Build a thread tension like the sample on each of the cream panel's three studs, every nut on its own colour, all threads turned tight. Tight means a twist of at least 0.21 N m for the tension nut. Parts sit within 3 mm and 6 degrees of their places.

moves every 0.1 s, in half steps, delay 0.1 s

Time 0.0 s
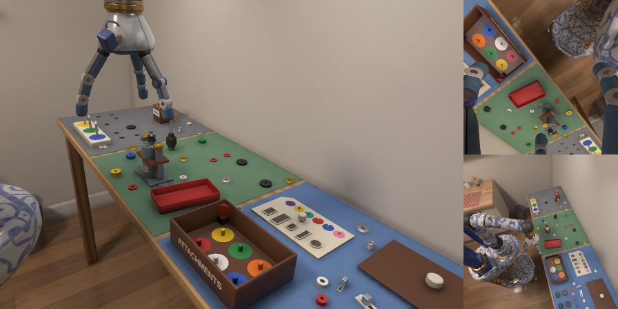C525 R460542391501600501413500549142t500418647i571541647m429541647e382472367

hold
R500494500
R500480500e500482500
R500466500e500464500
R500460500e500454502
R500468500e500462502
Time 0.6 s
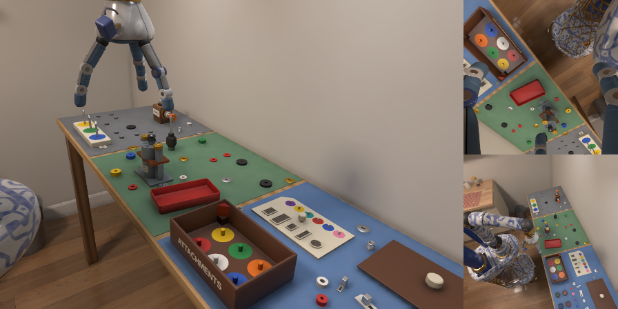C525 R460536391501600501413500549142t500418647i571541647m429541647e382466367

R500482500e500480500
hold
hold
hold
hold
hold
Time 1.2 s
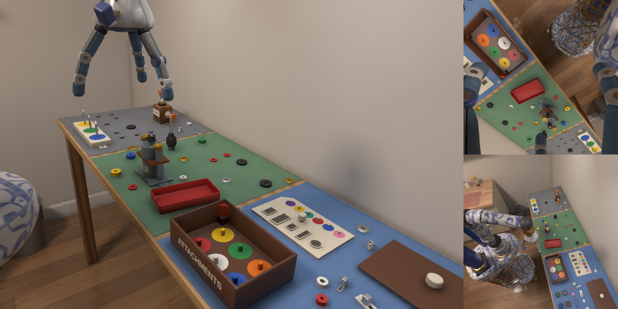C525 R460534391501600501413500549142t500418647i571541647m429541647e382464367

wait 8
B501500498
B507498491
B516494480
B525490467
B532488457
B538486449
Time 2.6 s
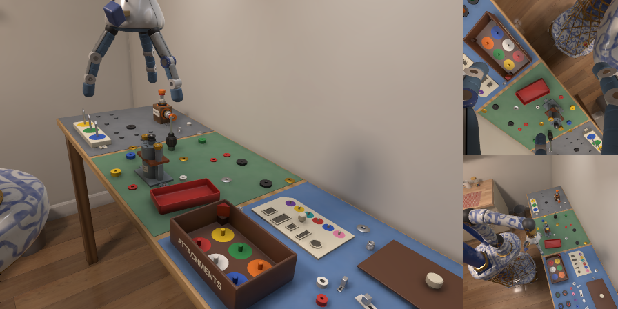C525 R466534390501600501416500554142t500418647i571541647m429541647e387464370

B542484444
B544482441
B544482441
B541483445
B537486451
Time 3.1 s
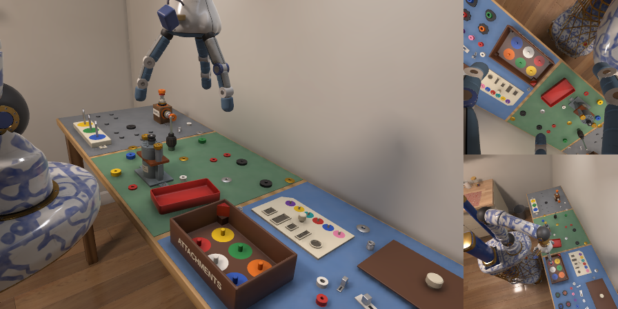C525 R490534384501600501428500570142t500418647i571541647m429541647e408464380

B530488459
B523492469
B514495481
hold
hold
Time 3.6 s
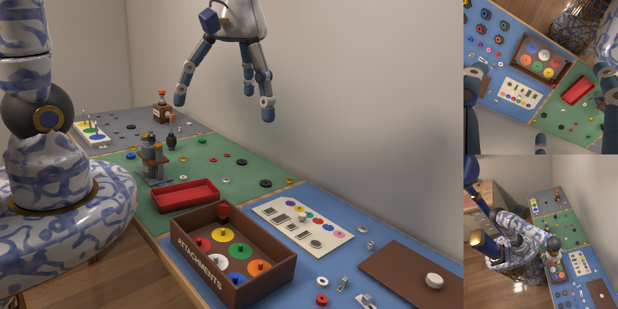C525 R505534377501600500439500579142t500418647i571541647m429541647e424464384

hold
hold
hold
hold
R500492500t500501500i499500500m501500500
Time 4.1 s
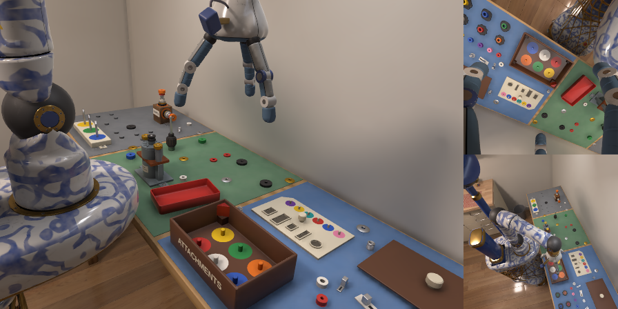C525 R504534376501600500438500579142t500418647i571541647m429541647e423464384

R502482502500500502500t500507500i494497500m506497500
R504472511t500512500i490494500m510494500
R508472524t500511500i491494500m509494500
R515494549500506500500t500508499i491495499m509495499
R523522572500512500500t500506500i491495500m509495500
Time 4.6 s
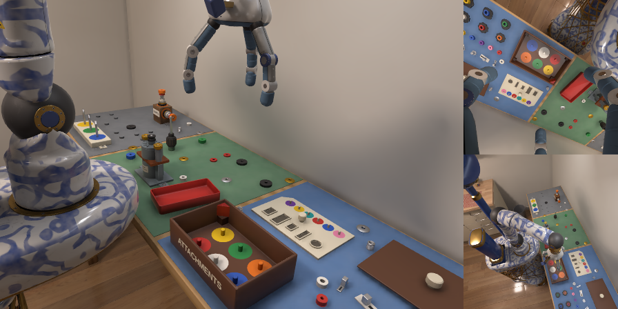C525 R506529382500600500440500580119t500432647i559534647m441534647e425464386

R531544588500516500500t500505500i490495500m509495500
R532556594500516500500t500506500i490494500m510494500
R530562594500516500500t500507500i490494500m510494500
R530564592500516498500t500508500i490494500m510494500
R530566590500516498500t500508500i490494498m510494498
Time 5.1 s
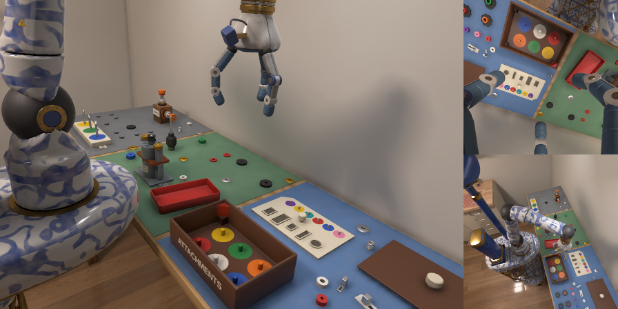C525 R513542403499600499450500587093t500441647i545526647m455526647e433465396

R530566590500516498500t500508500i490494494m510494494
R530568590502516498500t500508500i490494490m510494490
R530568590502516498500t500508500i491495488m509495488
R529570588502516498500t500511494i497498494m504498494
R529570588500514498500t500512490i498499496m502499496e541540571
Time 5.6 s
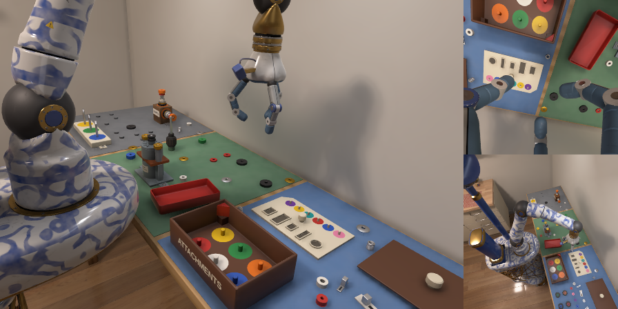C525 R521560427500600500464500593059t500454646i529517635m471517635e444470412

R529572586500514498500t500511488
R531572588500514498500t500509495i495497497m504497497
R531574584502516498500t500510500i488493493m513493493
R530576582502514498500t500498502i501500500m499500500
R528578581502514498500t500498496m496503502
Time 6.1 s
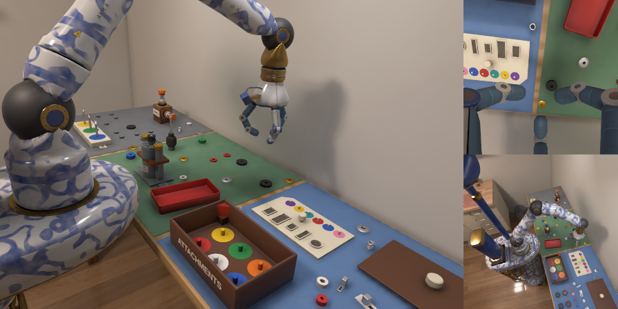C525 R529581452499600499478500597036t500471637i521512629m479512630e458486432

R526580577500514498500
R522580566502510498500t500500497m497502501
R518576551502506498500e526562539
R511558530
R506540513
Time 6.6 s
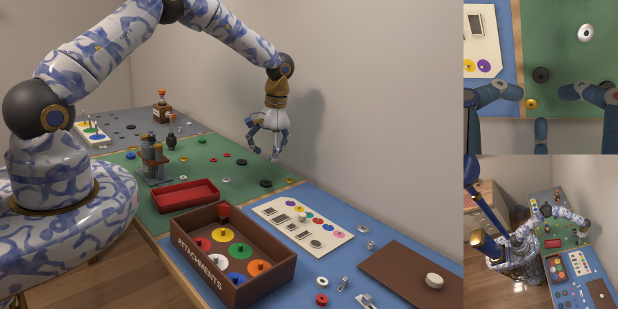C525 R534601467499600499485501599048t500468633i528516632m472516632e466502443

R502518500
hold
hold
hold
hold
R500518498
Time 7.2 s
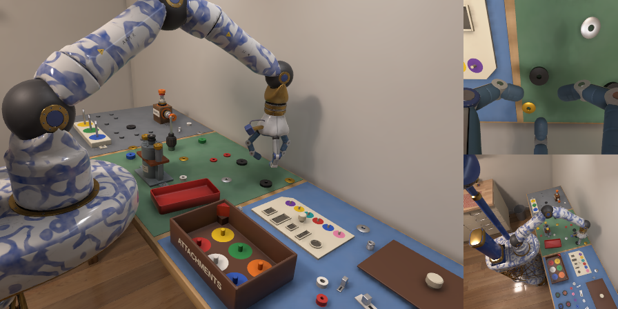C525 R535603467500600500485500599048t500468633i528516632m472516632e466503444

R499536494
R499554494
R499560496
R498556498
R500546498
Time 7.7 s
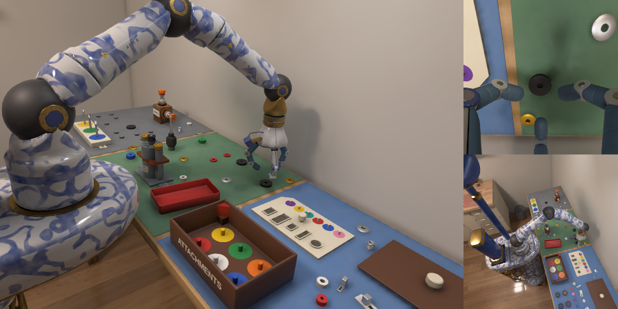C525 R534615466500600500485500599048t500468633i528516632m472516632e470509445

R498532498
R500520500
R500510500
hold
hold
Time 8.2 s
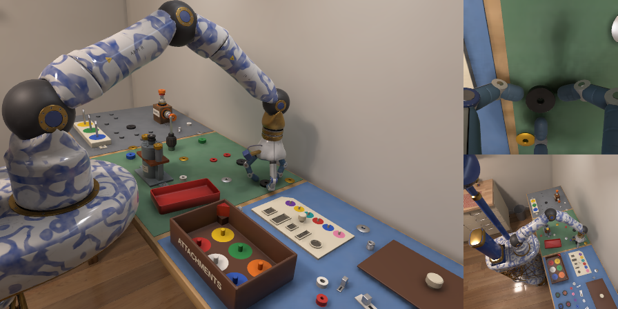C525 R534621466500600500485500599048t500468633i528516632m472516632e471512446

hold
R500500500
R500502500
R498504500
R500504500
R500504500
R500504500
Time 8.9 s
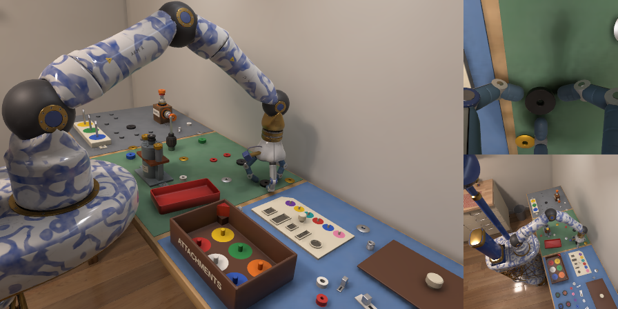C525 R534622466500600500485500599048t500468633i528516632m472516632e471512446

R500500500
hold
hold
Rm500500501
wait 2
Ri499500500
R498500498t500504500i496498500m504497500
hold
Ri496498500m504497500
Rt500504500i496498500m504498500
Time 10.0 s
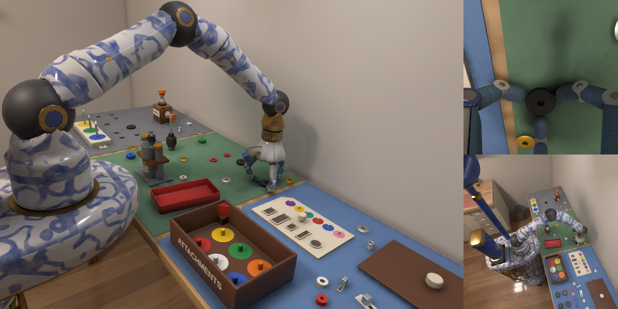C525 R534622466500600500485500599041t500471633i525514632m475514633e471512446

Rt500506500i496498500m504498500
Ri496498500m504498500
Rt500499500i500499500m501500500
Rt500500498i497498498m503498498
Rt500503497i494496496m506497496
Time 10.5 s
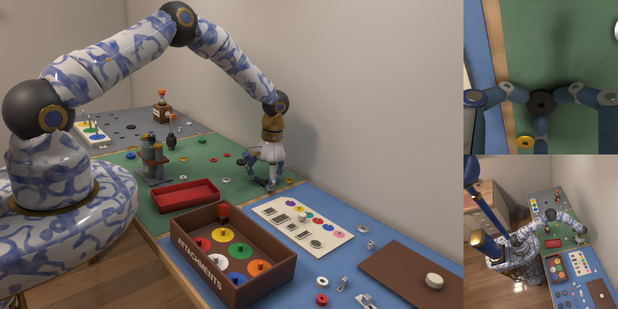C525 R534622466500600500485500599034t500474633i522513633m478512633e471512446

Rt500505497i492496496m507496496
hold
R500494500
R500488500i494496497
R491474503
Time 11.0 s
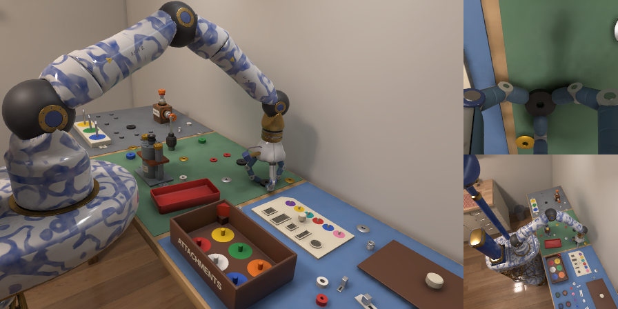C525 R534621466500600500485500599032t500475632i521512632m479511632e471511446

R481458507
R457448517
R431450528
R411456539
R402462541
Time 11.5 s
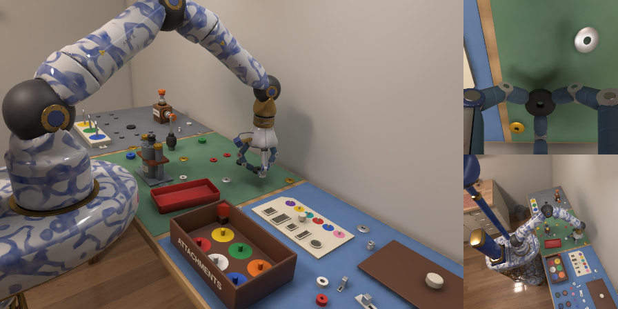C525 R526612470500600500485500599032t500475632i521512632m480511632e463502446

R400468541e425460510
R398470543
R398472543498502502500
R398474543
R400476543
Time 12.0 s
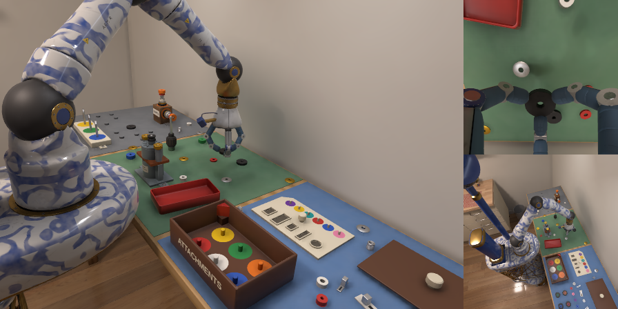C525 R499603481500600500486500599032t500475632i521512632m480511632e444491447

R400476545
R398478543e436482496
R398480543e436486496
R398480543e440488495
R398480543500500500500
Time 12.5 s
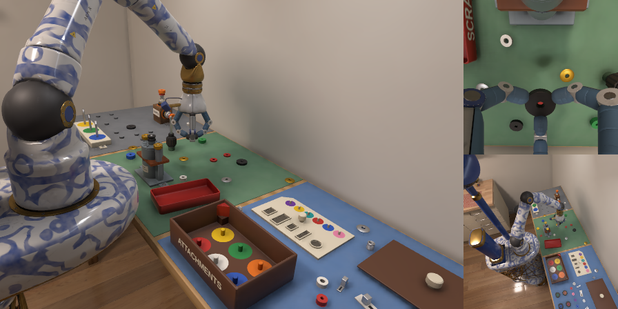C525 R470596493500600500486500599032t500475632i521512632m480511632e423485446

R398480545
R398480545
R398482543
R398484543
R398484543e449508502
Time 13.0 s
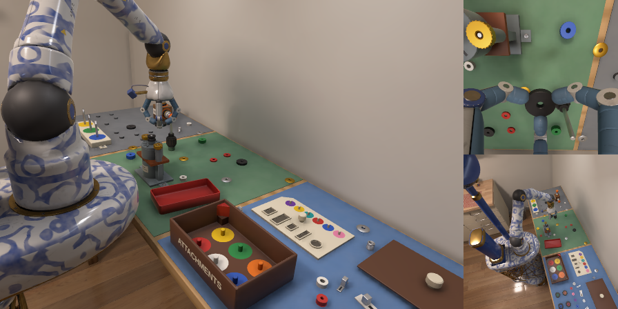C525 R445592504500600500486500599032t500475632i521512632m480511632e413484444

R398484543
R396484544
R398486543
R398488545
R396490544i493496496m505496497
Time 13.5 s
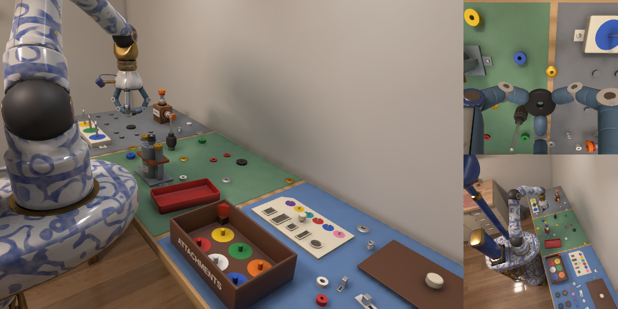C525 R415587516500600500486500599032t500475632i521512632m480511632e399488446

R396494544
R398498543e455540517
R405508540e456546519
R415518535e466546521
R446526524502500500500
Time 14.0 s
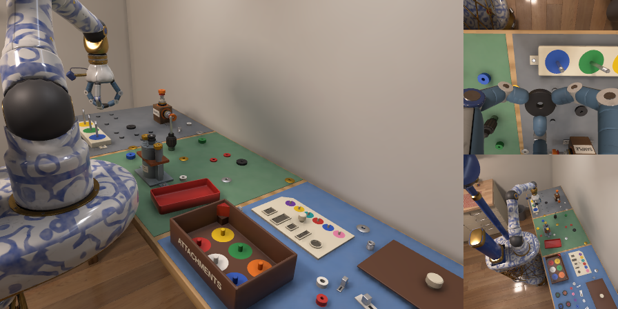C525 R391587526500600499486501599032t500475632i521512632m479511632e389497450

R474528510
R493520503
hold
R502502500
hold
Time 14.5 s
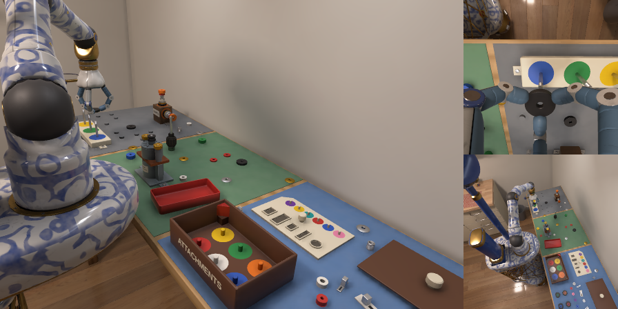C525 R383592530500600500486500599032t500475632i521512632m479511632e386503453

hold
R500510500
R500526500
R502534500
R502532500
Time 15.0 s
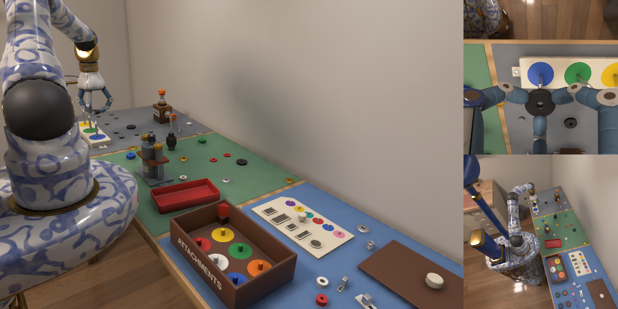C525 R383595530500600500486500599032t500475632i521512632m479511632e386504454

R500526500
R500516500
R500510500
R500510500
R500508500
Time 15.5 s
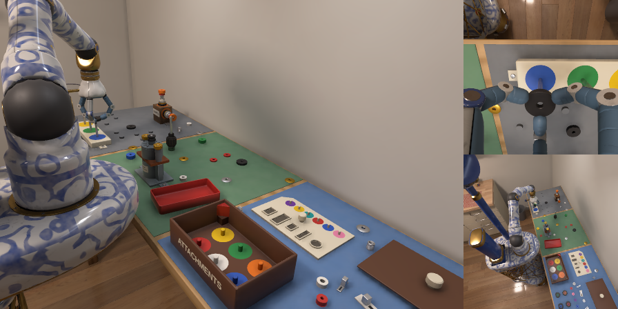C525 R383601530500600500486500599032t500475632i521512632m479511632e386506455

hold
Ri495496498m506497498
hold
hold
R500508500
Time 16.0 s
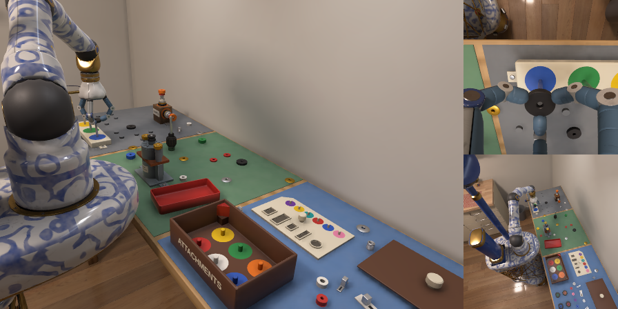C525 R383602530500600500486500599032t500475632i521511632m480511632e386507456

R500520498
R500534498
R500544500
R500548500
R502546500
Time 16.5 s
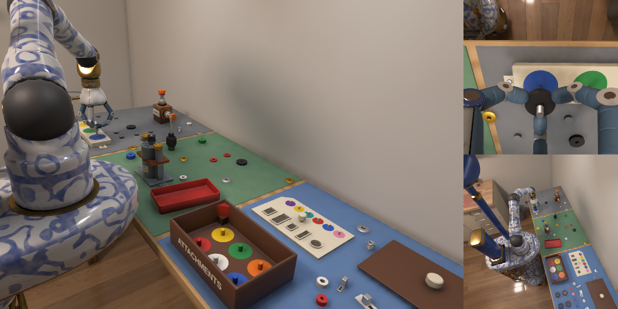C525 R383609530500600500486500599032t500475632i521511632m480511632e386510457

R500536498
R500522500i493496496
R500510500
hold
hold
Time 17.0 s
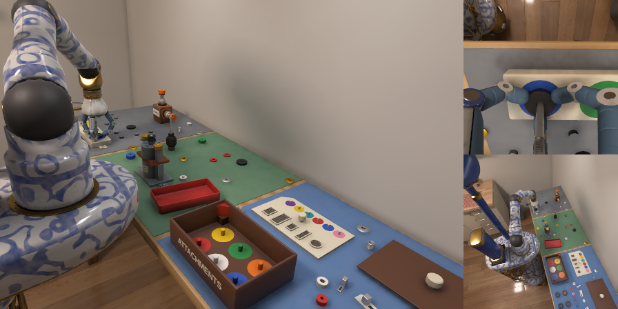C525 R383617530500600500486500599032t500475632i521511632m480511632e385514459

R500498500t500503499i495497498m504497498
R500496500t500501500i499499500m501499500
R500492500t500499500i501500500m499500500
R500488500t500499500i501501500m499501500
R500474498t500498499i501501499m499501499
R500458498t500498499i502501499m498501499
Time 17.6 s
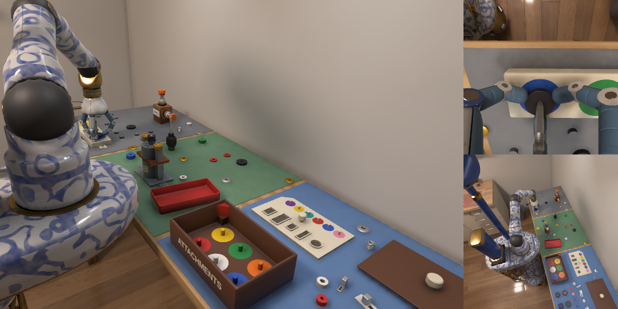C525 R383615530500600500486500599035t500473632i523512632m478512633e386512459

R500432500t500497500m498501500e499472484
R504416499t500499500i502501500m497502500
R521420493498502500500t500500501i501501501
R547434485498506500500i501501501m499502501
R575452475500510500500i501501501
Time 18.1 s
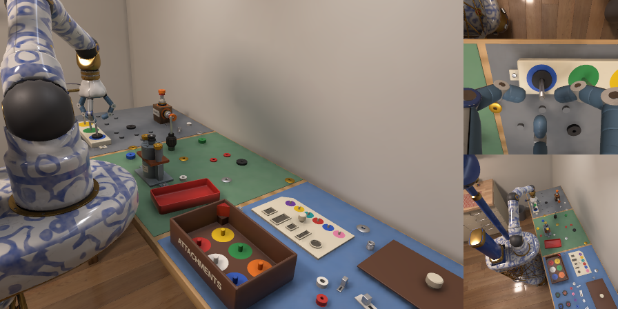C525 R385599529500600500487500599041t500471632i525513632m475513632e387504454

R594466468500516500500
R605478464498518500500i500501500
R609486465498518498500
R609490467500518498500e532474489
R607492464500520500500
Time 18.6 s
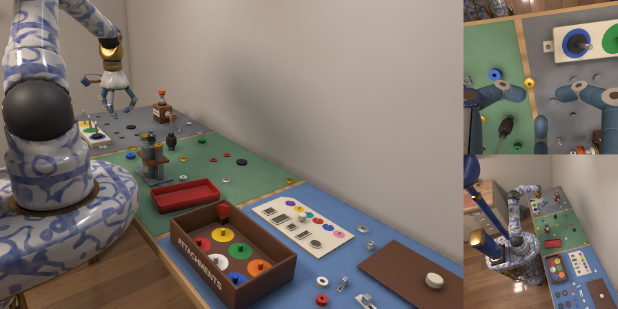C525 R412590520500600500502500600042t500471633i525514632m475515633e398491448

R607496464498520500500
R607498464498520500500
R609500465498518498500
R607500464500518498500
R607502464500518500500e540498504
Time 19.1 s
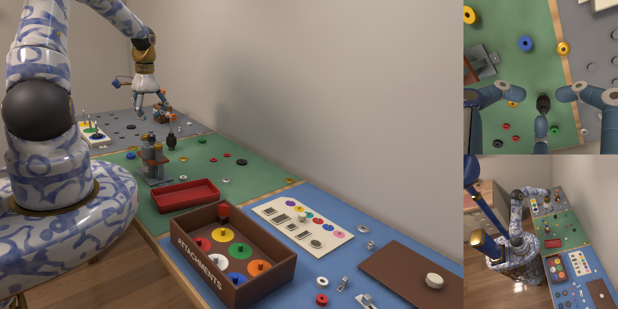C525 R437589512500600500518500598042t500471633i525514632m475515633e407488448

R607504464500520500500
R607506466500520500500
R607504464500520498500
R607504464500518498500
R607506464498518500500
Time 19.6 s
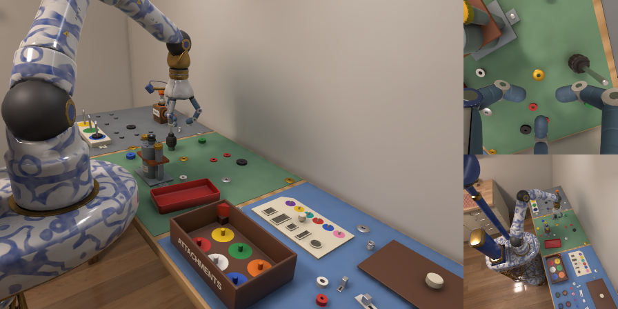C525 R466590503500600500535500594042t500471633i525514632m475515633e420488449

R609508465498518500500e554522515
R609508467500520498500e554524515
R607508466500520498500e559526511
R607510464500520500500e564528508
R607514464500518500500e566532506
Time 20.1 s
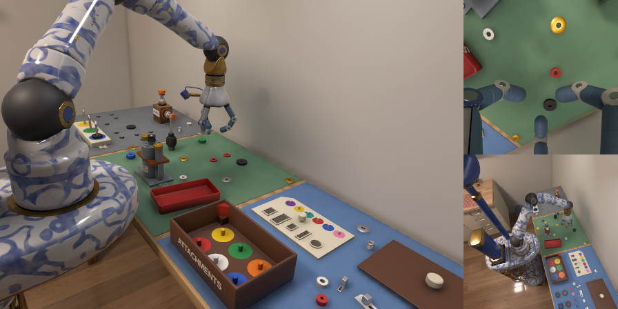C525 R494592494500600499550501586042t500471633i525514632m475515633e435493452

R605514464500518498500e568536505
R607514464500518498500e571540499
R607516466502520498500e574546495
R607520466502520498500e576552494
R605524464500518498500
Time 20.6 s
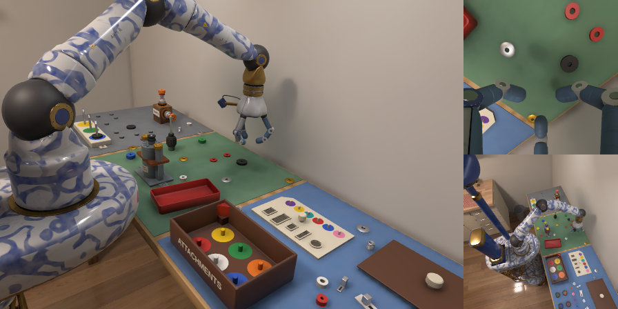C525 R525597483500600500566500575042t500471633i525514632m475515633e458507452

R603528466500518498500
R600536467500518498500
R585546473502514498500
R566554478502508498500
R538546488
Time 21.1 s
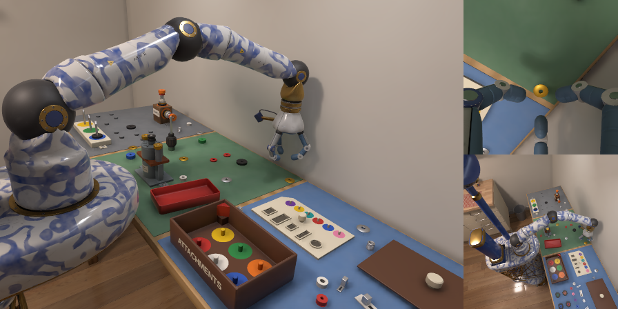C525 R550606475500600500576501565042t500471633i525514632m475515633e478526446

R515534496
R502518502
hold
hold
R500498500
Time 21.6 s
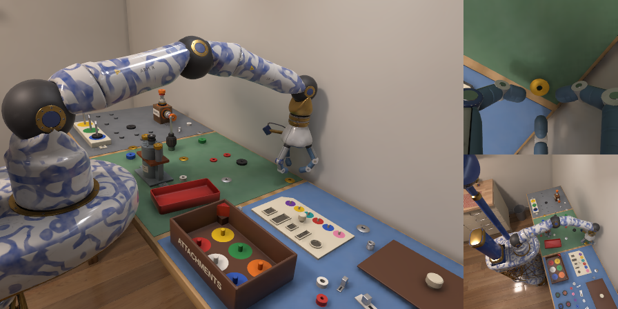C525 R554613474500600500577500564042t500471633i525514632m475515633e480529445

hold
hold
R500516498
R501532496
R503540496
R502538498
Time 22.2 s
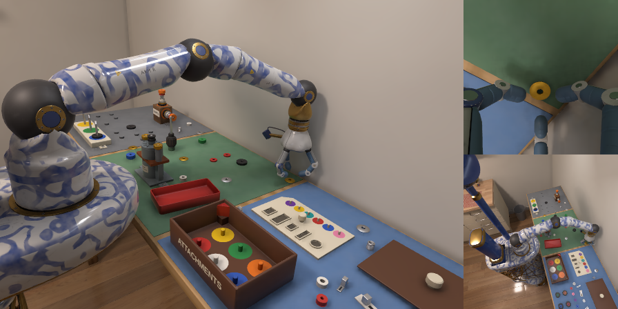C525 R554617474500600500576500564042t500471633i525514632m475515633e480531445

R500528500
R498518500
R500508500
hold
R500502500
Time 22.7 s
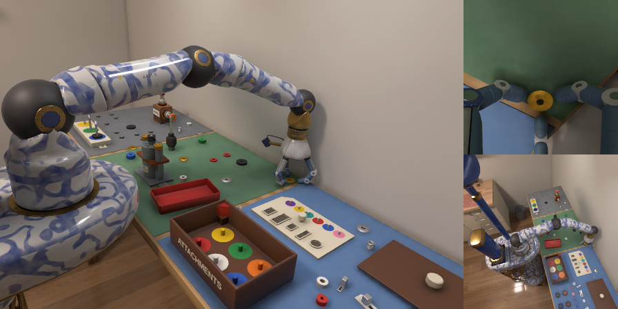C525 R554622473500600500576500564042t500471633i525514632m475515633e482535445

hold
Rt500503500i498499501m503498500
R500498500t500505500i496498501m504497500
Rt500505500m505497500
R500498500t500504500i496498500m505497500
R500498500t500503500i495497500m505497500
Rt500503500m500500499
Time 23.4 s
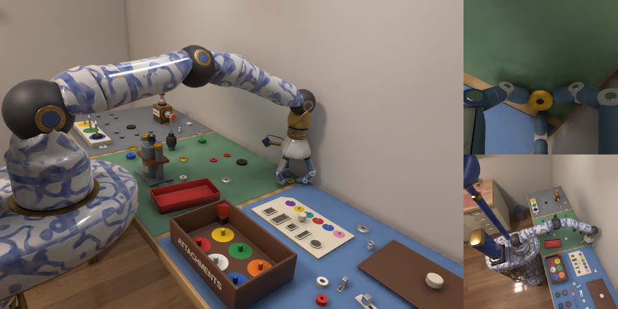C525 R554622473500600500577500564031t500477633i521512633m480512633e481534445

Rt500503500i496497500m500500499
Rt500499499i499499499m503498498
Rt500501498i497498497m506497497
Rt500501499i497498498m506497498
hold
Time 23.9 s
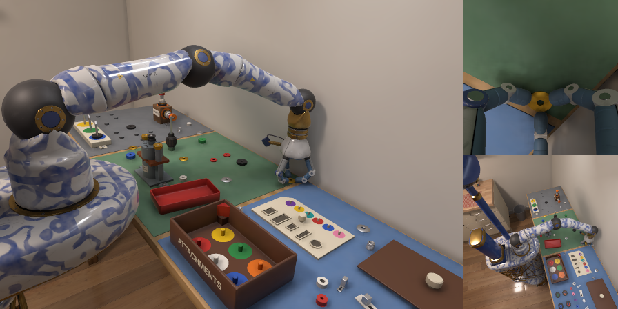C525 R554622474500600500576500564025t500478632i517510632m482510632e481534445

Rt500502499i496498498
Rt500503499m504497498
Rt500503498i495498497m505496497
hold
R500498500
R500492500
R498482500i495498498
R489462502500500502500
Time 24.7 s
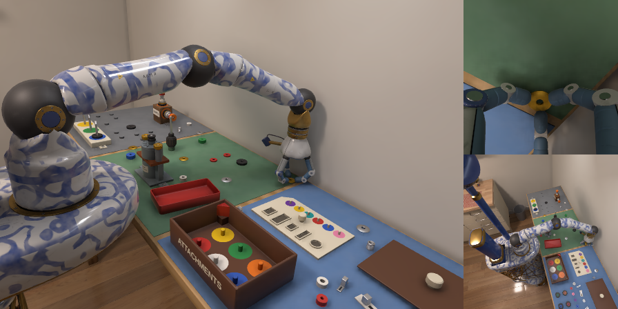C525 R554621474500600500577500564025t500478632i517510632m483510632e481534445

R474444508
R447438518500494500500e447432530
R419444528500486500500
R402454533498484500500t500504498i495498497
R395462534498482502500t500505498i494497496m506496496
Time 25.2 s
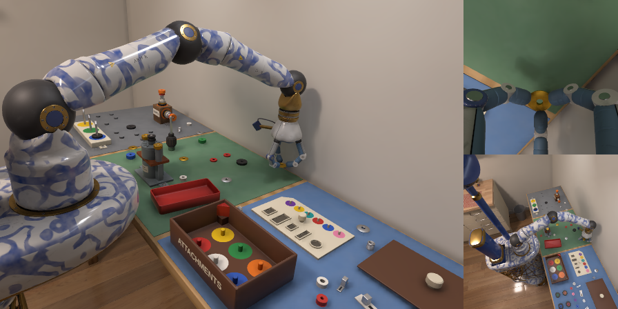C525 R541607478500600501572499569025t500478632i517509632m483510632e467515452

R393468534498482502500i493497496m507495496
R393472536500480502500
R391474537500480502500t500505497
R391478537500480502500e420456506
R391480537498482500500
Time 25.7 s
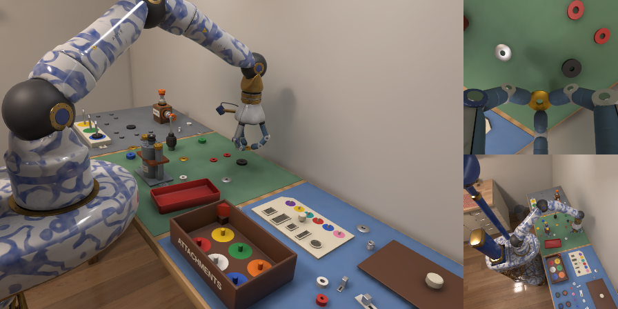C525 R516600486500600500561499579025t500478632i517509632m483510633e450502454

R391482535498482500500t500504498i494497497m506496496
R391482535498480502500i495498498m505496497
R393484536500480502500
R391486537500482502500i495498497
R391486535500482502500
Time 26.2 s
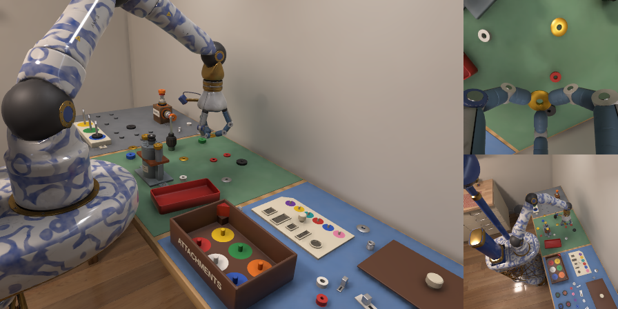C525 R487596496500600500546500589025t500478632i517509633m483510633e431493453

R391486535500480502500e439486490
R391486535500480500500
R391488537500482500500
R393488538500482502500
R393490536500480502500
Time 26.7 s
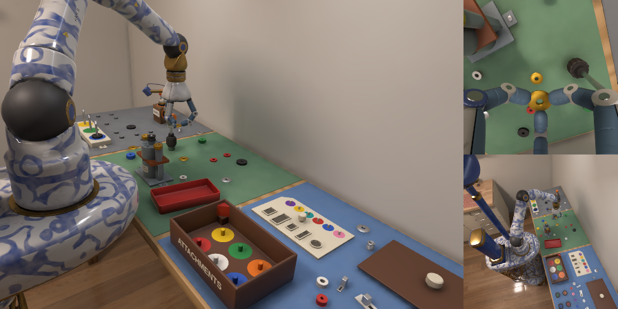C525 R455592506500600500529500596025t500478632i517509633m483510633e413488449

R391490537500480500500
R391490535500480500500
R393490538500482502500e453510501
R393492536500482502500
R391494537500480500500
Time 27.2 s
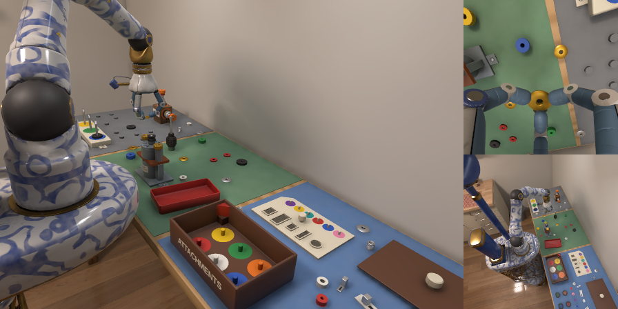C525 R427589516500600500512500599025t500478632i517509633m483510633e401490449

R391496535500480500500
R391498535500482500500
R391502537502482502500
R393508536502482502500
R404516531502484502500i495497497m505495496e463544518
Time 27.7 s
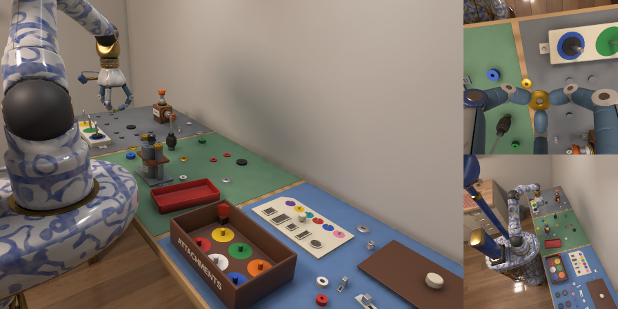C525 R398589526500600500494500600025t500478632i517509633m483510633e391497451

R421524526500488500500t500505497i494497496m506495495
R451530516500492500500t500504498i495497497m505495496
R483528507i496498498
R498518502
Ri496498497m505496497
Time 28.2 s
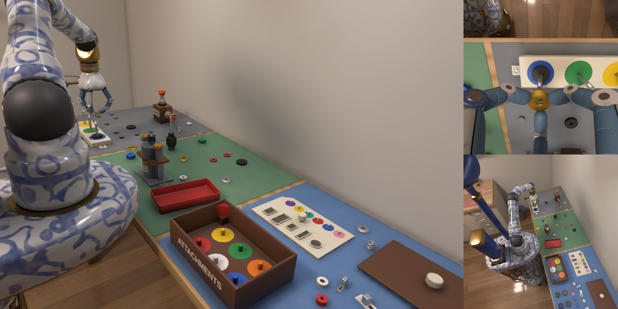C525 R383595531501600499486501599025t500478633i517509633m483509632e386505455

hold
hold
hold
R499508496
R497516493
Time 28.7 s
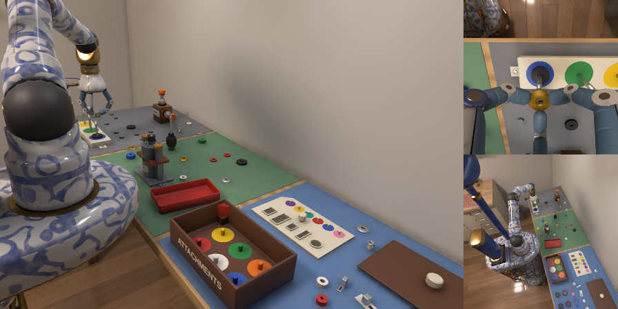C525 R383596531500600500487500599025t500478633i517509632m483509632e386505455

R497516495
R498512498
R500510498
R500510500
hold
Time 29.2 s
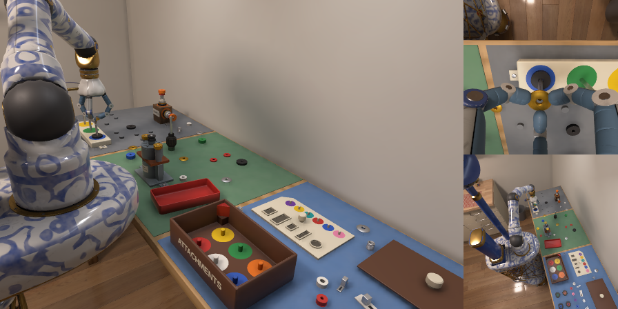C525 R383600530500600500487501599025t500478633i517509632m483509632e386506455

hold
hold
R500510498502500500500
R500522498
R500534500
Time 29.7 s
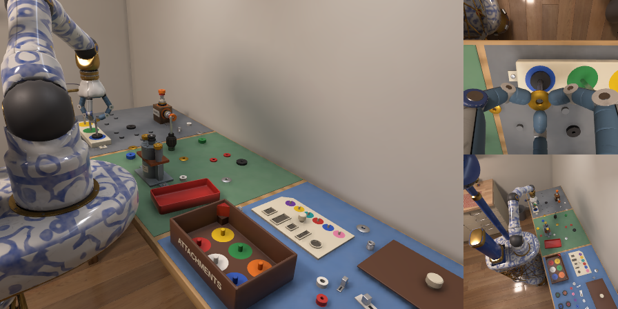C525 R383601530500600500487500599025t500478633i517509632m483509632e386506455

R500542500
R500542500
R500536500
R500524500
R500516500
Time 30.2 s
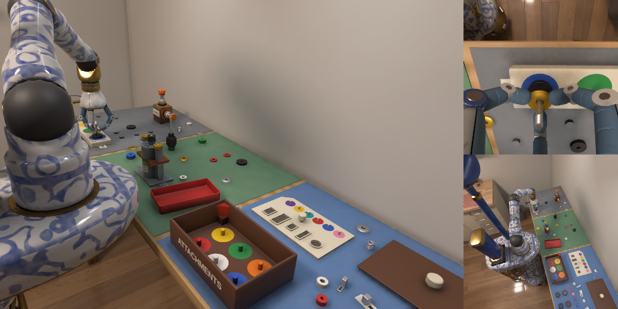C525 R383612530500600500487500599025t500478633i517509632m483509632e385512458

hold
hold
hold
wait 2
R500496498t500502499i498499499m503499499
R500494498t500501500i499500500m501500500
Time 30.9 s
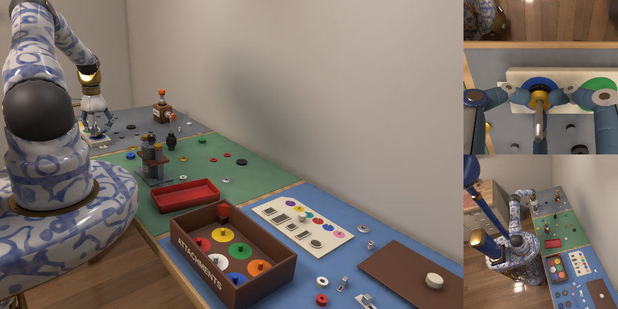C525 R383613530500600500487500599025t500478633i517509632m483509632e385512458

R500492500t500499500i501501500m499500500
R500488500t500498500i502501500m498501500
R502474500t500497500i503501500m497501500
R502458498t500493500i506504500m493504500
R504436499t500495500i506504500m494504500
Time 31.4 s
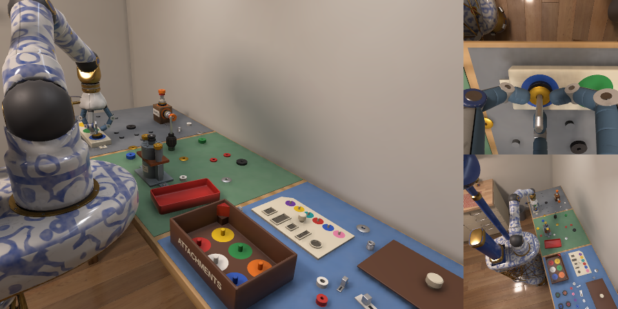C525 R383609530500600500487500599030t500475633i520511632m480510633e386509457

R509422495e503462478
R533426483m498502500
R557442471
R584460459
R595474452
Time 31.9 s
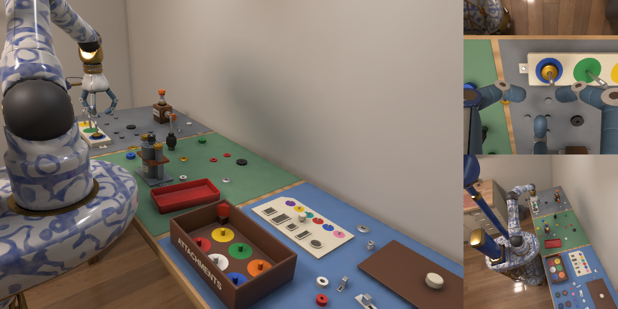C525 R389593527500600501486499599041t500471633i525514632m475514633e389499451

R601484449498500500500
R603490450e538462478
R603496450e537468482
R601500449e539472484
R602502447e543478485
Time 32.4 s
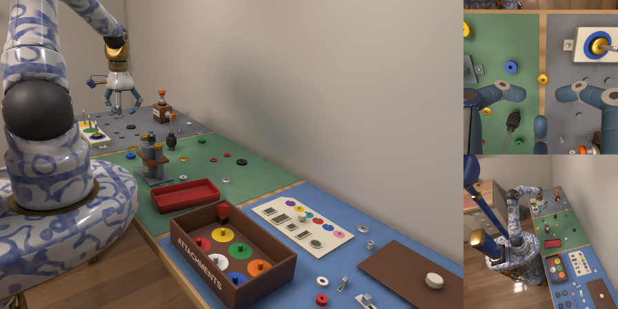C525 R418589512500600501486499599042t500471633i525514632m475514633e402485444

R603504448e543482487
R601506449e544484491
R601506449e545488495
R602508447e545492497
R603510450500500500500e547496497
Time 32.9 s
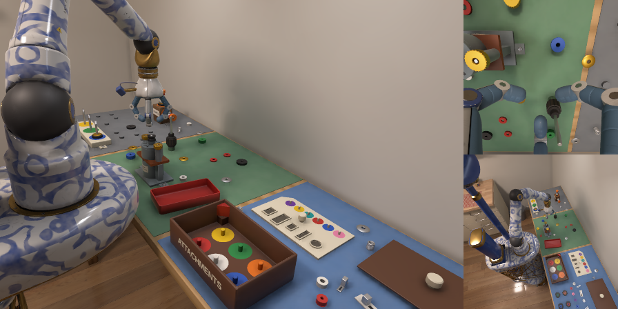C525 R445591499500600500486500599042t500471633i525514632m475514633e414481441

R603512450e548500502
R603512450
R602514447
R601518449
R601522449
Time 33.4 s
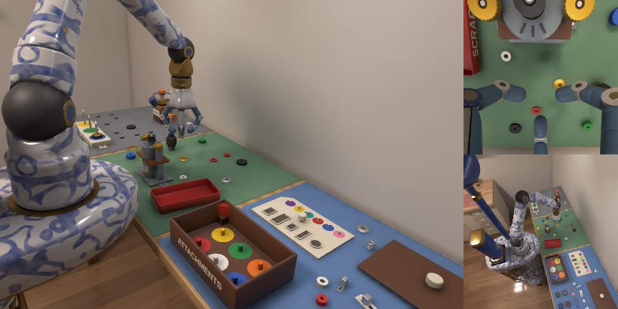C525 R470594486500600500486499599042t500471633i525514632m475514633e425481441

R599524451
R597532451500500500500e561526514
R592540454
R579552462
R560556469
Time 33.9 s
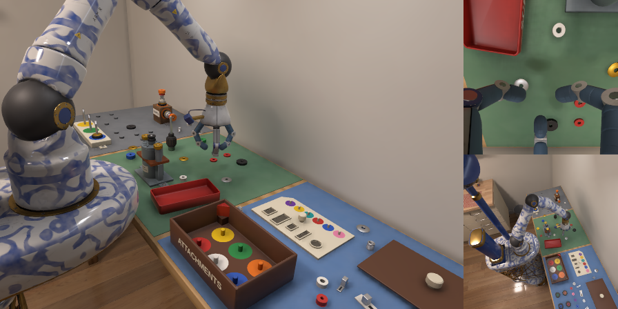C525 R498603472499600500486500599042t500471633i525514632m475514633e445489444

R533550483
R513536494
R502518500
hold
hold
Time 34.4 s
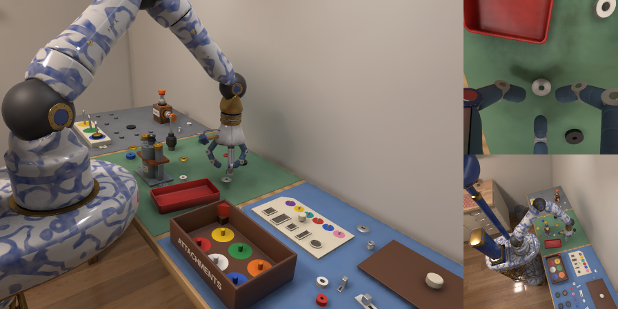C525 R504613469500600500486500599042t500471633i525514632m475514633e451494446

hold
hold
R500514500
R498532500
R498540500
R500538500
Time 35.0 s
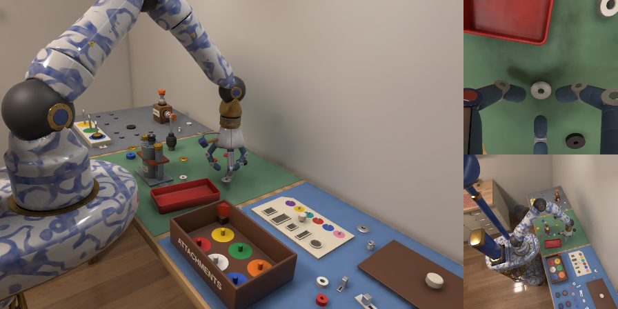C525 R504616469500600500486500599042t500471633i525514632m475514633e452495447

R500528500
R500518500
hold
hold
R500500500t500504500i498499500m502499500
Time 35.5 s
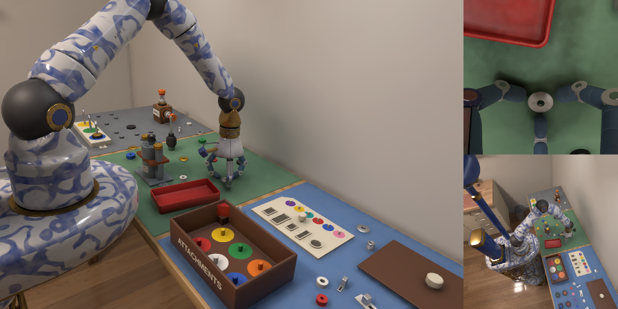C525 R504622469500600500486500599041t500471633i525514632m475514632e454499449

R500498500t500506500i496498500m504498500
hold
R500496498t500504500i496498500m504498500
Ri496498500m504498500
Rt500502500i496498500m504498500
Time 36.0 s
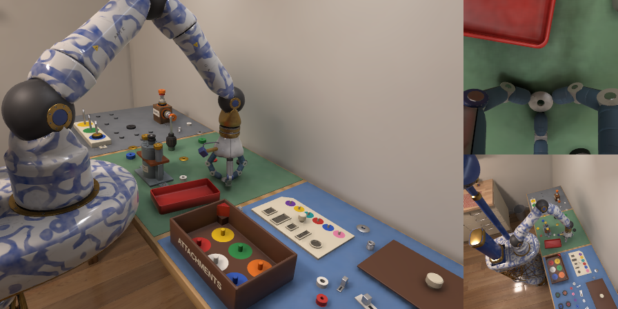C525 R504622469500600500486500599030t500478633i521512632m480512632e454499449

R500500500t500503500i496498500m504498500
Rt500503500i496497500m504498500
Rt500499500i499499500m500499500
Rt500501498i496498498m503497498
Rt500504497i494497496m506496496
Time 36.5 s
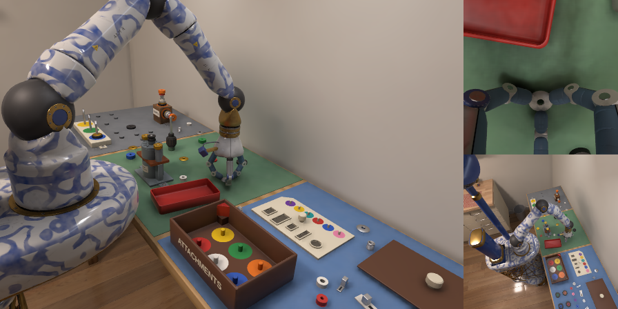C525 R504622469500600500486500599025t500479633i518510633m483510633e454498448

Rt500505496i493497495m507496495
Rt500505497
hold
hold
R500492500
R498482502
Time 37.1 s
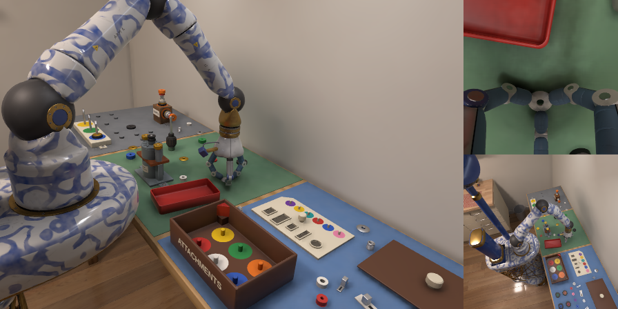C525 R504622469500600500486500599025t500479632i518510632m483510632e454498448

R491462503e476480496
R482446509
R458436522
R432440534
R416448541498500500500
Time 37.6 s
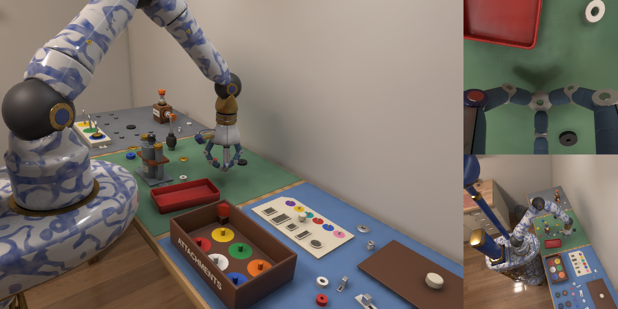C525 R498610472500600501486499599025t500479632i518510632m483510632e443490446

R408458546
R406464546
R406470546e434482494
R405474548e436488496
R403476549m506494496
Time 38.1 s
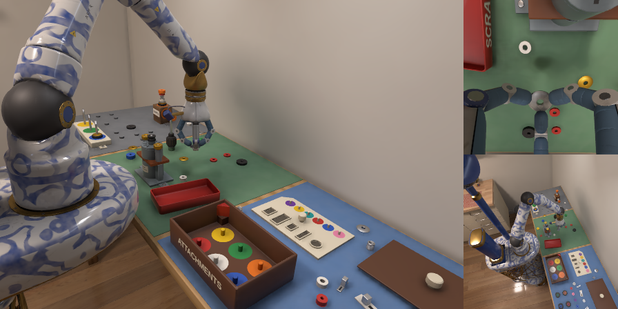C525 R476600483500600500486500599025t500479632i518510632m483510632e429484444

R403478549
R401480549
R401482549
R401482549500500500500
R403484547e449508502
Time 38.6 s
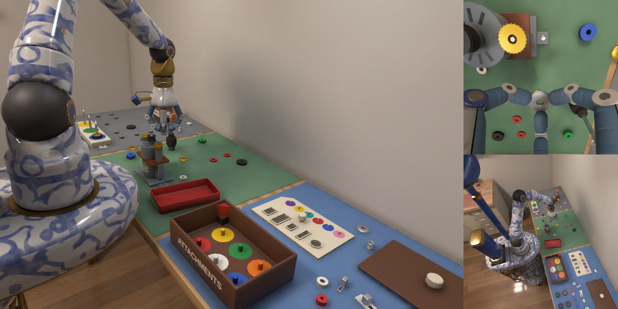C525 R447594498500600500487500599025t500479632i518510632m483510632e412482442

R403486547e450512506
R403486549e454514507
R403486549
R401488549
R401490549
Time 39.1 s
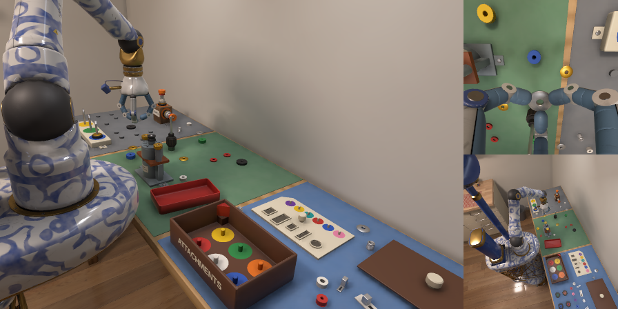C525 R424591509500600499486501599025t500479632i518510632m483510632e402485444

R401492551
R403496549
R401500549e456542521
R403506547
R415516541502500500500
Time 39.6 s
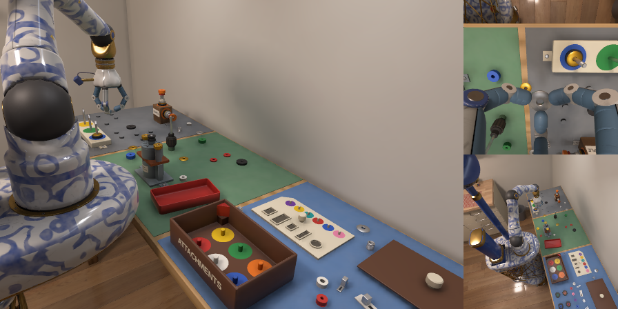C525 R395589524500600499486501599025t500479632i518510632m483510632e389497450

R434526534
R460530520
R485528508
R500516500
hold
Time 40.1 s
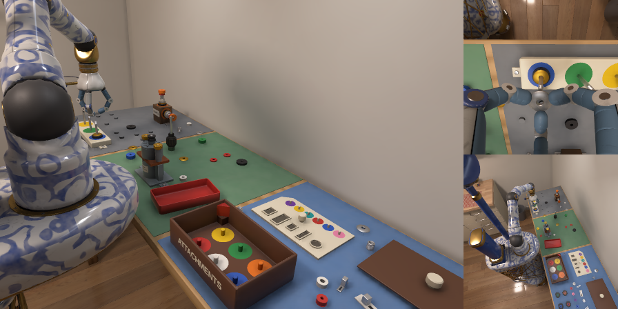C525 R383596530500600500487500599025t500479632i518510632m483510632e386504454

hold
Rm506493495
R500502500
R500512502
R500520502
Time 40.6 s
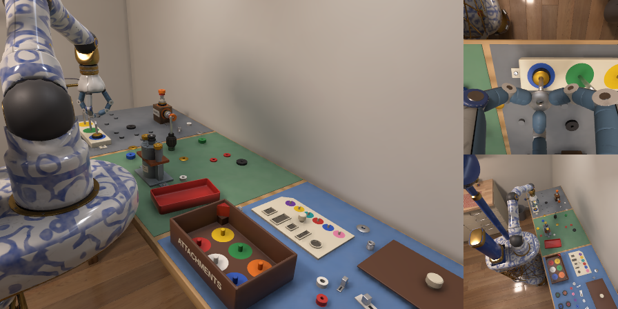C525 R383596530500600500487500599025t500479632i518510632m482508632e386504454

R500520500m508497495
R500514500
R500510500
R500508500
hold
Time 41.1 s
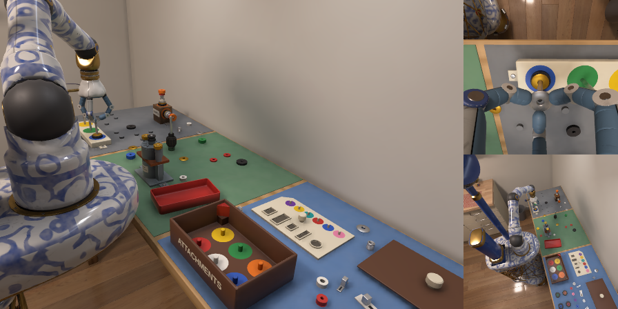C525 R383601530500600500487500599025t500479632i518510632m482508632e386506455

R500504500
hold
hold
R500512500
R500528500
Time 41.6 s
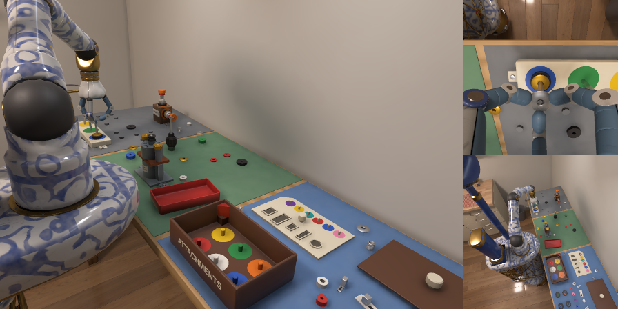C525 R383601530500600500487500599025t500479632i518510632m482508632e385506455

R500542500
R500548500t500504498i492497496m508498495
R500542500
R502526500
R500510498
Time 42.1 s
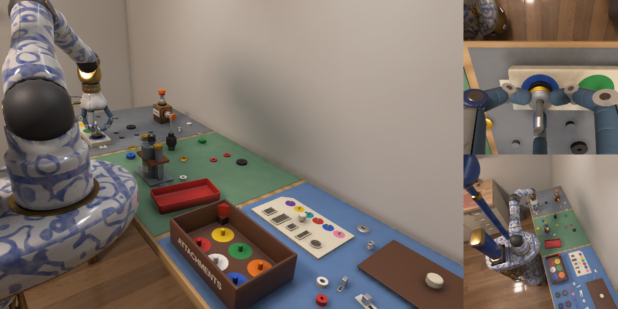C525 R383612530500600500487500599025t500478633i517510632m482509632e385511458

R500502500
hold
hold
R500496500t500503498i495497497m506498497
R500494500t500501499i498499499m502499499
R500492500t500499500i501500500m499500500
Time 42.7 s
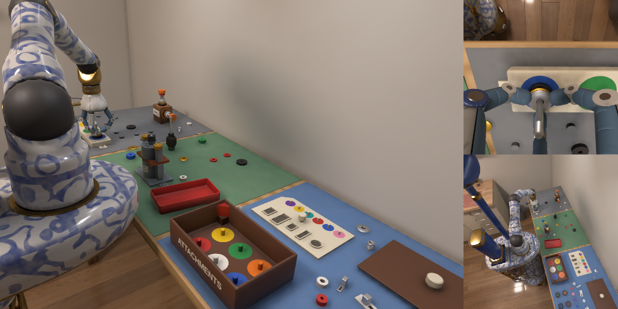C525 R383613530500600500487500599025t500478633i518510632m482509632e385512458

R500488500i501501500m499501500
R502476498t500498500i502502500m498502500
R502460498t500497500i504502500m496503500e496484489
R503436496
R509420493m498502501
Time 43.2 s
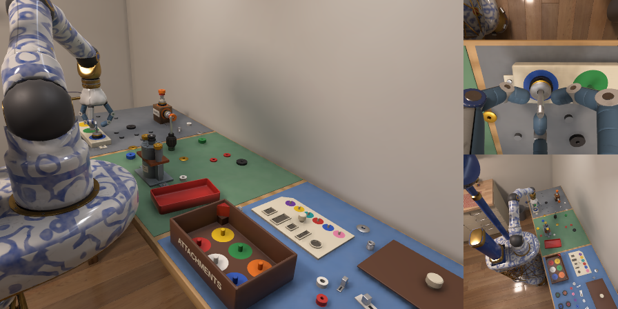C525 R383606530500600500487500599031t500476633i520512632m480511632e385509457

R532422477500504500500
R557434458498510500500
R576450445498514500500
R584464440498516500500
R587474435498518500500e527446458
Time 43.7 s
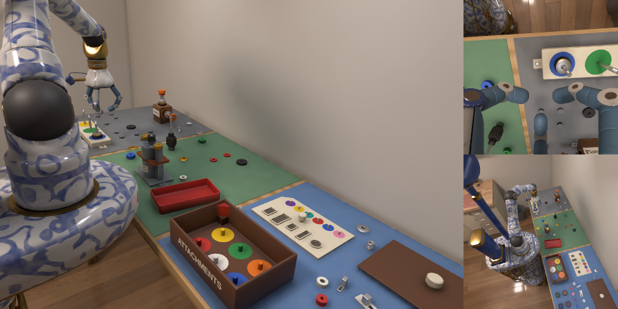C525 R398588519499600500495500600034t500475633i522512632m478512633e392491446

R590480433498518498500e527452458
R588484433498518498500e529456460
R590486431498520500500e532460463
R588490431498520500500
R588492429498518500500
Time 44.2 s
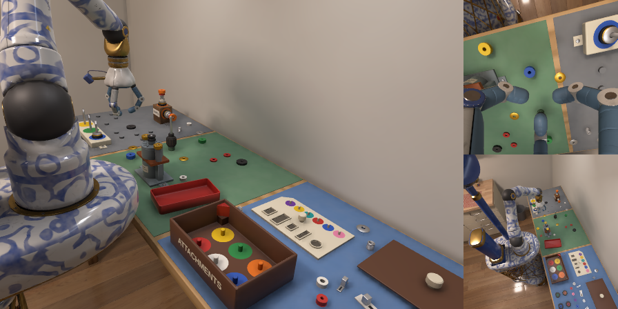C525 R419584503499600500511500599034t500475633i522512632m478512633e398481437

R588494429498518498500
R588494429500518498500
R586496429500518500500
R584498428498518500500e528484474
R584498428498520500500e526488478
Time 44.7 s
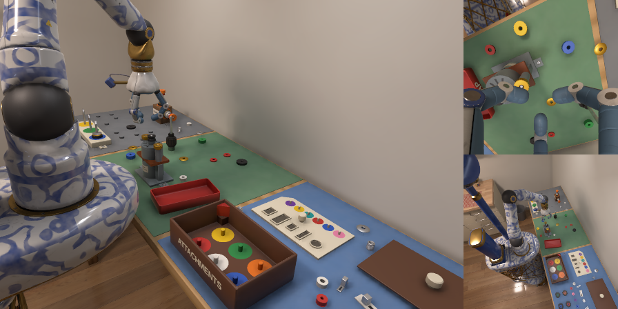C525 R442583484499600501527499596034t500475633i522512632m478512633e409473427

R584498428498520500500e530488478
R585498426498518498500e531488481
R585500426498518498500e529490484
R581502426498518500500e530494489
R581502426498518500500e530498493
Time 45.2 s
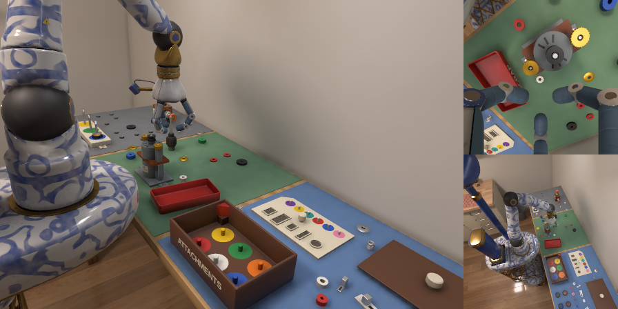C525 R464583465500600500543500590034t500475633i522512632m478512633e417470422

R581502426500518498500e529500496
R581502424500520498500
R581502424498520500500
R581504424498518500500
R579506423498518498500
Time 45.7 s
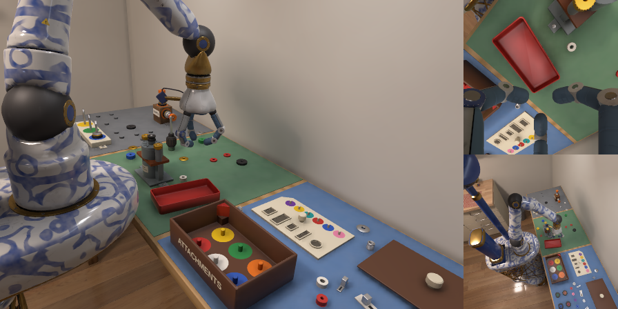C525 R488584443499600500559500580034t500475633i522512632m478512633e428470421

R577506421498518498500
R577506421500518500500e550518518
R578508419500518500500e556522519
R578508419498518498500e563524514
R575510421498518498500e567524509
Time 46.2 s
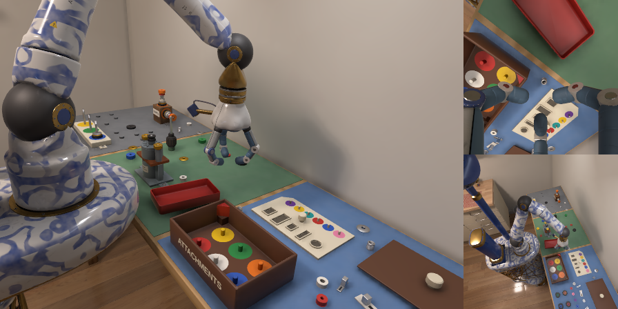C525 R506585424499600500571500571034t500475633i522512632m478512633e439474425

R573512421500520498500e570528503
R574514419500520500500
R574514417498518500500
R574516419498518498500
R572520418500518498500
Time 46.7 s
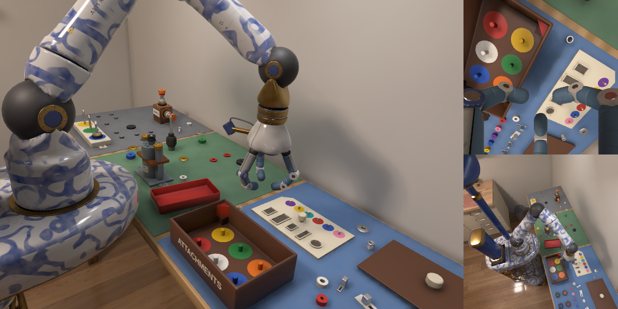C525 R528589400499600500583501556034t500475633i522512632m478512633e463484424

R570522418500518498500e577548476
R570528418500518498500e575554473
R567534420498518498500
R565542421498518498500
R560552427500516498500
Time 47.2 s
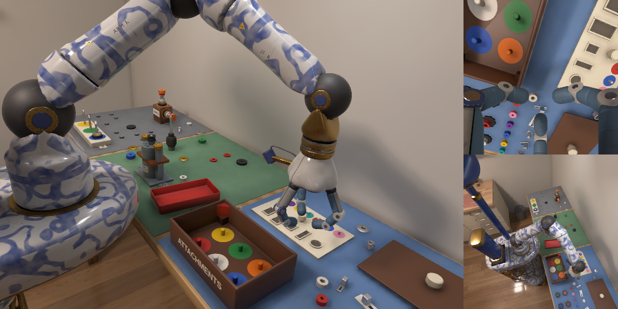C525 R544596380499600500590501544034t500475633i522512632m478512633e479495417

R548562443500510498500
R533568461500506498500
R517554480
R505536493
R500516500
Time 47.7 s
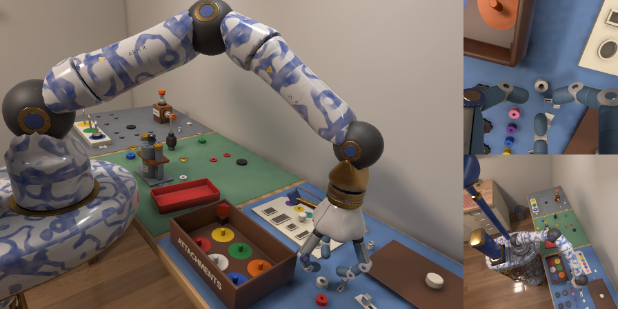C525 R553612369499600500593501537034t500475633i522512632m478512633e493511407

hold
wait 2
R500500500
hold
R500508500500498500500e501508506
R498520502500494500500
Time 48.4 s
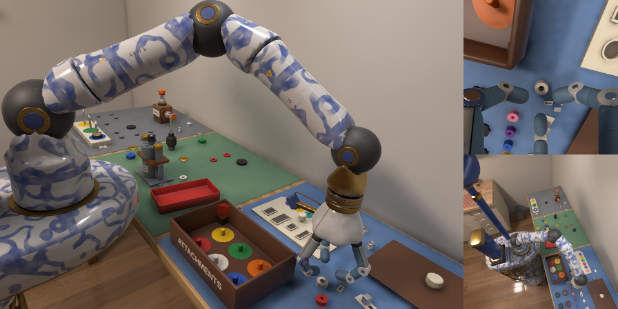C525 R553613369500600500593500537034t500475633i522512632m478512633e493512407

R496532501498494500500
R498536500
R500532500
R500522500
R498512500
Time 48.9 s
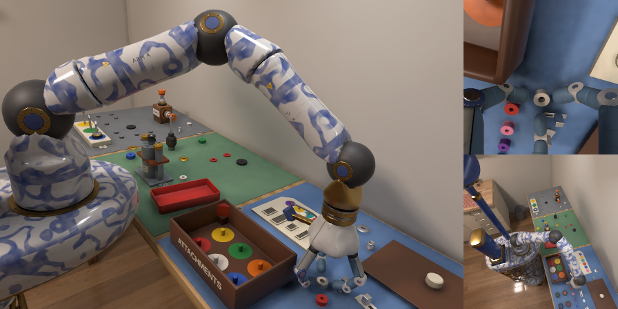C525 R553620369500600499592500540034t500475633i522512632m478512633e495515408

hold
R500500500
hold
R500500500
Rt500506500i496498500m505497500
R500504500502498500500
Rt500505500i496498500m505497500
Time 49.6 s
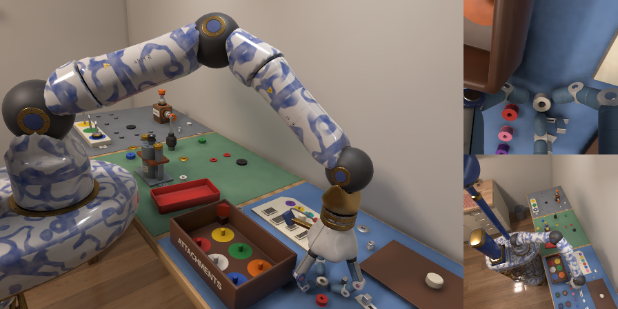C525 R553622369500600499592500540032t500476633i521512632m479512633e495516407

Rt500503500i496498500m505497500
R498500500t500503500i496498500m505497500
Rt500503500i496498500m505497500
Rt500501500i499500500m501500500
Rt500501499i497498498m503498498
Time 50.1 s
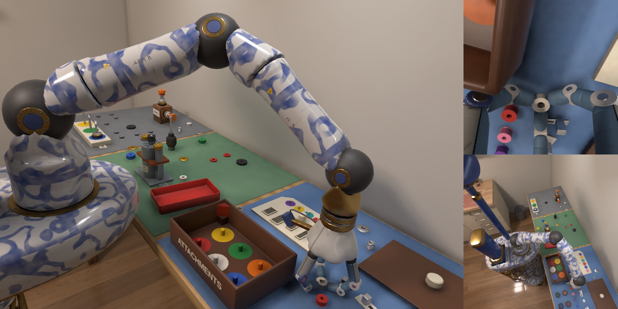C525 R553622369500600500591500541019t500483633i516509633m486508633e495516407

Rt500503497i494497496m506497496
Rt500504497i492496495m508496495
Rm507496495
R500496500i494496496
R500488500
R500470500m506497496
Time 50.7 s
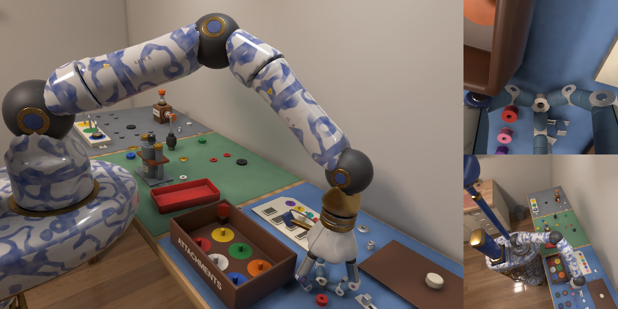C525 R553622369500600500591500541017t500483632i515508632m487507632e495516407

R498446502
R492424511
R482406523500498500500
R470404536500494500500e450434533
R460410550500490500500
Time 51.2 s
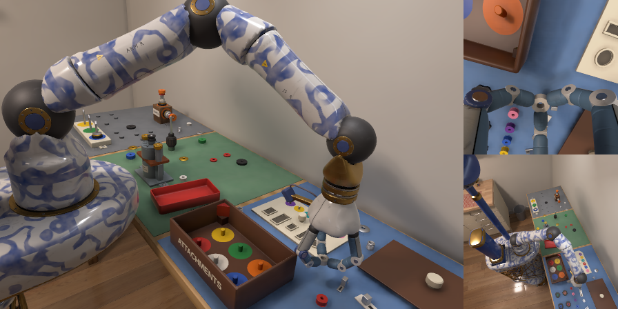C525 R550604372501600500591499542017t500483632i515508632m487507632e487502411

R452422563500488502500
R442434572500486502500
R437444577500484502500
R433454580500482502500
R430462582500482502500e417452527
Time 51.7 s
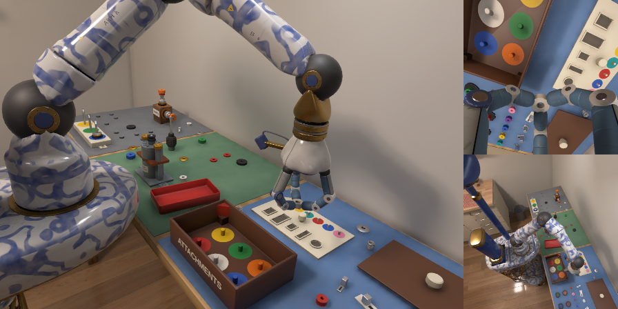C525 R536586390501600500585499553017t500483632i515508632m487507632e467485419

R428470584500482502500e418458521
R426476583500482502500e417462513
R424480583500482502500
R424484585500482502500
R424488585500482502500
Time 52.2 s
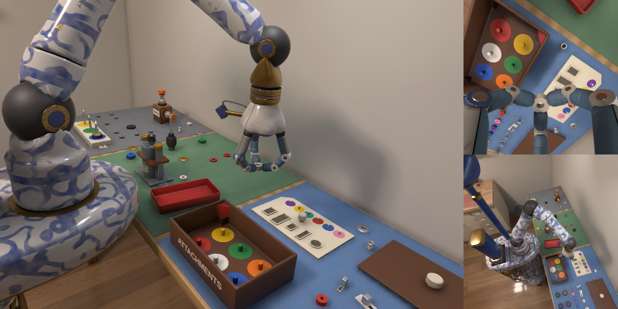C525 R517579412501600500575499566017t500483632i515508632m487507632e445474421

R422492583500480502500
R422494581500480502500
R422496581500482502500e448482484
R420498581502482502500e454486485
R420500581502482502500
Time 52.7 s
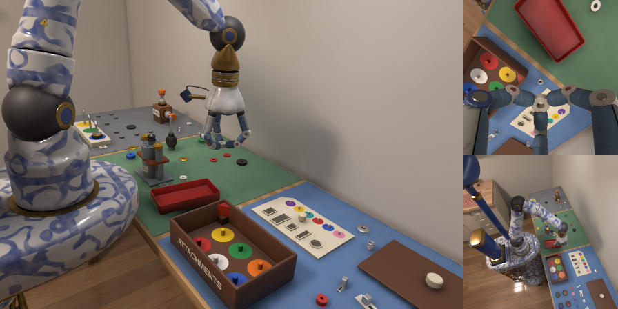C525 R496577434501600499563500577017t500483632i515508632m487507632e429469417

R421500579500482500500
R421502579500482500500
R419504578502480502500i493497496m505496497
R417506578502480502500
R417506576502482500500
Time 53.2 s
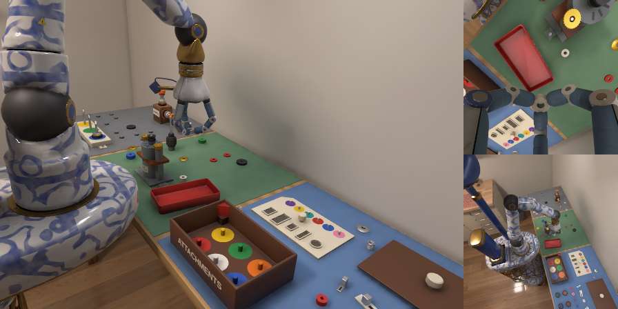C525 R477578452501600500551500586017t500483632i515508632m487507632e423467414

R417506576500482500500e468508521
R417506576500482502500e467510529
R417508576502482502500e469512531
R417508574502482502500
R415508574502482500500
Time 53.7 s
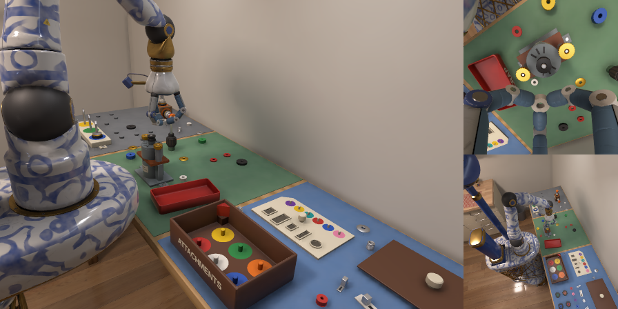C525 R453580475500600499534500594017t500483632i515508632m486507632e413470422

R413508573502482500500
R413508573502482502500
R413510573502482502500
R414512571502480500500e460528538
R414512569502480500500e457532540
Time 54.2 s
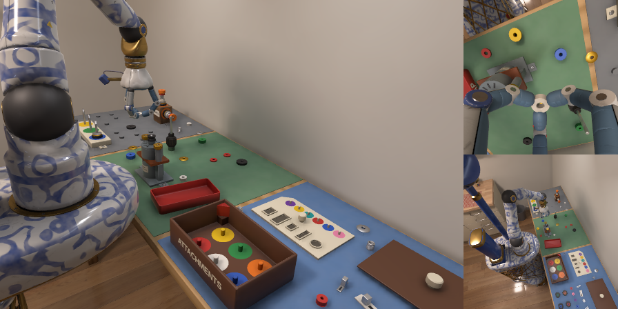C525 R432582492500600499520500598017t500483632i515508632m486507632e406475429

R412512569500482502500
R412512571502482502500
R412514569502482500500
R412516567502482500500t500504497i494496496m506498496
R412518567502482500500
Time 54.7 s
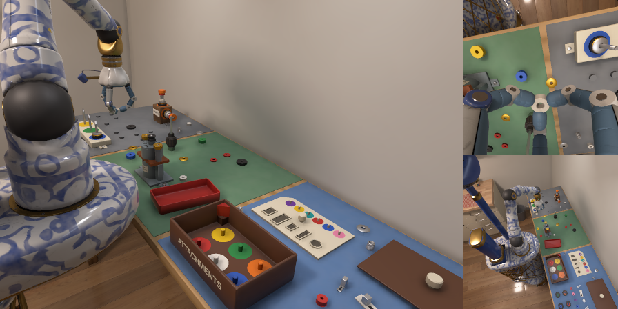C525 R408585510501600499503501600017t500483632i515508632m486507632e396484440

R412522567502482502500e465558543
R418526560502484502500
R429534553502488500500
R451536539502492500500
R476532521
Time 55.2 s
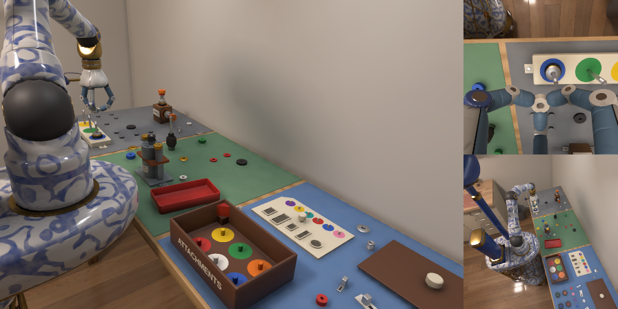C525 R386592526501600499488501599016t500483631i515508632m487507632e387499451

R495522507
hold
hold
hold
hold
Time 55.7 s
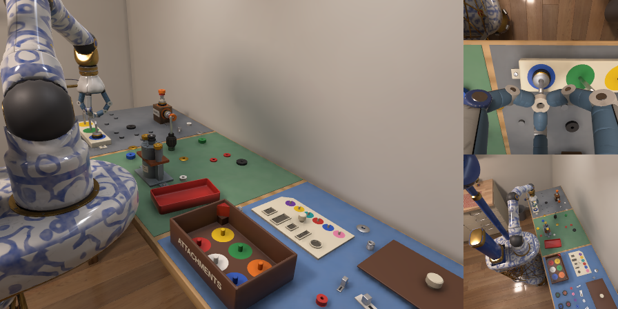C525 R383597529500600500486500599016t500483631i515508632m487507632e386504454

hold
R502512500
R502522502
R502522502
R502514500
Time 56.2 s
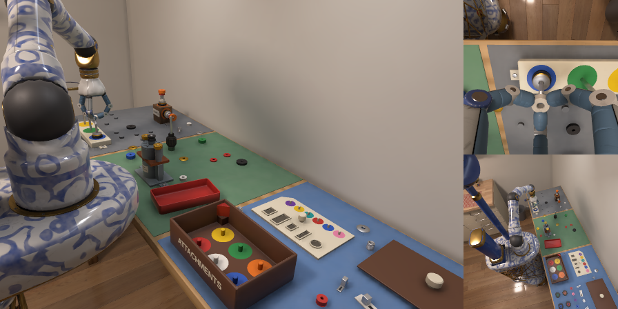C525 R383600530500600500486500599016t500483631i515508632m487507632e386505455

R502510500
R500508500
R500504500
hold
hold
R500512500
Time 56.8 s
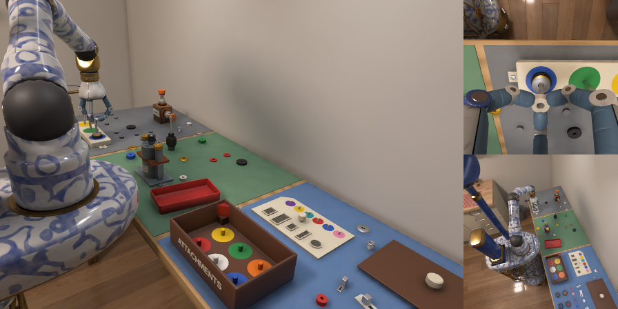C525 R383602530500600500486500599017t500483631i515508632m487507632e386506455

R500526500
R502540500
R502544498
R500536498
R500524498
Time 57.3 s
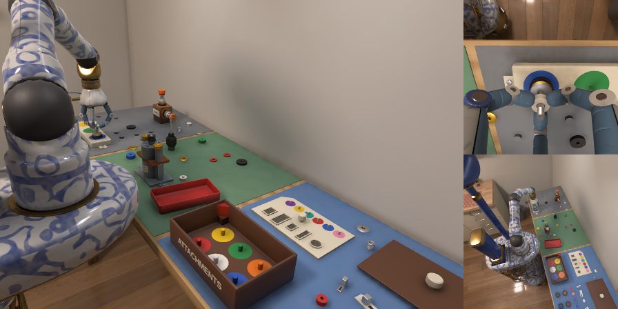C525 R383610530500600500486500599016t500483631i515508632m487507632e386510458

R500510500
hold
hold
R500496500t500503499i495497497m504497498
R500494500t500501500i498499499m501499499
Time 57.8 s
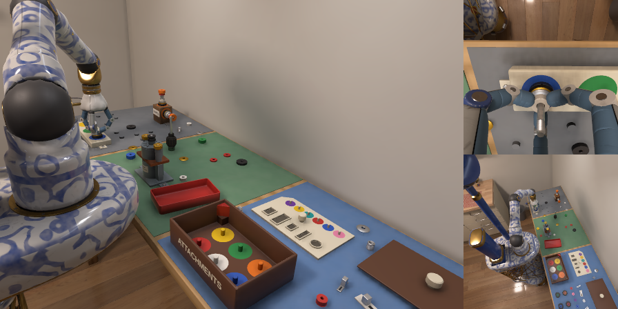C525 R383612530500600500486500599016t500483631i515508632m487507632e386511458

R500492500t500499500i501500500m500501500
R500488500i501501500m499501500
R500474500t500498500i501501500m499501500
R500458498t500497500i502501500m498501500
R505434495m498501499e501468482
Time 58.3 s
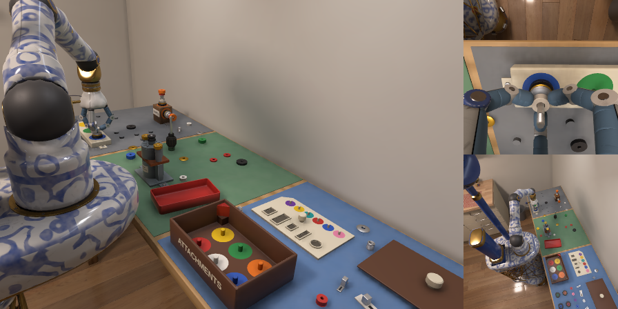C525 R383609530500600500486500599020t500481632i517509632m485508632e386509457

R512416490m497502500e504456474
R535418473500498500500i501501500m497502500e516442466
R558430454500494500500
R574448441498494500500
R581462434498494500500
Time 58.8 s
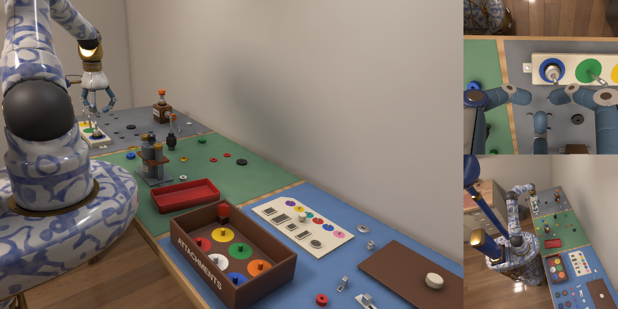C525 R390591524500600501484499599026t500479632i518510632m482510632e389496449

R588476431498492500500
R590482429498492500500
R588486429498492500500e537456459
R588490429498492500500e535462459
R588494429498492500500
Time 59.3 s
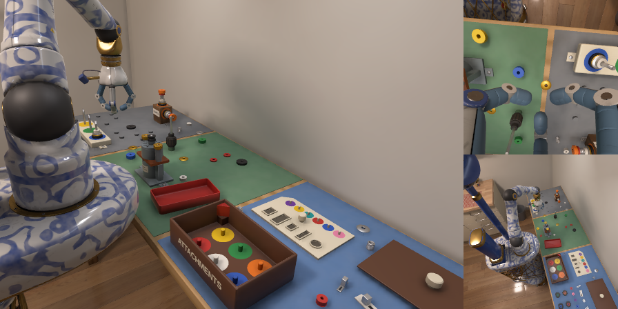C525 R415583505499600501477499597027t500479632i519510632m481511632e402478434

R590496429498492500500
R590498429498492498500
R588500429498492498500
R588500429498492500500
R590500429498492500500
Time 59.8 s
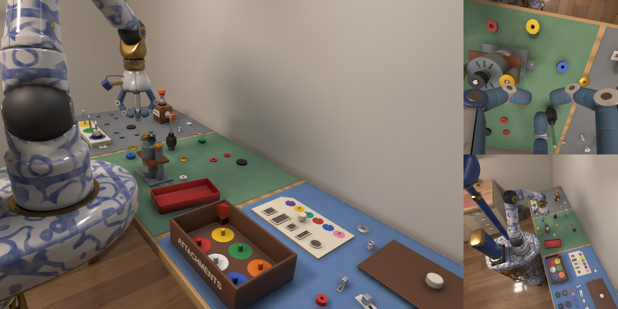C525 R438583486500600501470499595027t500479632i519510632m481511632e414471425

R590502429498492500500e530488476
R588504431500494500500e527492482
R588506431500494500500
R588508429498492498500
R588510429498492498500
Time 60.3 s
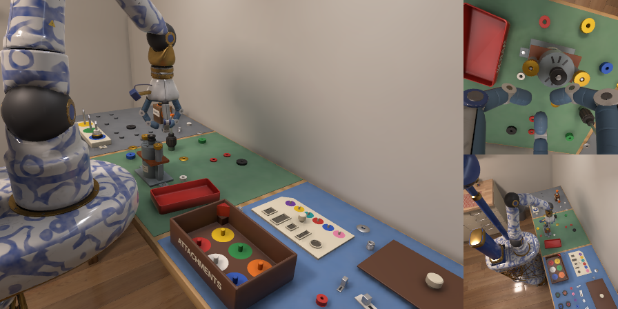C525 R462584467499600501464499593027t500479632i519510632m481511632e423469419

R586510431498492498500
R586514431498492500500
R588518431500492500500
R588520433500494500500
R586524433500494498500e547518522
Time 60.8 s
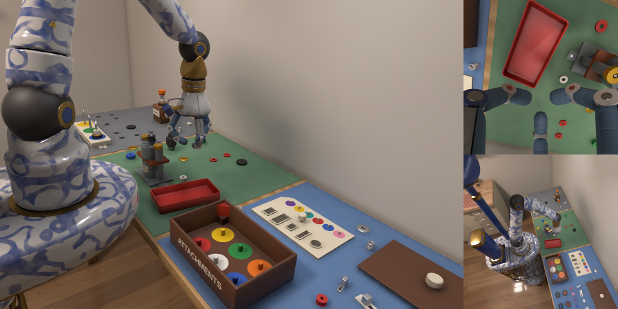C525 R482587451499600500457499591027t500479632i519510632m481511632e431470420

R583530434500492498500
R581536436498492498500
R579548438498494500500
R572560443500494500500
R556570456
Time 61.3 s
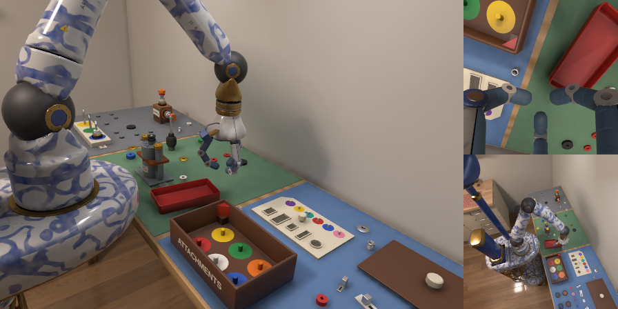C525 R504596433499600500452500588027t500479632i519510632m481511632e448477425

R537572471500498498500
R518558487e540534514
R505536497
R500518500
hold
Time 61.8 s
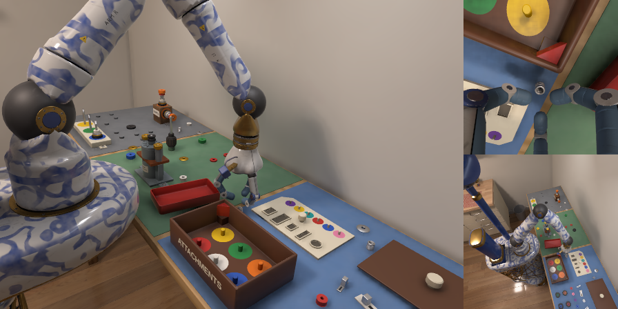C525 R513613426499600500450500587027t500479632i519510632m481511632e463487428

R500500500
hold
hold
hold
R500512500
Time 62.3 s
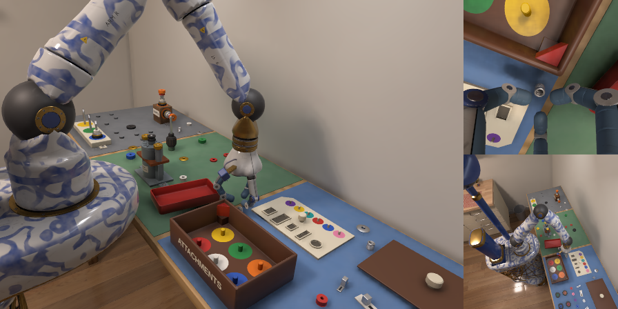C525 R513613426500600500450500587027t500479632i519510632m481511632e463487428

R500526500
R502534498
R500532500
R500524500
R500514500
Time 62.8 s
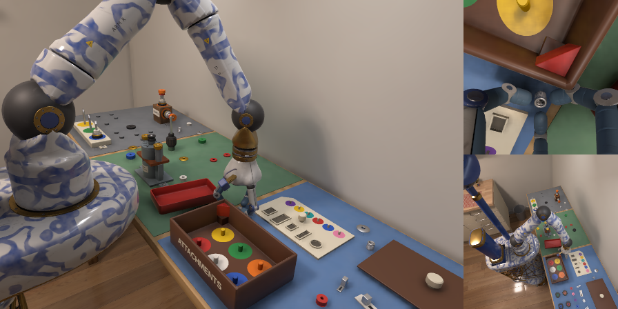C525 R513620426500600500450500587027t500479632i519510632m481511632e467491429

R500506498
hold
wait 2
R500502500t500505500i496498500m504498500
hold
R500502500i496498500m504498500
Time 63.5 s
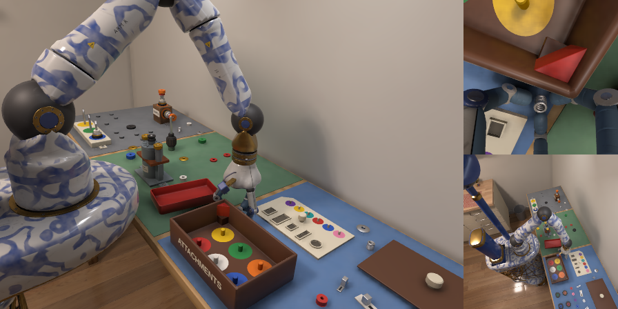C525 R513621426500600500450500587022t500481632i517510632m483510632e468491429

Rt500503500i496498500m504498500
Rt500503500i496498500m504498500
Rt500503500i496498500m504498500
Rt500499500i499500500m500499500
Rt500500499i497499498m502498498
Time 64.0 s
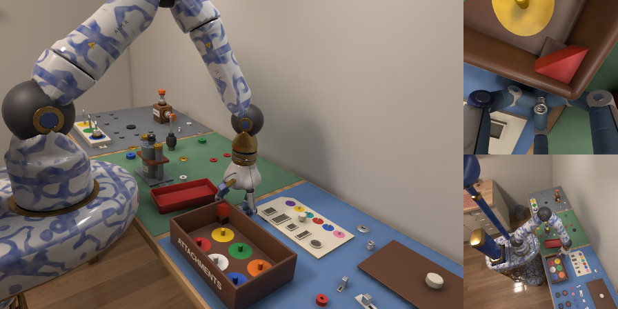C525 R513622426500600500450500587013t500485632i513507633m487508633e468491429

Rt500503498i495497496m505497496
Rt500505497i493496495m507497495
Ri494497496
R500492500
R500480500500500498500
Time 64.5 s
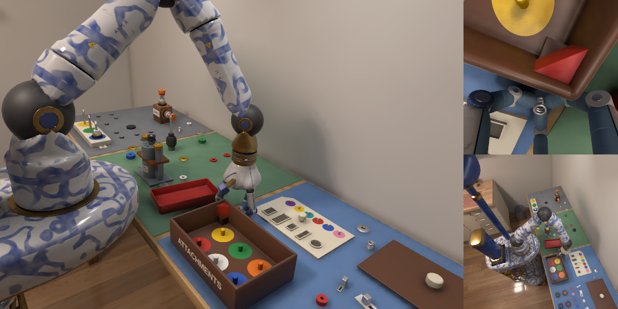C525 R513622426500600500450500587011t500486631i511506632m488507632e468491428

R496458501
R491434507
R477416519e434452496
R461410530500502502500e420448495
R444418544500504502500
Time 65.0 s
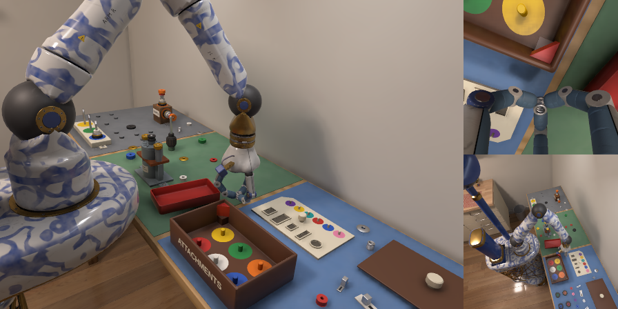C525 R511609428501600500450500587011t500486631i511506632m488507632e458483427

R433428554500506500500
R424442561498508500500
R417454564498508502500
R414462567500506502500
R414468567500506502500
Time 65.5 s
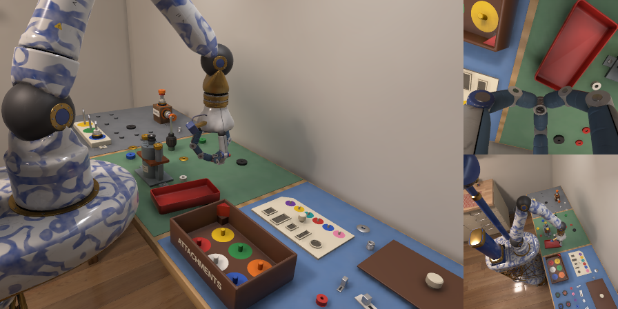C525 R493591442501600500455501589011t500486631i511506632m488507632e437472422

R412474569500508502500e450488486
R412480569500508502500e455492491
R412482571500508500500e460494494
R412484569502508500500e466496499
R412488569502508500500e469500505
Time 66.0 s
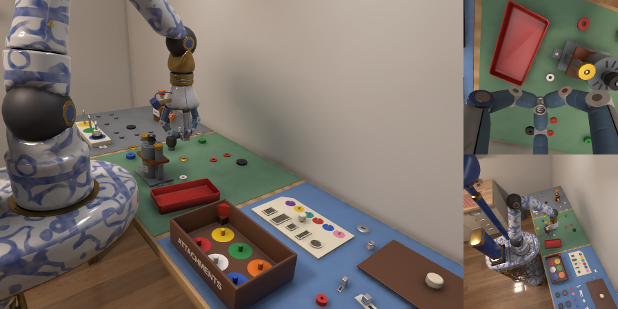C525 R470584460501600500461501592011t500486631i511506632m488507632e424469418

R412492569500508502500e470504511
R412494571500508502500e469508517
R412494571502508500500e466510523
R412494571502508500500e464512525
R412496569502508502500
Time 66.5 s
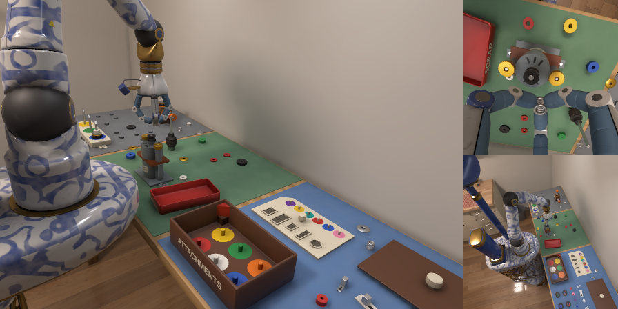C525 R446582479501600500468501595011t500486631i511506632m488507632e415470422

R412500571502508502500
R410500571500506500500
R410500571500508500500
R410502571502508500500e456530538
R412504569502508502500e456534538
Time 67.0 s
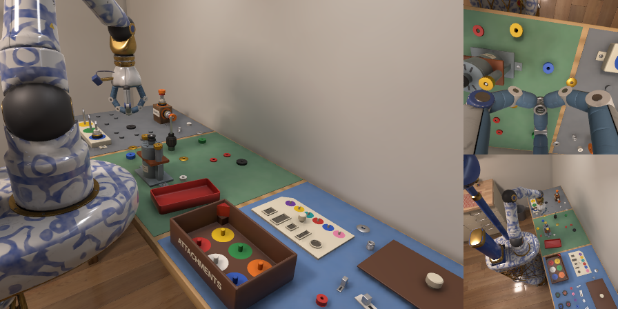C525 R420582499501600499476501597011t500486631i511506632m488507632e402478433

R412506569502508502500e457540540
R414508571502508500500e459546542
R412512571502506500500e459550544
R414520571502506500500
R416528568502508500500
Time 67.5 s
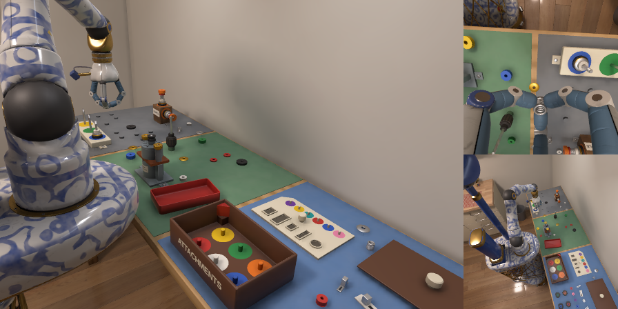C525 R399583516501600499482501598011t500486631i511506632m488507632e393487442

R430540558
R448548544502504502500
R472544526
R492534511
R500518502
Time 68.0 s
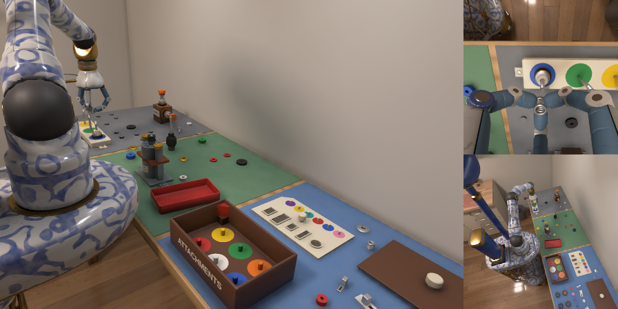C525 R382594529500600499486501599011t500486631i511506632m488507632e386504454

R502506500502500500500
hold
hold
hold
Rm506496496
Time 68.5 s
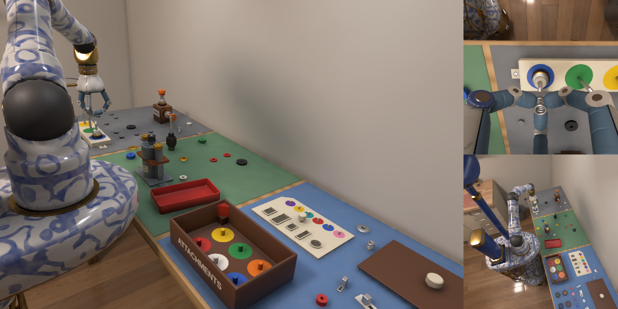C525 R382596529500600500486500599011t500486631i511506632m488507632e386504454

R500506498
R502518498
R502522500
R502516500
R500510500
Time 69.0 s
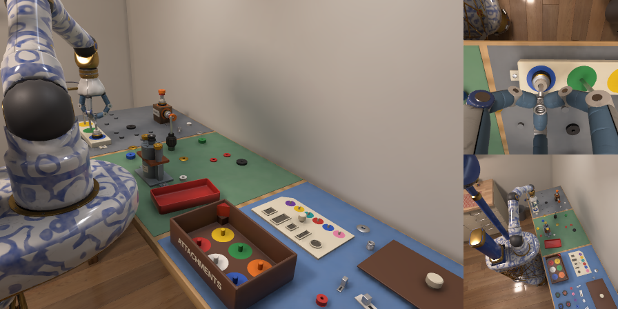C525 R383599529500600500486500599011t500486631i511506632m488507632e386505455

R500510500
R500508500
hold
hold
hold
R500508500
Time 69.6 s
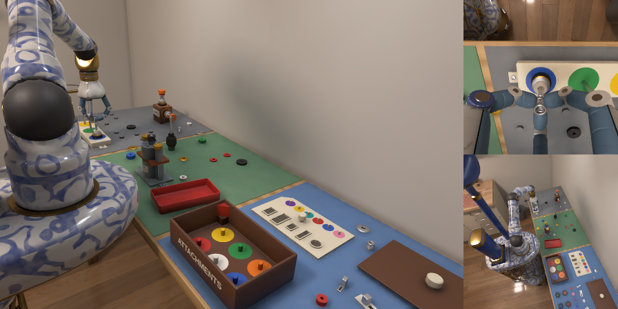C525 R383601529500600500486500599011t500486631i511506632m488507632e386506455

R500518500
R502530500
R502534500
R500528500e491516505
R500518500
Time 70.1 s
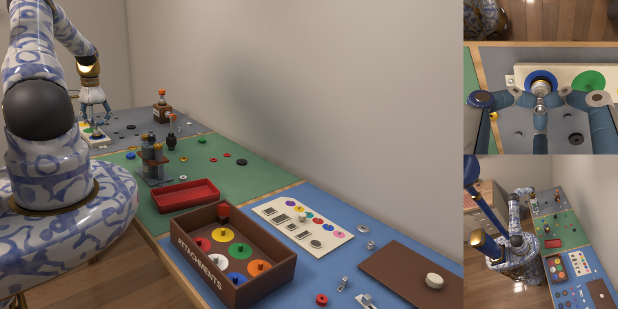C525 R383607529500600500486500599011t500486631i511506632m488507632e386508457

hold
hold
hold
R500496498t500503499i496497498m505497498
R500494498t500501499i499499499m502499499
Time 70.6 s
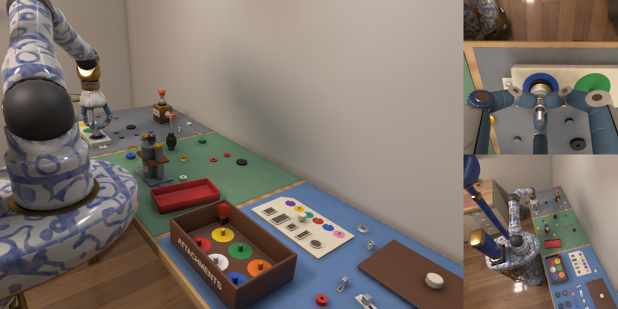C525 R383609530500600500486500599011t500486631i511506632m488507632e385510457

R500492500t500499500i500501500m499500500
R500490500t500499500i501501500m499501500
R500480500t500498500i501501500m498501500
R500466500t500497499i502501499m498501499
R500452500t500494500i506503500m495503500
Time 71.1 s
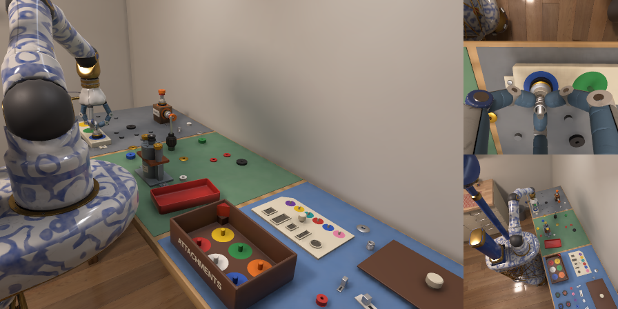C525 R383606529500600500486500599016t500484632i513507632m486508632e385507456

R500444500t500492500i509505500m493505500
R500454500t500493501m494504501
R500468500i505503501
R500484500
Rm499501500
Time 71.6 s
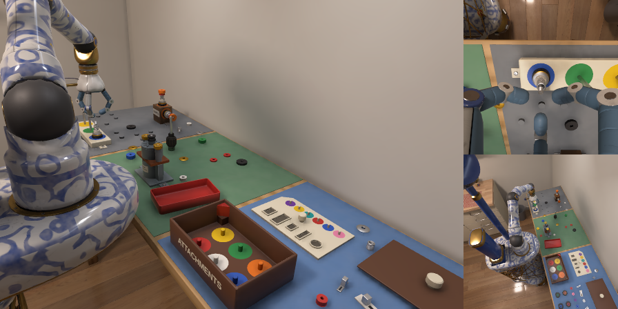C525 R383595529500600500486500599033t500475632i522512632m479512632e386503454

hold
hold
R500500498
B500502500
B500507500
B500512500
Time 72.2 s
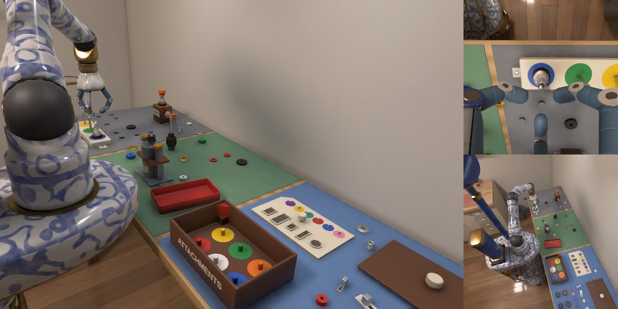C525 R382594530500600500486500599035t500474632i522513633m478513633e386503454

B500517500
B500521500
B500526500
B500530500
B500533500
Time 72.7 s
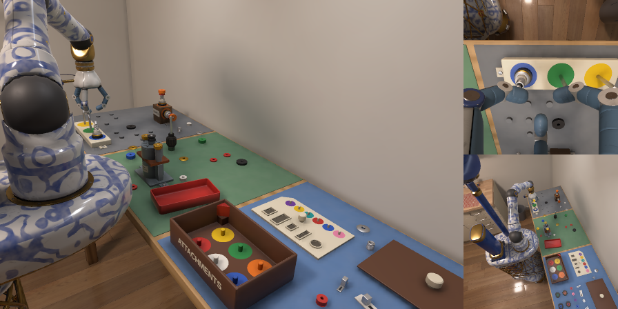C525 R376594538500600500486500599035t500474632i522513633m478513633e381503461

B500537500
B500539500
B500542500
B500544500
B500545500
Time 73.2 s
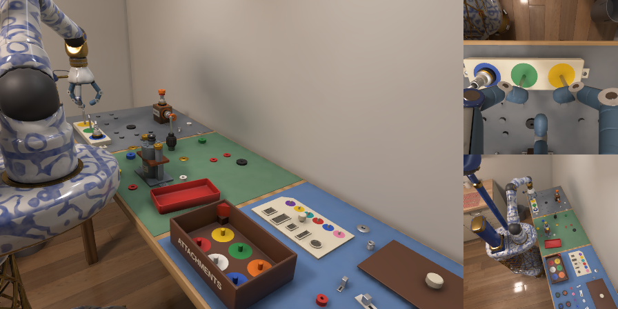C525 R363594554500600500486500599035t500474632i522513633m478513633e369503476

B499545500
B499546500
B500546500
B500545500
B500544500
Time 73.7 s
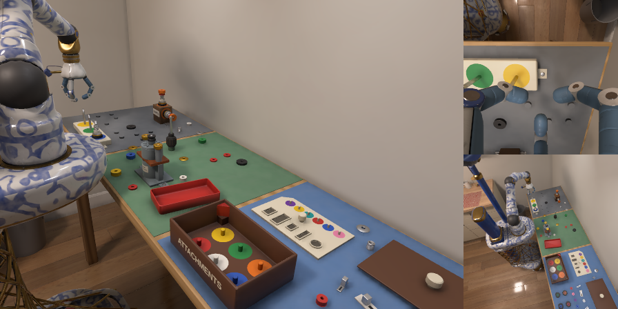C525 R348595573500600500486500599035t500474632i522513633m478513633e354503495

B500542500
B500539500
B500536500
B500533500
B500529500
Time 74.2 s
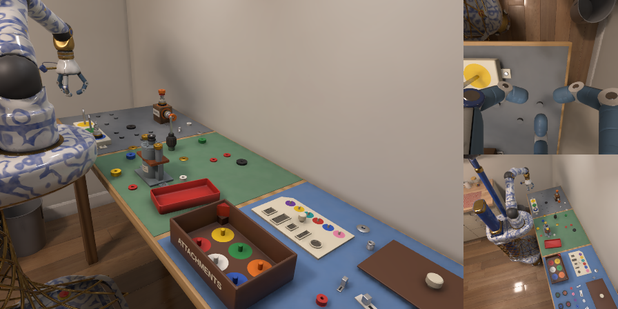C525 R334594591500600500486500599035t500474632i522513633m478513633e338503515

B500525500
B500521500
B500516500
R500500500 B500511500
B500506500
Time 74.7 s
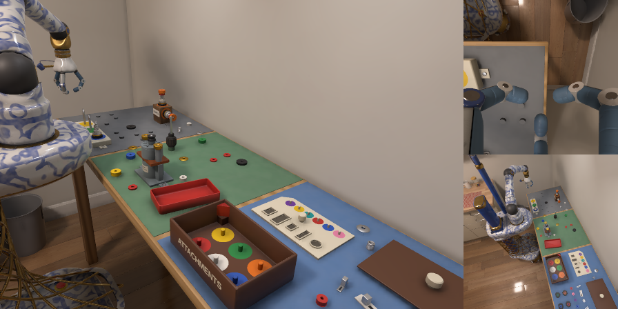C525 R328595599500600500486500599035t500474632i522513633m478513633e332503523

hold
hold
hold
R500492500
R500480500
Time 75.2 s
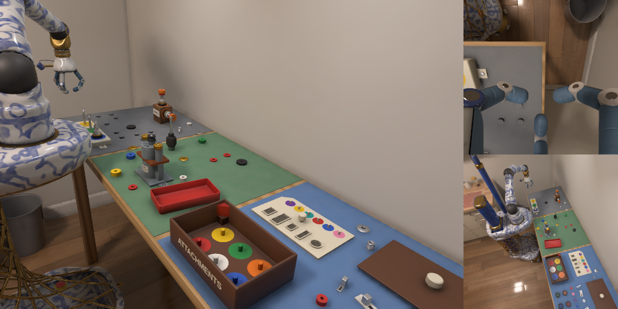C525 R328594599500600500486500599035t500474632i522513633m478513633e332503523

R504456499
R513436494
R537428486500504500500
R565434476500508500500
R589456465500512500500
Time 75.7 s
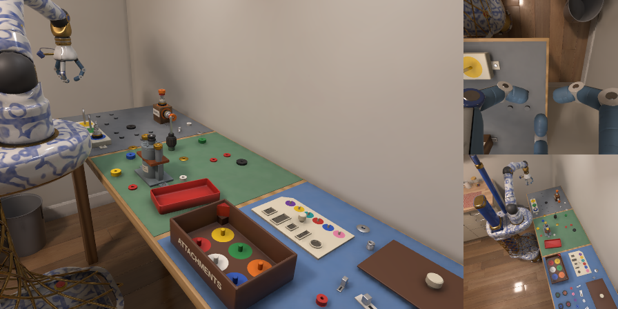C525 R335579596500600501489499599035t500474632i522513633m478513633e336494518

R600482457498516500500
R603498452498518500500e530464474
R603504448498518500500e528468474
R600504445498516500500
R600504443498516500500
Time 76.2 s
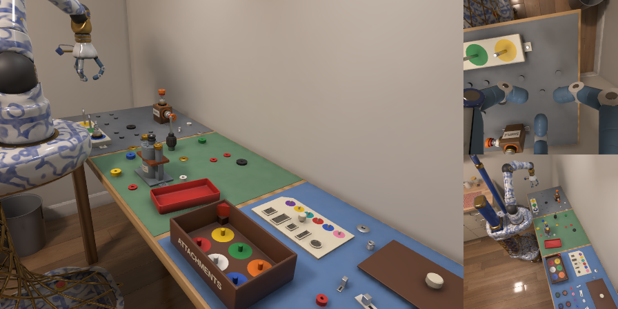C525 R362578584499600500504500600035t500474632i522513633m478513633e345483511

R599506439500516498500
R594506434500516498500
R590504429498518500500
R591504427498518500500e528480476
R587506425498518500500
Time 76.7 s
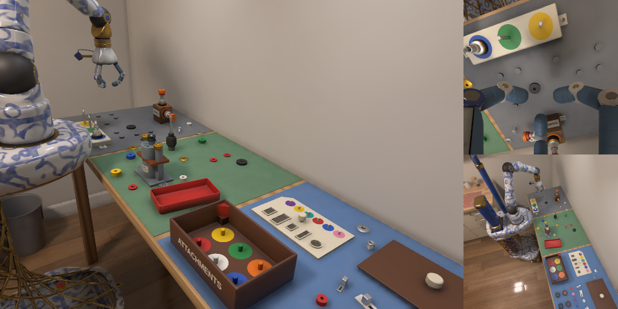C525 R387579566499600500520500598035t500474632i522513633m478513633e355476503

R581504422500516498500
R580504417498516498500
R577504413498516500500
R571506412498518500500
R567506407500518500500e523486469
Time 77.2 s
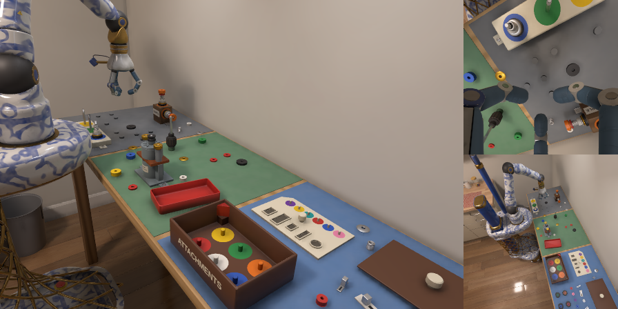C525 R405581547500600500533500595035t500474632i522513633m478513633e362472496

R564504405500516500500
R560504404498516500500
R556506400498516498500
R551506397498518498500
R545504396498518500500
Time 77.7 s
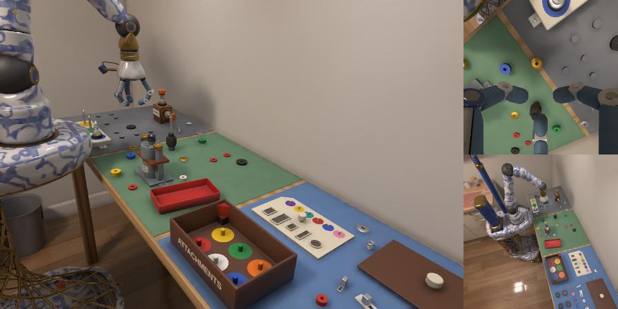C525 R422582521500600501547499588035t500474632i522513633m478513633e369468487

R543504395498516500500
R539506393498516500500
R533506392498516500500e512496474
R530506389498518500500e512496478
R528504389498518500500e513498480
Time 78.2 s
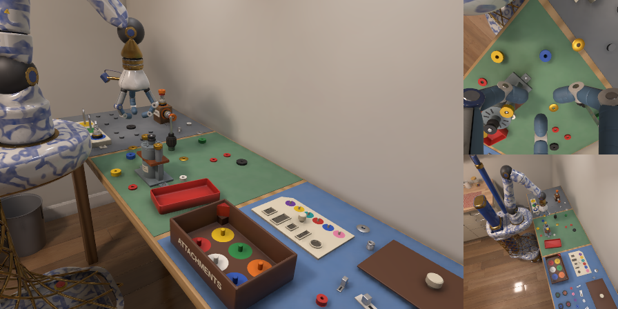C525 R432584492499600501560500580035t500474632i522513633m478513633e374466477

R524504388498518500500e515498484
R520508388498516498500e519502493
R515520391498516500500
R514536397498516500500
R511562417498512500500
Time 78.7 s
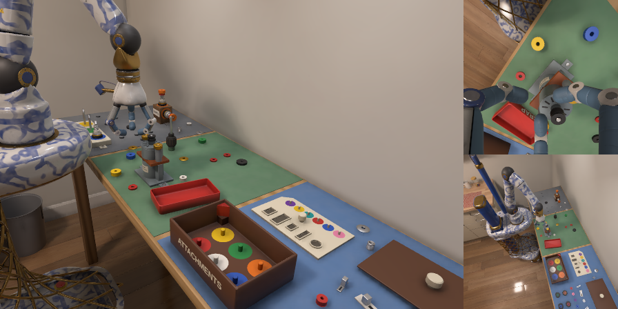C525 R436587463500600501571499570035t500474632i522513633m478513633e379466474

R508586438498508500500
R504596464
R501590480
R499566492
R498540498
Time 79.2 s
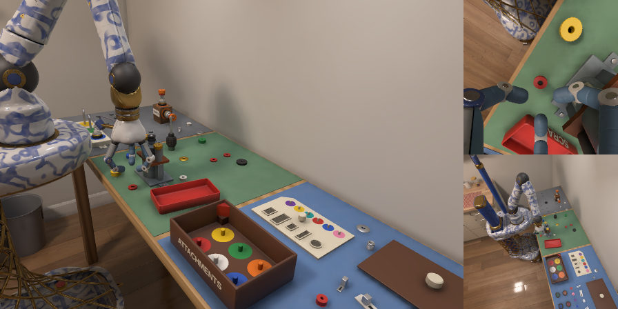C525 R438610451499600500575501566035t500474632i522513633m478513633e407477478

R498518502
hold
hold
hold
R502516500
R504532501
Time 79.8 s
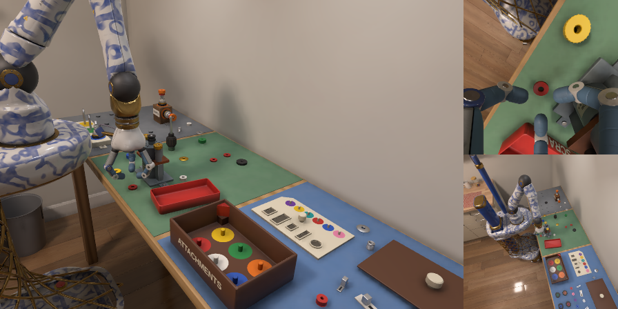C525 R438613451500600500575500567035t500474632i522513633m478513633e409478477

R502540500e536522488
R500536500e533520485
R500526500e525516486
R500516500e516510488
R500508500e507504493
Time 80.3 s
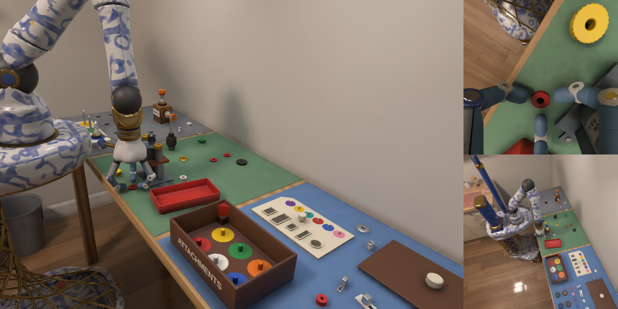C525 R438621451500600500575501566035t500474632i522513633m478513633e417483474

Re503502496
hold
hold
Rt500503500i497499500m502499500
R500500500t500505500i495498500m504497500
R500502500500500498500t500505500
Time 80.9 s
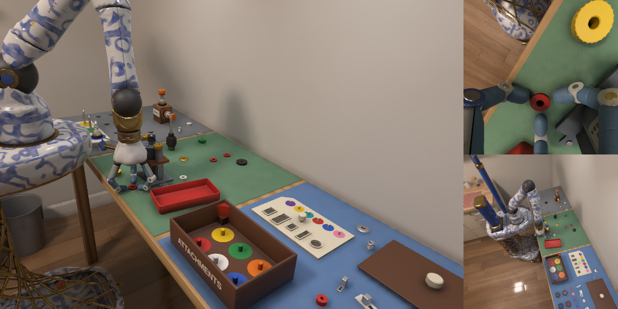C525 R438622451500600500575500566031t500477632i520512633m480512632e418484473

Ri496497500m504497500
Rt500503500i496497500m504498500
Rt500503500i496497500m504498500
Rt500503500i496497500m504498500
Rt500500499i498499499m502499499
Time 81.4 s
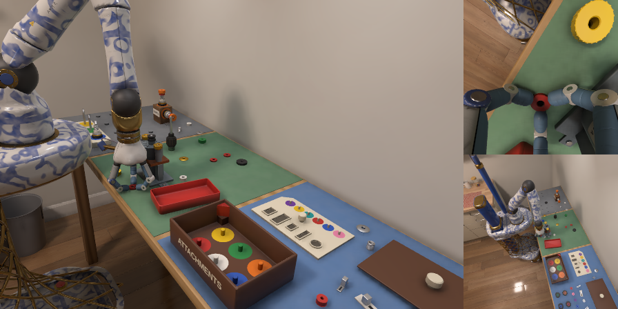C525 R438622451501600500575500566021t500481633i516509633m484509633e418484472

Rt500501498i496498497m504498497
hold
Rt500502499
hold
hold
R500492500
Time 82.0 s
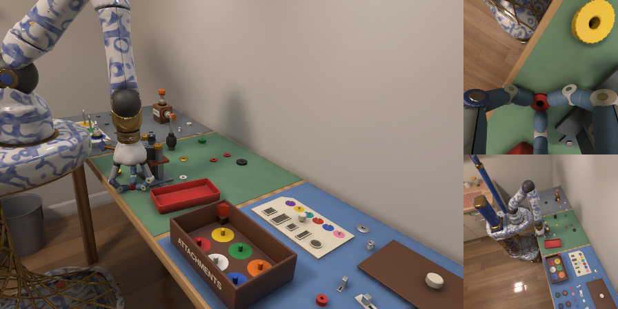C525 R438622451501600500575500566020t500481632i516509632m484509632e418484472

R500482500
R500462502m502498499
R500440502t500503498i496498498m503498498
R499416508t500504498i495497498m505497498
R499400516500498502500t500505498i494496497m506496497
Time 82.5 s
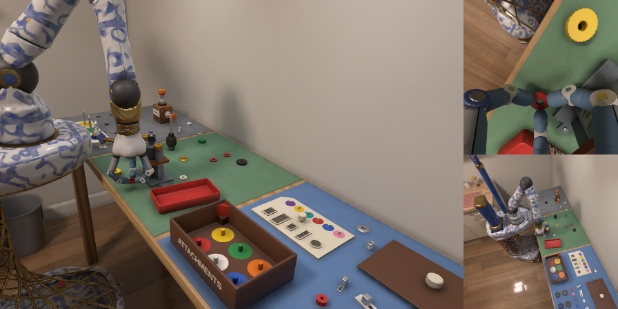C525 R438615451501600500575499567019t500481632i515509632m485509631e411479476

R500396528500494502500
R497400542500490502500t500505497e392458493
R495410558498484500500e397464474
R491422571498480500500
R487440585500476502500
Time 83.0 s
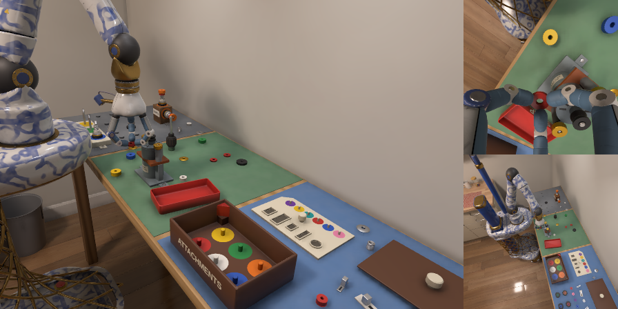C525 R437587462501600500568499573019t500481632i515508632m485508632e379466472

R481456594500472502500
R474472603500468500500
R466484602500468500500
R458496599500468502500
R450504597502468500500
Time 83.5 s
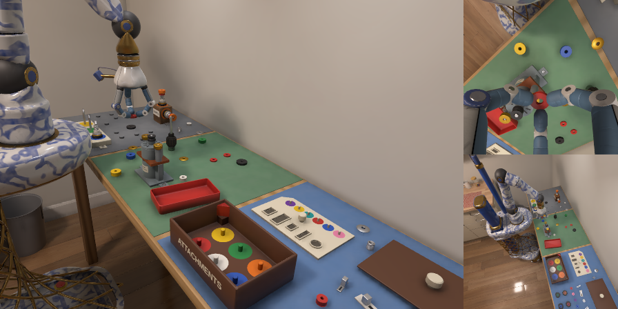C525 R431579485501600499549500587019t500481632i515508632m485508632e373464463

R443512592502468500500
R436516587502468500500
R428520582502470502500
R423520577502470502500i494495496m505495496
R416522570502468502500
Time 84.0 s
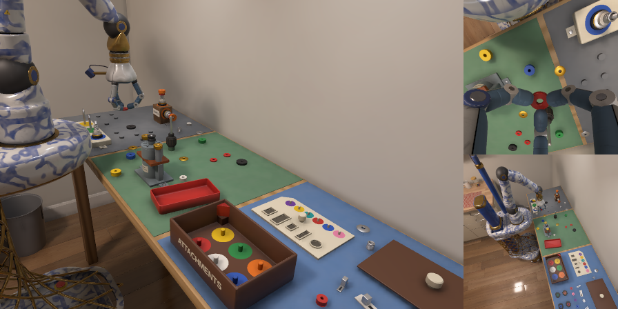C525 R416582509501600499523501597019t500481632i515508632m485508632e371464469

R413522563502468500500
R410524557502468500500
R409528550502470502500
R414532543502476502500
R428534533502482502500e471510540
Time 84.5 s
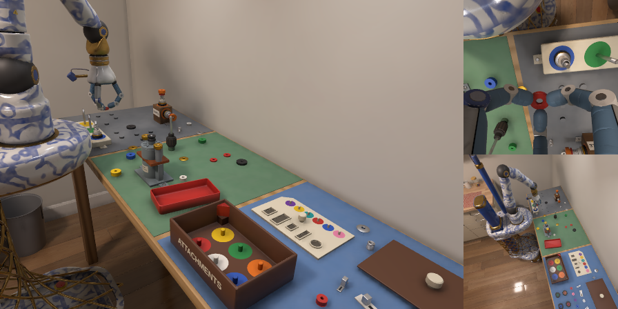C525 R391589526501600499493501600019t500481632i515508632m485508632e365466479

R455534517502488502500
R481528507
R498516502
hold
hold
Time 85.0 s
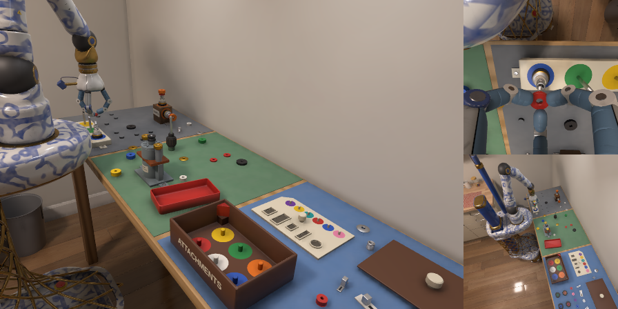C525 R383595530501600500486500599019t500481632i515508632m485508632e361468486

hold
R502514500
R502524502
R502522502
R502514500
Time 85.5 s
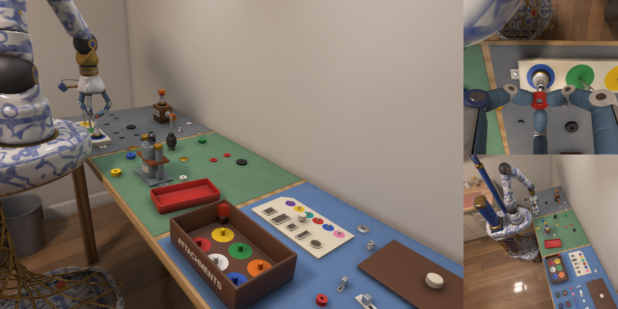C525 R383599530500600500486500599019t500481632i515508632m485508632e361469490

R500510498
R500510500t500506496i495495496m504495497
hold
hold
hold
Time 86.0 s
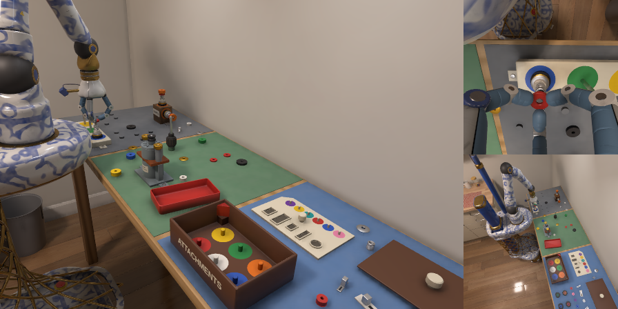C525 R383601530501600500486500599019t500481632i515507632m484507632e361470492

R500508500
R500516500
R500518500500500502500
R500512500
R500506500
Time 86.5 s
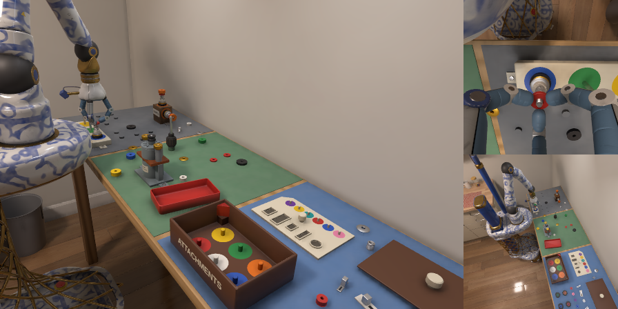C525 R383604530500600500486500599019t500481632i515507632m484506632e362471495

Rm506497496
hold
hold
R500498500t500503498i497498498m503499498
R500494500t500499500i499500500m500499500
R500492500i501501500m499500500
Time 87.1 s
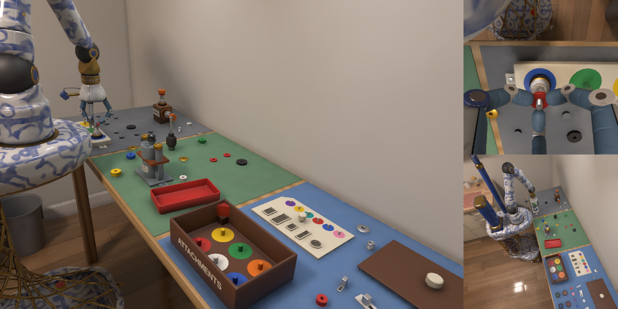C525 R383604530500600500486500599019t500481632i515507632m484507632e362471495

R500488500t500498500i502501500m498501500
R502476498t500496500i505503500m496503500
R509462495t500491500i508506500m492507500
R531458483500494500500t500493500m494506500
R558464467500488500500
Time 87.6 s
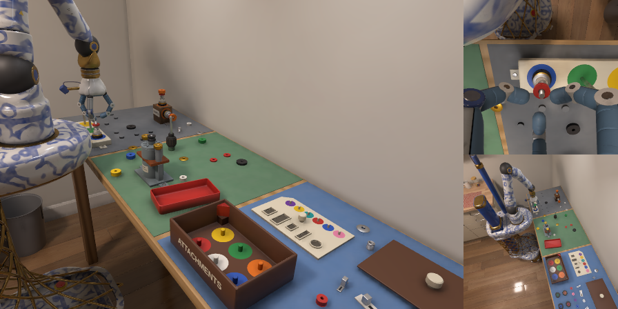C525 R386597529500600500485500599036t500473632i522512632m477512632e363468487

R579482452500480500500
R588500441500476500500m499501500
R589514435500474498500
R588524431498472498500i500501500m500501500e533508519
R582534428498472500500
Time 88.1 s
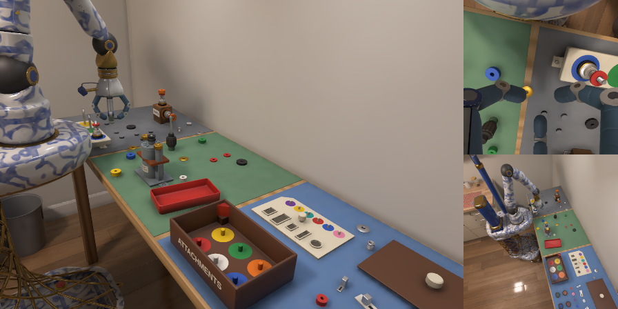C525 R406596515500600501467499594040t500472632i524513632m476514632e370467482

R576542429498476500500
R563554437500482498500
R544562452500488498500
R523554471
R508536489
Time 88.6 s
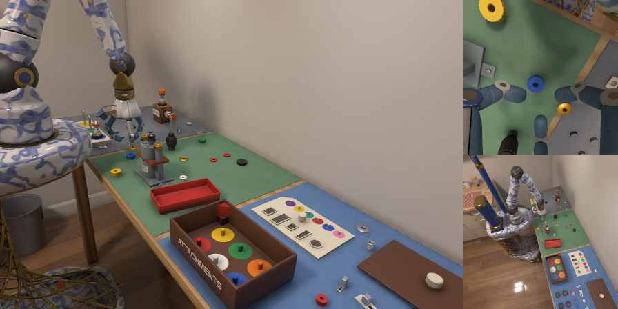C525 R422609500499600500451499587040t500472632i524514632m476514632e387472490

R500518498
hold
hold
hold
R500512500
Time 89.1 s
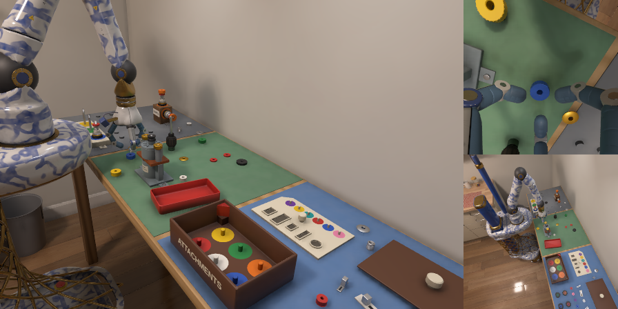C525 R422613499500600500451500587040t500472632i524514632m476514632e392475492

R502526500
R502532500
R500532500
R500524500
R500514500
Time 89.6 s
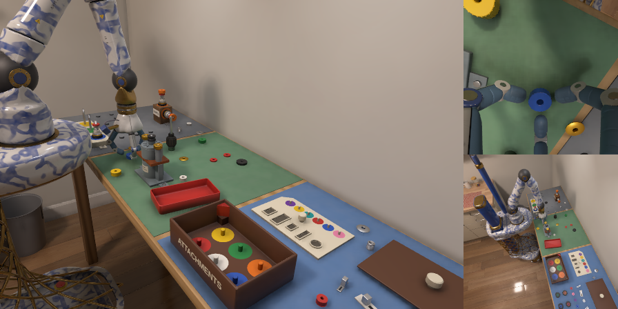C525 R423620499500600500451500587040t500472632i524514632m476514632e398479494

R500506500
hold
hold
hold
R500502500t500505500i496497500m504497500
hold
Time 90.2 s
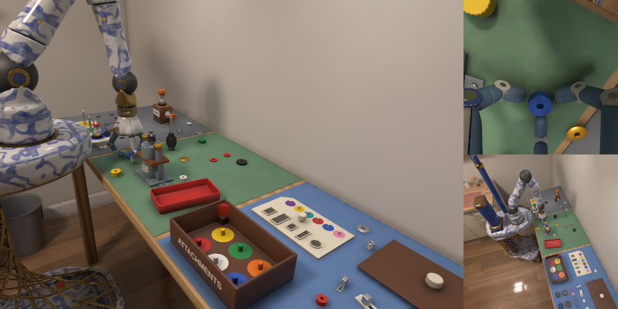C525 R423621499500600500451500587038t500473632i523514632m477514632e401480494

R500502500m504498500
Rt500503501i496498500m504498500
Ri496498500m504498500
Rt500503500i496498500m504498500
Rt500499500i499500500m501500500
Rt500501498i497499498m503498498
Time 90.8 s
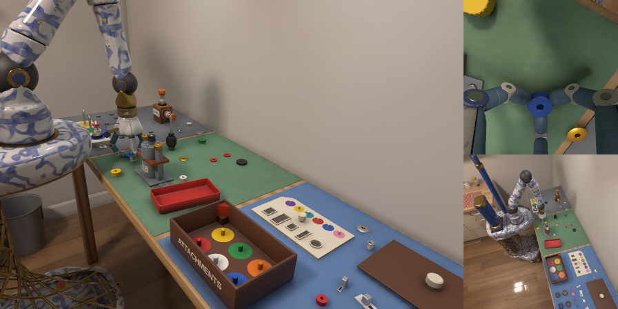C525 R423621499500600500451500587026t500478633i518510633m482511633e401480494

Rt500503497i495497496m506497496
Rt500505497i493496495m507496495
Ri494496496
R500492500
R500482500i494497497m506497497
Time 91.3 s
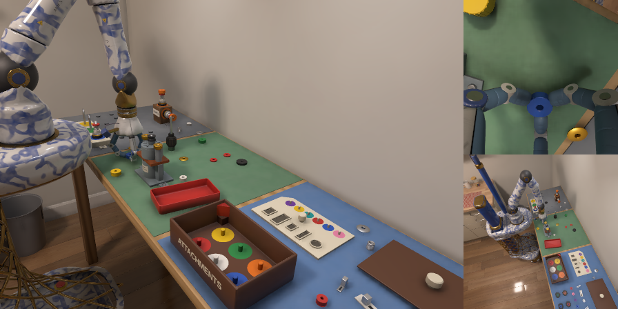C525 R423621499500600500451500587024t500478631i517509631m483510631e401480494

R495462505
R490444511500494500500
R476436526500468500500e419464489
R462440538498440502500e422468482
R454450545498422502500e437474474
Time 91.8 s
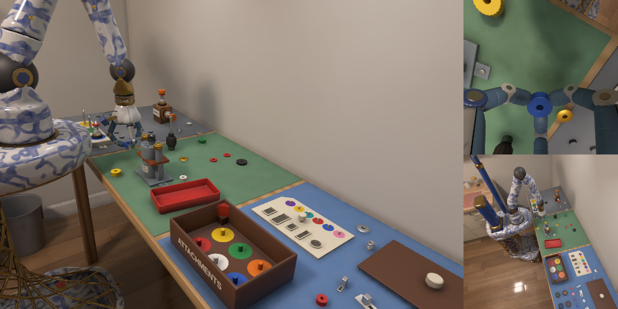C525 R420610502500600501443500582024t500478631i517509631m483510632e388474492

R454460545500416500500
R453466543500414500500
R451470543500412502500
R449472541500414502500
R449476541502414502500
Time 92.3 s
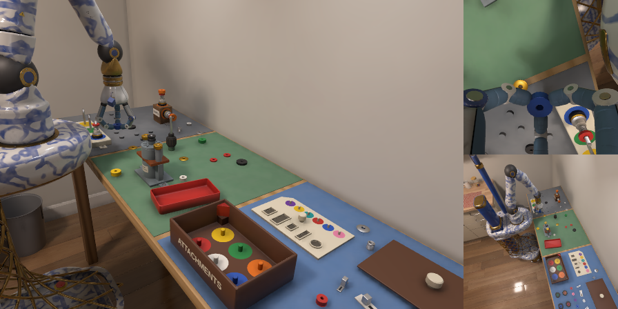C525 R408600514500600499402500521024t500478631i517509631m483510632e376468484

R447476538502414502500t500504499m505496497
R446478536502414502500
R446480536500414502500
R444484534500418502500
R444492532502430502500
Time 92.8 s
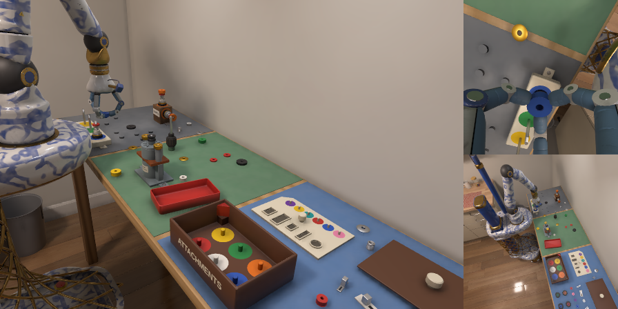C525 R392593525500600499421500439024t500478632i517509631m483509632e371466480

R449500526502444502500
R469512517502468500500
R487520508
R496516499
hold
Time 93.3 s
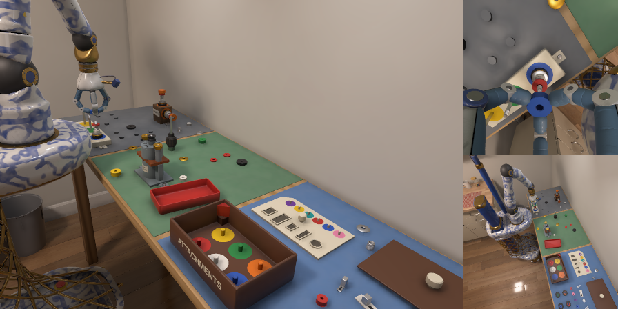C525 R383595529500600500446500416024t500478632i517509631m483509632e370467483

hold
hold
R502512500
R502522500e500508526
R500522500
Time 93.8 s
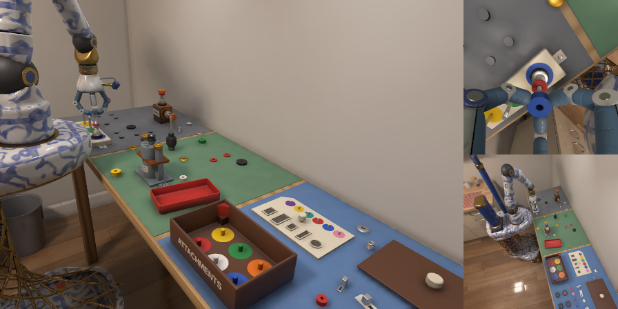C525 R383597529500600500446500416024t500478632i517509631m483509632e371467484

R500514500
R500510498
R500508500
R500506500
Rt500504497i495497498
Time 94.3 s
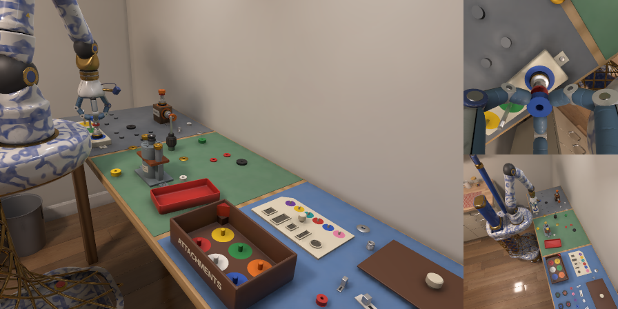C525 R383601529500600500446500416024t500478632i517509631m483509632e371469489

hold
hold
R500504500498522500500
R500508500498550500500
R498506500500580500500
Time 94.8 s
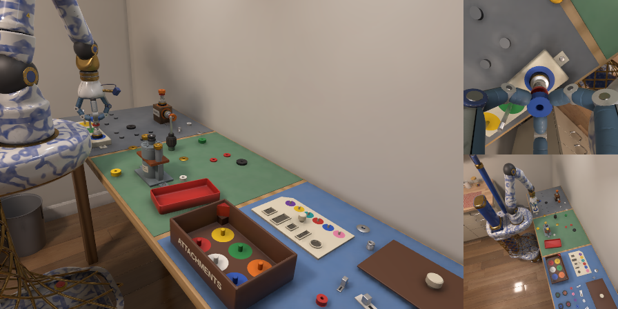C525 R383602529500600500437500423024t500478631i517509632m483509632e370469490

R500502500500602500500
R500500500500612498500
R500500500498614498500e474502508
R500500500500614500500
R500500500500614500500
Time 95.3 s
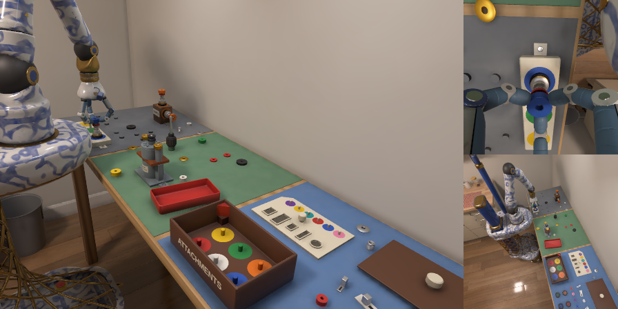C525 R383602530500600500400500505024t500478631i517509632m483510632e366470492

R500500500500616498500
R500500500498616498500
R502500500498614500500e472506510
R502500500500614500500
R500500498500614498500
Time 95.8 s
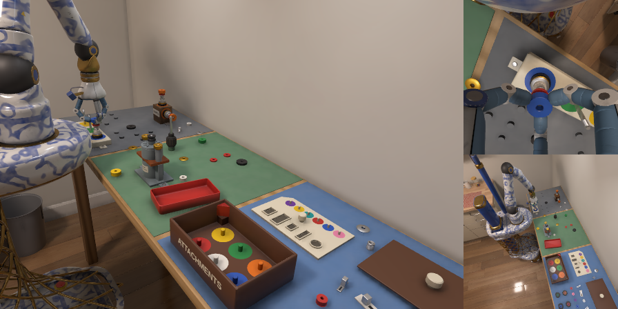C525 R383602530500600499446500584024t500479631i517509632m483510632e361471493

R500500498500614498500
R500500498498616498500e468508511
R500500498498616498500
R500500498500614498500
R500500498500614500500e464512512
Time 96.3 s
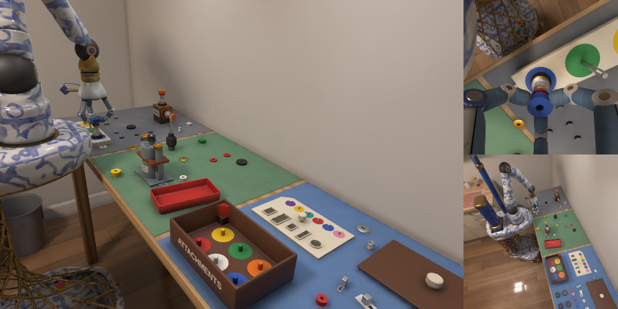C525 R383602530500600499545501589024t500479631i517509632m483510632e354472495

R500500498500614500500
R500500500500616498500t500503499i494497496m505495497
R500500498500616498500
R500500498498616498500e451524516
R498500498498614500500
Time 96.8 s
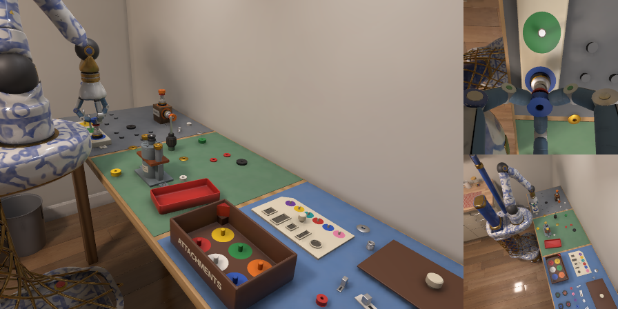C525 R384602530500600500600500506024t500478632i517509631m483510632e344476499

R498500500500614498500e447530516
R498500500500614498500
R498498500500614498500
R498500500500614500500e450538518
R498500500500616500500
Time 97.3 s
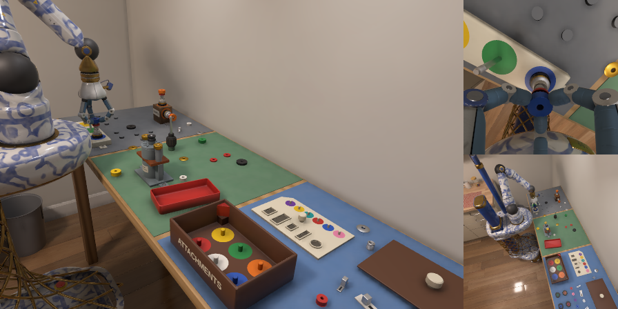C525 R384602529500600500555500417024t500478632i517509631m483510632e331483503

R498498502498616498500
R500500502498614498500
R500500502498614500500
R500498502500614500500e465542515
R500498502500614498500
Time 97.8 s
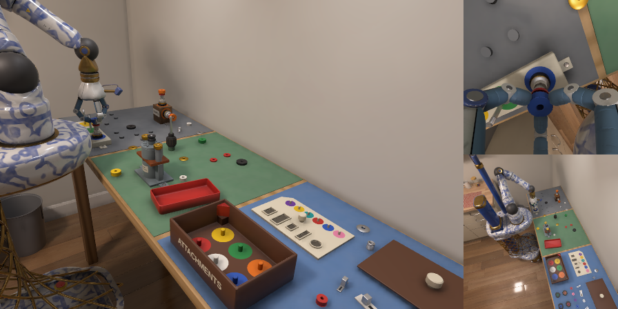C525 R383602529499600500446499416024t500479632i518509632m483510632e318496508

R500500502498608498500
R500500500498570500500
hold
hold
hold
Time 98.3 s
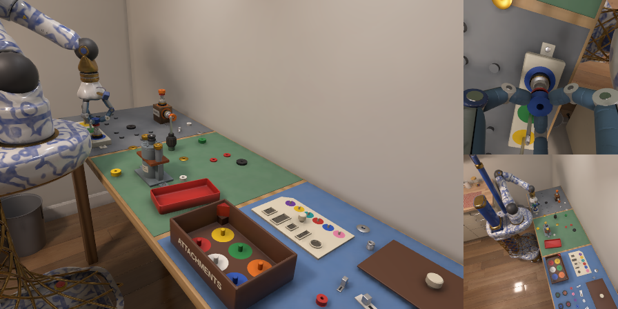C525 R383603529500600500407500463024t500478632i518509632m483510632e314501509

R502496500500476500500t500502499i496499498m502497498
R502494500500450500500t500500501i499500500m501500500e511484494
R500494500500420502500t500499500i501500500m500501500
R500496500500396502500t500498499i502500499m499501499
R502498498502386502500t500498499i502500499e532460487
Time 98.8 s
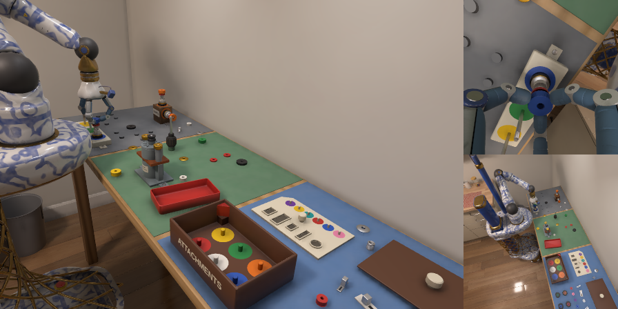C525 R383602529500600499432499427027t500477633i519511633m482510633e318495507

R502500498502384500500
R500500500500386500500m499501500
R500500500500384500500
R502500500500384502500
R502500500500384502500m499501500e545464485
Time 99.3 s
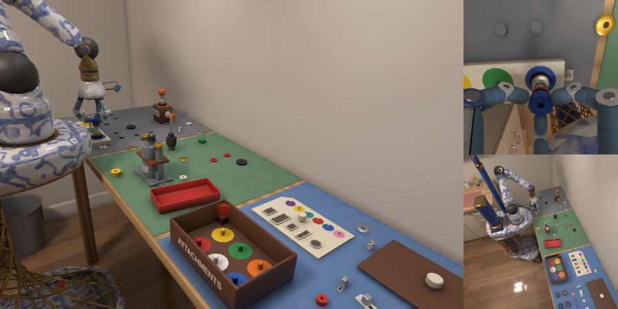C525 R383602529500600500530500404030t500476632i520511632m480511632e329485503

R500500500502386502500
R500500500502384500500t500500501i501501501
R502500500502384500500e545472485
R500500500500384502500m499500501
R500500500500384502500
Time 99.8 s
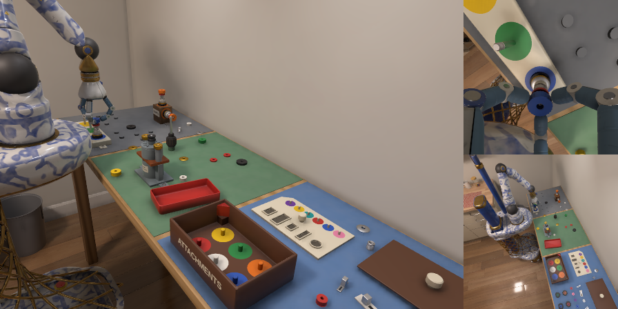C525 R384602530500600500598500478032t500475633i521511632m480512632e341477499

R500500500500386500500
R500500500500386500500
R498500500500384502500e536486490
R500500500500384502500
R500500500500384502500
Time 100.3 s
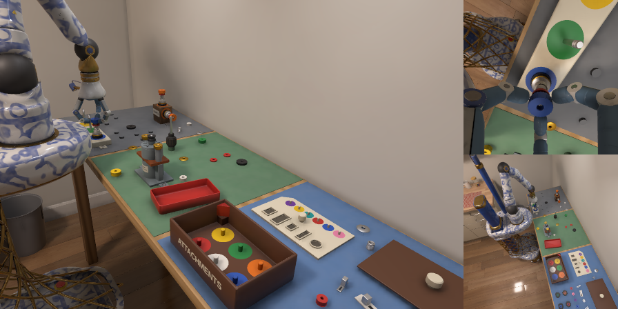C525 R383602530500600500567500574032t500475633i521512633m479512633e352473496

R500500500500384502500
R500500500502386502500e528494492
R500500500502386502500
R500500500500384502500
R500500500500384500500
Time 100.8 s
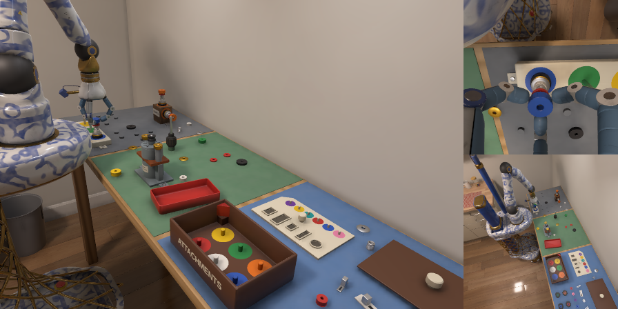C525 R383602530500600500479500598032t500475633i521512633m479512633e359471494

R498500500500386500500
R498500498500386502500
R500500498500384502500e519498495
R502500500502384502500
R500500500502384502500
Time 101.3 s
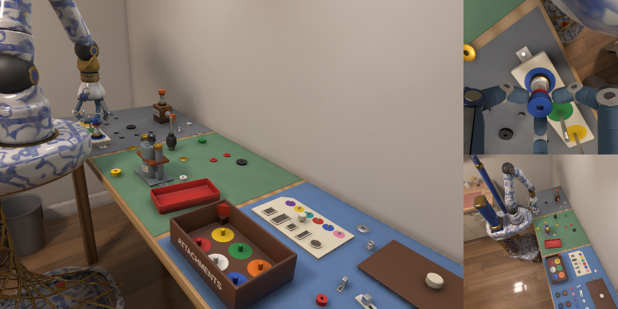C525 R383602530500600500402500520032t500475633i521512633m479512633e366470492

R500500498500384502500
R500500498500384500500
R500500500502386500500
R500500498502394502500
R500500498500432502500
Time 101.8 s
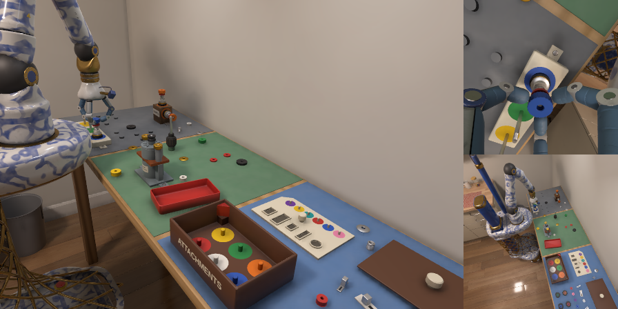C525 R383603530500600500434500425032t500475633i521512633m479512633e372470490

R500500500500474500500
hold
hold
R500498500500524500500t500503500i497499500m503499500
R500498500500550500500t500505500i496498500m505498500
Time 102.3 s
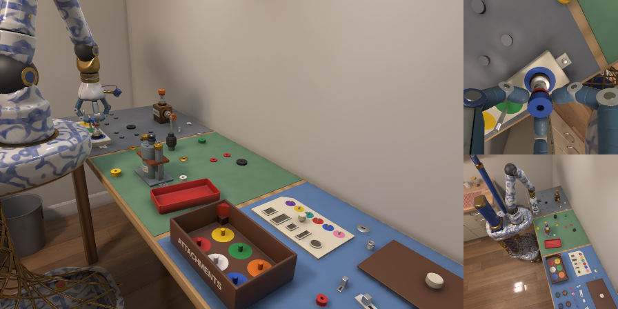C525 R383603529500600500449500414032t500476633i521512633m479512633e372470490

R500500500500580500500t500505500i496498500m505498500
R500500500498602498500t500499500i499500500m505497500
R500500500498614498500t500501498i497499498m502498498
R500500500500616498500t500503497i495498497m504496496
R500500500500618500500t500506497i493496496m506495495e477502506
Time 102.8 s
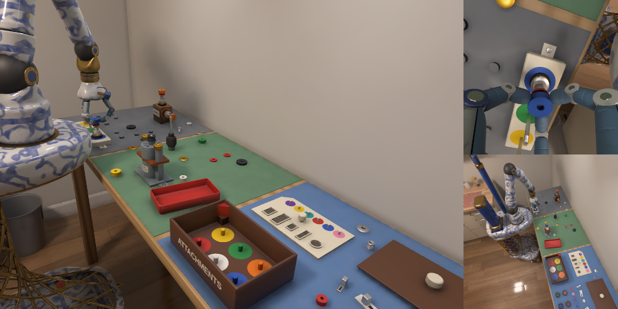C525 R383603530500600500402500479026t500478632i518510632m483511633e369470491

R500500500500616500500
R500500500498616498500
R502498500498616498500m505495496
R502498500500616498500t500504498m505494496
R502500500500616498500
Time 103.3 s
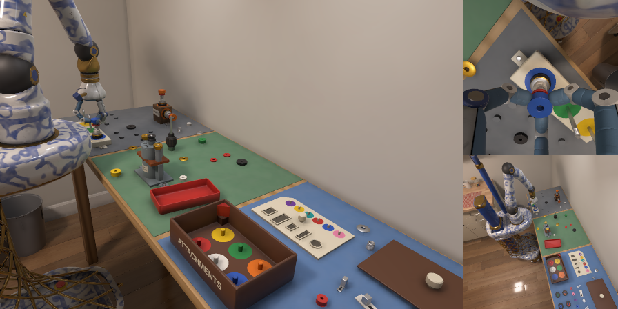C525 R383603530500600499434500575024t500479632i517510632m483511632e363470493

R502500500500616500500e472504510
R500498500500616500500
R500498498500616498500
R502500498500616498500
R500500498500616500500
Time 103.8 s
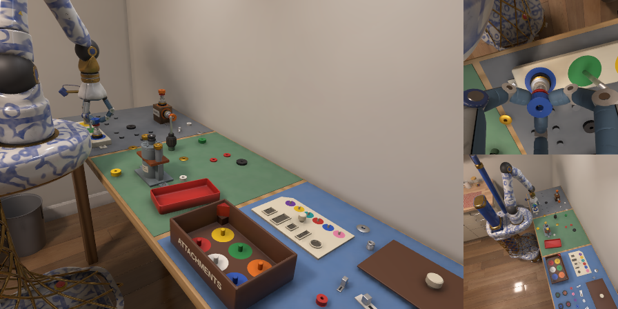C525 R383603530500600500533500594024t500479632i517510632m483510632e356472495

R500498498500614500500e464510510
R500498498498616498500
R500500498498616498500
R500500498500616498500
R500498498500616498500
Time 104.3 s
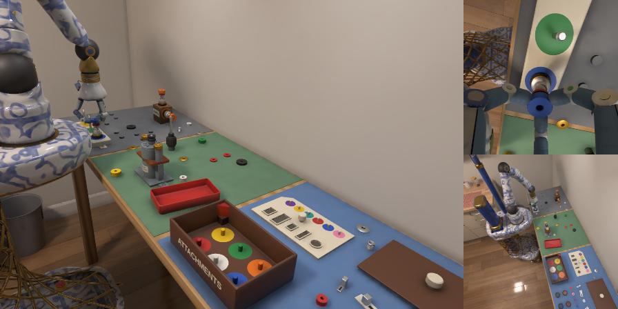C525 R384603530500600499596500528024t500479632i517510632m483510632e348474498

R498498500500616500500e451522515
R500500500500614500500
R498500500500616498500
R498498500498616498500
R498498500498616498500e447536516
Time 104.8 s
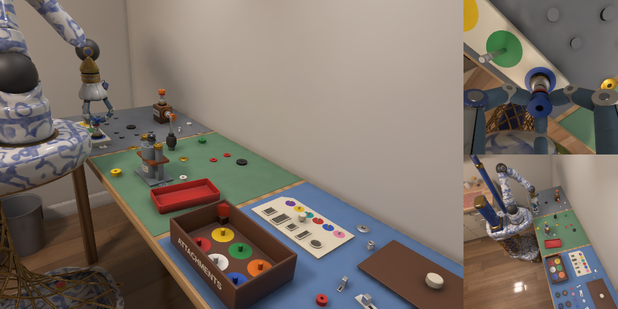C525 R384603529500600500572500431024t500479632i517510632m483510633e337480502

R500500500500616498500
R500500500500616498500
R500498502500616500500e455542517
R500498502498616500500
R500500502498616500500
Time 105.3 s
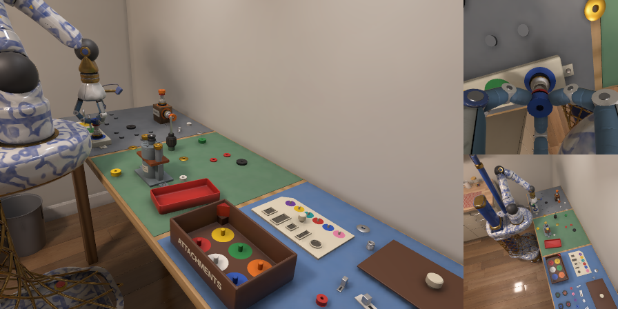C525 R383603529500600500475500403024t500479632i517510632m483510633e324489506

R500500502500616500500m505493495
R500498502500608500500e468540511
R500498502498568500500
R500500502498526500500
R502500500500504500500
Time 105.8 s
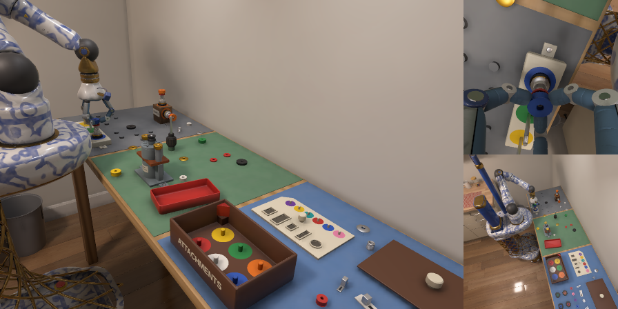C525 R383603529500600500408500461024t500479632i518510632m483509632e316500509

hold
R502498500500496500500t500503498i496497497m504496497
R502496500500476500500t500501499i498499499m501499499
R502494500500450500500t500499500i501500500m499500500
R502496500500418500500t500499500i501500500m499501500
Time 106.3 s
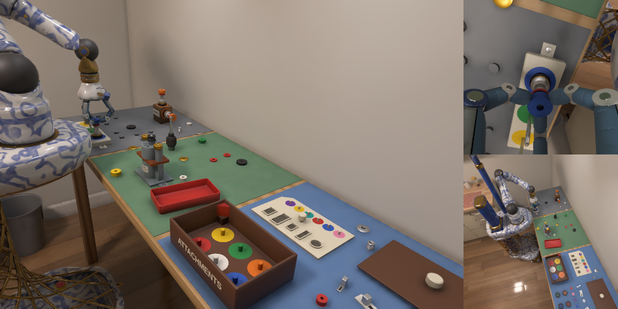C525 R383603529500600500409500458025t500478632i518510632m483509632e316499509

R502498498500396502500t500498500i502500500m499501500
R500500498500386502500t500497500m499501500
R500500500500384500500t500498500i501500499m499501499e537462486
R500500500500384500500
R502500498500382500500
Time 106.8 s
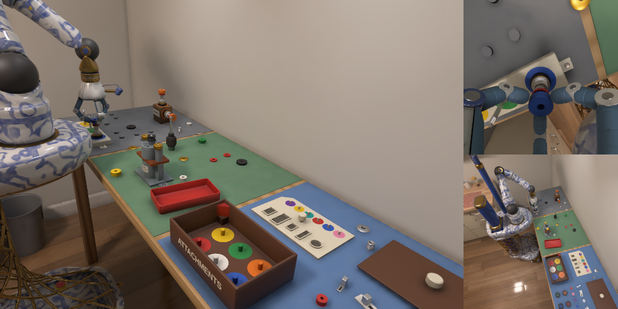C525 R383603530500600500476500403031t500475632i520511633m480510632e325489505

R502500498502382502500i501501500m499501500e545464483
R500498500502382502500
R500500500500384500500
R502500500500384500500
R502500500500384502500m500501501
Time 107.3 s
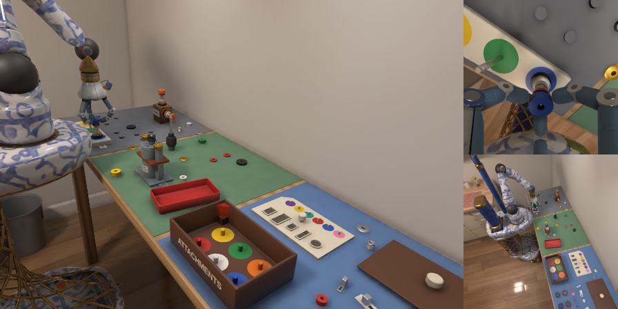C525 R384603529500600500580500441033t500475632i521512632m479511632e339478500

R500500500500384502500e545478487
R500500500502384502500
R498500500502384502500
R500500500500384500500
R500500500500384500500e530490493
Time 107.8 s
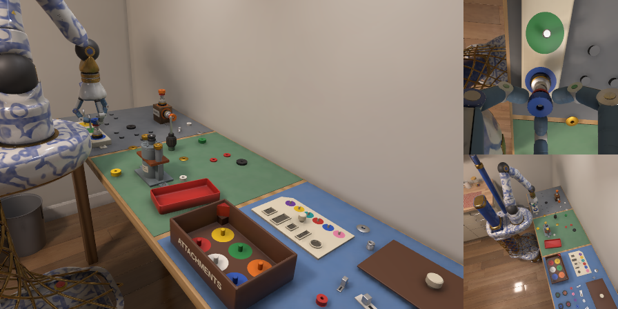C525 R384603530500600500591500541033t500475632i521512632m479512633e351473496

R500500502500384502500
R500500500500384502500
R500500500500384502500
R500500500500384502500
R500500500502384502500e524496492
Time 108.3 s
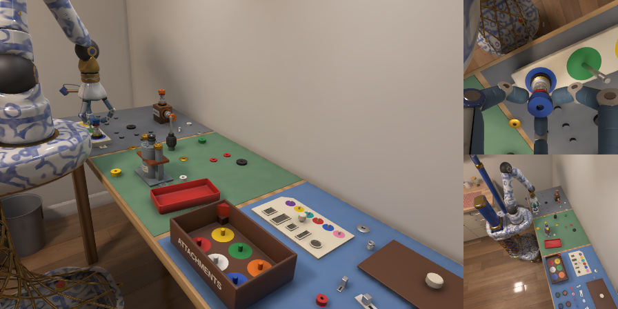C525 R383603530500600500519500598033t500475632i521512632m479512633e358471495

R500498500502384502500
R498500498500384500500
R498500500500384500500
R500500500500384502500
R500500498500384502500
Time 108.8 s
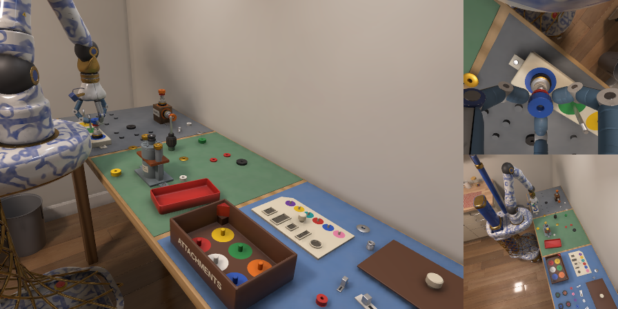C525 R383603530500600500424500564033t500475632i521512632m479512633e364470493

R500500498500384502500
R500500498502384502500e515498496
R500500500502384502500
R500500500500384500500
R502500500500384500500
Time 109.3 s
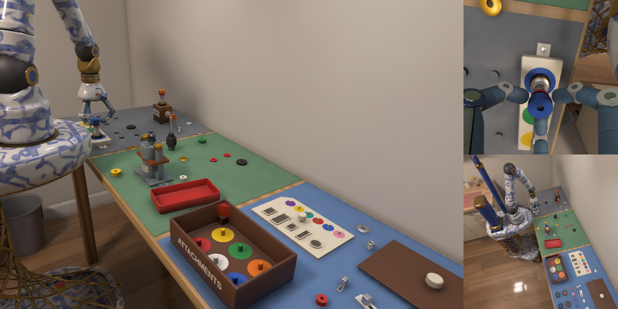C525 R383603529499600500406499465033t500475632i521512632m479512633e370470491

R500500498502392502500
R500500500502430502500
hold
R500500500
hold
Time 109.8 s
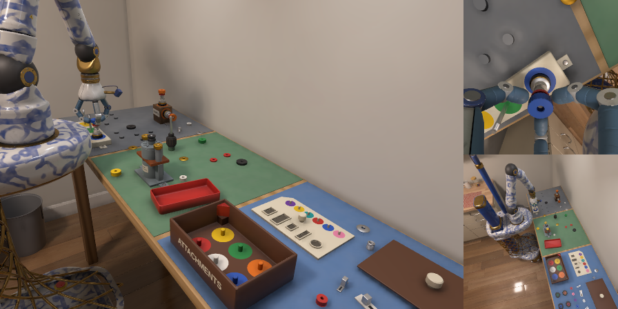C525 R383603530500600500454500411033t500475632i521512632m479512633e374470490

R500500498500504500500t500503500i498499500m502498500
R500500500500524500500t500505500i496498500m504497500
R500498500500548498500t500505500m504497500
R500498500498580498500t500499500i496498500m505498500
R500500500498604500500t500499500i499500500m502499499
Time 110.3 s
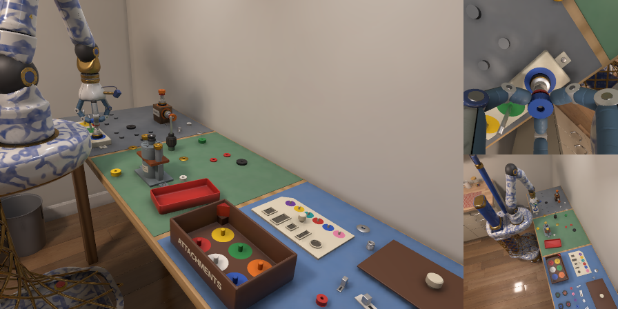C525 R383603530500600500440500420027t500479633i519511633m481511633e373470490

R500500500500614500500t500502498i497499498m504497497
R500500500500616498500t500505497i494497496m506495495
R500500500500616498500t500505497i493497495m507495495
R500500502498616498500i493497496
R502498500498616498500
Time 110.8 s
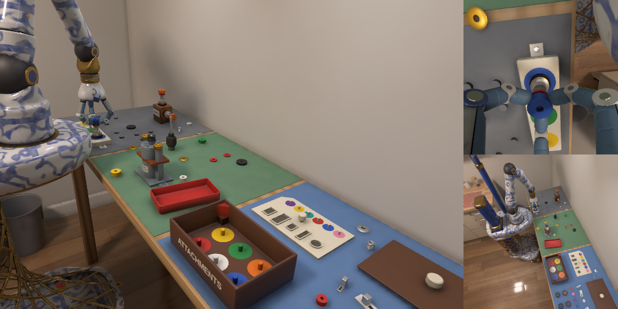C525 R383603530500600500402500518025t500479632i518509632m483511632e368470492

R502498500500616498500
R502498500500616500500
R502498500500618500500e474504508
R502498500500618498500
R500498500500616498500
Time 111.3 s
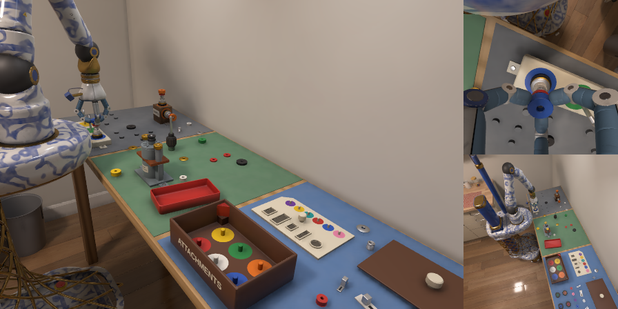C525 R383603530500600500468500595025t500479632i518509632m483511632e362471494

R502500500500616500500
R502500500500616500500
R500498498500616498500e466508509
R500498498498618498500
R500498498498616500500
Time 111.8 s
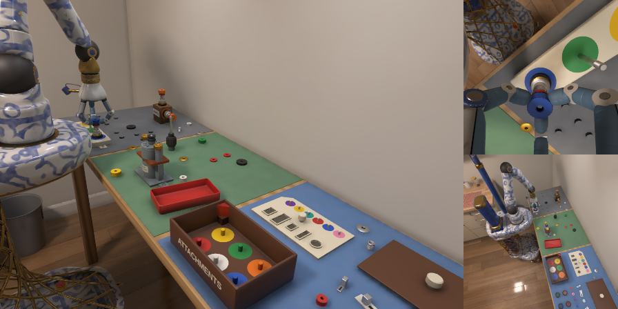C525 R383603530500600500567500574025t500479632i518509632m483511632e354473497

R502498498500616500500
R500498498500616498500e460514510
R500498498500618498500
R500498500500616498500
R500500498500616498500
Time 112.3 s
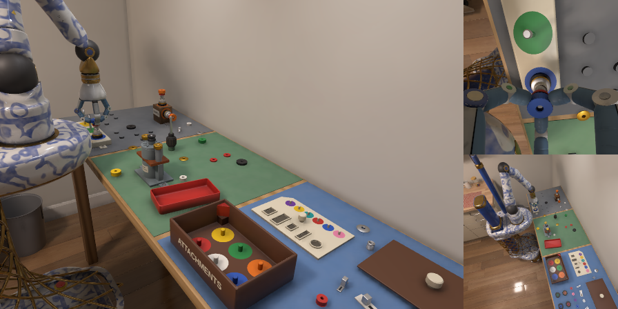C525 R384603530500600500599500488025t500478632i518509632m483510632e346475499

R500500500500616498500e449526514
R500498500500616500500
R498498500500616500500
R500498500498616500500
R500498500498616498500e447540518
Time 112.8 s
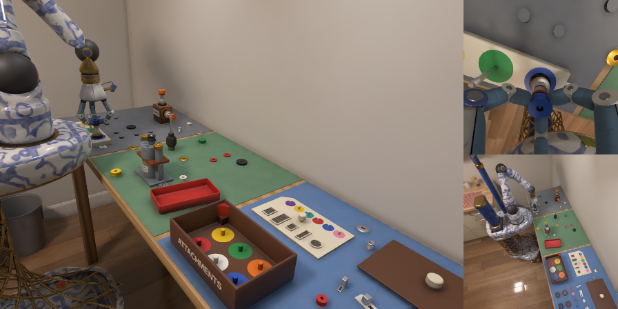C525 R383604529500600500529500404025t500479632i517509632m483510632e332483503

R500500500498618498500
R500498500500618498500
R500498500500616500500
R500498500500616500500e461542516
R500498502500610500500
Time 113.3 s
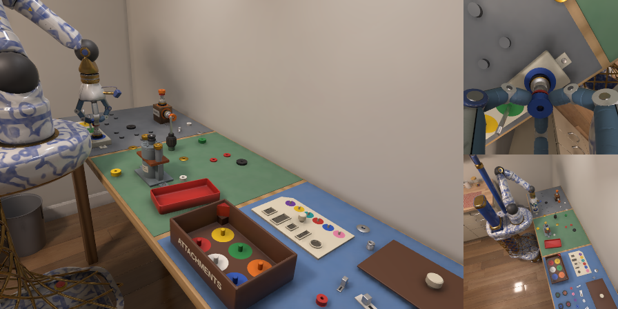C525 R383604529500600500431500428025t500479632i517509632m483511633e321494508

R500498502498570500500
R500498500498526500500
hold
hold
R502496500500476500500t500503499i495498498m505497497
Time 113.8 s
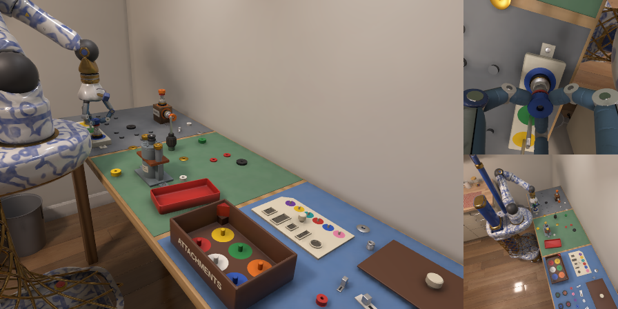C525 R383604529500600500407500463025t500479632i518509632m483511632e318497509

R500494500502448500500t500501499i498499499m502499499
R500494500502418500500t500499500i501500500m500501500
R500496498500396502500t500498500m499501500
R502498498500386502500t500498499i502500499m499501499e536464488
R502500500500382500500t500498499m499501499
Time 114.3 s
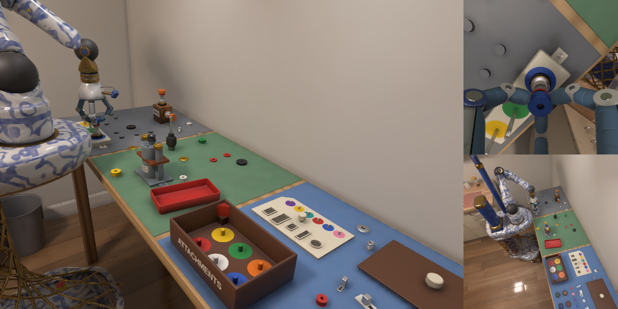C525 R383603529500600500440500420028t500477632i519511633m482511633e323491506

R500500500500380500500t500499500
R500500500500382500500m499501500
R502500498500382502500
R502500500500382502500i501501500m498501500e547468483
R502498500502382500500m499500500
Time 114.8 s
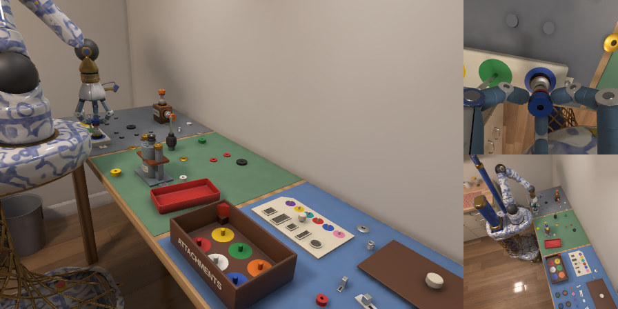C525 R384603529500600500551500414031t500476632i520511632m480512633e337480501

R500500500502382500500t500500501m499500500
R500500500500382502500e544478489
R500500502500382502500
R500500500500382500500
R500500500500384500500
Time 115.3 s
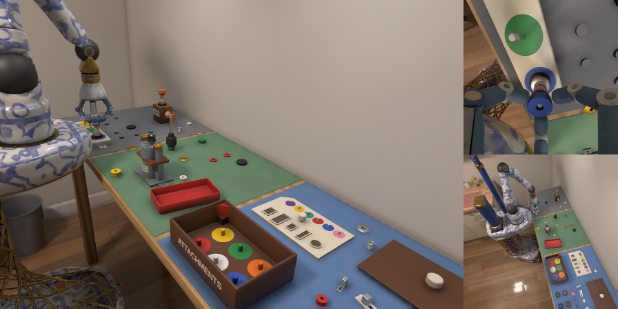C525 R384603530500600500600500493032t500475633i521512632m479512633e347475498

R500498500500384502500e534490491
R500498502500384502500
R500500500500382502500
R500500500500384502500
R500500500500382502500
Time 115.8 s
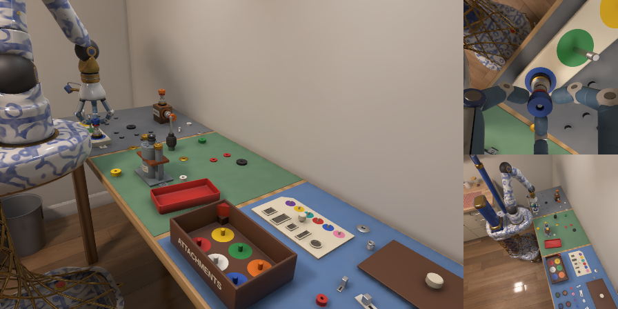C525 R384603530500600500545500589032t500475633i521512632m479512633e358471495

R498500500500384502500
R500500500500384500500e519496493
R500500500500382500500
R498500500500382502500
R500500498500384502500
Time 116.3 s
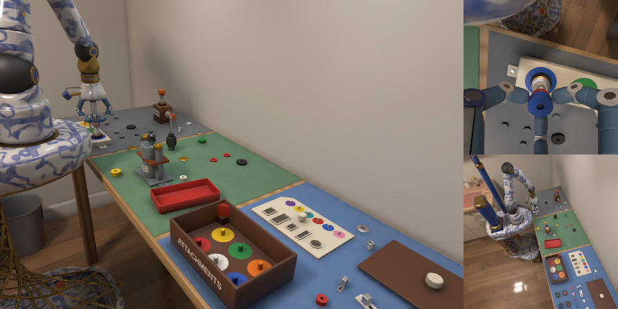C525 R383603530501600500453500588032t500475633i521512632m479512633e363471493

R500500498500384502500
R500500498500384502500e517498495
R500500500500382502500
R500500500502382502500
R500500500502382502500
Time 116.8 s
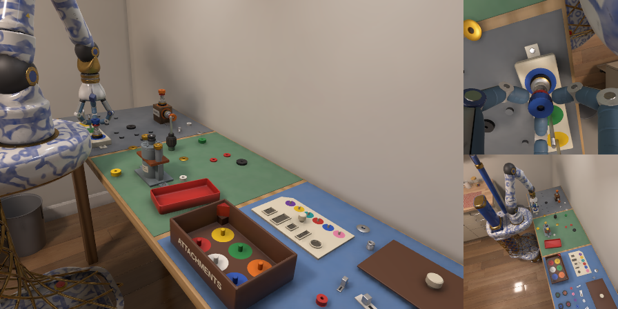C525 R383603530500600499400500501032t500475633i521512632m479512633e369470492

R500498498500384500500
R500498498500384500500
R500500498500390502500
R502500500500430502500
R502500500502474500500
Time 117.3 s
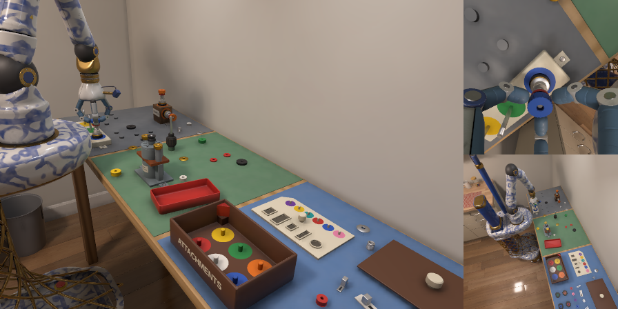C525 R383603529500600499456499410032t500475633i521512632m479512633e376470490

R500500500
R500500500500500500500
hold
hold
R500500500500524500500t500503500i498499500m502498500
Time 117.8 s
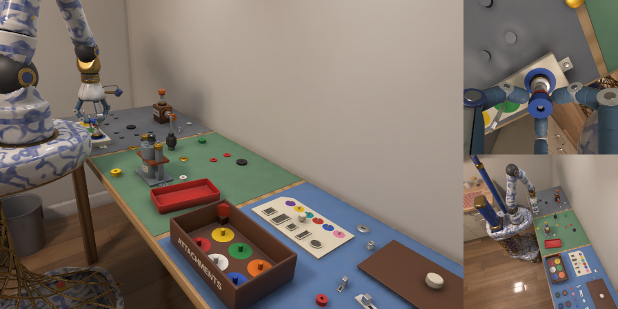C525 R383603530500600500460500408032t500475633i521512632m479512633e376470490

R500500500500552500500t500505500i496498500m504497500
R498500500500582500500t500505500
R498498500500602498500t500499500i496498501m500500499
R500500500500614498500t500501498i497499498m503498498
R500500500500618498500t500506496i491496494m509494494
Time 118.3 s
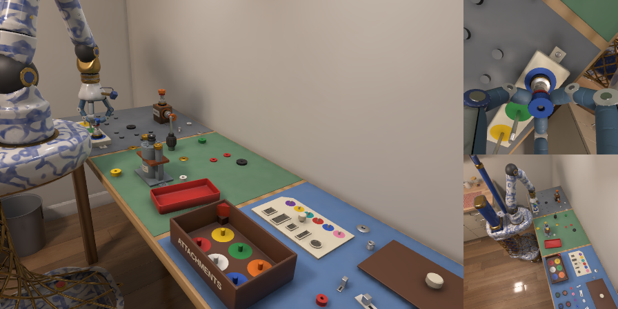C525 R383603530500600500419500442027t500479633i519510633m481511633e373470490

R500500500500618500500t500511493i486493489m514491490
R500498500500618500500t500511494i485493490m514491490
R500498500498618500500
R500498502498616500500
R500498502500616498500
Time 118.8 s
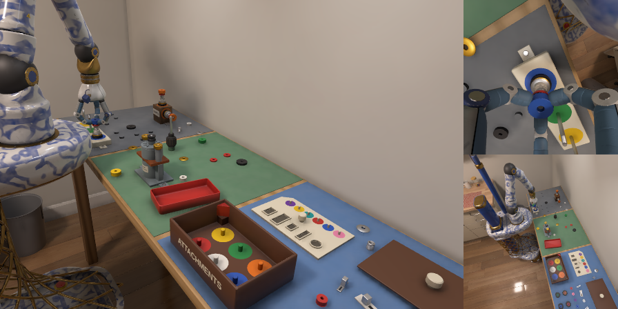C525 R383604530500600500415500552023t500480632i517509631m483510631e368470492

R502498502500618498500m513492491
R502498500500618500500e472502508
R502498500500618500500
R502498500500616498500
R502498500500616498500
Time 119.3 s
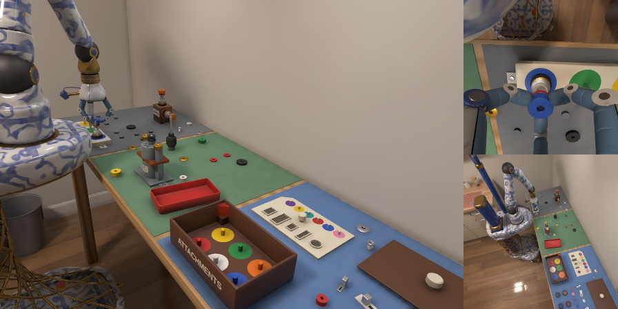C525 R383604530500600500494500600023t500480632i517509632m483510631e363471494

R502498500500616500500
R502498500500618500500
R502498500500618500500
R502498500500616498500e462510510
R502498500498616498500
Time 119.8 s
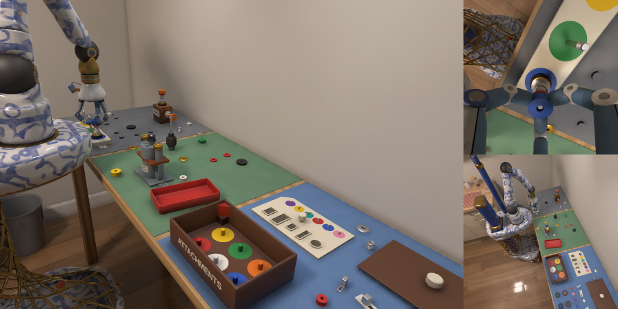C525 R383604530500600500590500544023t500480632i517509631m483510631e354473496

R502498498500616500500
R502498498500618500500
R500498498500618498500
R500498498498618498500e449520514
R500498498500616500500
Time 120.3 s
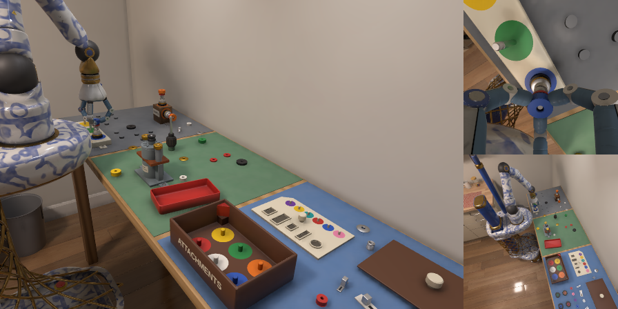C525 R383604530500600500582500443023t500480632i517509631m483509631e344476500

R500498498500616500500
R500498498500616498500e447530514
R498498498498618498500
R498498500498618500500
R500498500500616500500
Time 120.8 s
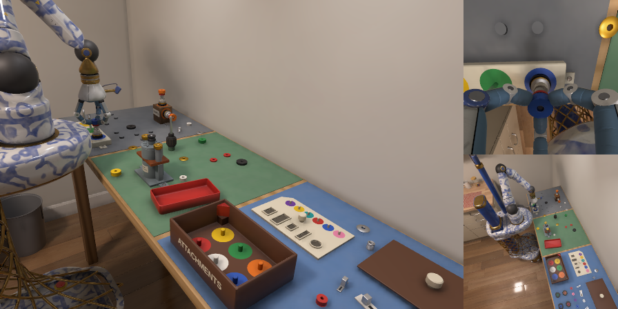C525 R383604529500600500489500401023t500480632i517509632m483510631e331484504

R498498500500616498500i486492490m513492492
R498498500498618500500
R500498500498610500500e459542516
R500498500500570500500
R500498498500526500500
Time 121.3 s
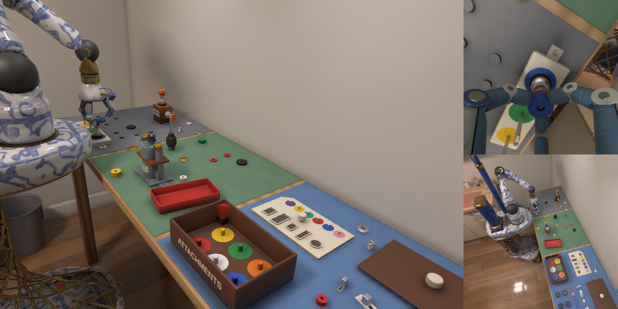C525 R383604530500600500411500455023t500480632i519507632m484511632e321493507

R500498498i483496489m510489492
hold
R500498498500498500500t500508495i487496492m508492494
R500496498500478500500t500503499i495499498m503497499
R500494498500454500500t500499500i501500500m500501500
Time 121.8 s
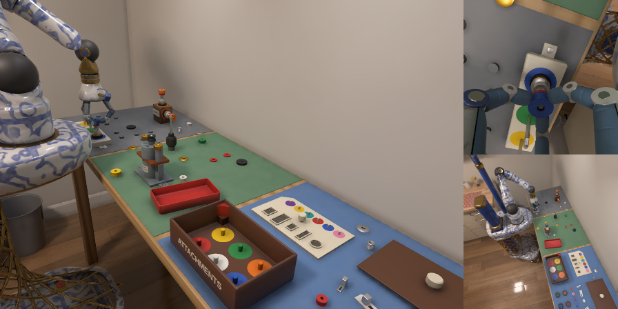C525 R383604530500600500409500459024t500480632i519507632m484511632e321493507

R500494498500426500500t500499500m500501500
R500498498500404500500t500498499i502500499m499502499e530468487
R500500500500394500500t500498499
R500500500500392500500t500498499i502501500m499501499
R500500498500390502500t500499500m498501500
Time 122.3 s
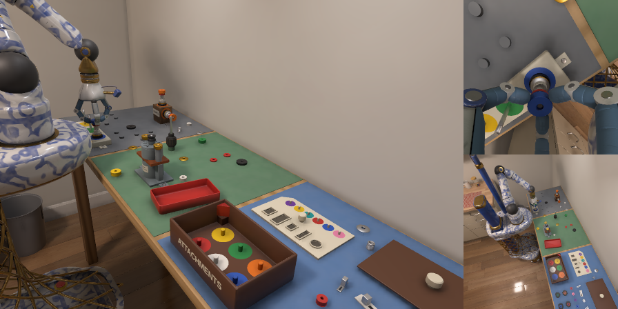C525 R383603529500600500456500410029t500477632i521508632m482513632e328486504

R500500498500392502500i501501500e543472487
R502500500502392502500i500502500m498500500
R502500500502392500500
R502500500500392500500i499502500m499499500
R500500500500398500500
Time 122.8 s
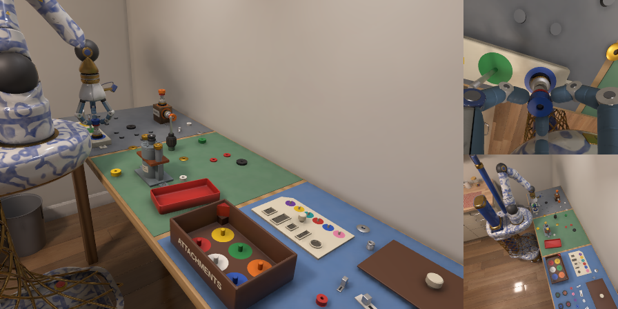C525 R384603529500600500551500414032t500475632i522510632m480513632e340478500

R500500500500434502500i500502500
hold
R500500500500498500500
hold
hold
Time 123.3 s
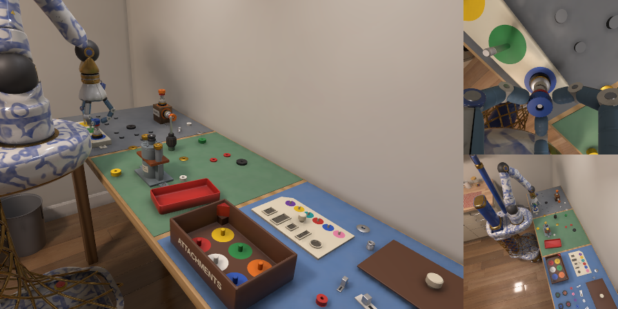C525 R384604529500600500586500448033t500475632i521512632m479513632e346475499

R500498500500524500500t500503500i498499500m501498500e485506504
R500498500500550500500t500505500i496498500m503497500
R500500500500578500500t500502500
R500500500500596500500t500498500i496498500m504498500
R500500500500606498500i500500501m504498500e451526515
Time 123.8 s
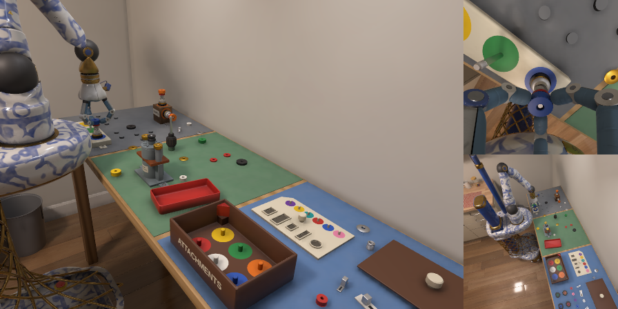C525 R383603529500600500564500423027t500478633i519511632m482510632e342477500

R498500500500608498500t500504498i495497497m504497497
R498500502500608500500t500510496i489494493m510493493
R500500500500606500500t500513494i485491489m514491489
R500498500498608500500t500509495i486494491m510491492e453538515
R500498500498608500500i486497491m509488491
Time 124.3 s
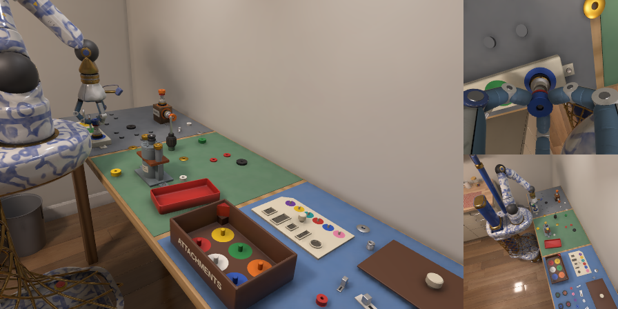C525 R383604529500600500473500404024t500479632i518507632m486513632e331484504

R500498502500608500500t500510494i484498490m509485490
R500498500500602498500
R500498500500566500500i483500491m508483491
hold
Ri483503491m507482490
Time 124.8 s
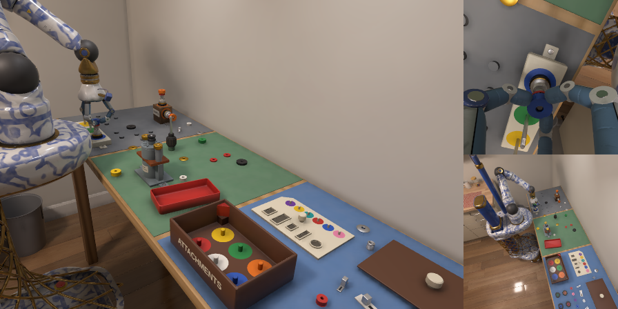C525 R383604529500600501409500458023t500480631i518503631m488515631e322493507

R500500500
Ri482505491m506481490
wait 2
Ri483505492m506480491
Rt500508496i487500493m508485492
R500498502t500503498i494500497m503493497
R500494502498498500500t500499500i500500501m500500501
R500492502498472498500t500499500i500501500m499500500
R500488500500440500500t500499499i500502499m498500499
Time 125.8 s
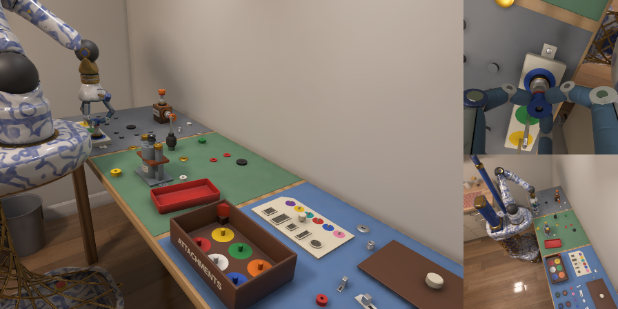C525 R383603529500600500410500456025t500478632i519504632m487517632e322492506

R500478500500446500500t500498500i501502499m498500499
R504464499500474500500t500496500i503503499m496502500
R519446495500490500500t500491501i509508500m489502501
R542434490500488500500i508508501m489500501
R571440487498476500500i505506501
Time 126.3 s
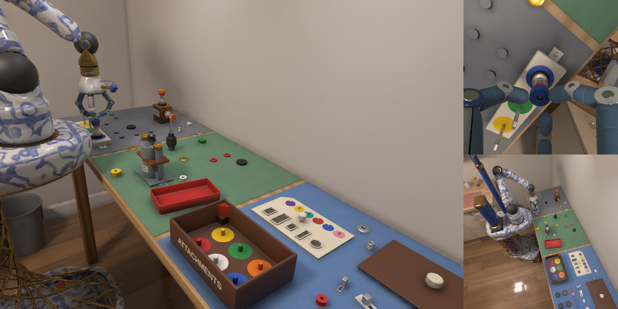C525 R386594529500600501428500431039t500471632i524511631m479518632e326484500

R592454482498464500500i502503501m496499500
R605470478500456500500m498499500
R607480476500454500500i500501500
R607488476500452500500i500501500
R609494477500452498500
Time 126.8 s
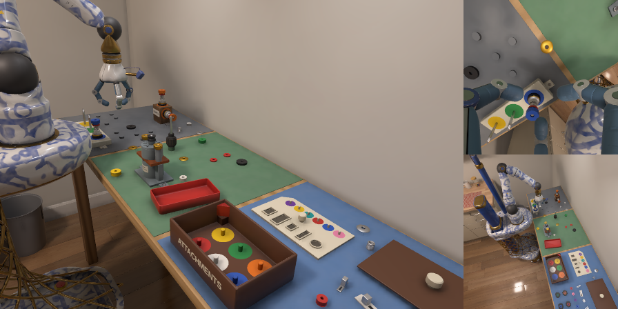C525 R408585524499600500453500412047t500468632i528515632m473516632e344478502

R609498477500454498500
R607500476500454500500
R609502477500452500500
R609506477500454498500
R609508477500454498500
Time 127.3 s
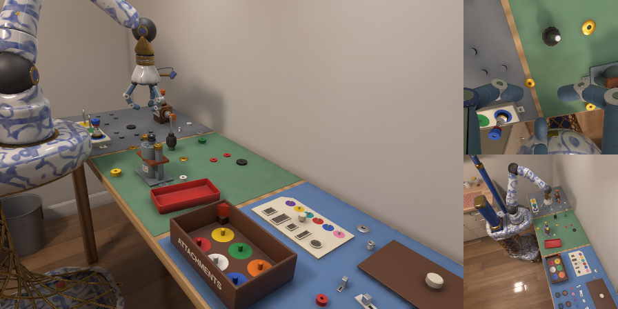C525 R440584517499600500499500400047t500468632i527516632m473516632e374480508

R609508477502454498500e589532514
R609510475502454498500
R607512474500454498500
R607514476500452498500
R609516477502452498500
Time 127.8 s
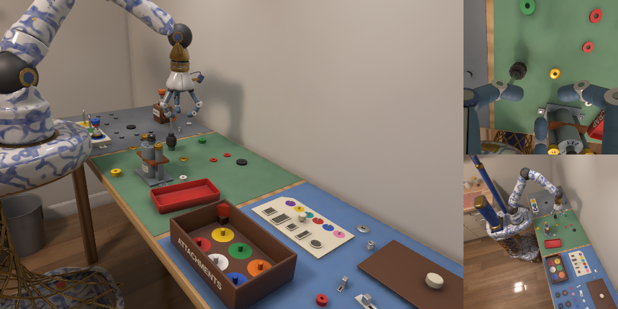C525 R468587511500600499540499408047t500468632i527516632m473516632e398489510

R607520476502454500500
R607524476502454498500
R607528478502454498500
R604532480502456498500
R600544479500458498500
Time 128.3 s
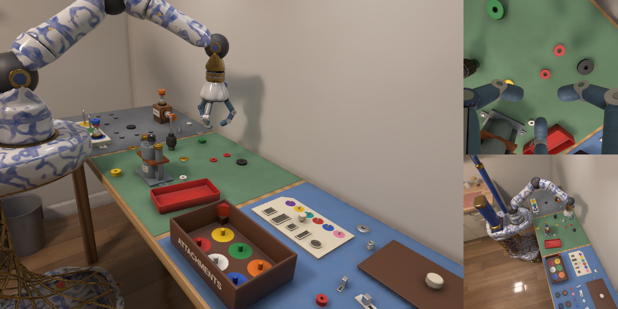C525 R496593505499600500574501433047t500468632i527516632m473516632e423505503

R594554481500460498500
R575564486502470498500
R552570490502484498500
R529560496501494496500
R512542500
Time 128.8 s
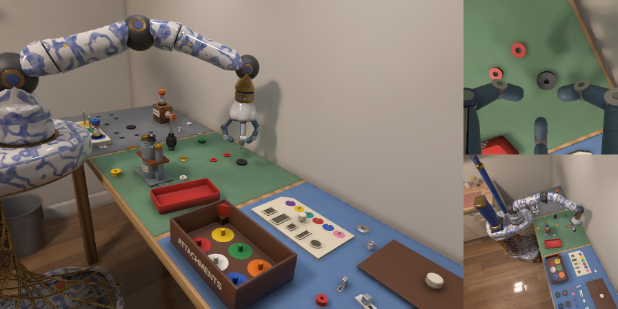C525 R516608501499600500589501455047t500468632i527516632m473516632e438526494

R502522502500500498500
hold
hold
hold
R500514500
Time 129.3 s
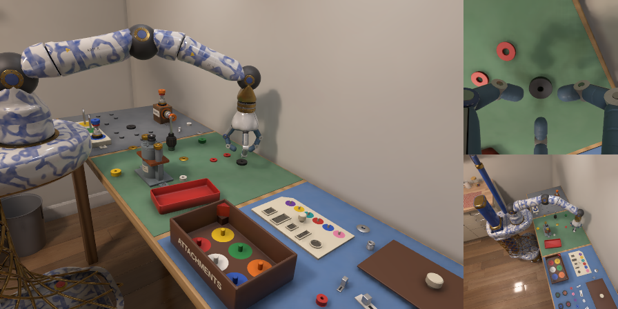C525 R517612501500600500589500455047t500468632i527516632m473516632e438528494

R502530500
R502538500
R500536502
R498526500
R500516500
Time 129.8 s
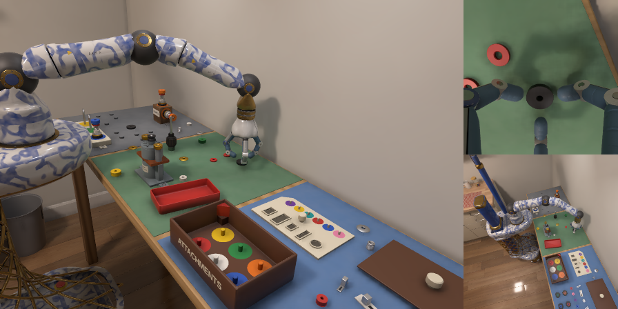C525 R517619501500600500589500455047t500468632i527516632m473516632e440532494

hold
R500502500
hold
hold
R500500500t500504500i496498500m504498500
R500502500
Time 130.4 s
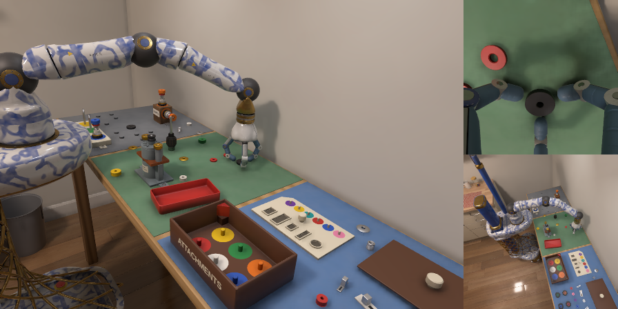C525 R517622501500600500589500455047t500468632i527516632m473516632e440533494

R500504500i496498500m504498500
Rt500504500i496498500m504497500
Rt500506500i496498500m504497500
Ri496498500m504497500
Rt500499500i496498500m499500500
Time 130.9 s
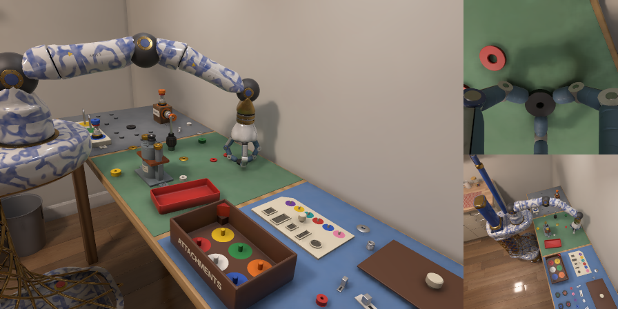C525 R517622501500600500589500455034t500475633i522513632m478513633e440533494

Rt500500499i498499499m502498499
Rt500502498i496497497m505497497
Rt500505497i494496496m508495495
Rt500504498i495497497m506496497
R500494500t500503499i497498499m504497498
R500488500
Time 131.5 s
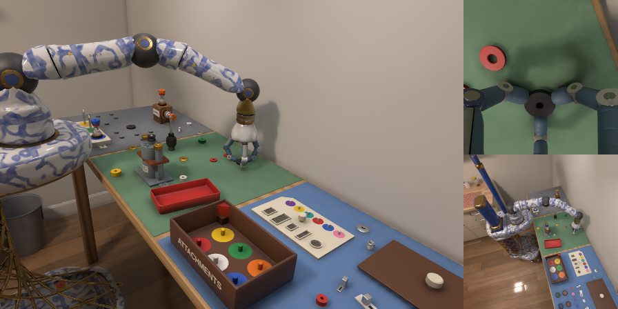C525 R517622501500600500589500455032t500475632i520511631m479512632e440533494

R498470500
R494444501
R481422507500494500500
R461410516500488500500
R442410523500480500500i495498497m505497498
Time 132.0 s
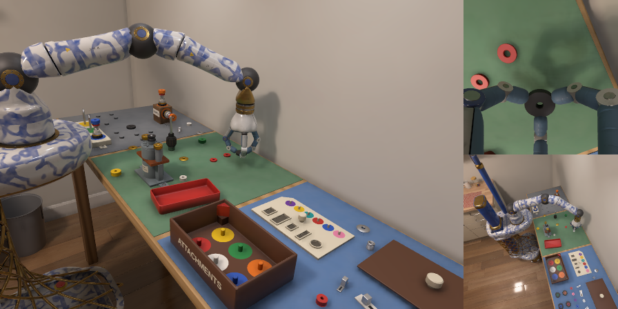C525 R515612502500600500590500456033t500475632i521512632m479512632e437525495

R422420530500472502500t500504498i495497497m506497498
R410436534500464502500t500505498i494497497m506496497
R403448537500460502500
R399458539500458502500
R397464538498458502500e420432510
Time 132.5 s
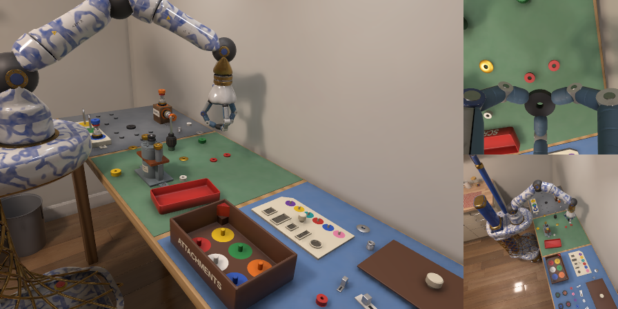C525 R492592510501600501599499485032t500475632i520512631m479512632e415495501

R394472540498456502500e420440506
R392476542500456502500
R392480542499456504500
R390484541499456504500
R392488542498456502500
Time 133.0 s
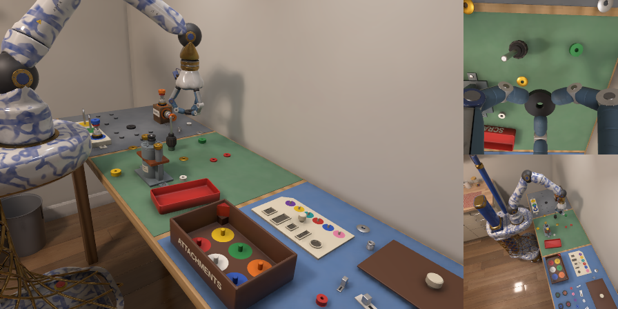C525 R467585520501600501598499520032t500475632i520512631m479512632e399483500

R392490542498456502500
R392492542500456502500
R392494542500456502500
R390494541500456502500
R392496540500456502500
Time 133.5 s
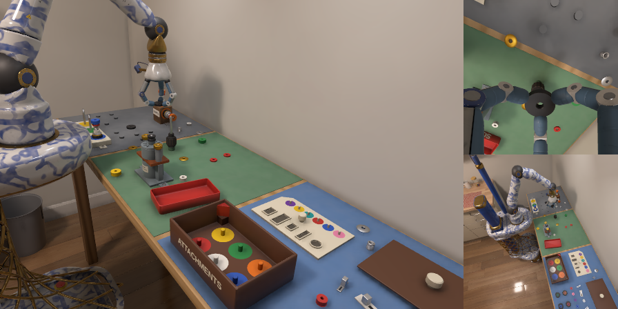C525 R439583531501600500582499557032t500475632i520512631m479512632e383474494

R394496540500456502500
R394498542500456502500
R392500542500456502500
R392500540500456502500
R392502542500456502500
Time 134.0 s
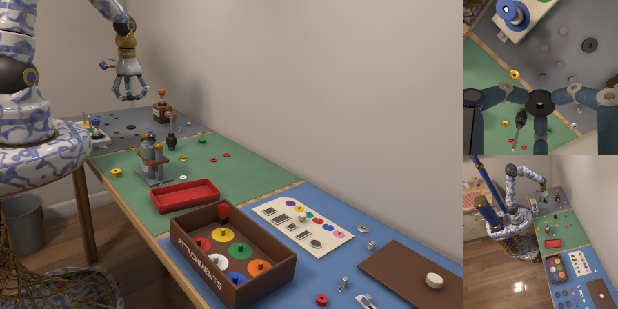C525 R410583542501600500553500585032t500475632i520512631m479512632e373470489

R394504542500456502500
R394508542502458502500
R394510540502458502500e469506517
R394516540500456500500
R394522540500456500500
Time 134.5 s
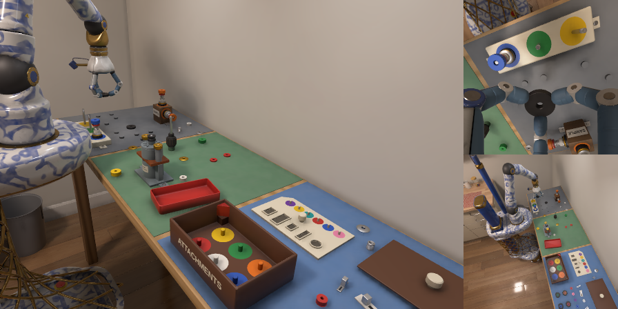C525 R379584554500600500512500599032t500475632i520512631m479512632e364471493

R405532536500464502500
R422544530502474502500
R448548520502484502500
R476540510i495496498
R494524501
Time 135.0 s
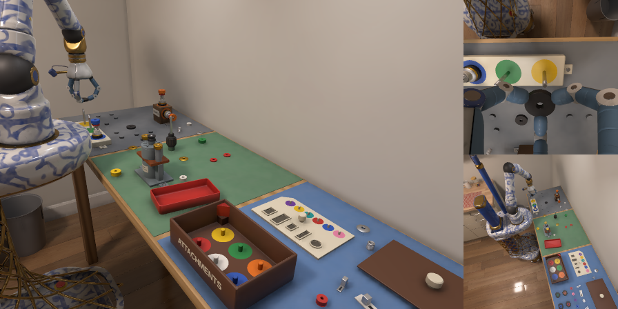C525 R359595561500600500487501599032t500475632i520512631m479512632e359476503

R500510500
hold
hold
hold
R500512498
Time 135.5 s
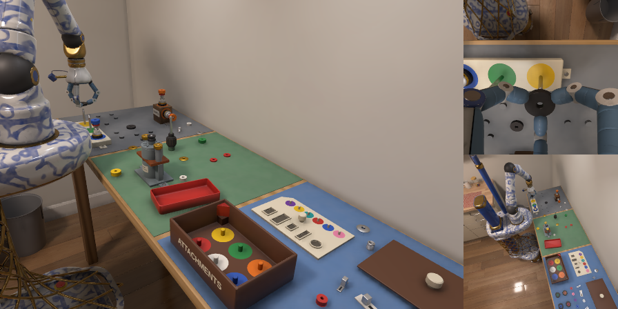C525 R359597561500600500487500599032t500475632i520511632m479512632e359477504

R500522500
R500520500
R500512500
R500510500
R500510500
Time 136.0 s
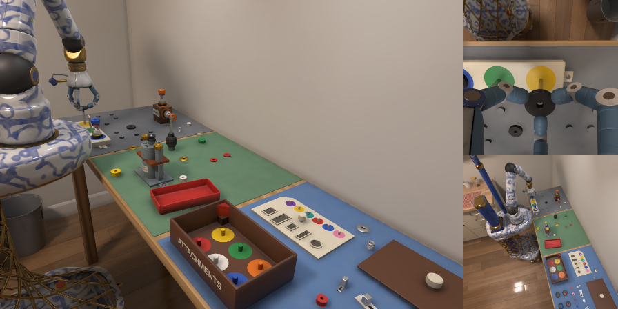C525 R359601561500600500487500599032t500475632i520511632m479512632e359478506

R500506500
hold
hold
R500512500
R500526500
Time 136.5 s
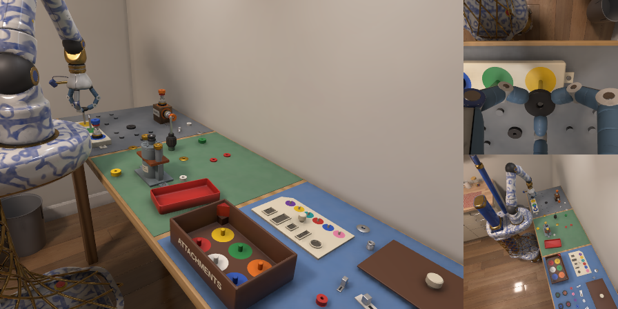C525 R358602561500600500487500599032t500475632i520511632m479512632e359479507

R500540500
R500548500
R500548500
R500542500i495497497m506495497
R500530498
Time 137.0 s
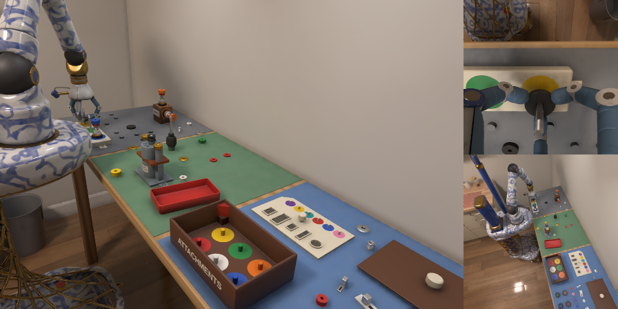C525 R359614562500600500487500599032t500475632i520511632m479512632e358485515

R500518498
hold
hold
hold
R500498500t500502499i497498499m503498499
R500494500t500499500i499500500m501500500
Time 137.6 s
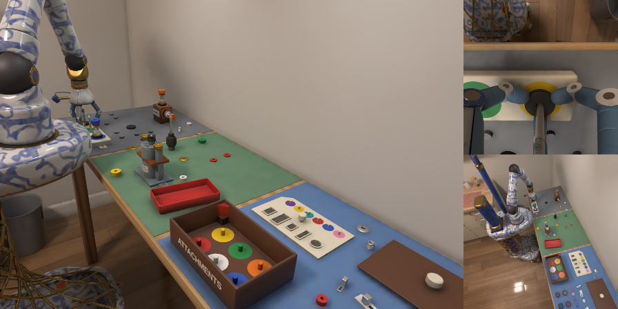C525 R359617561500600500487500599032t500475632i520511632m479511632e358486517

R500492500i501500500m499500500
R500488500t500499500i502501500m499501500
R502474500t500498500m498501500
R502458500t500497500i502501500m498501500
R500434498i502502500
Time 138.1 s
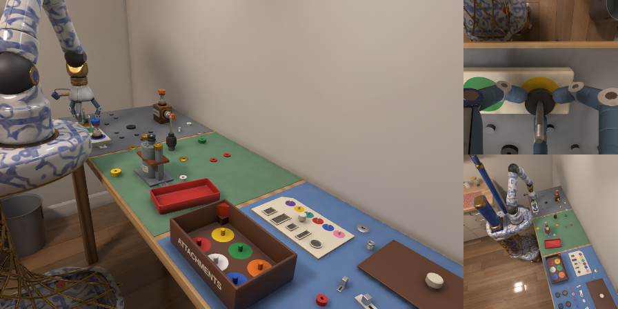C525 R359611562500600500487500599038t500472632i523513632m476513633e359483513

R503418496t500499500i502502500m498501500
R522422487i502501500
R544438477
R568452464m500501500
R586462453
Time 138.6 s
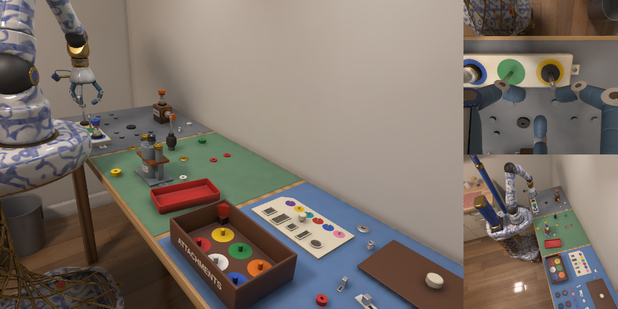C525 R365595558500600500487500599042t500471632i525514632m475514633e361475502

R598470447
R600476445
R598480447
R598482447
R600484447
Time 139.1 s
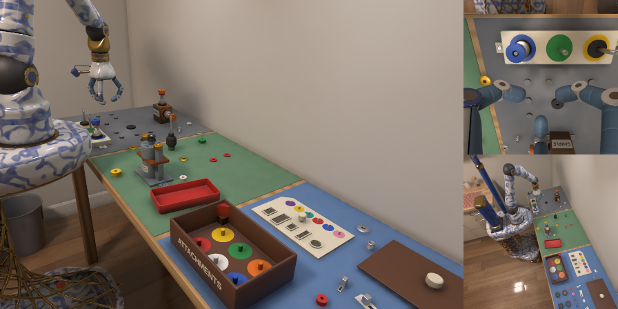C525 R390587544500600501487499599042t500471632i525514632m475515633e370469489

R600486447
R600488447e518498487
R600490445e519500493
R600492445500500500500
R602494445
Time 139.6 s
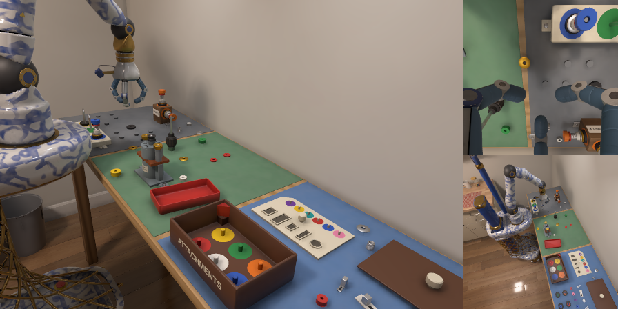C525 R417584530500600500487500599042t500471632i525514632m475515633e376468483

R602498447
R600504447
R600512447
R598518447
R595530448
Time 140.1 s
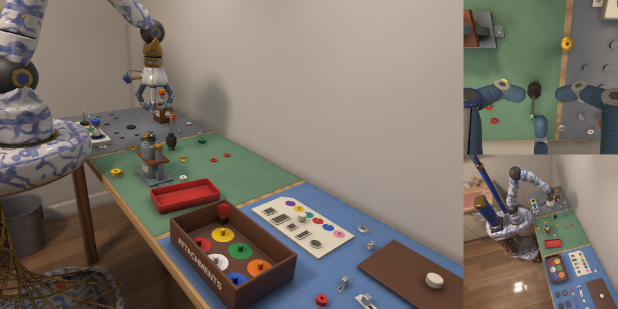C525 R446586514499600500487499599042t500471632i525514632m475515633e390472486

R591542452
R582562456
R566578464
R544586477
R526584488e553548523
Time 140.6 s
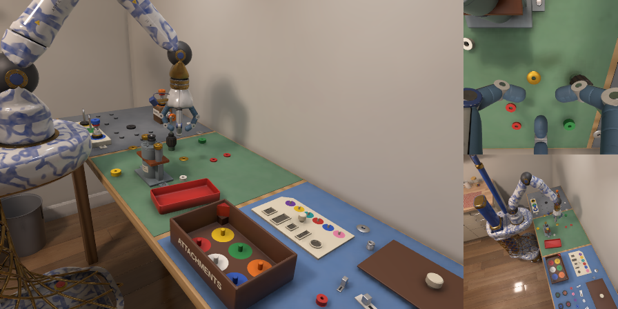C525 R465603503499600500487500599042t500471632i525514632m475515633e409483490

R511566496
R502542498
R498518500
R498506502
R500500502
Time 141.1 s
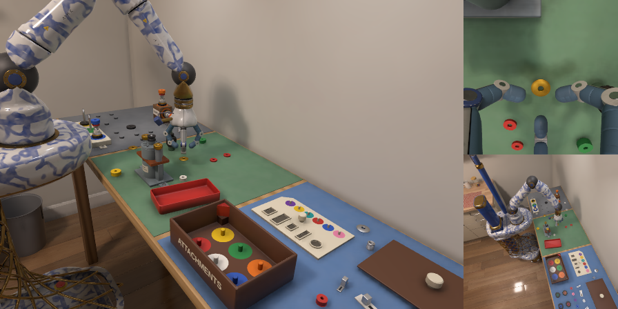C525 R467613503500600500487500599042t500471632i525514632m475515633e414489493

hold
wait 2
R500516500
R502532500
R502540500
R500538500
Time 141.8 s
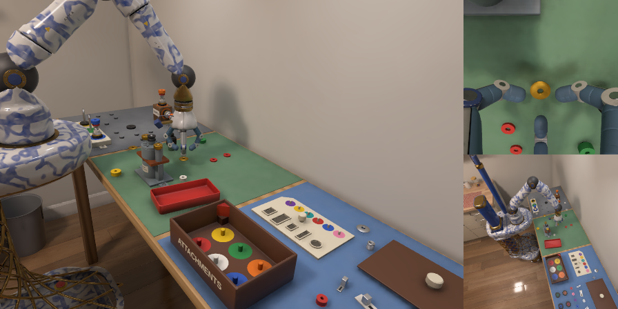C525 R467617503500600500487500599042t500471632i525514632m475515633e417492494

R500530500
R500518500
R500508500
Ri500501500
hold
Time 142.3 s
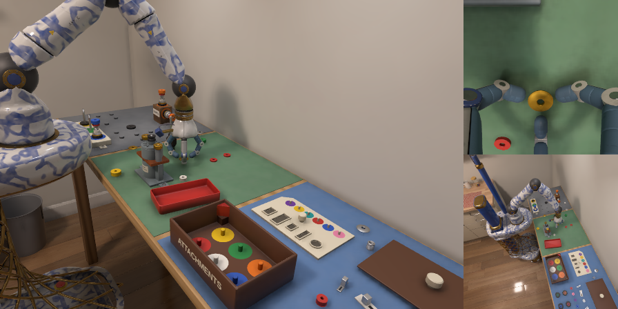C525 R467622503501600500487500599042t500471632i525514632m475515632e419494494

Ri500501501m499500501
Rt500503501i498499501m501499501
R498500500t500505501i496498501m503498501
R500498500t500505500
R500498500t500504500i495498500m504497500
Rt500503500i495497500m504497500
Rt500503500i495497500m504497500
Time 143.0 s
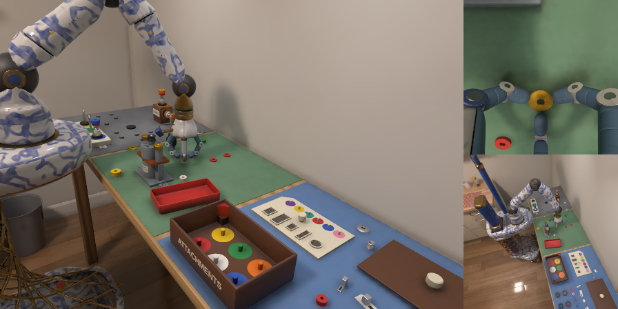C525 R467622503500600500487500599030t500477633i520512633m479512633e419494494

Rt500503500i495497500m505498500
Rt500498500i500500499m505498500
Rm505498500
Rt500501498i497498498m502499498
Rt500505498i493496497m504498497
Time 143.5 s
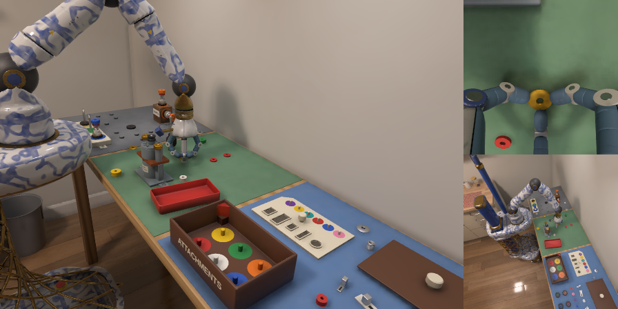C525 R467622503500600500487500599026t500476633i518511632m485509633e419494494

Ri494496497m503498497
Ri494496497m504497497
hold
Rt500505497i493496496
R500500500i492495496m505496496
R500494500
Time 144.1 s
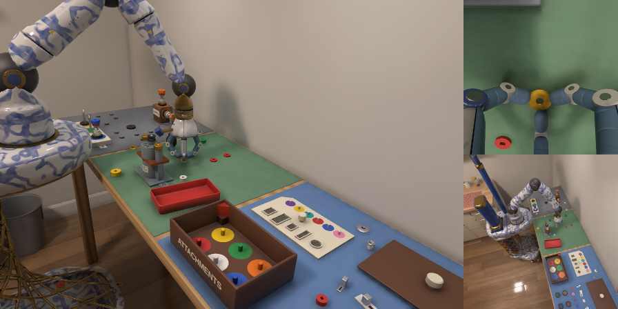C525 R467622503500600500487500599025t500477633i518511633m484510632e419494494

R500482500
R498460500
R496434501i493497495
R487412506
R473402514t500506497i492496495m506496496
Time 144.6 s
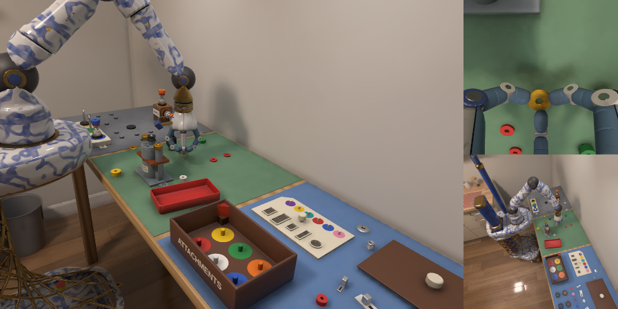C525 R466612503500600500487500599025t500477633i517510633m484510632e412486492

R458402524e427446488
R442410531e423450488
R429424539e424456484
R420438544
R411454549
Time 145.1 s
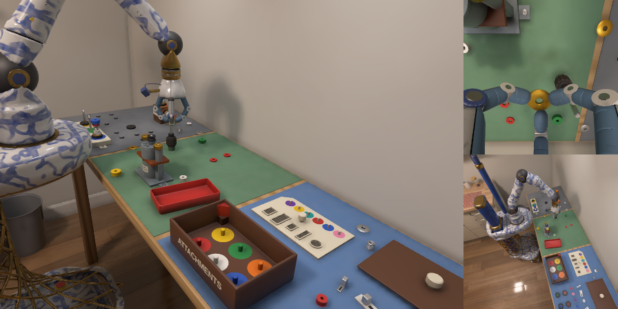C525 R455590510501600500487500599025t500477633i517510633m484510632e396475488

R407466550
R403476551
R402484553
R402490553
R402496553
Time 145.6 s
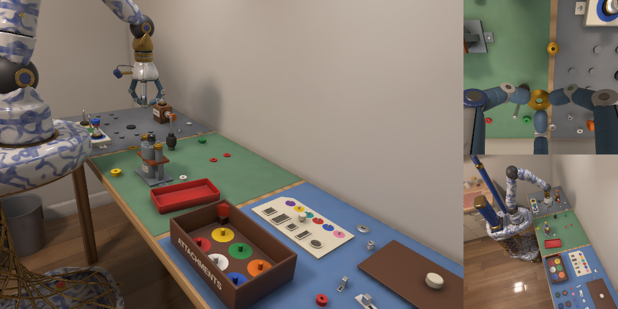C525 R428581524501600500487500599025t500477633i517510633m484510632e378468482

R402500553i491497495m506495496
R402504553
R402506553
R402506553
R402508553
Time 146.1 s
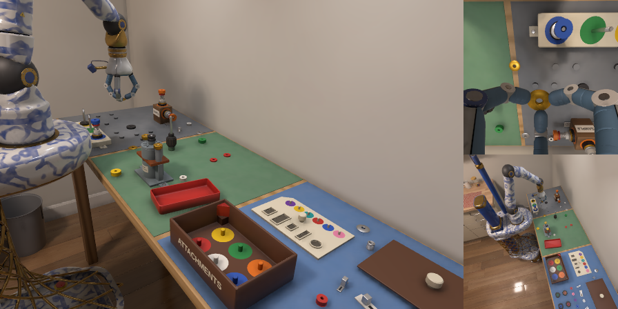C525 R404582537500600500487500599025t500477633i517510633m484510632e373467483

R402510555500498500500
R402512553
R402514553
R405520552e467516543
R407526552
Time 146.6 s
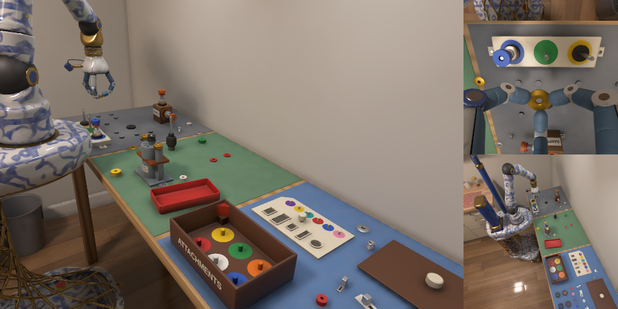C525 R378585551501600499486501599025t500477633i517510633m484510632e367470490

R418536546
R436542536
R462540520
R485530508
R498516500
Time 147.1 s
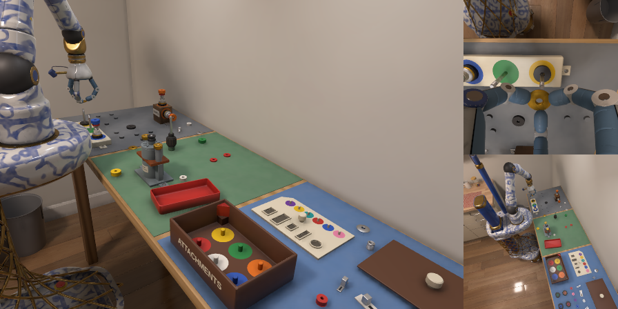C525 R359594562500600499486501599025t500477633i517510633m484510632e359476503

hold
hold
hold
R500512498
R500522498
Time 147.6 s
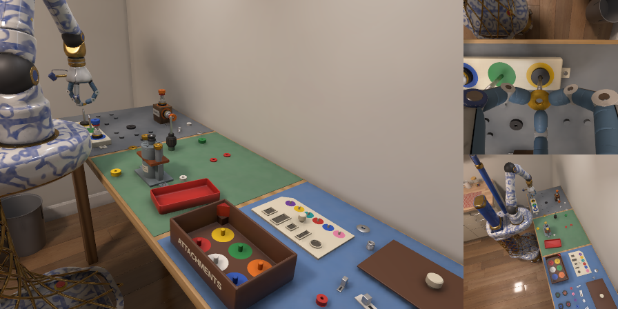C525 R359596562500600500486500599025t500477633i517510633m484510632e359476504

R500522500
R500514500
R500510500
R500508500
R500506500
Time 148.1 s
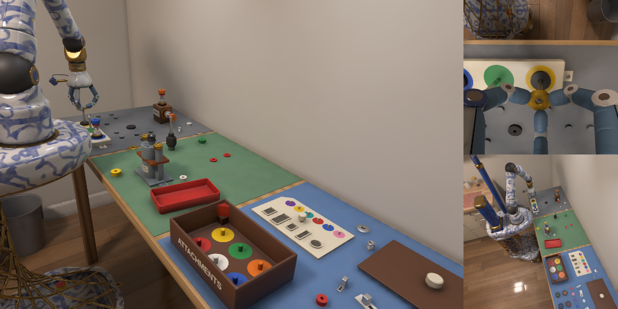C525 R359601562500600500486500599025t500477633i517510633m484510632e359478507

hold
hold
hold
R500510500
R500522500
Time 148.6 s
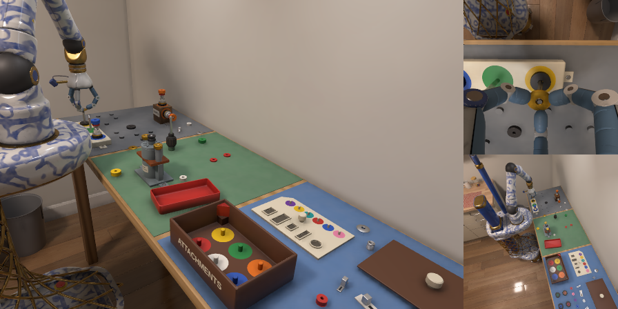C525 R359602562500600500486500599025t500477633i517510633m484510632e359479508

R500534500
R500540500
R500542500
R502538500
R502526500
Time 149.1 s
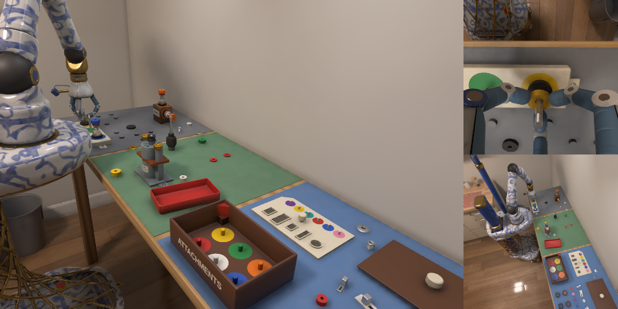C525 R359612562500600500486500599025t500477633i516511633m483509632e359484514

R500514498
hold
hold
hold
R500498500t500503498i496498497m504498498
R500496500t500501500i499500500m501500500
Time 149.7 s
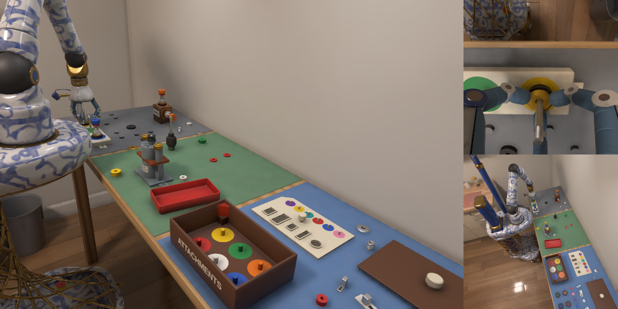C525 R359614562500600500486500599025t500477633i516511632m483509632e359485515

R502492500t500499500i501501500m499500500
R502488500t500498500i502501500m498501500
R500474500t500497500i503502500m497502500
R500456500t500493500i508503500m492505500
R502436498t500495500
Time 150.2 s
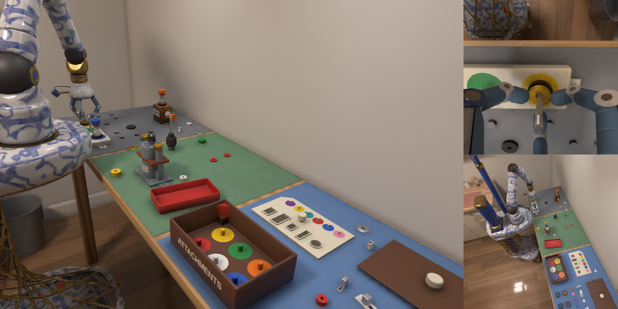C525 R359610562500600500486500599030t500475633i519513633m481510633e359483513

R510426500
R538436502500496500500
R570456505500492500500
R596474505500488500500t500501500
R611486505498486500500
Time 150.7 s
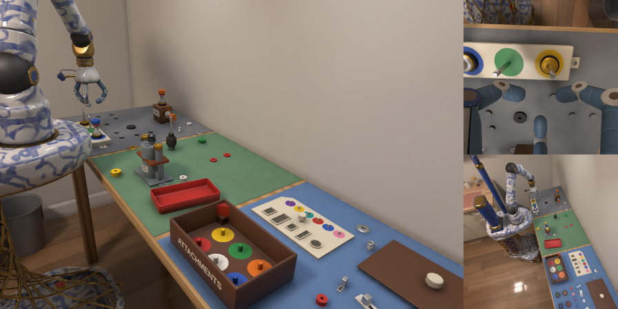C525 R372595562500600501481499598042t500471633i525515633m475514633e366476503

R614496506500484500500
R616500506500482500500
R616504506500482500500e546516515
R614506506500484500500
R615508504500484498500
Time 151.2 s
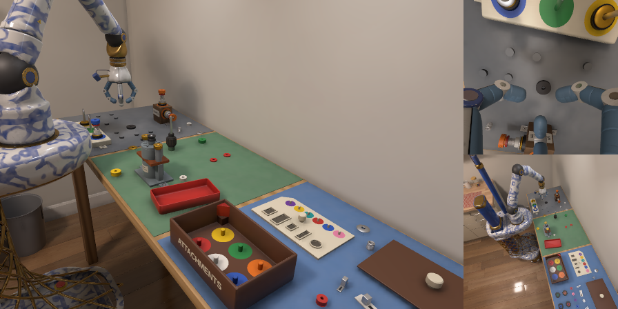C525 R399594564499600500468500595041t500471633i525515633m475514633e376478506

R617508504500484498500
R614510506500484500500
R614512506500484500500
R614514506502484498500
R614514506502482498500
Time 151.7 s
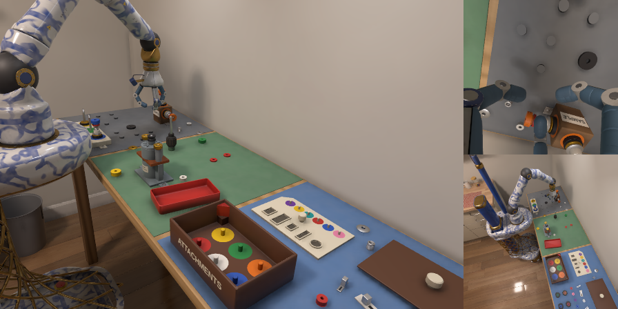C525 R430597565499600499454500589041t500471633i525515633m475514633e392486510

R614518506500482498500
R614520506500484498500
R612524506502484498500
R609530505502484498500
R596540505502488498500
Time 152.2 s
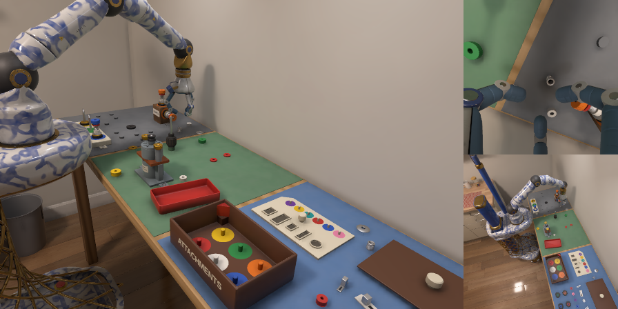C525 R460602567499600500441500580041t500471633i525515633m475514633e410501513

R578546506500492498500
R546542505
R518534503
R502518502502500498500
hold
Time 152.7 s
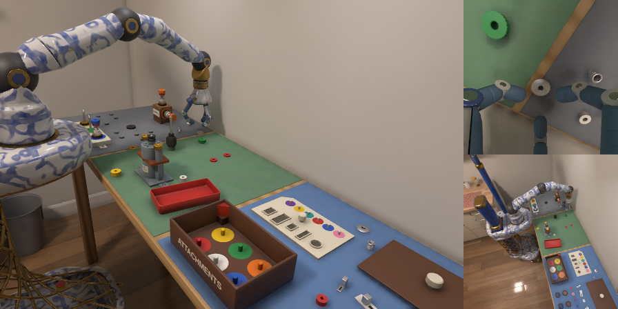C525 R474613567500600500436500577041t500471633i525515633m475514633e421518515

hold
hold
hold
R500516500
R502532500
R502540500
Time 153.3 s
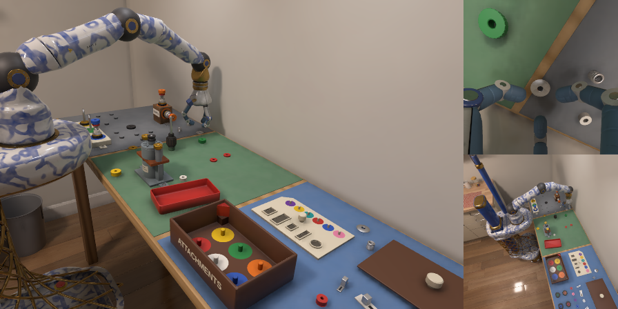C525 R474614567500600500436500577041t500471633i525515633m475514633e421519515

R500538500
R500528500
R500518500
hold
hold
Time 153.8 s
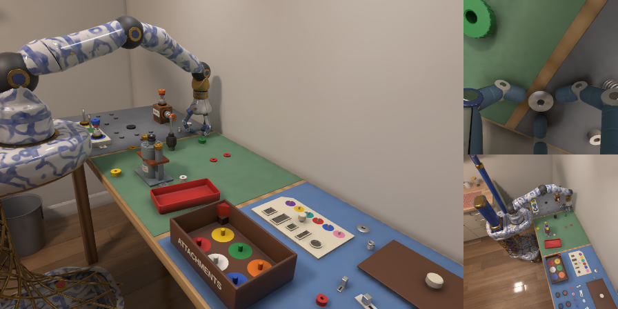C525 R474622568500600500436500577041t500471633i525515632m475514632e422524516

R498500500t500503500i498498500m502499500
R498498500t500505500i496497500m504498500
Rt500505500
Rt500504500i496498500m504498500
Rt500503500i496498500m504498500
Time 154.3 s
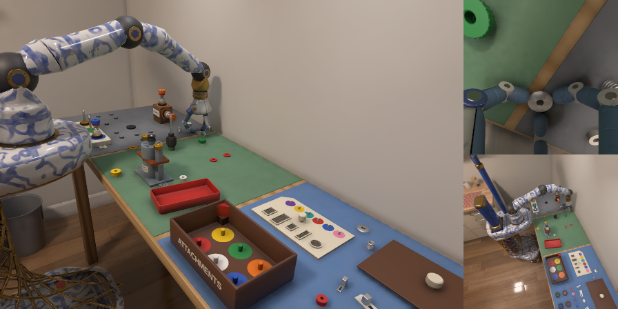C525 R474622568500600500436500577032t500477633i521512632m479512632e422523516

Rt500503500i496498500m504498500
Rt500503500i496498500m504498500
Rt500501500i500500501m504498500
Rt500500499i499499499m501499499
Rt500502498i496497497m504498497
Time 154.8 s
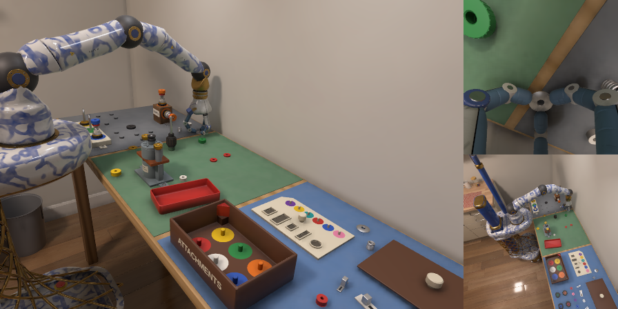C525 R474622568500600500436500577025t500479633i518510633m482510633e422523516

Ri495497497
hold
Rt500503498i494498497m504497497
Rt500504498i493497496m505497497
R500498500m506496497
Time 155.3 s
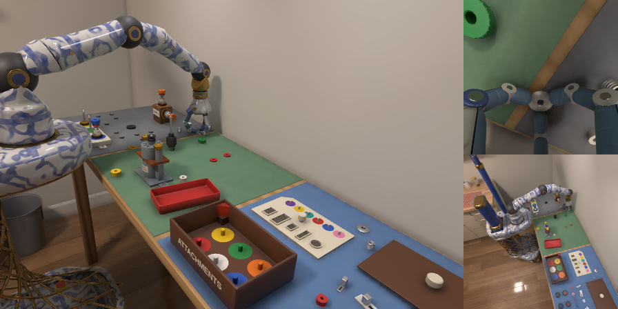C525 R474622568500600500436500577025t500479632i518510632m483510632e422523516

R500492500
R498482500
R488464498
R474448498
R444442497498506500500e458430499
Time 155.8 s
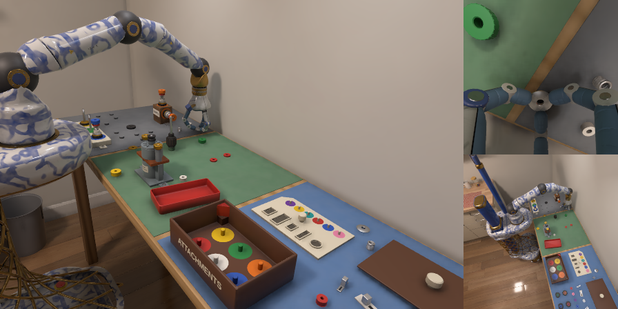C525 R471615567500600501437500577025t500479632i518510632m483510632e420517515

R416446495498512502500e441418499
R398452494500514502500
R394458493500514500500i492497496m506495496
R392464493498516500500
R390468493498516502500
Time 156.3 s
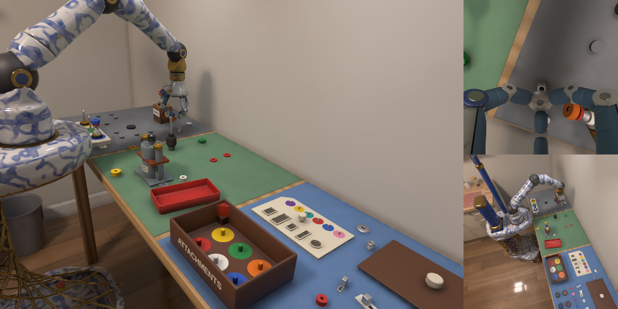C525 R449604566501600501445500583025t500479633i518509632m483510632e407499513

R390472493498516502500
R389472495500516502500
R388474494500518502500
R388476492498518502500
R388476494498516502500
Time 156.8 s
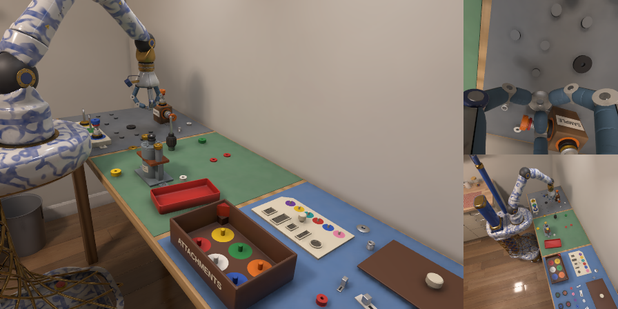C525 R417596564500600500460500592025t500479633i518509632m483510632e386483508

R388478494500516500500
R390480493500516500500
R390480493498516502500
R389482495498516502500
R388486494500516500500
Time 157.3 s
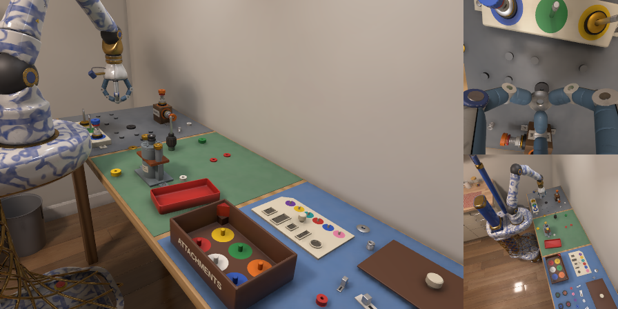C525 R388591563500600500474500596025t500479633i518509632m483510632e372476503

R388490492500516500500
R390496493500516502500
R404510495500512502500m505494495e457500501
R422524496500508502500
R454530497
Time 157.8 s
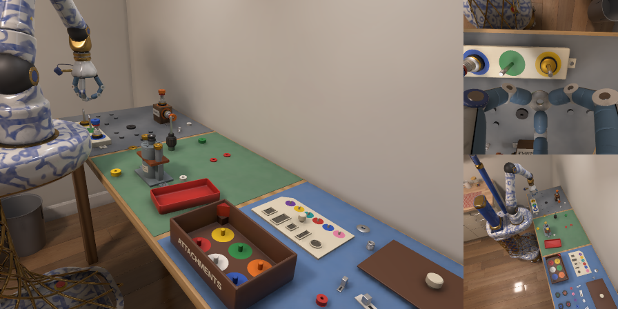C525 R361592561500600500485500599025t500478633i517509632m482509632e360475501

R484528499500502500500
R498516500
Rt500505497m506497497
hold
R500500500
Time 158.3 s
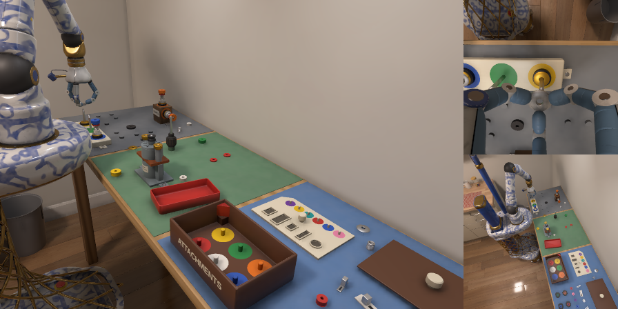C525 R359596561500600500486500599025t500478633i517510632m482508632e359476503

R500502500
R500510502
R500518502
R498518502
R498512500i494496496m507498496
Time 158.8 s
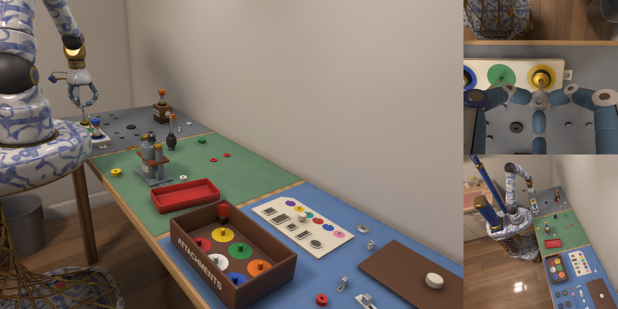C525 R359599561500600500486500599025t500478633i517510632m482508632e359478505

R500510500
R500510500
hold
hold
hold
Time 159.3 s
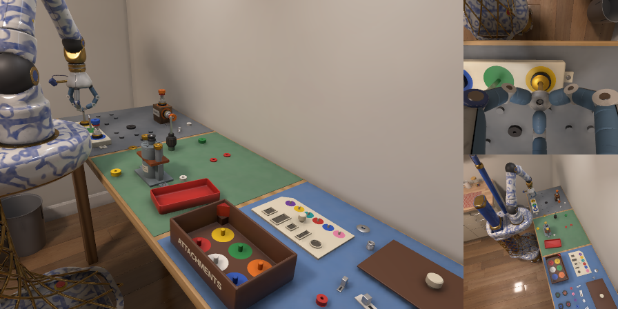C525 R358601561500600500486500599025t500478633i517510632m482508632e359478507

R500512500
R500528500
R500544500
R500550498
R500540498
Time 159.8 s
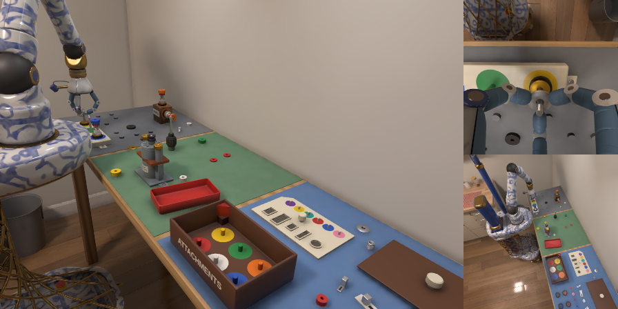C525 R358608562500600500486500599025t500478633i517510632m482509632e359481510

R500524500
R500510500
Rt500505497i494495496m507498497
R500500498
hold
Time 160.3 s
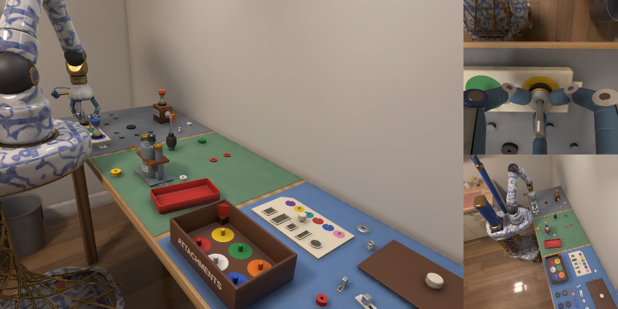C525 R358613562500600500486500599025t500479633i517510632m482509632e359484514

Rt500504498i496496497m505499498
R500496500t500501499i498498499m502499499
R500494500t500499500i500501500m499500500
R500492500502500502500t500498500i501501500
R500488500t500497500i502501500m498501500
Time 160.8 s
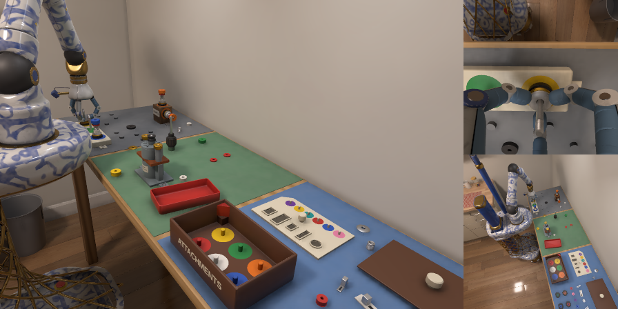C525 R358612561500600500486500599025t500478632i517510632m482509632e359484514

R500476500500500500500t500497500i504502500m497503500
R500462500m497503500
R504438501
R512422502
R533422507500492500500
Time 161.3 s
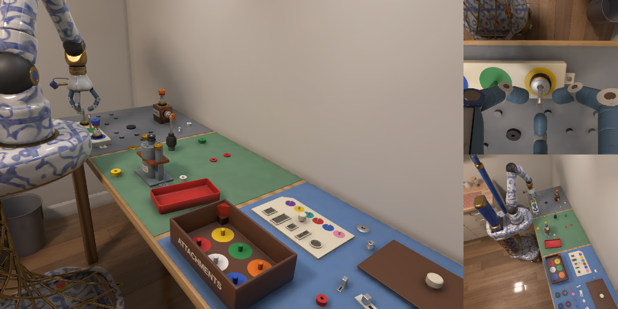C525 R359599562500600500486499599033t500475632i521512632m478512632e360477505

R558432517500482500500
R581448523498470500500
R595460527498464500500
R599470528500460500500
R603478528500458500500
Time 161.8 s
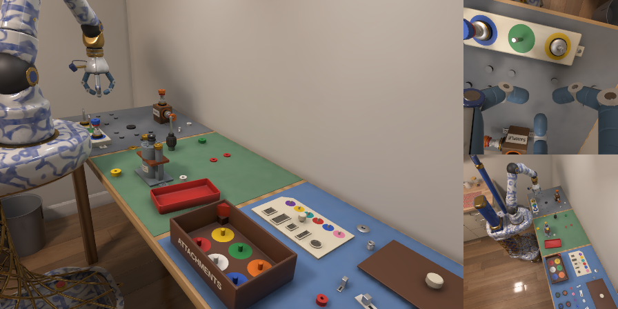C525 R380586568499600500461500592034t500475632i521512632m478512632e370476502

R603484528500458500500
R604486531500458500500
R605490529500458500500e545524523
R605492529502458500500e547528526
R604494531502456500500
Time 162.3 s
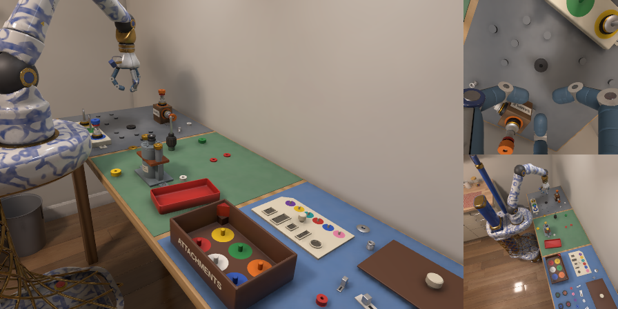C525 R405582574499600500432500573034t500475632i521512632m478512632e380480507

R605498529502458498500
R605504529502458498500
R605510529500458498500
R602518530500458500500
R601526530502458500500
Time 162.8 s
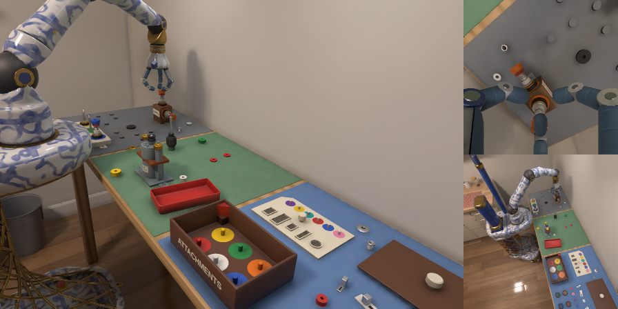C525 R433583582499600499409500541034t500475632i521512632m478512632e396491514

R595538527502460498500
R589554524502464498500
R573572522502470498500
R560586518502478498500
R539588512
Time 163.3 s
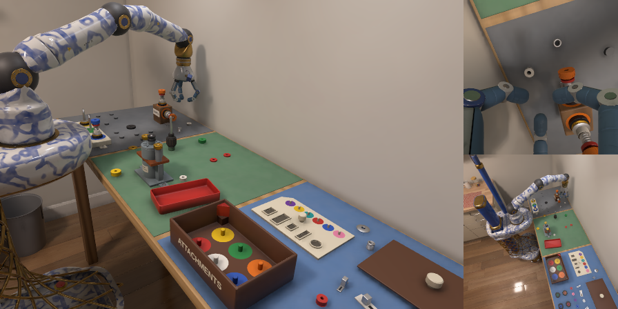C525 R456597588499600500401499511034t500475632i521512632m478512632e411515521

R519582509
R507560505
R502538502
R500518500
R498506500500500500500
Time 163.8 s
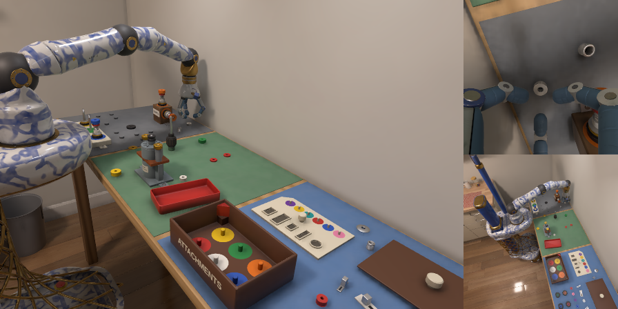C525 R460613589500600500400500508034t500475632i521512632m478512632e415530524

hold
hold
R500512500
R500528500
R502536500
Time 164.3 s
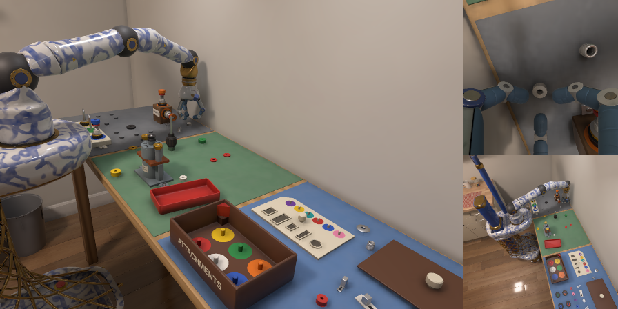C525 R460616589499600500400499508034t500475632i521512632m478512632e416532525

R502534500
R500524498
R498516498
R500508500
hold
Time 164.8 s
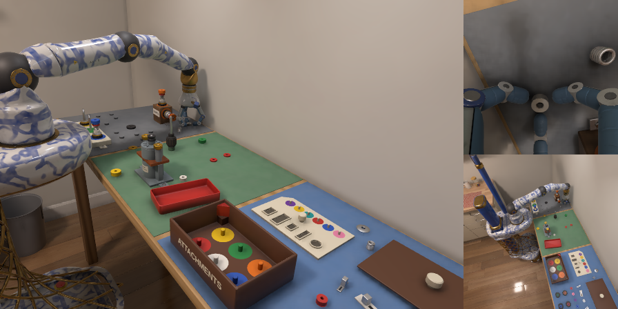C525 R460622589499600500400499508034t500475632i521512632m478512632e416535525

hold
hold
Rt500506500i496498500m504498500
R500502500
Rt500505500i496498500m504498500
Rt500503500i496497500m504498500
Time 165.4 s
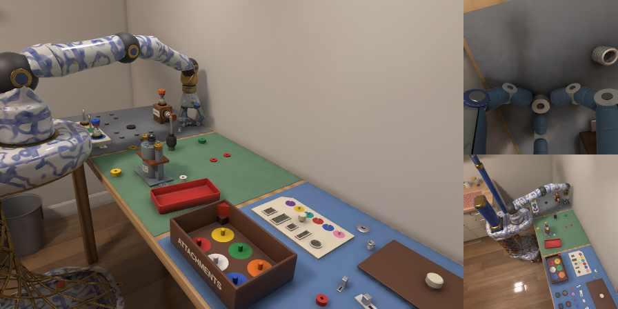C525 R460622590500600500400500508025t500480632i518511632m482510632e416536525

Rt500503500i496497500m504498500
Rt500503500i496498500m504498500
Rt500503500i496498500m504498500
Rt500500499i498499499m501499499
Rt500502498i495498497m504498497
Rt500504497i493496495m507496495
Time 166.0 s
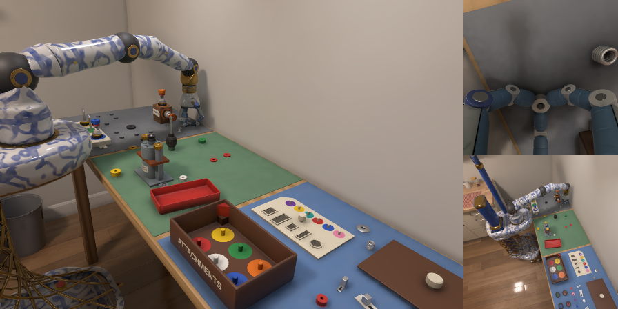C525 R460622590500600500400500508018t500483632i515508632m485508632e416536525

R500502498
hold
hold
R500494500
R500484500
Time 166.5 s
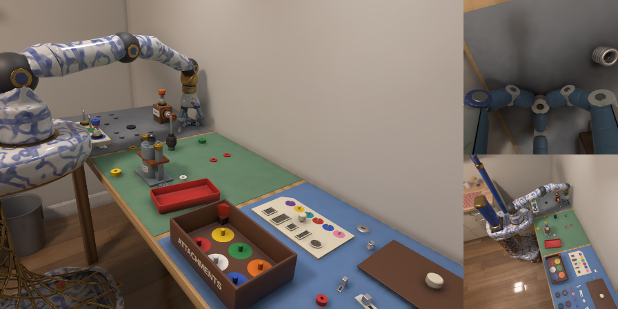C525 R460622589500600500400500508017t500483632i514508632m485508632e416536525

R500460500
R496438499
R488416496
R477404492500502500500
R463400488500510500500
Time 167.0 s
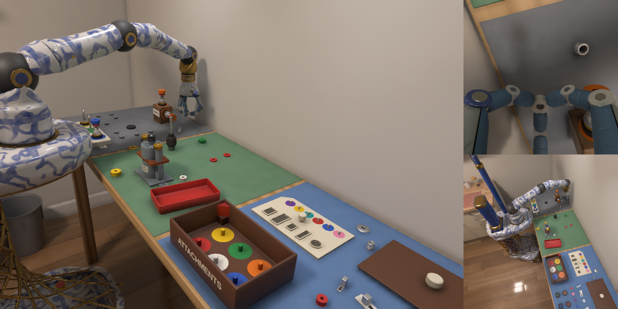C525 R458605589500600501400500509017t500483632i514507632m485508631e414522523

R448406486498518500500
R430420481498528500500
R417434477500534500500
R407448473500538502500
R401462470498540502500
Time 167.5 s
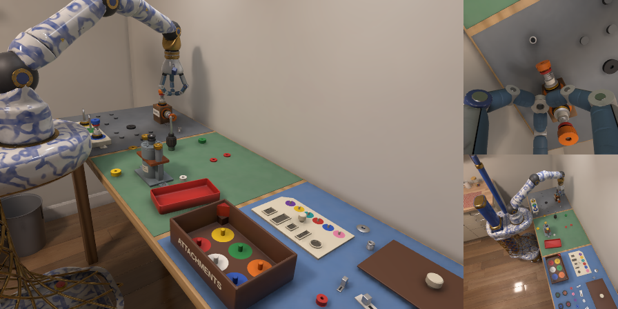C525 R442586584501600501405500530017t500483632i514507632m485508631e405501517

R398476470498540502500
R393484471498542502500
R395492471498544502500
R395498471500544500500
R394502469500542500500
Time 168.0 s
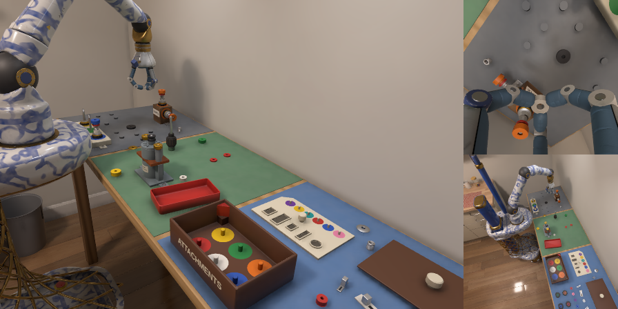C525 R412582576501600501425500566017t500483632i514507632m485508631e386482508

R394506469498542502500
R395508471498542502500
R395510471500542502500
R396512469500544500500e446482481
R398516470500542500500e448486486
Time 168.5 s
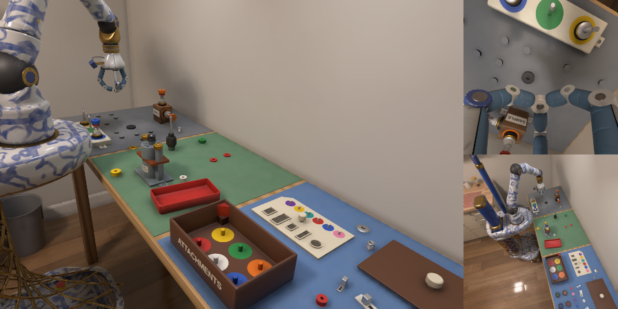C525 R387584569500600501452499588017t500483632i514507632m485508631e375476503

R397520472500542500500
R401526472500540502500
R415536476498532502500
R434544481498520502500
R463540490500510500500
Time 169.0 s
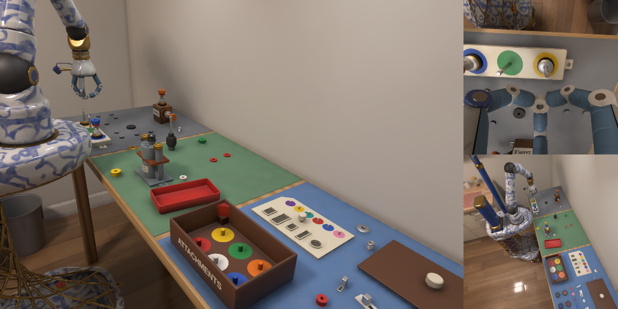C525 R360592561500600500485500599017t500483632i514507632m485508631e362475502

R486530496
R498516498
hold
hold
hold
R500512502
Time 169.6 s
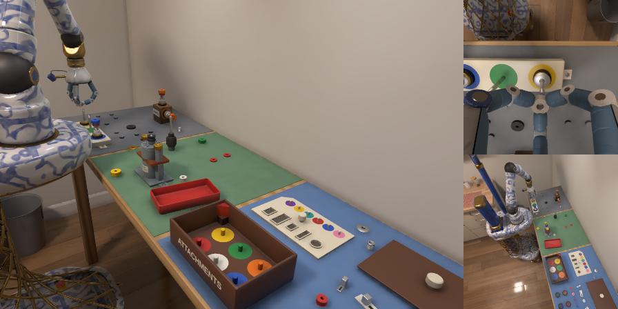C525 R359596561500600500486500599017t500483632i514507632m485508631e361476503

R499522504
R499522504
R500514500
R500510500
R500508500
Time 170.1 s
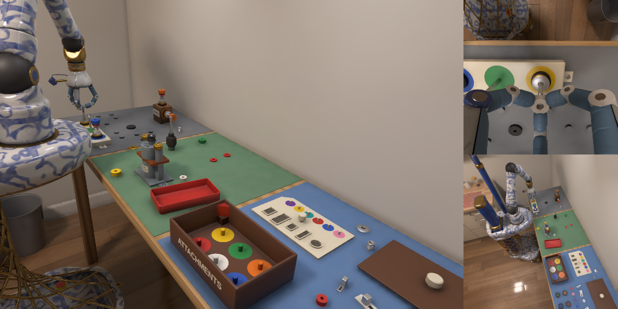C525 R358600561500600500486500599017t500483632i514507632m485508631e360478506

R500506500
hold
hold
hold
R500510500
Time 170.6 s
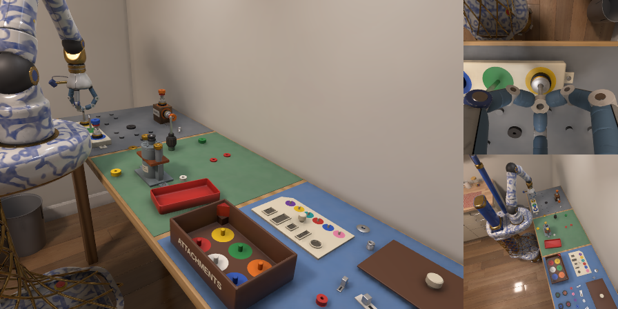C525 R358602561500600500486500599017t500483632i514507632m485508631e360478507

R500524500
R500538500
R500546498
R500538498
R500522500
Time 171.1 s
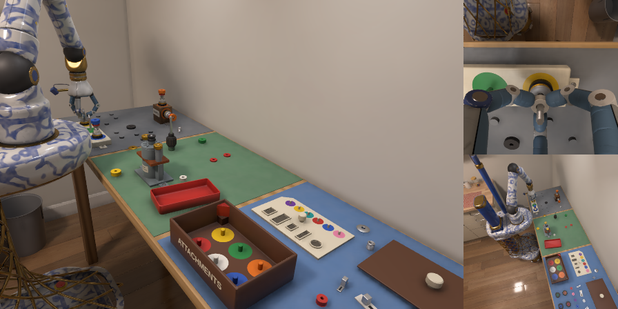C525 R358611561500600500486500599017t500483632i514507632m485508631e360483513

R500508500
R500502500
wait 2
R500498500t500502499i497498498m503499498
R500494500t500499500i499500500m501500500
R500492500i501500500m499500500
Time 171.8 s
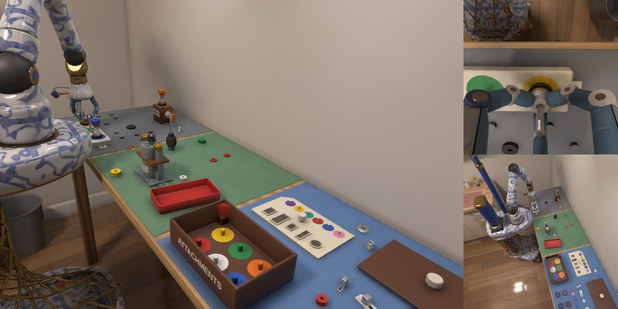C525 R358612561500600500486500599017t500483632i514507632m485508632e360483514

R500488498t500498500i501501500m499501500
R500476498t500498500i502501500m498501500
R502462500t500497500i502502500m498501500
R504444501t500498500
R512434500i502501500m499501500
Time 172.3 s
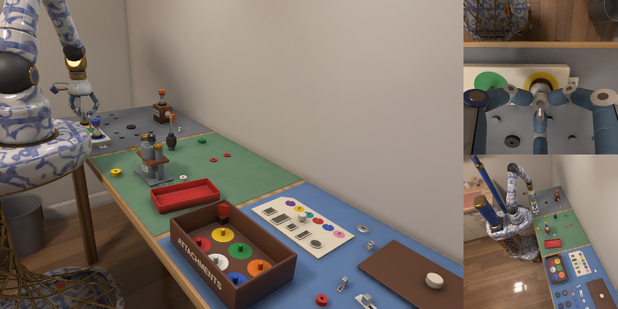C525 R359607561500600500486500599023t500480632i517509632m483509632e360481510

R538442502500498502500i502501500m499501500
R566460506500496502500m499501500
R590478510498494500500i501501500
R602488510498492500500t500499500
R606498509500492500500
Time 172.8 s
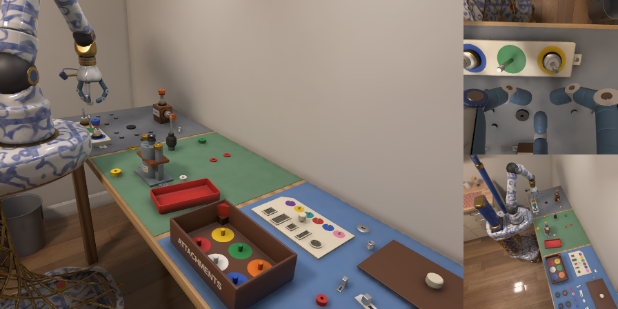C525 R374594563500600500483500599027t500479632i519511632m481510632e369476504

R608502507500492500500
R608506509500492498500e540516516
R606510509500492498500e542520519
R606512509500492500500e546524519
R608512509500492500500
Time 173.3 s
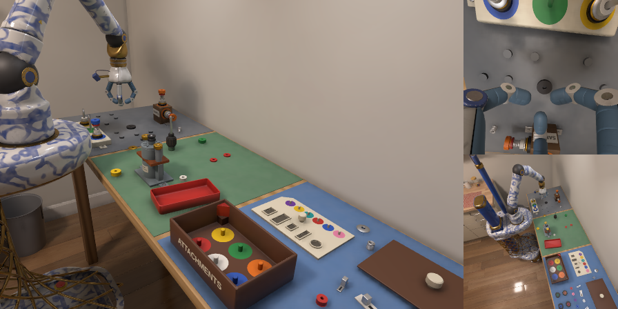C525 R402595565499600500476500597027t500478632i519511632m481510632e381481508

R606514509502492498500
R604516508502492498500
R604518508500492500500
R606522509500492500500
R604528508502492498500
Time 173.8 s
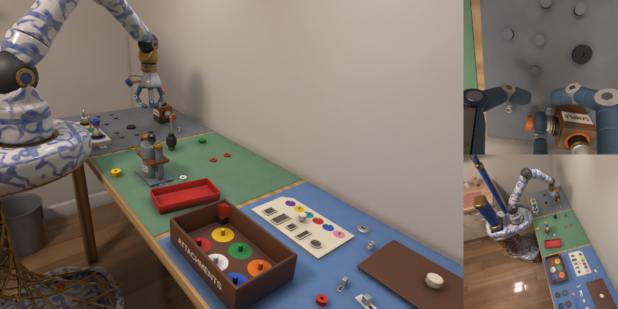C525 R430600567499600499468500595028t500478632i519511632m481510632e397491513

R600532508502492498500
R584542507500494498500
R564548506500496498500
R534542503
R512530502
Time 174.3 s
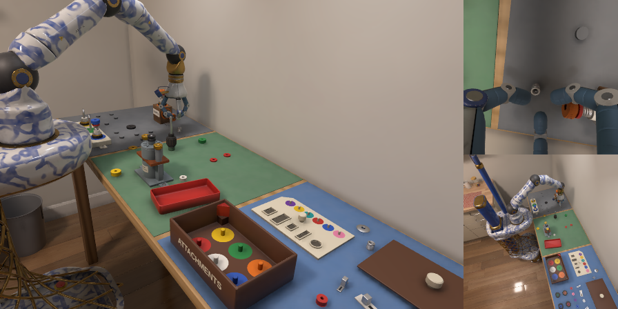C525 R451609569499600499463500593028t500478632i519511632m481510632e408503516

R500516502
hold
hold
hold
hold
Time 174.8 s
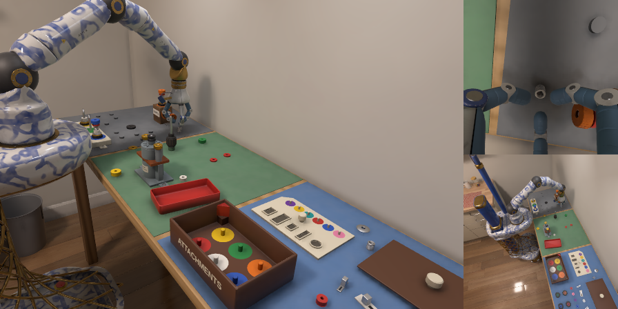C525 R453613569500600500463500593028t500478632i519511632m481510632e409506517

R502512500
R502526500
R502532500
R500530500
R500524500
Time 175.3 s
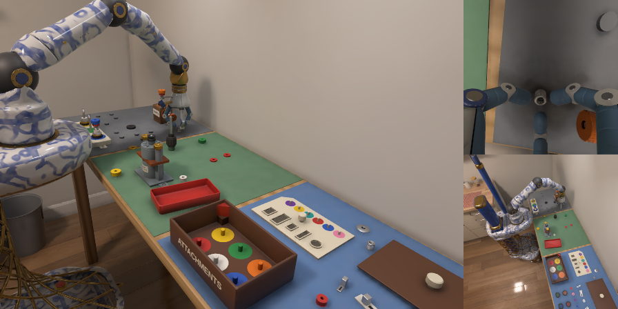C525 R453618569500600500463500593028t500478632i519511632m481510632e410508518

R500516500
hold
hold
hold
R500502500t500505500i496498500m504498500
R500504500t500505500
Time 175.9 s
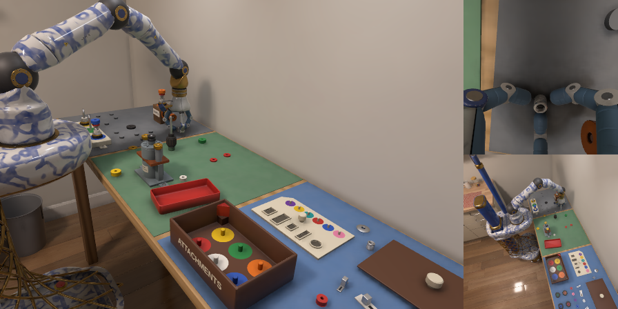C525 R453621569500600500463500593027t500478632i519511632m481510632e411510519

Rt500504500i496498500m504498500
Rt500503501i496498500m504498500
Rt500503501i496498500m504498500
Rt500503500i496498500m504498500
Rt500504500i496497500m504498500
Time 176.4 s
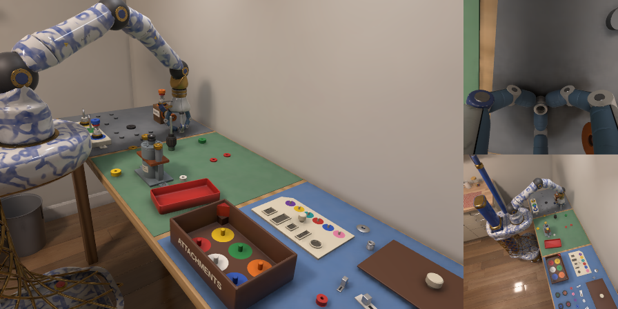C525 R453622569500600500463500593013t500485633i513507633m488507633e411511519

Rt500501498i498499498m502499498
Rt500502497i495497496m505497496
Rt500504496i493496494m507496494
hold
R498494500t500504498i494497496m506497496
R498484500
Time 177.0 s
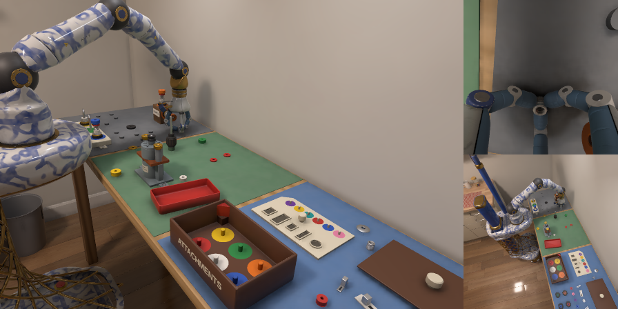C525 R453622569500600500463500593011t500485631i512506631m488506631e411510519

R494462499
R486444498
R460432496500502500500
R434430494500504500500
R414436492500506500500
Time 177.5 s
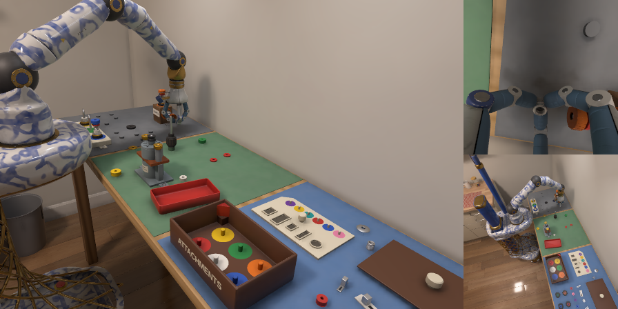C525 R449611569500600500464500593011t500486631i512506631m488507631e407502516

R404448491500508502500
R400460490500508502500
R398466492498508502500
R396468492498508500500e434458483
R394472491498508500500e434462481
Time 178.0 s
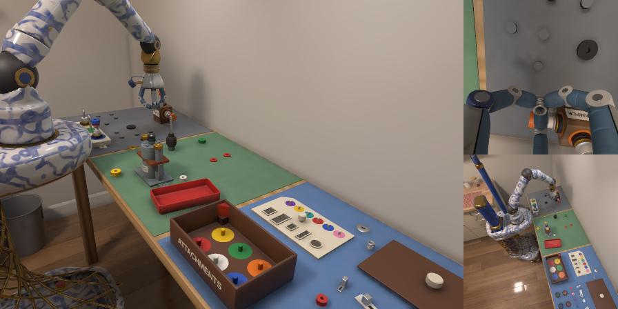C525 R424598567500600501470499595011t500486631i512506631m488507631e392486510

R394476489500508502500e443466479
R394478489500508502500
R394480491500510502500
R392480491498510502500
R394484491498508500500
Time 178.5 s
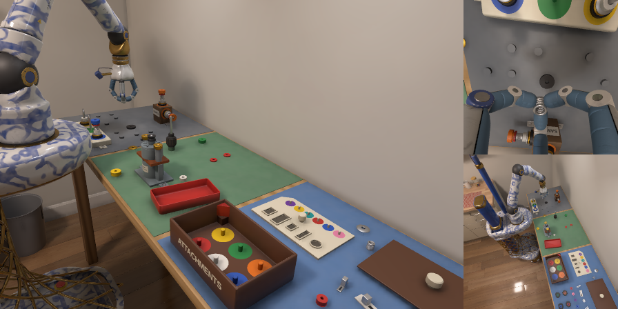C525 R393591564500600501478499598011t500486631i512506631m488507631e374476503

R394488489500508500500
R394492491500508502500
R396498492500508502500
R410514492m505496496
R430528493500504500500
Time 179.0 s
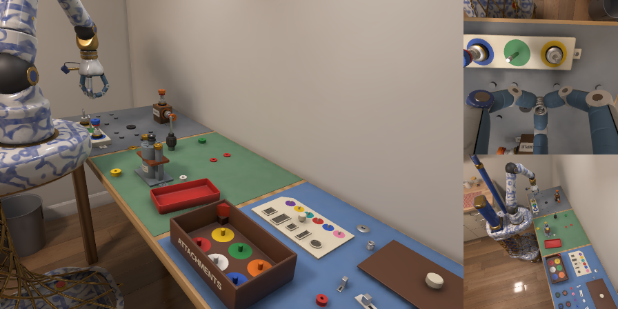C525 R366589562500600501485499599011t500486631i512506631m488507631e363474500

R460534496
R484528497
R498516500
hold
hold
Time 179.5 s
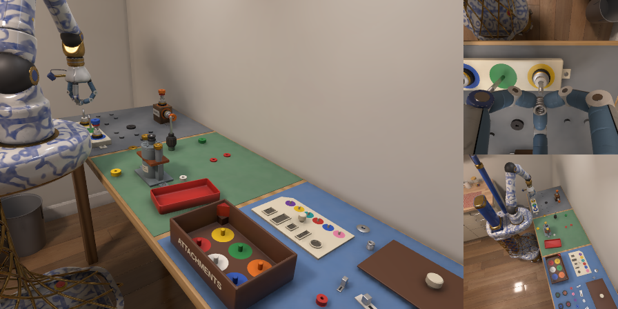C525 R358596561500600500487500599011t500486631i512506631m488506631e361476503

hold
hold
R500512500
R500524500
R502522500
R502514500
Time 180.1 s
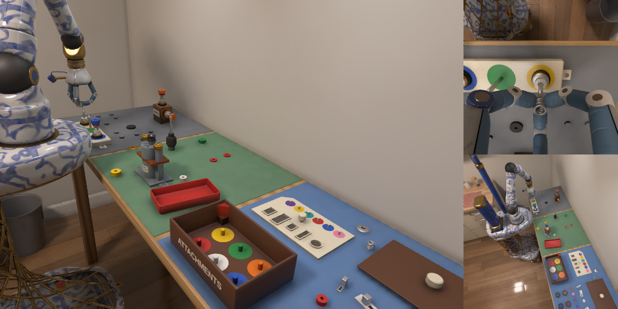C525 R358598561500600501487499599011t500486631i512506631m488506631e361477505

R500510500
R498508500
R500506500
hold
hold
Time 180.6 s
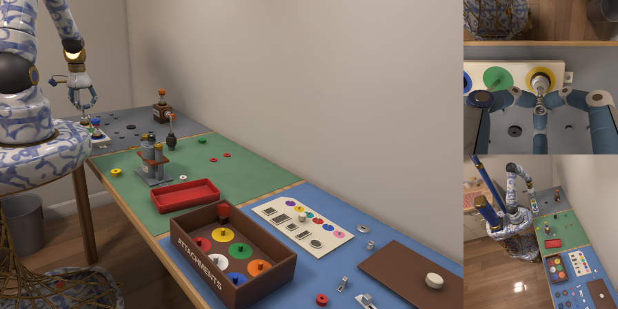C525 R358601561500600500487500599011t500486631i512506631m488506631e361478507

hold
R500508498
R500518498
R500528500
R500534500
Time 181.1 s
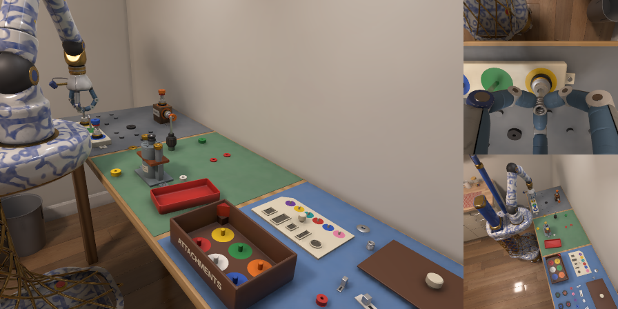C525 R359604561500600500487500599011t500486631i512506631m488506631e361479508

R500528500
R500516500
R500508500
hold
hold
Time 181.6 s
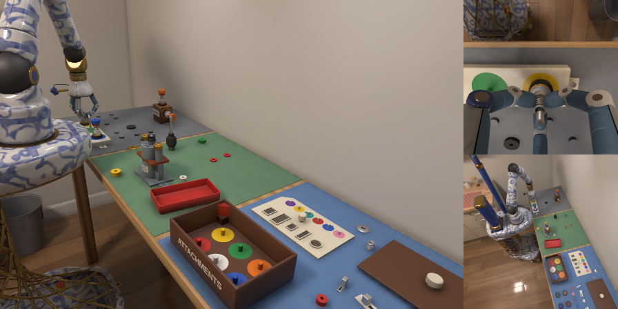C525 R358609561500600500487500599011t500486631i512506631m488506631e361482512

hold
R500496500t500502499i497499498m503498498
R500494500498500500500t500501500i499500500m501500500
R500492500t500499500i501500500m499500500
R500488500t500498500i501501500m499501500
R500476500t500497499i502501499m498501499
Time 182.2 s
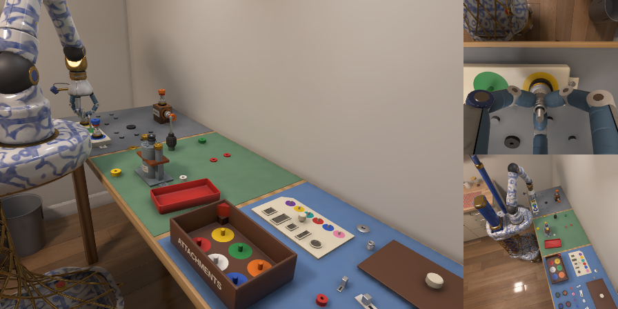C525 R358608561500600500487500599014t500484632i513507632m487507632e361482512

R502460498t500497499i502501499m498501499
R511438496t500492500i508505500m492505500
R524422492t500492501i508505501m492505501
R551426484
R577440476i503502501
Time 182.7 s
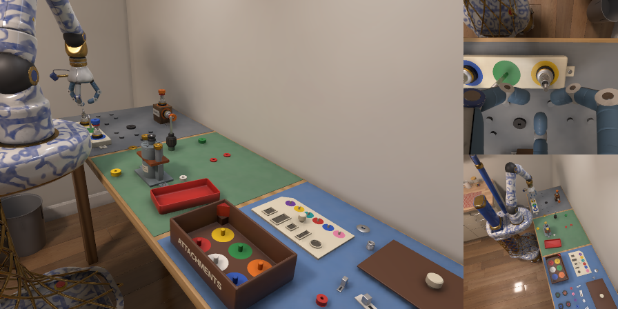C525 R364592560500600500486500599033t500475632i521512632m479512632e364474500

R594456470
R600470467
R602480468
R604484468500500500500
R605490466
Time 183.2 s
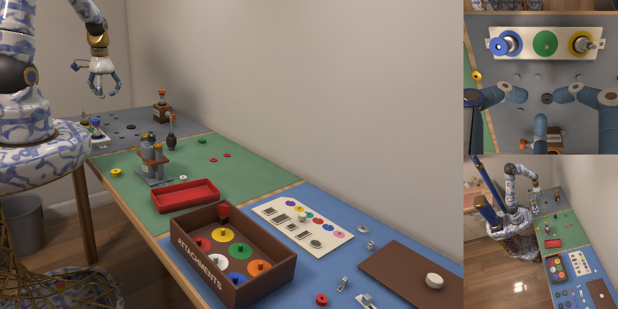C525 R390584551500600500486500599035t500474632i522513633m478512632e372470491

R605492466
R605496466
R605498466e528506504
R607500466e529510509
R607500466
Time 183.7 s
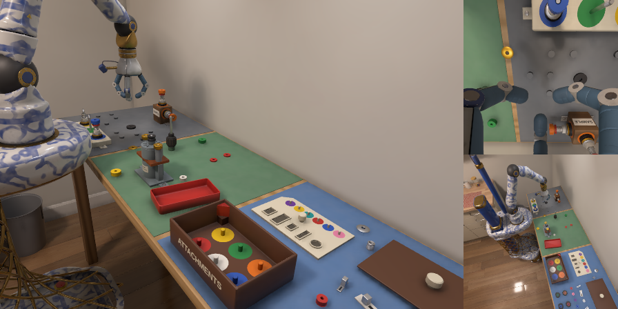C525 R415583543500600500486500599035t500474632i522513633m478512632e378470490

R607502466
R605504466500500500500
R605506466
R605508466
R604510468
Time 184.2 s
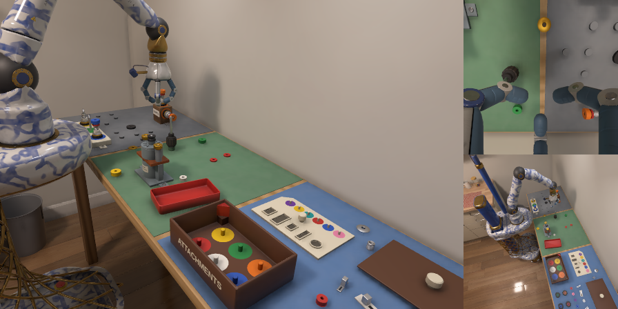C525 R443584534499600500486500599035t500474632i522513633m478512632e390474492

R602512468
R605514466
R605516466
R602520468
R600526467
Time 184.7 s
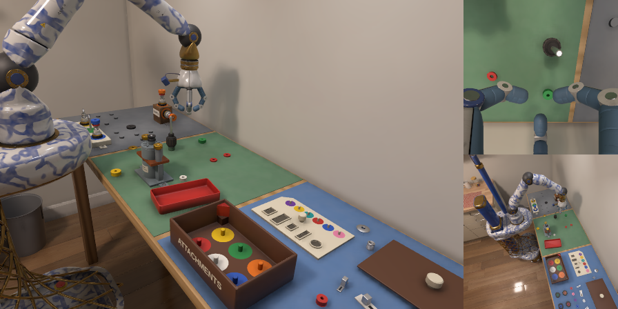C525 R471587525499600500486500599035t500474632i522513633m478512632e406483494

R600532469
R600540469
R592552470
R583562473
R562572481
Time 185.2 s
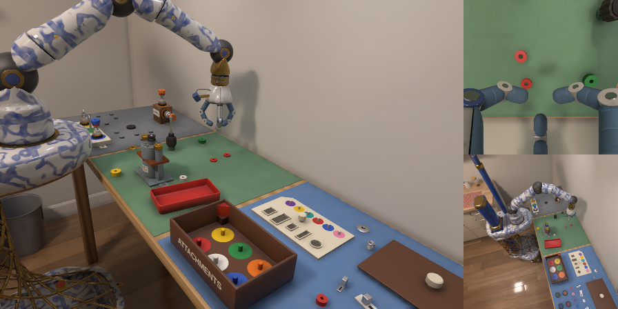C525 R498600516499600500486500599035t500474632i522513633m478512632e428504493

R540574490
R519558497
R506536499
R500518500
Re497502508
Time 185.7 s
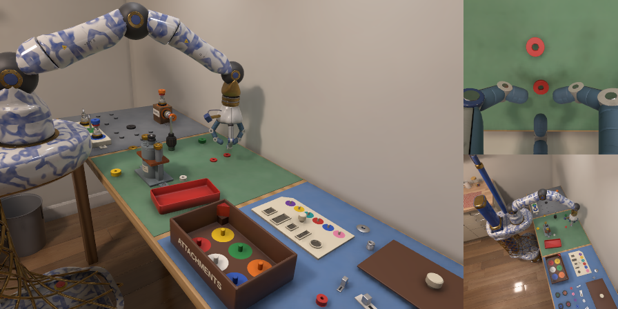C525 R504613514500600500486500599035t500474632i522513633m478512632e434514493

hold
hold
R498514500
R498530500
R498538500
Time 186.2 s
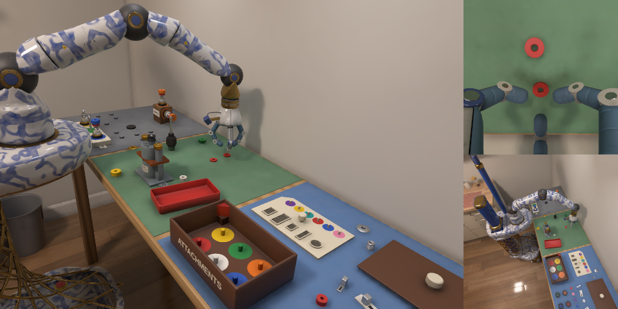C525 R504615515500600500486500599035t500474632i522513633m478512632e434515494

R500534500
R500528500
R500518500
hold
hold
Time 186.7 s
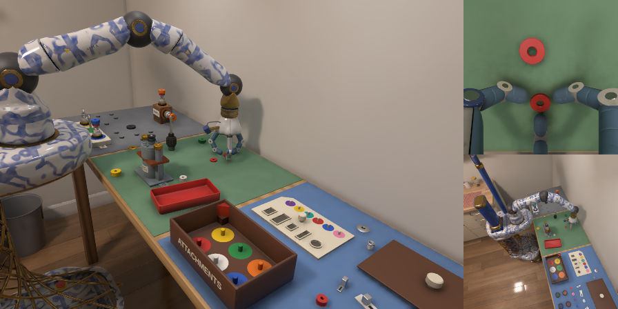C525 R504622515500600500486500599035t500474632i522513632m478512632e436519494

R500498500t500503500i498499500m502499500
R500494500t500506500i496498500m504498500
Ri496497500
Rt500504500i496497500m504498500
Rt500503500i496497500m504498500
Rt500503500i496498500m504498500
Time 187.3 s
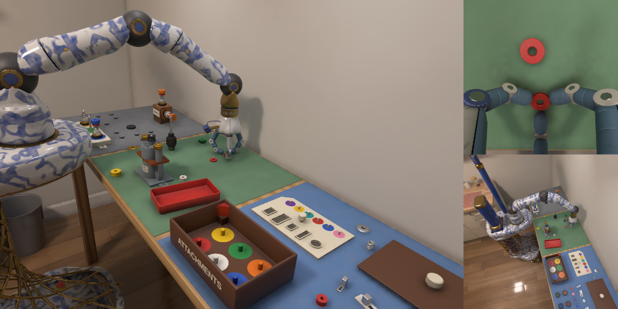C525 R504621515500600500486500599025t500480632i518510632m482510632e436519494

Rt500503500i496498500m504498500
Rt500501500i496498500m504498500
Rt500500499i498499499m502499499
Rt500502497i495498496m504497496
hold
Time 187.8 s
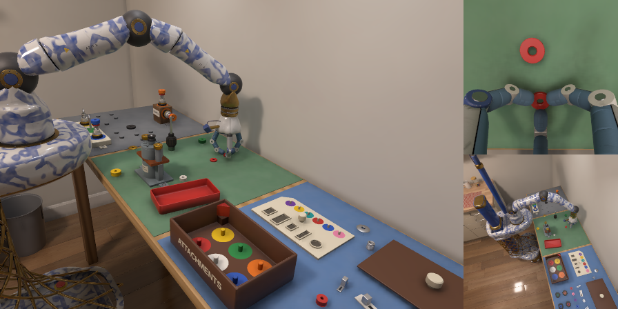C525 R504621515500600500486500599019t500481633i515508633m485509633e436519494

Rt500503498i495498497m505498497
Rt500504498i495497497
Ri494497496m506497496
R500498500t500505498i493496496m507496496
R500492500
R500482500
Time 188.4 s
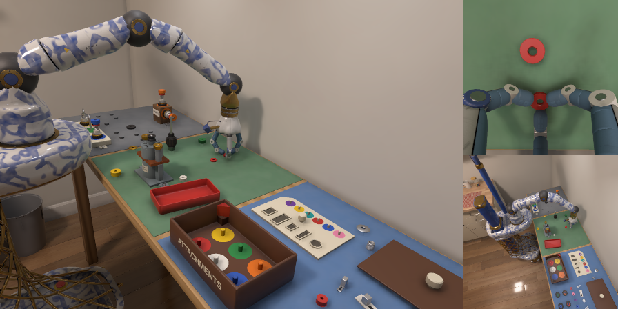C525 R504621515500600500486500599019t500481632i515508632m484509632e436519494

R496460501
R491436503
R474416508
R457410513
R436414520
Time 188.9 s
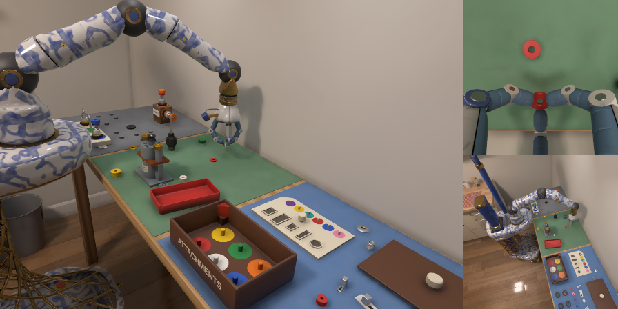C525 R501609515500600500486500599019t500482632i515508633m484508632e432510493

R421428526
R410442528
R404454531
R398464532e428444507
R395470534e428450507
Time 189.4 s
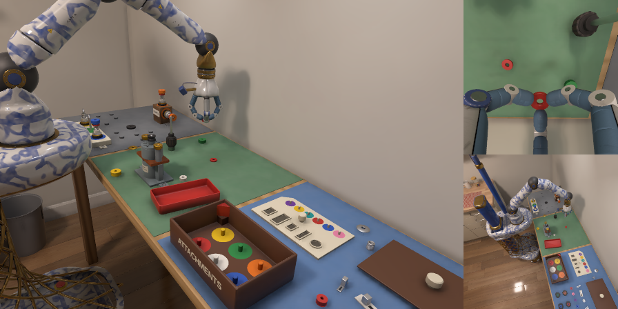C525 R481591522501600500486500599019t500482632i515508633m484508632e415490494

R393476534
R393482534
R393486534
R393490536
R393492536
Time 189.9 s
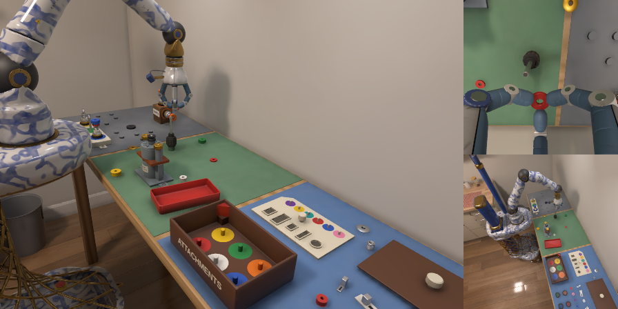C525 R453585531501600500486500599019t500482632i515508633m484508632e396478493

R395494536
R395496534
R393498534
R393500534
R393500534i494495495
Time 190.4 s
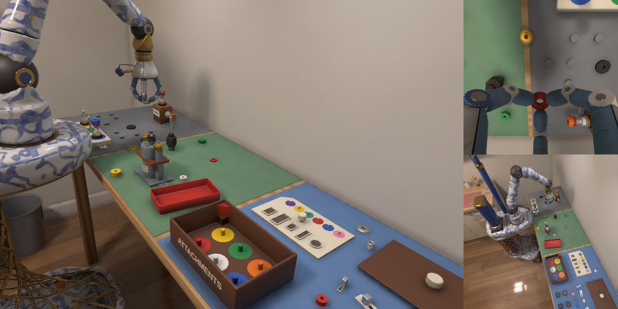C525 R425584540500600500486500599019t500482632i515508633m484508632e383472491

R395500534
R395502536
R395504536
R395506534500500500500
R396506532
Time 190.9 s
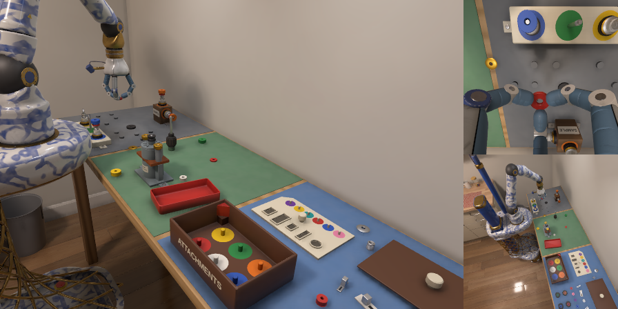C525 R394585551500600500486500599019t500481633i515508633m485508632e372470492

R393508534
R395512534
R397518534
R410528530e464518535
R427536525
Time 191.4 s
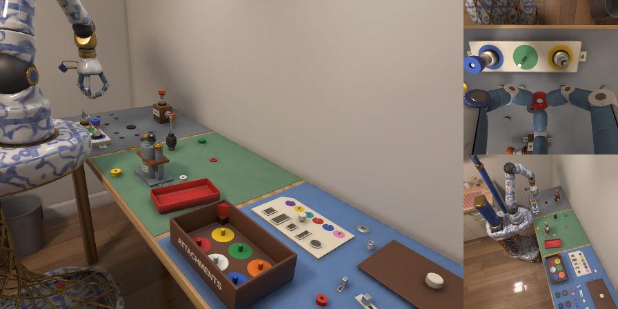C525 R369588558500600500487500599019t500481633i515508633m485508632e365472497

R457534513
R483528503
R498516500
hold
hold
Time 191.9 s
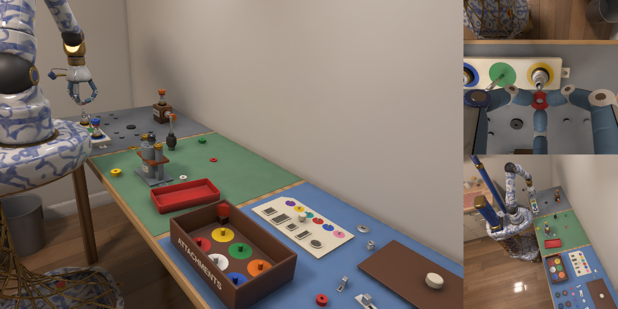C525 R359595562500600500487500599019t500481633i515508633m485508632e361476504

hold
hold
R500512498
R498522498
R498522498
R500514500
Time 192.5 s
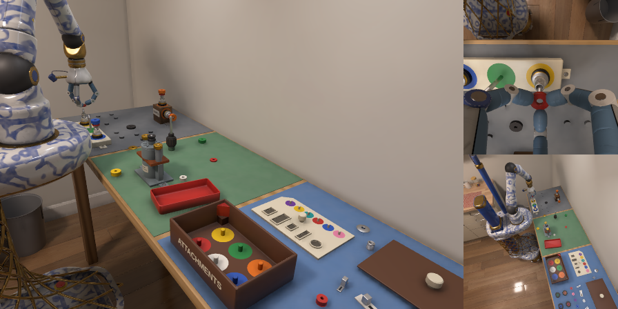C525 R358598562500600500487500599019t500481633i515508633m485508632e361477505

R502510500
R500508500
R500506500
hold
hold
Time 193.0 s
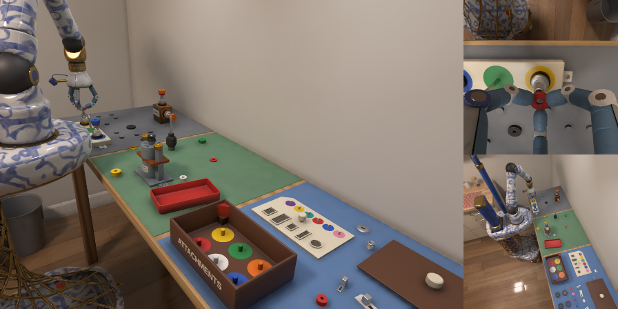C525 R358601562500600500487500599019t500481633i515508632m485508632e361478507

hold
R500508500
R500516500
R500516498
R500512498
R500506500
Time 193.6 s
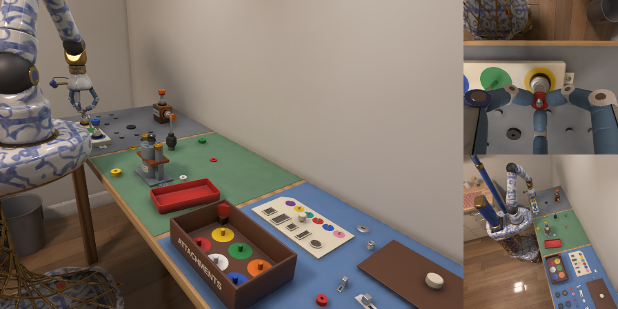C525 R358604562500600500487500599019t500481633i515508632m485508632e360479509

hold
hold
hold
R500496500t500503498i497497498m503498498
R500494500t500499500i499500500m501500500
R500492500i501501500m499501500
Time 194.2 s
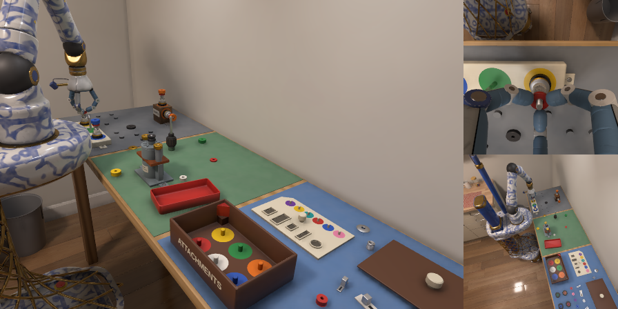C525 R358604562500600500487500599019t500481633i515507633m485508632e360479508

R500490500t500498500i502501500m498501500
R504480501t500496500i505503500m496502500
R510470502t500492500i509505500m492505500
R533472507t500489501i511507500m489507500
R557480513
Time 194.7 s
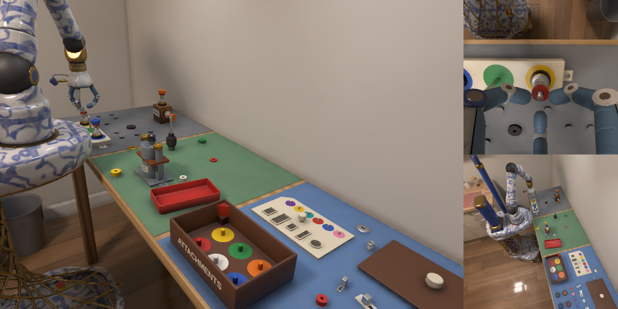C525 R359600562500600500487500599029t500476633i519510633m481511632e361478506

R580492519t500495500m495503500
R594502523t500499499
R599510524
R599516524
R598526524
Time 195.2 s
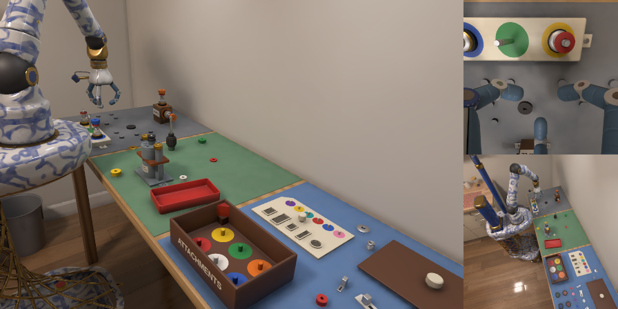C525 R383598568499600500487500599048t500468633i528516633m472516632e373481510

R592536523
R570546517
R549552510
R524546504
R508532501
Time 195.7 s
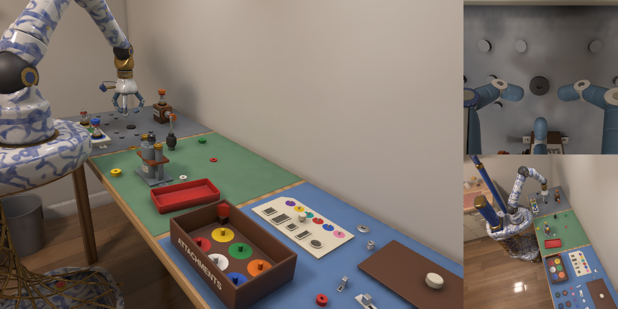C525 R401608572499600500486500599048t500468633i528516633m472516632e382489517

R500514500
hold
hold
hold
hold
R500514500
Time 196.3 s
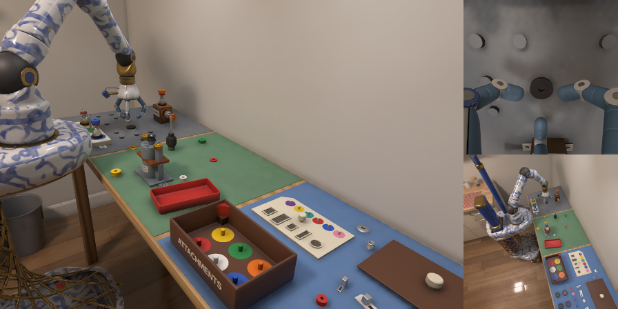C525 R402613572500600500487500599048t500468633i528516633m472516632e383491519

R500530502
R500538502
R498534500
R498526500
R500516500
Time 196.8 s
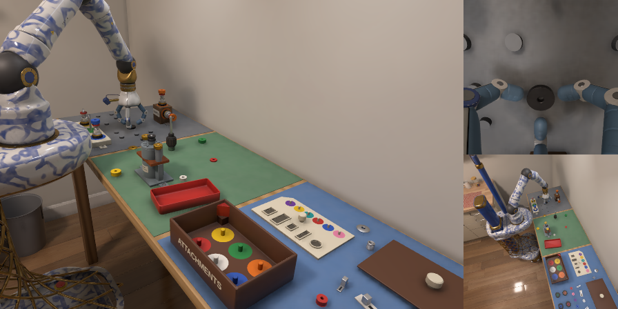C525 R401620572500600500487500599048t500468633i528516633m472516632e384495522

R500508500
hold
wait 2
Rt500504500i496498500m504498500
R500502500
R500504500i496498500m504498500
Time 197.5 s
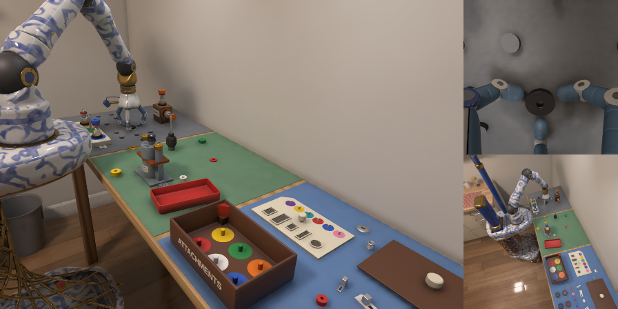C525 R401622572500600500487500599046t500469633i527515633m473515632e384496523

Rt500505500i496498500m504498500
Rt500506500i496498500m504498500
Ri496498500m504498500
Rt500498500i496498500m499500500
Rt500500499i498499499m502498499
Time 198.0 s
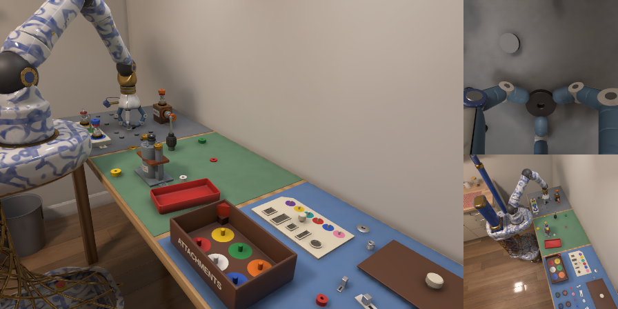C525 R401622572500600500487500599034t500476633i522513633m478513633e384497523

Rt500503498i496497497m505496497
Rt500505497i495497496m507496496
Rt500503498i496498498m505497498
R500494500
R500488500
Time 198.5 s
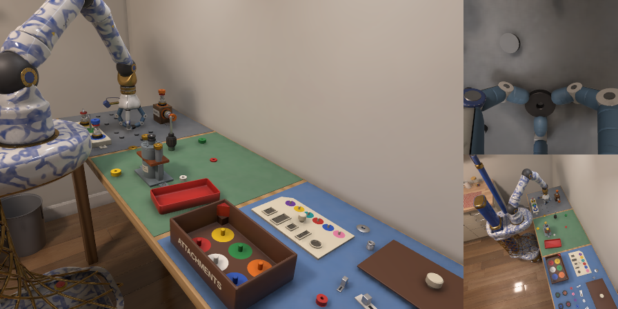C525 R401622572500600500487500599032t500475632i520512632m478512632e384497524

R496470497
R491448493
R477428478
R458422461
R439428448498500500500t500503499i496497498m506497497
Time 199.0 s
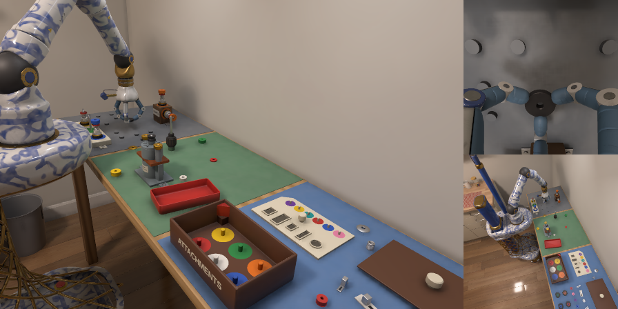C525 R399612570500600501487500599033t500475632i521512632m478512632e381489518

R429436438t500504498i495497497m507496496
R424446433
R420452431i494497497
R425464435
R434480443m506496497
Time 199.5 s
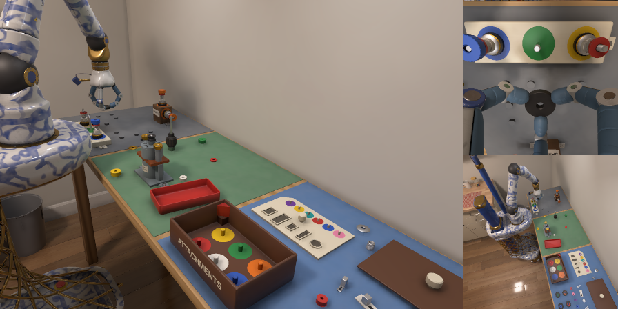C525 R379595553501600501487500599032t500475632i521511632m479512632e369472496

R454498458
R475516478
R493520493
hold
R500502500
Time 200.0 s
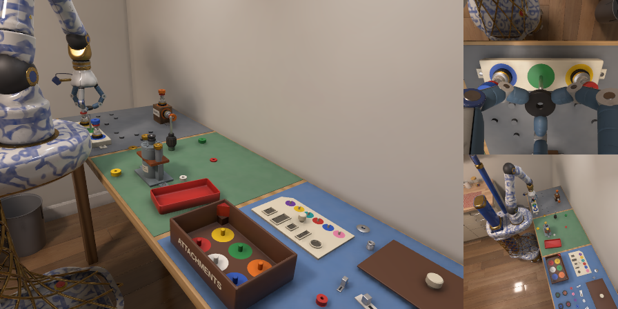C525 R371596545500600500487500599032t500475632i521511632m479512632e367471494

hold
hold
R502512502
R502524502
R500522502
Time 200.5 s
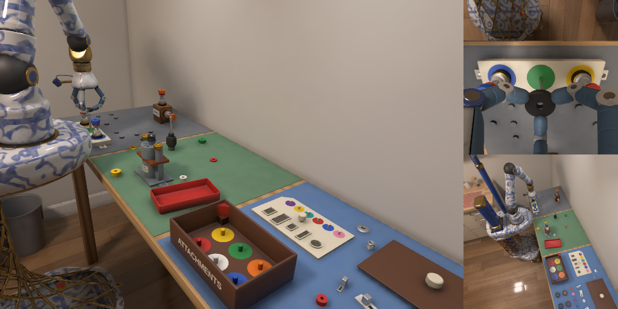C525 R371598546500600500487500599032t500475632i521511632m479512632e367471495

R500514500
R500510498
R500510498
hold
hold
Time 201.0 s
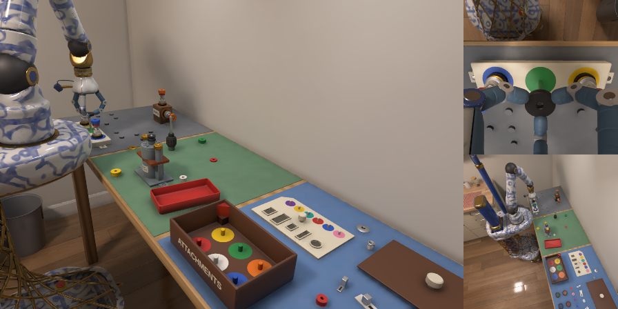C525 R371602546500600500487500599032t500475632i521511632m479512632e367473498

hold
R500512500
R500526500
R500540500
R500548500
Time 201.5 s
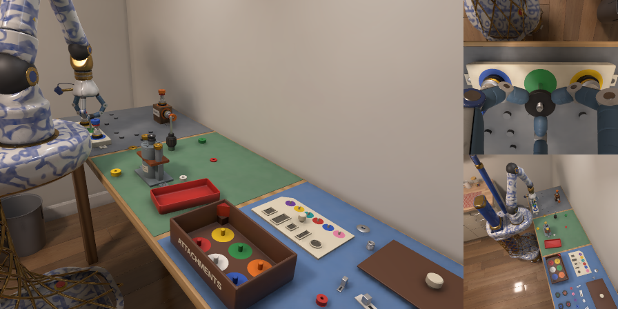C525 R371607546500600500487500599032t500475632i521511632m479512632e367476503

R500548500
R500542500
R500530498
R500518500
hold
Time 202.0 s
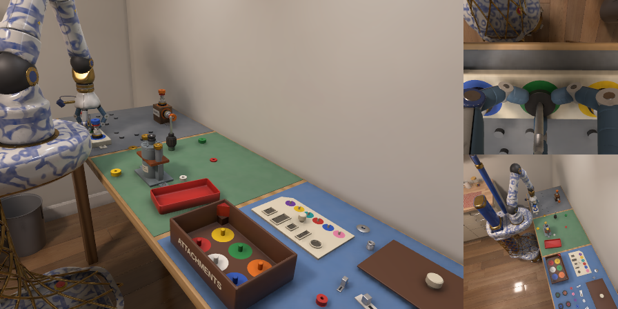C525 R371617546500600499487501599032t500475632i520511632m479512632e368481510

hold
hold
R500498500t500502499i497498498m503498498
R500494500502500500500t500499500i499500500m501500500
R500492500i501501500m499500500
R500488498t500499500i501501500m499501500
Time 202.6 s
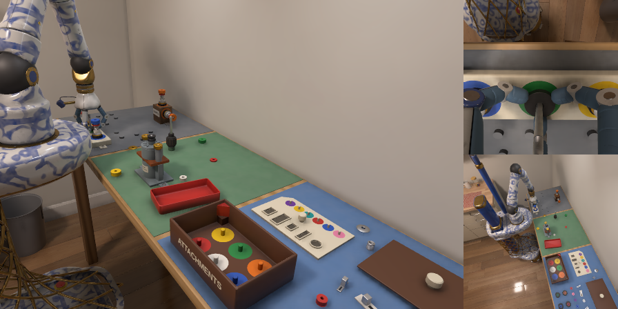C525 R371616546500600500487500599034t500474632i521511632m478512632e368481510

R500476498t500498500i502501500m498501500
R500460500t500497500i502501500m498501500
R500438500i502501500
R504422501i502502500m499501500
R517422493m499501500
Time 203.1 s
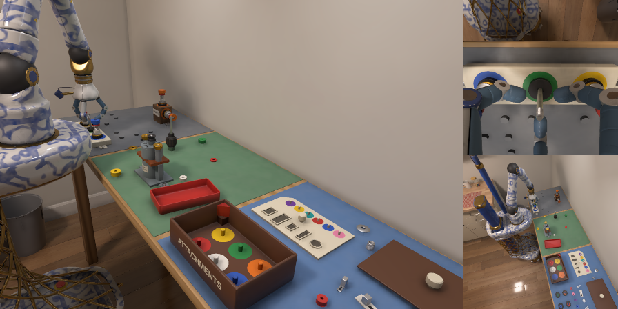C525 R371603546500600501487499599040t500471632i524513632m476514632e368474499

R535438485
R561462471i501501500
R583484461
R592500456
R595512452
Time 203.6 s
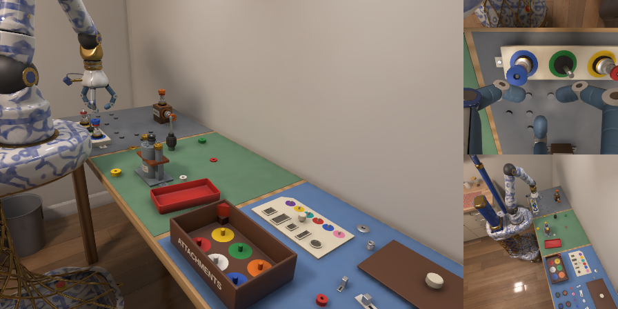C525 R385594539500600501487499599042t500471632i525515632m475514632e371469489

R593520450
R591524448e531508507
R589532449
R583540450
R567552458
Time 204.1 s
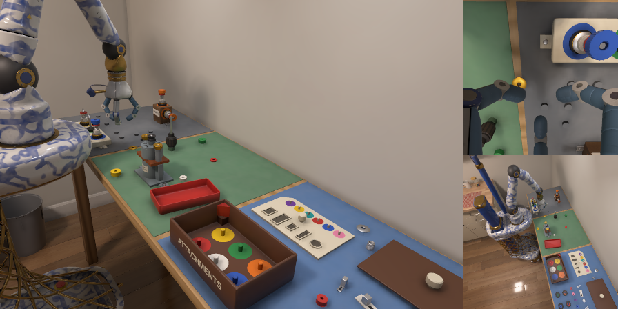C525 R409601526500600501487499599042t500471632i525515632m475514632e380470489

R547558469
R525548486
R509532495
R500516498500500500500
hold
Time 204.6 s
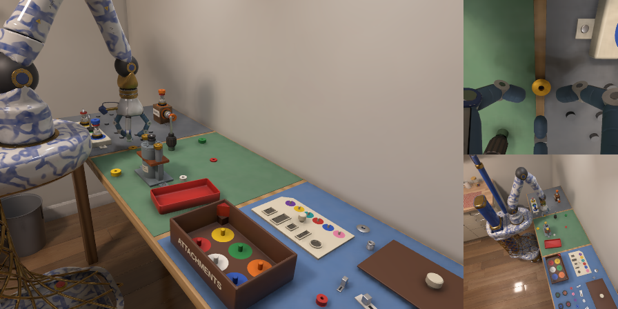C525 R418612520500600500487500599042t500471632i525515632m475514632e392477495

hold
hold
R500516502
R500532502
R502538502
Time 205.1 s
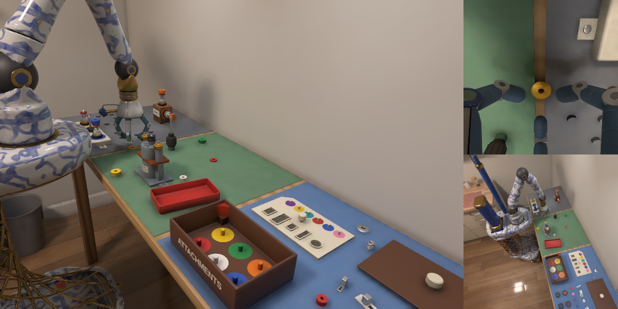C525 R418615520500600500487500599042t500471632i525515632m475514632e393478496

R500536502
R500528500
R500518500
R500508500
hold
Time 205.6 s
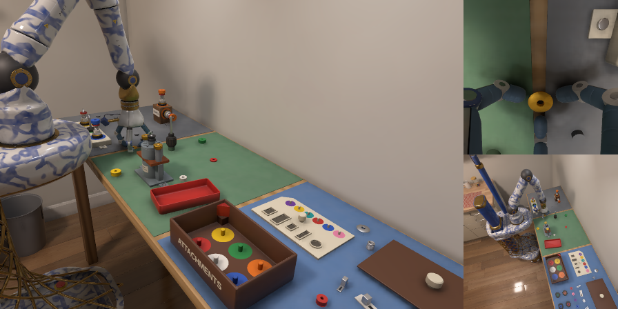C525 R418622521500600500487500599042t500471632i525515632m475514632e398483501

Ri500500501
hold
Rt500503501i498499501m502499501
R500502498t500505500i496498500m504498500
R500504498t500505500i496497500m504498500
Rt500504500i496497500m505497500
R500502500m504498500
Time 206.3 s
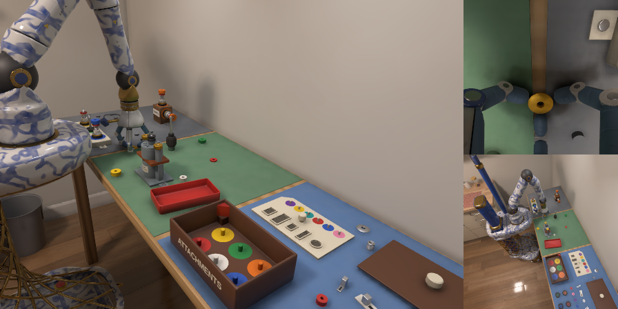C525 R418622520500600500487500599034t500475632i522513632m478512633e399483501

Rt500503501i496498501m504498500
R500500502i496498501m505497500
Rt500503500i496498500
R502502500t500500499i499499499m501499499
Rt500502498i497498498m503498497
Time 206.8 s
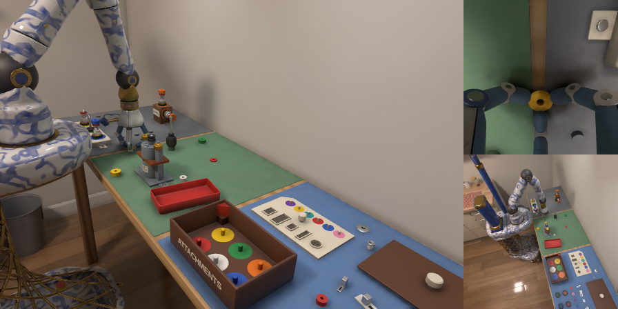C525 R418622521500600500487500599027t500477633i519511633m483510633e398483501

Rt500503498i495497497m504498497
hold
Rt500502499
Ri496497498
hold
R500498500
R500494500
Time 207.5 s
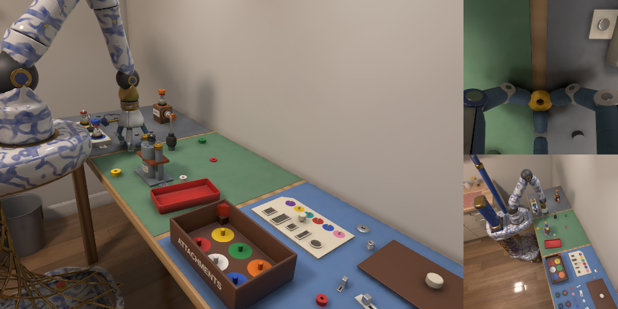C525 R418622521500600500487500599025t500478632i518511632m484509632e399483501

R498488500
R496468501
R489448506
R471434520
R452430533
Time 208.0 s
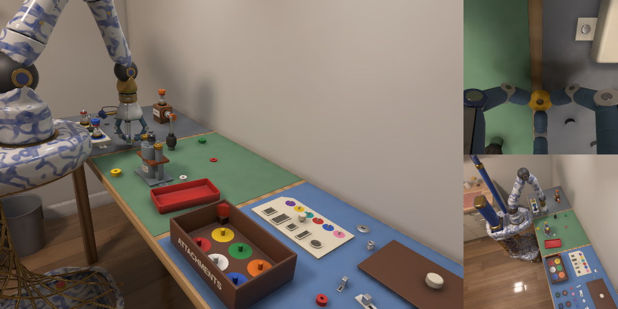C525 R416614521500600501487499599025t500478632i518511632m484509632e394479498

R437434541498500500500
R428442543
R424448545
R420452546
R418456546
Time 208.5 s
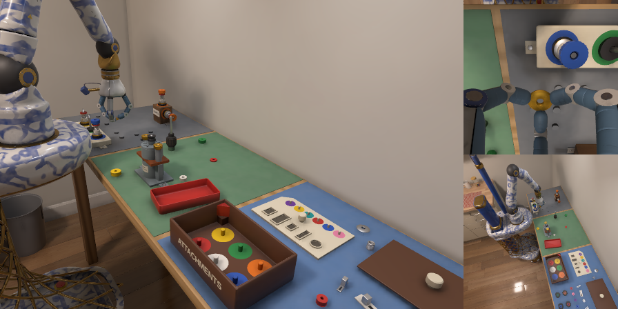C525 R398598532501600500487500599025t500478632i518511632m484509632e377471490

R416460545
R414468543
R415480541
R430504533
R450524522500500500500
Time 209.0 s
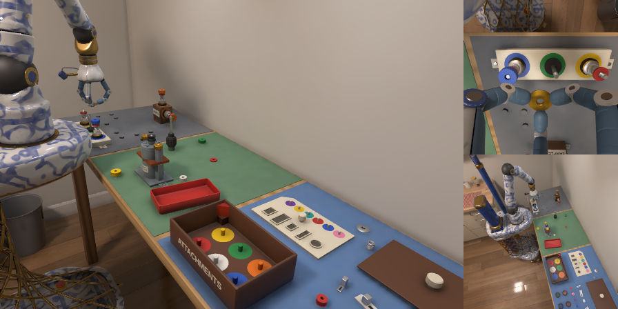C525 R376590544500600500487500599025t500478632i518511632m484509632e368469488

R474530512
R489526502
R498514498
hold
R502500500i497496498m502498499
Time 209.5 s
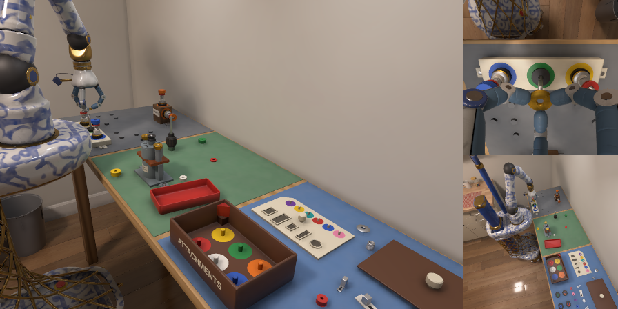C525 R371596546500600500487500599025t500478632i518511632m484509632e366471494

hold
R500502500
R500512500
R502522500
R502520500
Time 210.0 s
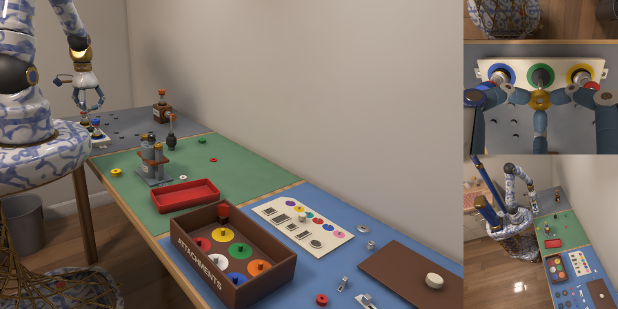C525 R371598546500600500487500599025t500477632i519510632m484509632e367471495

R500514500
R500510500
R500510500
hold
hold
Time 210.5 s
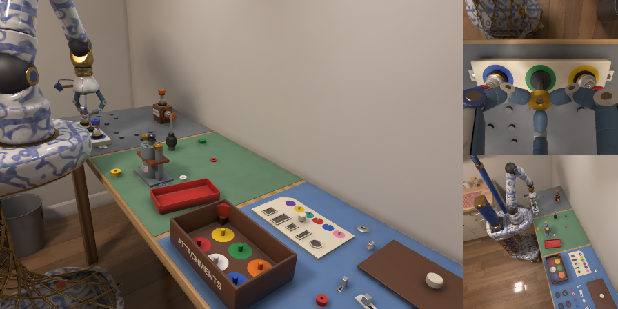C525 R371602546500600500487500599025t500477632i519510632m484509632e367473498

hold
R500510500
R500522500
R500534500
R500542498
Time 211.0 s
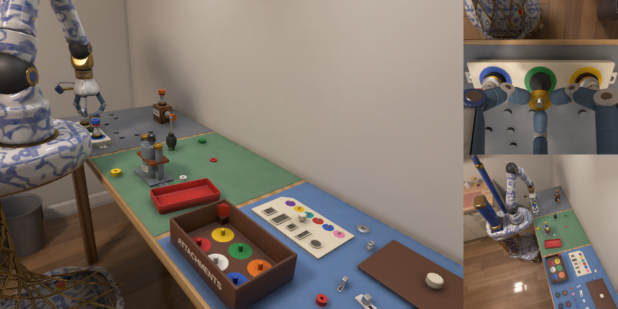C525 R371606546500600500487500599025t500477632i519510632m484509632e367475502

R500542500502500502500
R500536500
R500526498
R500514498t500504498m501499500
R500506500
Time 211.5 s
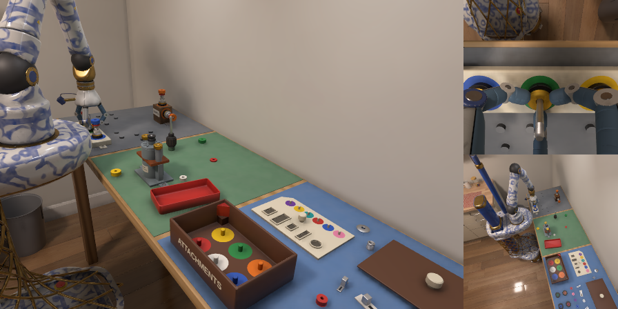C525 R371614546499600500487500599025t500477632i518510632m484509632e369479508

hold
hold
hold
R500496500t500502499i499498499
R500494500t500499500i499500500m501500500
R500492500500500498500i501501500m499501500
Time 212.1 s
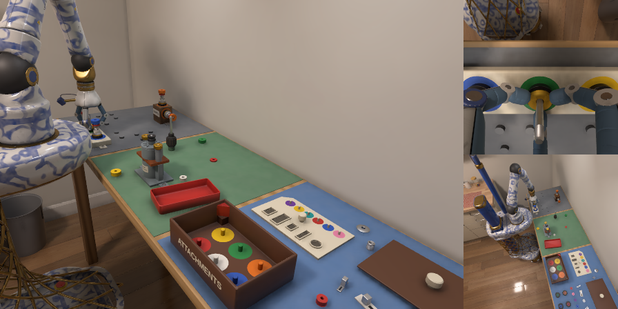C525 R371614546499600500487500599025t500477632i518510632m484509633e369479508

R500488500t500498500i502501500m498501500
R500474500t500497500i504502500m495503500
R502456500t500494500i506503500m492505500
R500430498t500496500
R500408500
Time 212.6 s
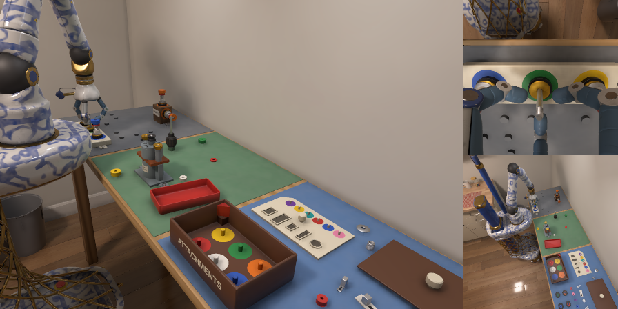C525 R371604546500600501487499599039t500471632i524513632m477513633e367474500

R500400500
R500408500
R500432500
R502456500
R502480502
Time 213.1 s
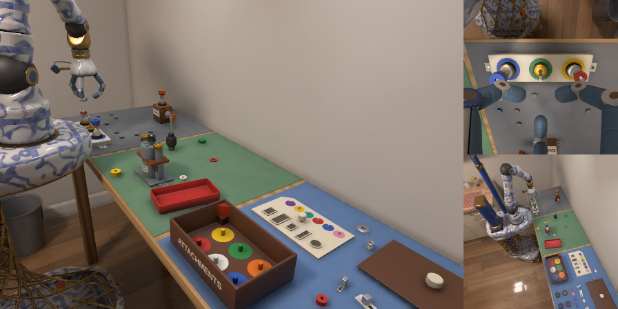C525 R371585546500600501487499599041t500471632i525514632m475514633e366468486

hold
hold
hold
hold
B500497500
B500491500
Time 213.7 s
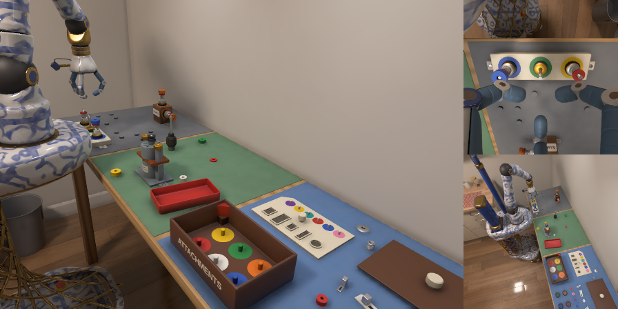C525 R371583546500600500487500599041t500471632i525514632m475514633e366467484

R500498498 B500484500
B500478500
B500472500
B500466500
B500460500
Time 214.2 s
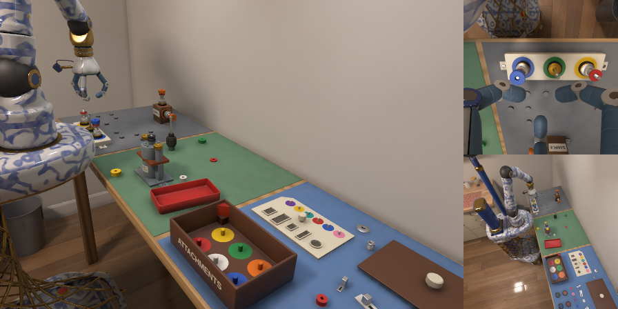C525 R378583538500600500487500599041t500471632i525514632m475514633e372467477

B500455500
B500450500
B500447499
B500443499
B500441500
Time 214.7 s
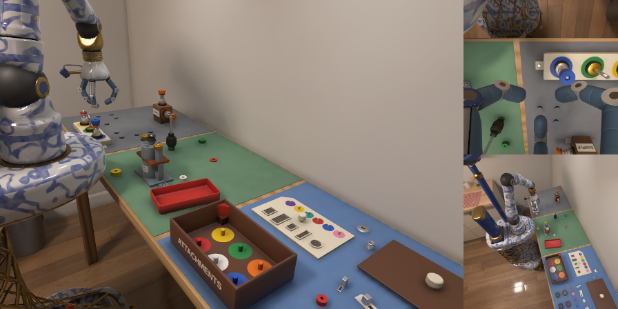C525 R394583517500600500487500599041t500471632i525514632m475514633e387467458

B500438500
B500436500
B500435500
B500436500
B500436500
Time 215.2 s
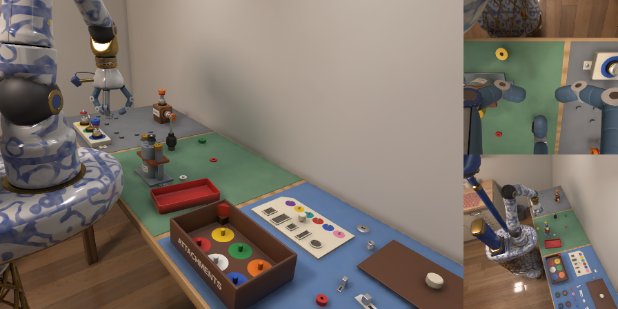C525 R416583489500600500487500599041t500471632i525514632m475514633e411467427

B500437499
B500439499
B500442500
B500445500
B500448500
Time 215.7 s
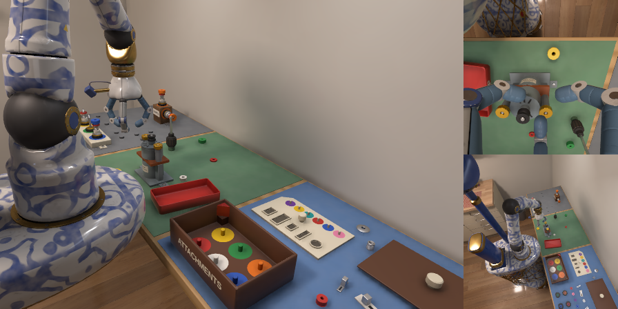C525 R434583466500600500487500599041t500471632i525514632m475514633e427467407

B500453500
B500458500
B500463500
B500469500
B500475500
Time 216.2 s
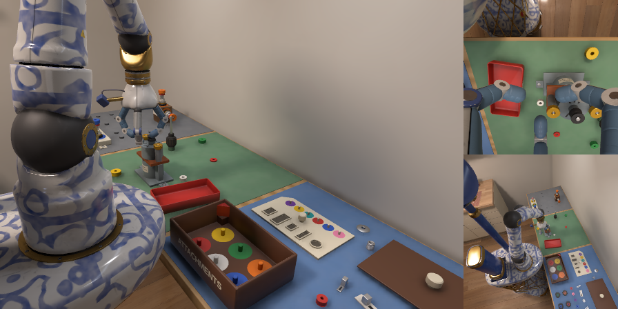C525 R448583448500600501487499599041t500471632i525514632m475514633e442467388

B500481500
B500487500
hold
hold
hold
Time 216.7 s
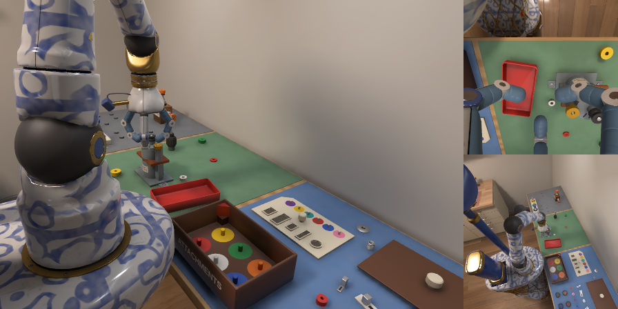C525 R452583442500600501487500599041t500471632i525514632m475514633e447467381

hold
hold
R500492500
R502482500
R513470496
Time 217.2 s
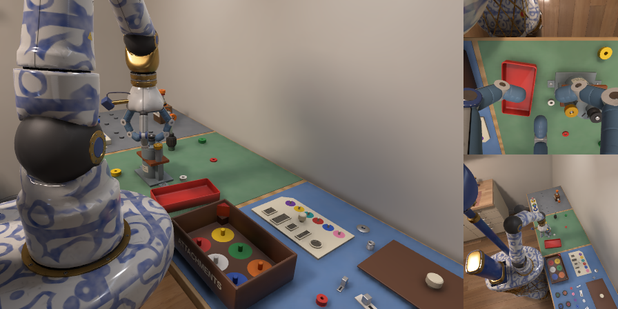C525 R452582442500600500487500599041t500471632i525514632m475514633e447467380

R529462495500502500500
R560470489500506500500
R590486484500510500500
R606500480498514500500
R613508477498516500500
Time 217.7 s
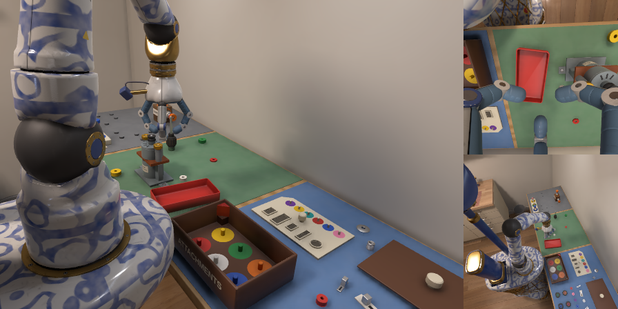C525 R470576439500600500494500600041t500471632i525514632m475514633e450466376

R613514477500514500500
R611516477500514500500
R611518479500514498500
R611520479500514498500
R611522479500514498500
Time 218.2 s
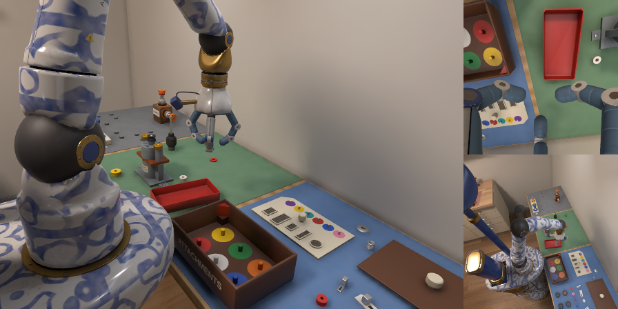C525 R496580434499600500505500600041t500471632i525514632m475514633e457468380

R611524479500514498500
R611524479500514498500
R611524479500514498500
R611526479500514498500
R611526479500514498500
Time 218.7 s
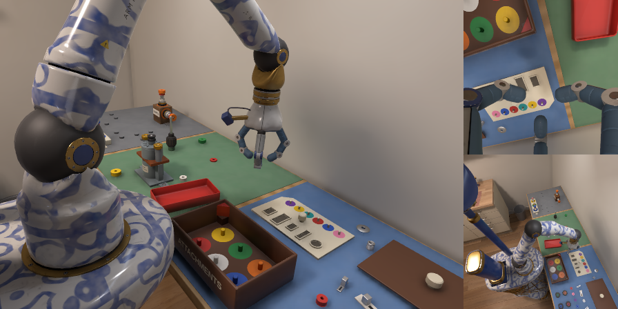C525 R526586428499600500518500598041t500471632i525514632m475514633e471475389

R611528479500514498500
R611528479500514498500
R609530479500514498500
R608530481500514498500e568562517
R606532480500514498500
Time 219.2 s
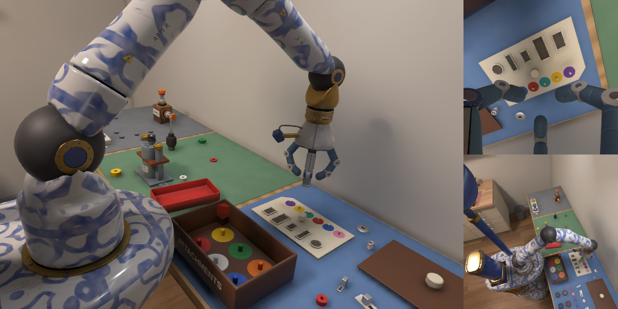C525 R555594422499600500530500595041t500471632i525514632m475514633e490487394

R608534481500514498500
R606538480500514498500
R604544482500514498500
R591550486502512498500
R575552488502508498500
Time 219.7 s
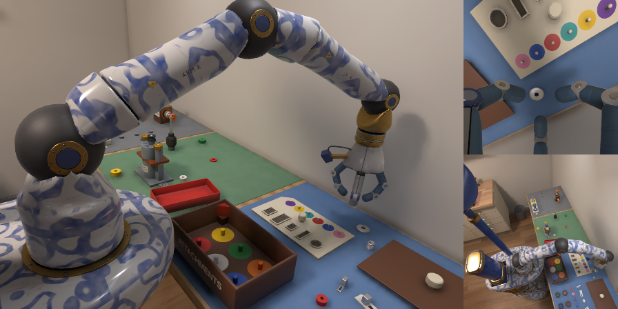C525 R583604417499600499542501591041t500471632i525514632m475514633e509509394

R546546493
R518534499
R501518504
hold
R500500502
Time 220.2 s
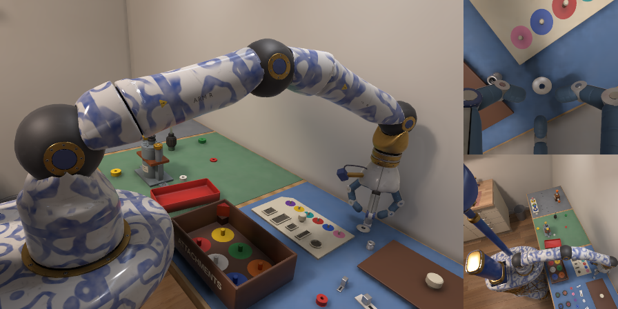C525 R591613415499600500544500590041t500471632i525514632m475514633e517524392

hold
R500502500
R496516501
R493530503
R495536503
R498536502
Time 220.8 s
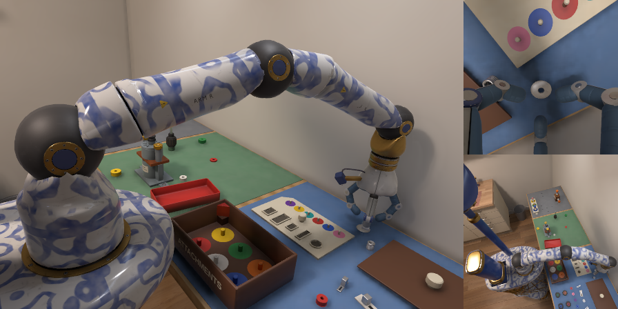C525 R590616416500600500544500590041t500471632i525514632m475514633e518525393

R500528500
R500518500
R500506500
hold
hold
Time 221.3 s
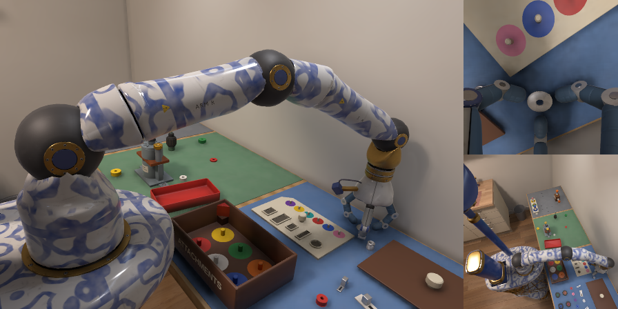C525 R590622416500600500544500590041t500471632i525514632m475514632e518529393

Rt500504500i498499500m502499500
R498498500t500506500i496498500m504498500
R498496500498500500500
Rt500503500i496498500m504498500
Rt500502500i496498500m504498500
Rt500502500i496498500m504498500
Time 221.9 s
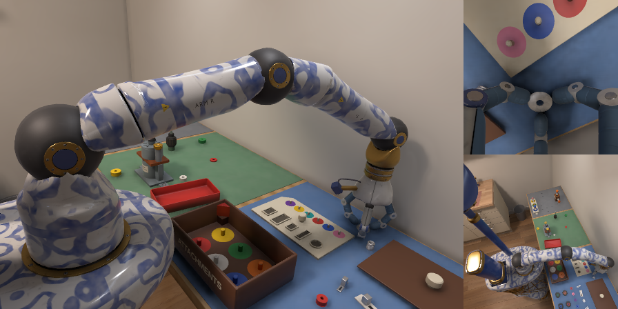C525 R590622416500600500544500590032t500477632i521512632m479512632e518528393

Rt500503500i496498500m504498500
R500500500t500503500i496498500m504498500
Rt500504500i496498500m504497500
Rt500501499i498499499m502498499
Rt500503497i495497496m505497496
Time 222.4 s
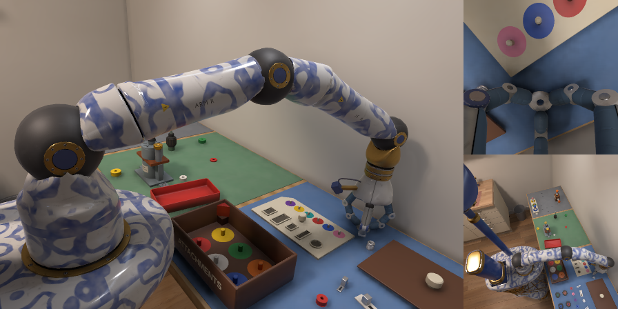C525 R590621416500600500544500590024t500479633i517510633m483510633e518528393

Rt500504496i493496494m508496494
Ri493496495
hold
Rm507496496
R500492500
R500482500
R500462500
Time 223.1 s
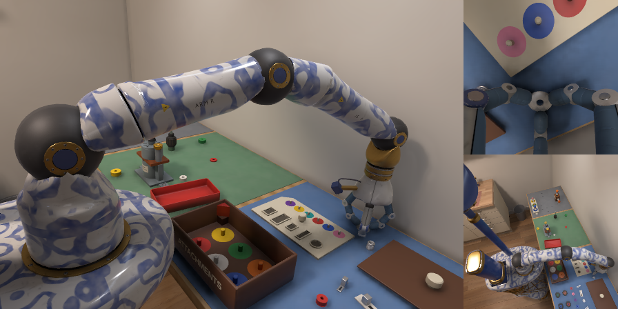C525 R590621416500600500544500590025t500479632i517510632m482510632e518528393

R500446500
R500450500
R500464500
R500480500
hold
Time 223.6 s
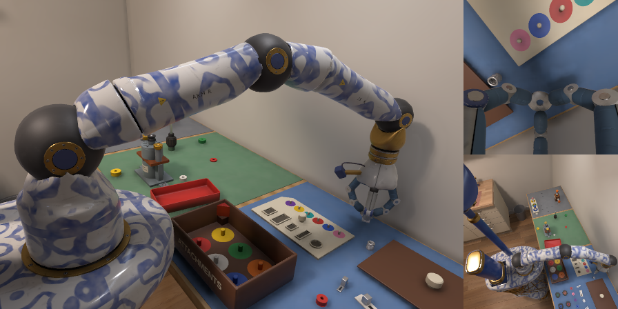C525 R590610416500600500544500590025t500479632i517510632m482510632e516522393

hold
hold
B500502500
B500509500
B500520500
B500530500
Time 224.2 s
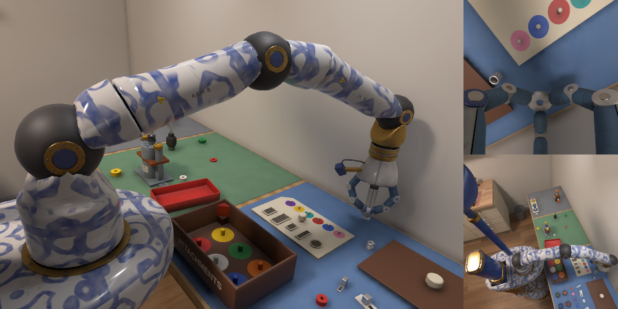C525 R589610418500600500544500590025t500479632i517510632m482510633e514522396

B500539500
B500546500
B500551500
B501554500
B501555500
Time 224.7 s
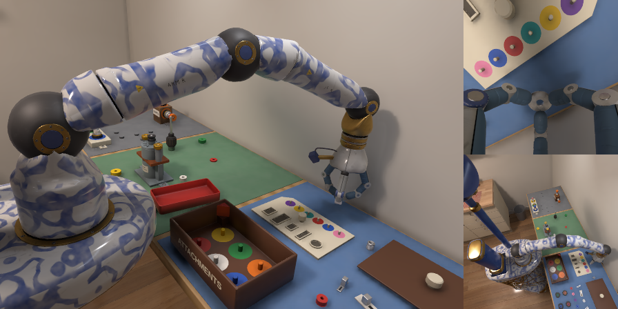C525 R576610434500600500544500590025t500479632i517510632m482510632e503522410

B500554500
B500550500
B500545500
B500537500
B500529500
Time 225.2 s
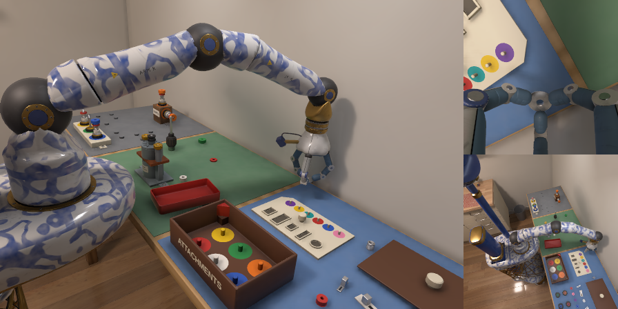C525 R560610455500600499544500590025t500479632i517510632m482510633e486522432

B500519500
R500500498502500500500 B500509500
hold
Rt500504498m508497495
hold
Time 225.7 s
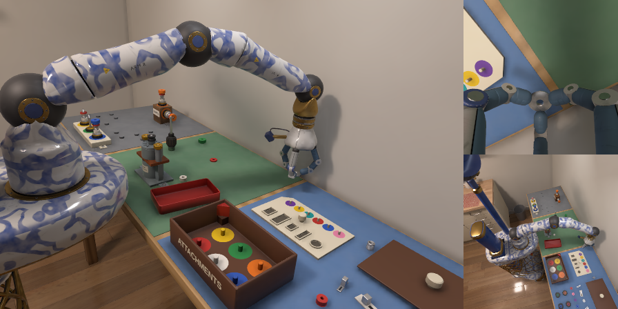C525 R554610462500600500544500590025t500479632i517510632m482510632e481521439

hold
R500492500
R498482500
R489462504
R476448510
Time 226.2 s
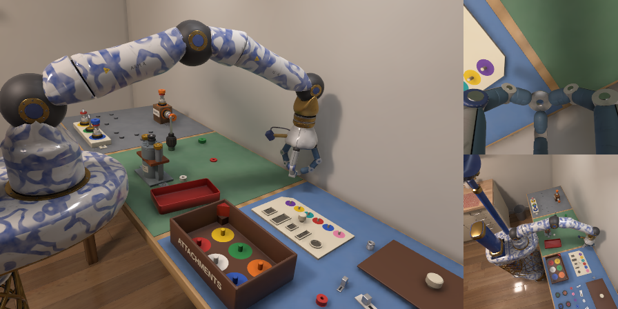C525 R554607462500600500544500590025t500479632i517510632m482510632e480518438

R450446522500496500500
R424452534500494500500
R406460542500492500500
R400468545500490502500
R398476545498490502500
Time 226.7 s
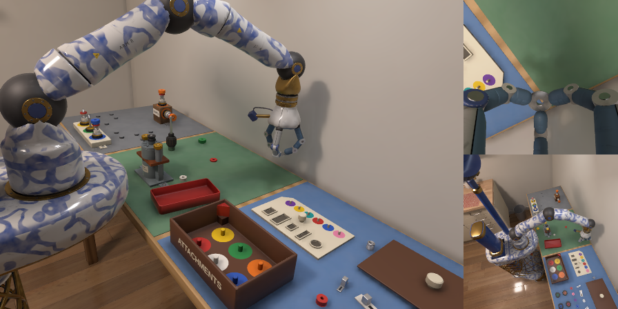C525 R539596469501600501541499591025t500479632i517510632m483510632e469502441

R397480547498490502500
R397484547500490502500
R397486547500490502500
R397488547500490502500
R395488548500490502500
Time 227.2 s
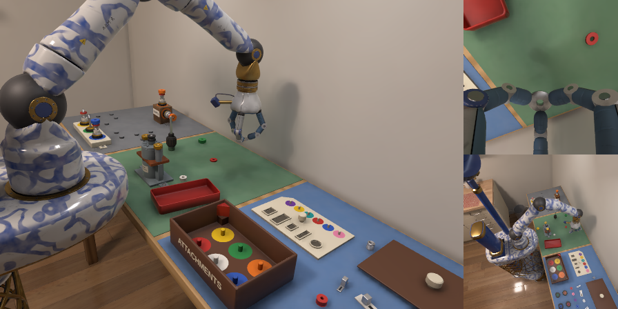C525 R512591481501600500532500595025t500479632i517510632m483510632e452488444

R395490546500490502500
R397490547500490500500e442478509
R397492547500490500500
R397492547500490502500
R398494545500490502500
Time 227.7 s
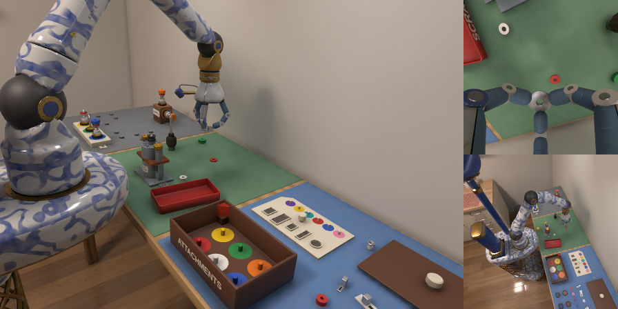C525 R485589494501600501523499597025t500479632i517510632m483510632e436481446

R397494547500490502500
R397496548500490500500
R397496547500490500500
R397496547500490500500
R395496546500490502500
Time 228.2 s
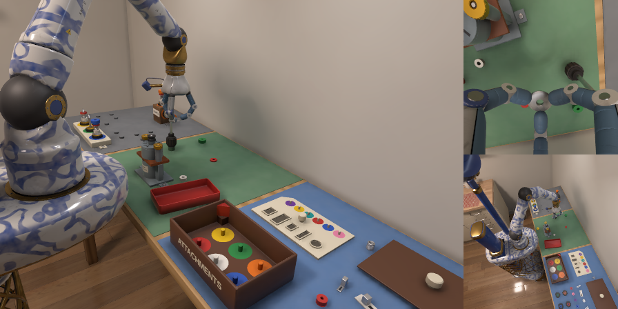C525 R458587506501600500515500599025t500479632i517510632m483510632e425479447

R397496547500490502500
R397496547500490500500
R397498547500490500500
R397500547500490500500
R397500548502490502500e457516526
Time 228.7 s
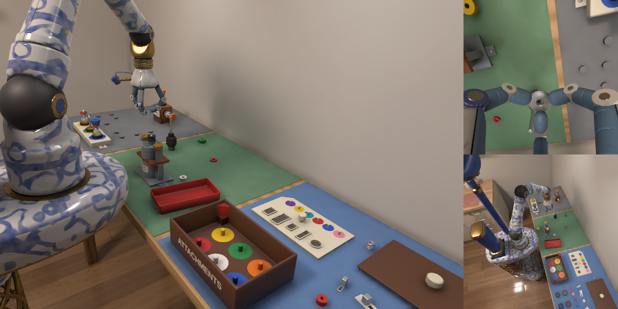C525 R430587518501600500506500600025t500479632i517510632m483510632e415480452

R397500548502490502500
R397502547502490500500
R397502547500490500500
R397504547500490500500
R397506547502490500500
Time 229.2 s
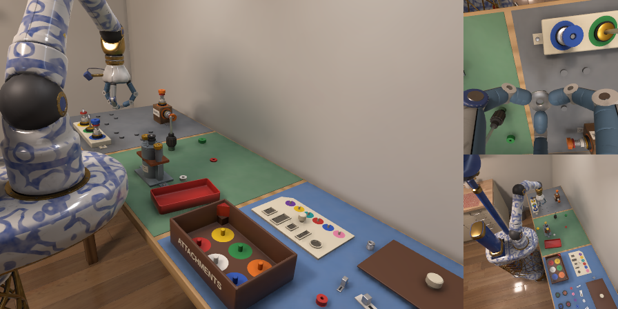C525 R403587531500600500496500600025t500479632i517510632m483510632e404486459

R397510547502490500500
R400514545502492502500
R410522542502492502500
R426530535502494500500
R454532521
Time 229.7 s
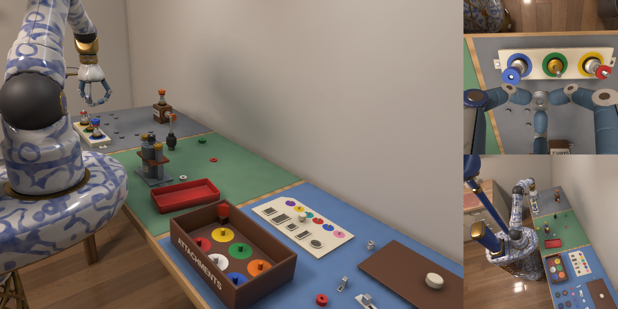C525 R377590543500600500488500599025t500479632i517510632m483510632e393499469

R483528507
R498516502
hold
hold
hold
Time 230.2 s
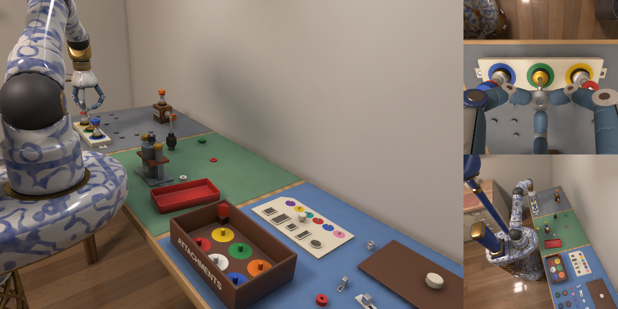C525 R370596546500600500487500599025t500479632i517510632m483510632e389505472

hold
hold
R500510498
R501520496
R500520498
R500512500
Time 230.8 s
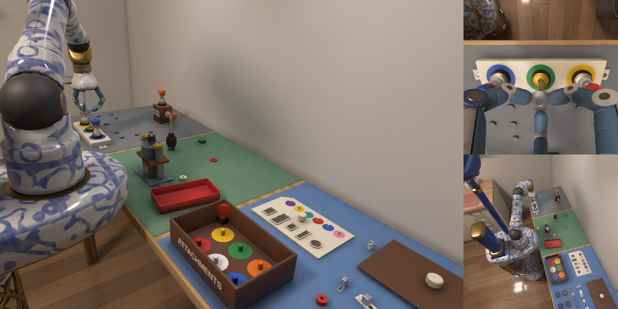C525 R371599545500600500487500599025t500479632i517510632m483510632e389506472

R500508500
R500508500
R500506500
hold
hold
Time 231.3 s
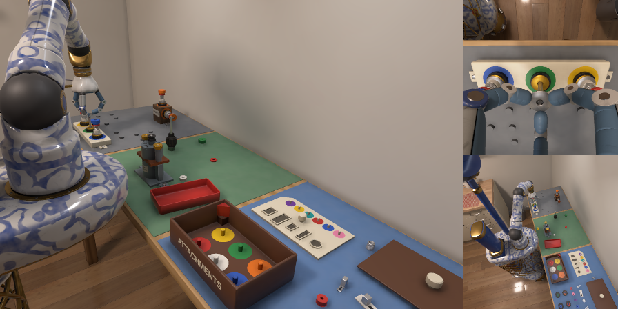C525 R370601545500600500487500599025t500479632i517510632m483510632e389506473

hold
R500512498
R500528498
R500544500498500502500
R500550500
R500540500
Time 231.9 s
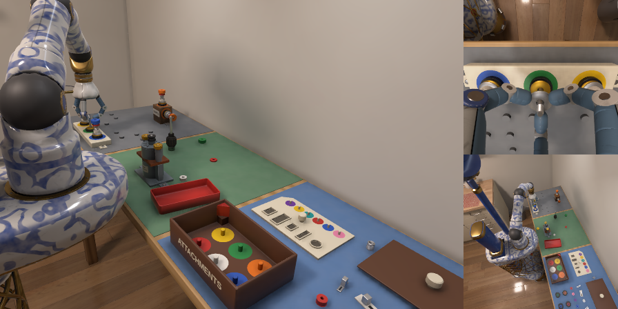C525 R371609545500600499487501599025t500479632i517510632m483511632e389511475

R500524498
R500512498
hold
hold
hold
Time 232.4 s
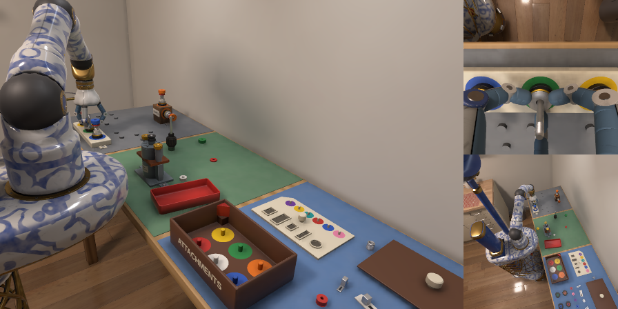C525 R371613545500600499487500599025t500479633i517510632m483511632e389512476

R500496498t500502499i496498498m504498498
R500492498t500499500i499500500m501500500
R500490500i501500500m499500500
R500488500t500498500i502501500m498501500
R500476500t500497500i503502500m497501500
R500460498t500497500i504502500m496502500
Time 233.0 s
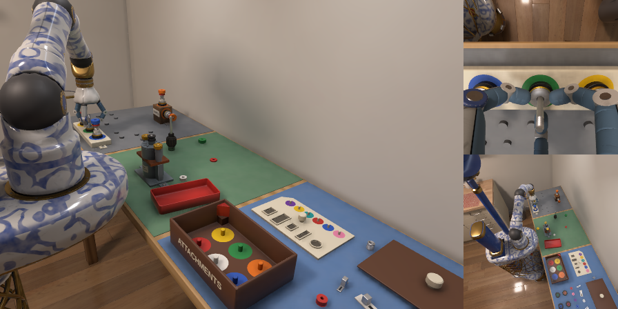C525 R371611545500600499487500599027t500477632i518510633m482511633e389512475

R503440496i503502500m497501500
R509430491502498498500
R534438475500490498500
R558454456500480500500
R578470442498470502500e541432456
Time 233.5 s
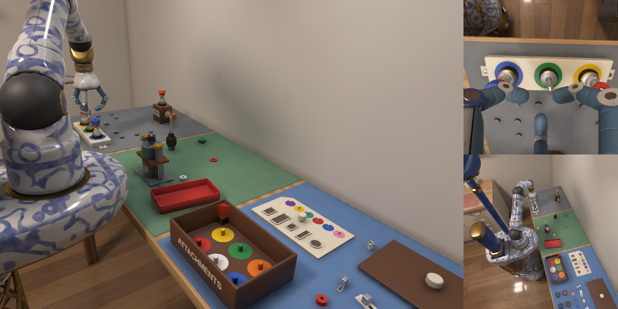C525 R377595540500600501480499598034t500475632i522513633m478513633e394498468

R586478433498466500500
R590482431498464500500
R590484431498462500500
R590484431498462500500
R590484431498462500500
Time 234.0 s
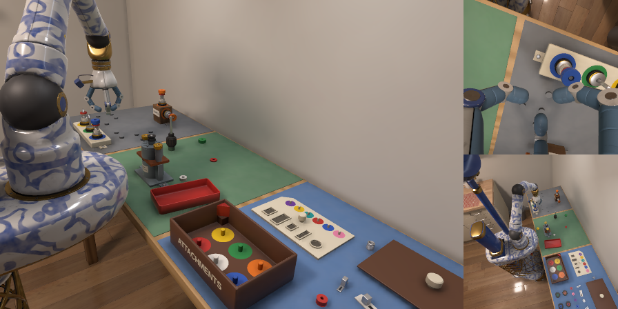C525 R398591524500600501452499588034t500475632i522513633m478513633e404485458

R590486431498464500500
R590486431498464500500
R590484431498464500500
R590484431498462500500
R590486431498464500500
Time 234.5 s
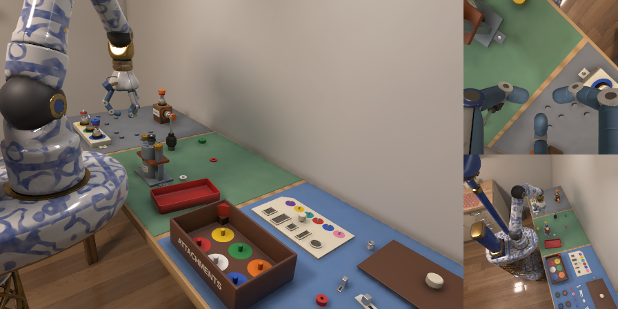C525 R421587506500600501426499567034t500475632i522513633m478513633e416475443

R590486431498464500500
R588484431498464500500
R588484431498462500500
R590484431500462500500
R590486433500462500500
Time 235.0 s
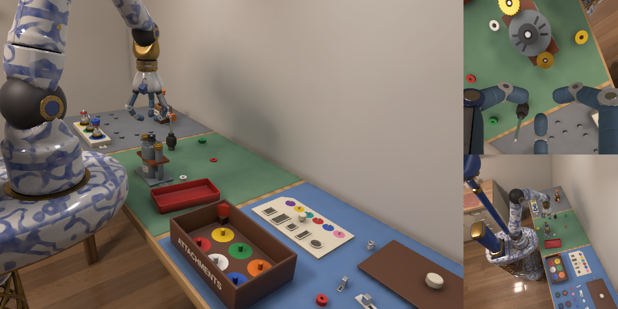C525 R447582486499600501407499536034t500475632i522513633m478513633e423469427

R588490433498464500500
R583500434498464500500
R574526443500468500500
R560556453500474498500
R543584468498484498500e547524538
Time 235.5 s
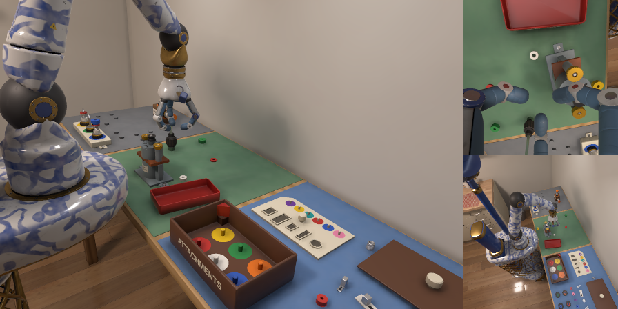C525 R466585472499600501400499509034t500475632i522513633m478513633e428468423

R528600478e553534551
R516600488500498498500e552538553
R507590495
R500566498
R498542500
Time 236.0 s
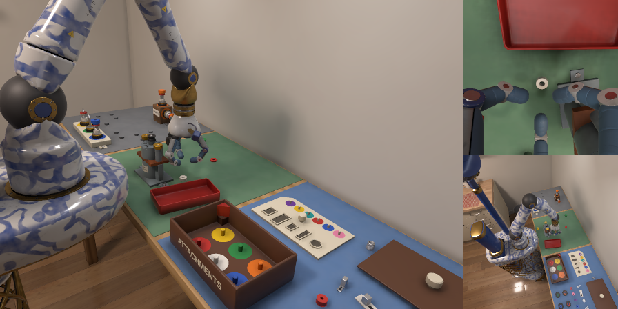C525 R472609467500600500400500504034t500475632i522513633m478513633e441477434

R500518500
R500504500500500500500
hold
hold
R498514500
R496530499
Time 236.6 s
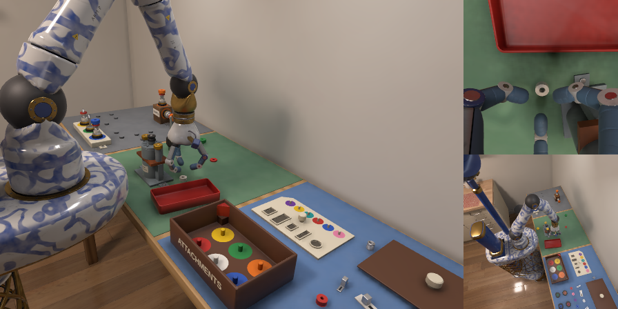C525 R472613467500600500400500504034t500475632i522513633m478513633e445480438

R498538500
R500534500
R500526500
R500516500
R498508498
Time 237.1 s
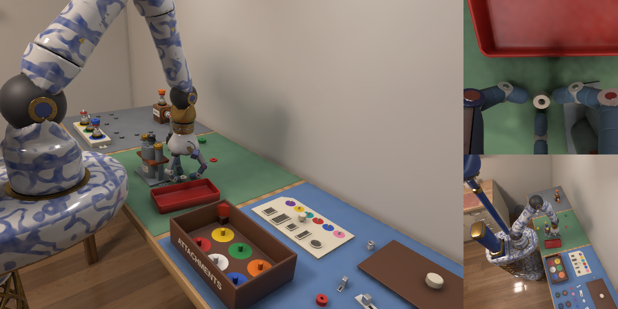C525 R472621467500600500400500504034t500475632i522513633m478513633e448485442

hold
R500500500
hold
Rt500504500i498499500m502499500
R500500500t500506500i496498500m504497500
R500502500i496498500m504497500
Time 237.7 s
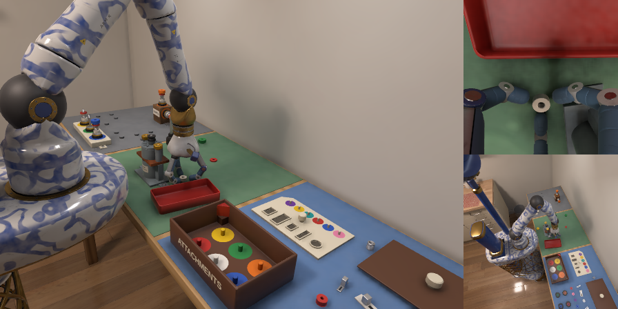C525 R471622467500600500400500504029t500478633i520512633m480512633e449485442

Rt500504500i496497500m504497500
Rt500503500i496497500m505498500
Rt500503500i496497500m505498500
Rt500503500i495498500m505498500
Rt500499499i499500499m501499499
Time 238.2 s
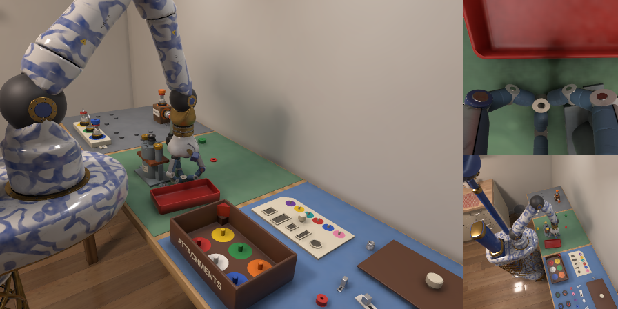C525 R471622467500600500400500504019t500483633i516508633m485509633e449485442

R500502498t500501498i496498497m504498497
Rt500503497i494497495m506496495
Rt500505497i493496495m507496495
R500498500t500504498m507497496
R500492500
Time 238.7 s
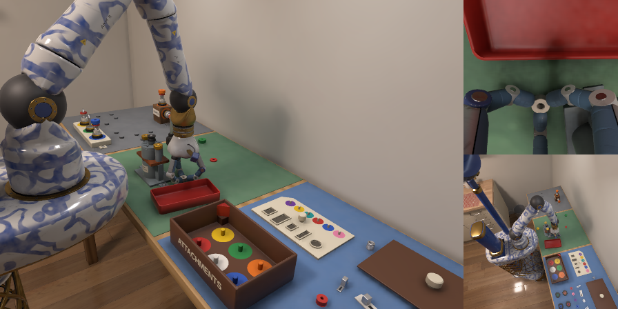C525 R471622467500600500400500504017t500483631i515508632m486507632e449486442

R500482500i494497497
R500458500
R500434502
R495410503
R493394507
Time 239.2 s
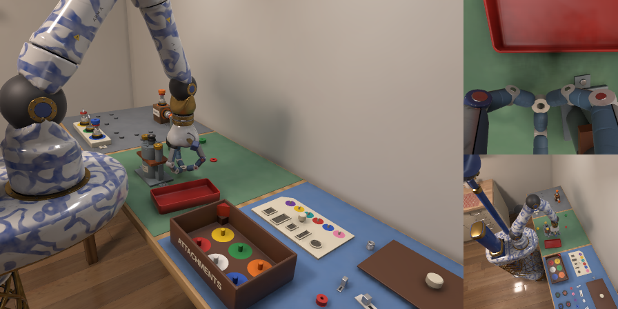C525 R471609467500600500400500504017t500483631i515507632m486508632e442478435

R486390512500502500500
R479392517500506500500
R463404529498514502500
R447420540498520502500
R433452554500528500500
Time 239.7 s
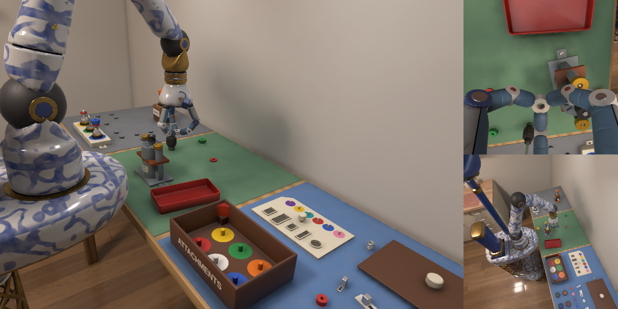C525 R465585472500600500401500511017t500483631i515507632m486508632e429469424

R421482562500534500500
R414502567500536502500
R412508571500536502500
R412508569500538500500
R412510569500538500500
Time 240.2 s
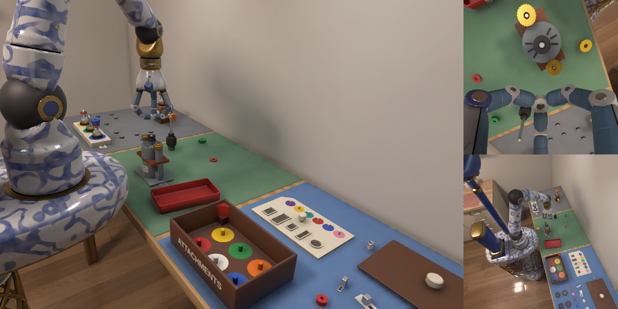C525 R443581489500600500408501540017t500483631i515507632m486508632e423469427

R412510569502538500500
R412510571502538500500e472518550
R412508569502536500500
R410510571502536500500
R410510569502538500500i493497496m505496497
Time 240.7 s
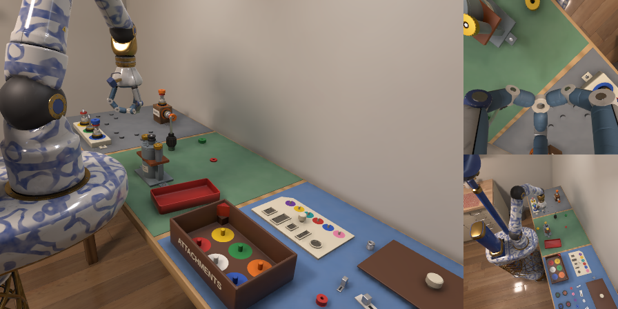C525 R420584507501600499427501568017t500483631i515507632m486508632e417473440

R410510569502538500500
R410508569502538500500
R412510569502538500500
R412510569502538500500
R412510571502536500500
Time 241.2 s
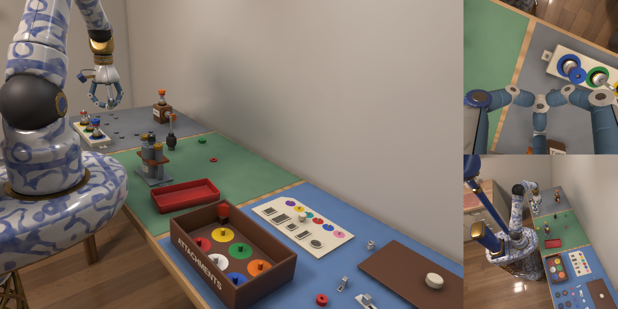C525 R396587526501600499455501589017t500483632i514507632m485507632e407482455

R412510571502536500500
R414514567502536500500
R424524561502530500500
R437534551502522500500
R465536531502512500500m507498496
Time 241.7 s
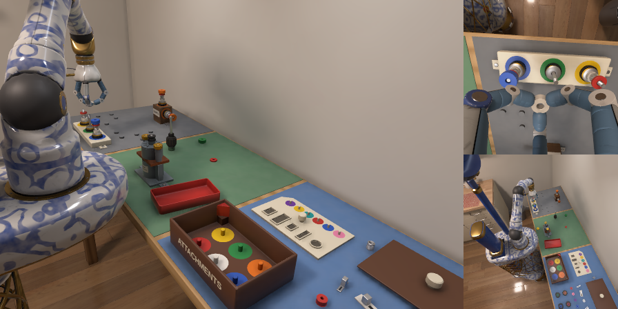C525 R373592544501600499485501599017t500483632i514507632m485507632e392502471

R488530512
R500516502
R502506498502500502500
hold
R502498500
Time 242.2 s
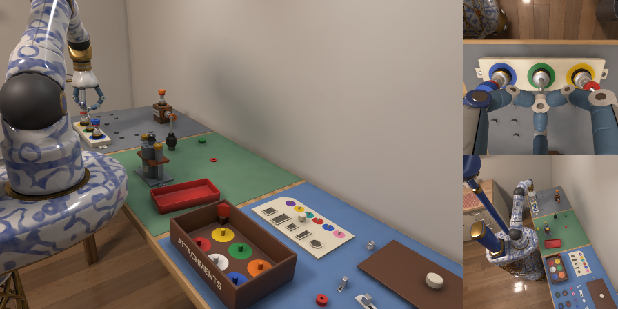C525 R371596545500600500487500599017t500483632i515507632m486508632e391505472

hold
hold
R500512500
R498522500
R498522500
R500514500
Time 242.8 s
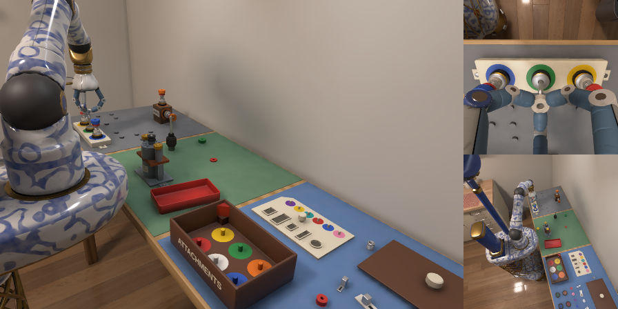C525 R371599546500600500486500599017t500483632i515507632m486508632e391506473

R500510498
R500508498
hold
R500502500
hold
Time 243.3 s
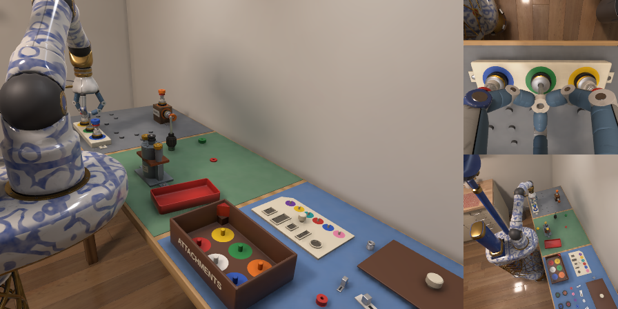C525 R371602545500600500486500599017t500483632i515507632m486508632e391507473

hold
R502510500
R502524500
R500540500
R500544500
R500536498
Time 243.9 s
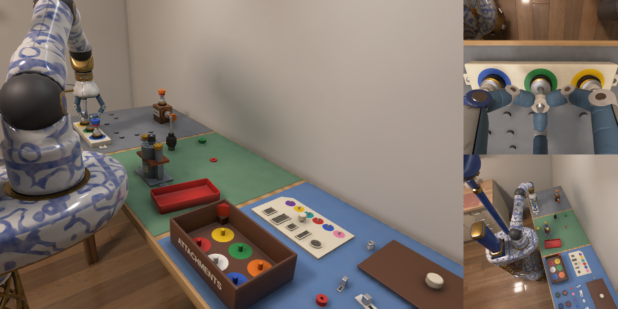C525 R371606546500600500487500599017t500483632i515507632m486508632e390509475

R500522500
R500510500
hold
hold
hold
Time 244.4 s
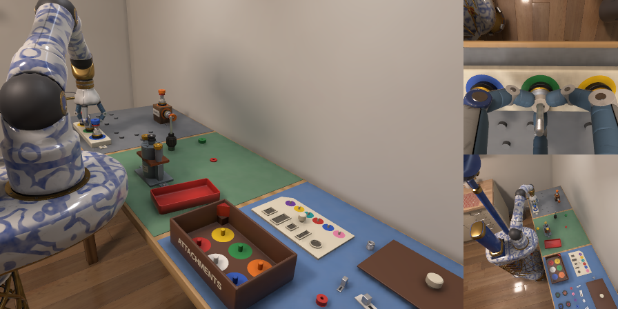C525 R371612546500600500487500599017t500483632i515507632m486508632e390512476

R500496500t500502499i497498498m503498498
R500494500t500501500i499500500m501500500
R500492500t500499500i501501500m499500500
R500488498t500498500i501501500m499501500
R500474500t500497499i502501499m498501499
R500458500t500497500i502501500m498502500
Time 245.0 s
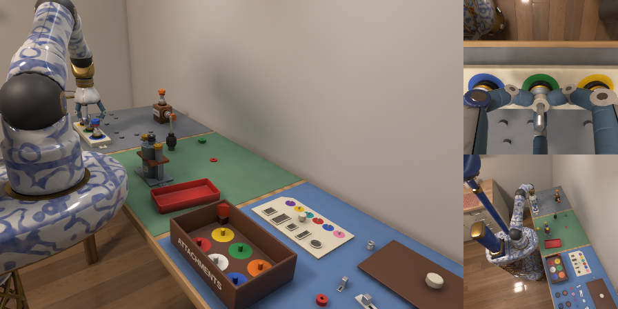C525 R371611546500600500487500599020t500482632i516508632m484508632e390511476

R500436500i502501500m498501500
R500426500i502501500m498502500e495468481
R500436500i501501500m498501500e495474483
R498460500e498486489
R500480500i500501501e501496496
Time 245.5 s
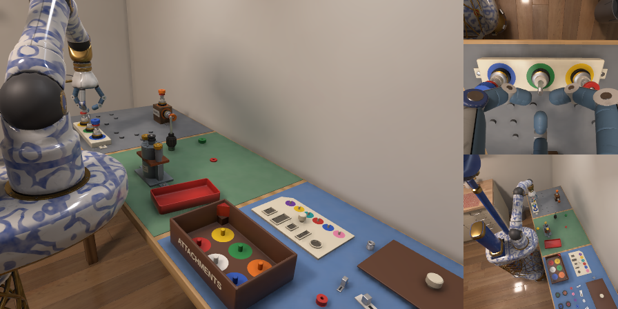C525 R371596546500600500486500599026t500479632i519510632m482510632e390504472

R500492500e500498498
hold
hold
B500499500
B500492500
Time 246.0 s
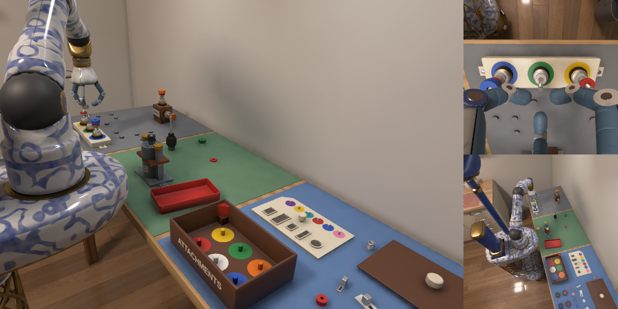C525 R371593545500600500486500599027t500478632i519511633m481510632e390504471

B500479500
B500464500
B500453500
B500446500
B500446500
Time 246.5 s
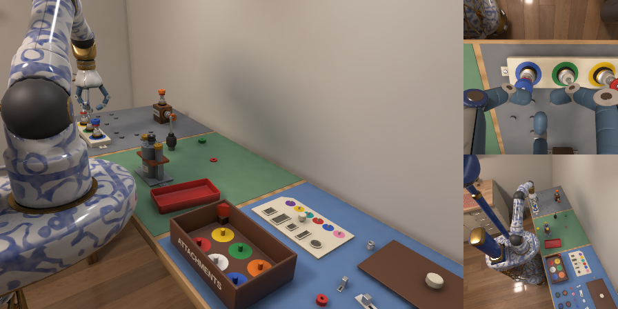C525 R381593533500600500486500599027t500478632i519511633m481510632e398504461

B500449500
B500457500
B500469500
R500502502500500498500 B500484500
hold
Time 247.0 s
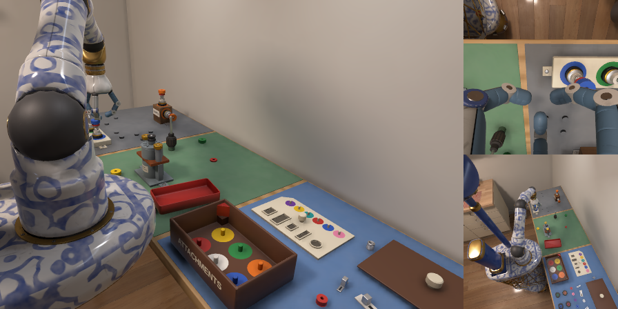C525 R395593515500600500486500599027t500478632i519511633m481510632e414504441

R498502502
hold
hold
hold
hold
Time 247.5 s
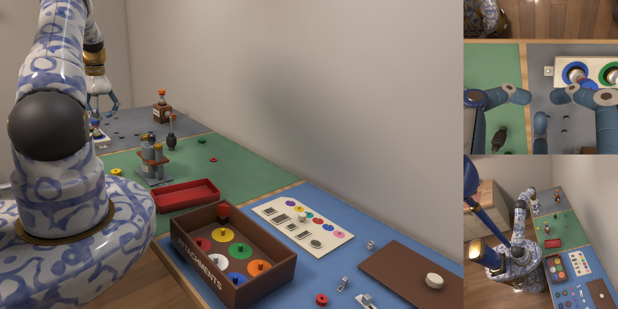C525 R394593515501600500486500599027t500478632i519511633m481510632e413504441

R500492500
R502482498
R509466493
R523454485
R549454469500504500500
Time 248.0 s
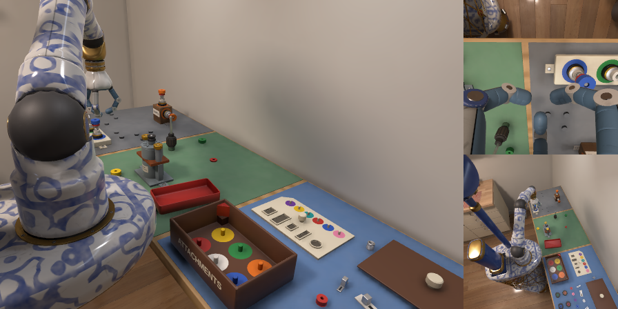C525 R396587514500600500486500599027t500478632i519511633m481510632e415499438

R576466453500506500500
R594478444500508500500
R596486442498508500500
R596494442498508500500
R599498441498508500500
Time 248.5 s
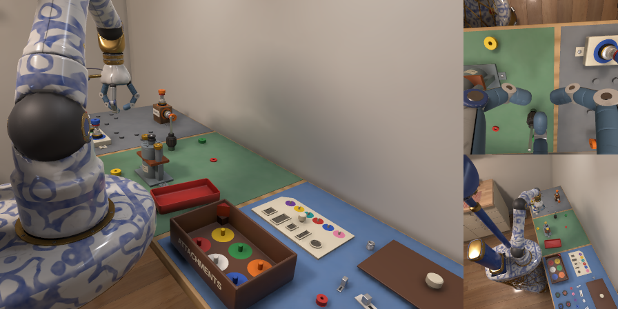C525 R417582502500600501492499600027t500478632i519511633m481510632e424486429

R599500441498508500500
R599502441498508500500
R597504440498508500500
R597506440498508500500
R597506440500508500500
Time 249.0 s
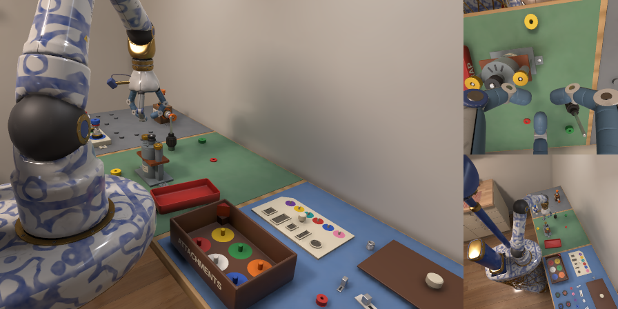C525 R445582484500600500500500600027t500478632i519511633m481510632e436476416

R597508440500508500500
R597508440498508500500
R596508442498506500500
R596510442498508498500
R596510442500508498500e524498488
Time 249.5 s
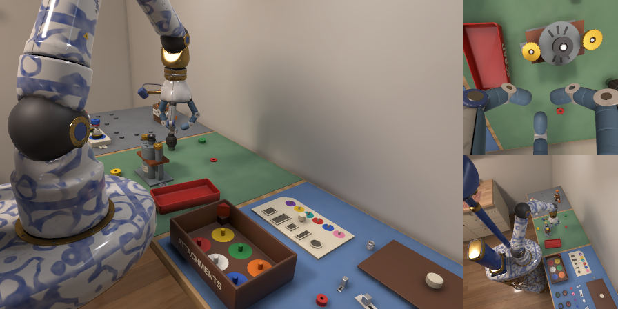C525 R468585470500600500506500600027t500478632i519511633m481510632e443474410

R596512442500508500500
R596512442500508500500
R597512440498508500500
R597512440498508498500
R596514442500508498500
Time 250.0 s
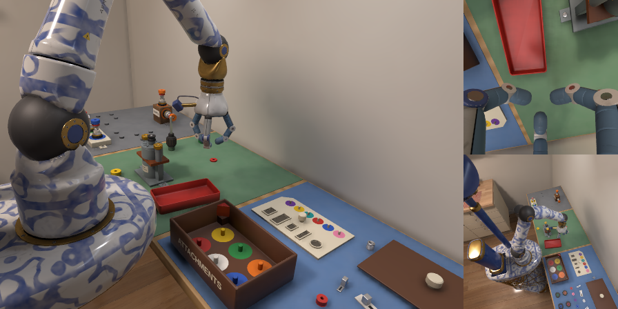C525 R496588453500600500514500599027t500478632i519511633m481510632e454474407

R596514442500508500500
R598512443500508500500
R596514442498508500500
R596514442500508498500
R596516442500508498500
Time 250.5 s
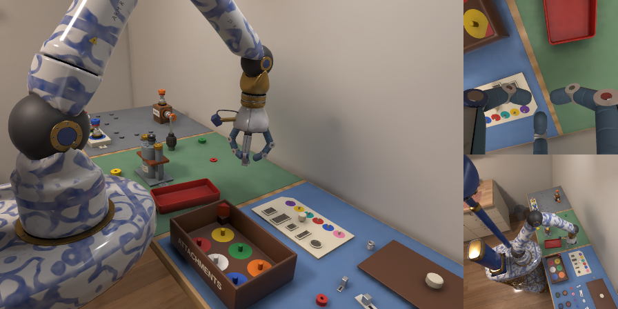C525 R519592439499600500521500598027t500478632i519511633m481510632e464478406

R596516442500508498500
R596516442500508498500
R596516442500506498500e558536495
R596518442500508500500
R596520442500508500500
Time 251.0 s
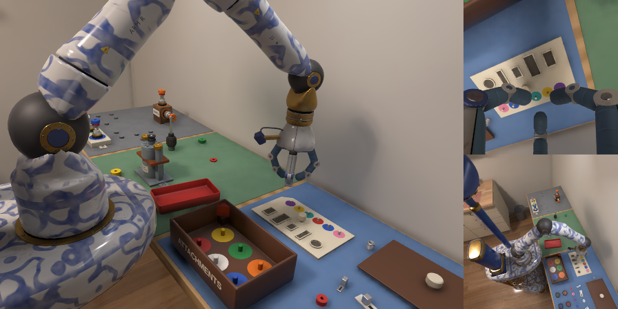C525 R545596424500600500527500596027t500478632i519511633m481510632e480486404

R596520442500508498500
R596520442500508498500
R594522442500508498500
R594528442500508498500
R592530444500506498500
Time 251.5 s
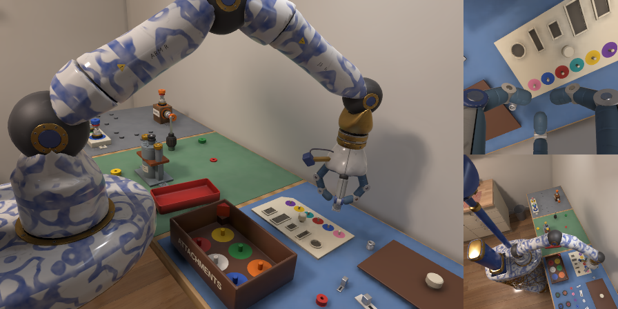C525 R573602407499600500535500594027t500478632i519511633m481510632e501504397

R585536451500506498500
R571540461
R542536476
R518530491498502498500
R504516499
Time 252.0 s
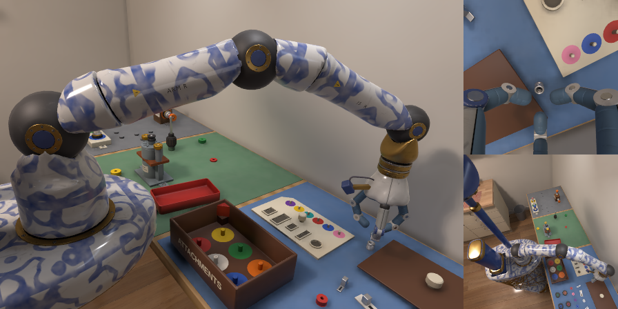C525 R587611398499600500537500593027t500478632i519511633m481510632e511521391

R502506502500500498500
hold
hold
hold
hold
R498512500
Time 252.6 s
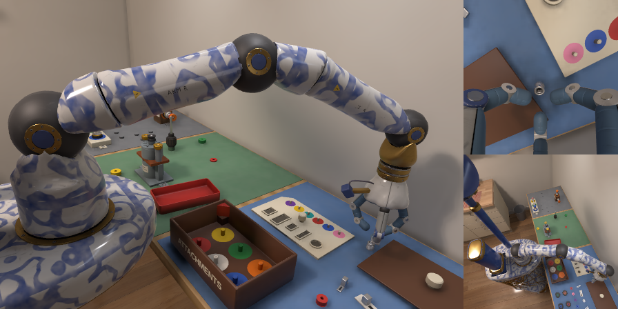C525 R588612398500600500538500593027t500478632i519511633m481510632e511523391

R496524501
R498528502
R500526502
R500522500
R500514500
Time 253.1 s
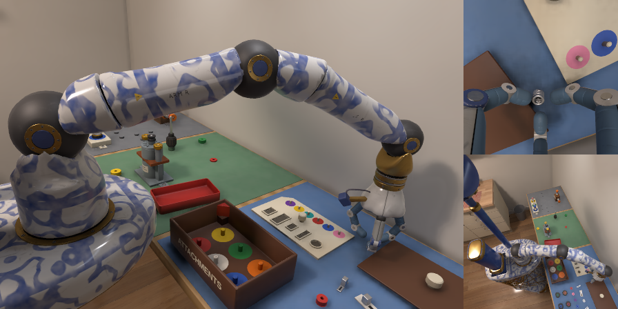C525 R587619399500600500538500593027t500478632i519511633m481510632e512526392

hold
hold
R498500500
hold
hold
R502502500t500503501i497499500m502499501
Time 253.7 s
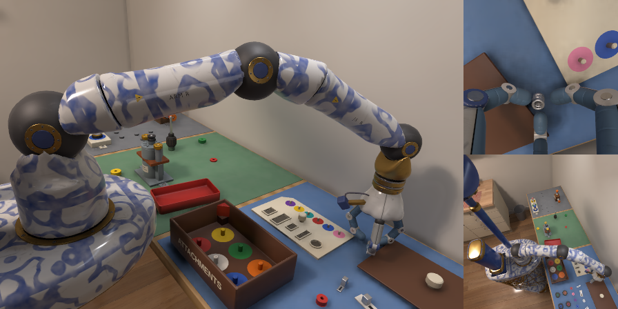C525 R587620399500600500538500593027t500478632i519511633m481510632e512526392

R502504500t500505501i495497500m504498501
Rm504498500
Rt500504500i495497500m505498500
Rt500504500i495497500m505498500
Rt500504500i495497500m505497500
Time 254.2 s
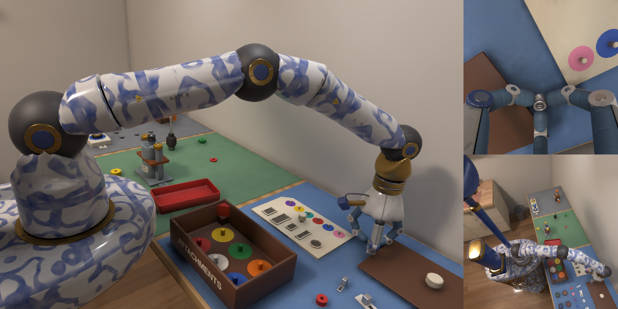C525 R587620399500600500538500593017t500484633i514508633m485508633e512527392

Rt500500499i499499499m501499499
Rt500502498i497498497m503498497
Rt500504496i494497495m506497495
Rt500505496i493496494m507496495
Rt500505497i493496495
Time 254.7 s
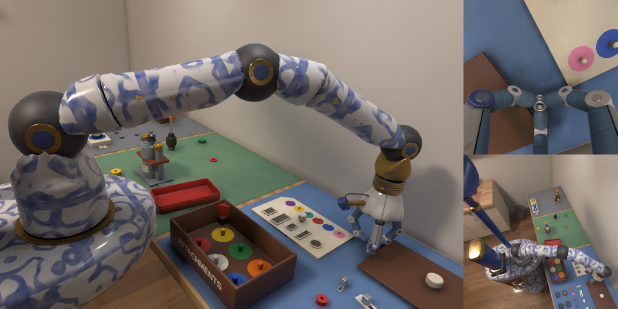C525 R587620399500600500538500593012t500485632i511506632m488507632e512527392

R500494500i494496496
R498484500
R498466500
R500452500
R500454500
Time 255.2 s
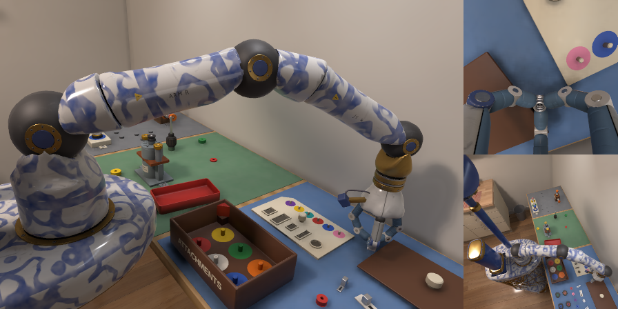C525 R587617399500600500538500593011t500486632i511506632m488507632e512524392

R500468500
R500484500
hold
R500498500
hold
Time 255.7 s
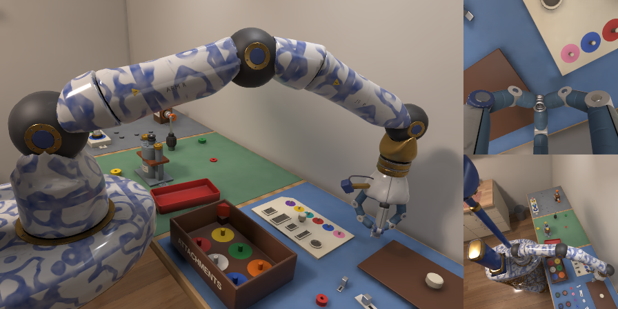C525 R587610399500600500538500593011t500486632i511506632m488507632e511521391

hold
B500503500
B500508500
B500515500
B500521500
B500527500
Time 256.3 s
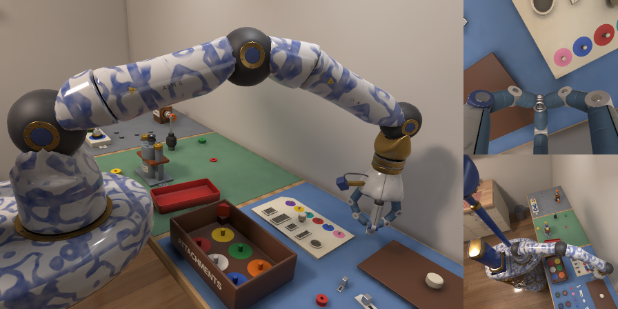C525 R584610403500600500538500593011t500486632i511506632m488507632e507521396

B500532500
B500538500
B500543500
B500547500
B500551500
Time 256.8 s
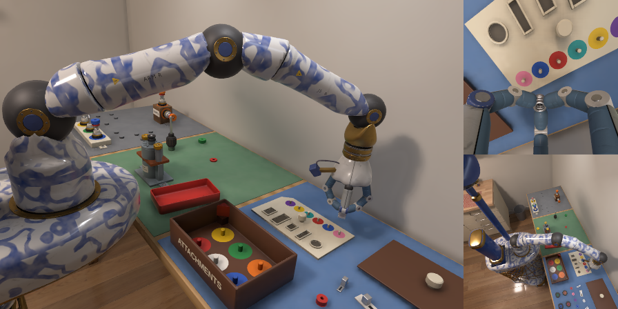C525 R571610419500600500538500593011t500486632i511506632m488507632e495521412

B499554499
B499557499
B500559500
Ri495495496m505496496 B500562500
B500562500
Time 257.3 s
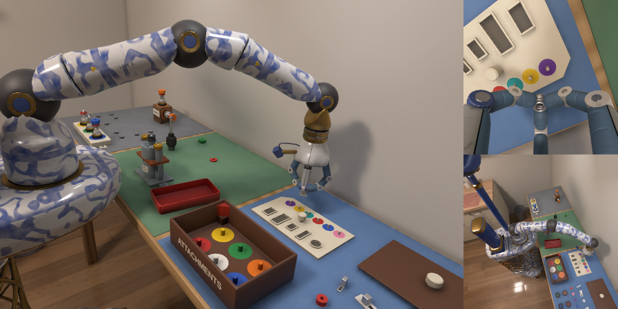C525 R553610443500600500538500593011t500486632i511506632m488507632e476521436

B500563500
B500562500
B500562500
B500561500
B500559500
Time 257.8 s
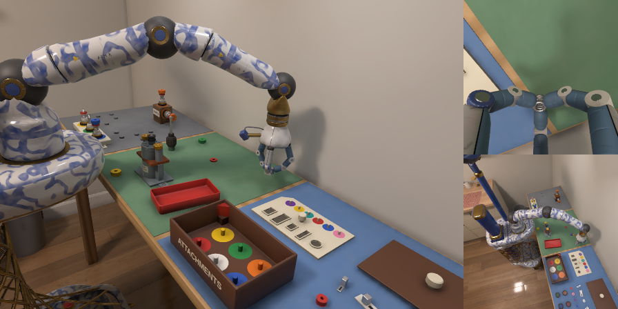C525 R532609469500600500538500593011t500486632i511506632m488507632e456521461

B499556499
B499553500
B500550500
B500546500
B500541500
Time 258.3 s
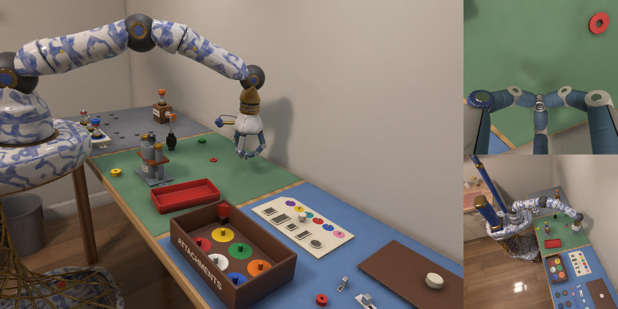C525 R517609488500600500538500593011t500486632i511506632m488507632e442521479

B500536500
B500530500
B500524500
B500519500
B500513500
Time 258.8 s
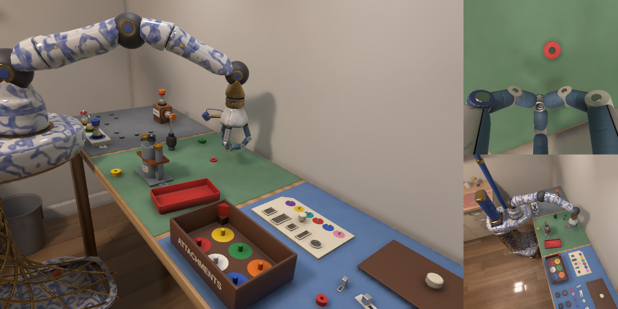C525 R506609502500600500538500593011t500486632i511506632m488507632e430521495

B500507500
hold
hold
hold
hold
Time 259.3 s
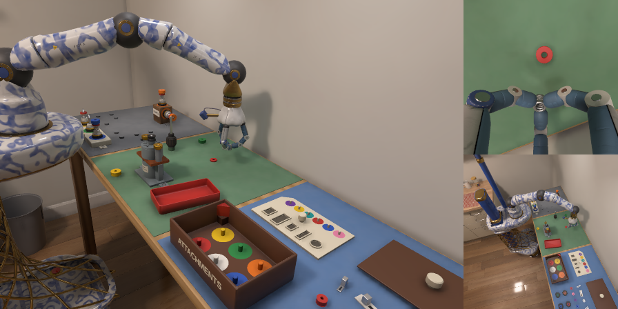C525 R505610503500600500538500593011t500486632i511506632m488507632e429521496

R500492500
R498480500
R491456503
R481438505
R453430515500496500500
R426432523500492500500t500505497i495496497m505495497
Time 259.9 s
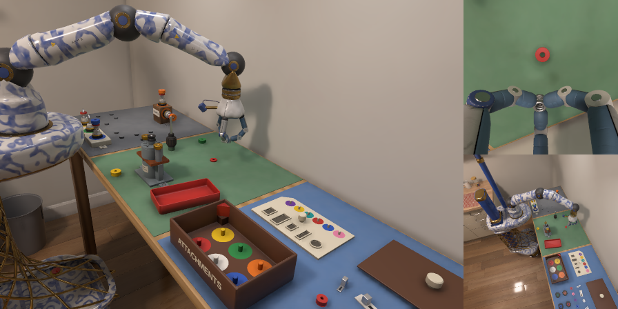C525 R504601504500600500538500593011t500486632i511506632m488507632e426514497

R406442530500490502500
R398456530500488502500
R394470532500488502500
R389476535500488502500
R389482535500486502500
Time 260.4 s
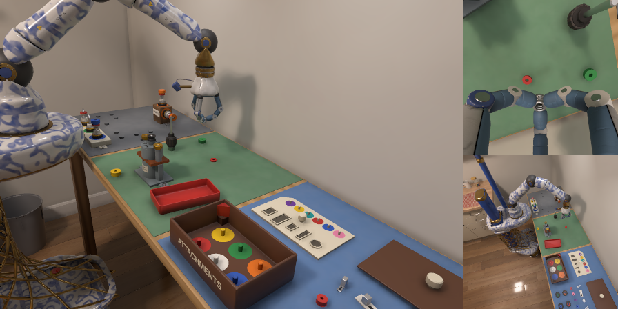C525 R480588511501600500530499596011t500486632i511506632m488506632e408489499

R389484535500486502500
R389488533500488502500
R389490533498488502500
R387494535499486504500
R389496535499486504500
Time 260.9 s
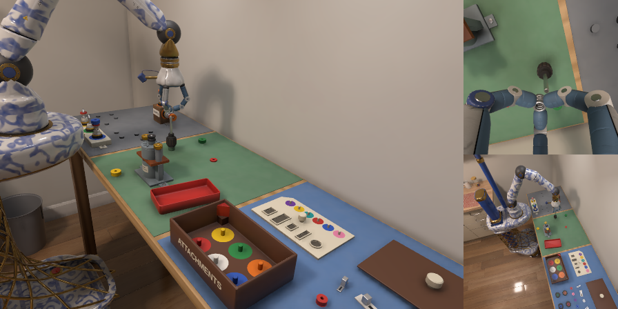C525 R451584520501600500518500598011t500486632i511506632m488506632e387475499

R389496535500488502500
R389496533500488502500
R389498533500486502500
R391500533500486502500
R389500535500488502500
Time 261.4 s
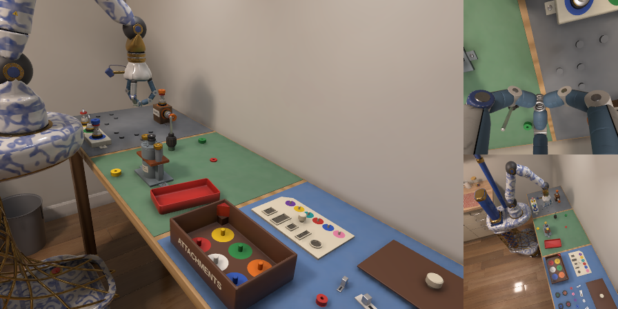C525 R422584529501600500506500600011t500486632i511506632m488506632e371468494

R391502535500488502500
R391504533500486502500
R391506533500486502500
R391512535500488502500
R393518534500488502500
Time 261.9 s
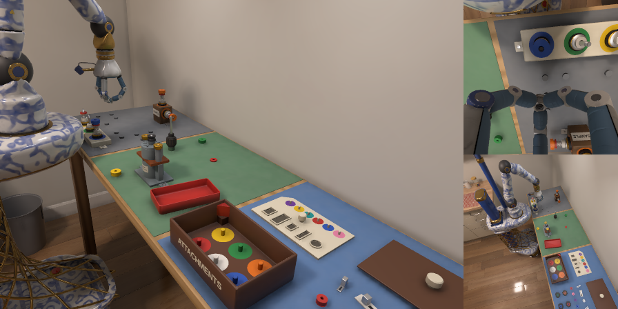C525 R393585538501600500494500600011t500486632i511506632m488506632e360465490

R404526531502490502500
R421534526502492502500
R453536515
R481532507
R498518502
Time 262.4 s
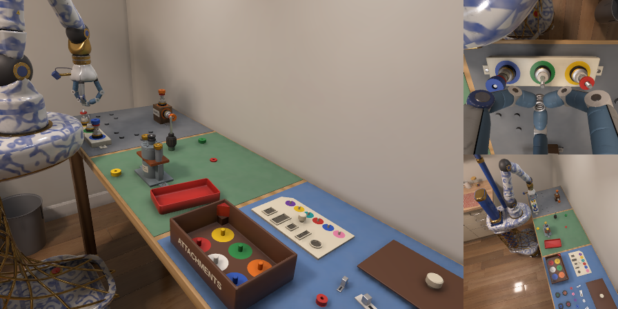C525 R371593545501600500486500599011t500486632i511506632m488506632e358466497

R500506500
hold
hold
R502512500
R502526500
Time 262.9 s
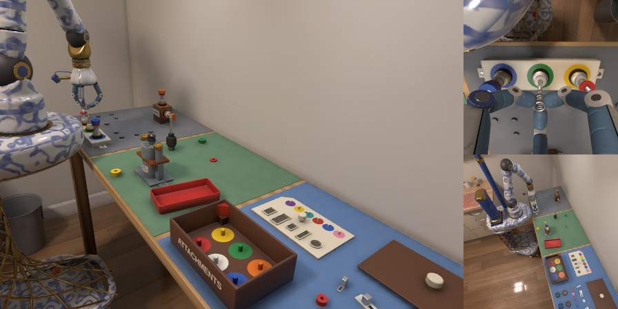C525 R370594545500600500486500599011t500486632i511506632m488506632e359467498

R502524500
R502514500
R500510500
R500510500
hold
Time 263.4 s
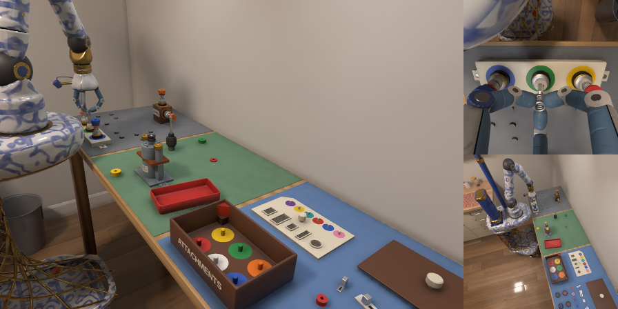C525 R371599546500600500486500599011t500486632i511506632m488506632e361468503

hold
hold
R500508500
R500520500
R500530500
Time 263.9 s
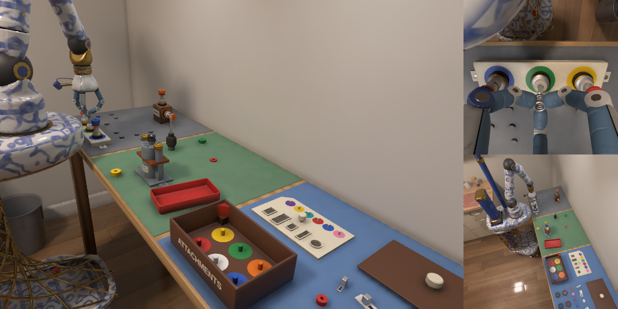C525 R371601546500600500487500599011t500486632i511506632m488506632e362469505

R500534500
R500526500
R500516500
R500508500
hold
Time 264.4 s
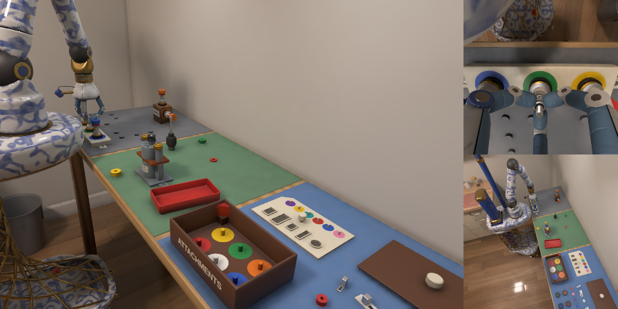C525 R371607546500600500487500599011t500486632i511506632m488506632e364472511

hold
hold
R500496498t500502498i498497498m503498498
R500494500t500500499i499500500m501500500
R500492500t500499500i501501500m499500500
R500488500t500499500i501501500m498501500
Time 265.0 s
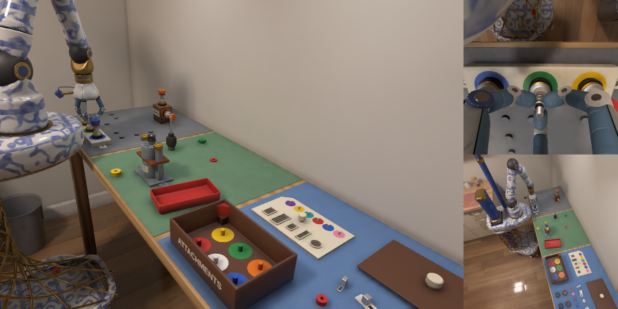C525 R371607546500600500486500599013t500484632i512506633m488507633e363471510

R500476500t500498500i502501500m498501500
R502460498t500497500i503501500m498501500
R513440496t500492500i508505500m493504500
R528424490t500492500i509505500m492505500
R554428480
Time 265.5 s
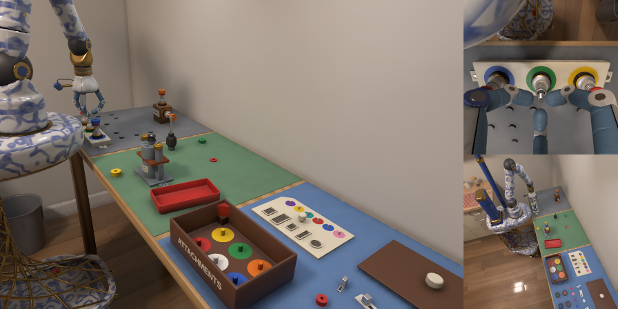C525 R372599545500600500486500599021t500480632i516508633m484509632e361468502

R577442472i504502500
R594460468
R603472466
R605480464
R605488462
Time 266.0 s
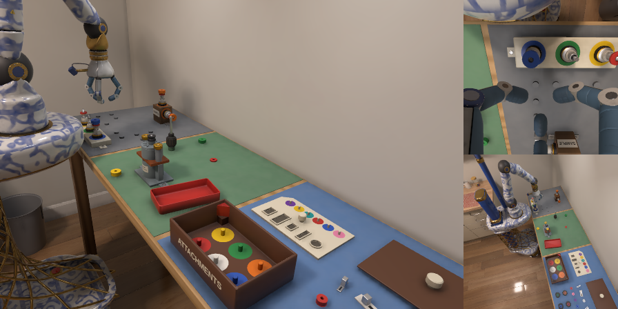C525 R395584537500600501486499599036t500474632i523513633m478513633e361465490

R605494462
R605496462
R605500464e543512523
R605502464e547516526
R607504464
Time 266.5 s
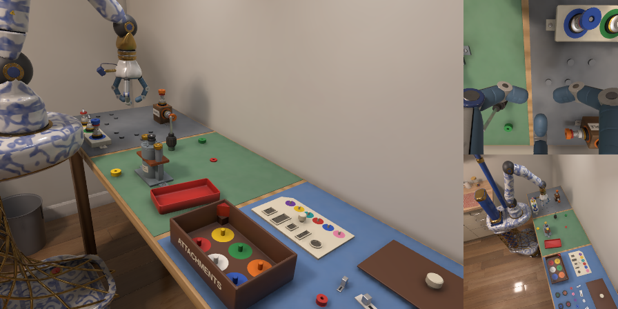C525 R422583528499600500486500599036t500474632i523513633m478513633e372468494

R607506462
R605508462
R605510462
R605514464
R605518466
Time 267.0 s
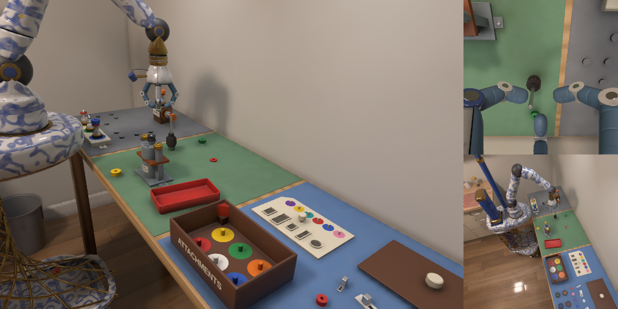C525 R450584518500600500486500599036t500474632i523513633m478513633e389475497

R603522466
R601526463
R601534465500502498500
R598544467
R590556470
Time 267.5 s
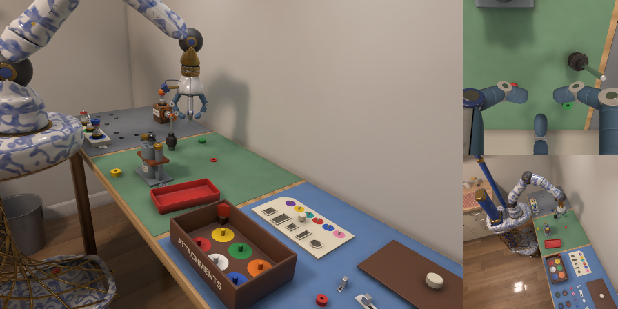C525 R476591509499600500487500599036t500474632i523513633m478513633e409490497

R579568472500500498500
R558576481
R536578490
R517562497
R506540499
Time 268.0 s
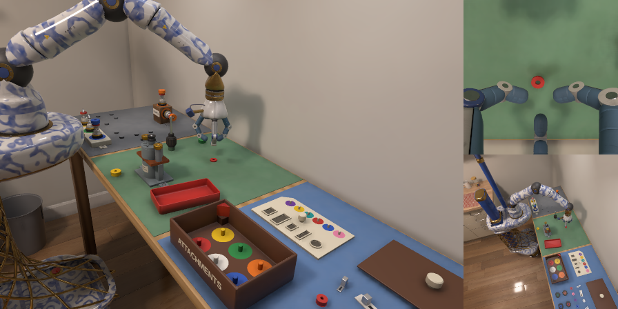C525 R492607503499600500487500599036t500474632i523513633m478513633e421505496

R500518500
hold
hold
hold
R502516500
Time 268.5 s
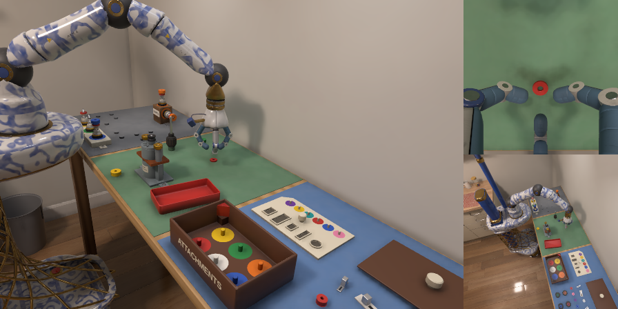C525 R492612503500600500487500599036t500474632i523513633m478513633e423508496

R500532500
R500540500
R500538500
R500528500
R498518500
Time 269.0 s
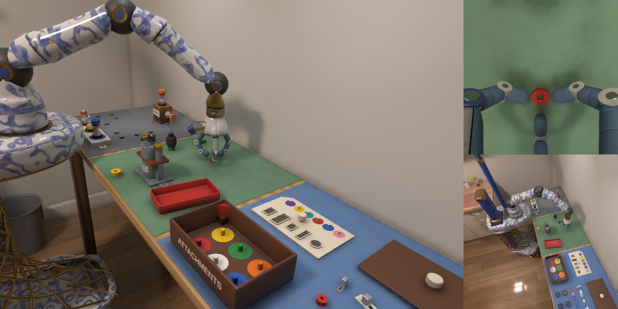C525 R493620503500600500487500599036t500474632i523513633m478513633e425512496

R498508500
R500502500
hold
Ri500501500
Rt500503500i497499500m502499500
R500496500t500505500i496498500m504498500
R500492500i496498500
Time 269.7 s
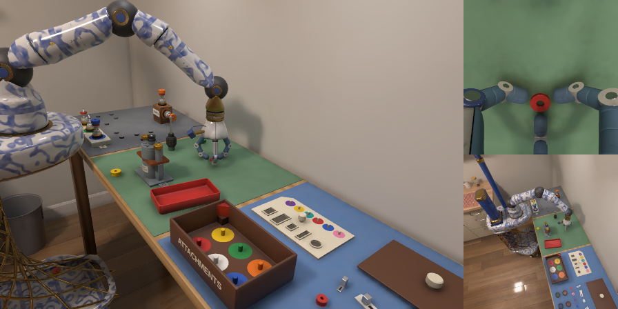C525 R492622503500600500487500599031t500477632i521512632m479512632e426513496

Rt500503500i496498500m504498500
Rt500503500i496498500m504498500
Rt500503500i496498500m504498500
Rt500503500i496498500m504498500
Rt500503500i496498500m504498500
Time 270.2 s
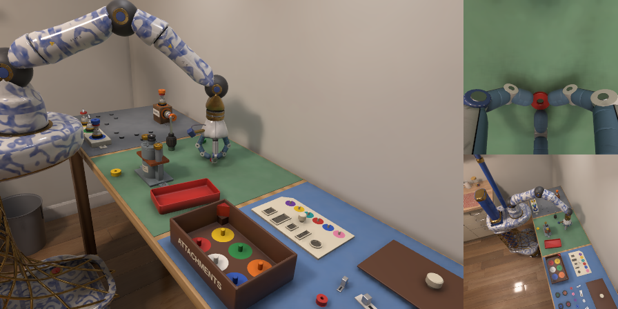C525 R492621503500600500487500599020t500481632i516509632m484509632e425513496

Rt500501500i498499500m502499500
Rt500501499i497498498m503498498
Rt500503497i495497495m505497495
Rt500505496i493496494m507496494
Rm507496495
Rt500505497
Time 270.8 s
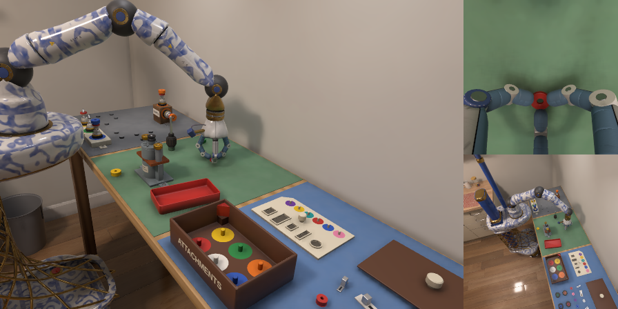C525 R492621503500600500487500599019t500481632i515509632m485509632e425513496

hold
R500498500
R500492500e497498506
R500482500e495492505
R498460502e488476502
R492436501e480460499
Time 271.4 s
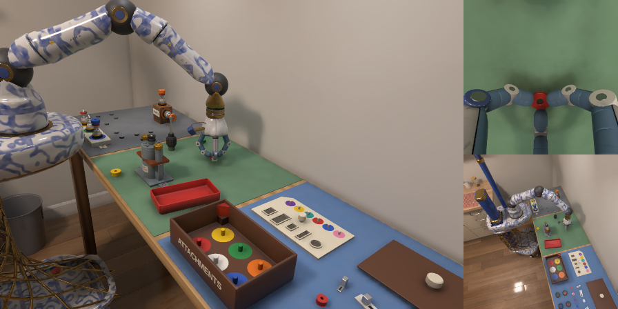C525 R492619503500600500487500599019t500481632i515509632m485509632e425512497

R479414507e465440501
R460406512e453428503
R440412521e441422505
R423424526e432424507
R412440531
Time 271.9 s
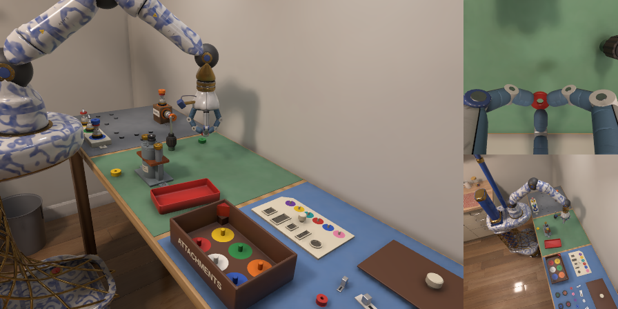C525 R480595507501600500487500599019t500482632i515509632m485509632e410491497

R404452533
R397464534
R397472536
R395478536
R393484538
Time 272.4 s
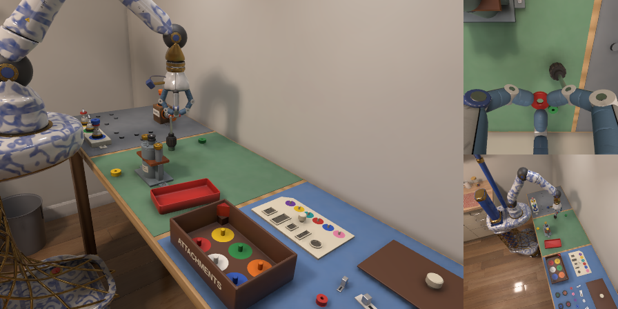C525 R454586516501600500487500599019t500482632i515509632m485509632e390476497

R391490537
R393494538
R393496536
R393498536
R393500538
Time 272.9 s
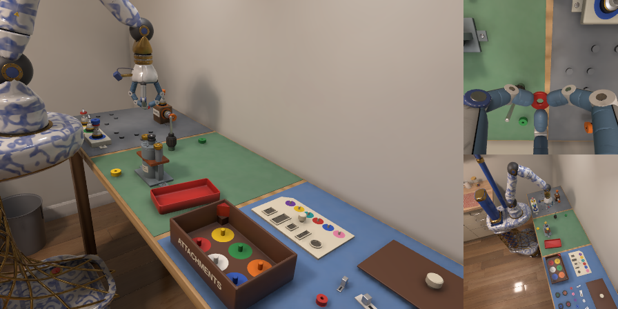C525 R429584525501600500487500599019t500482632i515509632m485509632e376469495

R393500538
R393502538
R393504536
R395506538
R395508538
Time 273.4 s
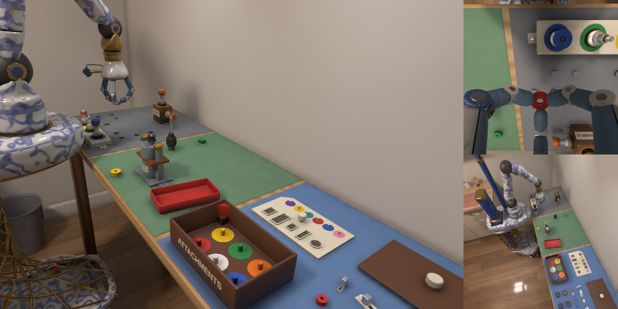C525 R401585535501600500487500599019t500482632i515509632m485509632e363466491

R395514538500498502500
R397520536
R408530532
R425538527
R455538515
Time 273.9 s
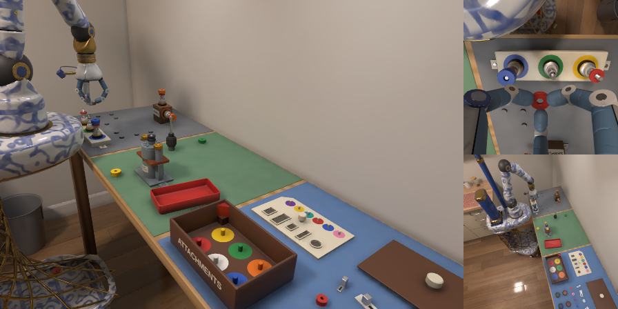C525 R373591544501600500486500599019t500482632i515509632m485509632e358466495

R483530507
R498516502
R500506500
hold
hold
R500512502
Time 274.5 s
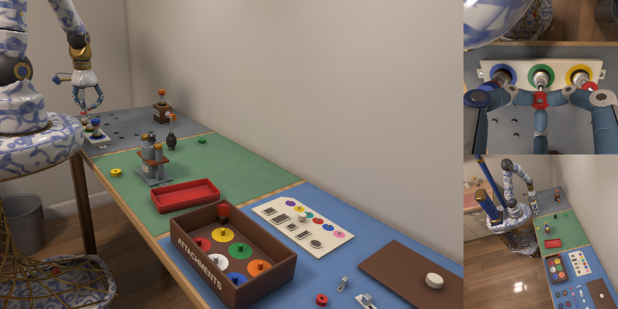C525 R371596545500600500486500599019t500482632i515509632m485509632e359467499

R502522502
R502522502
R500514500
R500510500
R500508500
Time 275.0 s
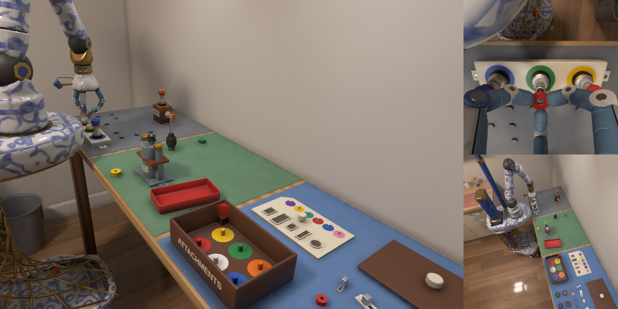C525 R371600546500600500486500599019t500482632i515509632m485509632e361469504

R500506500
hold
hold
hold
R500508500
R500516500
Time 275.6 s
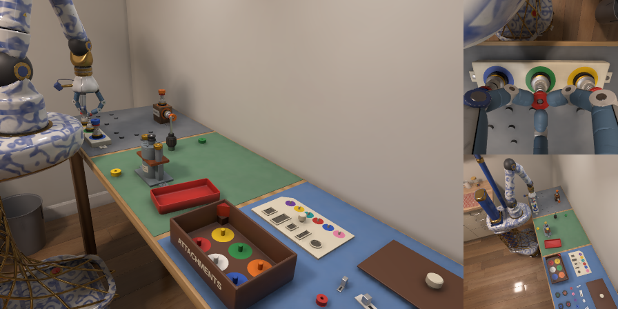C525 R371601546500600500486500599019t500482632i515509632m485509632e361469504

R500516500
R500512500
hold
hold
hold
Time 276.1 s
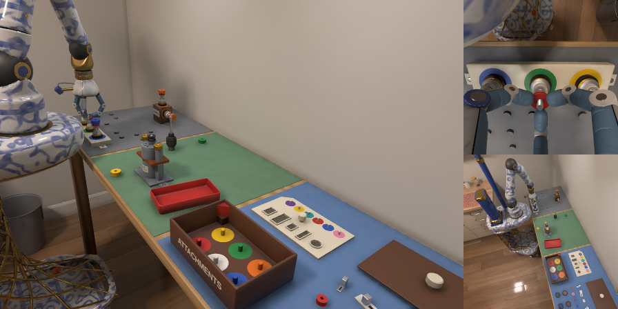C525 R371604546500600500486500599019t500482632i515509632m485509632e362470508

R500498500t500503499i496498498m504498498
R500496500500500498500t500501500i499500500m501500500
R500492500t500499500i501501500m499501500
R500488498t500498500i502501500m498501500
R504476499t500497500i503501500m497501500
R512464500t500492500i507504500m493504500
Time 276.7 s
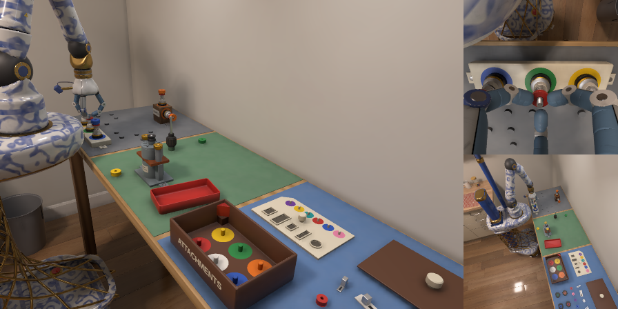C525 R371603546501600500486500599021t500481633i515509633m484509632e361470506

R538460500500498500500t500492500i508504500m492504500
R567464497500494502500
R592474496500492502500t500498500i503502500m497502500
R606482497500490500500
R610490495500488498500
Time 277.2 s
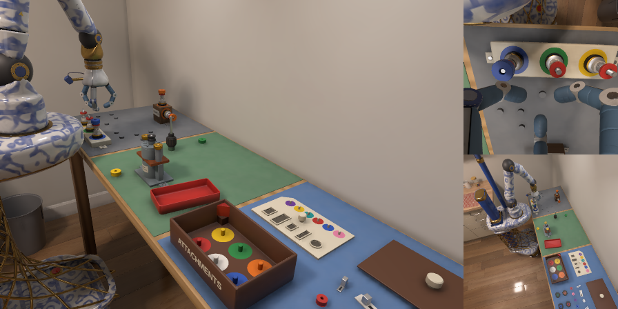C525 R387593545499600500482499598039t500472633i524514633m476514633e365468499

R612496495500488498500
R612500495500490500500
R612502495498490500500
R610502495500488498500
R610504497500488498500e551526520
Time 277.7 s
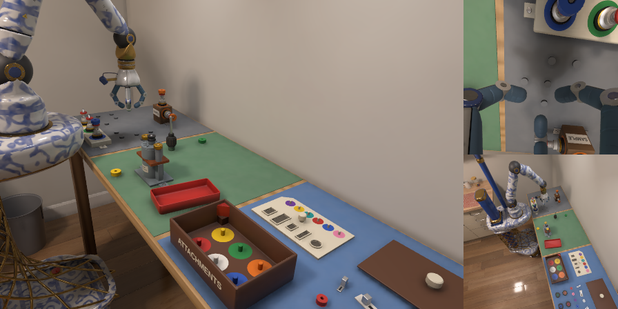C525 R413593544499600500473500596040t500472633i524514633m476514633e376471502

R612506495500488498500
R610508497500490498500
R610510495500490498500
R610514495500488498500
R610518497500488498500
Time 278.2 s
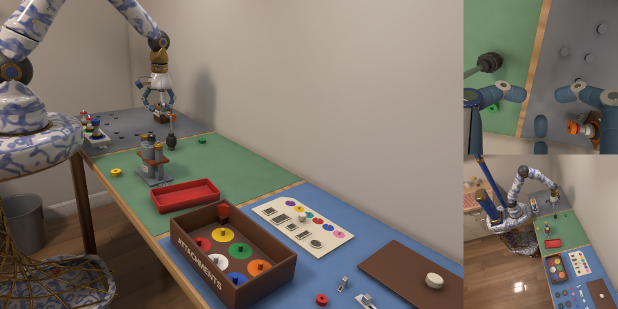C525 R443594543499600500463500593040t500472633i524514633m476514633e392480506

R610522497500490498500
R606532497500490498500
R600542498502490498500
R581552499502492498500
R559558499
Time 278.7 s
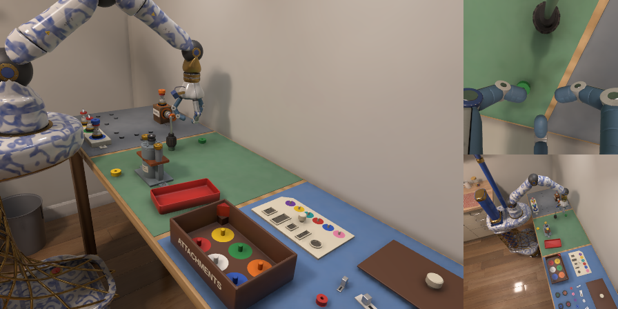C525 R471601541499600500454500589040t500472633i524514633m476514633e410497508

R530550501
R510536502501500496500
R502518502
R500506502
hold
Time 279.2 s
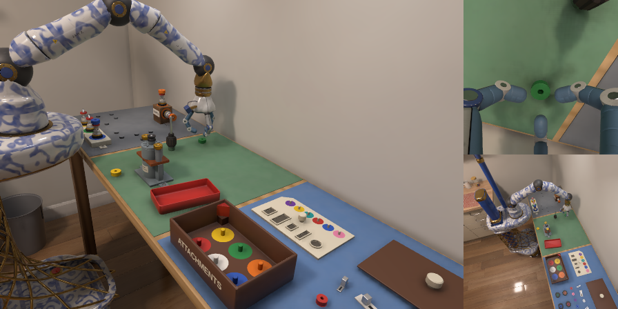C525 R479612541500600500452500588040t500472633i524514633m476514633e418507509

hold
R500512500
R500526500
R500534500
R500532500500500500500
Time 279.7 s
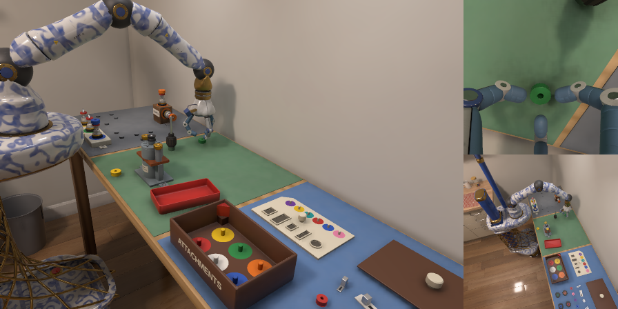C525 R479616541500600500452500588040t500472633i524514633m476514633e418508509

R500524500
R500516500
hold
hold
hold
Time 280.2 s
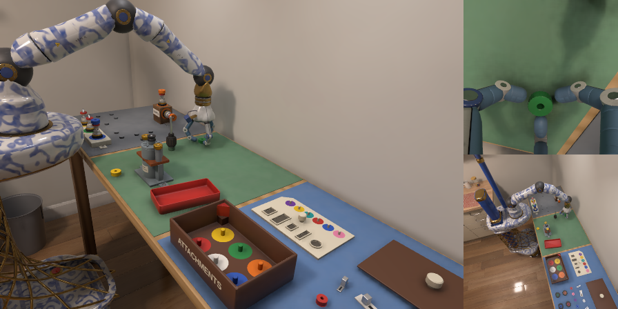C525 R479621541500600500452500588040t500472633i524514633m476514633e420512510

R500502500t500507500i496497500m504497500
R500504500
Ri496497500m504498500
Rt500503500i495498500m504498500
Rt500502500i495498500m504498500
Rt500503500i499500500m501500500
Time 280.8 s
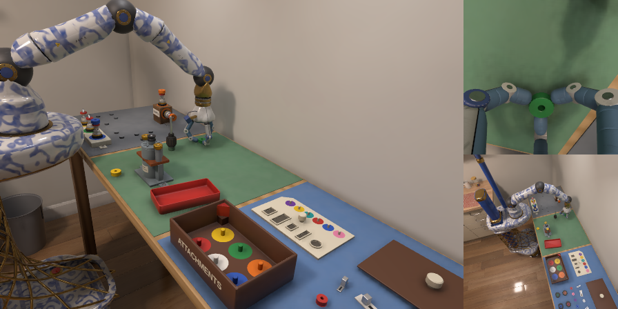C525 R479621541500600500452500588027t500479633i519511633m481511633e420512510

Rt500500499i498499498m503499498
Rt500501497i495497496m505497496
Rt500503497i492495495m508495495
Ri493496496m507496496
Rm506497497
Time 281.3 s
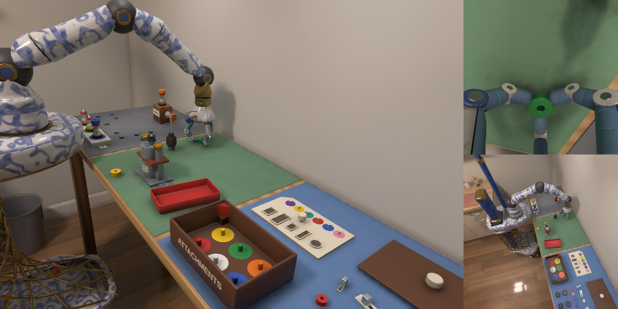C525 R479621541500600500452500588025t500479632i518510632m482510632e420512510

R500494500
R500484500
R492466501
R478450501500496500500
R449442502500476502500
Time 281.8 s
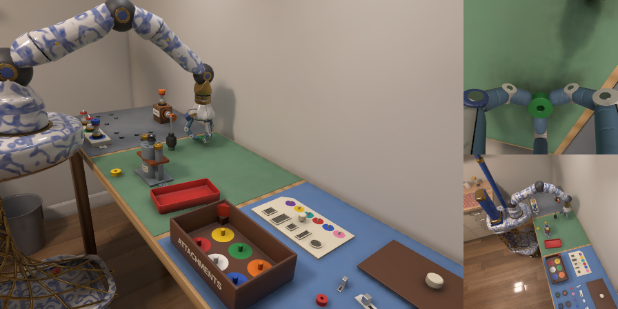C525 R478616541500600500452500588025t500479632i518509632m482510632e417507509

R425444502500454502500
R406452503500440500500
R398460502500434500500
R396464504500430502500
R396466504499428504500
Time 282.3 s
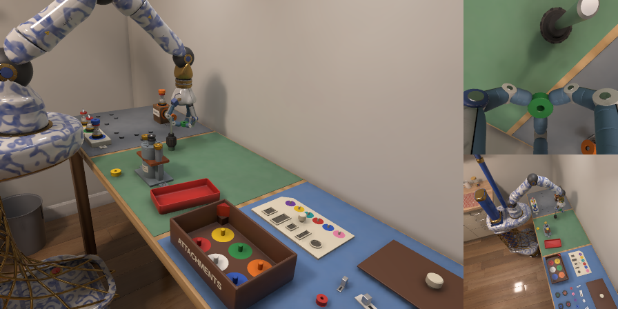C525 R456604542501600501418501557025t500479632i518509632m482510632e404488504

R394470503498428502500
R394472503500430502500e444454483
R392474503500430502500
R392474503500428502500
R392476503500428502500
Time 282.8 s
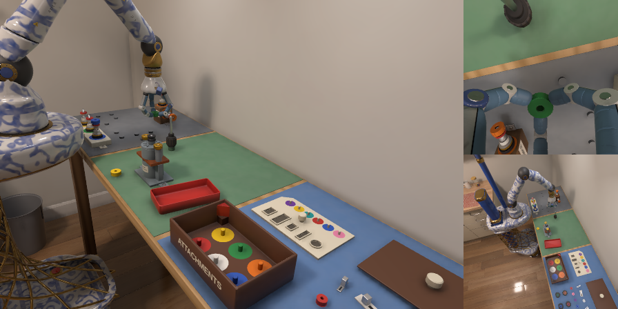C525 R432597543501600500400501503025t500479632i518509632m482510632e392478499

R394478503499428504500
R394480503499428504500
R394480505500428502500
R392482505500428502500m505496497
R392486505500428502500
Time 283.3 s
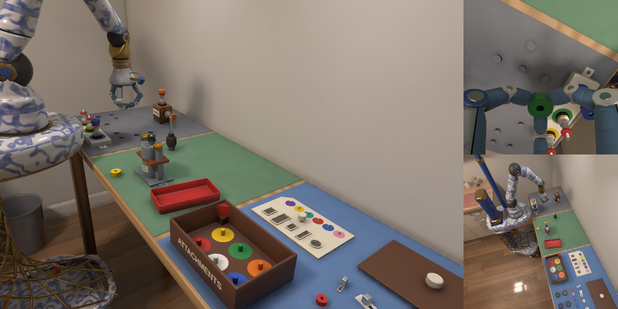C525 R401591544501600500423501437025t500479632i518509632m482510632e375469493

R392490505500428502500
R394498503500430502500
R408512504499444504500
R429524503499462504500
R459530504500480502500
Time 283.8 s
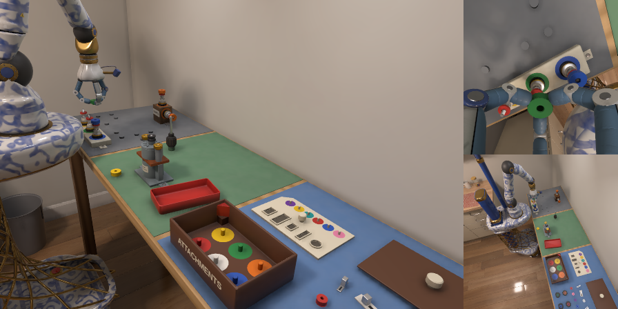C525 R376590545501600500467500406025t500479632i518509632m482509632e366466492

R484528501
R496516501
hold
R500500500
hold
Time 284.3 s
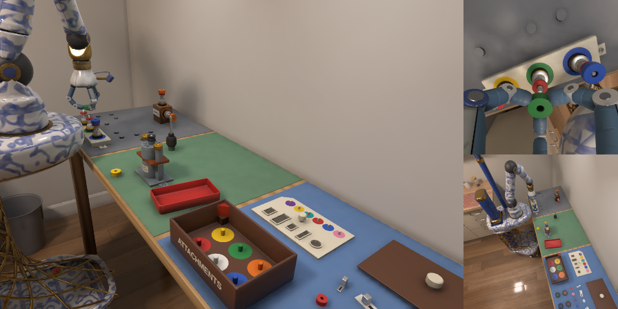C525 R371596545500600500475500403025t500479632i518509632m482509632e369468496

R500502500
R500512500
R500524500500500502500
R502522500
R500514500
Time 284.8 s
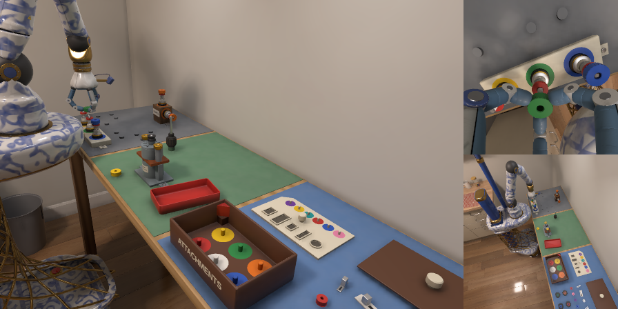C525 R371599545499600500475499403025t500479632i518509632m482509632e373470499

R500508500
R500508500
R500506500
hold
hold
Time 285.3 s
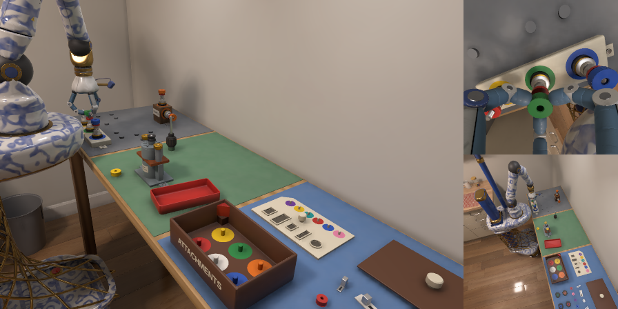C525 R371601545499600500475500403025t500479632i518509632m482509632e374470501

hold
R500504500500524498500
R500508500500550498500
R500508500500582498500
R500502500500604500500
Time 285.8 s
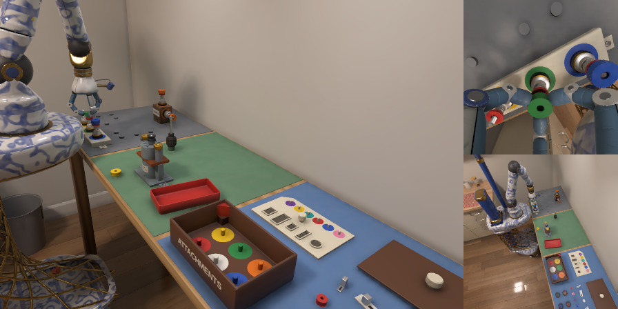C525 R371602545500600500459500409025t500479632i518509632m482509631e373470502

R498500500500616500500
R498500502500618500500
R500500502500618498500
R500500500498618498500
R500500500498618500500
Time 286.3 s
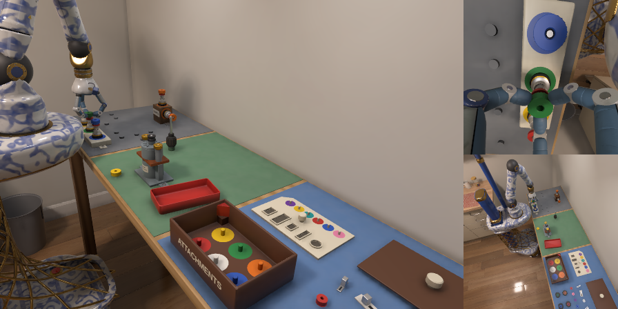C525 R371603545500600500400500497025t500479632i518509632m482509631e366470504

R500500502500618500500
R500500502500618498500
R500500500500620498500
R500500500500618500500e476500508
R500500500500618500500
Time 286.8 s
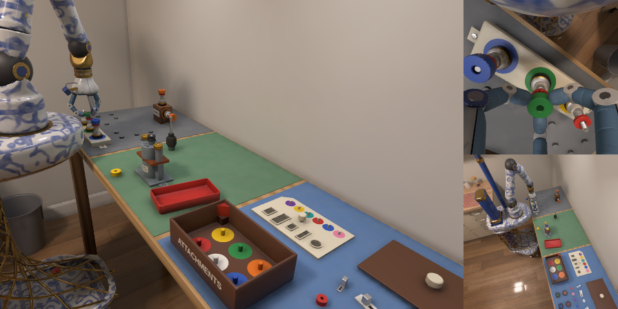C525 R371603546500600500441500581025t500479632i518509632m482509631e362469506

R500500500498618500500
R500500500498618498500
R500500500500618498500
R500500500500618498500
R502500498500618500500
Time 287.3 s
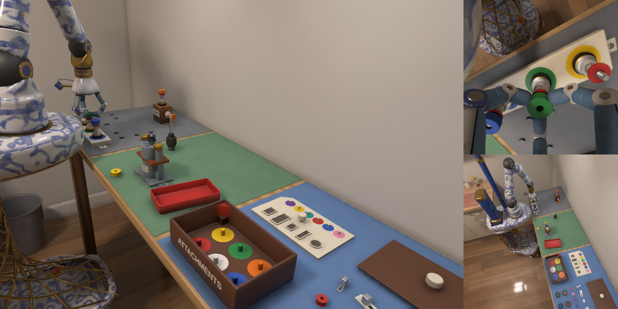C525 R371603546500600500544500590025t500479632i518509632m482509631e357469507

R500500498500618498500
R500500498500618498500
R500500500500618498500
R500500500500618500500
R500500498500618500500
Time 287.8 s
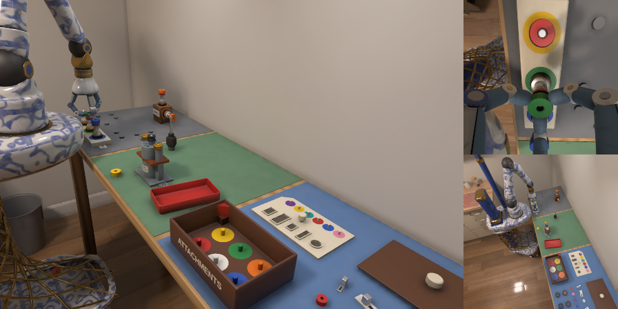C525 R371603546500600500600500494025t500479632i518509632m482509631e351470509

R500500498500618498500
R498498500500616498500
R498498500500618498500e466506509
R498500500500618500500
R498500500500618500500
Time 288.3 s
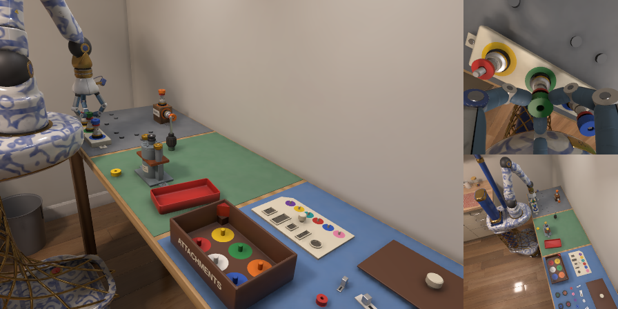C525 R371603545500600500542500409025t500479632i518509632m482510632e344471511

R500498500498620500500
R498498500498618498500
R498500500498610498500e453516513
R498500500500570498500
R498498500500528500500
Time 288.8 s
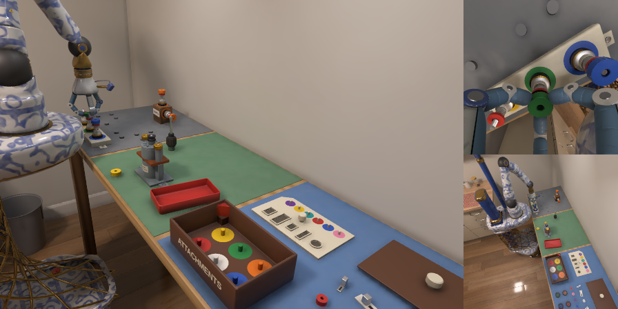C525 R371603545500600500451500413025t500479632i518509632m482509632e336473514

R500498500m504496498
hold
R500498500500494500500t500503498i495498497m503497498
R500496500500476500500t500501499i498499499m501499499
R500496500500452500500t500499500i501500500m500501500
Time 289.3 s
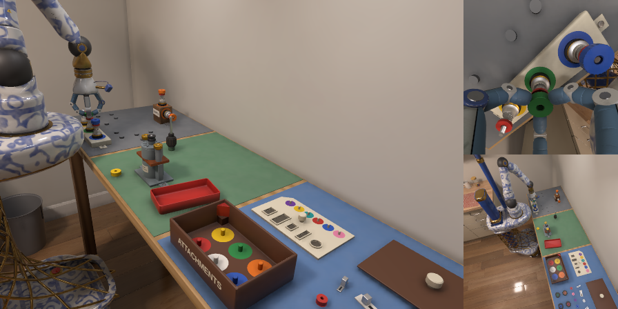C525 R371603545500600500443500418025t500479632i518509632m482509632e336474514

R500496500500422500500t500499500i501500500m499501500
R500496500500398500500t500498500i502500500
R500498500500386500500i501500499m499501499
R500500500500386502500
R502500500500386502500
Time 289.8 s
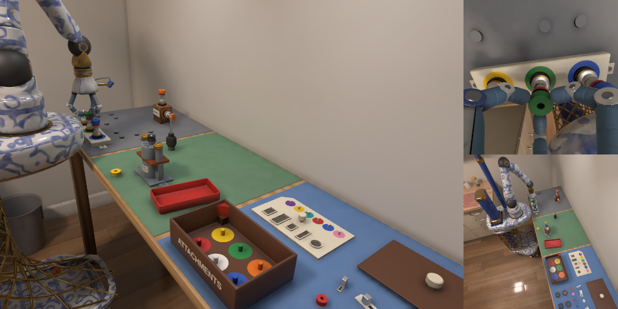C525 R371602545500600500511500401029t500476632i521510632m481510632e341472511

R502500500502386502500
R500500500502386502500i501501500m499501500
R500500500500386502500
R502500500500386500500
R500500500500384500500i500501501m500501501
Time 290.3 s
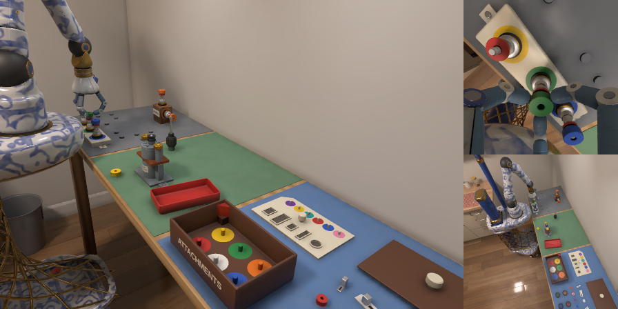C525 R371602546500600500591500459031t500476632i521510632m479511632e349470509

R500500500500386502500i500502501m500501501
R500500500500386502500
R500500500500386502500
R500498500500384502500
R500498500500386502500
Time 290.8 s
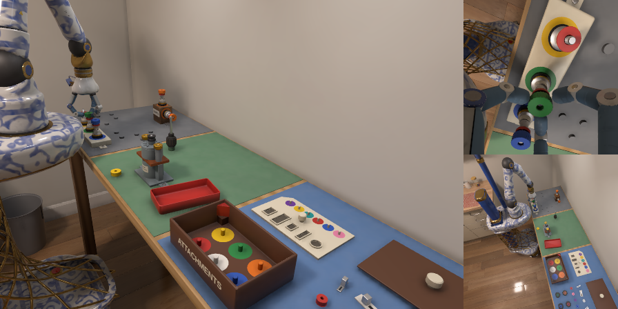C525 R371602546500600500581500558033t500476632i522512633m479512632e355470508

R500500500500386502500
R498500500500386502500e511500498
R498500500500386500500
R498500500502386500500
R500500500500386502500
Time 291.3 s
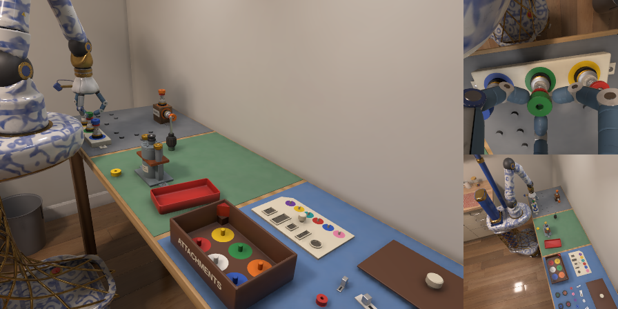C525 R371602546500600500490500600033t500476632i521512633m479512632e358469506

R500500500500384502500
R500500500500384502500
R500500498500386500500
R500500498500386500500
R500500498500386502500
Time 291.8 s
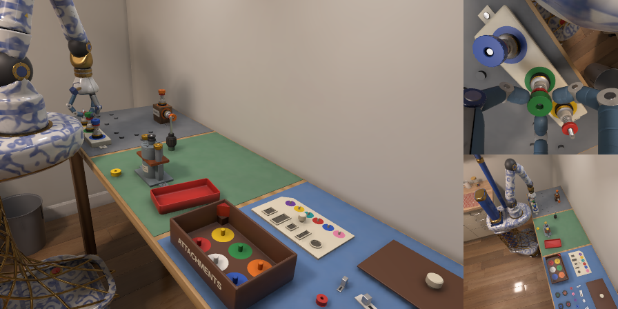C525 R371602546500600500409500542033t500476632i521512633m479512632e363469505

R500500500500386502500
R500500500500386502500
R500500500502386500500
R502500500502386500500
R502500498500386502500
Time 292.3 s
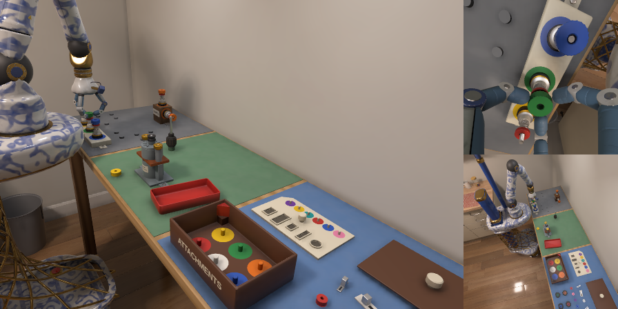C525 R371602545500600500418500442033t500476632i521512633m479512633e369470503

R500500498500386502500
R500500500500394502500
R500498500500432500500e525504494
R502500500500474500500
R500500500502496500500
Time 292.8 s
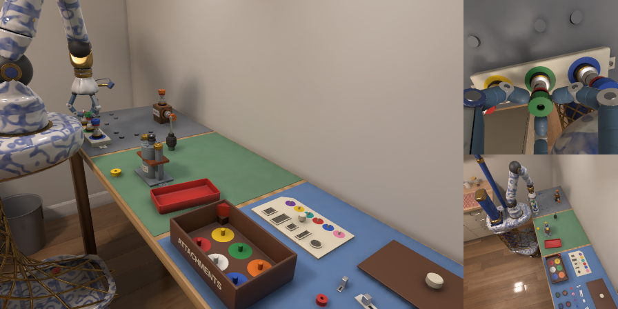C525 R371602545500600500497500400033t500476632i521512633m479512633e376471502

hold
hold
R502500500500524500500t500503500i497499500m502499500e504502499
R500500500498550500500t500505500i495497500m504497500
R500500500498580500500
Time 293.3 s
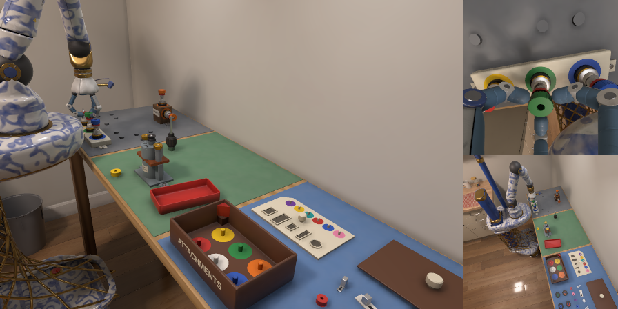C525 R371602545500600500486500401030t500478632i520512633m480512633e376471502

R500500500500604498500t500499500i495497500m504497500
R500500500500616498500t500500499i497499498m502499498
R498500500500616500500t500503498i495497496m504497497
R500500502500616500500t500506497i493496494m507496495
R500500500500618498500
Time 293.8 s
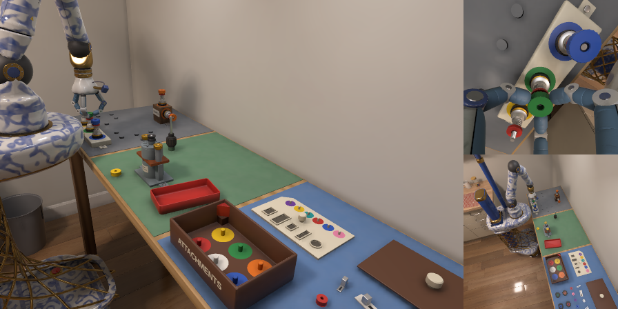C525 R371602545500600500411500454026t500478632i518510633m482510632e370470503

R500498500498618498500i493497496
R500498500498616500500t500504498m506496497
R500498500500616500500
R500498500500618498500
R500500500500618498500
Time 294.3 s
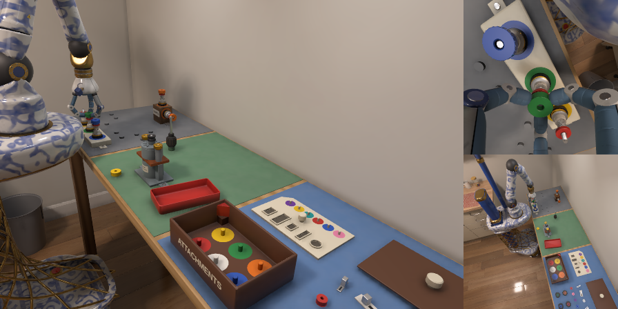C525 R371603546500600500411500546025t500479632i518510632m483510632e366470505

R500500502500616498500
R500498500500616500500
R500498500500618500500
R502500500500616500500
R502500500498616498500
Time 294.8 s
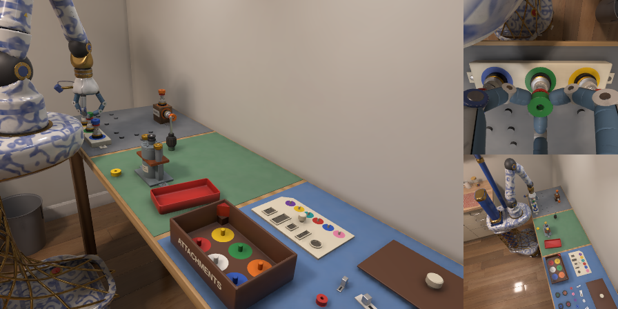C525 R371603546500600500497500600025t500479632i518510632m482510632e361469506

R500498500498616498500
R500498500500618498500
R500500500500618498500
R500500500500616500500
R500498500500616500500
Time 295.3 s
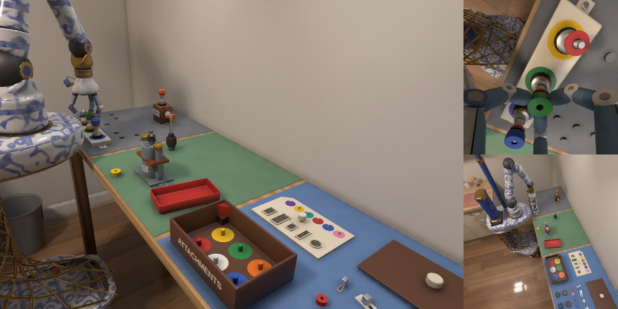C525 R371603546500600500586500551025t500479632i518510632m482510632e356470508

R500498500500616498500
R500500500500616498500e472502508
R500500500500616498500
R500498500500618498500
R500500500500616498500
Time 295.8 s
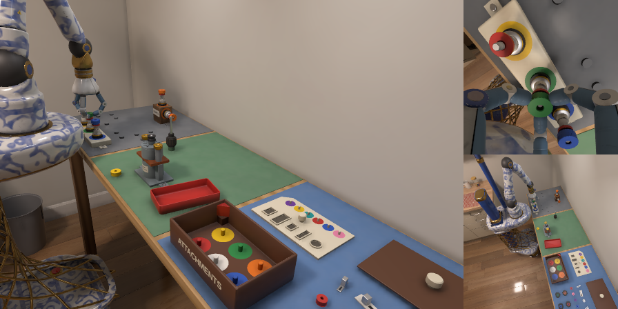C525 R371603545500600500587500450025t500479632i517510632m482510632e351470509

R500500500500616500500i495496497m506496496
R500498500498616500500
R500500500498616498500e462508512
R500500502498616498500
R500500502500616498500e455512513
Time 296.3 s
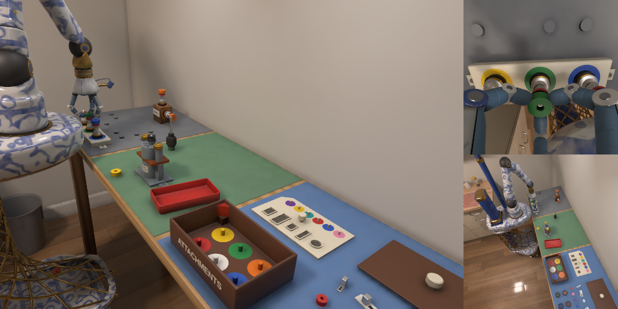C525 R371603545500600500498500400025t500479632i518510632m482510632e344471512

R500500500500610498500e436522520
R500498500500570500500e445520518
R500498502500526500500
hold
hold
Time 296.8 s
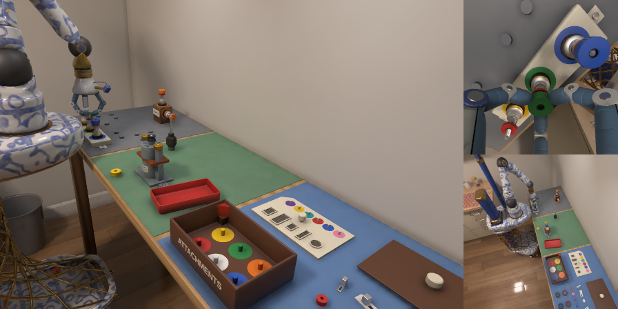C525 R371603545500600500431500427025t500479632i518510633m483510632e332475515

R500496500500476500500t500503498i495497497m504496497
R502494500500448500500t500501499i498499499m501499499
R502496500500418500500t500499500i501500500m500501500
R500496500500396500500m500501500
R500498500500384502500t500498500i502500500m499502500
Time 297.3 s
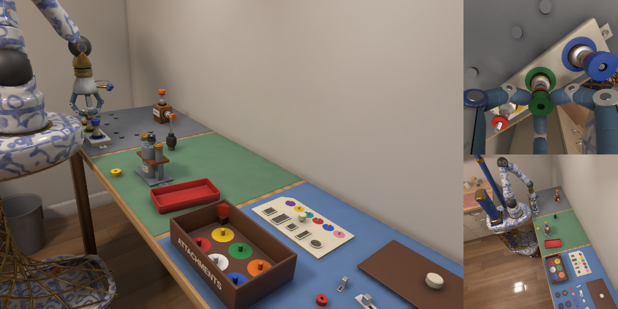C525 R371602546500600500468500405027t500478632i519511633m481510633e337473513

R502500498500384502500t500497500i502500500
R502500500500384502500t500498500m499501499
R500500500500384502500
R500500500500382500500
R500500500502384500500i501501499m499501500
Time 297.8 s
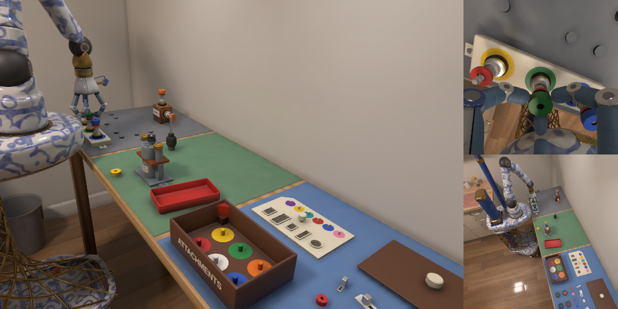C525 R371602546500600500559500420031t500476632i521511633m480511632e345471511

R500500500500384502500
R502500500500386502500
R500500500500384502500i500501500
R500500500500384502500
R500500500500384502500
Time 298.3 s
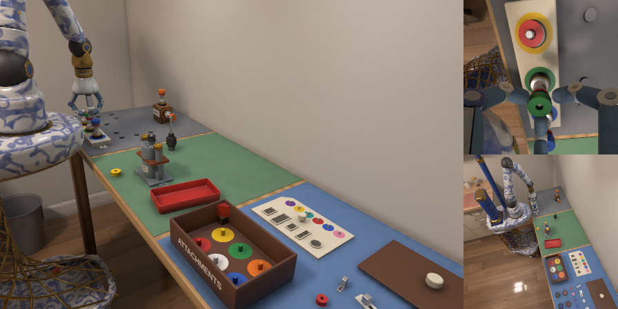C525 R371602546500600500597500523033t500475632i522512632m479512632e353470509

R500500500500384502500
R500500500500384502500
R500500500500384502500
R500500500500384502500
R498500500500384502500
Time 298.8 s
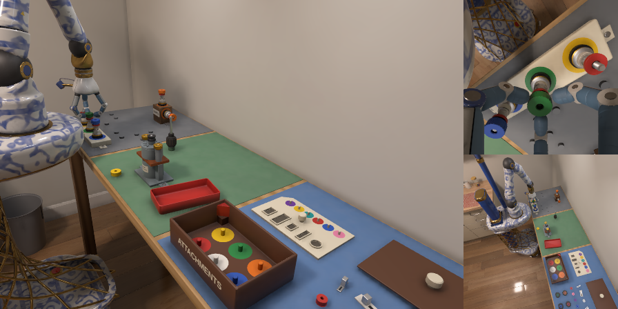C525 R371602546500600500538500593033t500475632i522512632m479512632e357470507

R498500500500384502500
R500500500502384502500
R500500500502384502500e511500496
R500500498500384500500
R498500500500384500500
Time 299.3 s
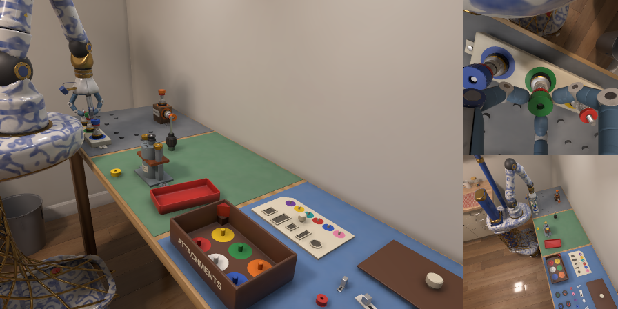C525 R371603546500600500438500578033t500475632i522512632m479512632e362469506

R500500500500384502500
R500500498500384502500
R500500498500384500500
R500500498502384500500
R500500500500384502500
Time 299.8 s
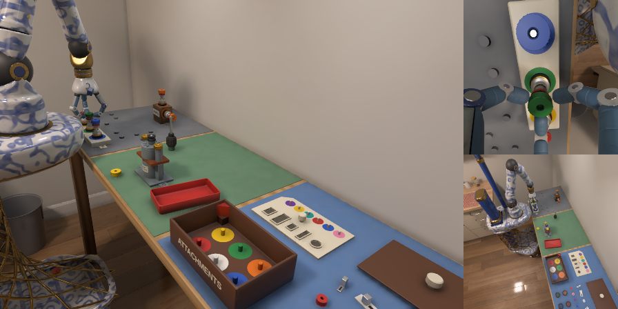C525 R371603545500600500404500473033t500475632i522512632m479512632e367470504

R500500500500384502500
R500500500500384502500
R500500498502384500500
R502500498502392500500e536506490
R502500500500430500500
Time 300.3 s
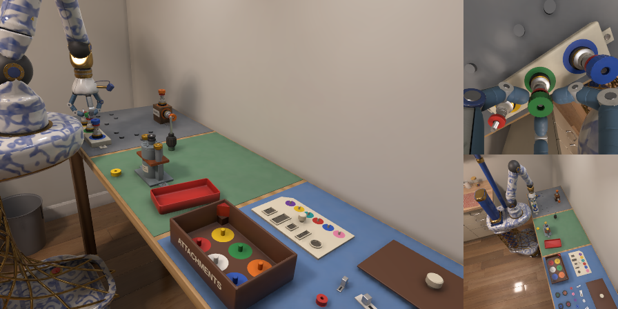C525 R371603545500600500466500406033t500475632i522512632m479512632e372471503

hold
hold
hold
R500500500500524500500t500503500i498499500m502499500e507502497
R500500500500550500500t500505500i496498500m504498500
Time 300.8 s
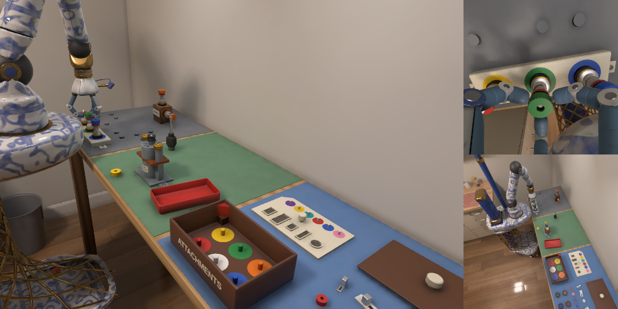C525 R371603545500600500496500400033t500475632i522512632m479512632e376471502

R498500500500582500500i496498500
R498500500500604500500t500498500i496498500m499500500
R500500500500614500500t500499500i499500500m500499500
R500500500500618500500t500502499i497499498m503498499
R498500500500618498500t500505498i494497496m506496497
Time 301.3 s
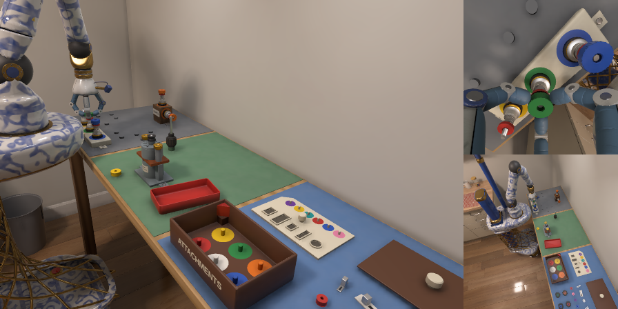C525 R371603545500600500429500430028t500477632i519510633m481512633e373471503

R500498500498618498500t500505498i493496496m507495496
R500498500498616500500m506496496
R500498502500618500500
R500498500500618498500
R500500500500618498500
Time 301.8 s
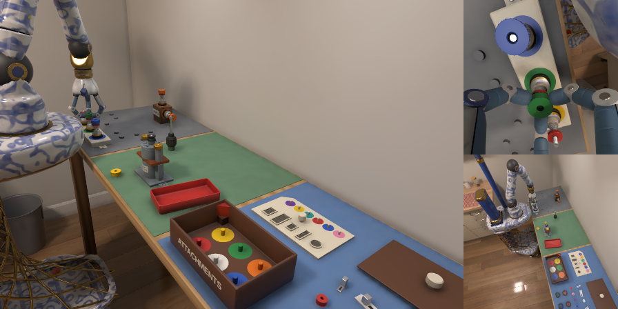C525 R371603545499600500404499528024t500479632i518509632m483510632e367470505

R502500500500616498500t500504497
R502498500500618500500
R502498500500618500500
R502498500498616500500
R502498500498616500500
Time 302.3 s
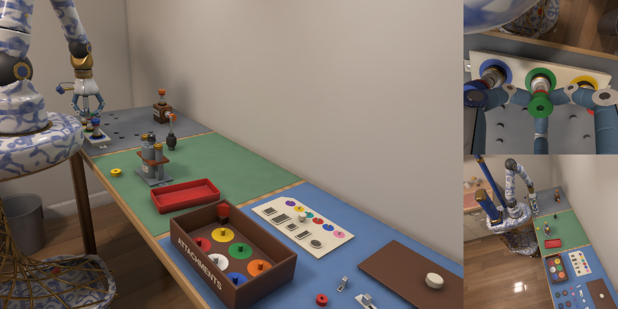C525 R371603546500600500479500598024t500479632i518509632m483511632e362470506

R502498500500618498500
R500498500500618498500
R500498500500616498500
R502498500500616500500
R500498498500616500500
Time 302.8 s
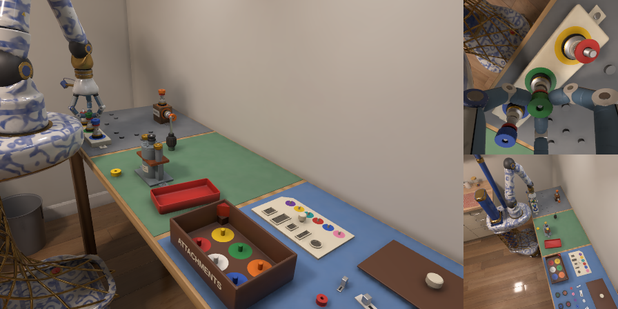C525 R371603546500600500576500566024t500479632i518509632m483510632e357470508

R500498498500618500500e472502508
R500498500498618498500
R500498500498616498500i493499497m505496497
R500500500500616498500
R500500500500618498500
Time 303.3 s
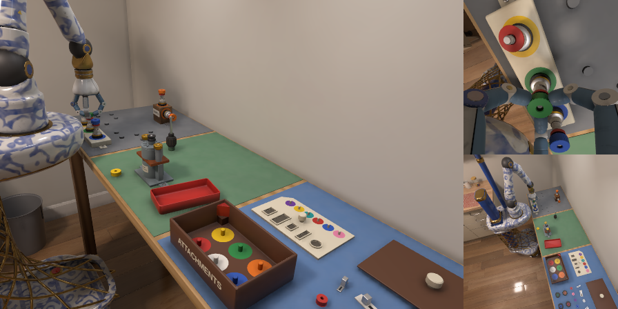C525 R371603545500600500594500466024t500479632i517509632m483510632e351470510

R500498500500618500500
R500498500500616500500
R500500500498618498500
R498500500498618498500
R498498500500618498500e460510510
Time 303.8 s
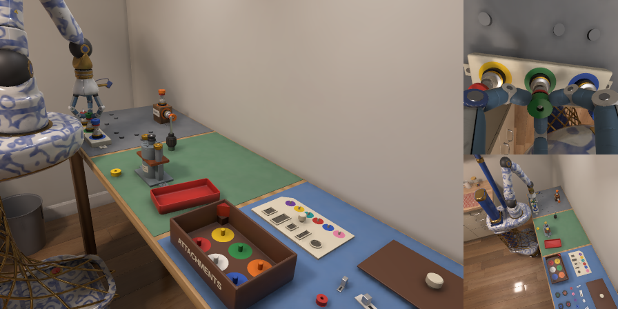C525 R371603545500600500504500400024t500479631i517510632m482510632e343472513

R500498500500616500500
R500500500500610500500t500504498i494497496m506496496e440522521
R500498502500570500500
hold
hold
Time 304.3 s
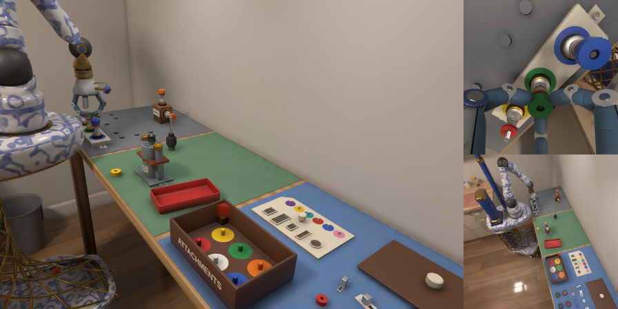C525 R371603545500600500429500430024t500479632i517510632m483510632e333475516

hold
R500496500500476500500t500503498i495497497m504497497e488504500
R500494500500450500500t500501499i498499499m501499499
R500494500500418500500t500499500i501500500m500501500
R502496498500394500500t500499500m499501500
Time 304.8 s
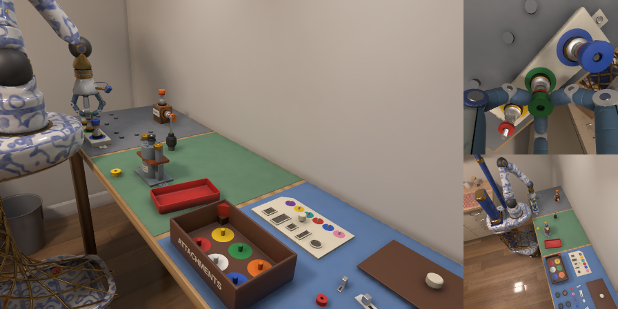C525 R371603545500600500446500416026t500479632i518511633m482510632e333475515

R502498498500382500500t500498500i501500499m499501500
R500500500500382500500t500498500i502501500m499501500
R500500500500382502500i502501500
R502500500500382502500
R502500500500382502500m499501500
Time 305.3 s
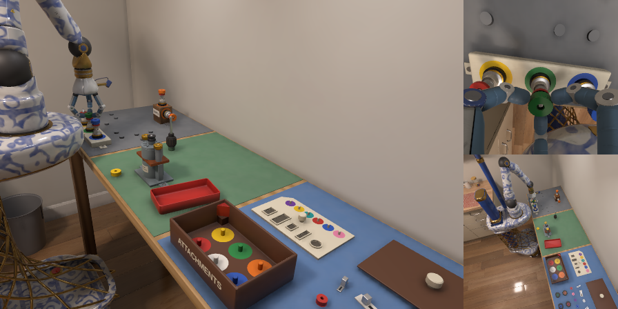C525 R371603545500600500547500412031t500476632i520512632m480511633e343472512

R500500500502382502500
R500500500502382502500
R500500500500382500500i501500500
R500500500500382500500
R500500500500382502500t500500501
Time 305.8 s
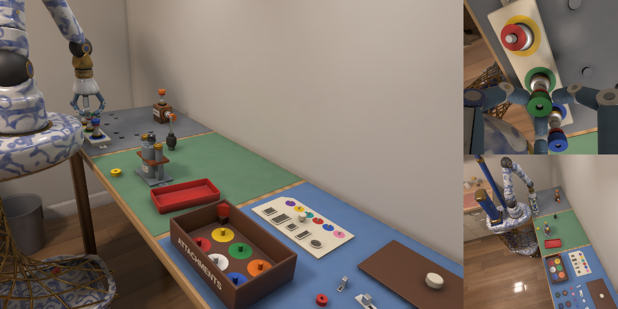C525 R371603546500600500599500489032t500476632i521512633m479512633e349470510

R500500500500384502500
R500500500500382502500
R500500500500382502500
R500500500500382502500
R500500502502382502500
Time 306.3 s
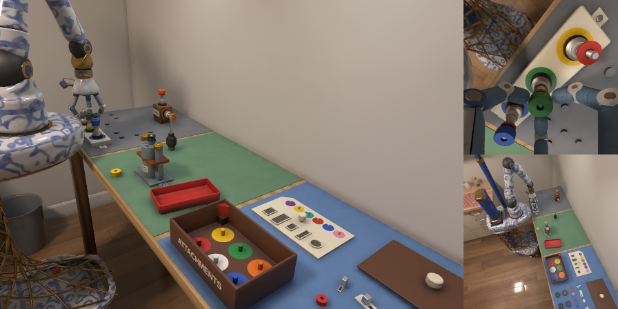C525 R371603546500600500557500582032t500476633i521512633m479512633e355470508

R498500500502382502500
R500500500500382500500
R500500500500382500500
R498500500500384502500
R498500498500384502500
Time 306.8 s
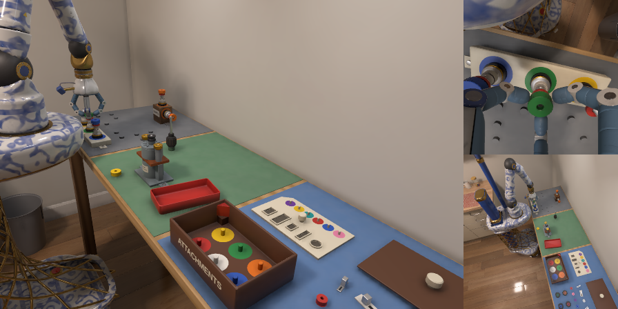C525 R371603546500600500455500589032t500476633i521512633m479512633e361470507

R500500498500382500500e513500496
R500500498500382500500
R500500500500382502500
R500500500500382502500
R500500500502382502500
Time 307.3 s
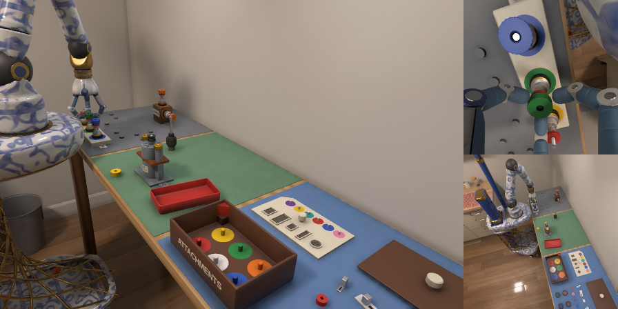C525 R371603545500600500400500492032t500476633i521512633m479512633e367470505

R500500498502382500500
R500500498500382500500
R500500500500382500500
R502500500500384502500
R502500498500390502500e542510488
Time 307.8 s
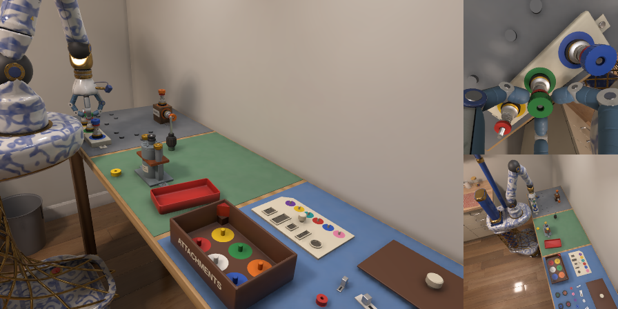C525 R371603545500600500460500408032t500476633i521512633m479512633e374471503

R500500500500430500500
R500500500502474500500
hold
hold
R500500500498524500500t500503500i498499500m502498500e510502500
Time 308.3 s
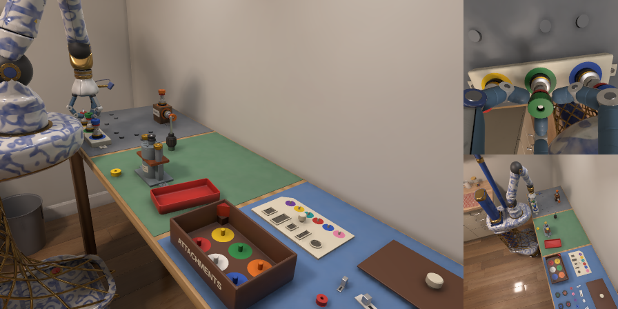C525 R371603545500600500501500400032t500476633i521512633m479512633e377472502

R500500500498552500500t500505500i496498500m504497500
R500500500500582500500t500505500i496498500m504497500
R500498500500604498500t500499500i496498500m501500500
R500498500500616498500t500500499i499500499m501499499
R500500500500618500500t500505497i494497496m507496496
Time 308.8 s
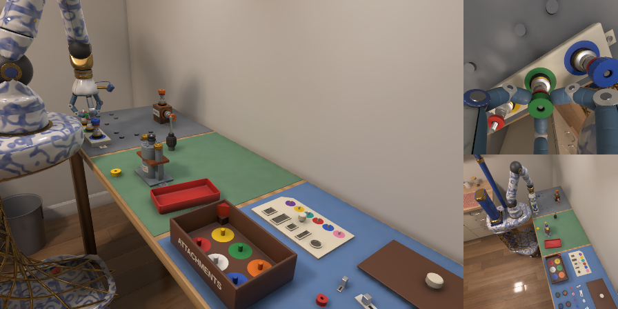C525 R371603545500600500440500420027t500478634i518510633m482511633e374471503

R498500500500618500500t500510494i488494492m513492491
R500500500498618498500t500512492i485492489m515490488
R500498500498618498500t500511493m514490489
R500498500500618498500i486493491
R500498500500620498500
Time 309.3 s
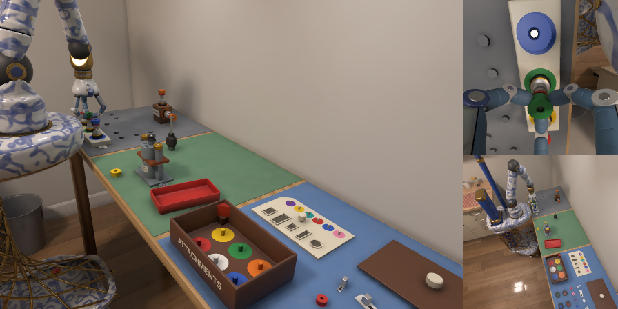C525 R371604545500600500401500515023t500480632i517509631m483510632e368470505

R500498500500620500500
R502498500500618500500
R502498500500618498500
R502498500500618498500
R502498500500618500500
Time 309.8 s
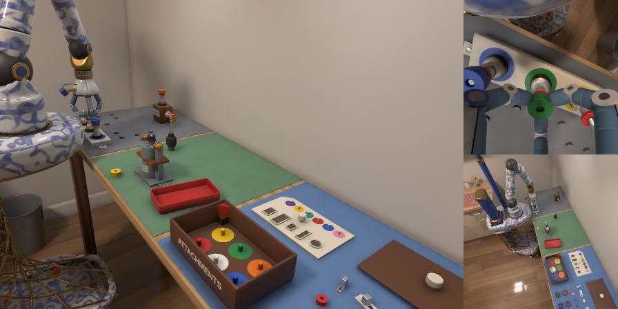C525 R371604546500600500466500594023t500480632i517509631m483510632e362470507

R502498500500618500500
R502498500498618500500
R502498500498618498500
R502498498500618498500
R502498498500618498500
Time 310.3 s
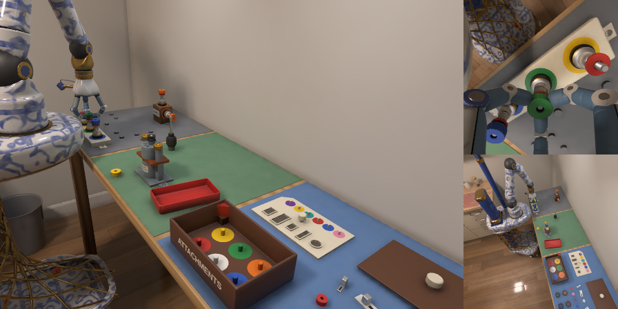C525 R371604546500600499558501581023t500480632i517509631m483510632e359470508

R502498498500618500500
R502498498500618500500
R502498498500618498500
R500498498498618498500
R500498498498618498500e468504509
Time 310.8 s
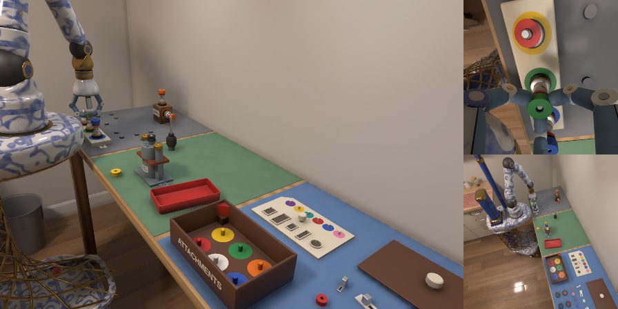C525 R371604545500600500597500476023t500479632i517509631m483509632e352470510

R500498498500618500500
R500498498500618498500m513491491
R500498498498618498500
R500498500498618498500
R500498500500618498500e462508512
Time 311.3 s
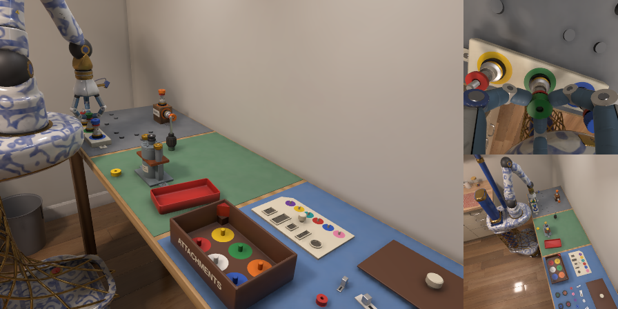C525 R371604545500600500535500406023t500479632i516509631m483509632e346471512

R500498500500618498500
R500498500500618500500
R500498500500610500500e441522517
R500498500500570500500i487492491m514490490
hold
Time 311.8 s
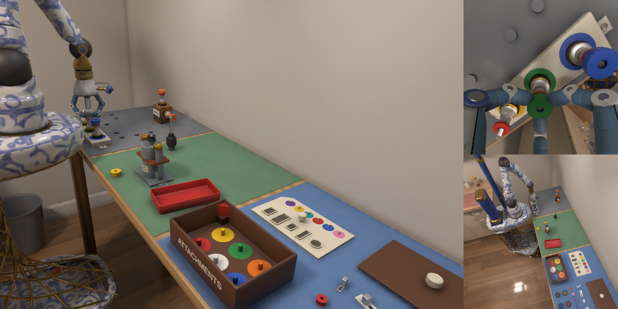C525 R371604545499600500436500423023t500480632i516509631m482509632e335475516

R502498500500504500500
hold
R500498500498496500500t500508495i490494493m511492492e491504503
R502496500498476500500t500503499i496498498m504497498e488504502
R502494500500450500500t500499500i500501500m500500501e497498495
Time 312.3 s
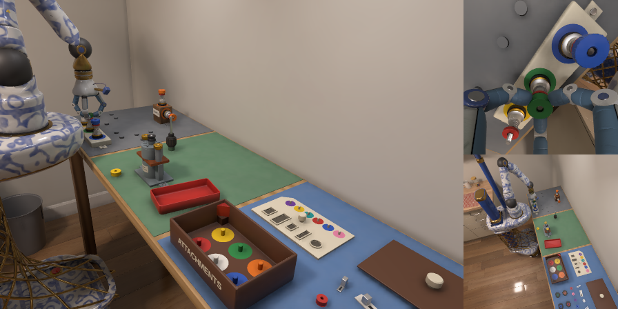C525 R371604545500600500428500431023t500480632i517509632m483509632e332476517

R502494500502424500500t500499500i501500500m499501500
R500498498500404500500t500498499i502499499m499501499
R500500498500394502500t500498499i502499499m499502498
R500500500500392502500t500497499i502500499
R502500500500394502500t500498500m499501500
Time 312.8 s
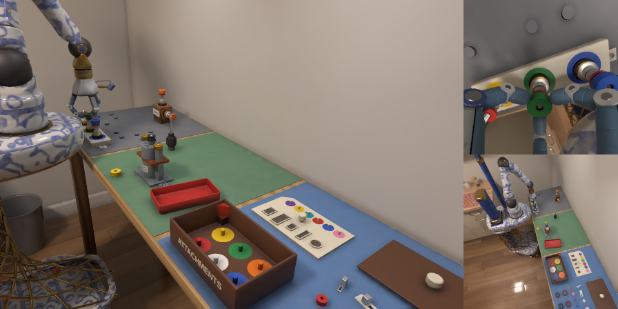C525 R371603545500600500499500400029t500476632i519510632m480511632e339473514

R502500500502394500500t500500501i501501500
R500500500502392500500i501501501
R500500500500392502500i501501501
R500502500500394502500m499501500
R502500500500394502500
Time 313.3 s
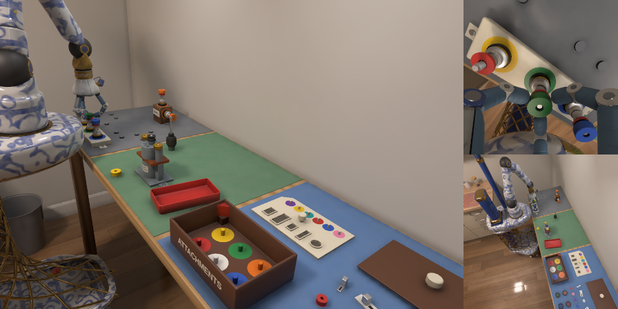C525 R371604545500600500583500444031t500476633i521511632m479511632e347471512

R500500500500394500500m500501500
R500500500500400500500
R500500500500436502500
hold
hold
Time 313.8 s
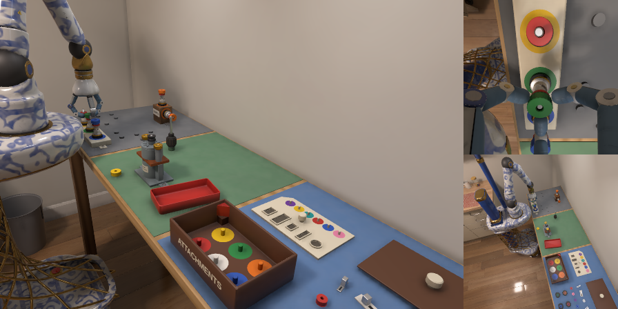C525 R372604545500600500599500517032t500476633i521512632m479512632e351471511

hold
R500500500500524500500t500505500i496498500m504497500
R500500500500550500500
R500500500500580498500t500500499i496498500m504497500
R500500500500600498500t500500499i499500500m501500500
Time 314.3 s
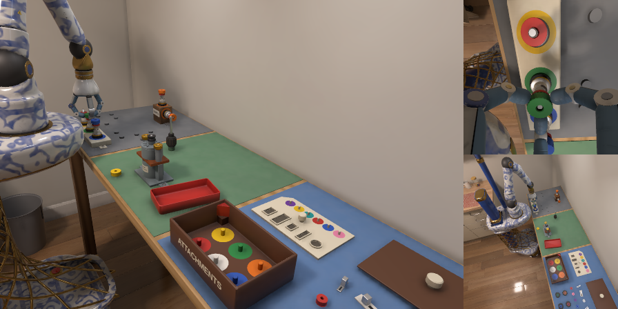C525 R371604545500600500600500493027t500478633i518510633m482511633e349471511

R500500498500610498500t500505497i494497496m505497496
R500500498500610500500t500510495i489494492m511493492
R500498500500612500500t500513493i485492489m514489489
R500498500500612498500
R500498500500612498500t500511494m512490491
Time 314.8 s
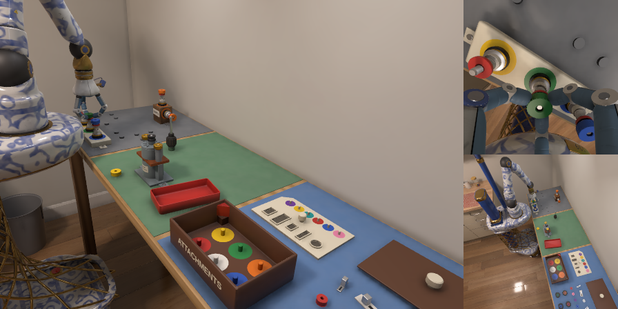C525 R371604545499600500557500418023t500479632i517508631m484511631e344472513

R500498500500612498500i486494491
R500498500498612500500i485494491m511489491e457514513
R500496500498612500500
R500498500498612500500
R502498500500606498500i483497490m509486491e431532524
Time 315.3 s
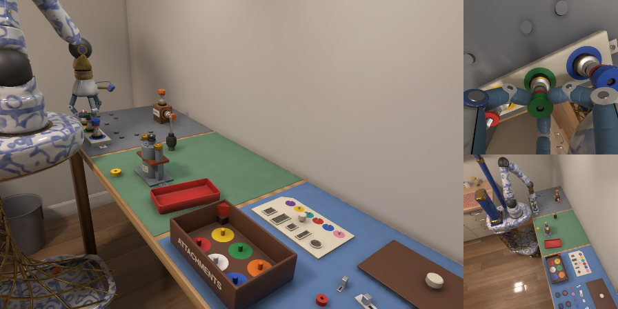C525 R371604545500600500460500408023t500479632i519506632m486513631e335475515

R500496502500568498500i483501491m508483491
Ri483504492m506480491
R502500500500500500500i482505491m505479491
R500500500m505478490
hold
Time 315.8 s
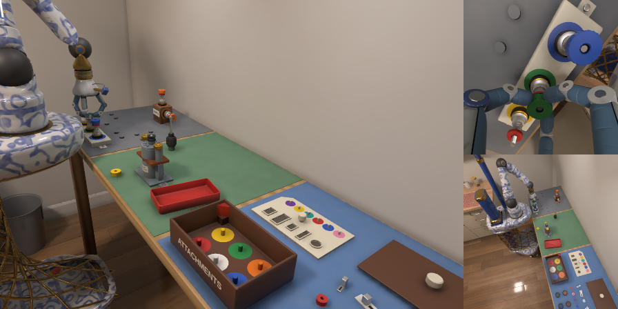C525 R371604545500600500422501437023t500480632i518503631m488516631e326479518

Rt500510493i482505490m505477489
Ri482506491
Rt500510494i484503492m507481490
R502498502t500505497i495498497m504493496
R502496502498498502500t500501500i501497501m500501501e489506504
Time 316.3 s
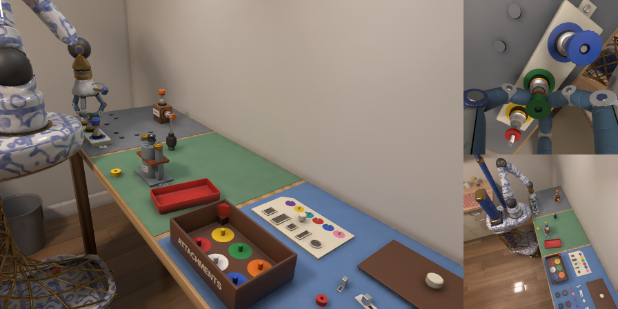C525 R371604545500600500422501437022t500479632i514509631m487515631e326479518

R502492502498474502500t500500499i502498500m499501500e488506502
R502490502500442502500t500499500i502498500m498500500e506492491
R502480500500446500500t500498499i502498499m498500499e514482478
R504466499500472500500t500496500i503498499m497501500e507478467
R522460489500482500500t500495500i507504499m492500500
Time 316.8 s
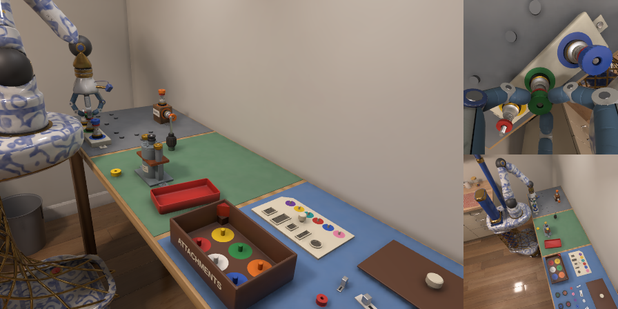C525 R372601545500600500443500418028t500477632i519507633m485517632e326478516

R548462475500472500500i505506500m492498501
R573472459500454502500
R587484447498438502500i501504500m497498500e582472479
R591494439498430500500i500502500m498499500
R587500435500428500500
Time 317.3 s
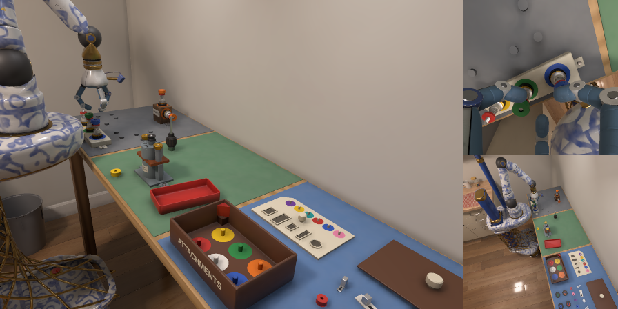C525 R388593536499600500480500402039t500472632i524513632m477515632e343470507

R583506426500426500500
R577510421500426498500
R570510414500426498500
R563512409500426500500
R554514405500426500500
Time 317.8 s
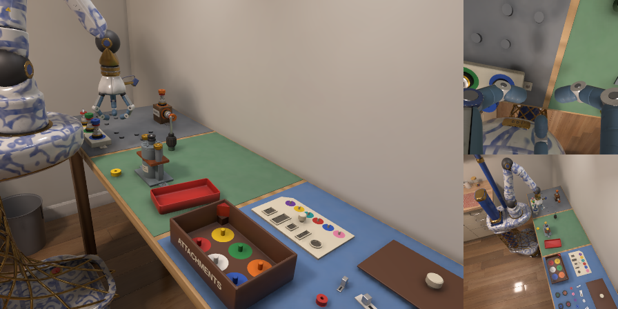C525 R407595518500600500539500408040t500472632i524514632m476514632e358468503

R546516400500426500500
R539518397500426500500
R531522396500428500500
R523526394500428500500
R517530393500428500500
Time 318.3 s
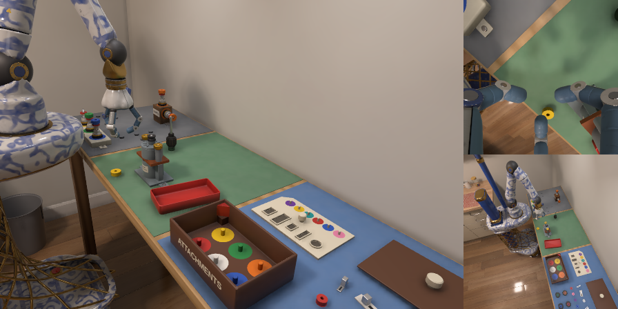C525 R419600489499600500590501457040t500472632i524514632m476514632e377469495

R509538406500442498500
R504548422498458498500
R500546449498476500500
R502536476
R501520494
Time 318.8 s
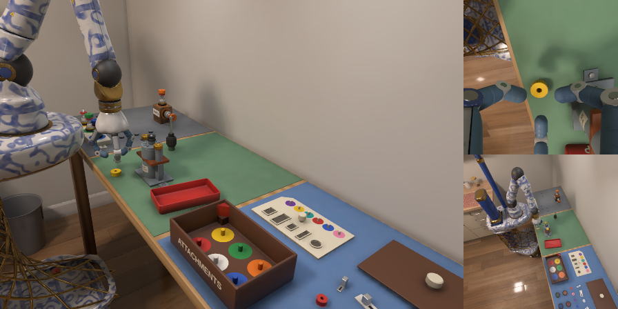C525 R420611469500600500600500496040t500472632i524514632m476514632e392475486

hold
hold
R500514500
R500528500
R500534500
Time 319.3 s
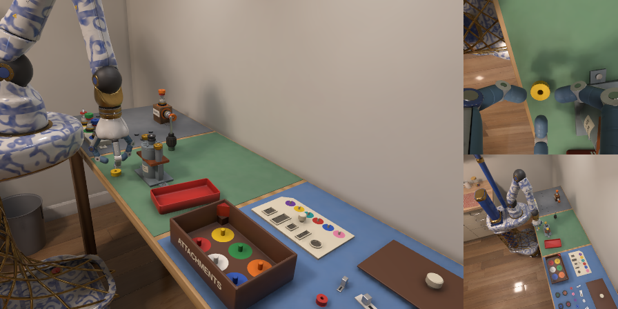C525 R421613469500600499600500496040t500472632i524514632m476514632e394476486

R500532500
R500524500
R500514500
R500506500
hold
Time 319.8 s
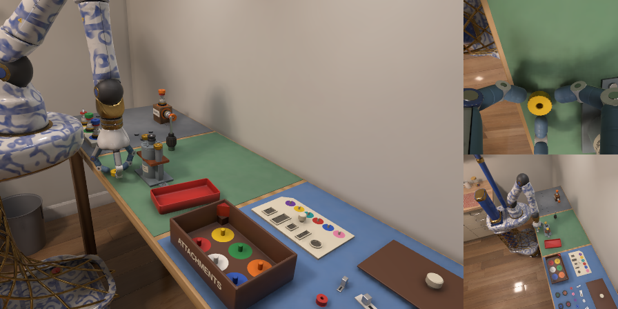C525 R421621469500600499600500496040t500472632i524514632m476514632e401480482

hold
hold
R500502500t500505500i496498500m504497500
R500504500502498498500
Rt500505500m504497500
R498500500500500500500t500503500i496498500m504498500
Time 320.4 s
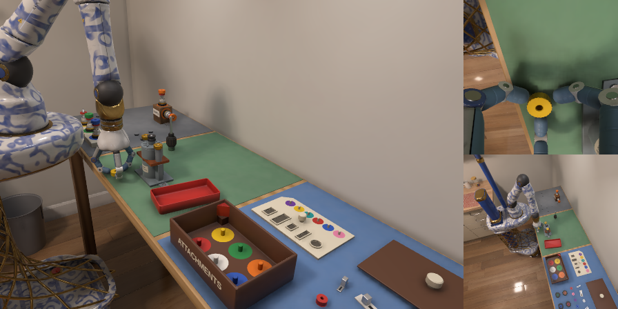C525 R421621469500600500600500496033t500476632i522512632m478513632e402480480

Rt500502500m504498500
Rt500503500i496498501m504498500
Rt500498500i499499501m499500500
Rt500500499i498499499m502498498
Rt500503497i495498496m506497496
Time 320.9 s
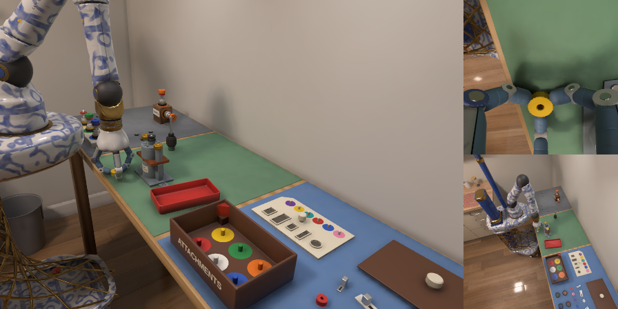C525 R421621468500600500600500496027t500478633i518510633m481511633e402480480

Rt500503498m506497497
Rt500504499i495498498
R500494500t500503499
R500482500i496498498
R500460500
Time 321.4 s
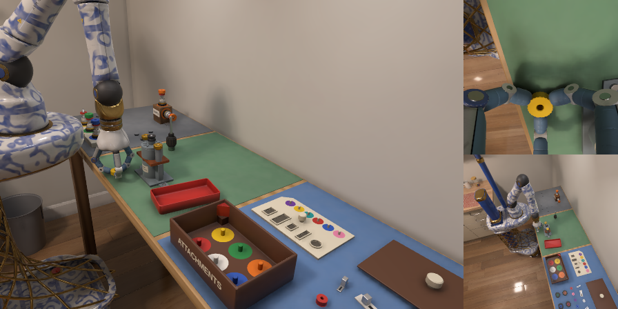C525 R421621469500600500600500496025t500479632i517510632m482510632e401480480

R500438498
R502414500
R502398500t500504498i495497497m506497497
R500390500i494496497m507496496
R500392498
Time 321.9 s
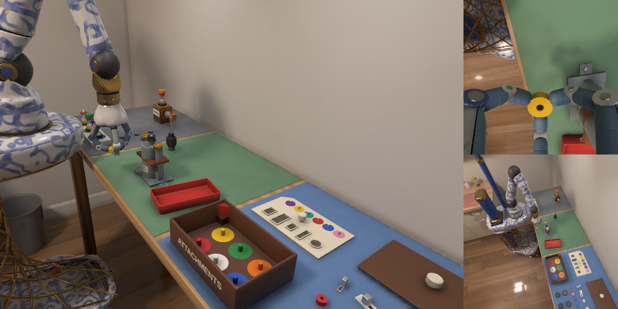C525 R421600469501600501600499496025t500479632i517510632m483510632e383470486

R500400498m507496496
R500412498t500505498
R500434498498500502500
R502460498
R502482500
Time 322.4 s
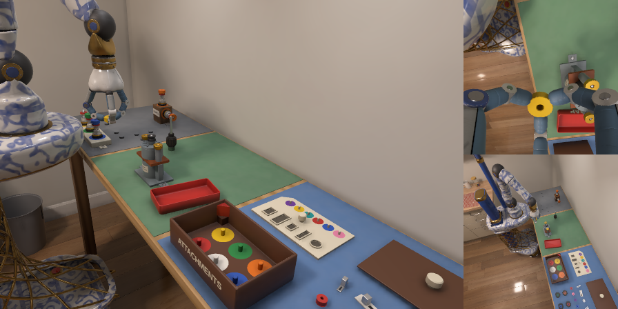C525 R420578468500600500600500496024t500479632i518509632m483510632e358464474

R500494500
R500498500
hold
hold
R501500504500496500500
R506498511500486500500
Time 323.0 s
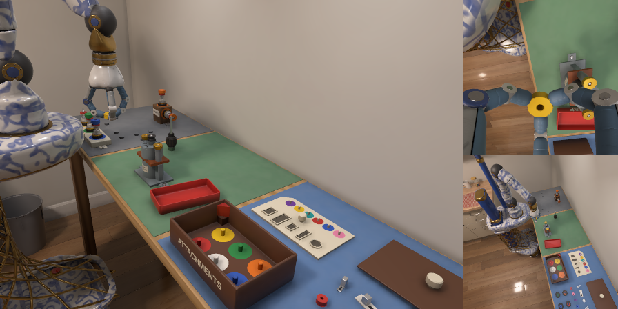C525 R421577468500600500600500496024t500479632i518509632m483510632e357464473

R512496524500472500500
R518494537500458500500
R522492552500442500500t500503499i496499498m505497498
R524492569500428500500
R523492585502414500500t500503498i495498498
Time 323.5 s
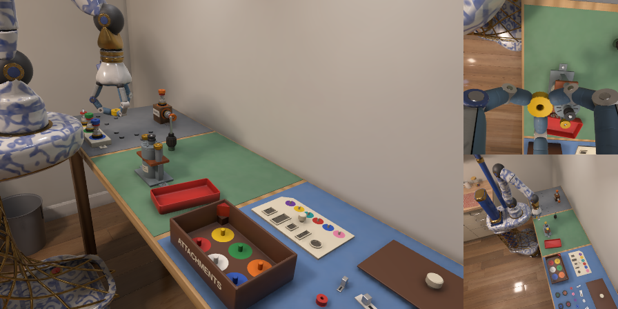C525 R424575476500600500596500526024t500479632i518510632m483510632e359464476

R518492602502400500500t500504497i494497497m506497496
R511492621502386500500m507496496
R500494638502376500500t500504498
R484496651502366500500
R464498662504356501500
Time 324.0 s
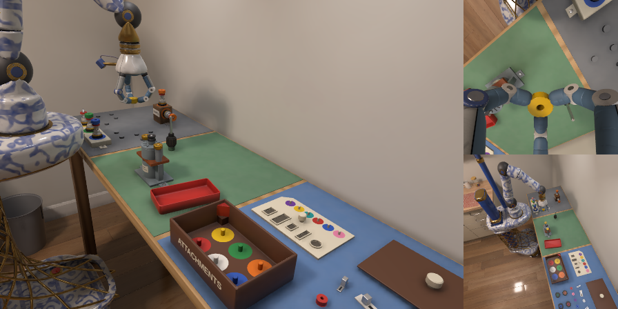C525 R428573505500600499535501594024t500479632i517510632m483510632e364465485

R441500667504352501500m507496496
R419504667502350500500
R397506662502348500500e490510553
R379508649502352502500e482512552
R363508634502358502500e478512547
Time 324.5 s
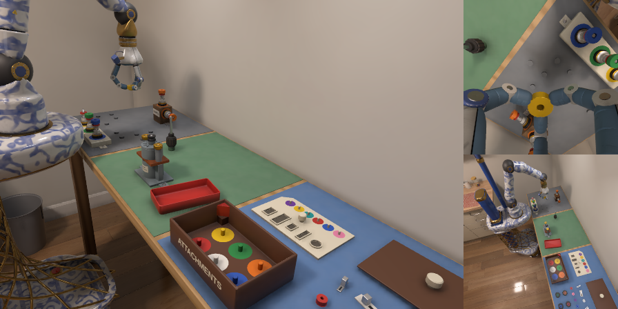C525 R407574552500600499410501543024t500479632i517510632m483510632e363468501

R359508613502366502500e477510541
R360508591502378502500e476510537
R369506570502396502500e475510530
R387504551502414502500e476508523
R411504535502434502500
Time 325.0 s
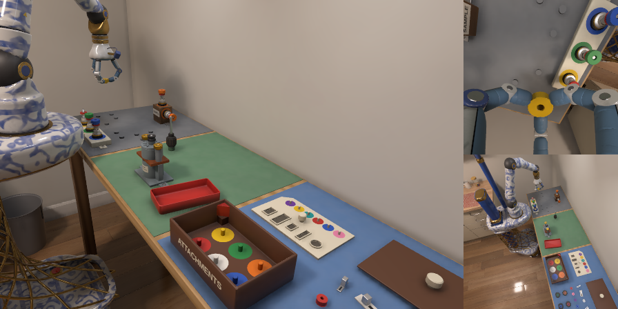C525 R375576576501600499416500446024t500479632i517510632m483510632e358471510

R440502521502456502500
R470500509502478500500
Ri495497497m506497496
R498500500t500503499i496498498m505498497
hold
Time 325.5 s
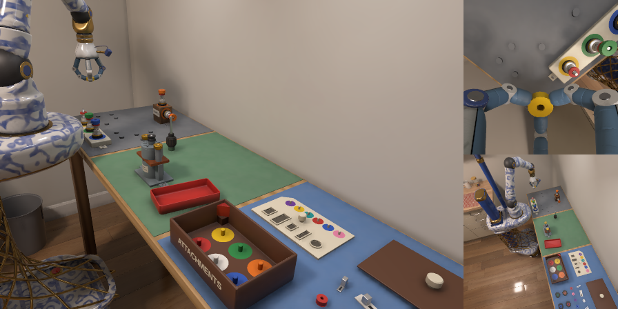C525 R361577581501600500440500420024t500479632i518510632m483510632e355471512

R500500500500500502500
R502496498
R502490498
R501480496
R498472489
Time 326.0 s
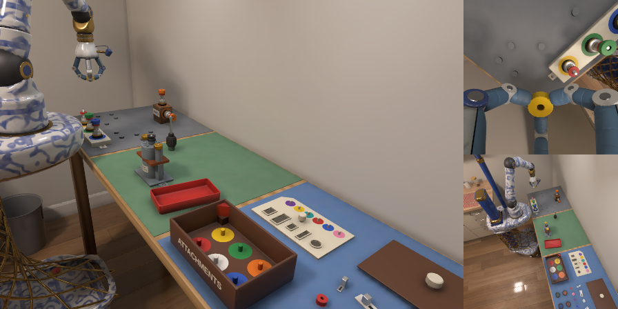C525 R361575581500600500440500420025t500479632i518510632m483510632e355471511

R498480473500486500500
R496506451500458502500
R495528441500442502500
R496536451500448500500i495498497m505496497
R498536463500460500500t500504498i494497497m506496497
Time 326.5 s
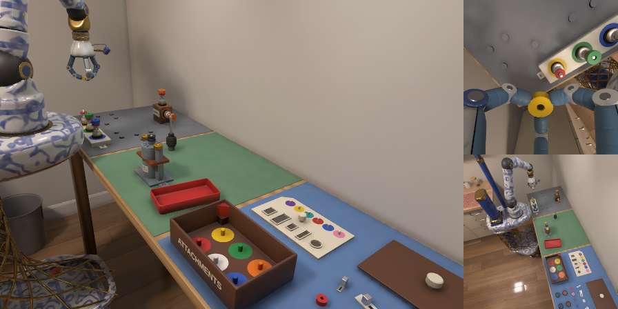C525 R360575572499600500461500408025t500479632i518510632m483510632e355468504

R497534467498466500500t500505497i493497496m507496496e521500495
R497534467500466500500t500504497i494497497e545502495
R499548469500474500500t500503498i495498498m506497497e545506507
R498566473500486502500t500504498i494497497e537514524
R497564483t500503499i495498498e528516531
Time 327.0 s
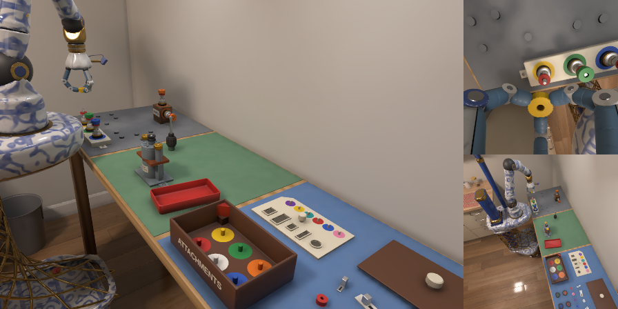C525 R360586563500600500492500400024t500479632i517510632m483510632e362468503

R497544491t500504498i494497497e520514525
R498520498m507496496e512506514
Rt500503499i496498498m505497498
hold
Rm505497497
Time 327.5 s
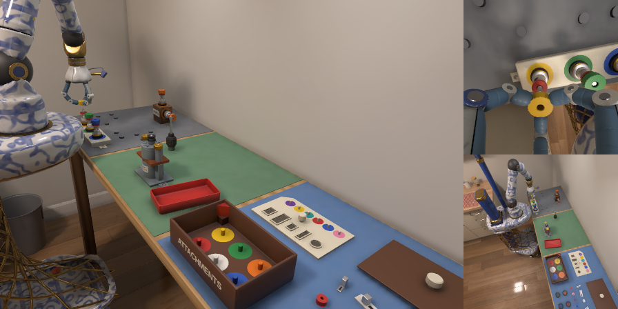C525 R359596561499600499494499400024t500479632i517510632m483510632e367471509

hold
hold
R502500500
hold
hold
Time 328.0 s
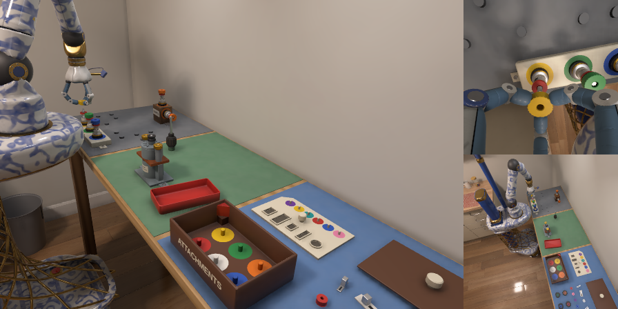C525 R359596561499600500494499400025t500479632i518510632m483510632e367471509

hold
R498512500
R496522499502500498500e516510517
R496522499e516510515
R500514500500500500500e509508509
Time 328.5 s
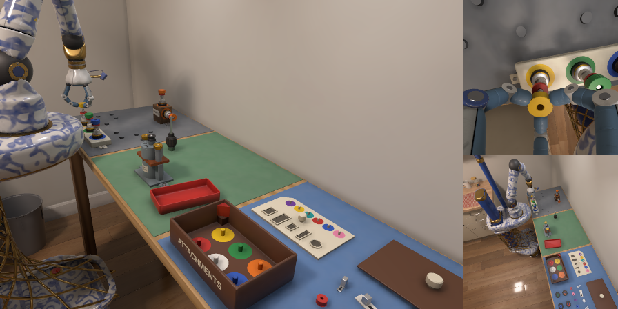C525 R359599561500600500494500400025t500479632i518510632m483510632e368472511

R500510500e503506509
R500508500
hold
R500502500
hold
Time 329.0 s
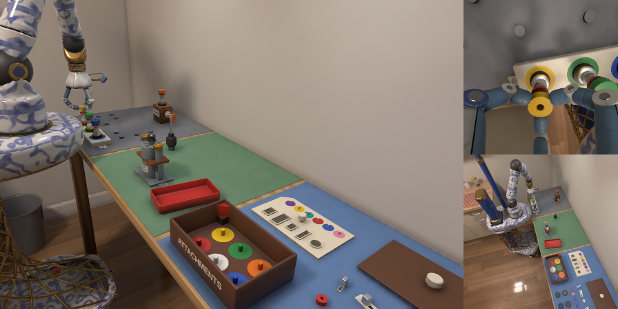C525 R359601561500600500495500400025t500479632i518510632m483510632e370474513

hold
R500504500500524500500
R500508500500550500500
R500506500500580498500
R500502500500600498500t500504498i494497497m506497497
R500502500500612498500m507496496
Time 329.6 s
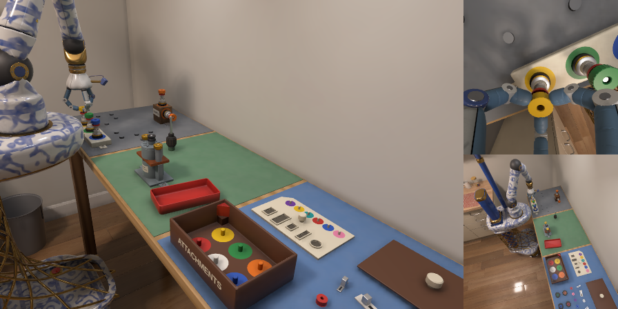C525 R359602561500600500454500411025t500479632i518510632m483510632e366474514

R500502500500616500500t500505498i493497497
R500500500500616500500
R500500500500616500500
R500500500500616498500
R500500500500616498500e467498505
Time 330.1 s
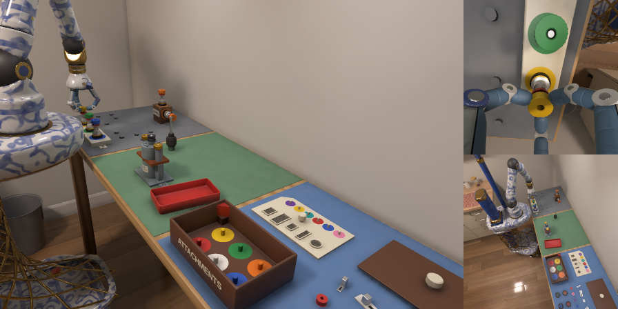C525 R359602561500600500400500496024t500479632i518510632m483510632e359473514

R500500500500614500500
R500500500500614500500
R500500500500614500500
R500500500498614500500
R500500500498614500500
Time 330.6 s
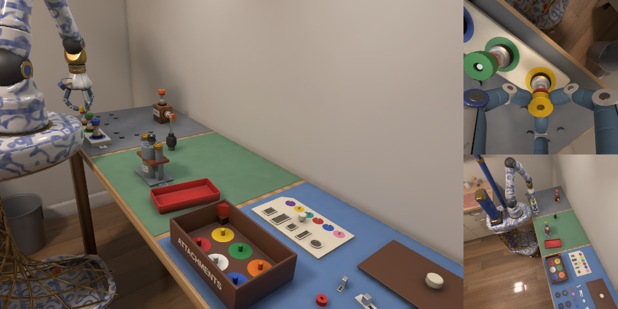C525 R359602561500600500446499584024t500479632i518510632m483510632e353473515

R500500500500614498500
R500500500500616498500e467502503
R500500500500616498500
R502500500500614498500
R502500500500614498500
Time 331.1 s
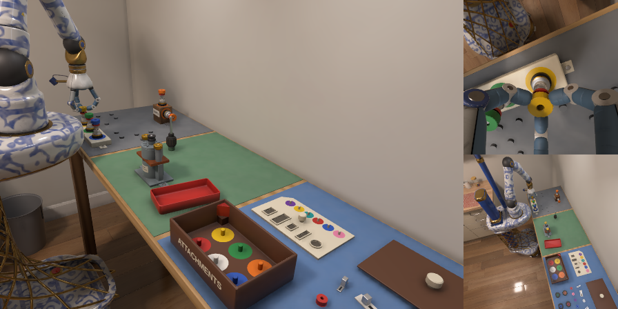C525 R359602561500600500536500593024t500479632i517510632m483510632e347473516

R500500500500616500500
R500500500500616500500
R500500500500614498500
R500500500500614498500
R500500500500614498500e461510504
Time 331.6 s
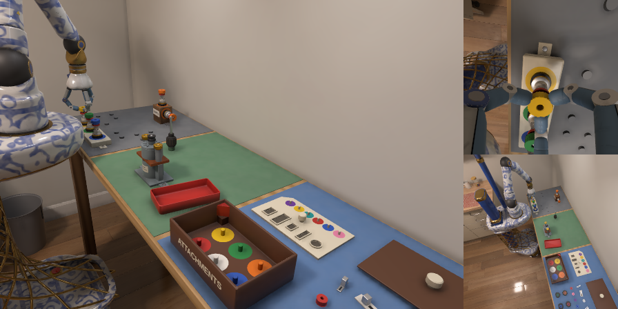C525 R359602561500600500599500515024t500479632i517510632m483510632e340474517

R502500498500616500500t500504497i493498496m506494495
R500500500500616500500
R500500500498616498500
R500498500498614498500
R500500500500614498500
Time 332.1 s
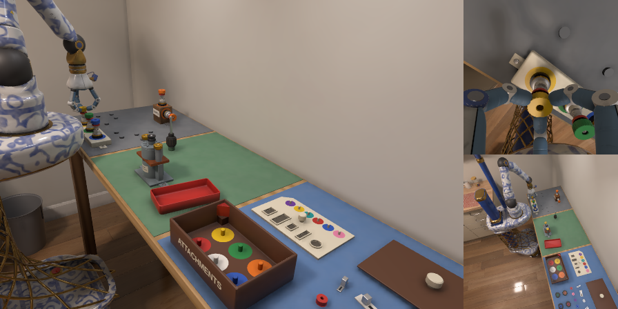C525 R359602561500600500563500422024t500479632i517510632m482509632e331477518

R500500500500614498500e455520505
R500498500500614500500i494497497m507496496
R498498500500616500500
R500498500500608500500
R500498500500568498500e467520505
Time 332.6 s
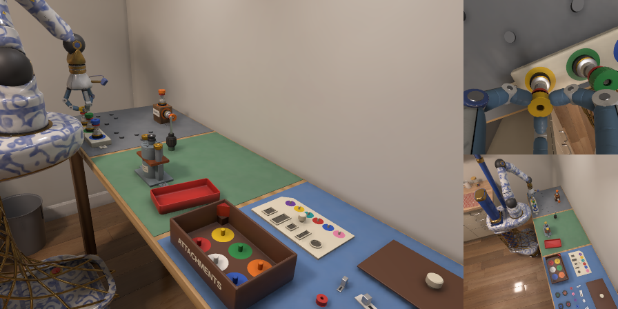C525 R359602561500600500464500407024t500479632i517510632m482510632e320482519

hold
R500498500500504500500
hold
R500498500500496500500t500503498i495498497m505497497
R500496500500476500500t500501499i498499499m502499499
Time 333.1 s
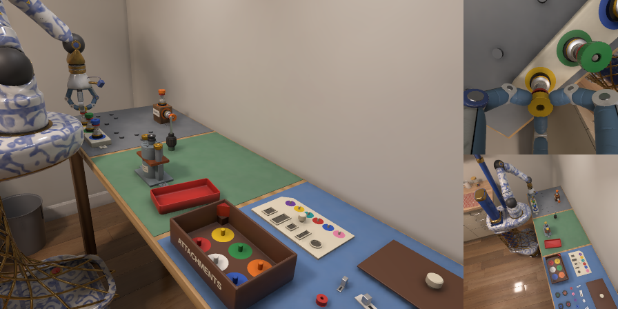C525 R359602561500600500438500422024t500479632i517510632m483510632e315484520

R500494500500452500500t500499500i501500500m499500500
R500496500500420502500t500499500i501500500m499501500
R502498500500396502500t500498500i501500500m499501500
R502498500500384500500t500498500i502501500m499502500
R502498500500382500500m499501499
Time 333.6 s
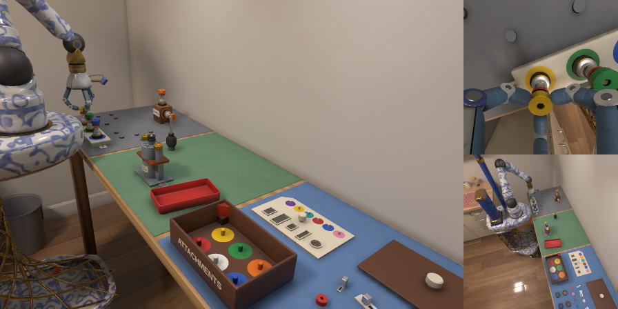C525 R359602561500600500497500400029t500477632i519511633m480511633e324479518

R500500498500380500500
R500500500500382502500
R500500500500382502500m499501500e535488495
R502500500500382502500i501500500m499501501
R500500500500382502500
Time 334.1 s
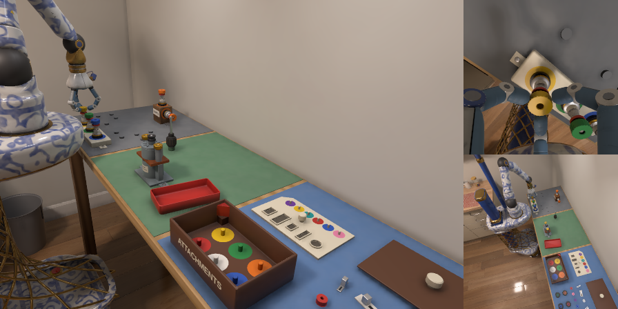C525 R359602561500600500581500441031t500476632i520512633m480512632e333476517

R502500500502382502500t500500501
R500500500502382502500
R500500500500382500500
R500500502500382500500
R500500500500382502500
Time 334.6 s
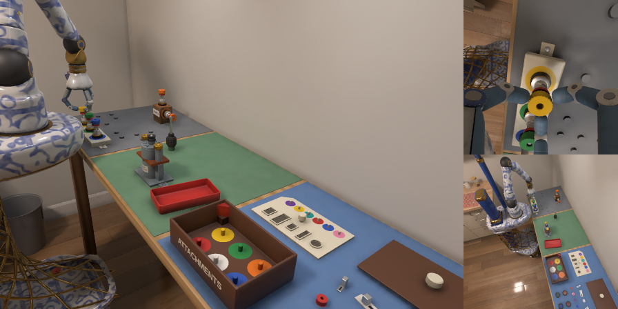C525 R359602561500600500590500544033t500476633i521512633m479512633e342474516

R500500500500382502500
R500500500500384502500e521498497
R498500500500384500500
R498500500500382500500
R500500500500380502500
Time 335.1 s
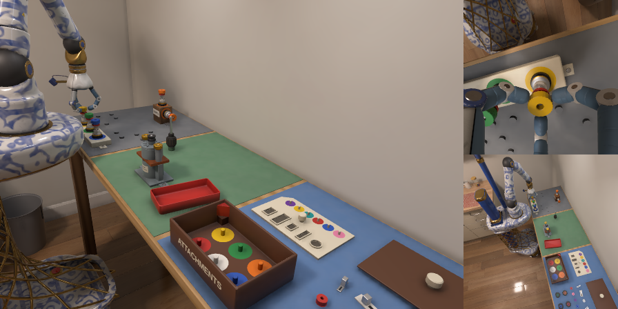C525 R359602561500600500505500600033t500476633i521512633m479512633e349473515

R500500500500382502500
R500500500500382500500
R500500498500382500500
R500500498500382502500
R500500498500382502500
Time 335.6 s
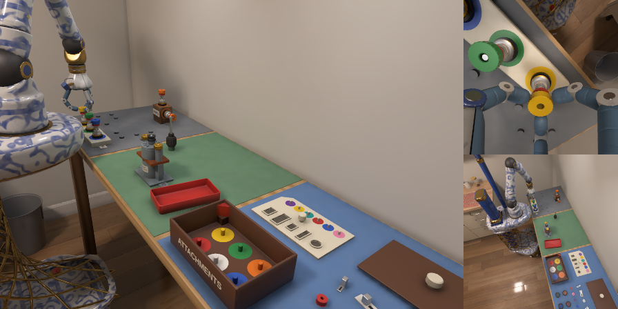C525 R359602561500600500409500542033t500476633i521512633m479512633e358473515

R500500500500382500500e520502499
R500500500500382500500
R500500500500382500500
R502500498500382502500
R500500498500382502500
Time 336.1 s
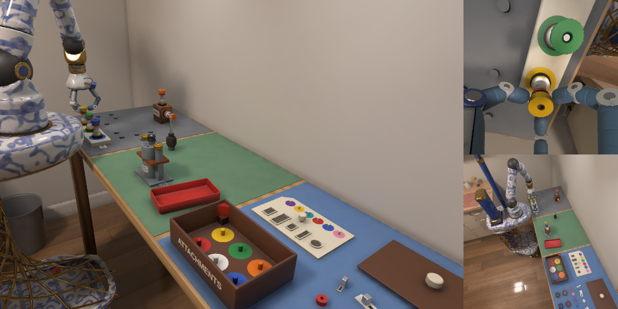C525 R359602561500600500420500439033t500476633i521512633m479512633e364474514

R500500500500382502500
R500500500500384500500
R502500500500390500500e541508496
R502500500500430502500
R502500500502474502500
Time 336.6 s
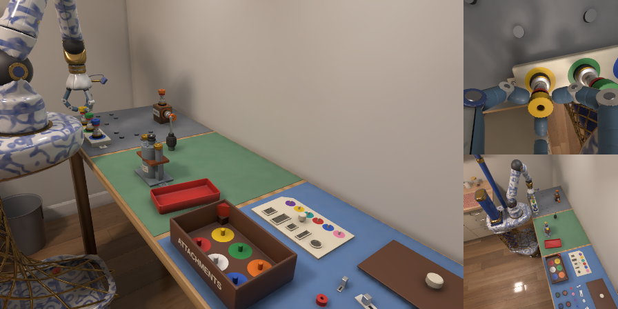C525 R359602561501600500503500400033t500476633i521512633m479512633e372475514

hold
R498500500500500500500
hold
hold
R500498498500524500500t500503500i497498500m502498500e506500499
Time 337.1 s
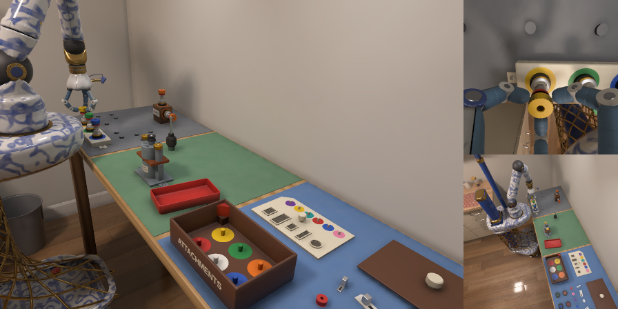C525 R359603561500600500515500401033t500476633i521512633m479512633e374476514

R500498498500552498500t500505500i495497500m504497500
R500500500500582498500t500505500m504497500
R498500500500604500500t500499500i495497500m501500500
R500500500500616500500t500500499i497499498m502499499
R500502500500620500500t500503498i494498496m504497497
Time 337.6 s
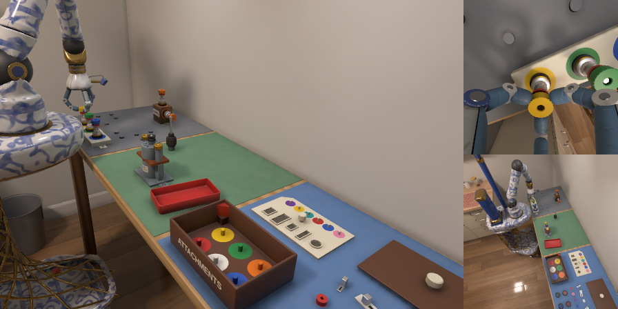C525 R359602561500600500452500412026t500478633i518509634m481511633e369474514

R498500502500618498500t500506497i493497495m507495495
R500500502500618498500i492497495m507494495
R500500502500620498500
R500498502500618500500m506495496
R500498502500618500500
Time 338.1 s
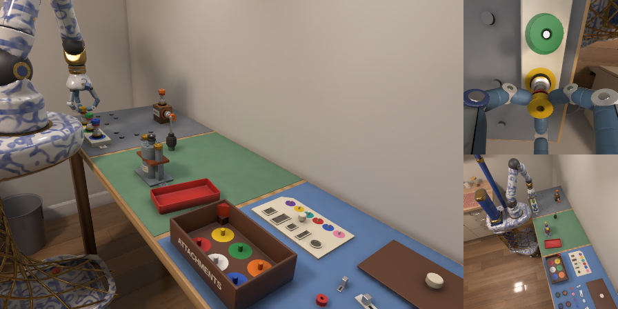C525 R359603561500600500400500501024t500479632i517509632m482511632e362473515

R500500502500618500500
R502500502500618498500
R502498502500620498500
R502498502500620500500
R502500502500618500500
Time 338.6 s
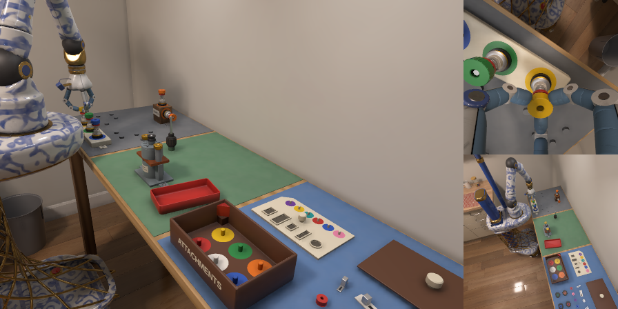C525 R359603561500600500454500589024t500479633i517509632m482510632e355473515

R502500500500618500500
R504498501500618498500
R504498501500618498500
R502500498500618500500e467504503
R502500498500618500500
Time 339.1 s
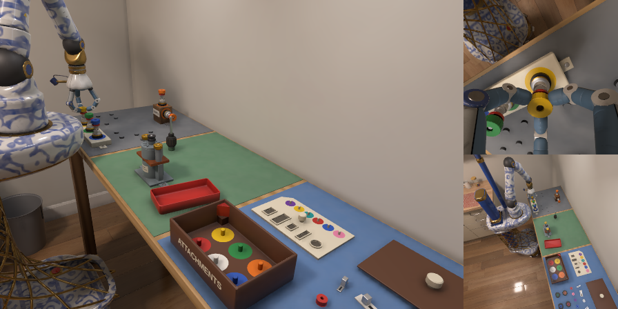C525 R359603562500600500547500588024t500479633i517509632m482510632e350473516

R502498498500620500500
R502498498500618498500
R502500498500618498500
R502500498500618498500
R501498496500620500500
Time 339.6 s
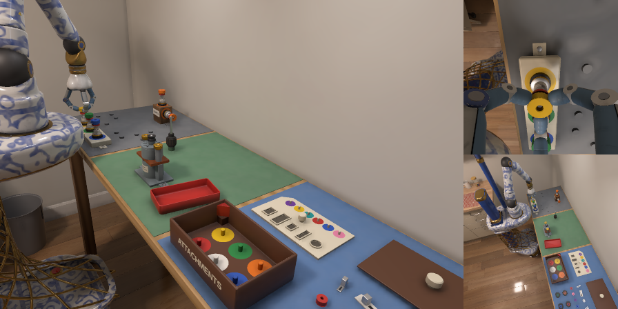C525 R359603561500600500600500500024t500479633i517509632m482510632e342474517

R501498496500620500500
R500500498500618500500t500505497m505495497
R500500498498618498500
R498500498498618498500e453514505
R498498498500620498500e444518505
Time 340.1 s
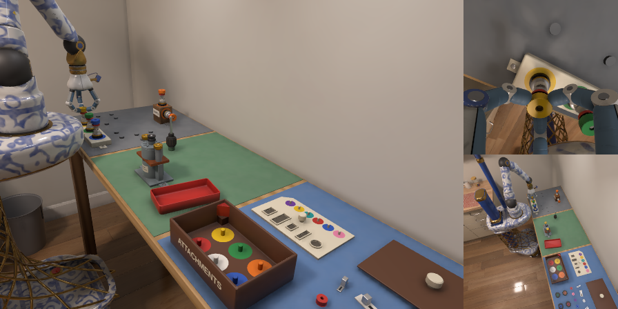C525 R359603561500600500547500412024t500479632i517509632m482509632e334476518

R498498498500618498500
R498500500500618500500
R500500500500610500500e440532507
R500498500500570498500i494497497m507496496
R498498502500526498500
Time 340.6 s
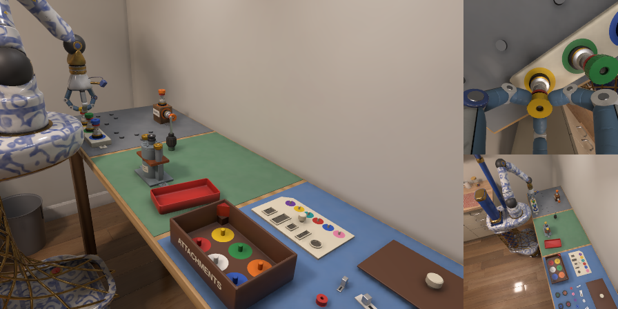C525 R359603561500600500440500420024t500479632i516509632m481509632e318483520

hold
hold
R500496500500476500500t500504498i495497497m505496497
R500494500498450500500t500501499i498499499m502499499
R500496500498418500500t500499500i501500500m500501500e527484496
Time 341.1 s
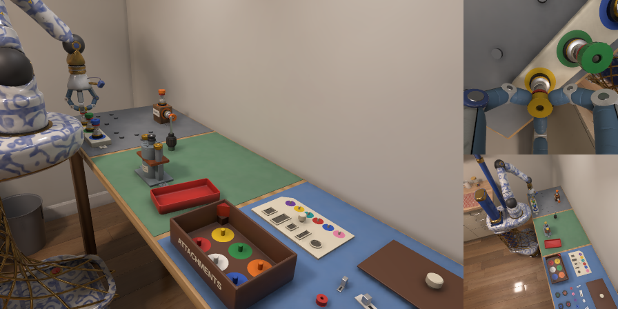C525 R359603561500600500441500419025t500479632i517509633m482510632e318483519

R500496500500394502500t500499500i501500500m499501500
R502498498500382502500t500498500i501500500m498502500
R502500498500380502500t500498499i502501499
R500500500500380502500t500498499m498501499
R500498500502380502500
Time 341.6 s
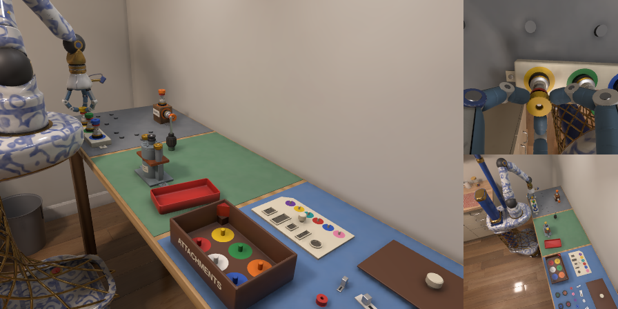C525 R359602561500600499539499408030t500476632i519511633m480511633e331477518

R502500500502380502500i502501500e533488495
R502500500500380500500m500501500
R500500502500382500500t500501501
R500500500500382502500
R500500500500380502500
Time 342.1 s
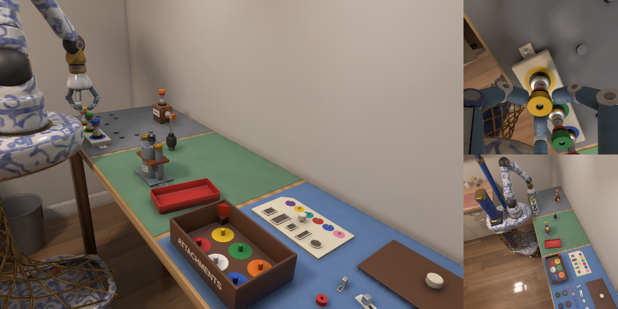C525 R359602561500600500600500491033t500475632i521512633m479512632e339474517

R500500500500380502500
R500500502500380502500
R500500502500382502500
R500500500500382502500
R500500500500382502500
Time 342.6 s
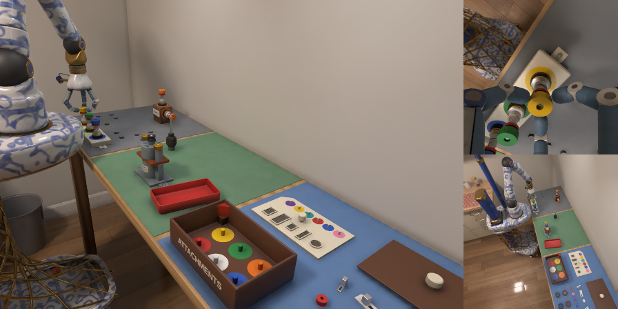C525 R359603561500600500562500578033t500476633i522512633m479512632e346473516

R500500500500380502500
R498500500500380500500
R498500500500382500500e519500497
R500500500500382502500
R500500500500380502500
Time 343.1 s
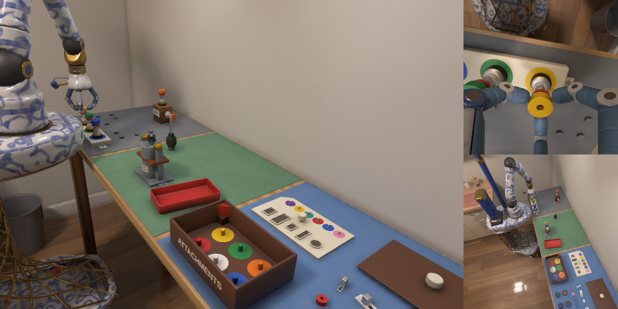C525 R359603561500600500460500592033t500476633i522512633m479512632e353473516

R500500498500380502500
R498500498500380502500
R500500500500380500500
R500500500500382500500
R500500498500382502500e520502499
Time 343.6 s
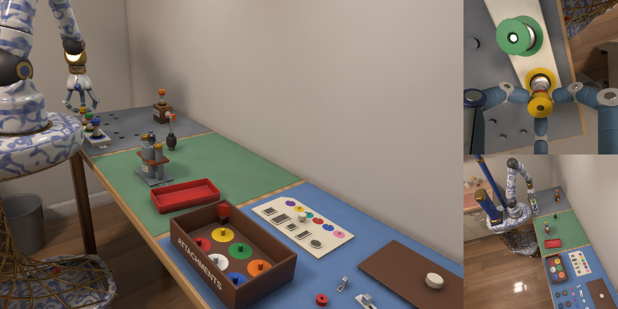C525 R359603561500600500400500507033t500476633i522512633m479512632e361473515

R500500498500380502500
R500500500500380502500
R502500500500382500500
R502500500500382500500
R500500498500380502500
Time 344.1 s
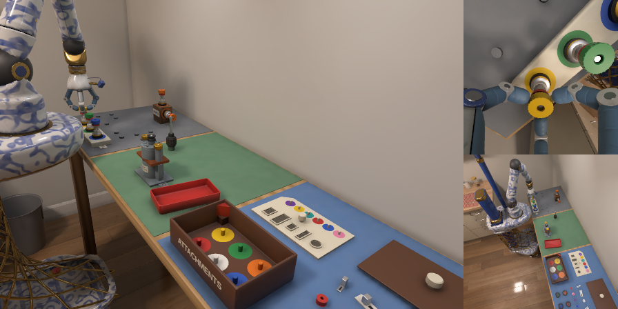C525 R359603561500600500457500410033t500476633i522512633m479512632e369475515

R500500500500388502500e551514496
R502500500500430502500
R502500500500474500500
hold
hold
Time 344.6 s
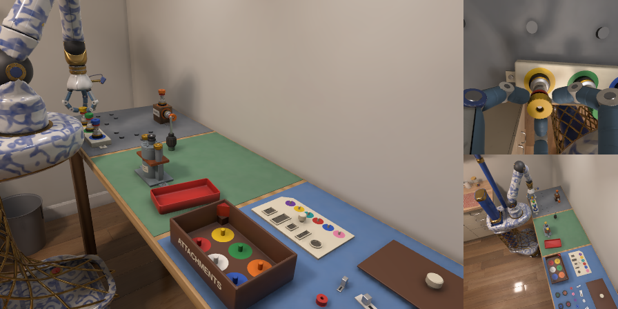C525 R359603561500600500520499402033t500476633i522512633m479512632e376477514

R500498500502524500500t500503500i497499500m502499501e511502498
R500498500502552500500t500505500i495498500m504498501
R500500500500582500500m504497500
R498500500500606500500t500499500i495497500m502499500
R498500500500616500500t500500499i498499499m502498499
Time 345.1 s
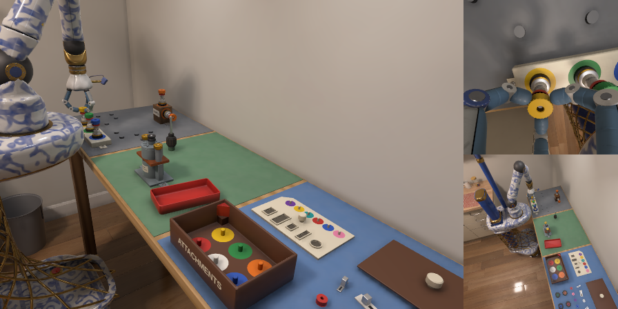C525 R359603561500600500476500403026t500479633i518510633m481511633e374476514

R498500498500618500500t500502498i495498497m504497497
R500500500500620498500t500505497i493497495m507495496
R500500500500620498500t500505497i492497495m507495495
R500500502500620500500m506495496
R500498502500620500500
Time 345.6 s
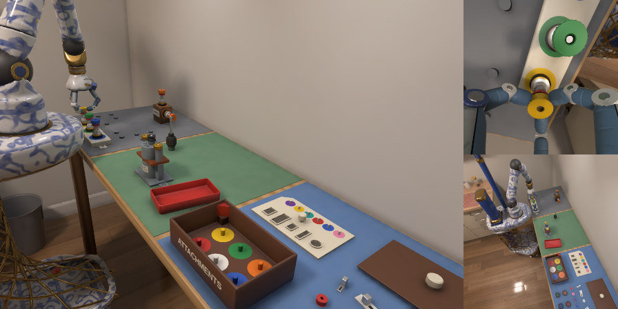C525 R359603561500600500403500475024t500479632i517509632m483511632e366474515

R500498502498618500500t500504498
R500498500498618500500
R502498500500620498500
R502498500500620498500
R502498500500618500500
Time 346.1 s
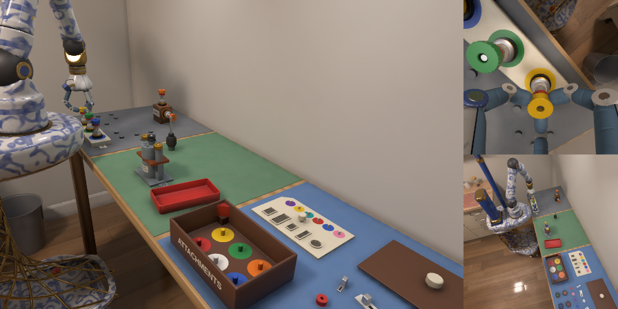C525 R359603561500600500425500566024t500479632i517509632m483510632e360473515

R502498500500618500500
R502498500500620498500e465500503
R502498500500620498500
R502498500500620500500
R502500498500620500500
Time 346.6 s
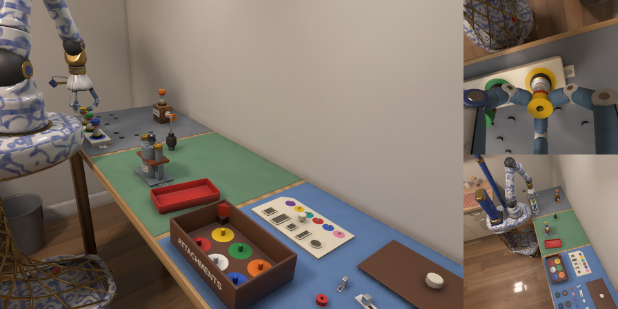C525 R359603561500600500534500594024t500479632i517509632m483510632e351473516

R502500498500618500500
R502498498500618498500
R502498498498620498500
R500500498498620500500
R500500498500620500500
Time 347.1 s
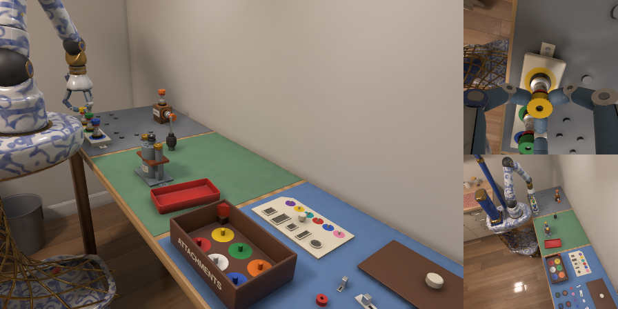C525 R359603561500600500597500525024t500479632i517509632m483510632e345474517

R500498498500618498500
R500498498500618498500e461506502
R500498498500620498500
R498498498500618498500
R498500498500618498500
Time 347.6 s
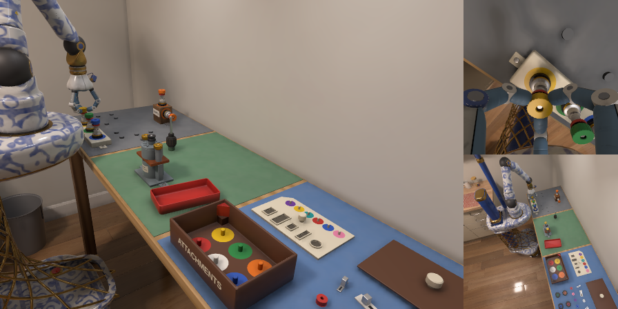C525 R359603561500600500558500419024t500479632i517509632m482510632e335476518

R498498498500620500500e451516504
R498498498500620500500
R498498500498618498500
R500500500498610498500e440530507
R500498500500570500500
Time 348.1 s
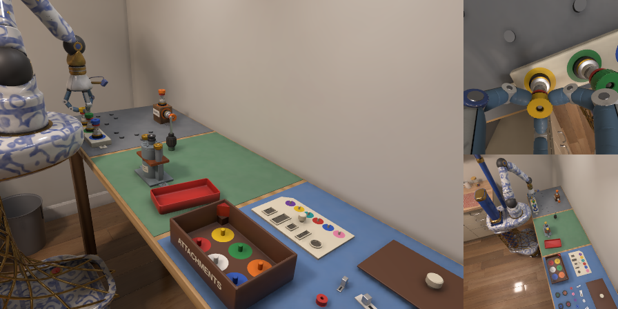C525 R359603561500600500466500406024t500479632i517509632m482510632e325480519

R500498500500526500500e478512501
R500498500500504500500
hold
R500498500500496500500t500503499i495498497m504497498
R500496500500476500500t500501499i498499499m501499499
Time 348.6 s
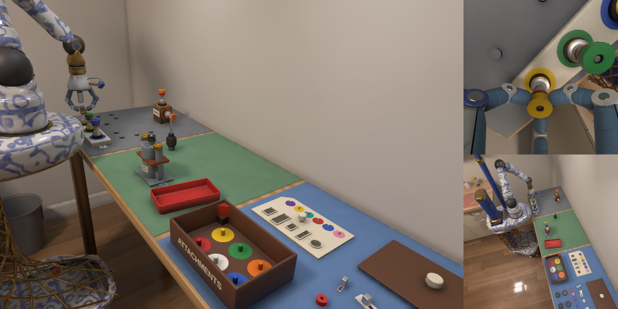C525 R359603561500600500438500422024t500479632i517509632m482510632e319483520

R500494500500450500500t500499500i500501500m499500500
R500496498500418500500t500499500i501500500m499501500
R500498498500394500500t500498499i502500499m499502499
R500498500500382502500t500498499i502500499m498502499
R500498500500380502500m498501500
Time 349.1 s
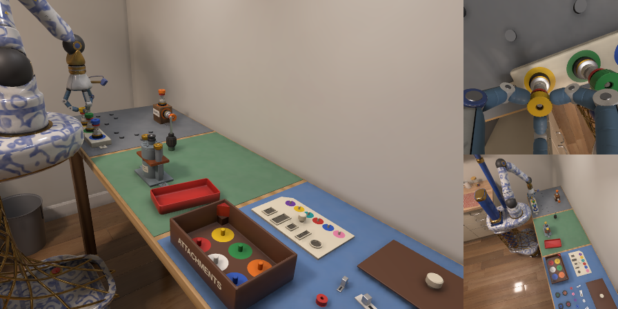C525 R359603561500600500499500400029t500476632i519510633m481511632e327478518

R502500500500380500500
R502500500500382500500
R500500500500380502500i501501500
R502498500500380502500t500500501
R502500500500380502500
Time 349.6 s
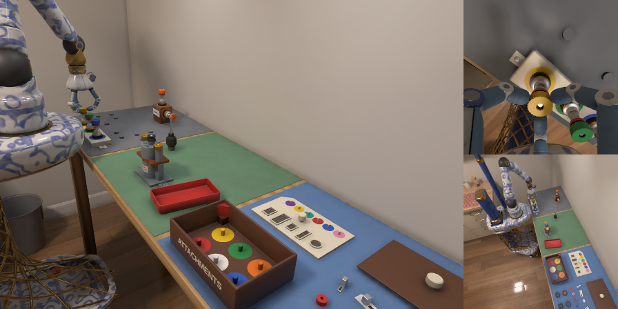C525 R359603561500600500588500453032t500475632i520511632m479512632e338475517

R500500502500380502500
R500500502500382502500e527494498
R500498500500382502500i500501500
R500500500500380502500
R500500500500380502500
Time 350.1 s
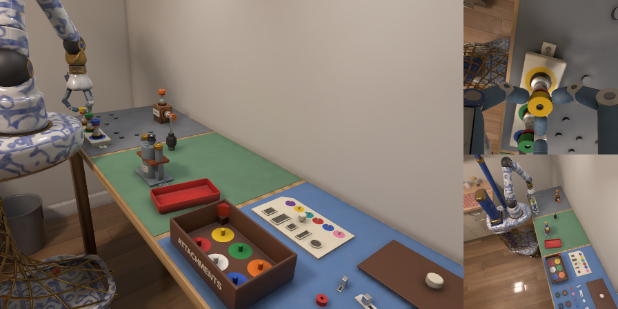C525 R359603561500600500589500546032t500475632i521512632m479512632e344474517

R500500500500380502500m500501500
R500500500500380502500
R500500500500382502500
R498500500500382502500
R498500500500382502500
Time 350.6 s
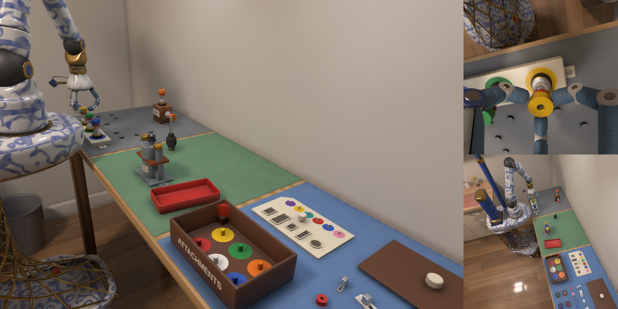C525 R359603561500600500499500600033t500475633i521512632m479512632e352473516

R500500500500380502500
R500500500500380500500e519500497
R500500500502380500500
R498498500500380502500
R500498498500380502500
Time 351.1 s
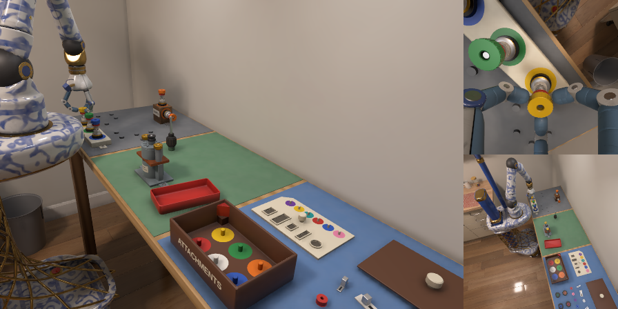C525 R359603561500600500411500545033t500475633i521512632m479513632e358473515

R500500498500380502500
R500500500500382500500
R500500500500382500500
R500500500500380502500e526504500
R502500498500380502500
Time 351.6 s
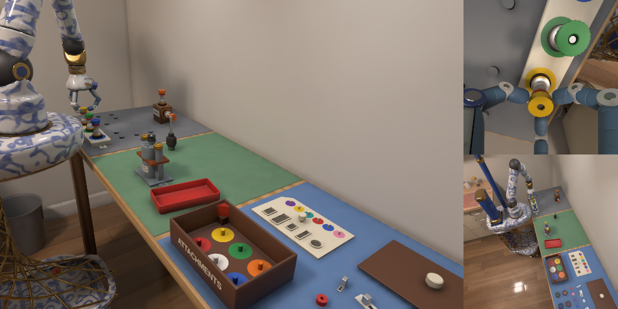C525 R358603561500600500418500442033t500475633i521512632m479513632e366474515

R502500500500382502500
R500500500500382500500
R500500500500388500500e551514496
R500500498500428502500
R502500500
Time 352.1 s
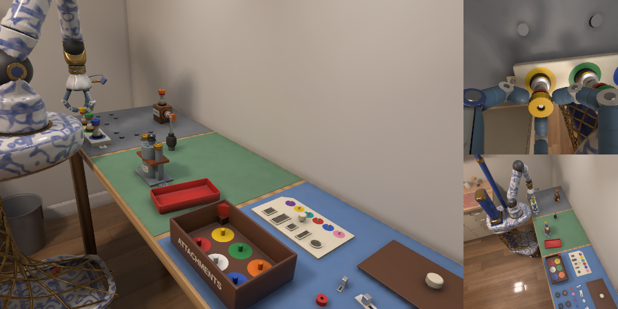C525 R358603561501600500512500401033t500475633i521512632m479513632e376476514

hold
hold
R502500500502524500500t500503500i498498500m502498500
R500500500502550498500t500505500i496497500m504497500
R498500500500582498500
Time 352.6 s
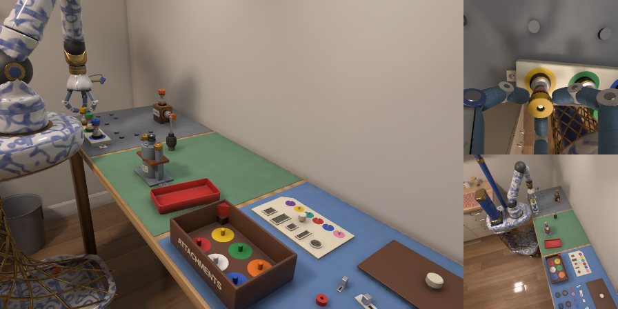C525 R359603561500600500512500401030t500477633i520512632m480512632e377477514

R498500500500606500500t500501500i496498500m504498500
R500498500500616500500t500501499i496499498m503498498
R500500500500618500500t500506496i490495494m508495494
R500500500500620500500t500510493i485493489m514492489
R500500500500620498500t500511493i484492489m514491489
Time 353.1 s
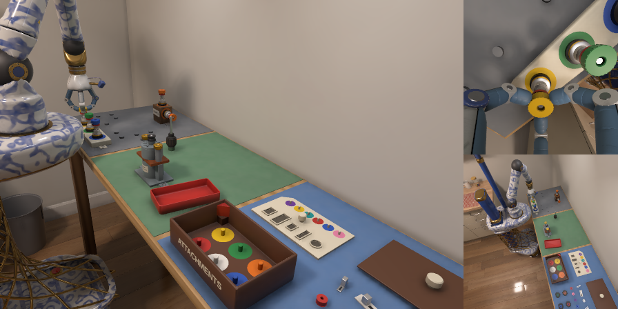C525 R359603561500600500425500434024t500480632i518509632m483510632e369475515

R500498500500618498500t500510494i485492490m514492490
R500496500500620500500t500509495
R500498500500618500500
R500498502500618500500m513492491
R500498502500620500500
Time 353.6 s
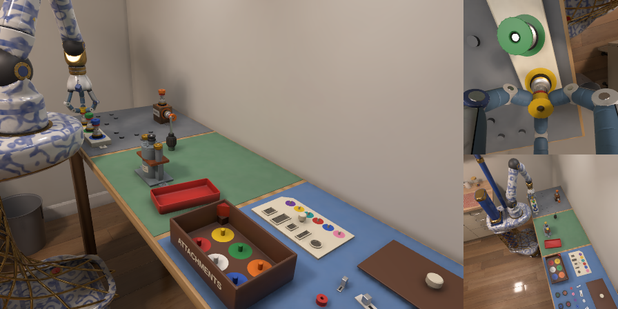C525 R359604561500600501403500525023t500480631i517509632m483510631e362474515

R500498500500620500500
R500498500500620498500
R500498500500618498500
R502498500500618500500
R502498500500620500500e469500503
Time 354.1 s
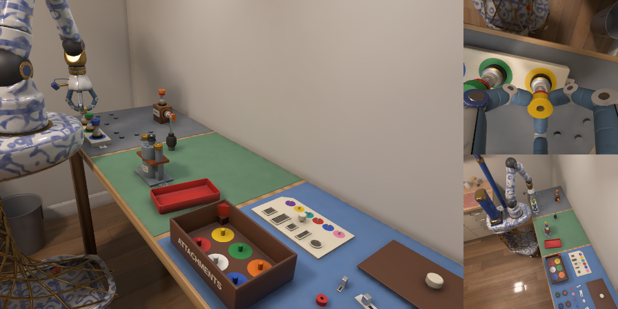C525 R359604561500600500487500599023t500480632i517509631m483510631e354473516

R502498500500620500500
R502498500500620498500
R502498500500618498500
R500498500500618500500
R500498498500620500500
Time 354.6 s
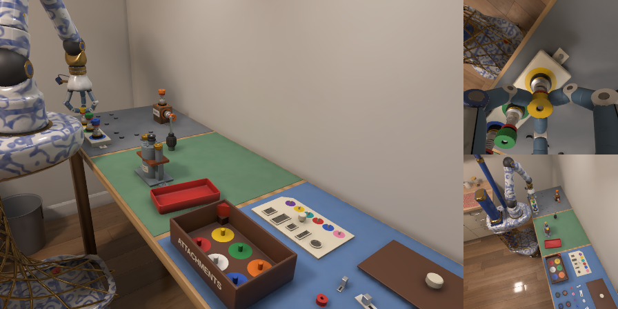C525 R359604561500600500576500566023t500480632i517509632m483509631e348474517

R502498498500620498500
R500498498500618498500
R500498498500618500500
R500498498500620500500
R500498498500620498500e457510503
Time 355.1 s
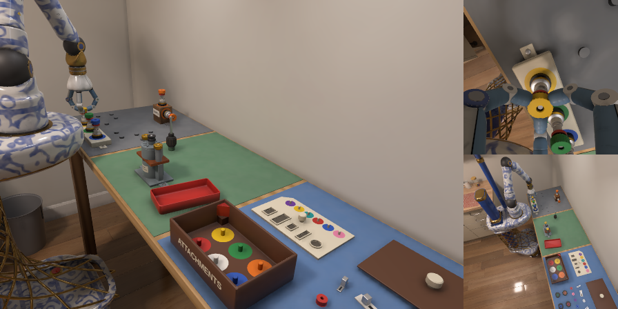C525 R359604561500600500593501464023t500480632i517509632m483509631e341475518

R500498498498618498500
R500498498500618500500
R500498500500618500500t500508495i487495492m511493493
R500498500500620498500t500506497i489497494m508493495
R500498500498620498500t500508496i488496493m509492494
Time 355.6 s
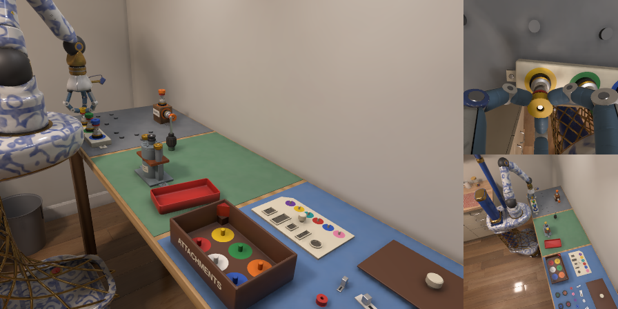C525 R359604561500600500512501401023t500480632i518508632m484510631e331477519

R500498498500612500500t500509495i485496491m510490492e440528507
R500498500500572500500t500510494i483496490m511488491
Ri483499490m511486490
Ri482500490m510485490
R500498500500500500500
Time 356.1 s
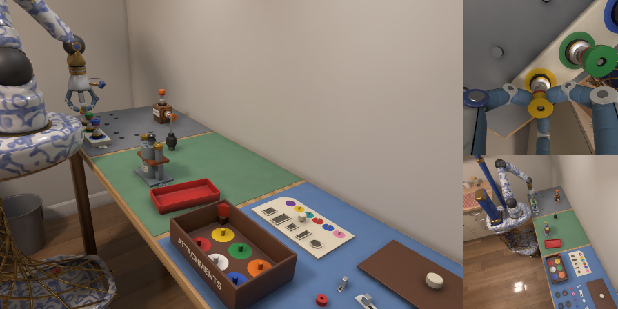C525 R359604561500600500441500419023t500480632i519505632m485513632e320482520

R498498500500498500500t500507496i488497493m509491493
R500496500500478500500t500503499i495500498m503496498
R500494500500452500500t500499500i500501500m500501500
R500496498500426500500t500499500i500501500m499501500
R500498498500406500500t500498499i501501499m499501499
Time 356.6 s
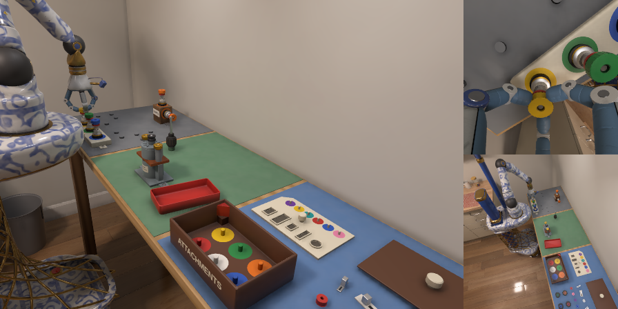C525 R359603561500600500455500411026t500479632i520505632m483513633e322481519

R500500498500396500500t500498499i501501499m499501499
R500500500500396500500t500498499i502501499
R500500500500394500500i502501500m499501500
R500500500500394500500
R502500500500394502500t500500501i500503501m498499501
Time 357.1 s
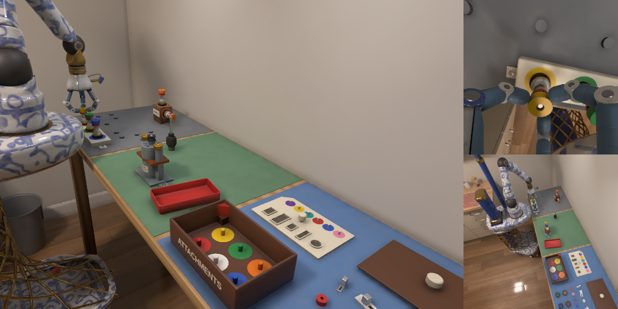C525 R359603561500600500543500410031t500476631i522507631m482515632e332477518

R502500500500394502500i499504501m498498501e527494498
R500500500500396500500i499504501m498498501
R498502500500402500500m498499500
R500500500500438500500m499499500
R502500500500476502500i500501500
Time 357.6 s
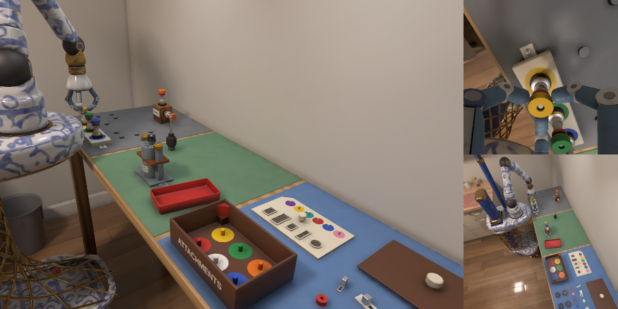C525 R359604561500600500598500482032t500476632i521511633m480513633e339475517

hold
hold
R500498500500524500500t500503500i497499500m502498500
R500498500500550498500t500505500i495498500m504497500
R500500500498578498500m504497500
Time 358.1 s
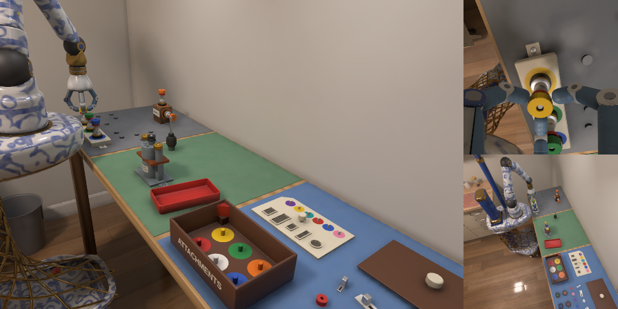C525 R359604561500600500599500487031t500476632i521512633m479512633e340475518

R500500498500598500500t500499500i498499500m505497500
R500500500500608500500t500503497i494497496m505497496
R500500500500608498500t500508495i489494492m510494492
R498500500500608498500t500513493i485492489m513490489
R498498500500608498500m511488490
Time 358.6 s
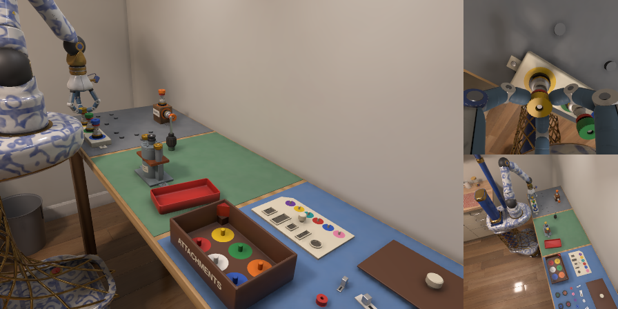C525 R359604561500600500547500412024t500479632i517508631m485513632e331477519

R500498500500610498500t500510494i485495491m509486491
R500498500500606498500i483498491
R498498500500580500500t500510494i483500492m507484491
R498498500500554500500i483504492m506481491
R500500500500500500500
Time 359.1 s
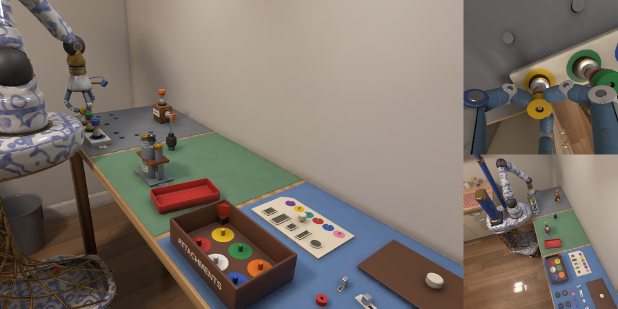C525 R359604561500600500469500405023t500480631i518502631m489516631e324480520

Ri483506492m505478491
hold
Ri484505492m506478490
hold
Rm507480489
R498498502t500505498i494500497m504490496
R498496500t500499500i500499500m501500500
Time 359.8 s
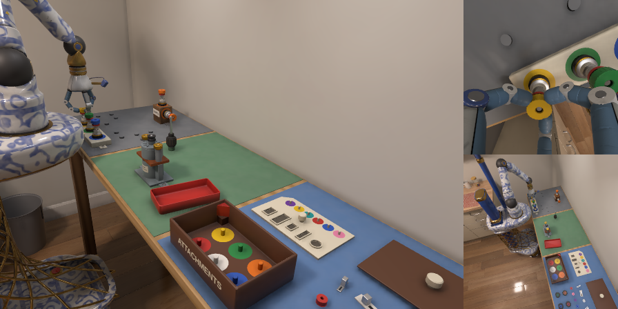C525 R359604561500600500469500405022t500480631i517503631m486515631e324480520

R498492500500478500500i501501500m499500500
R498490500500444500500t500499500m498500500
R500480500500442500500t500498499i500502499m498500500
R500466500500466500500t500497499i502502499m497501500
R500440500500484500500t500491500i508508500m491502500
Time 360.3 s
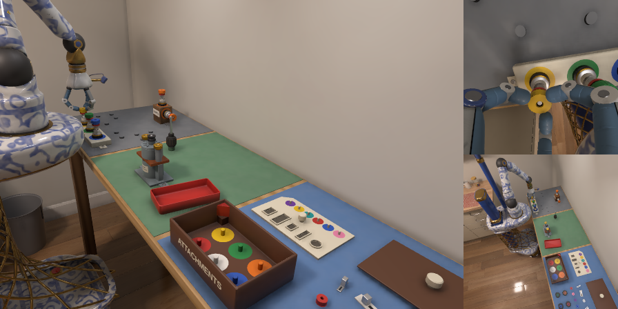C525 R359599561500600500501500400029t500476632i520505631m484517632e328477516

R500416500498488500500t500493501i508509501m490500500
R500404500498488500500i505508501
R500404500498488500500m496499501
R500424500500490500500
R500448500m499499500
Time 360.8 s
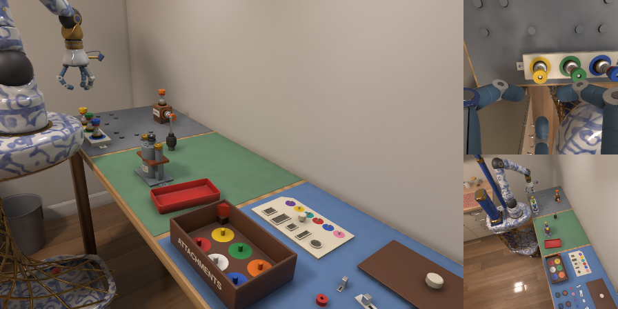C525 R359579561500600500511500401045t500469633i527514632m474516633e333469501

R500472500498498500500m499499500
Ri500501501
hold
hold
hold
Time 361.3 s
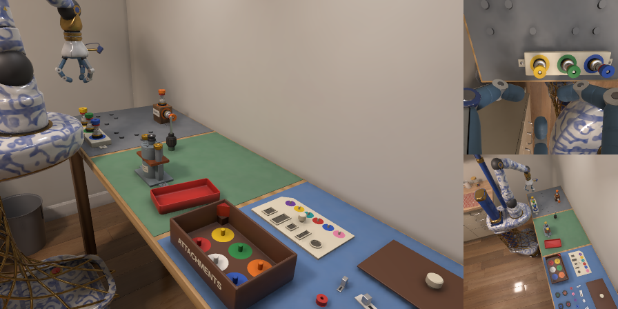C525 R359574561500600500513500401046t500469633i527516633m473515633e337467496

hold
hold
hold
hold
hold
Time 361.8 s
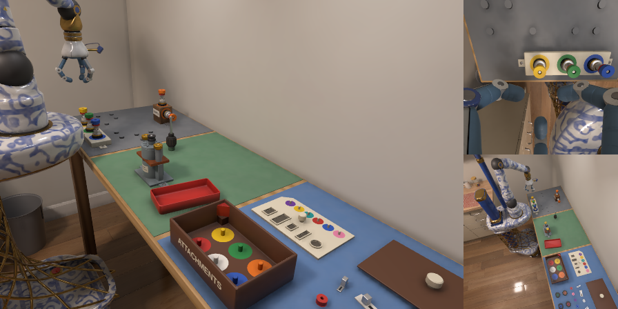C525 R359574561500600500513500401046t500469633i527516633m473515633e337467496

hold
hold
hold
hold
hold
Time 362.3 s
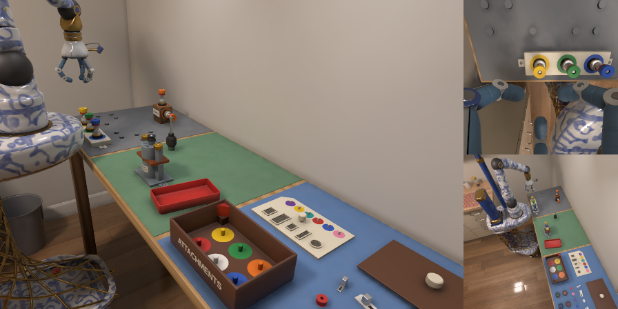C525 R359574561500600500513500401046t500469633i527516633m473515633e337467496

done
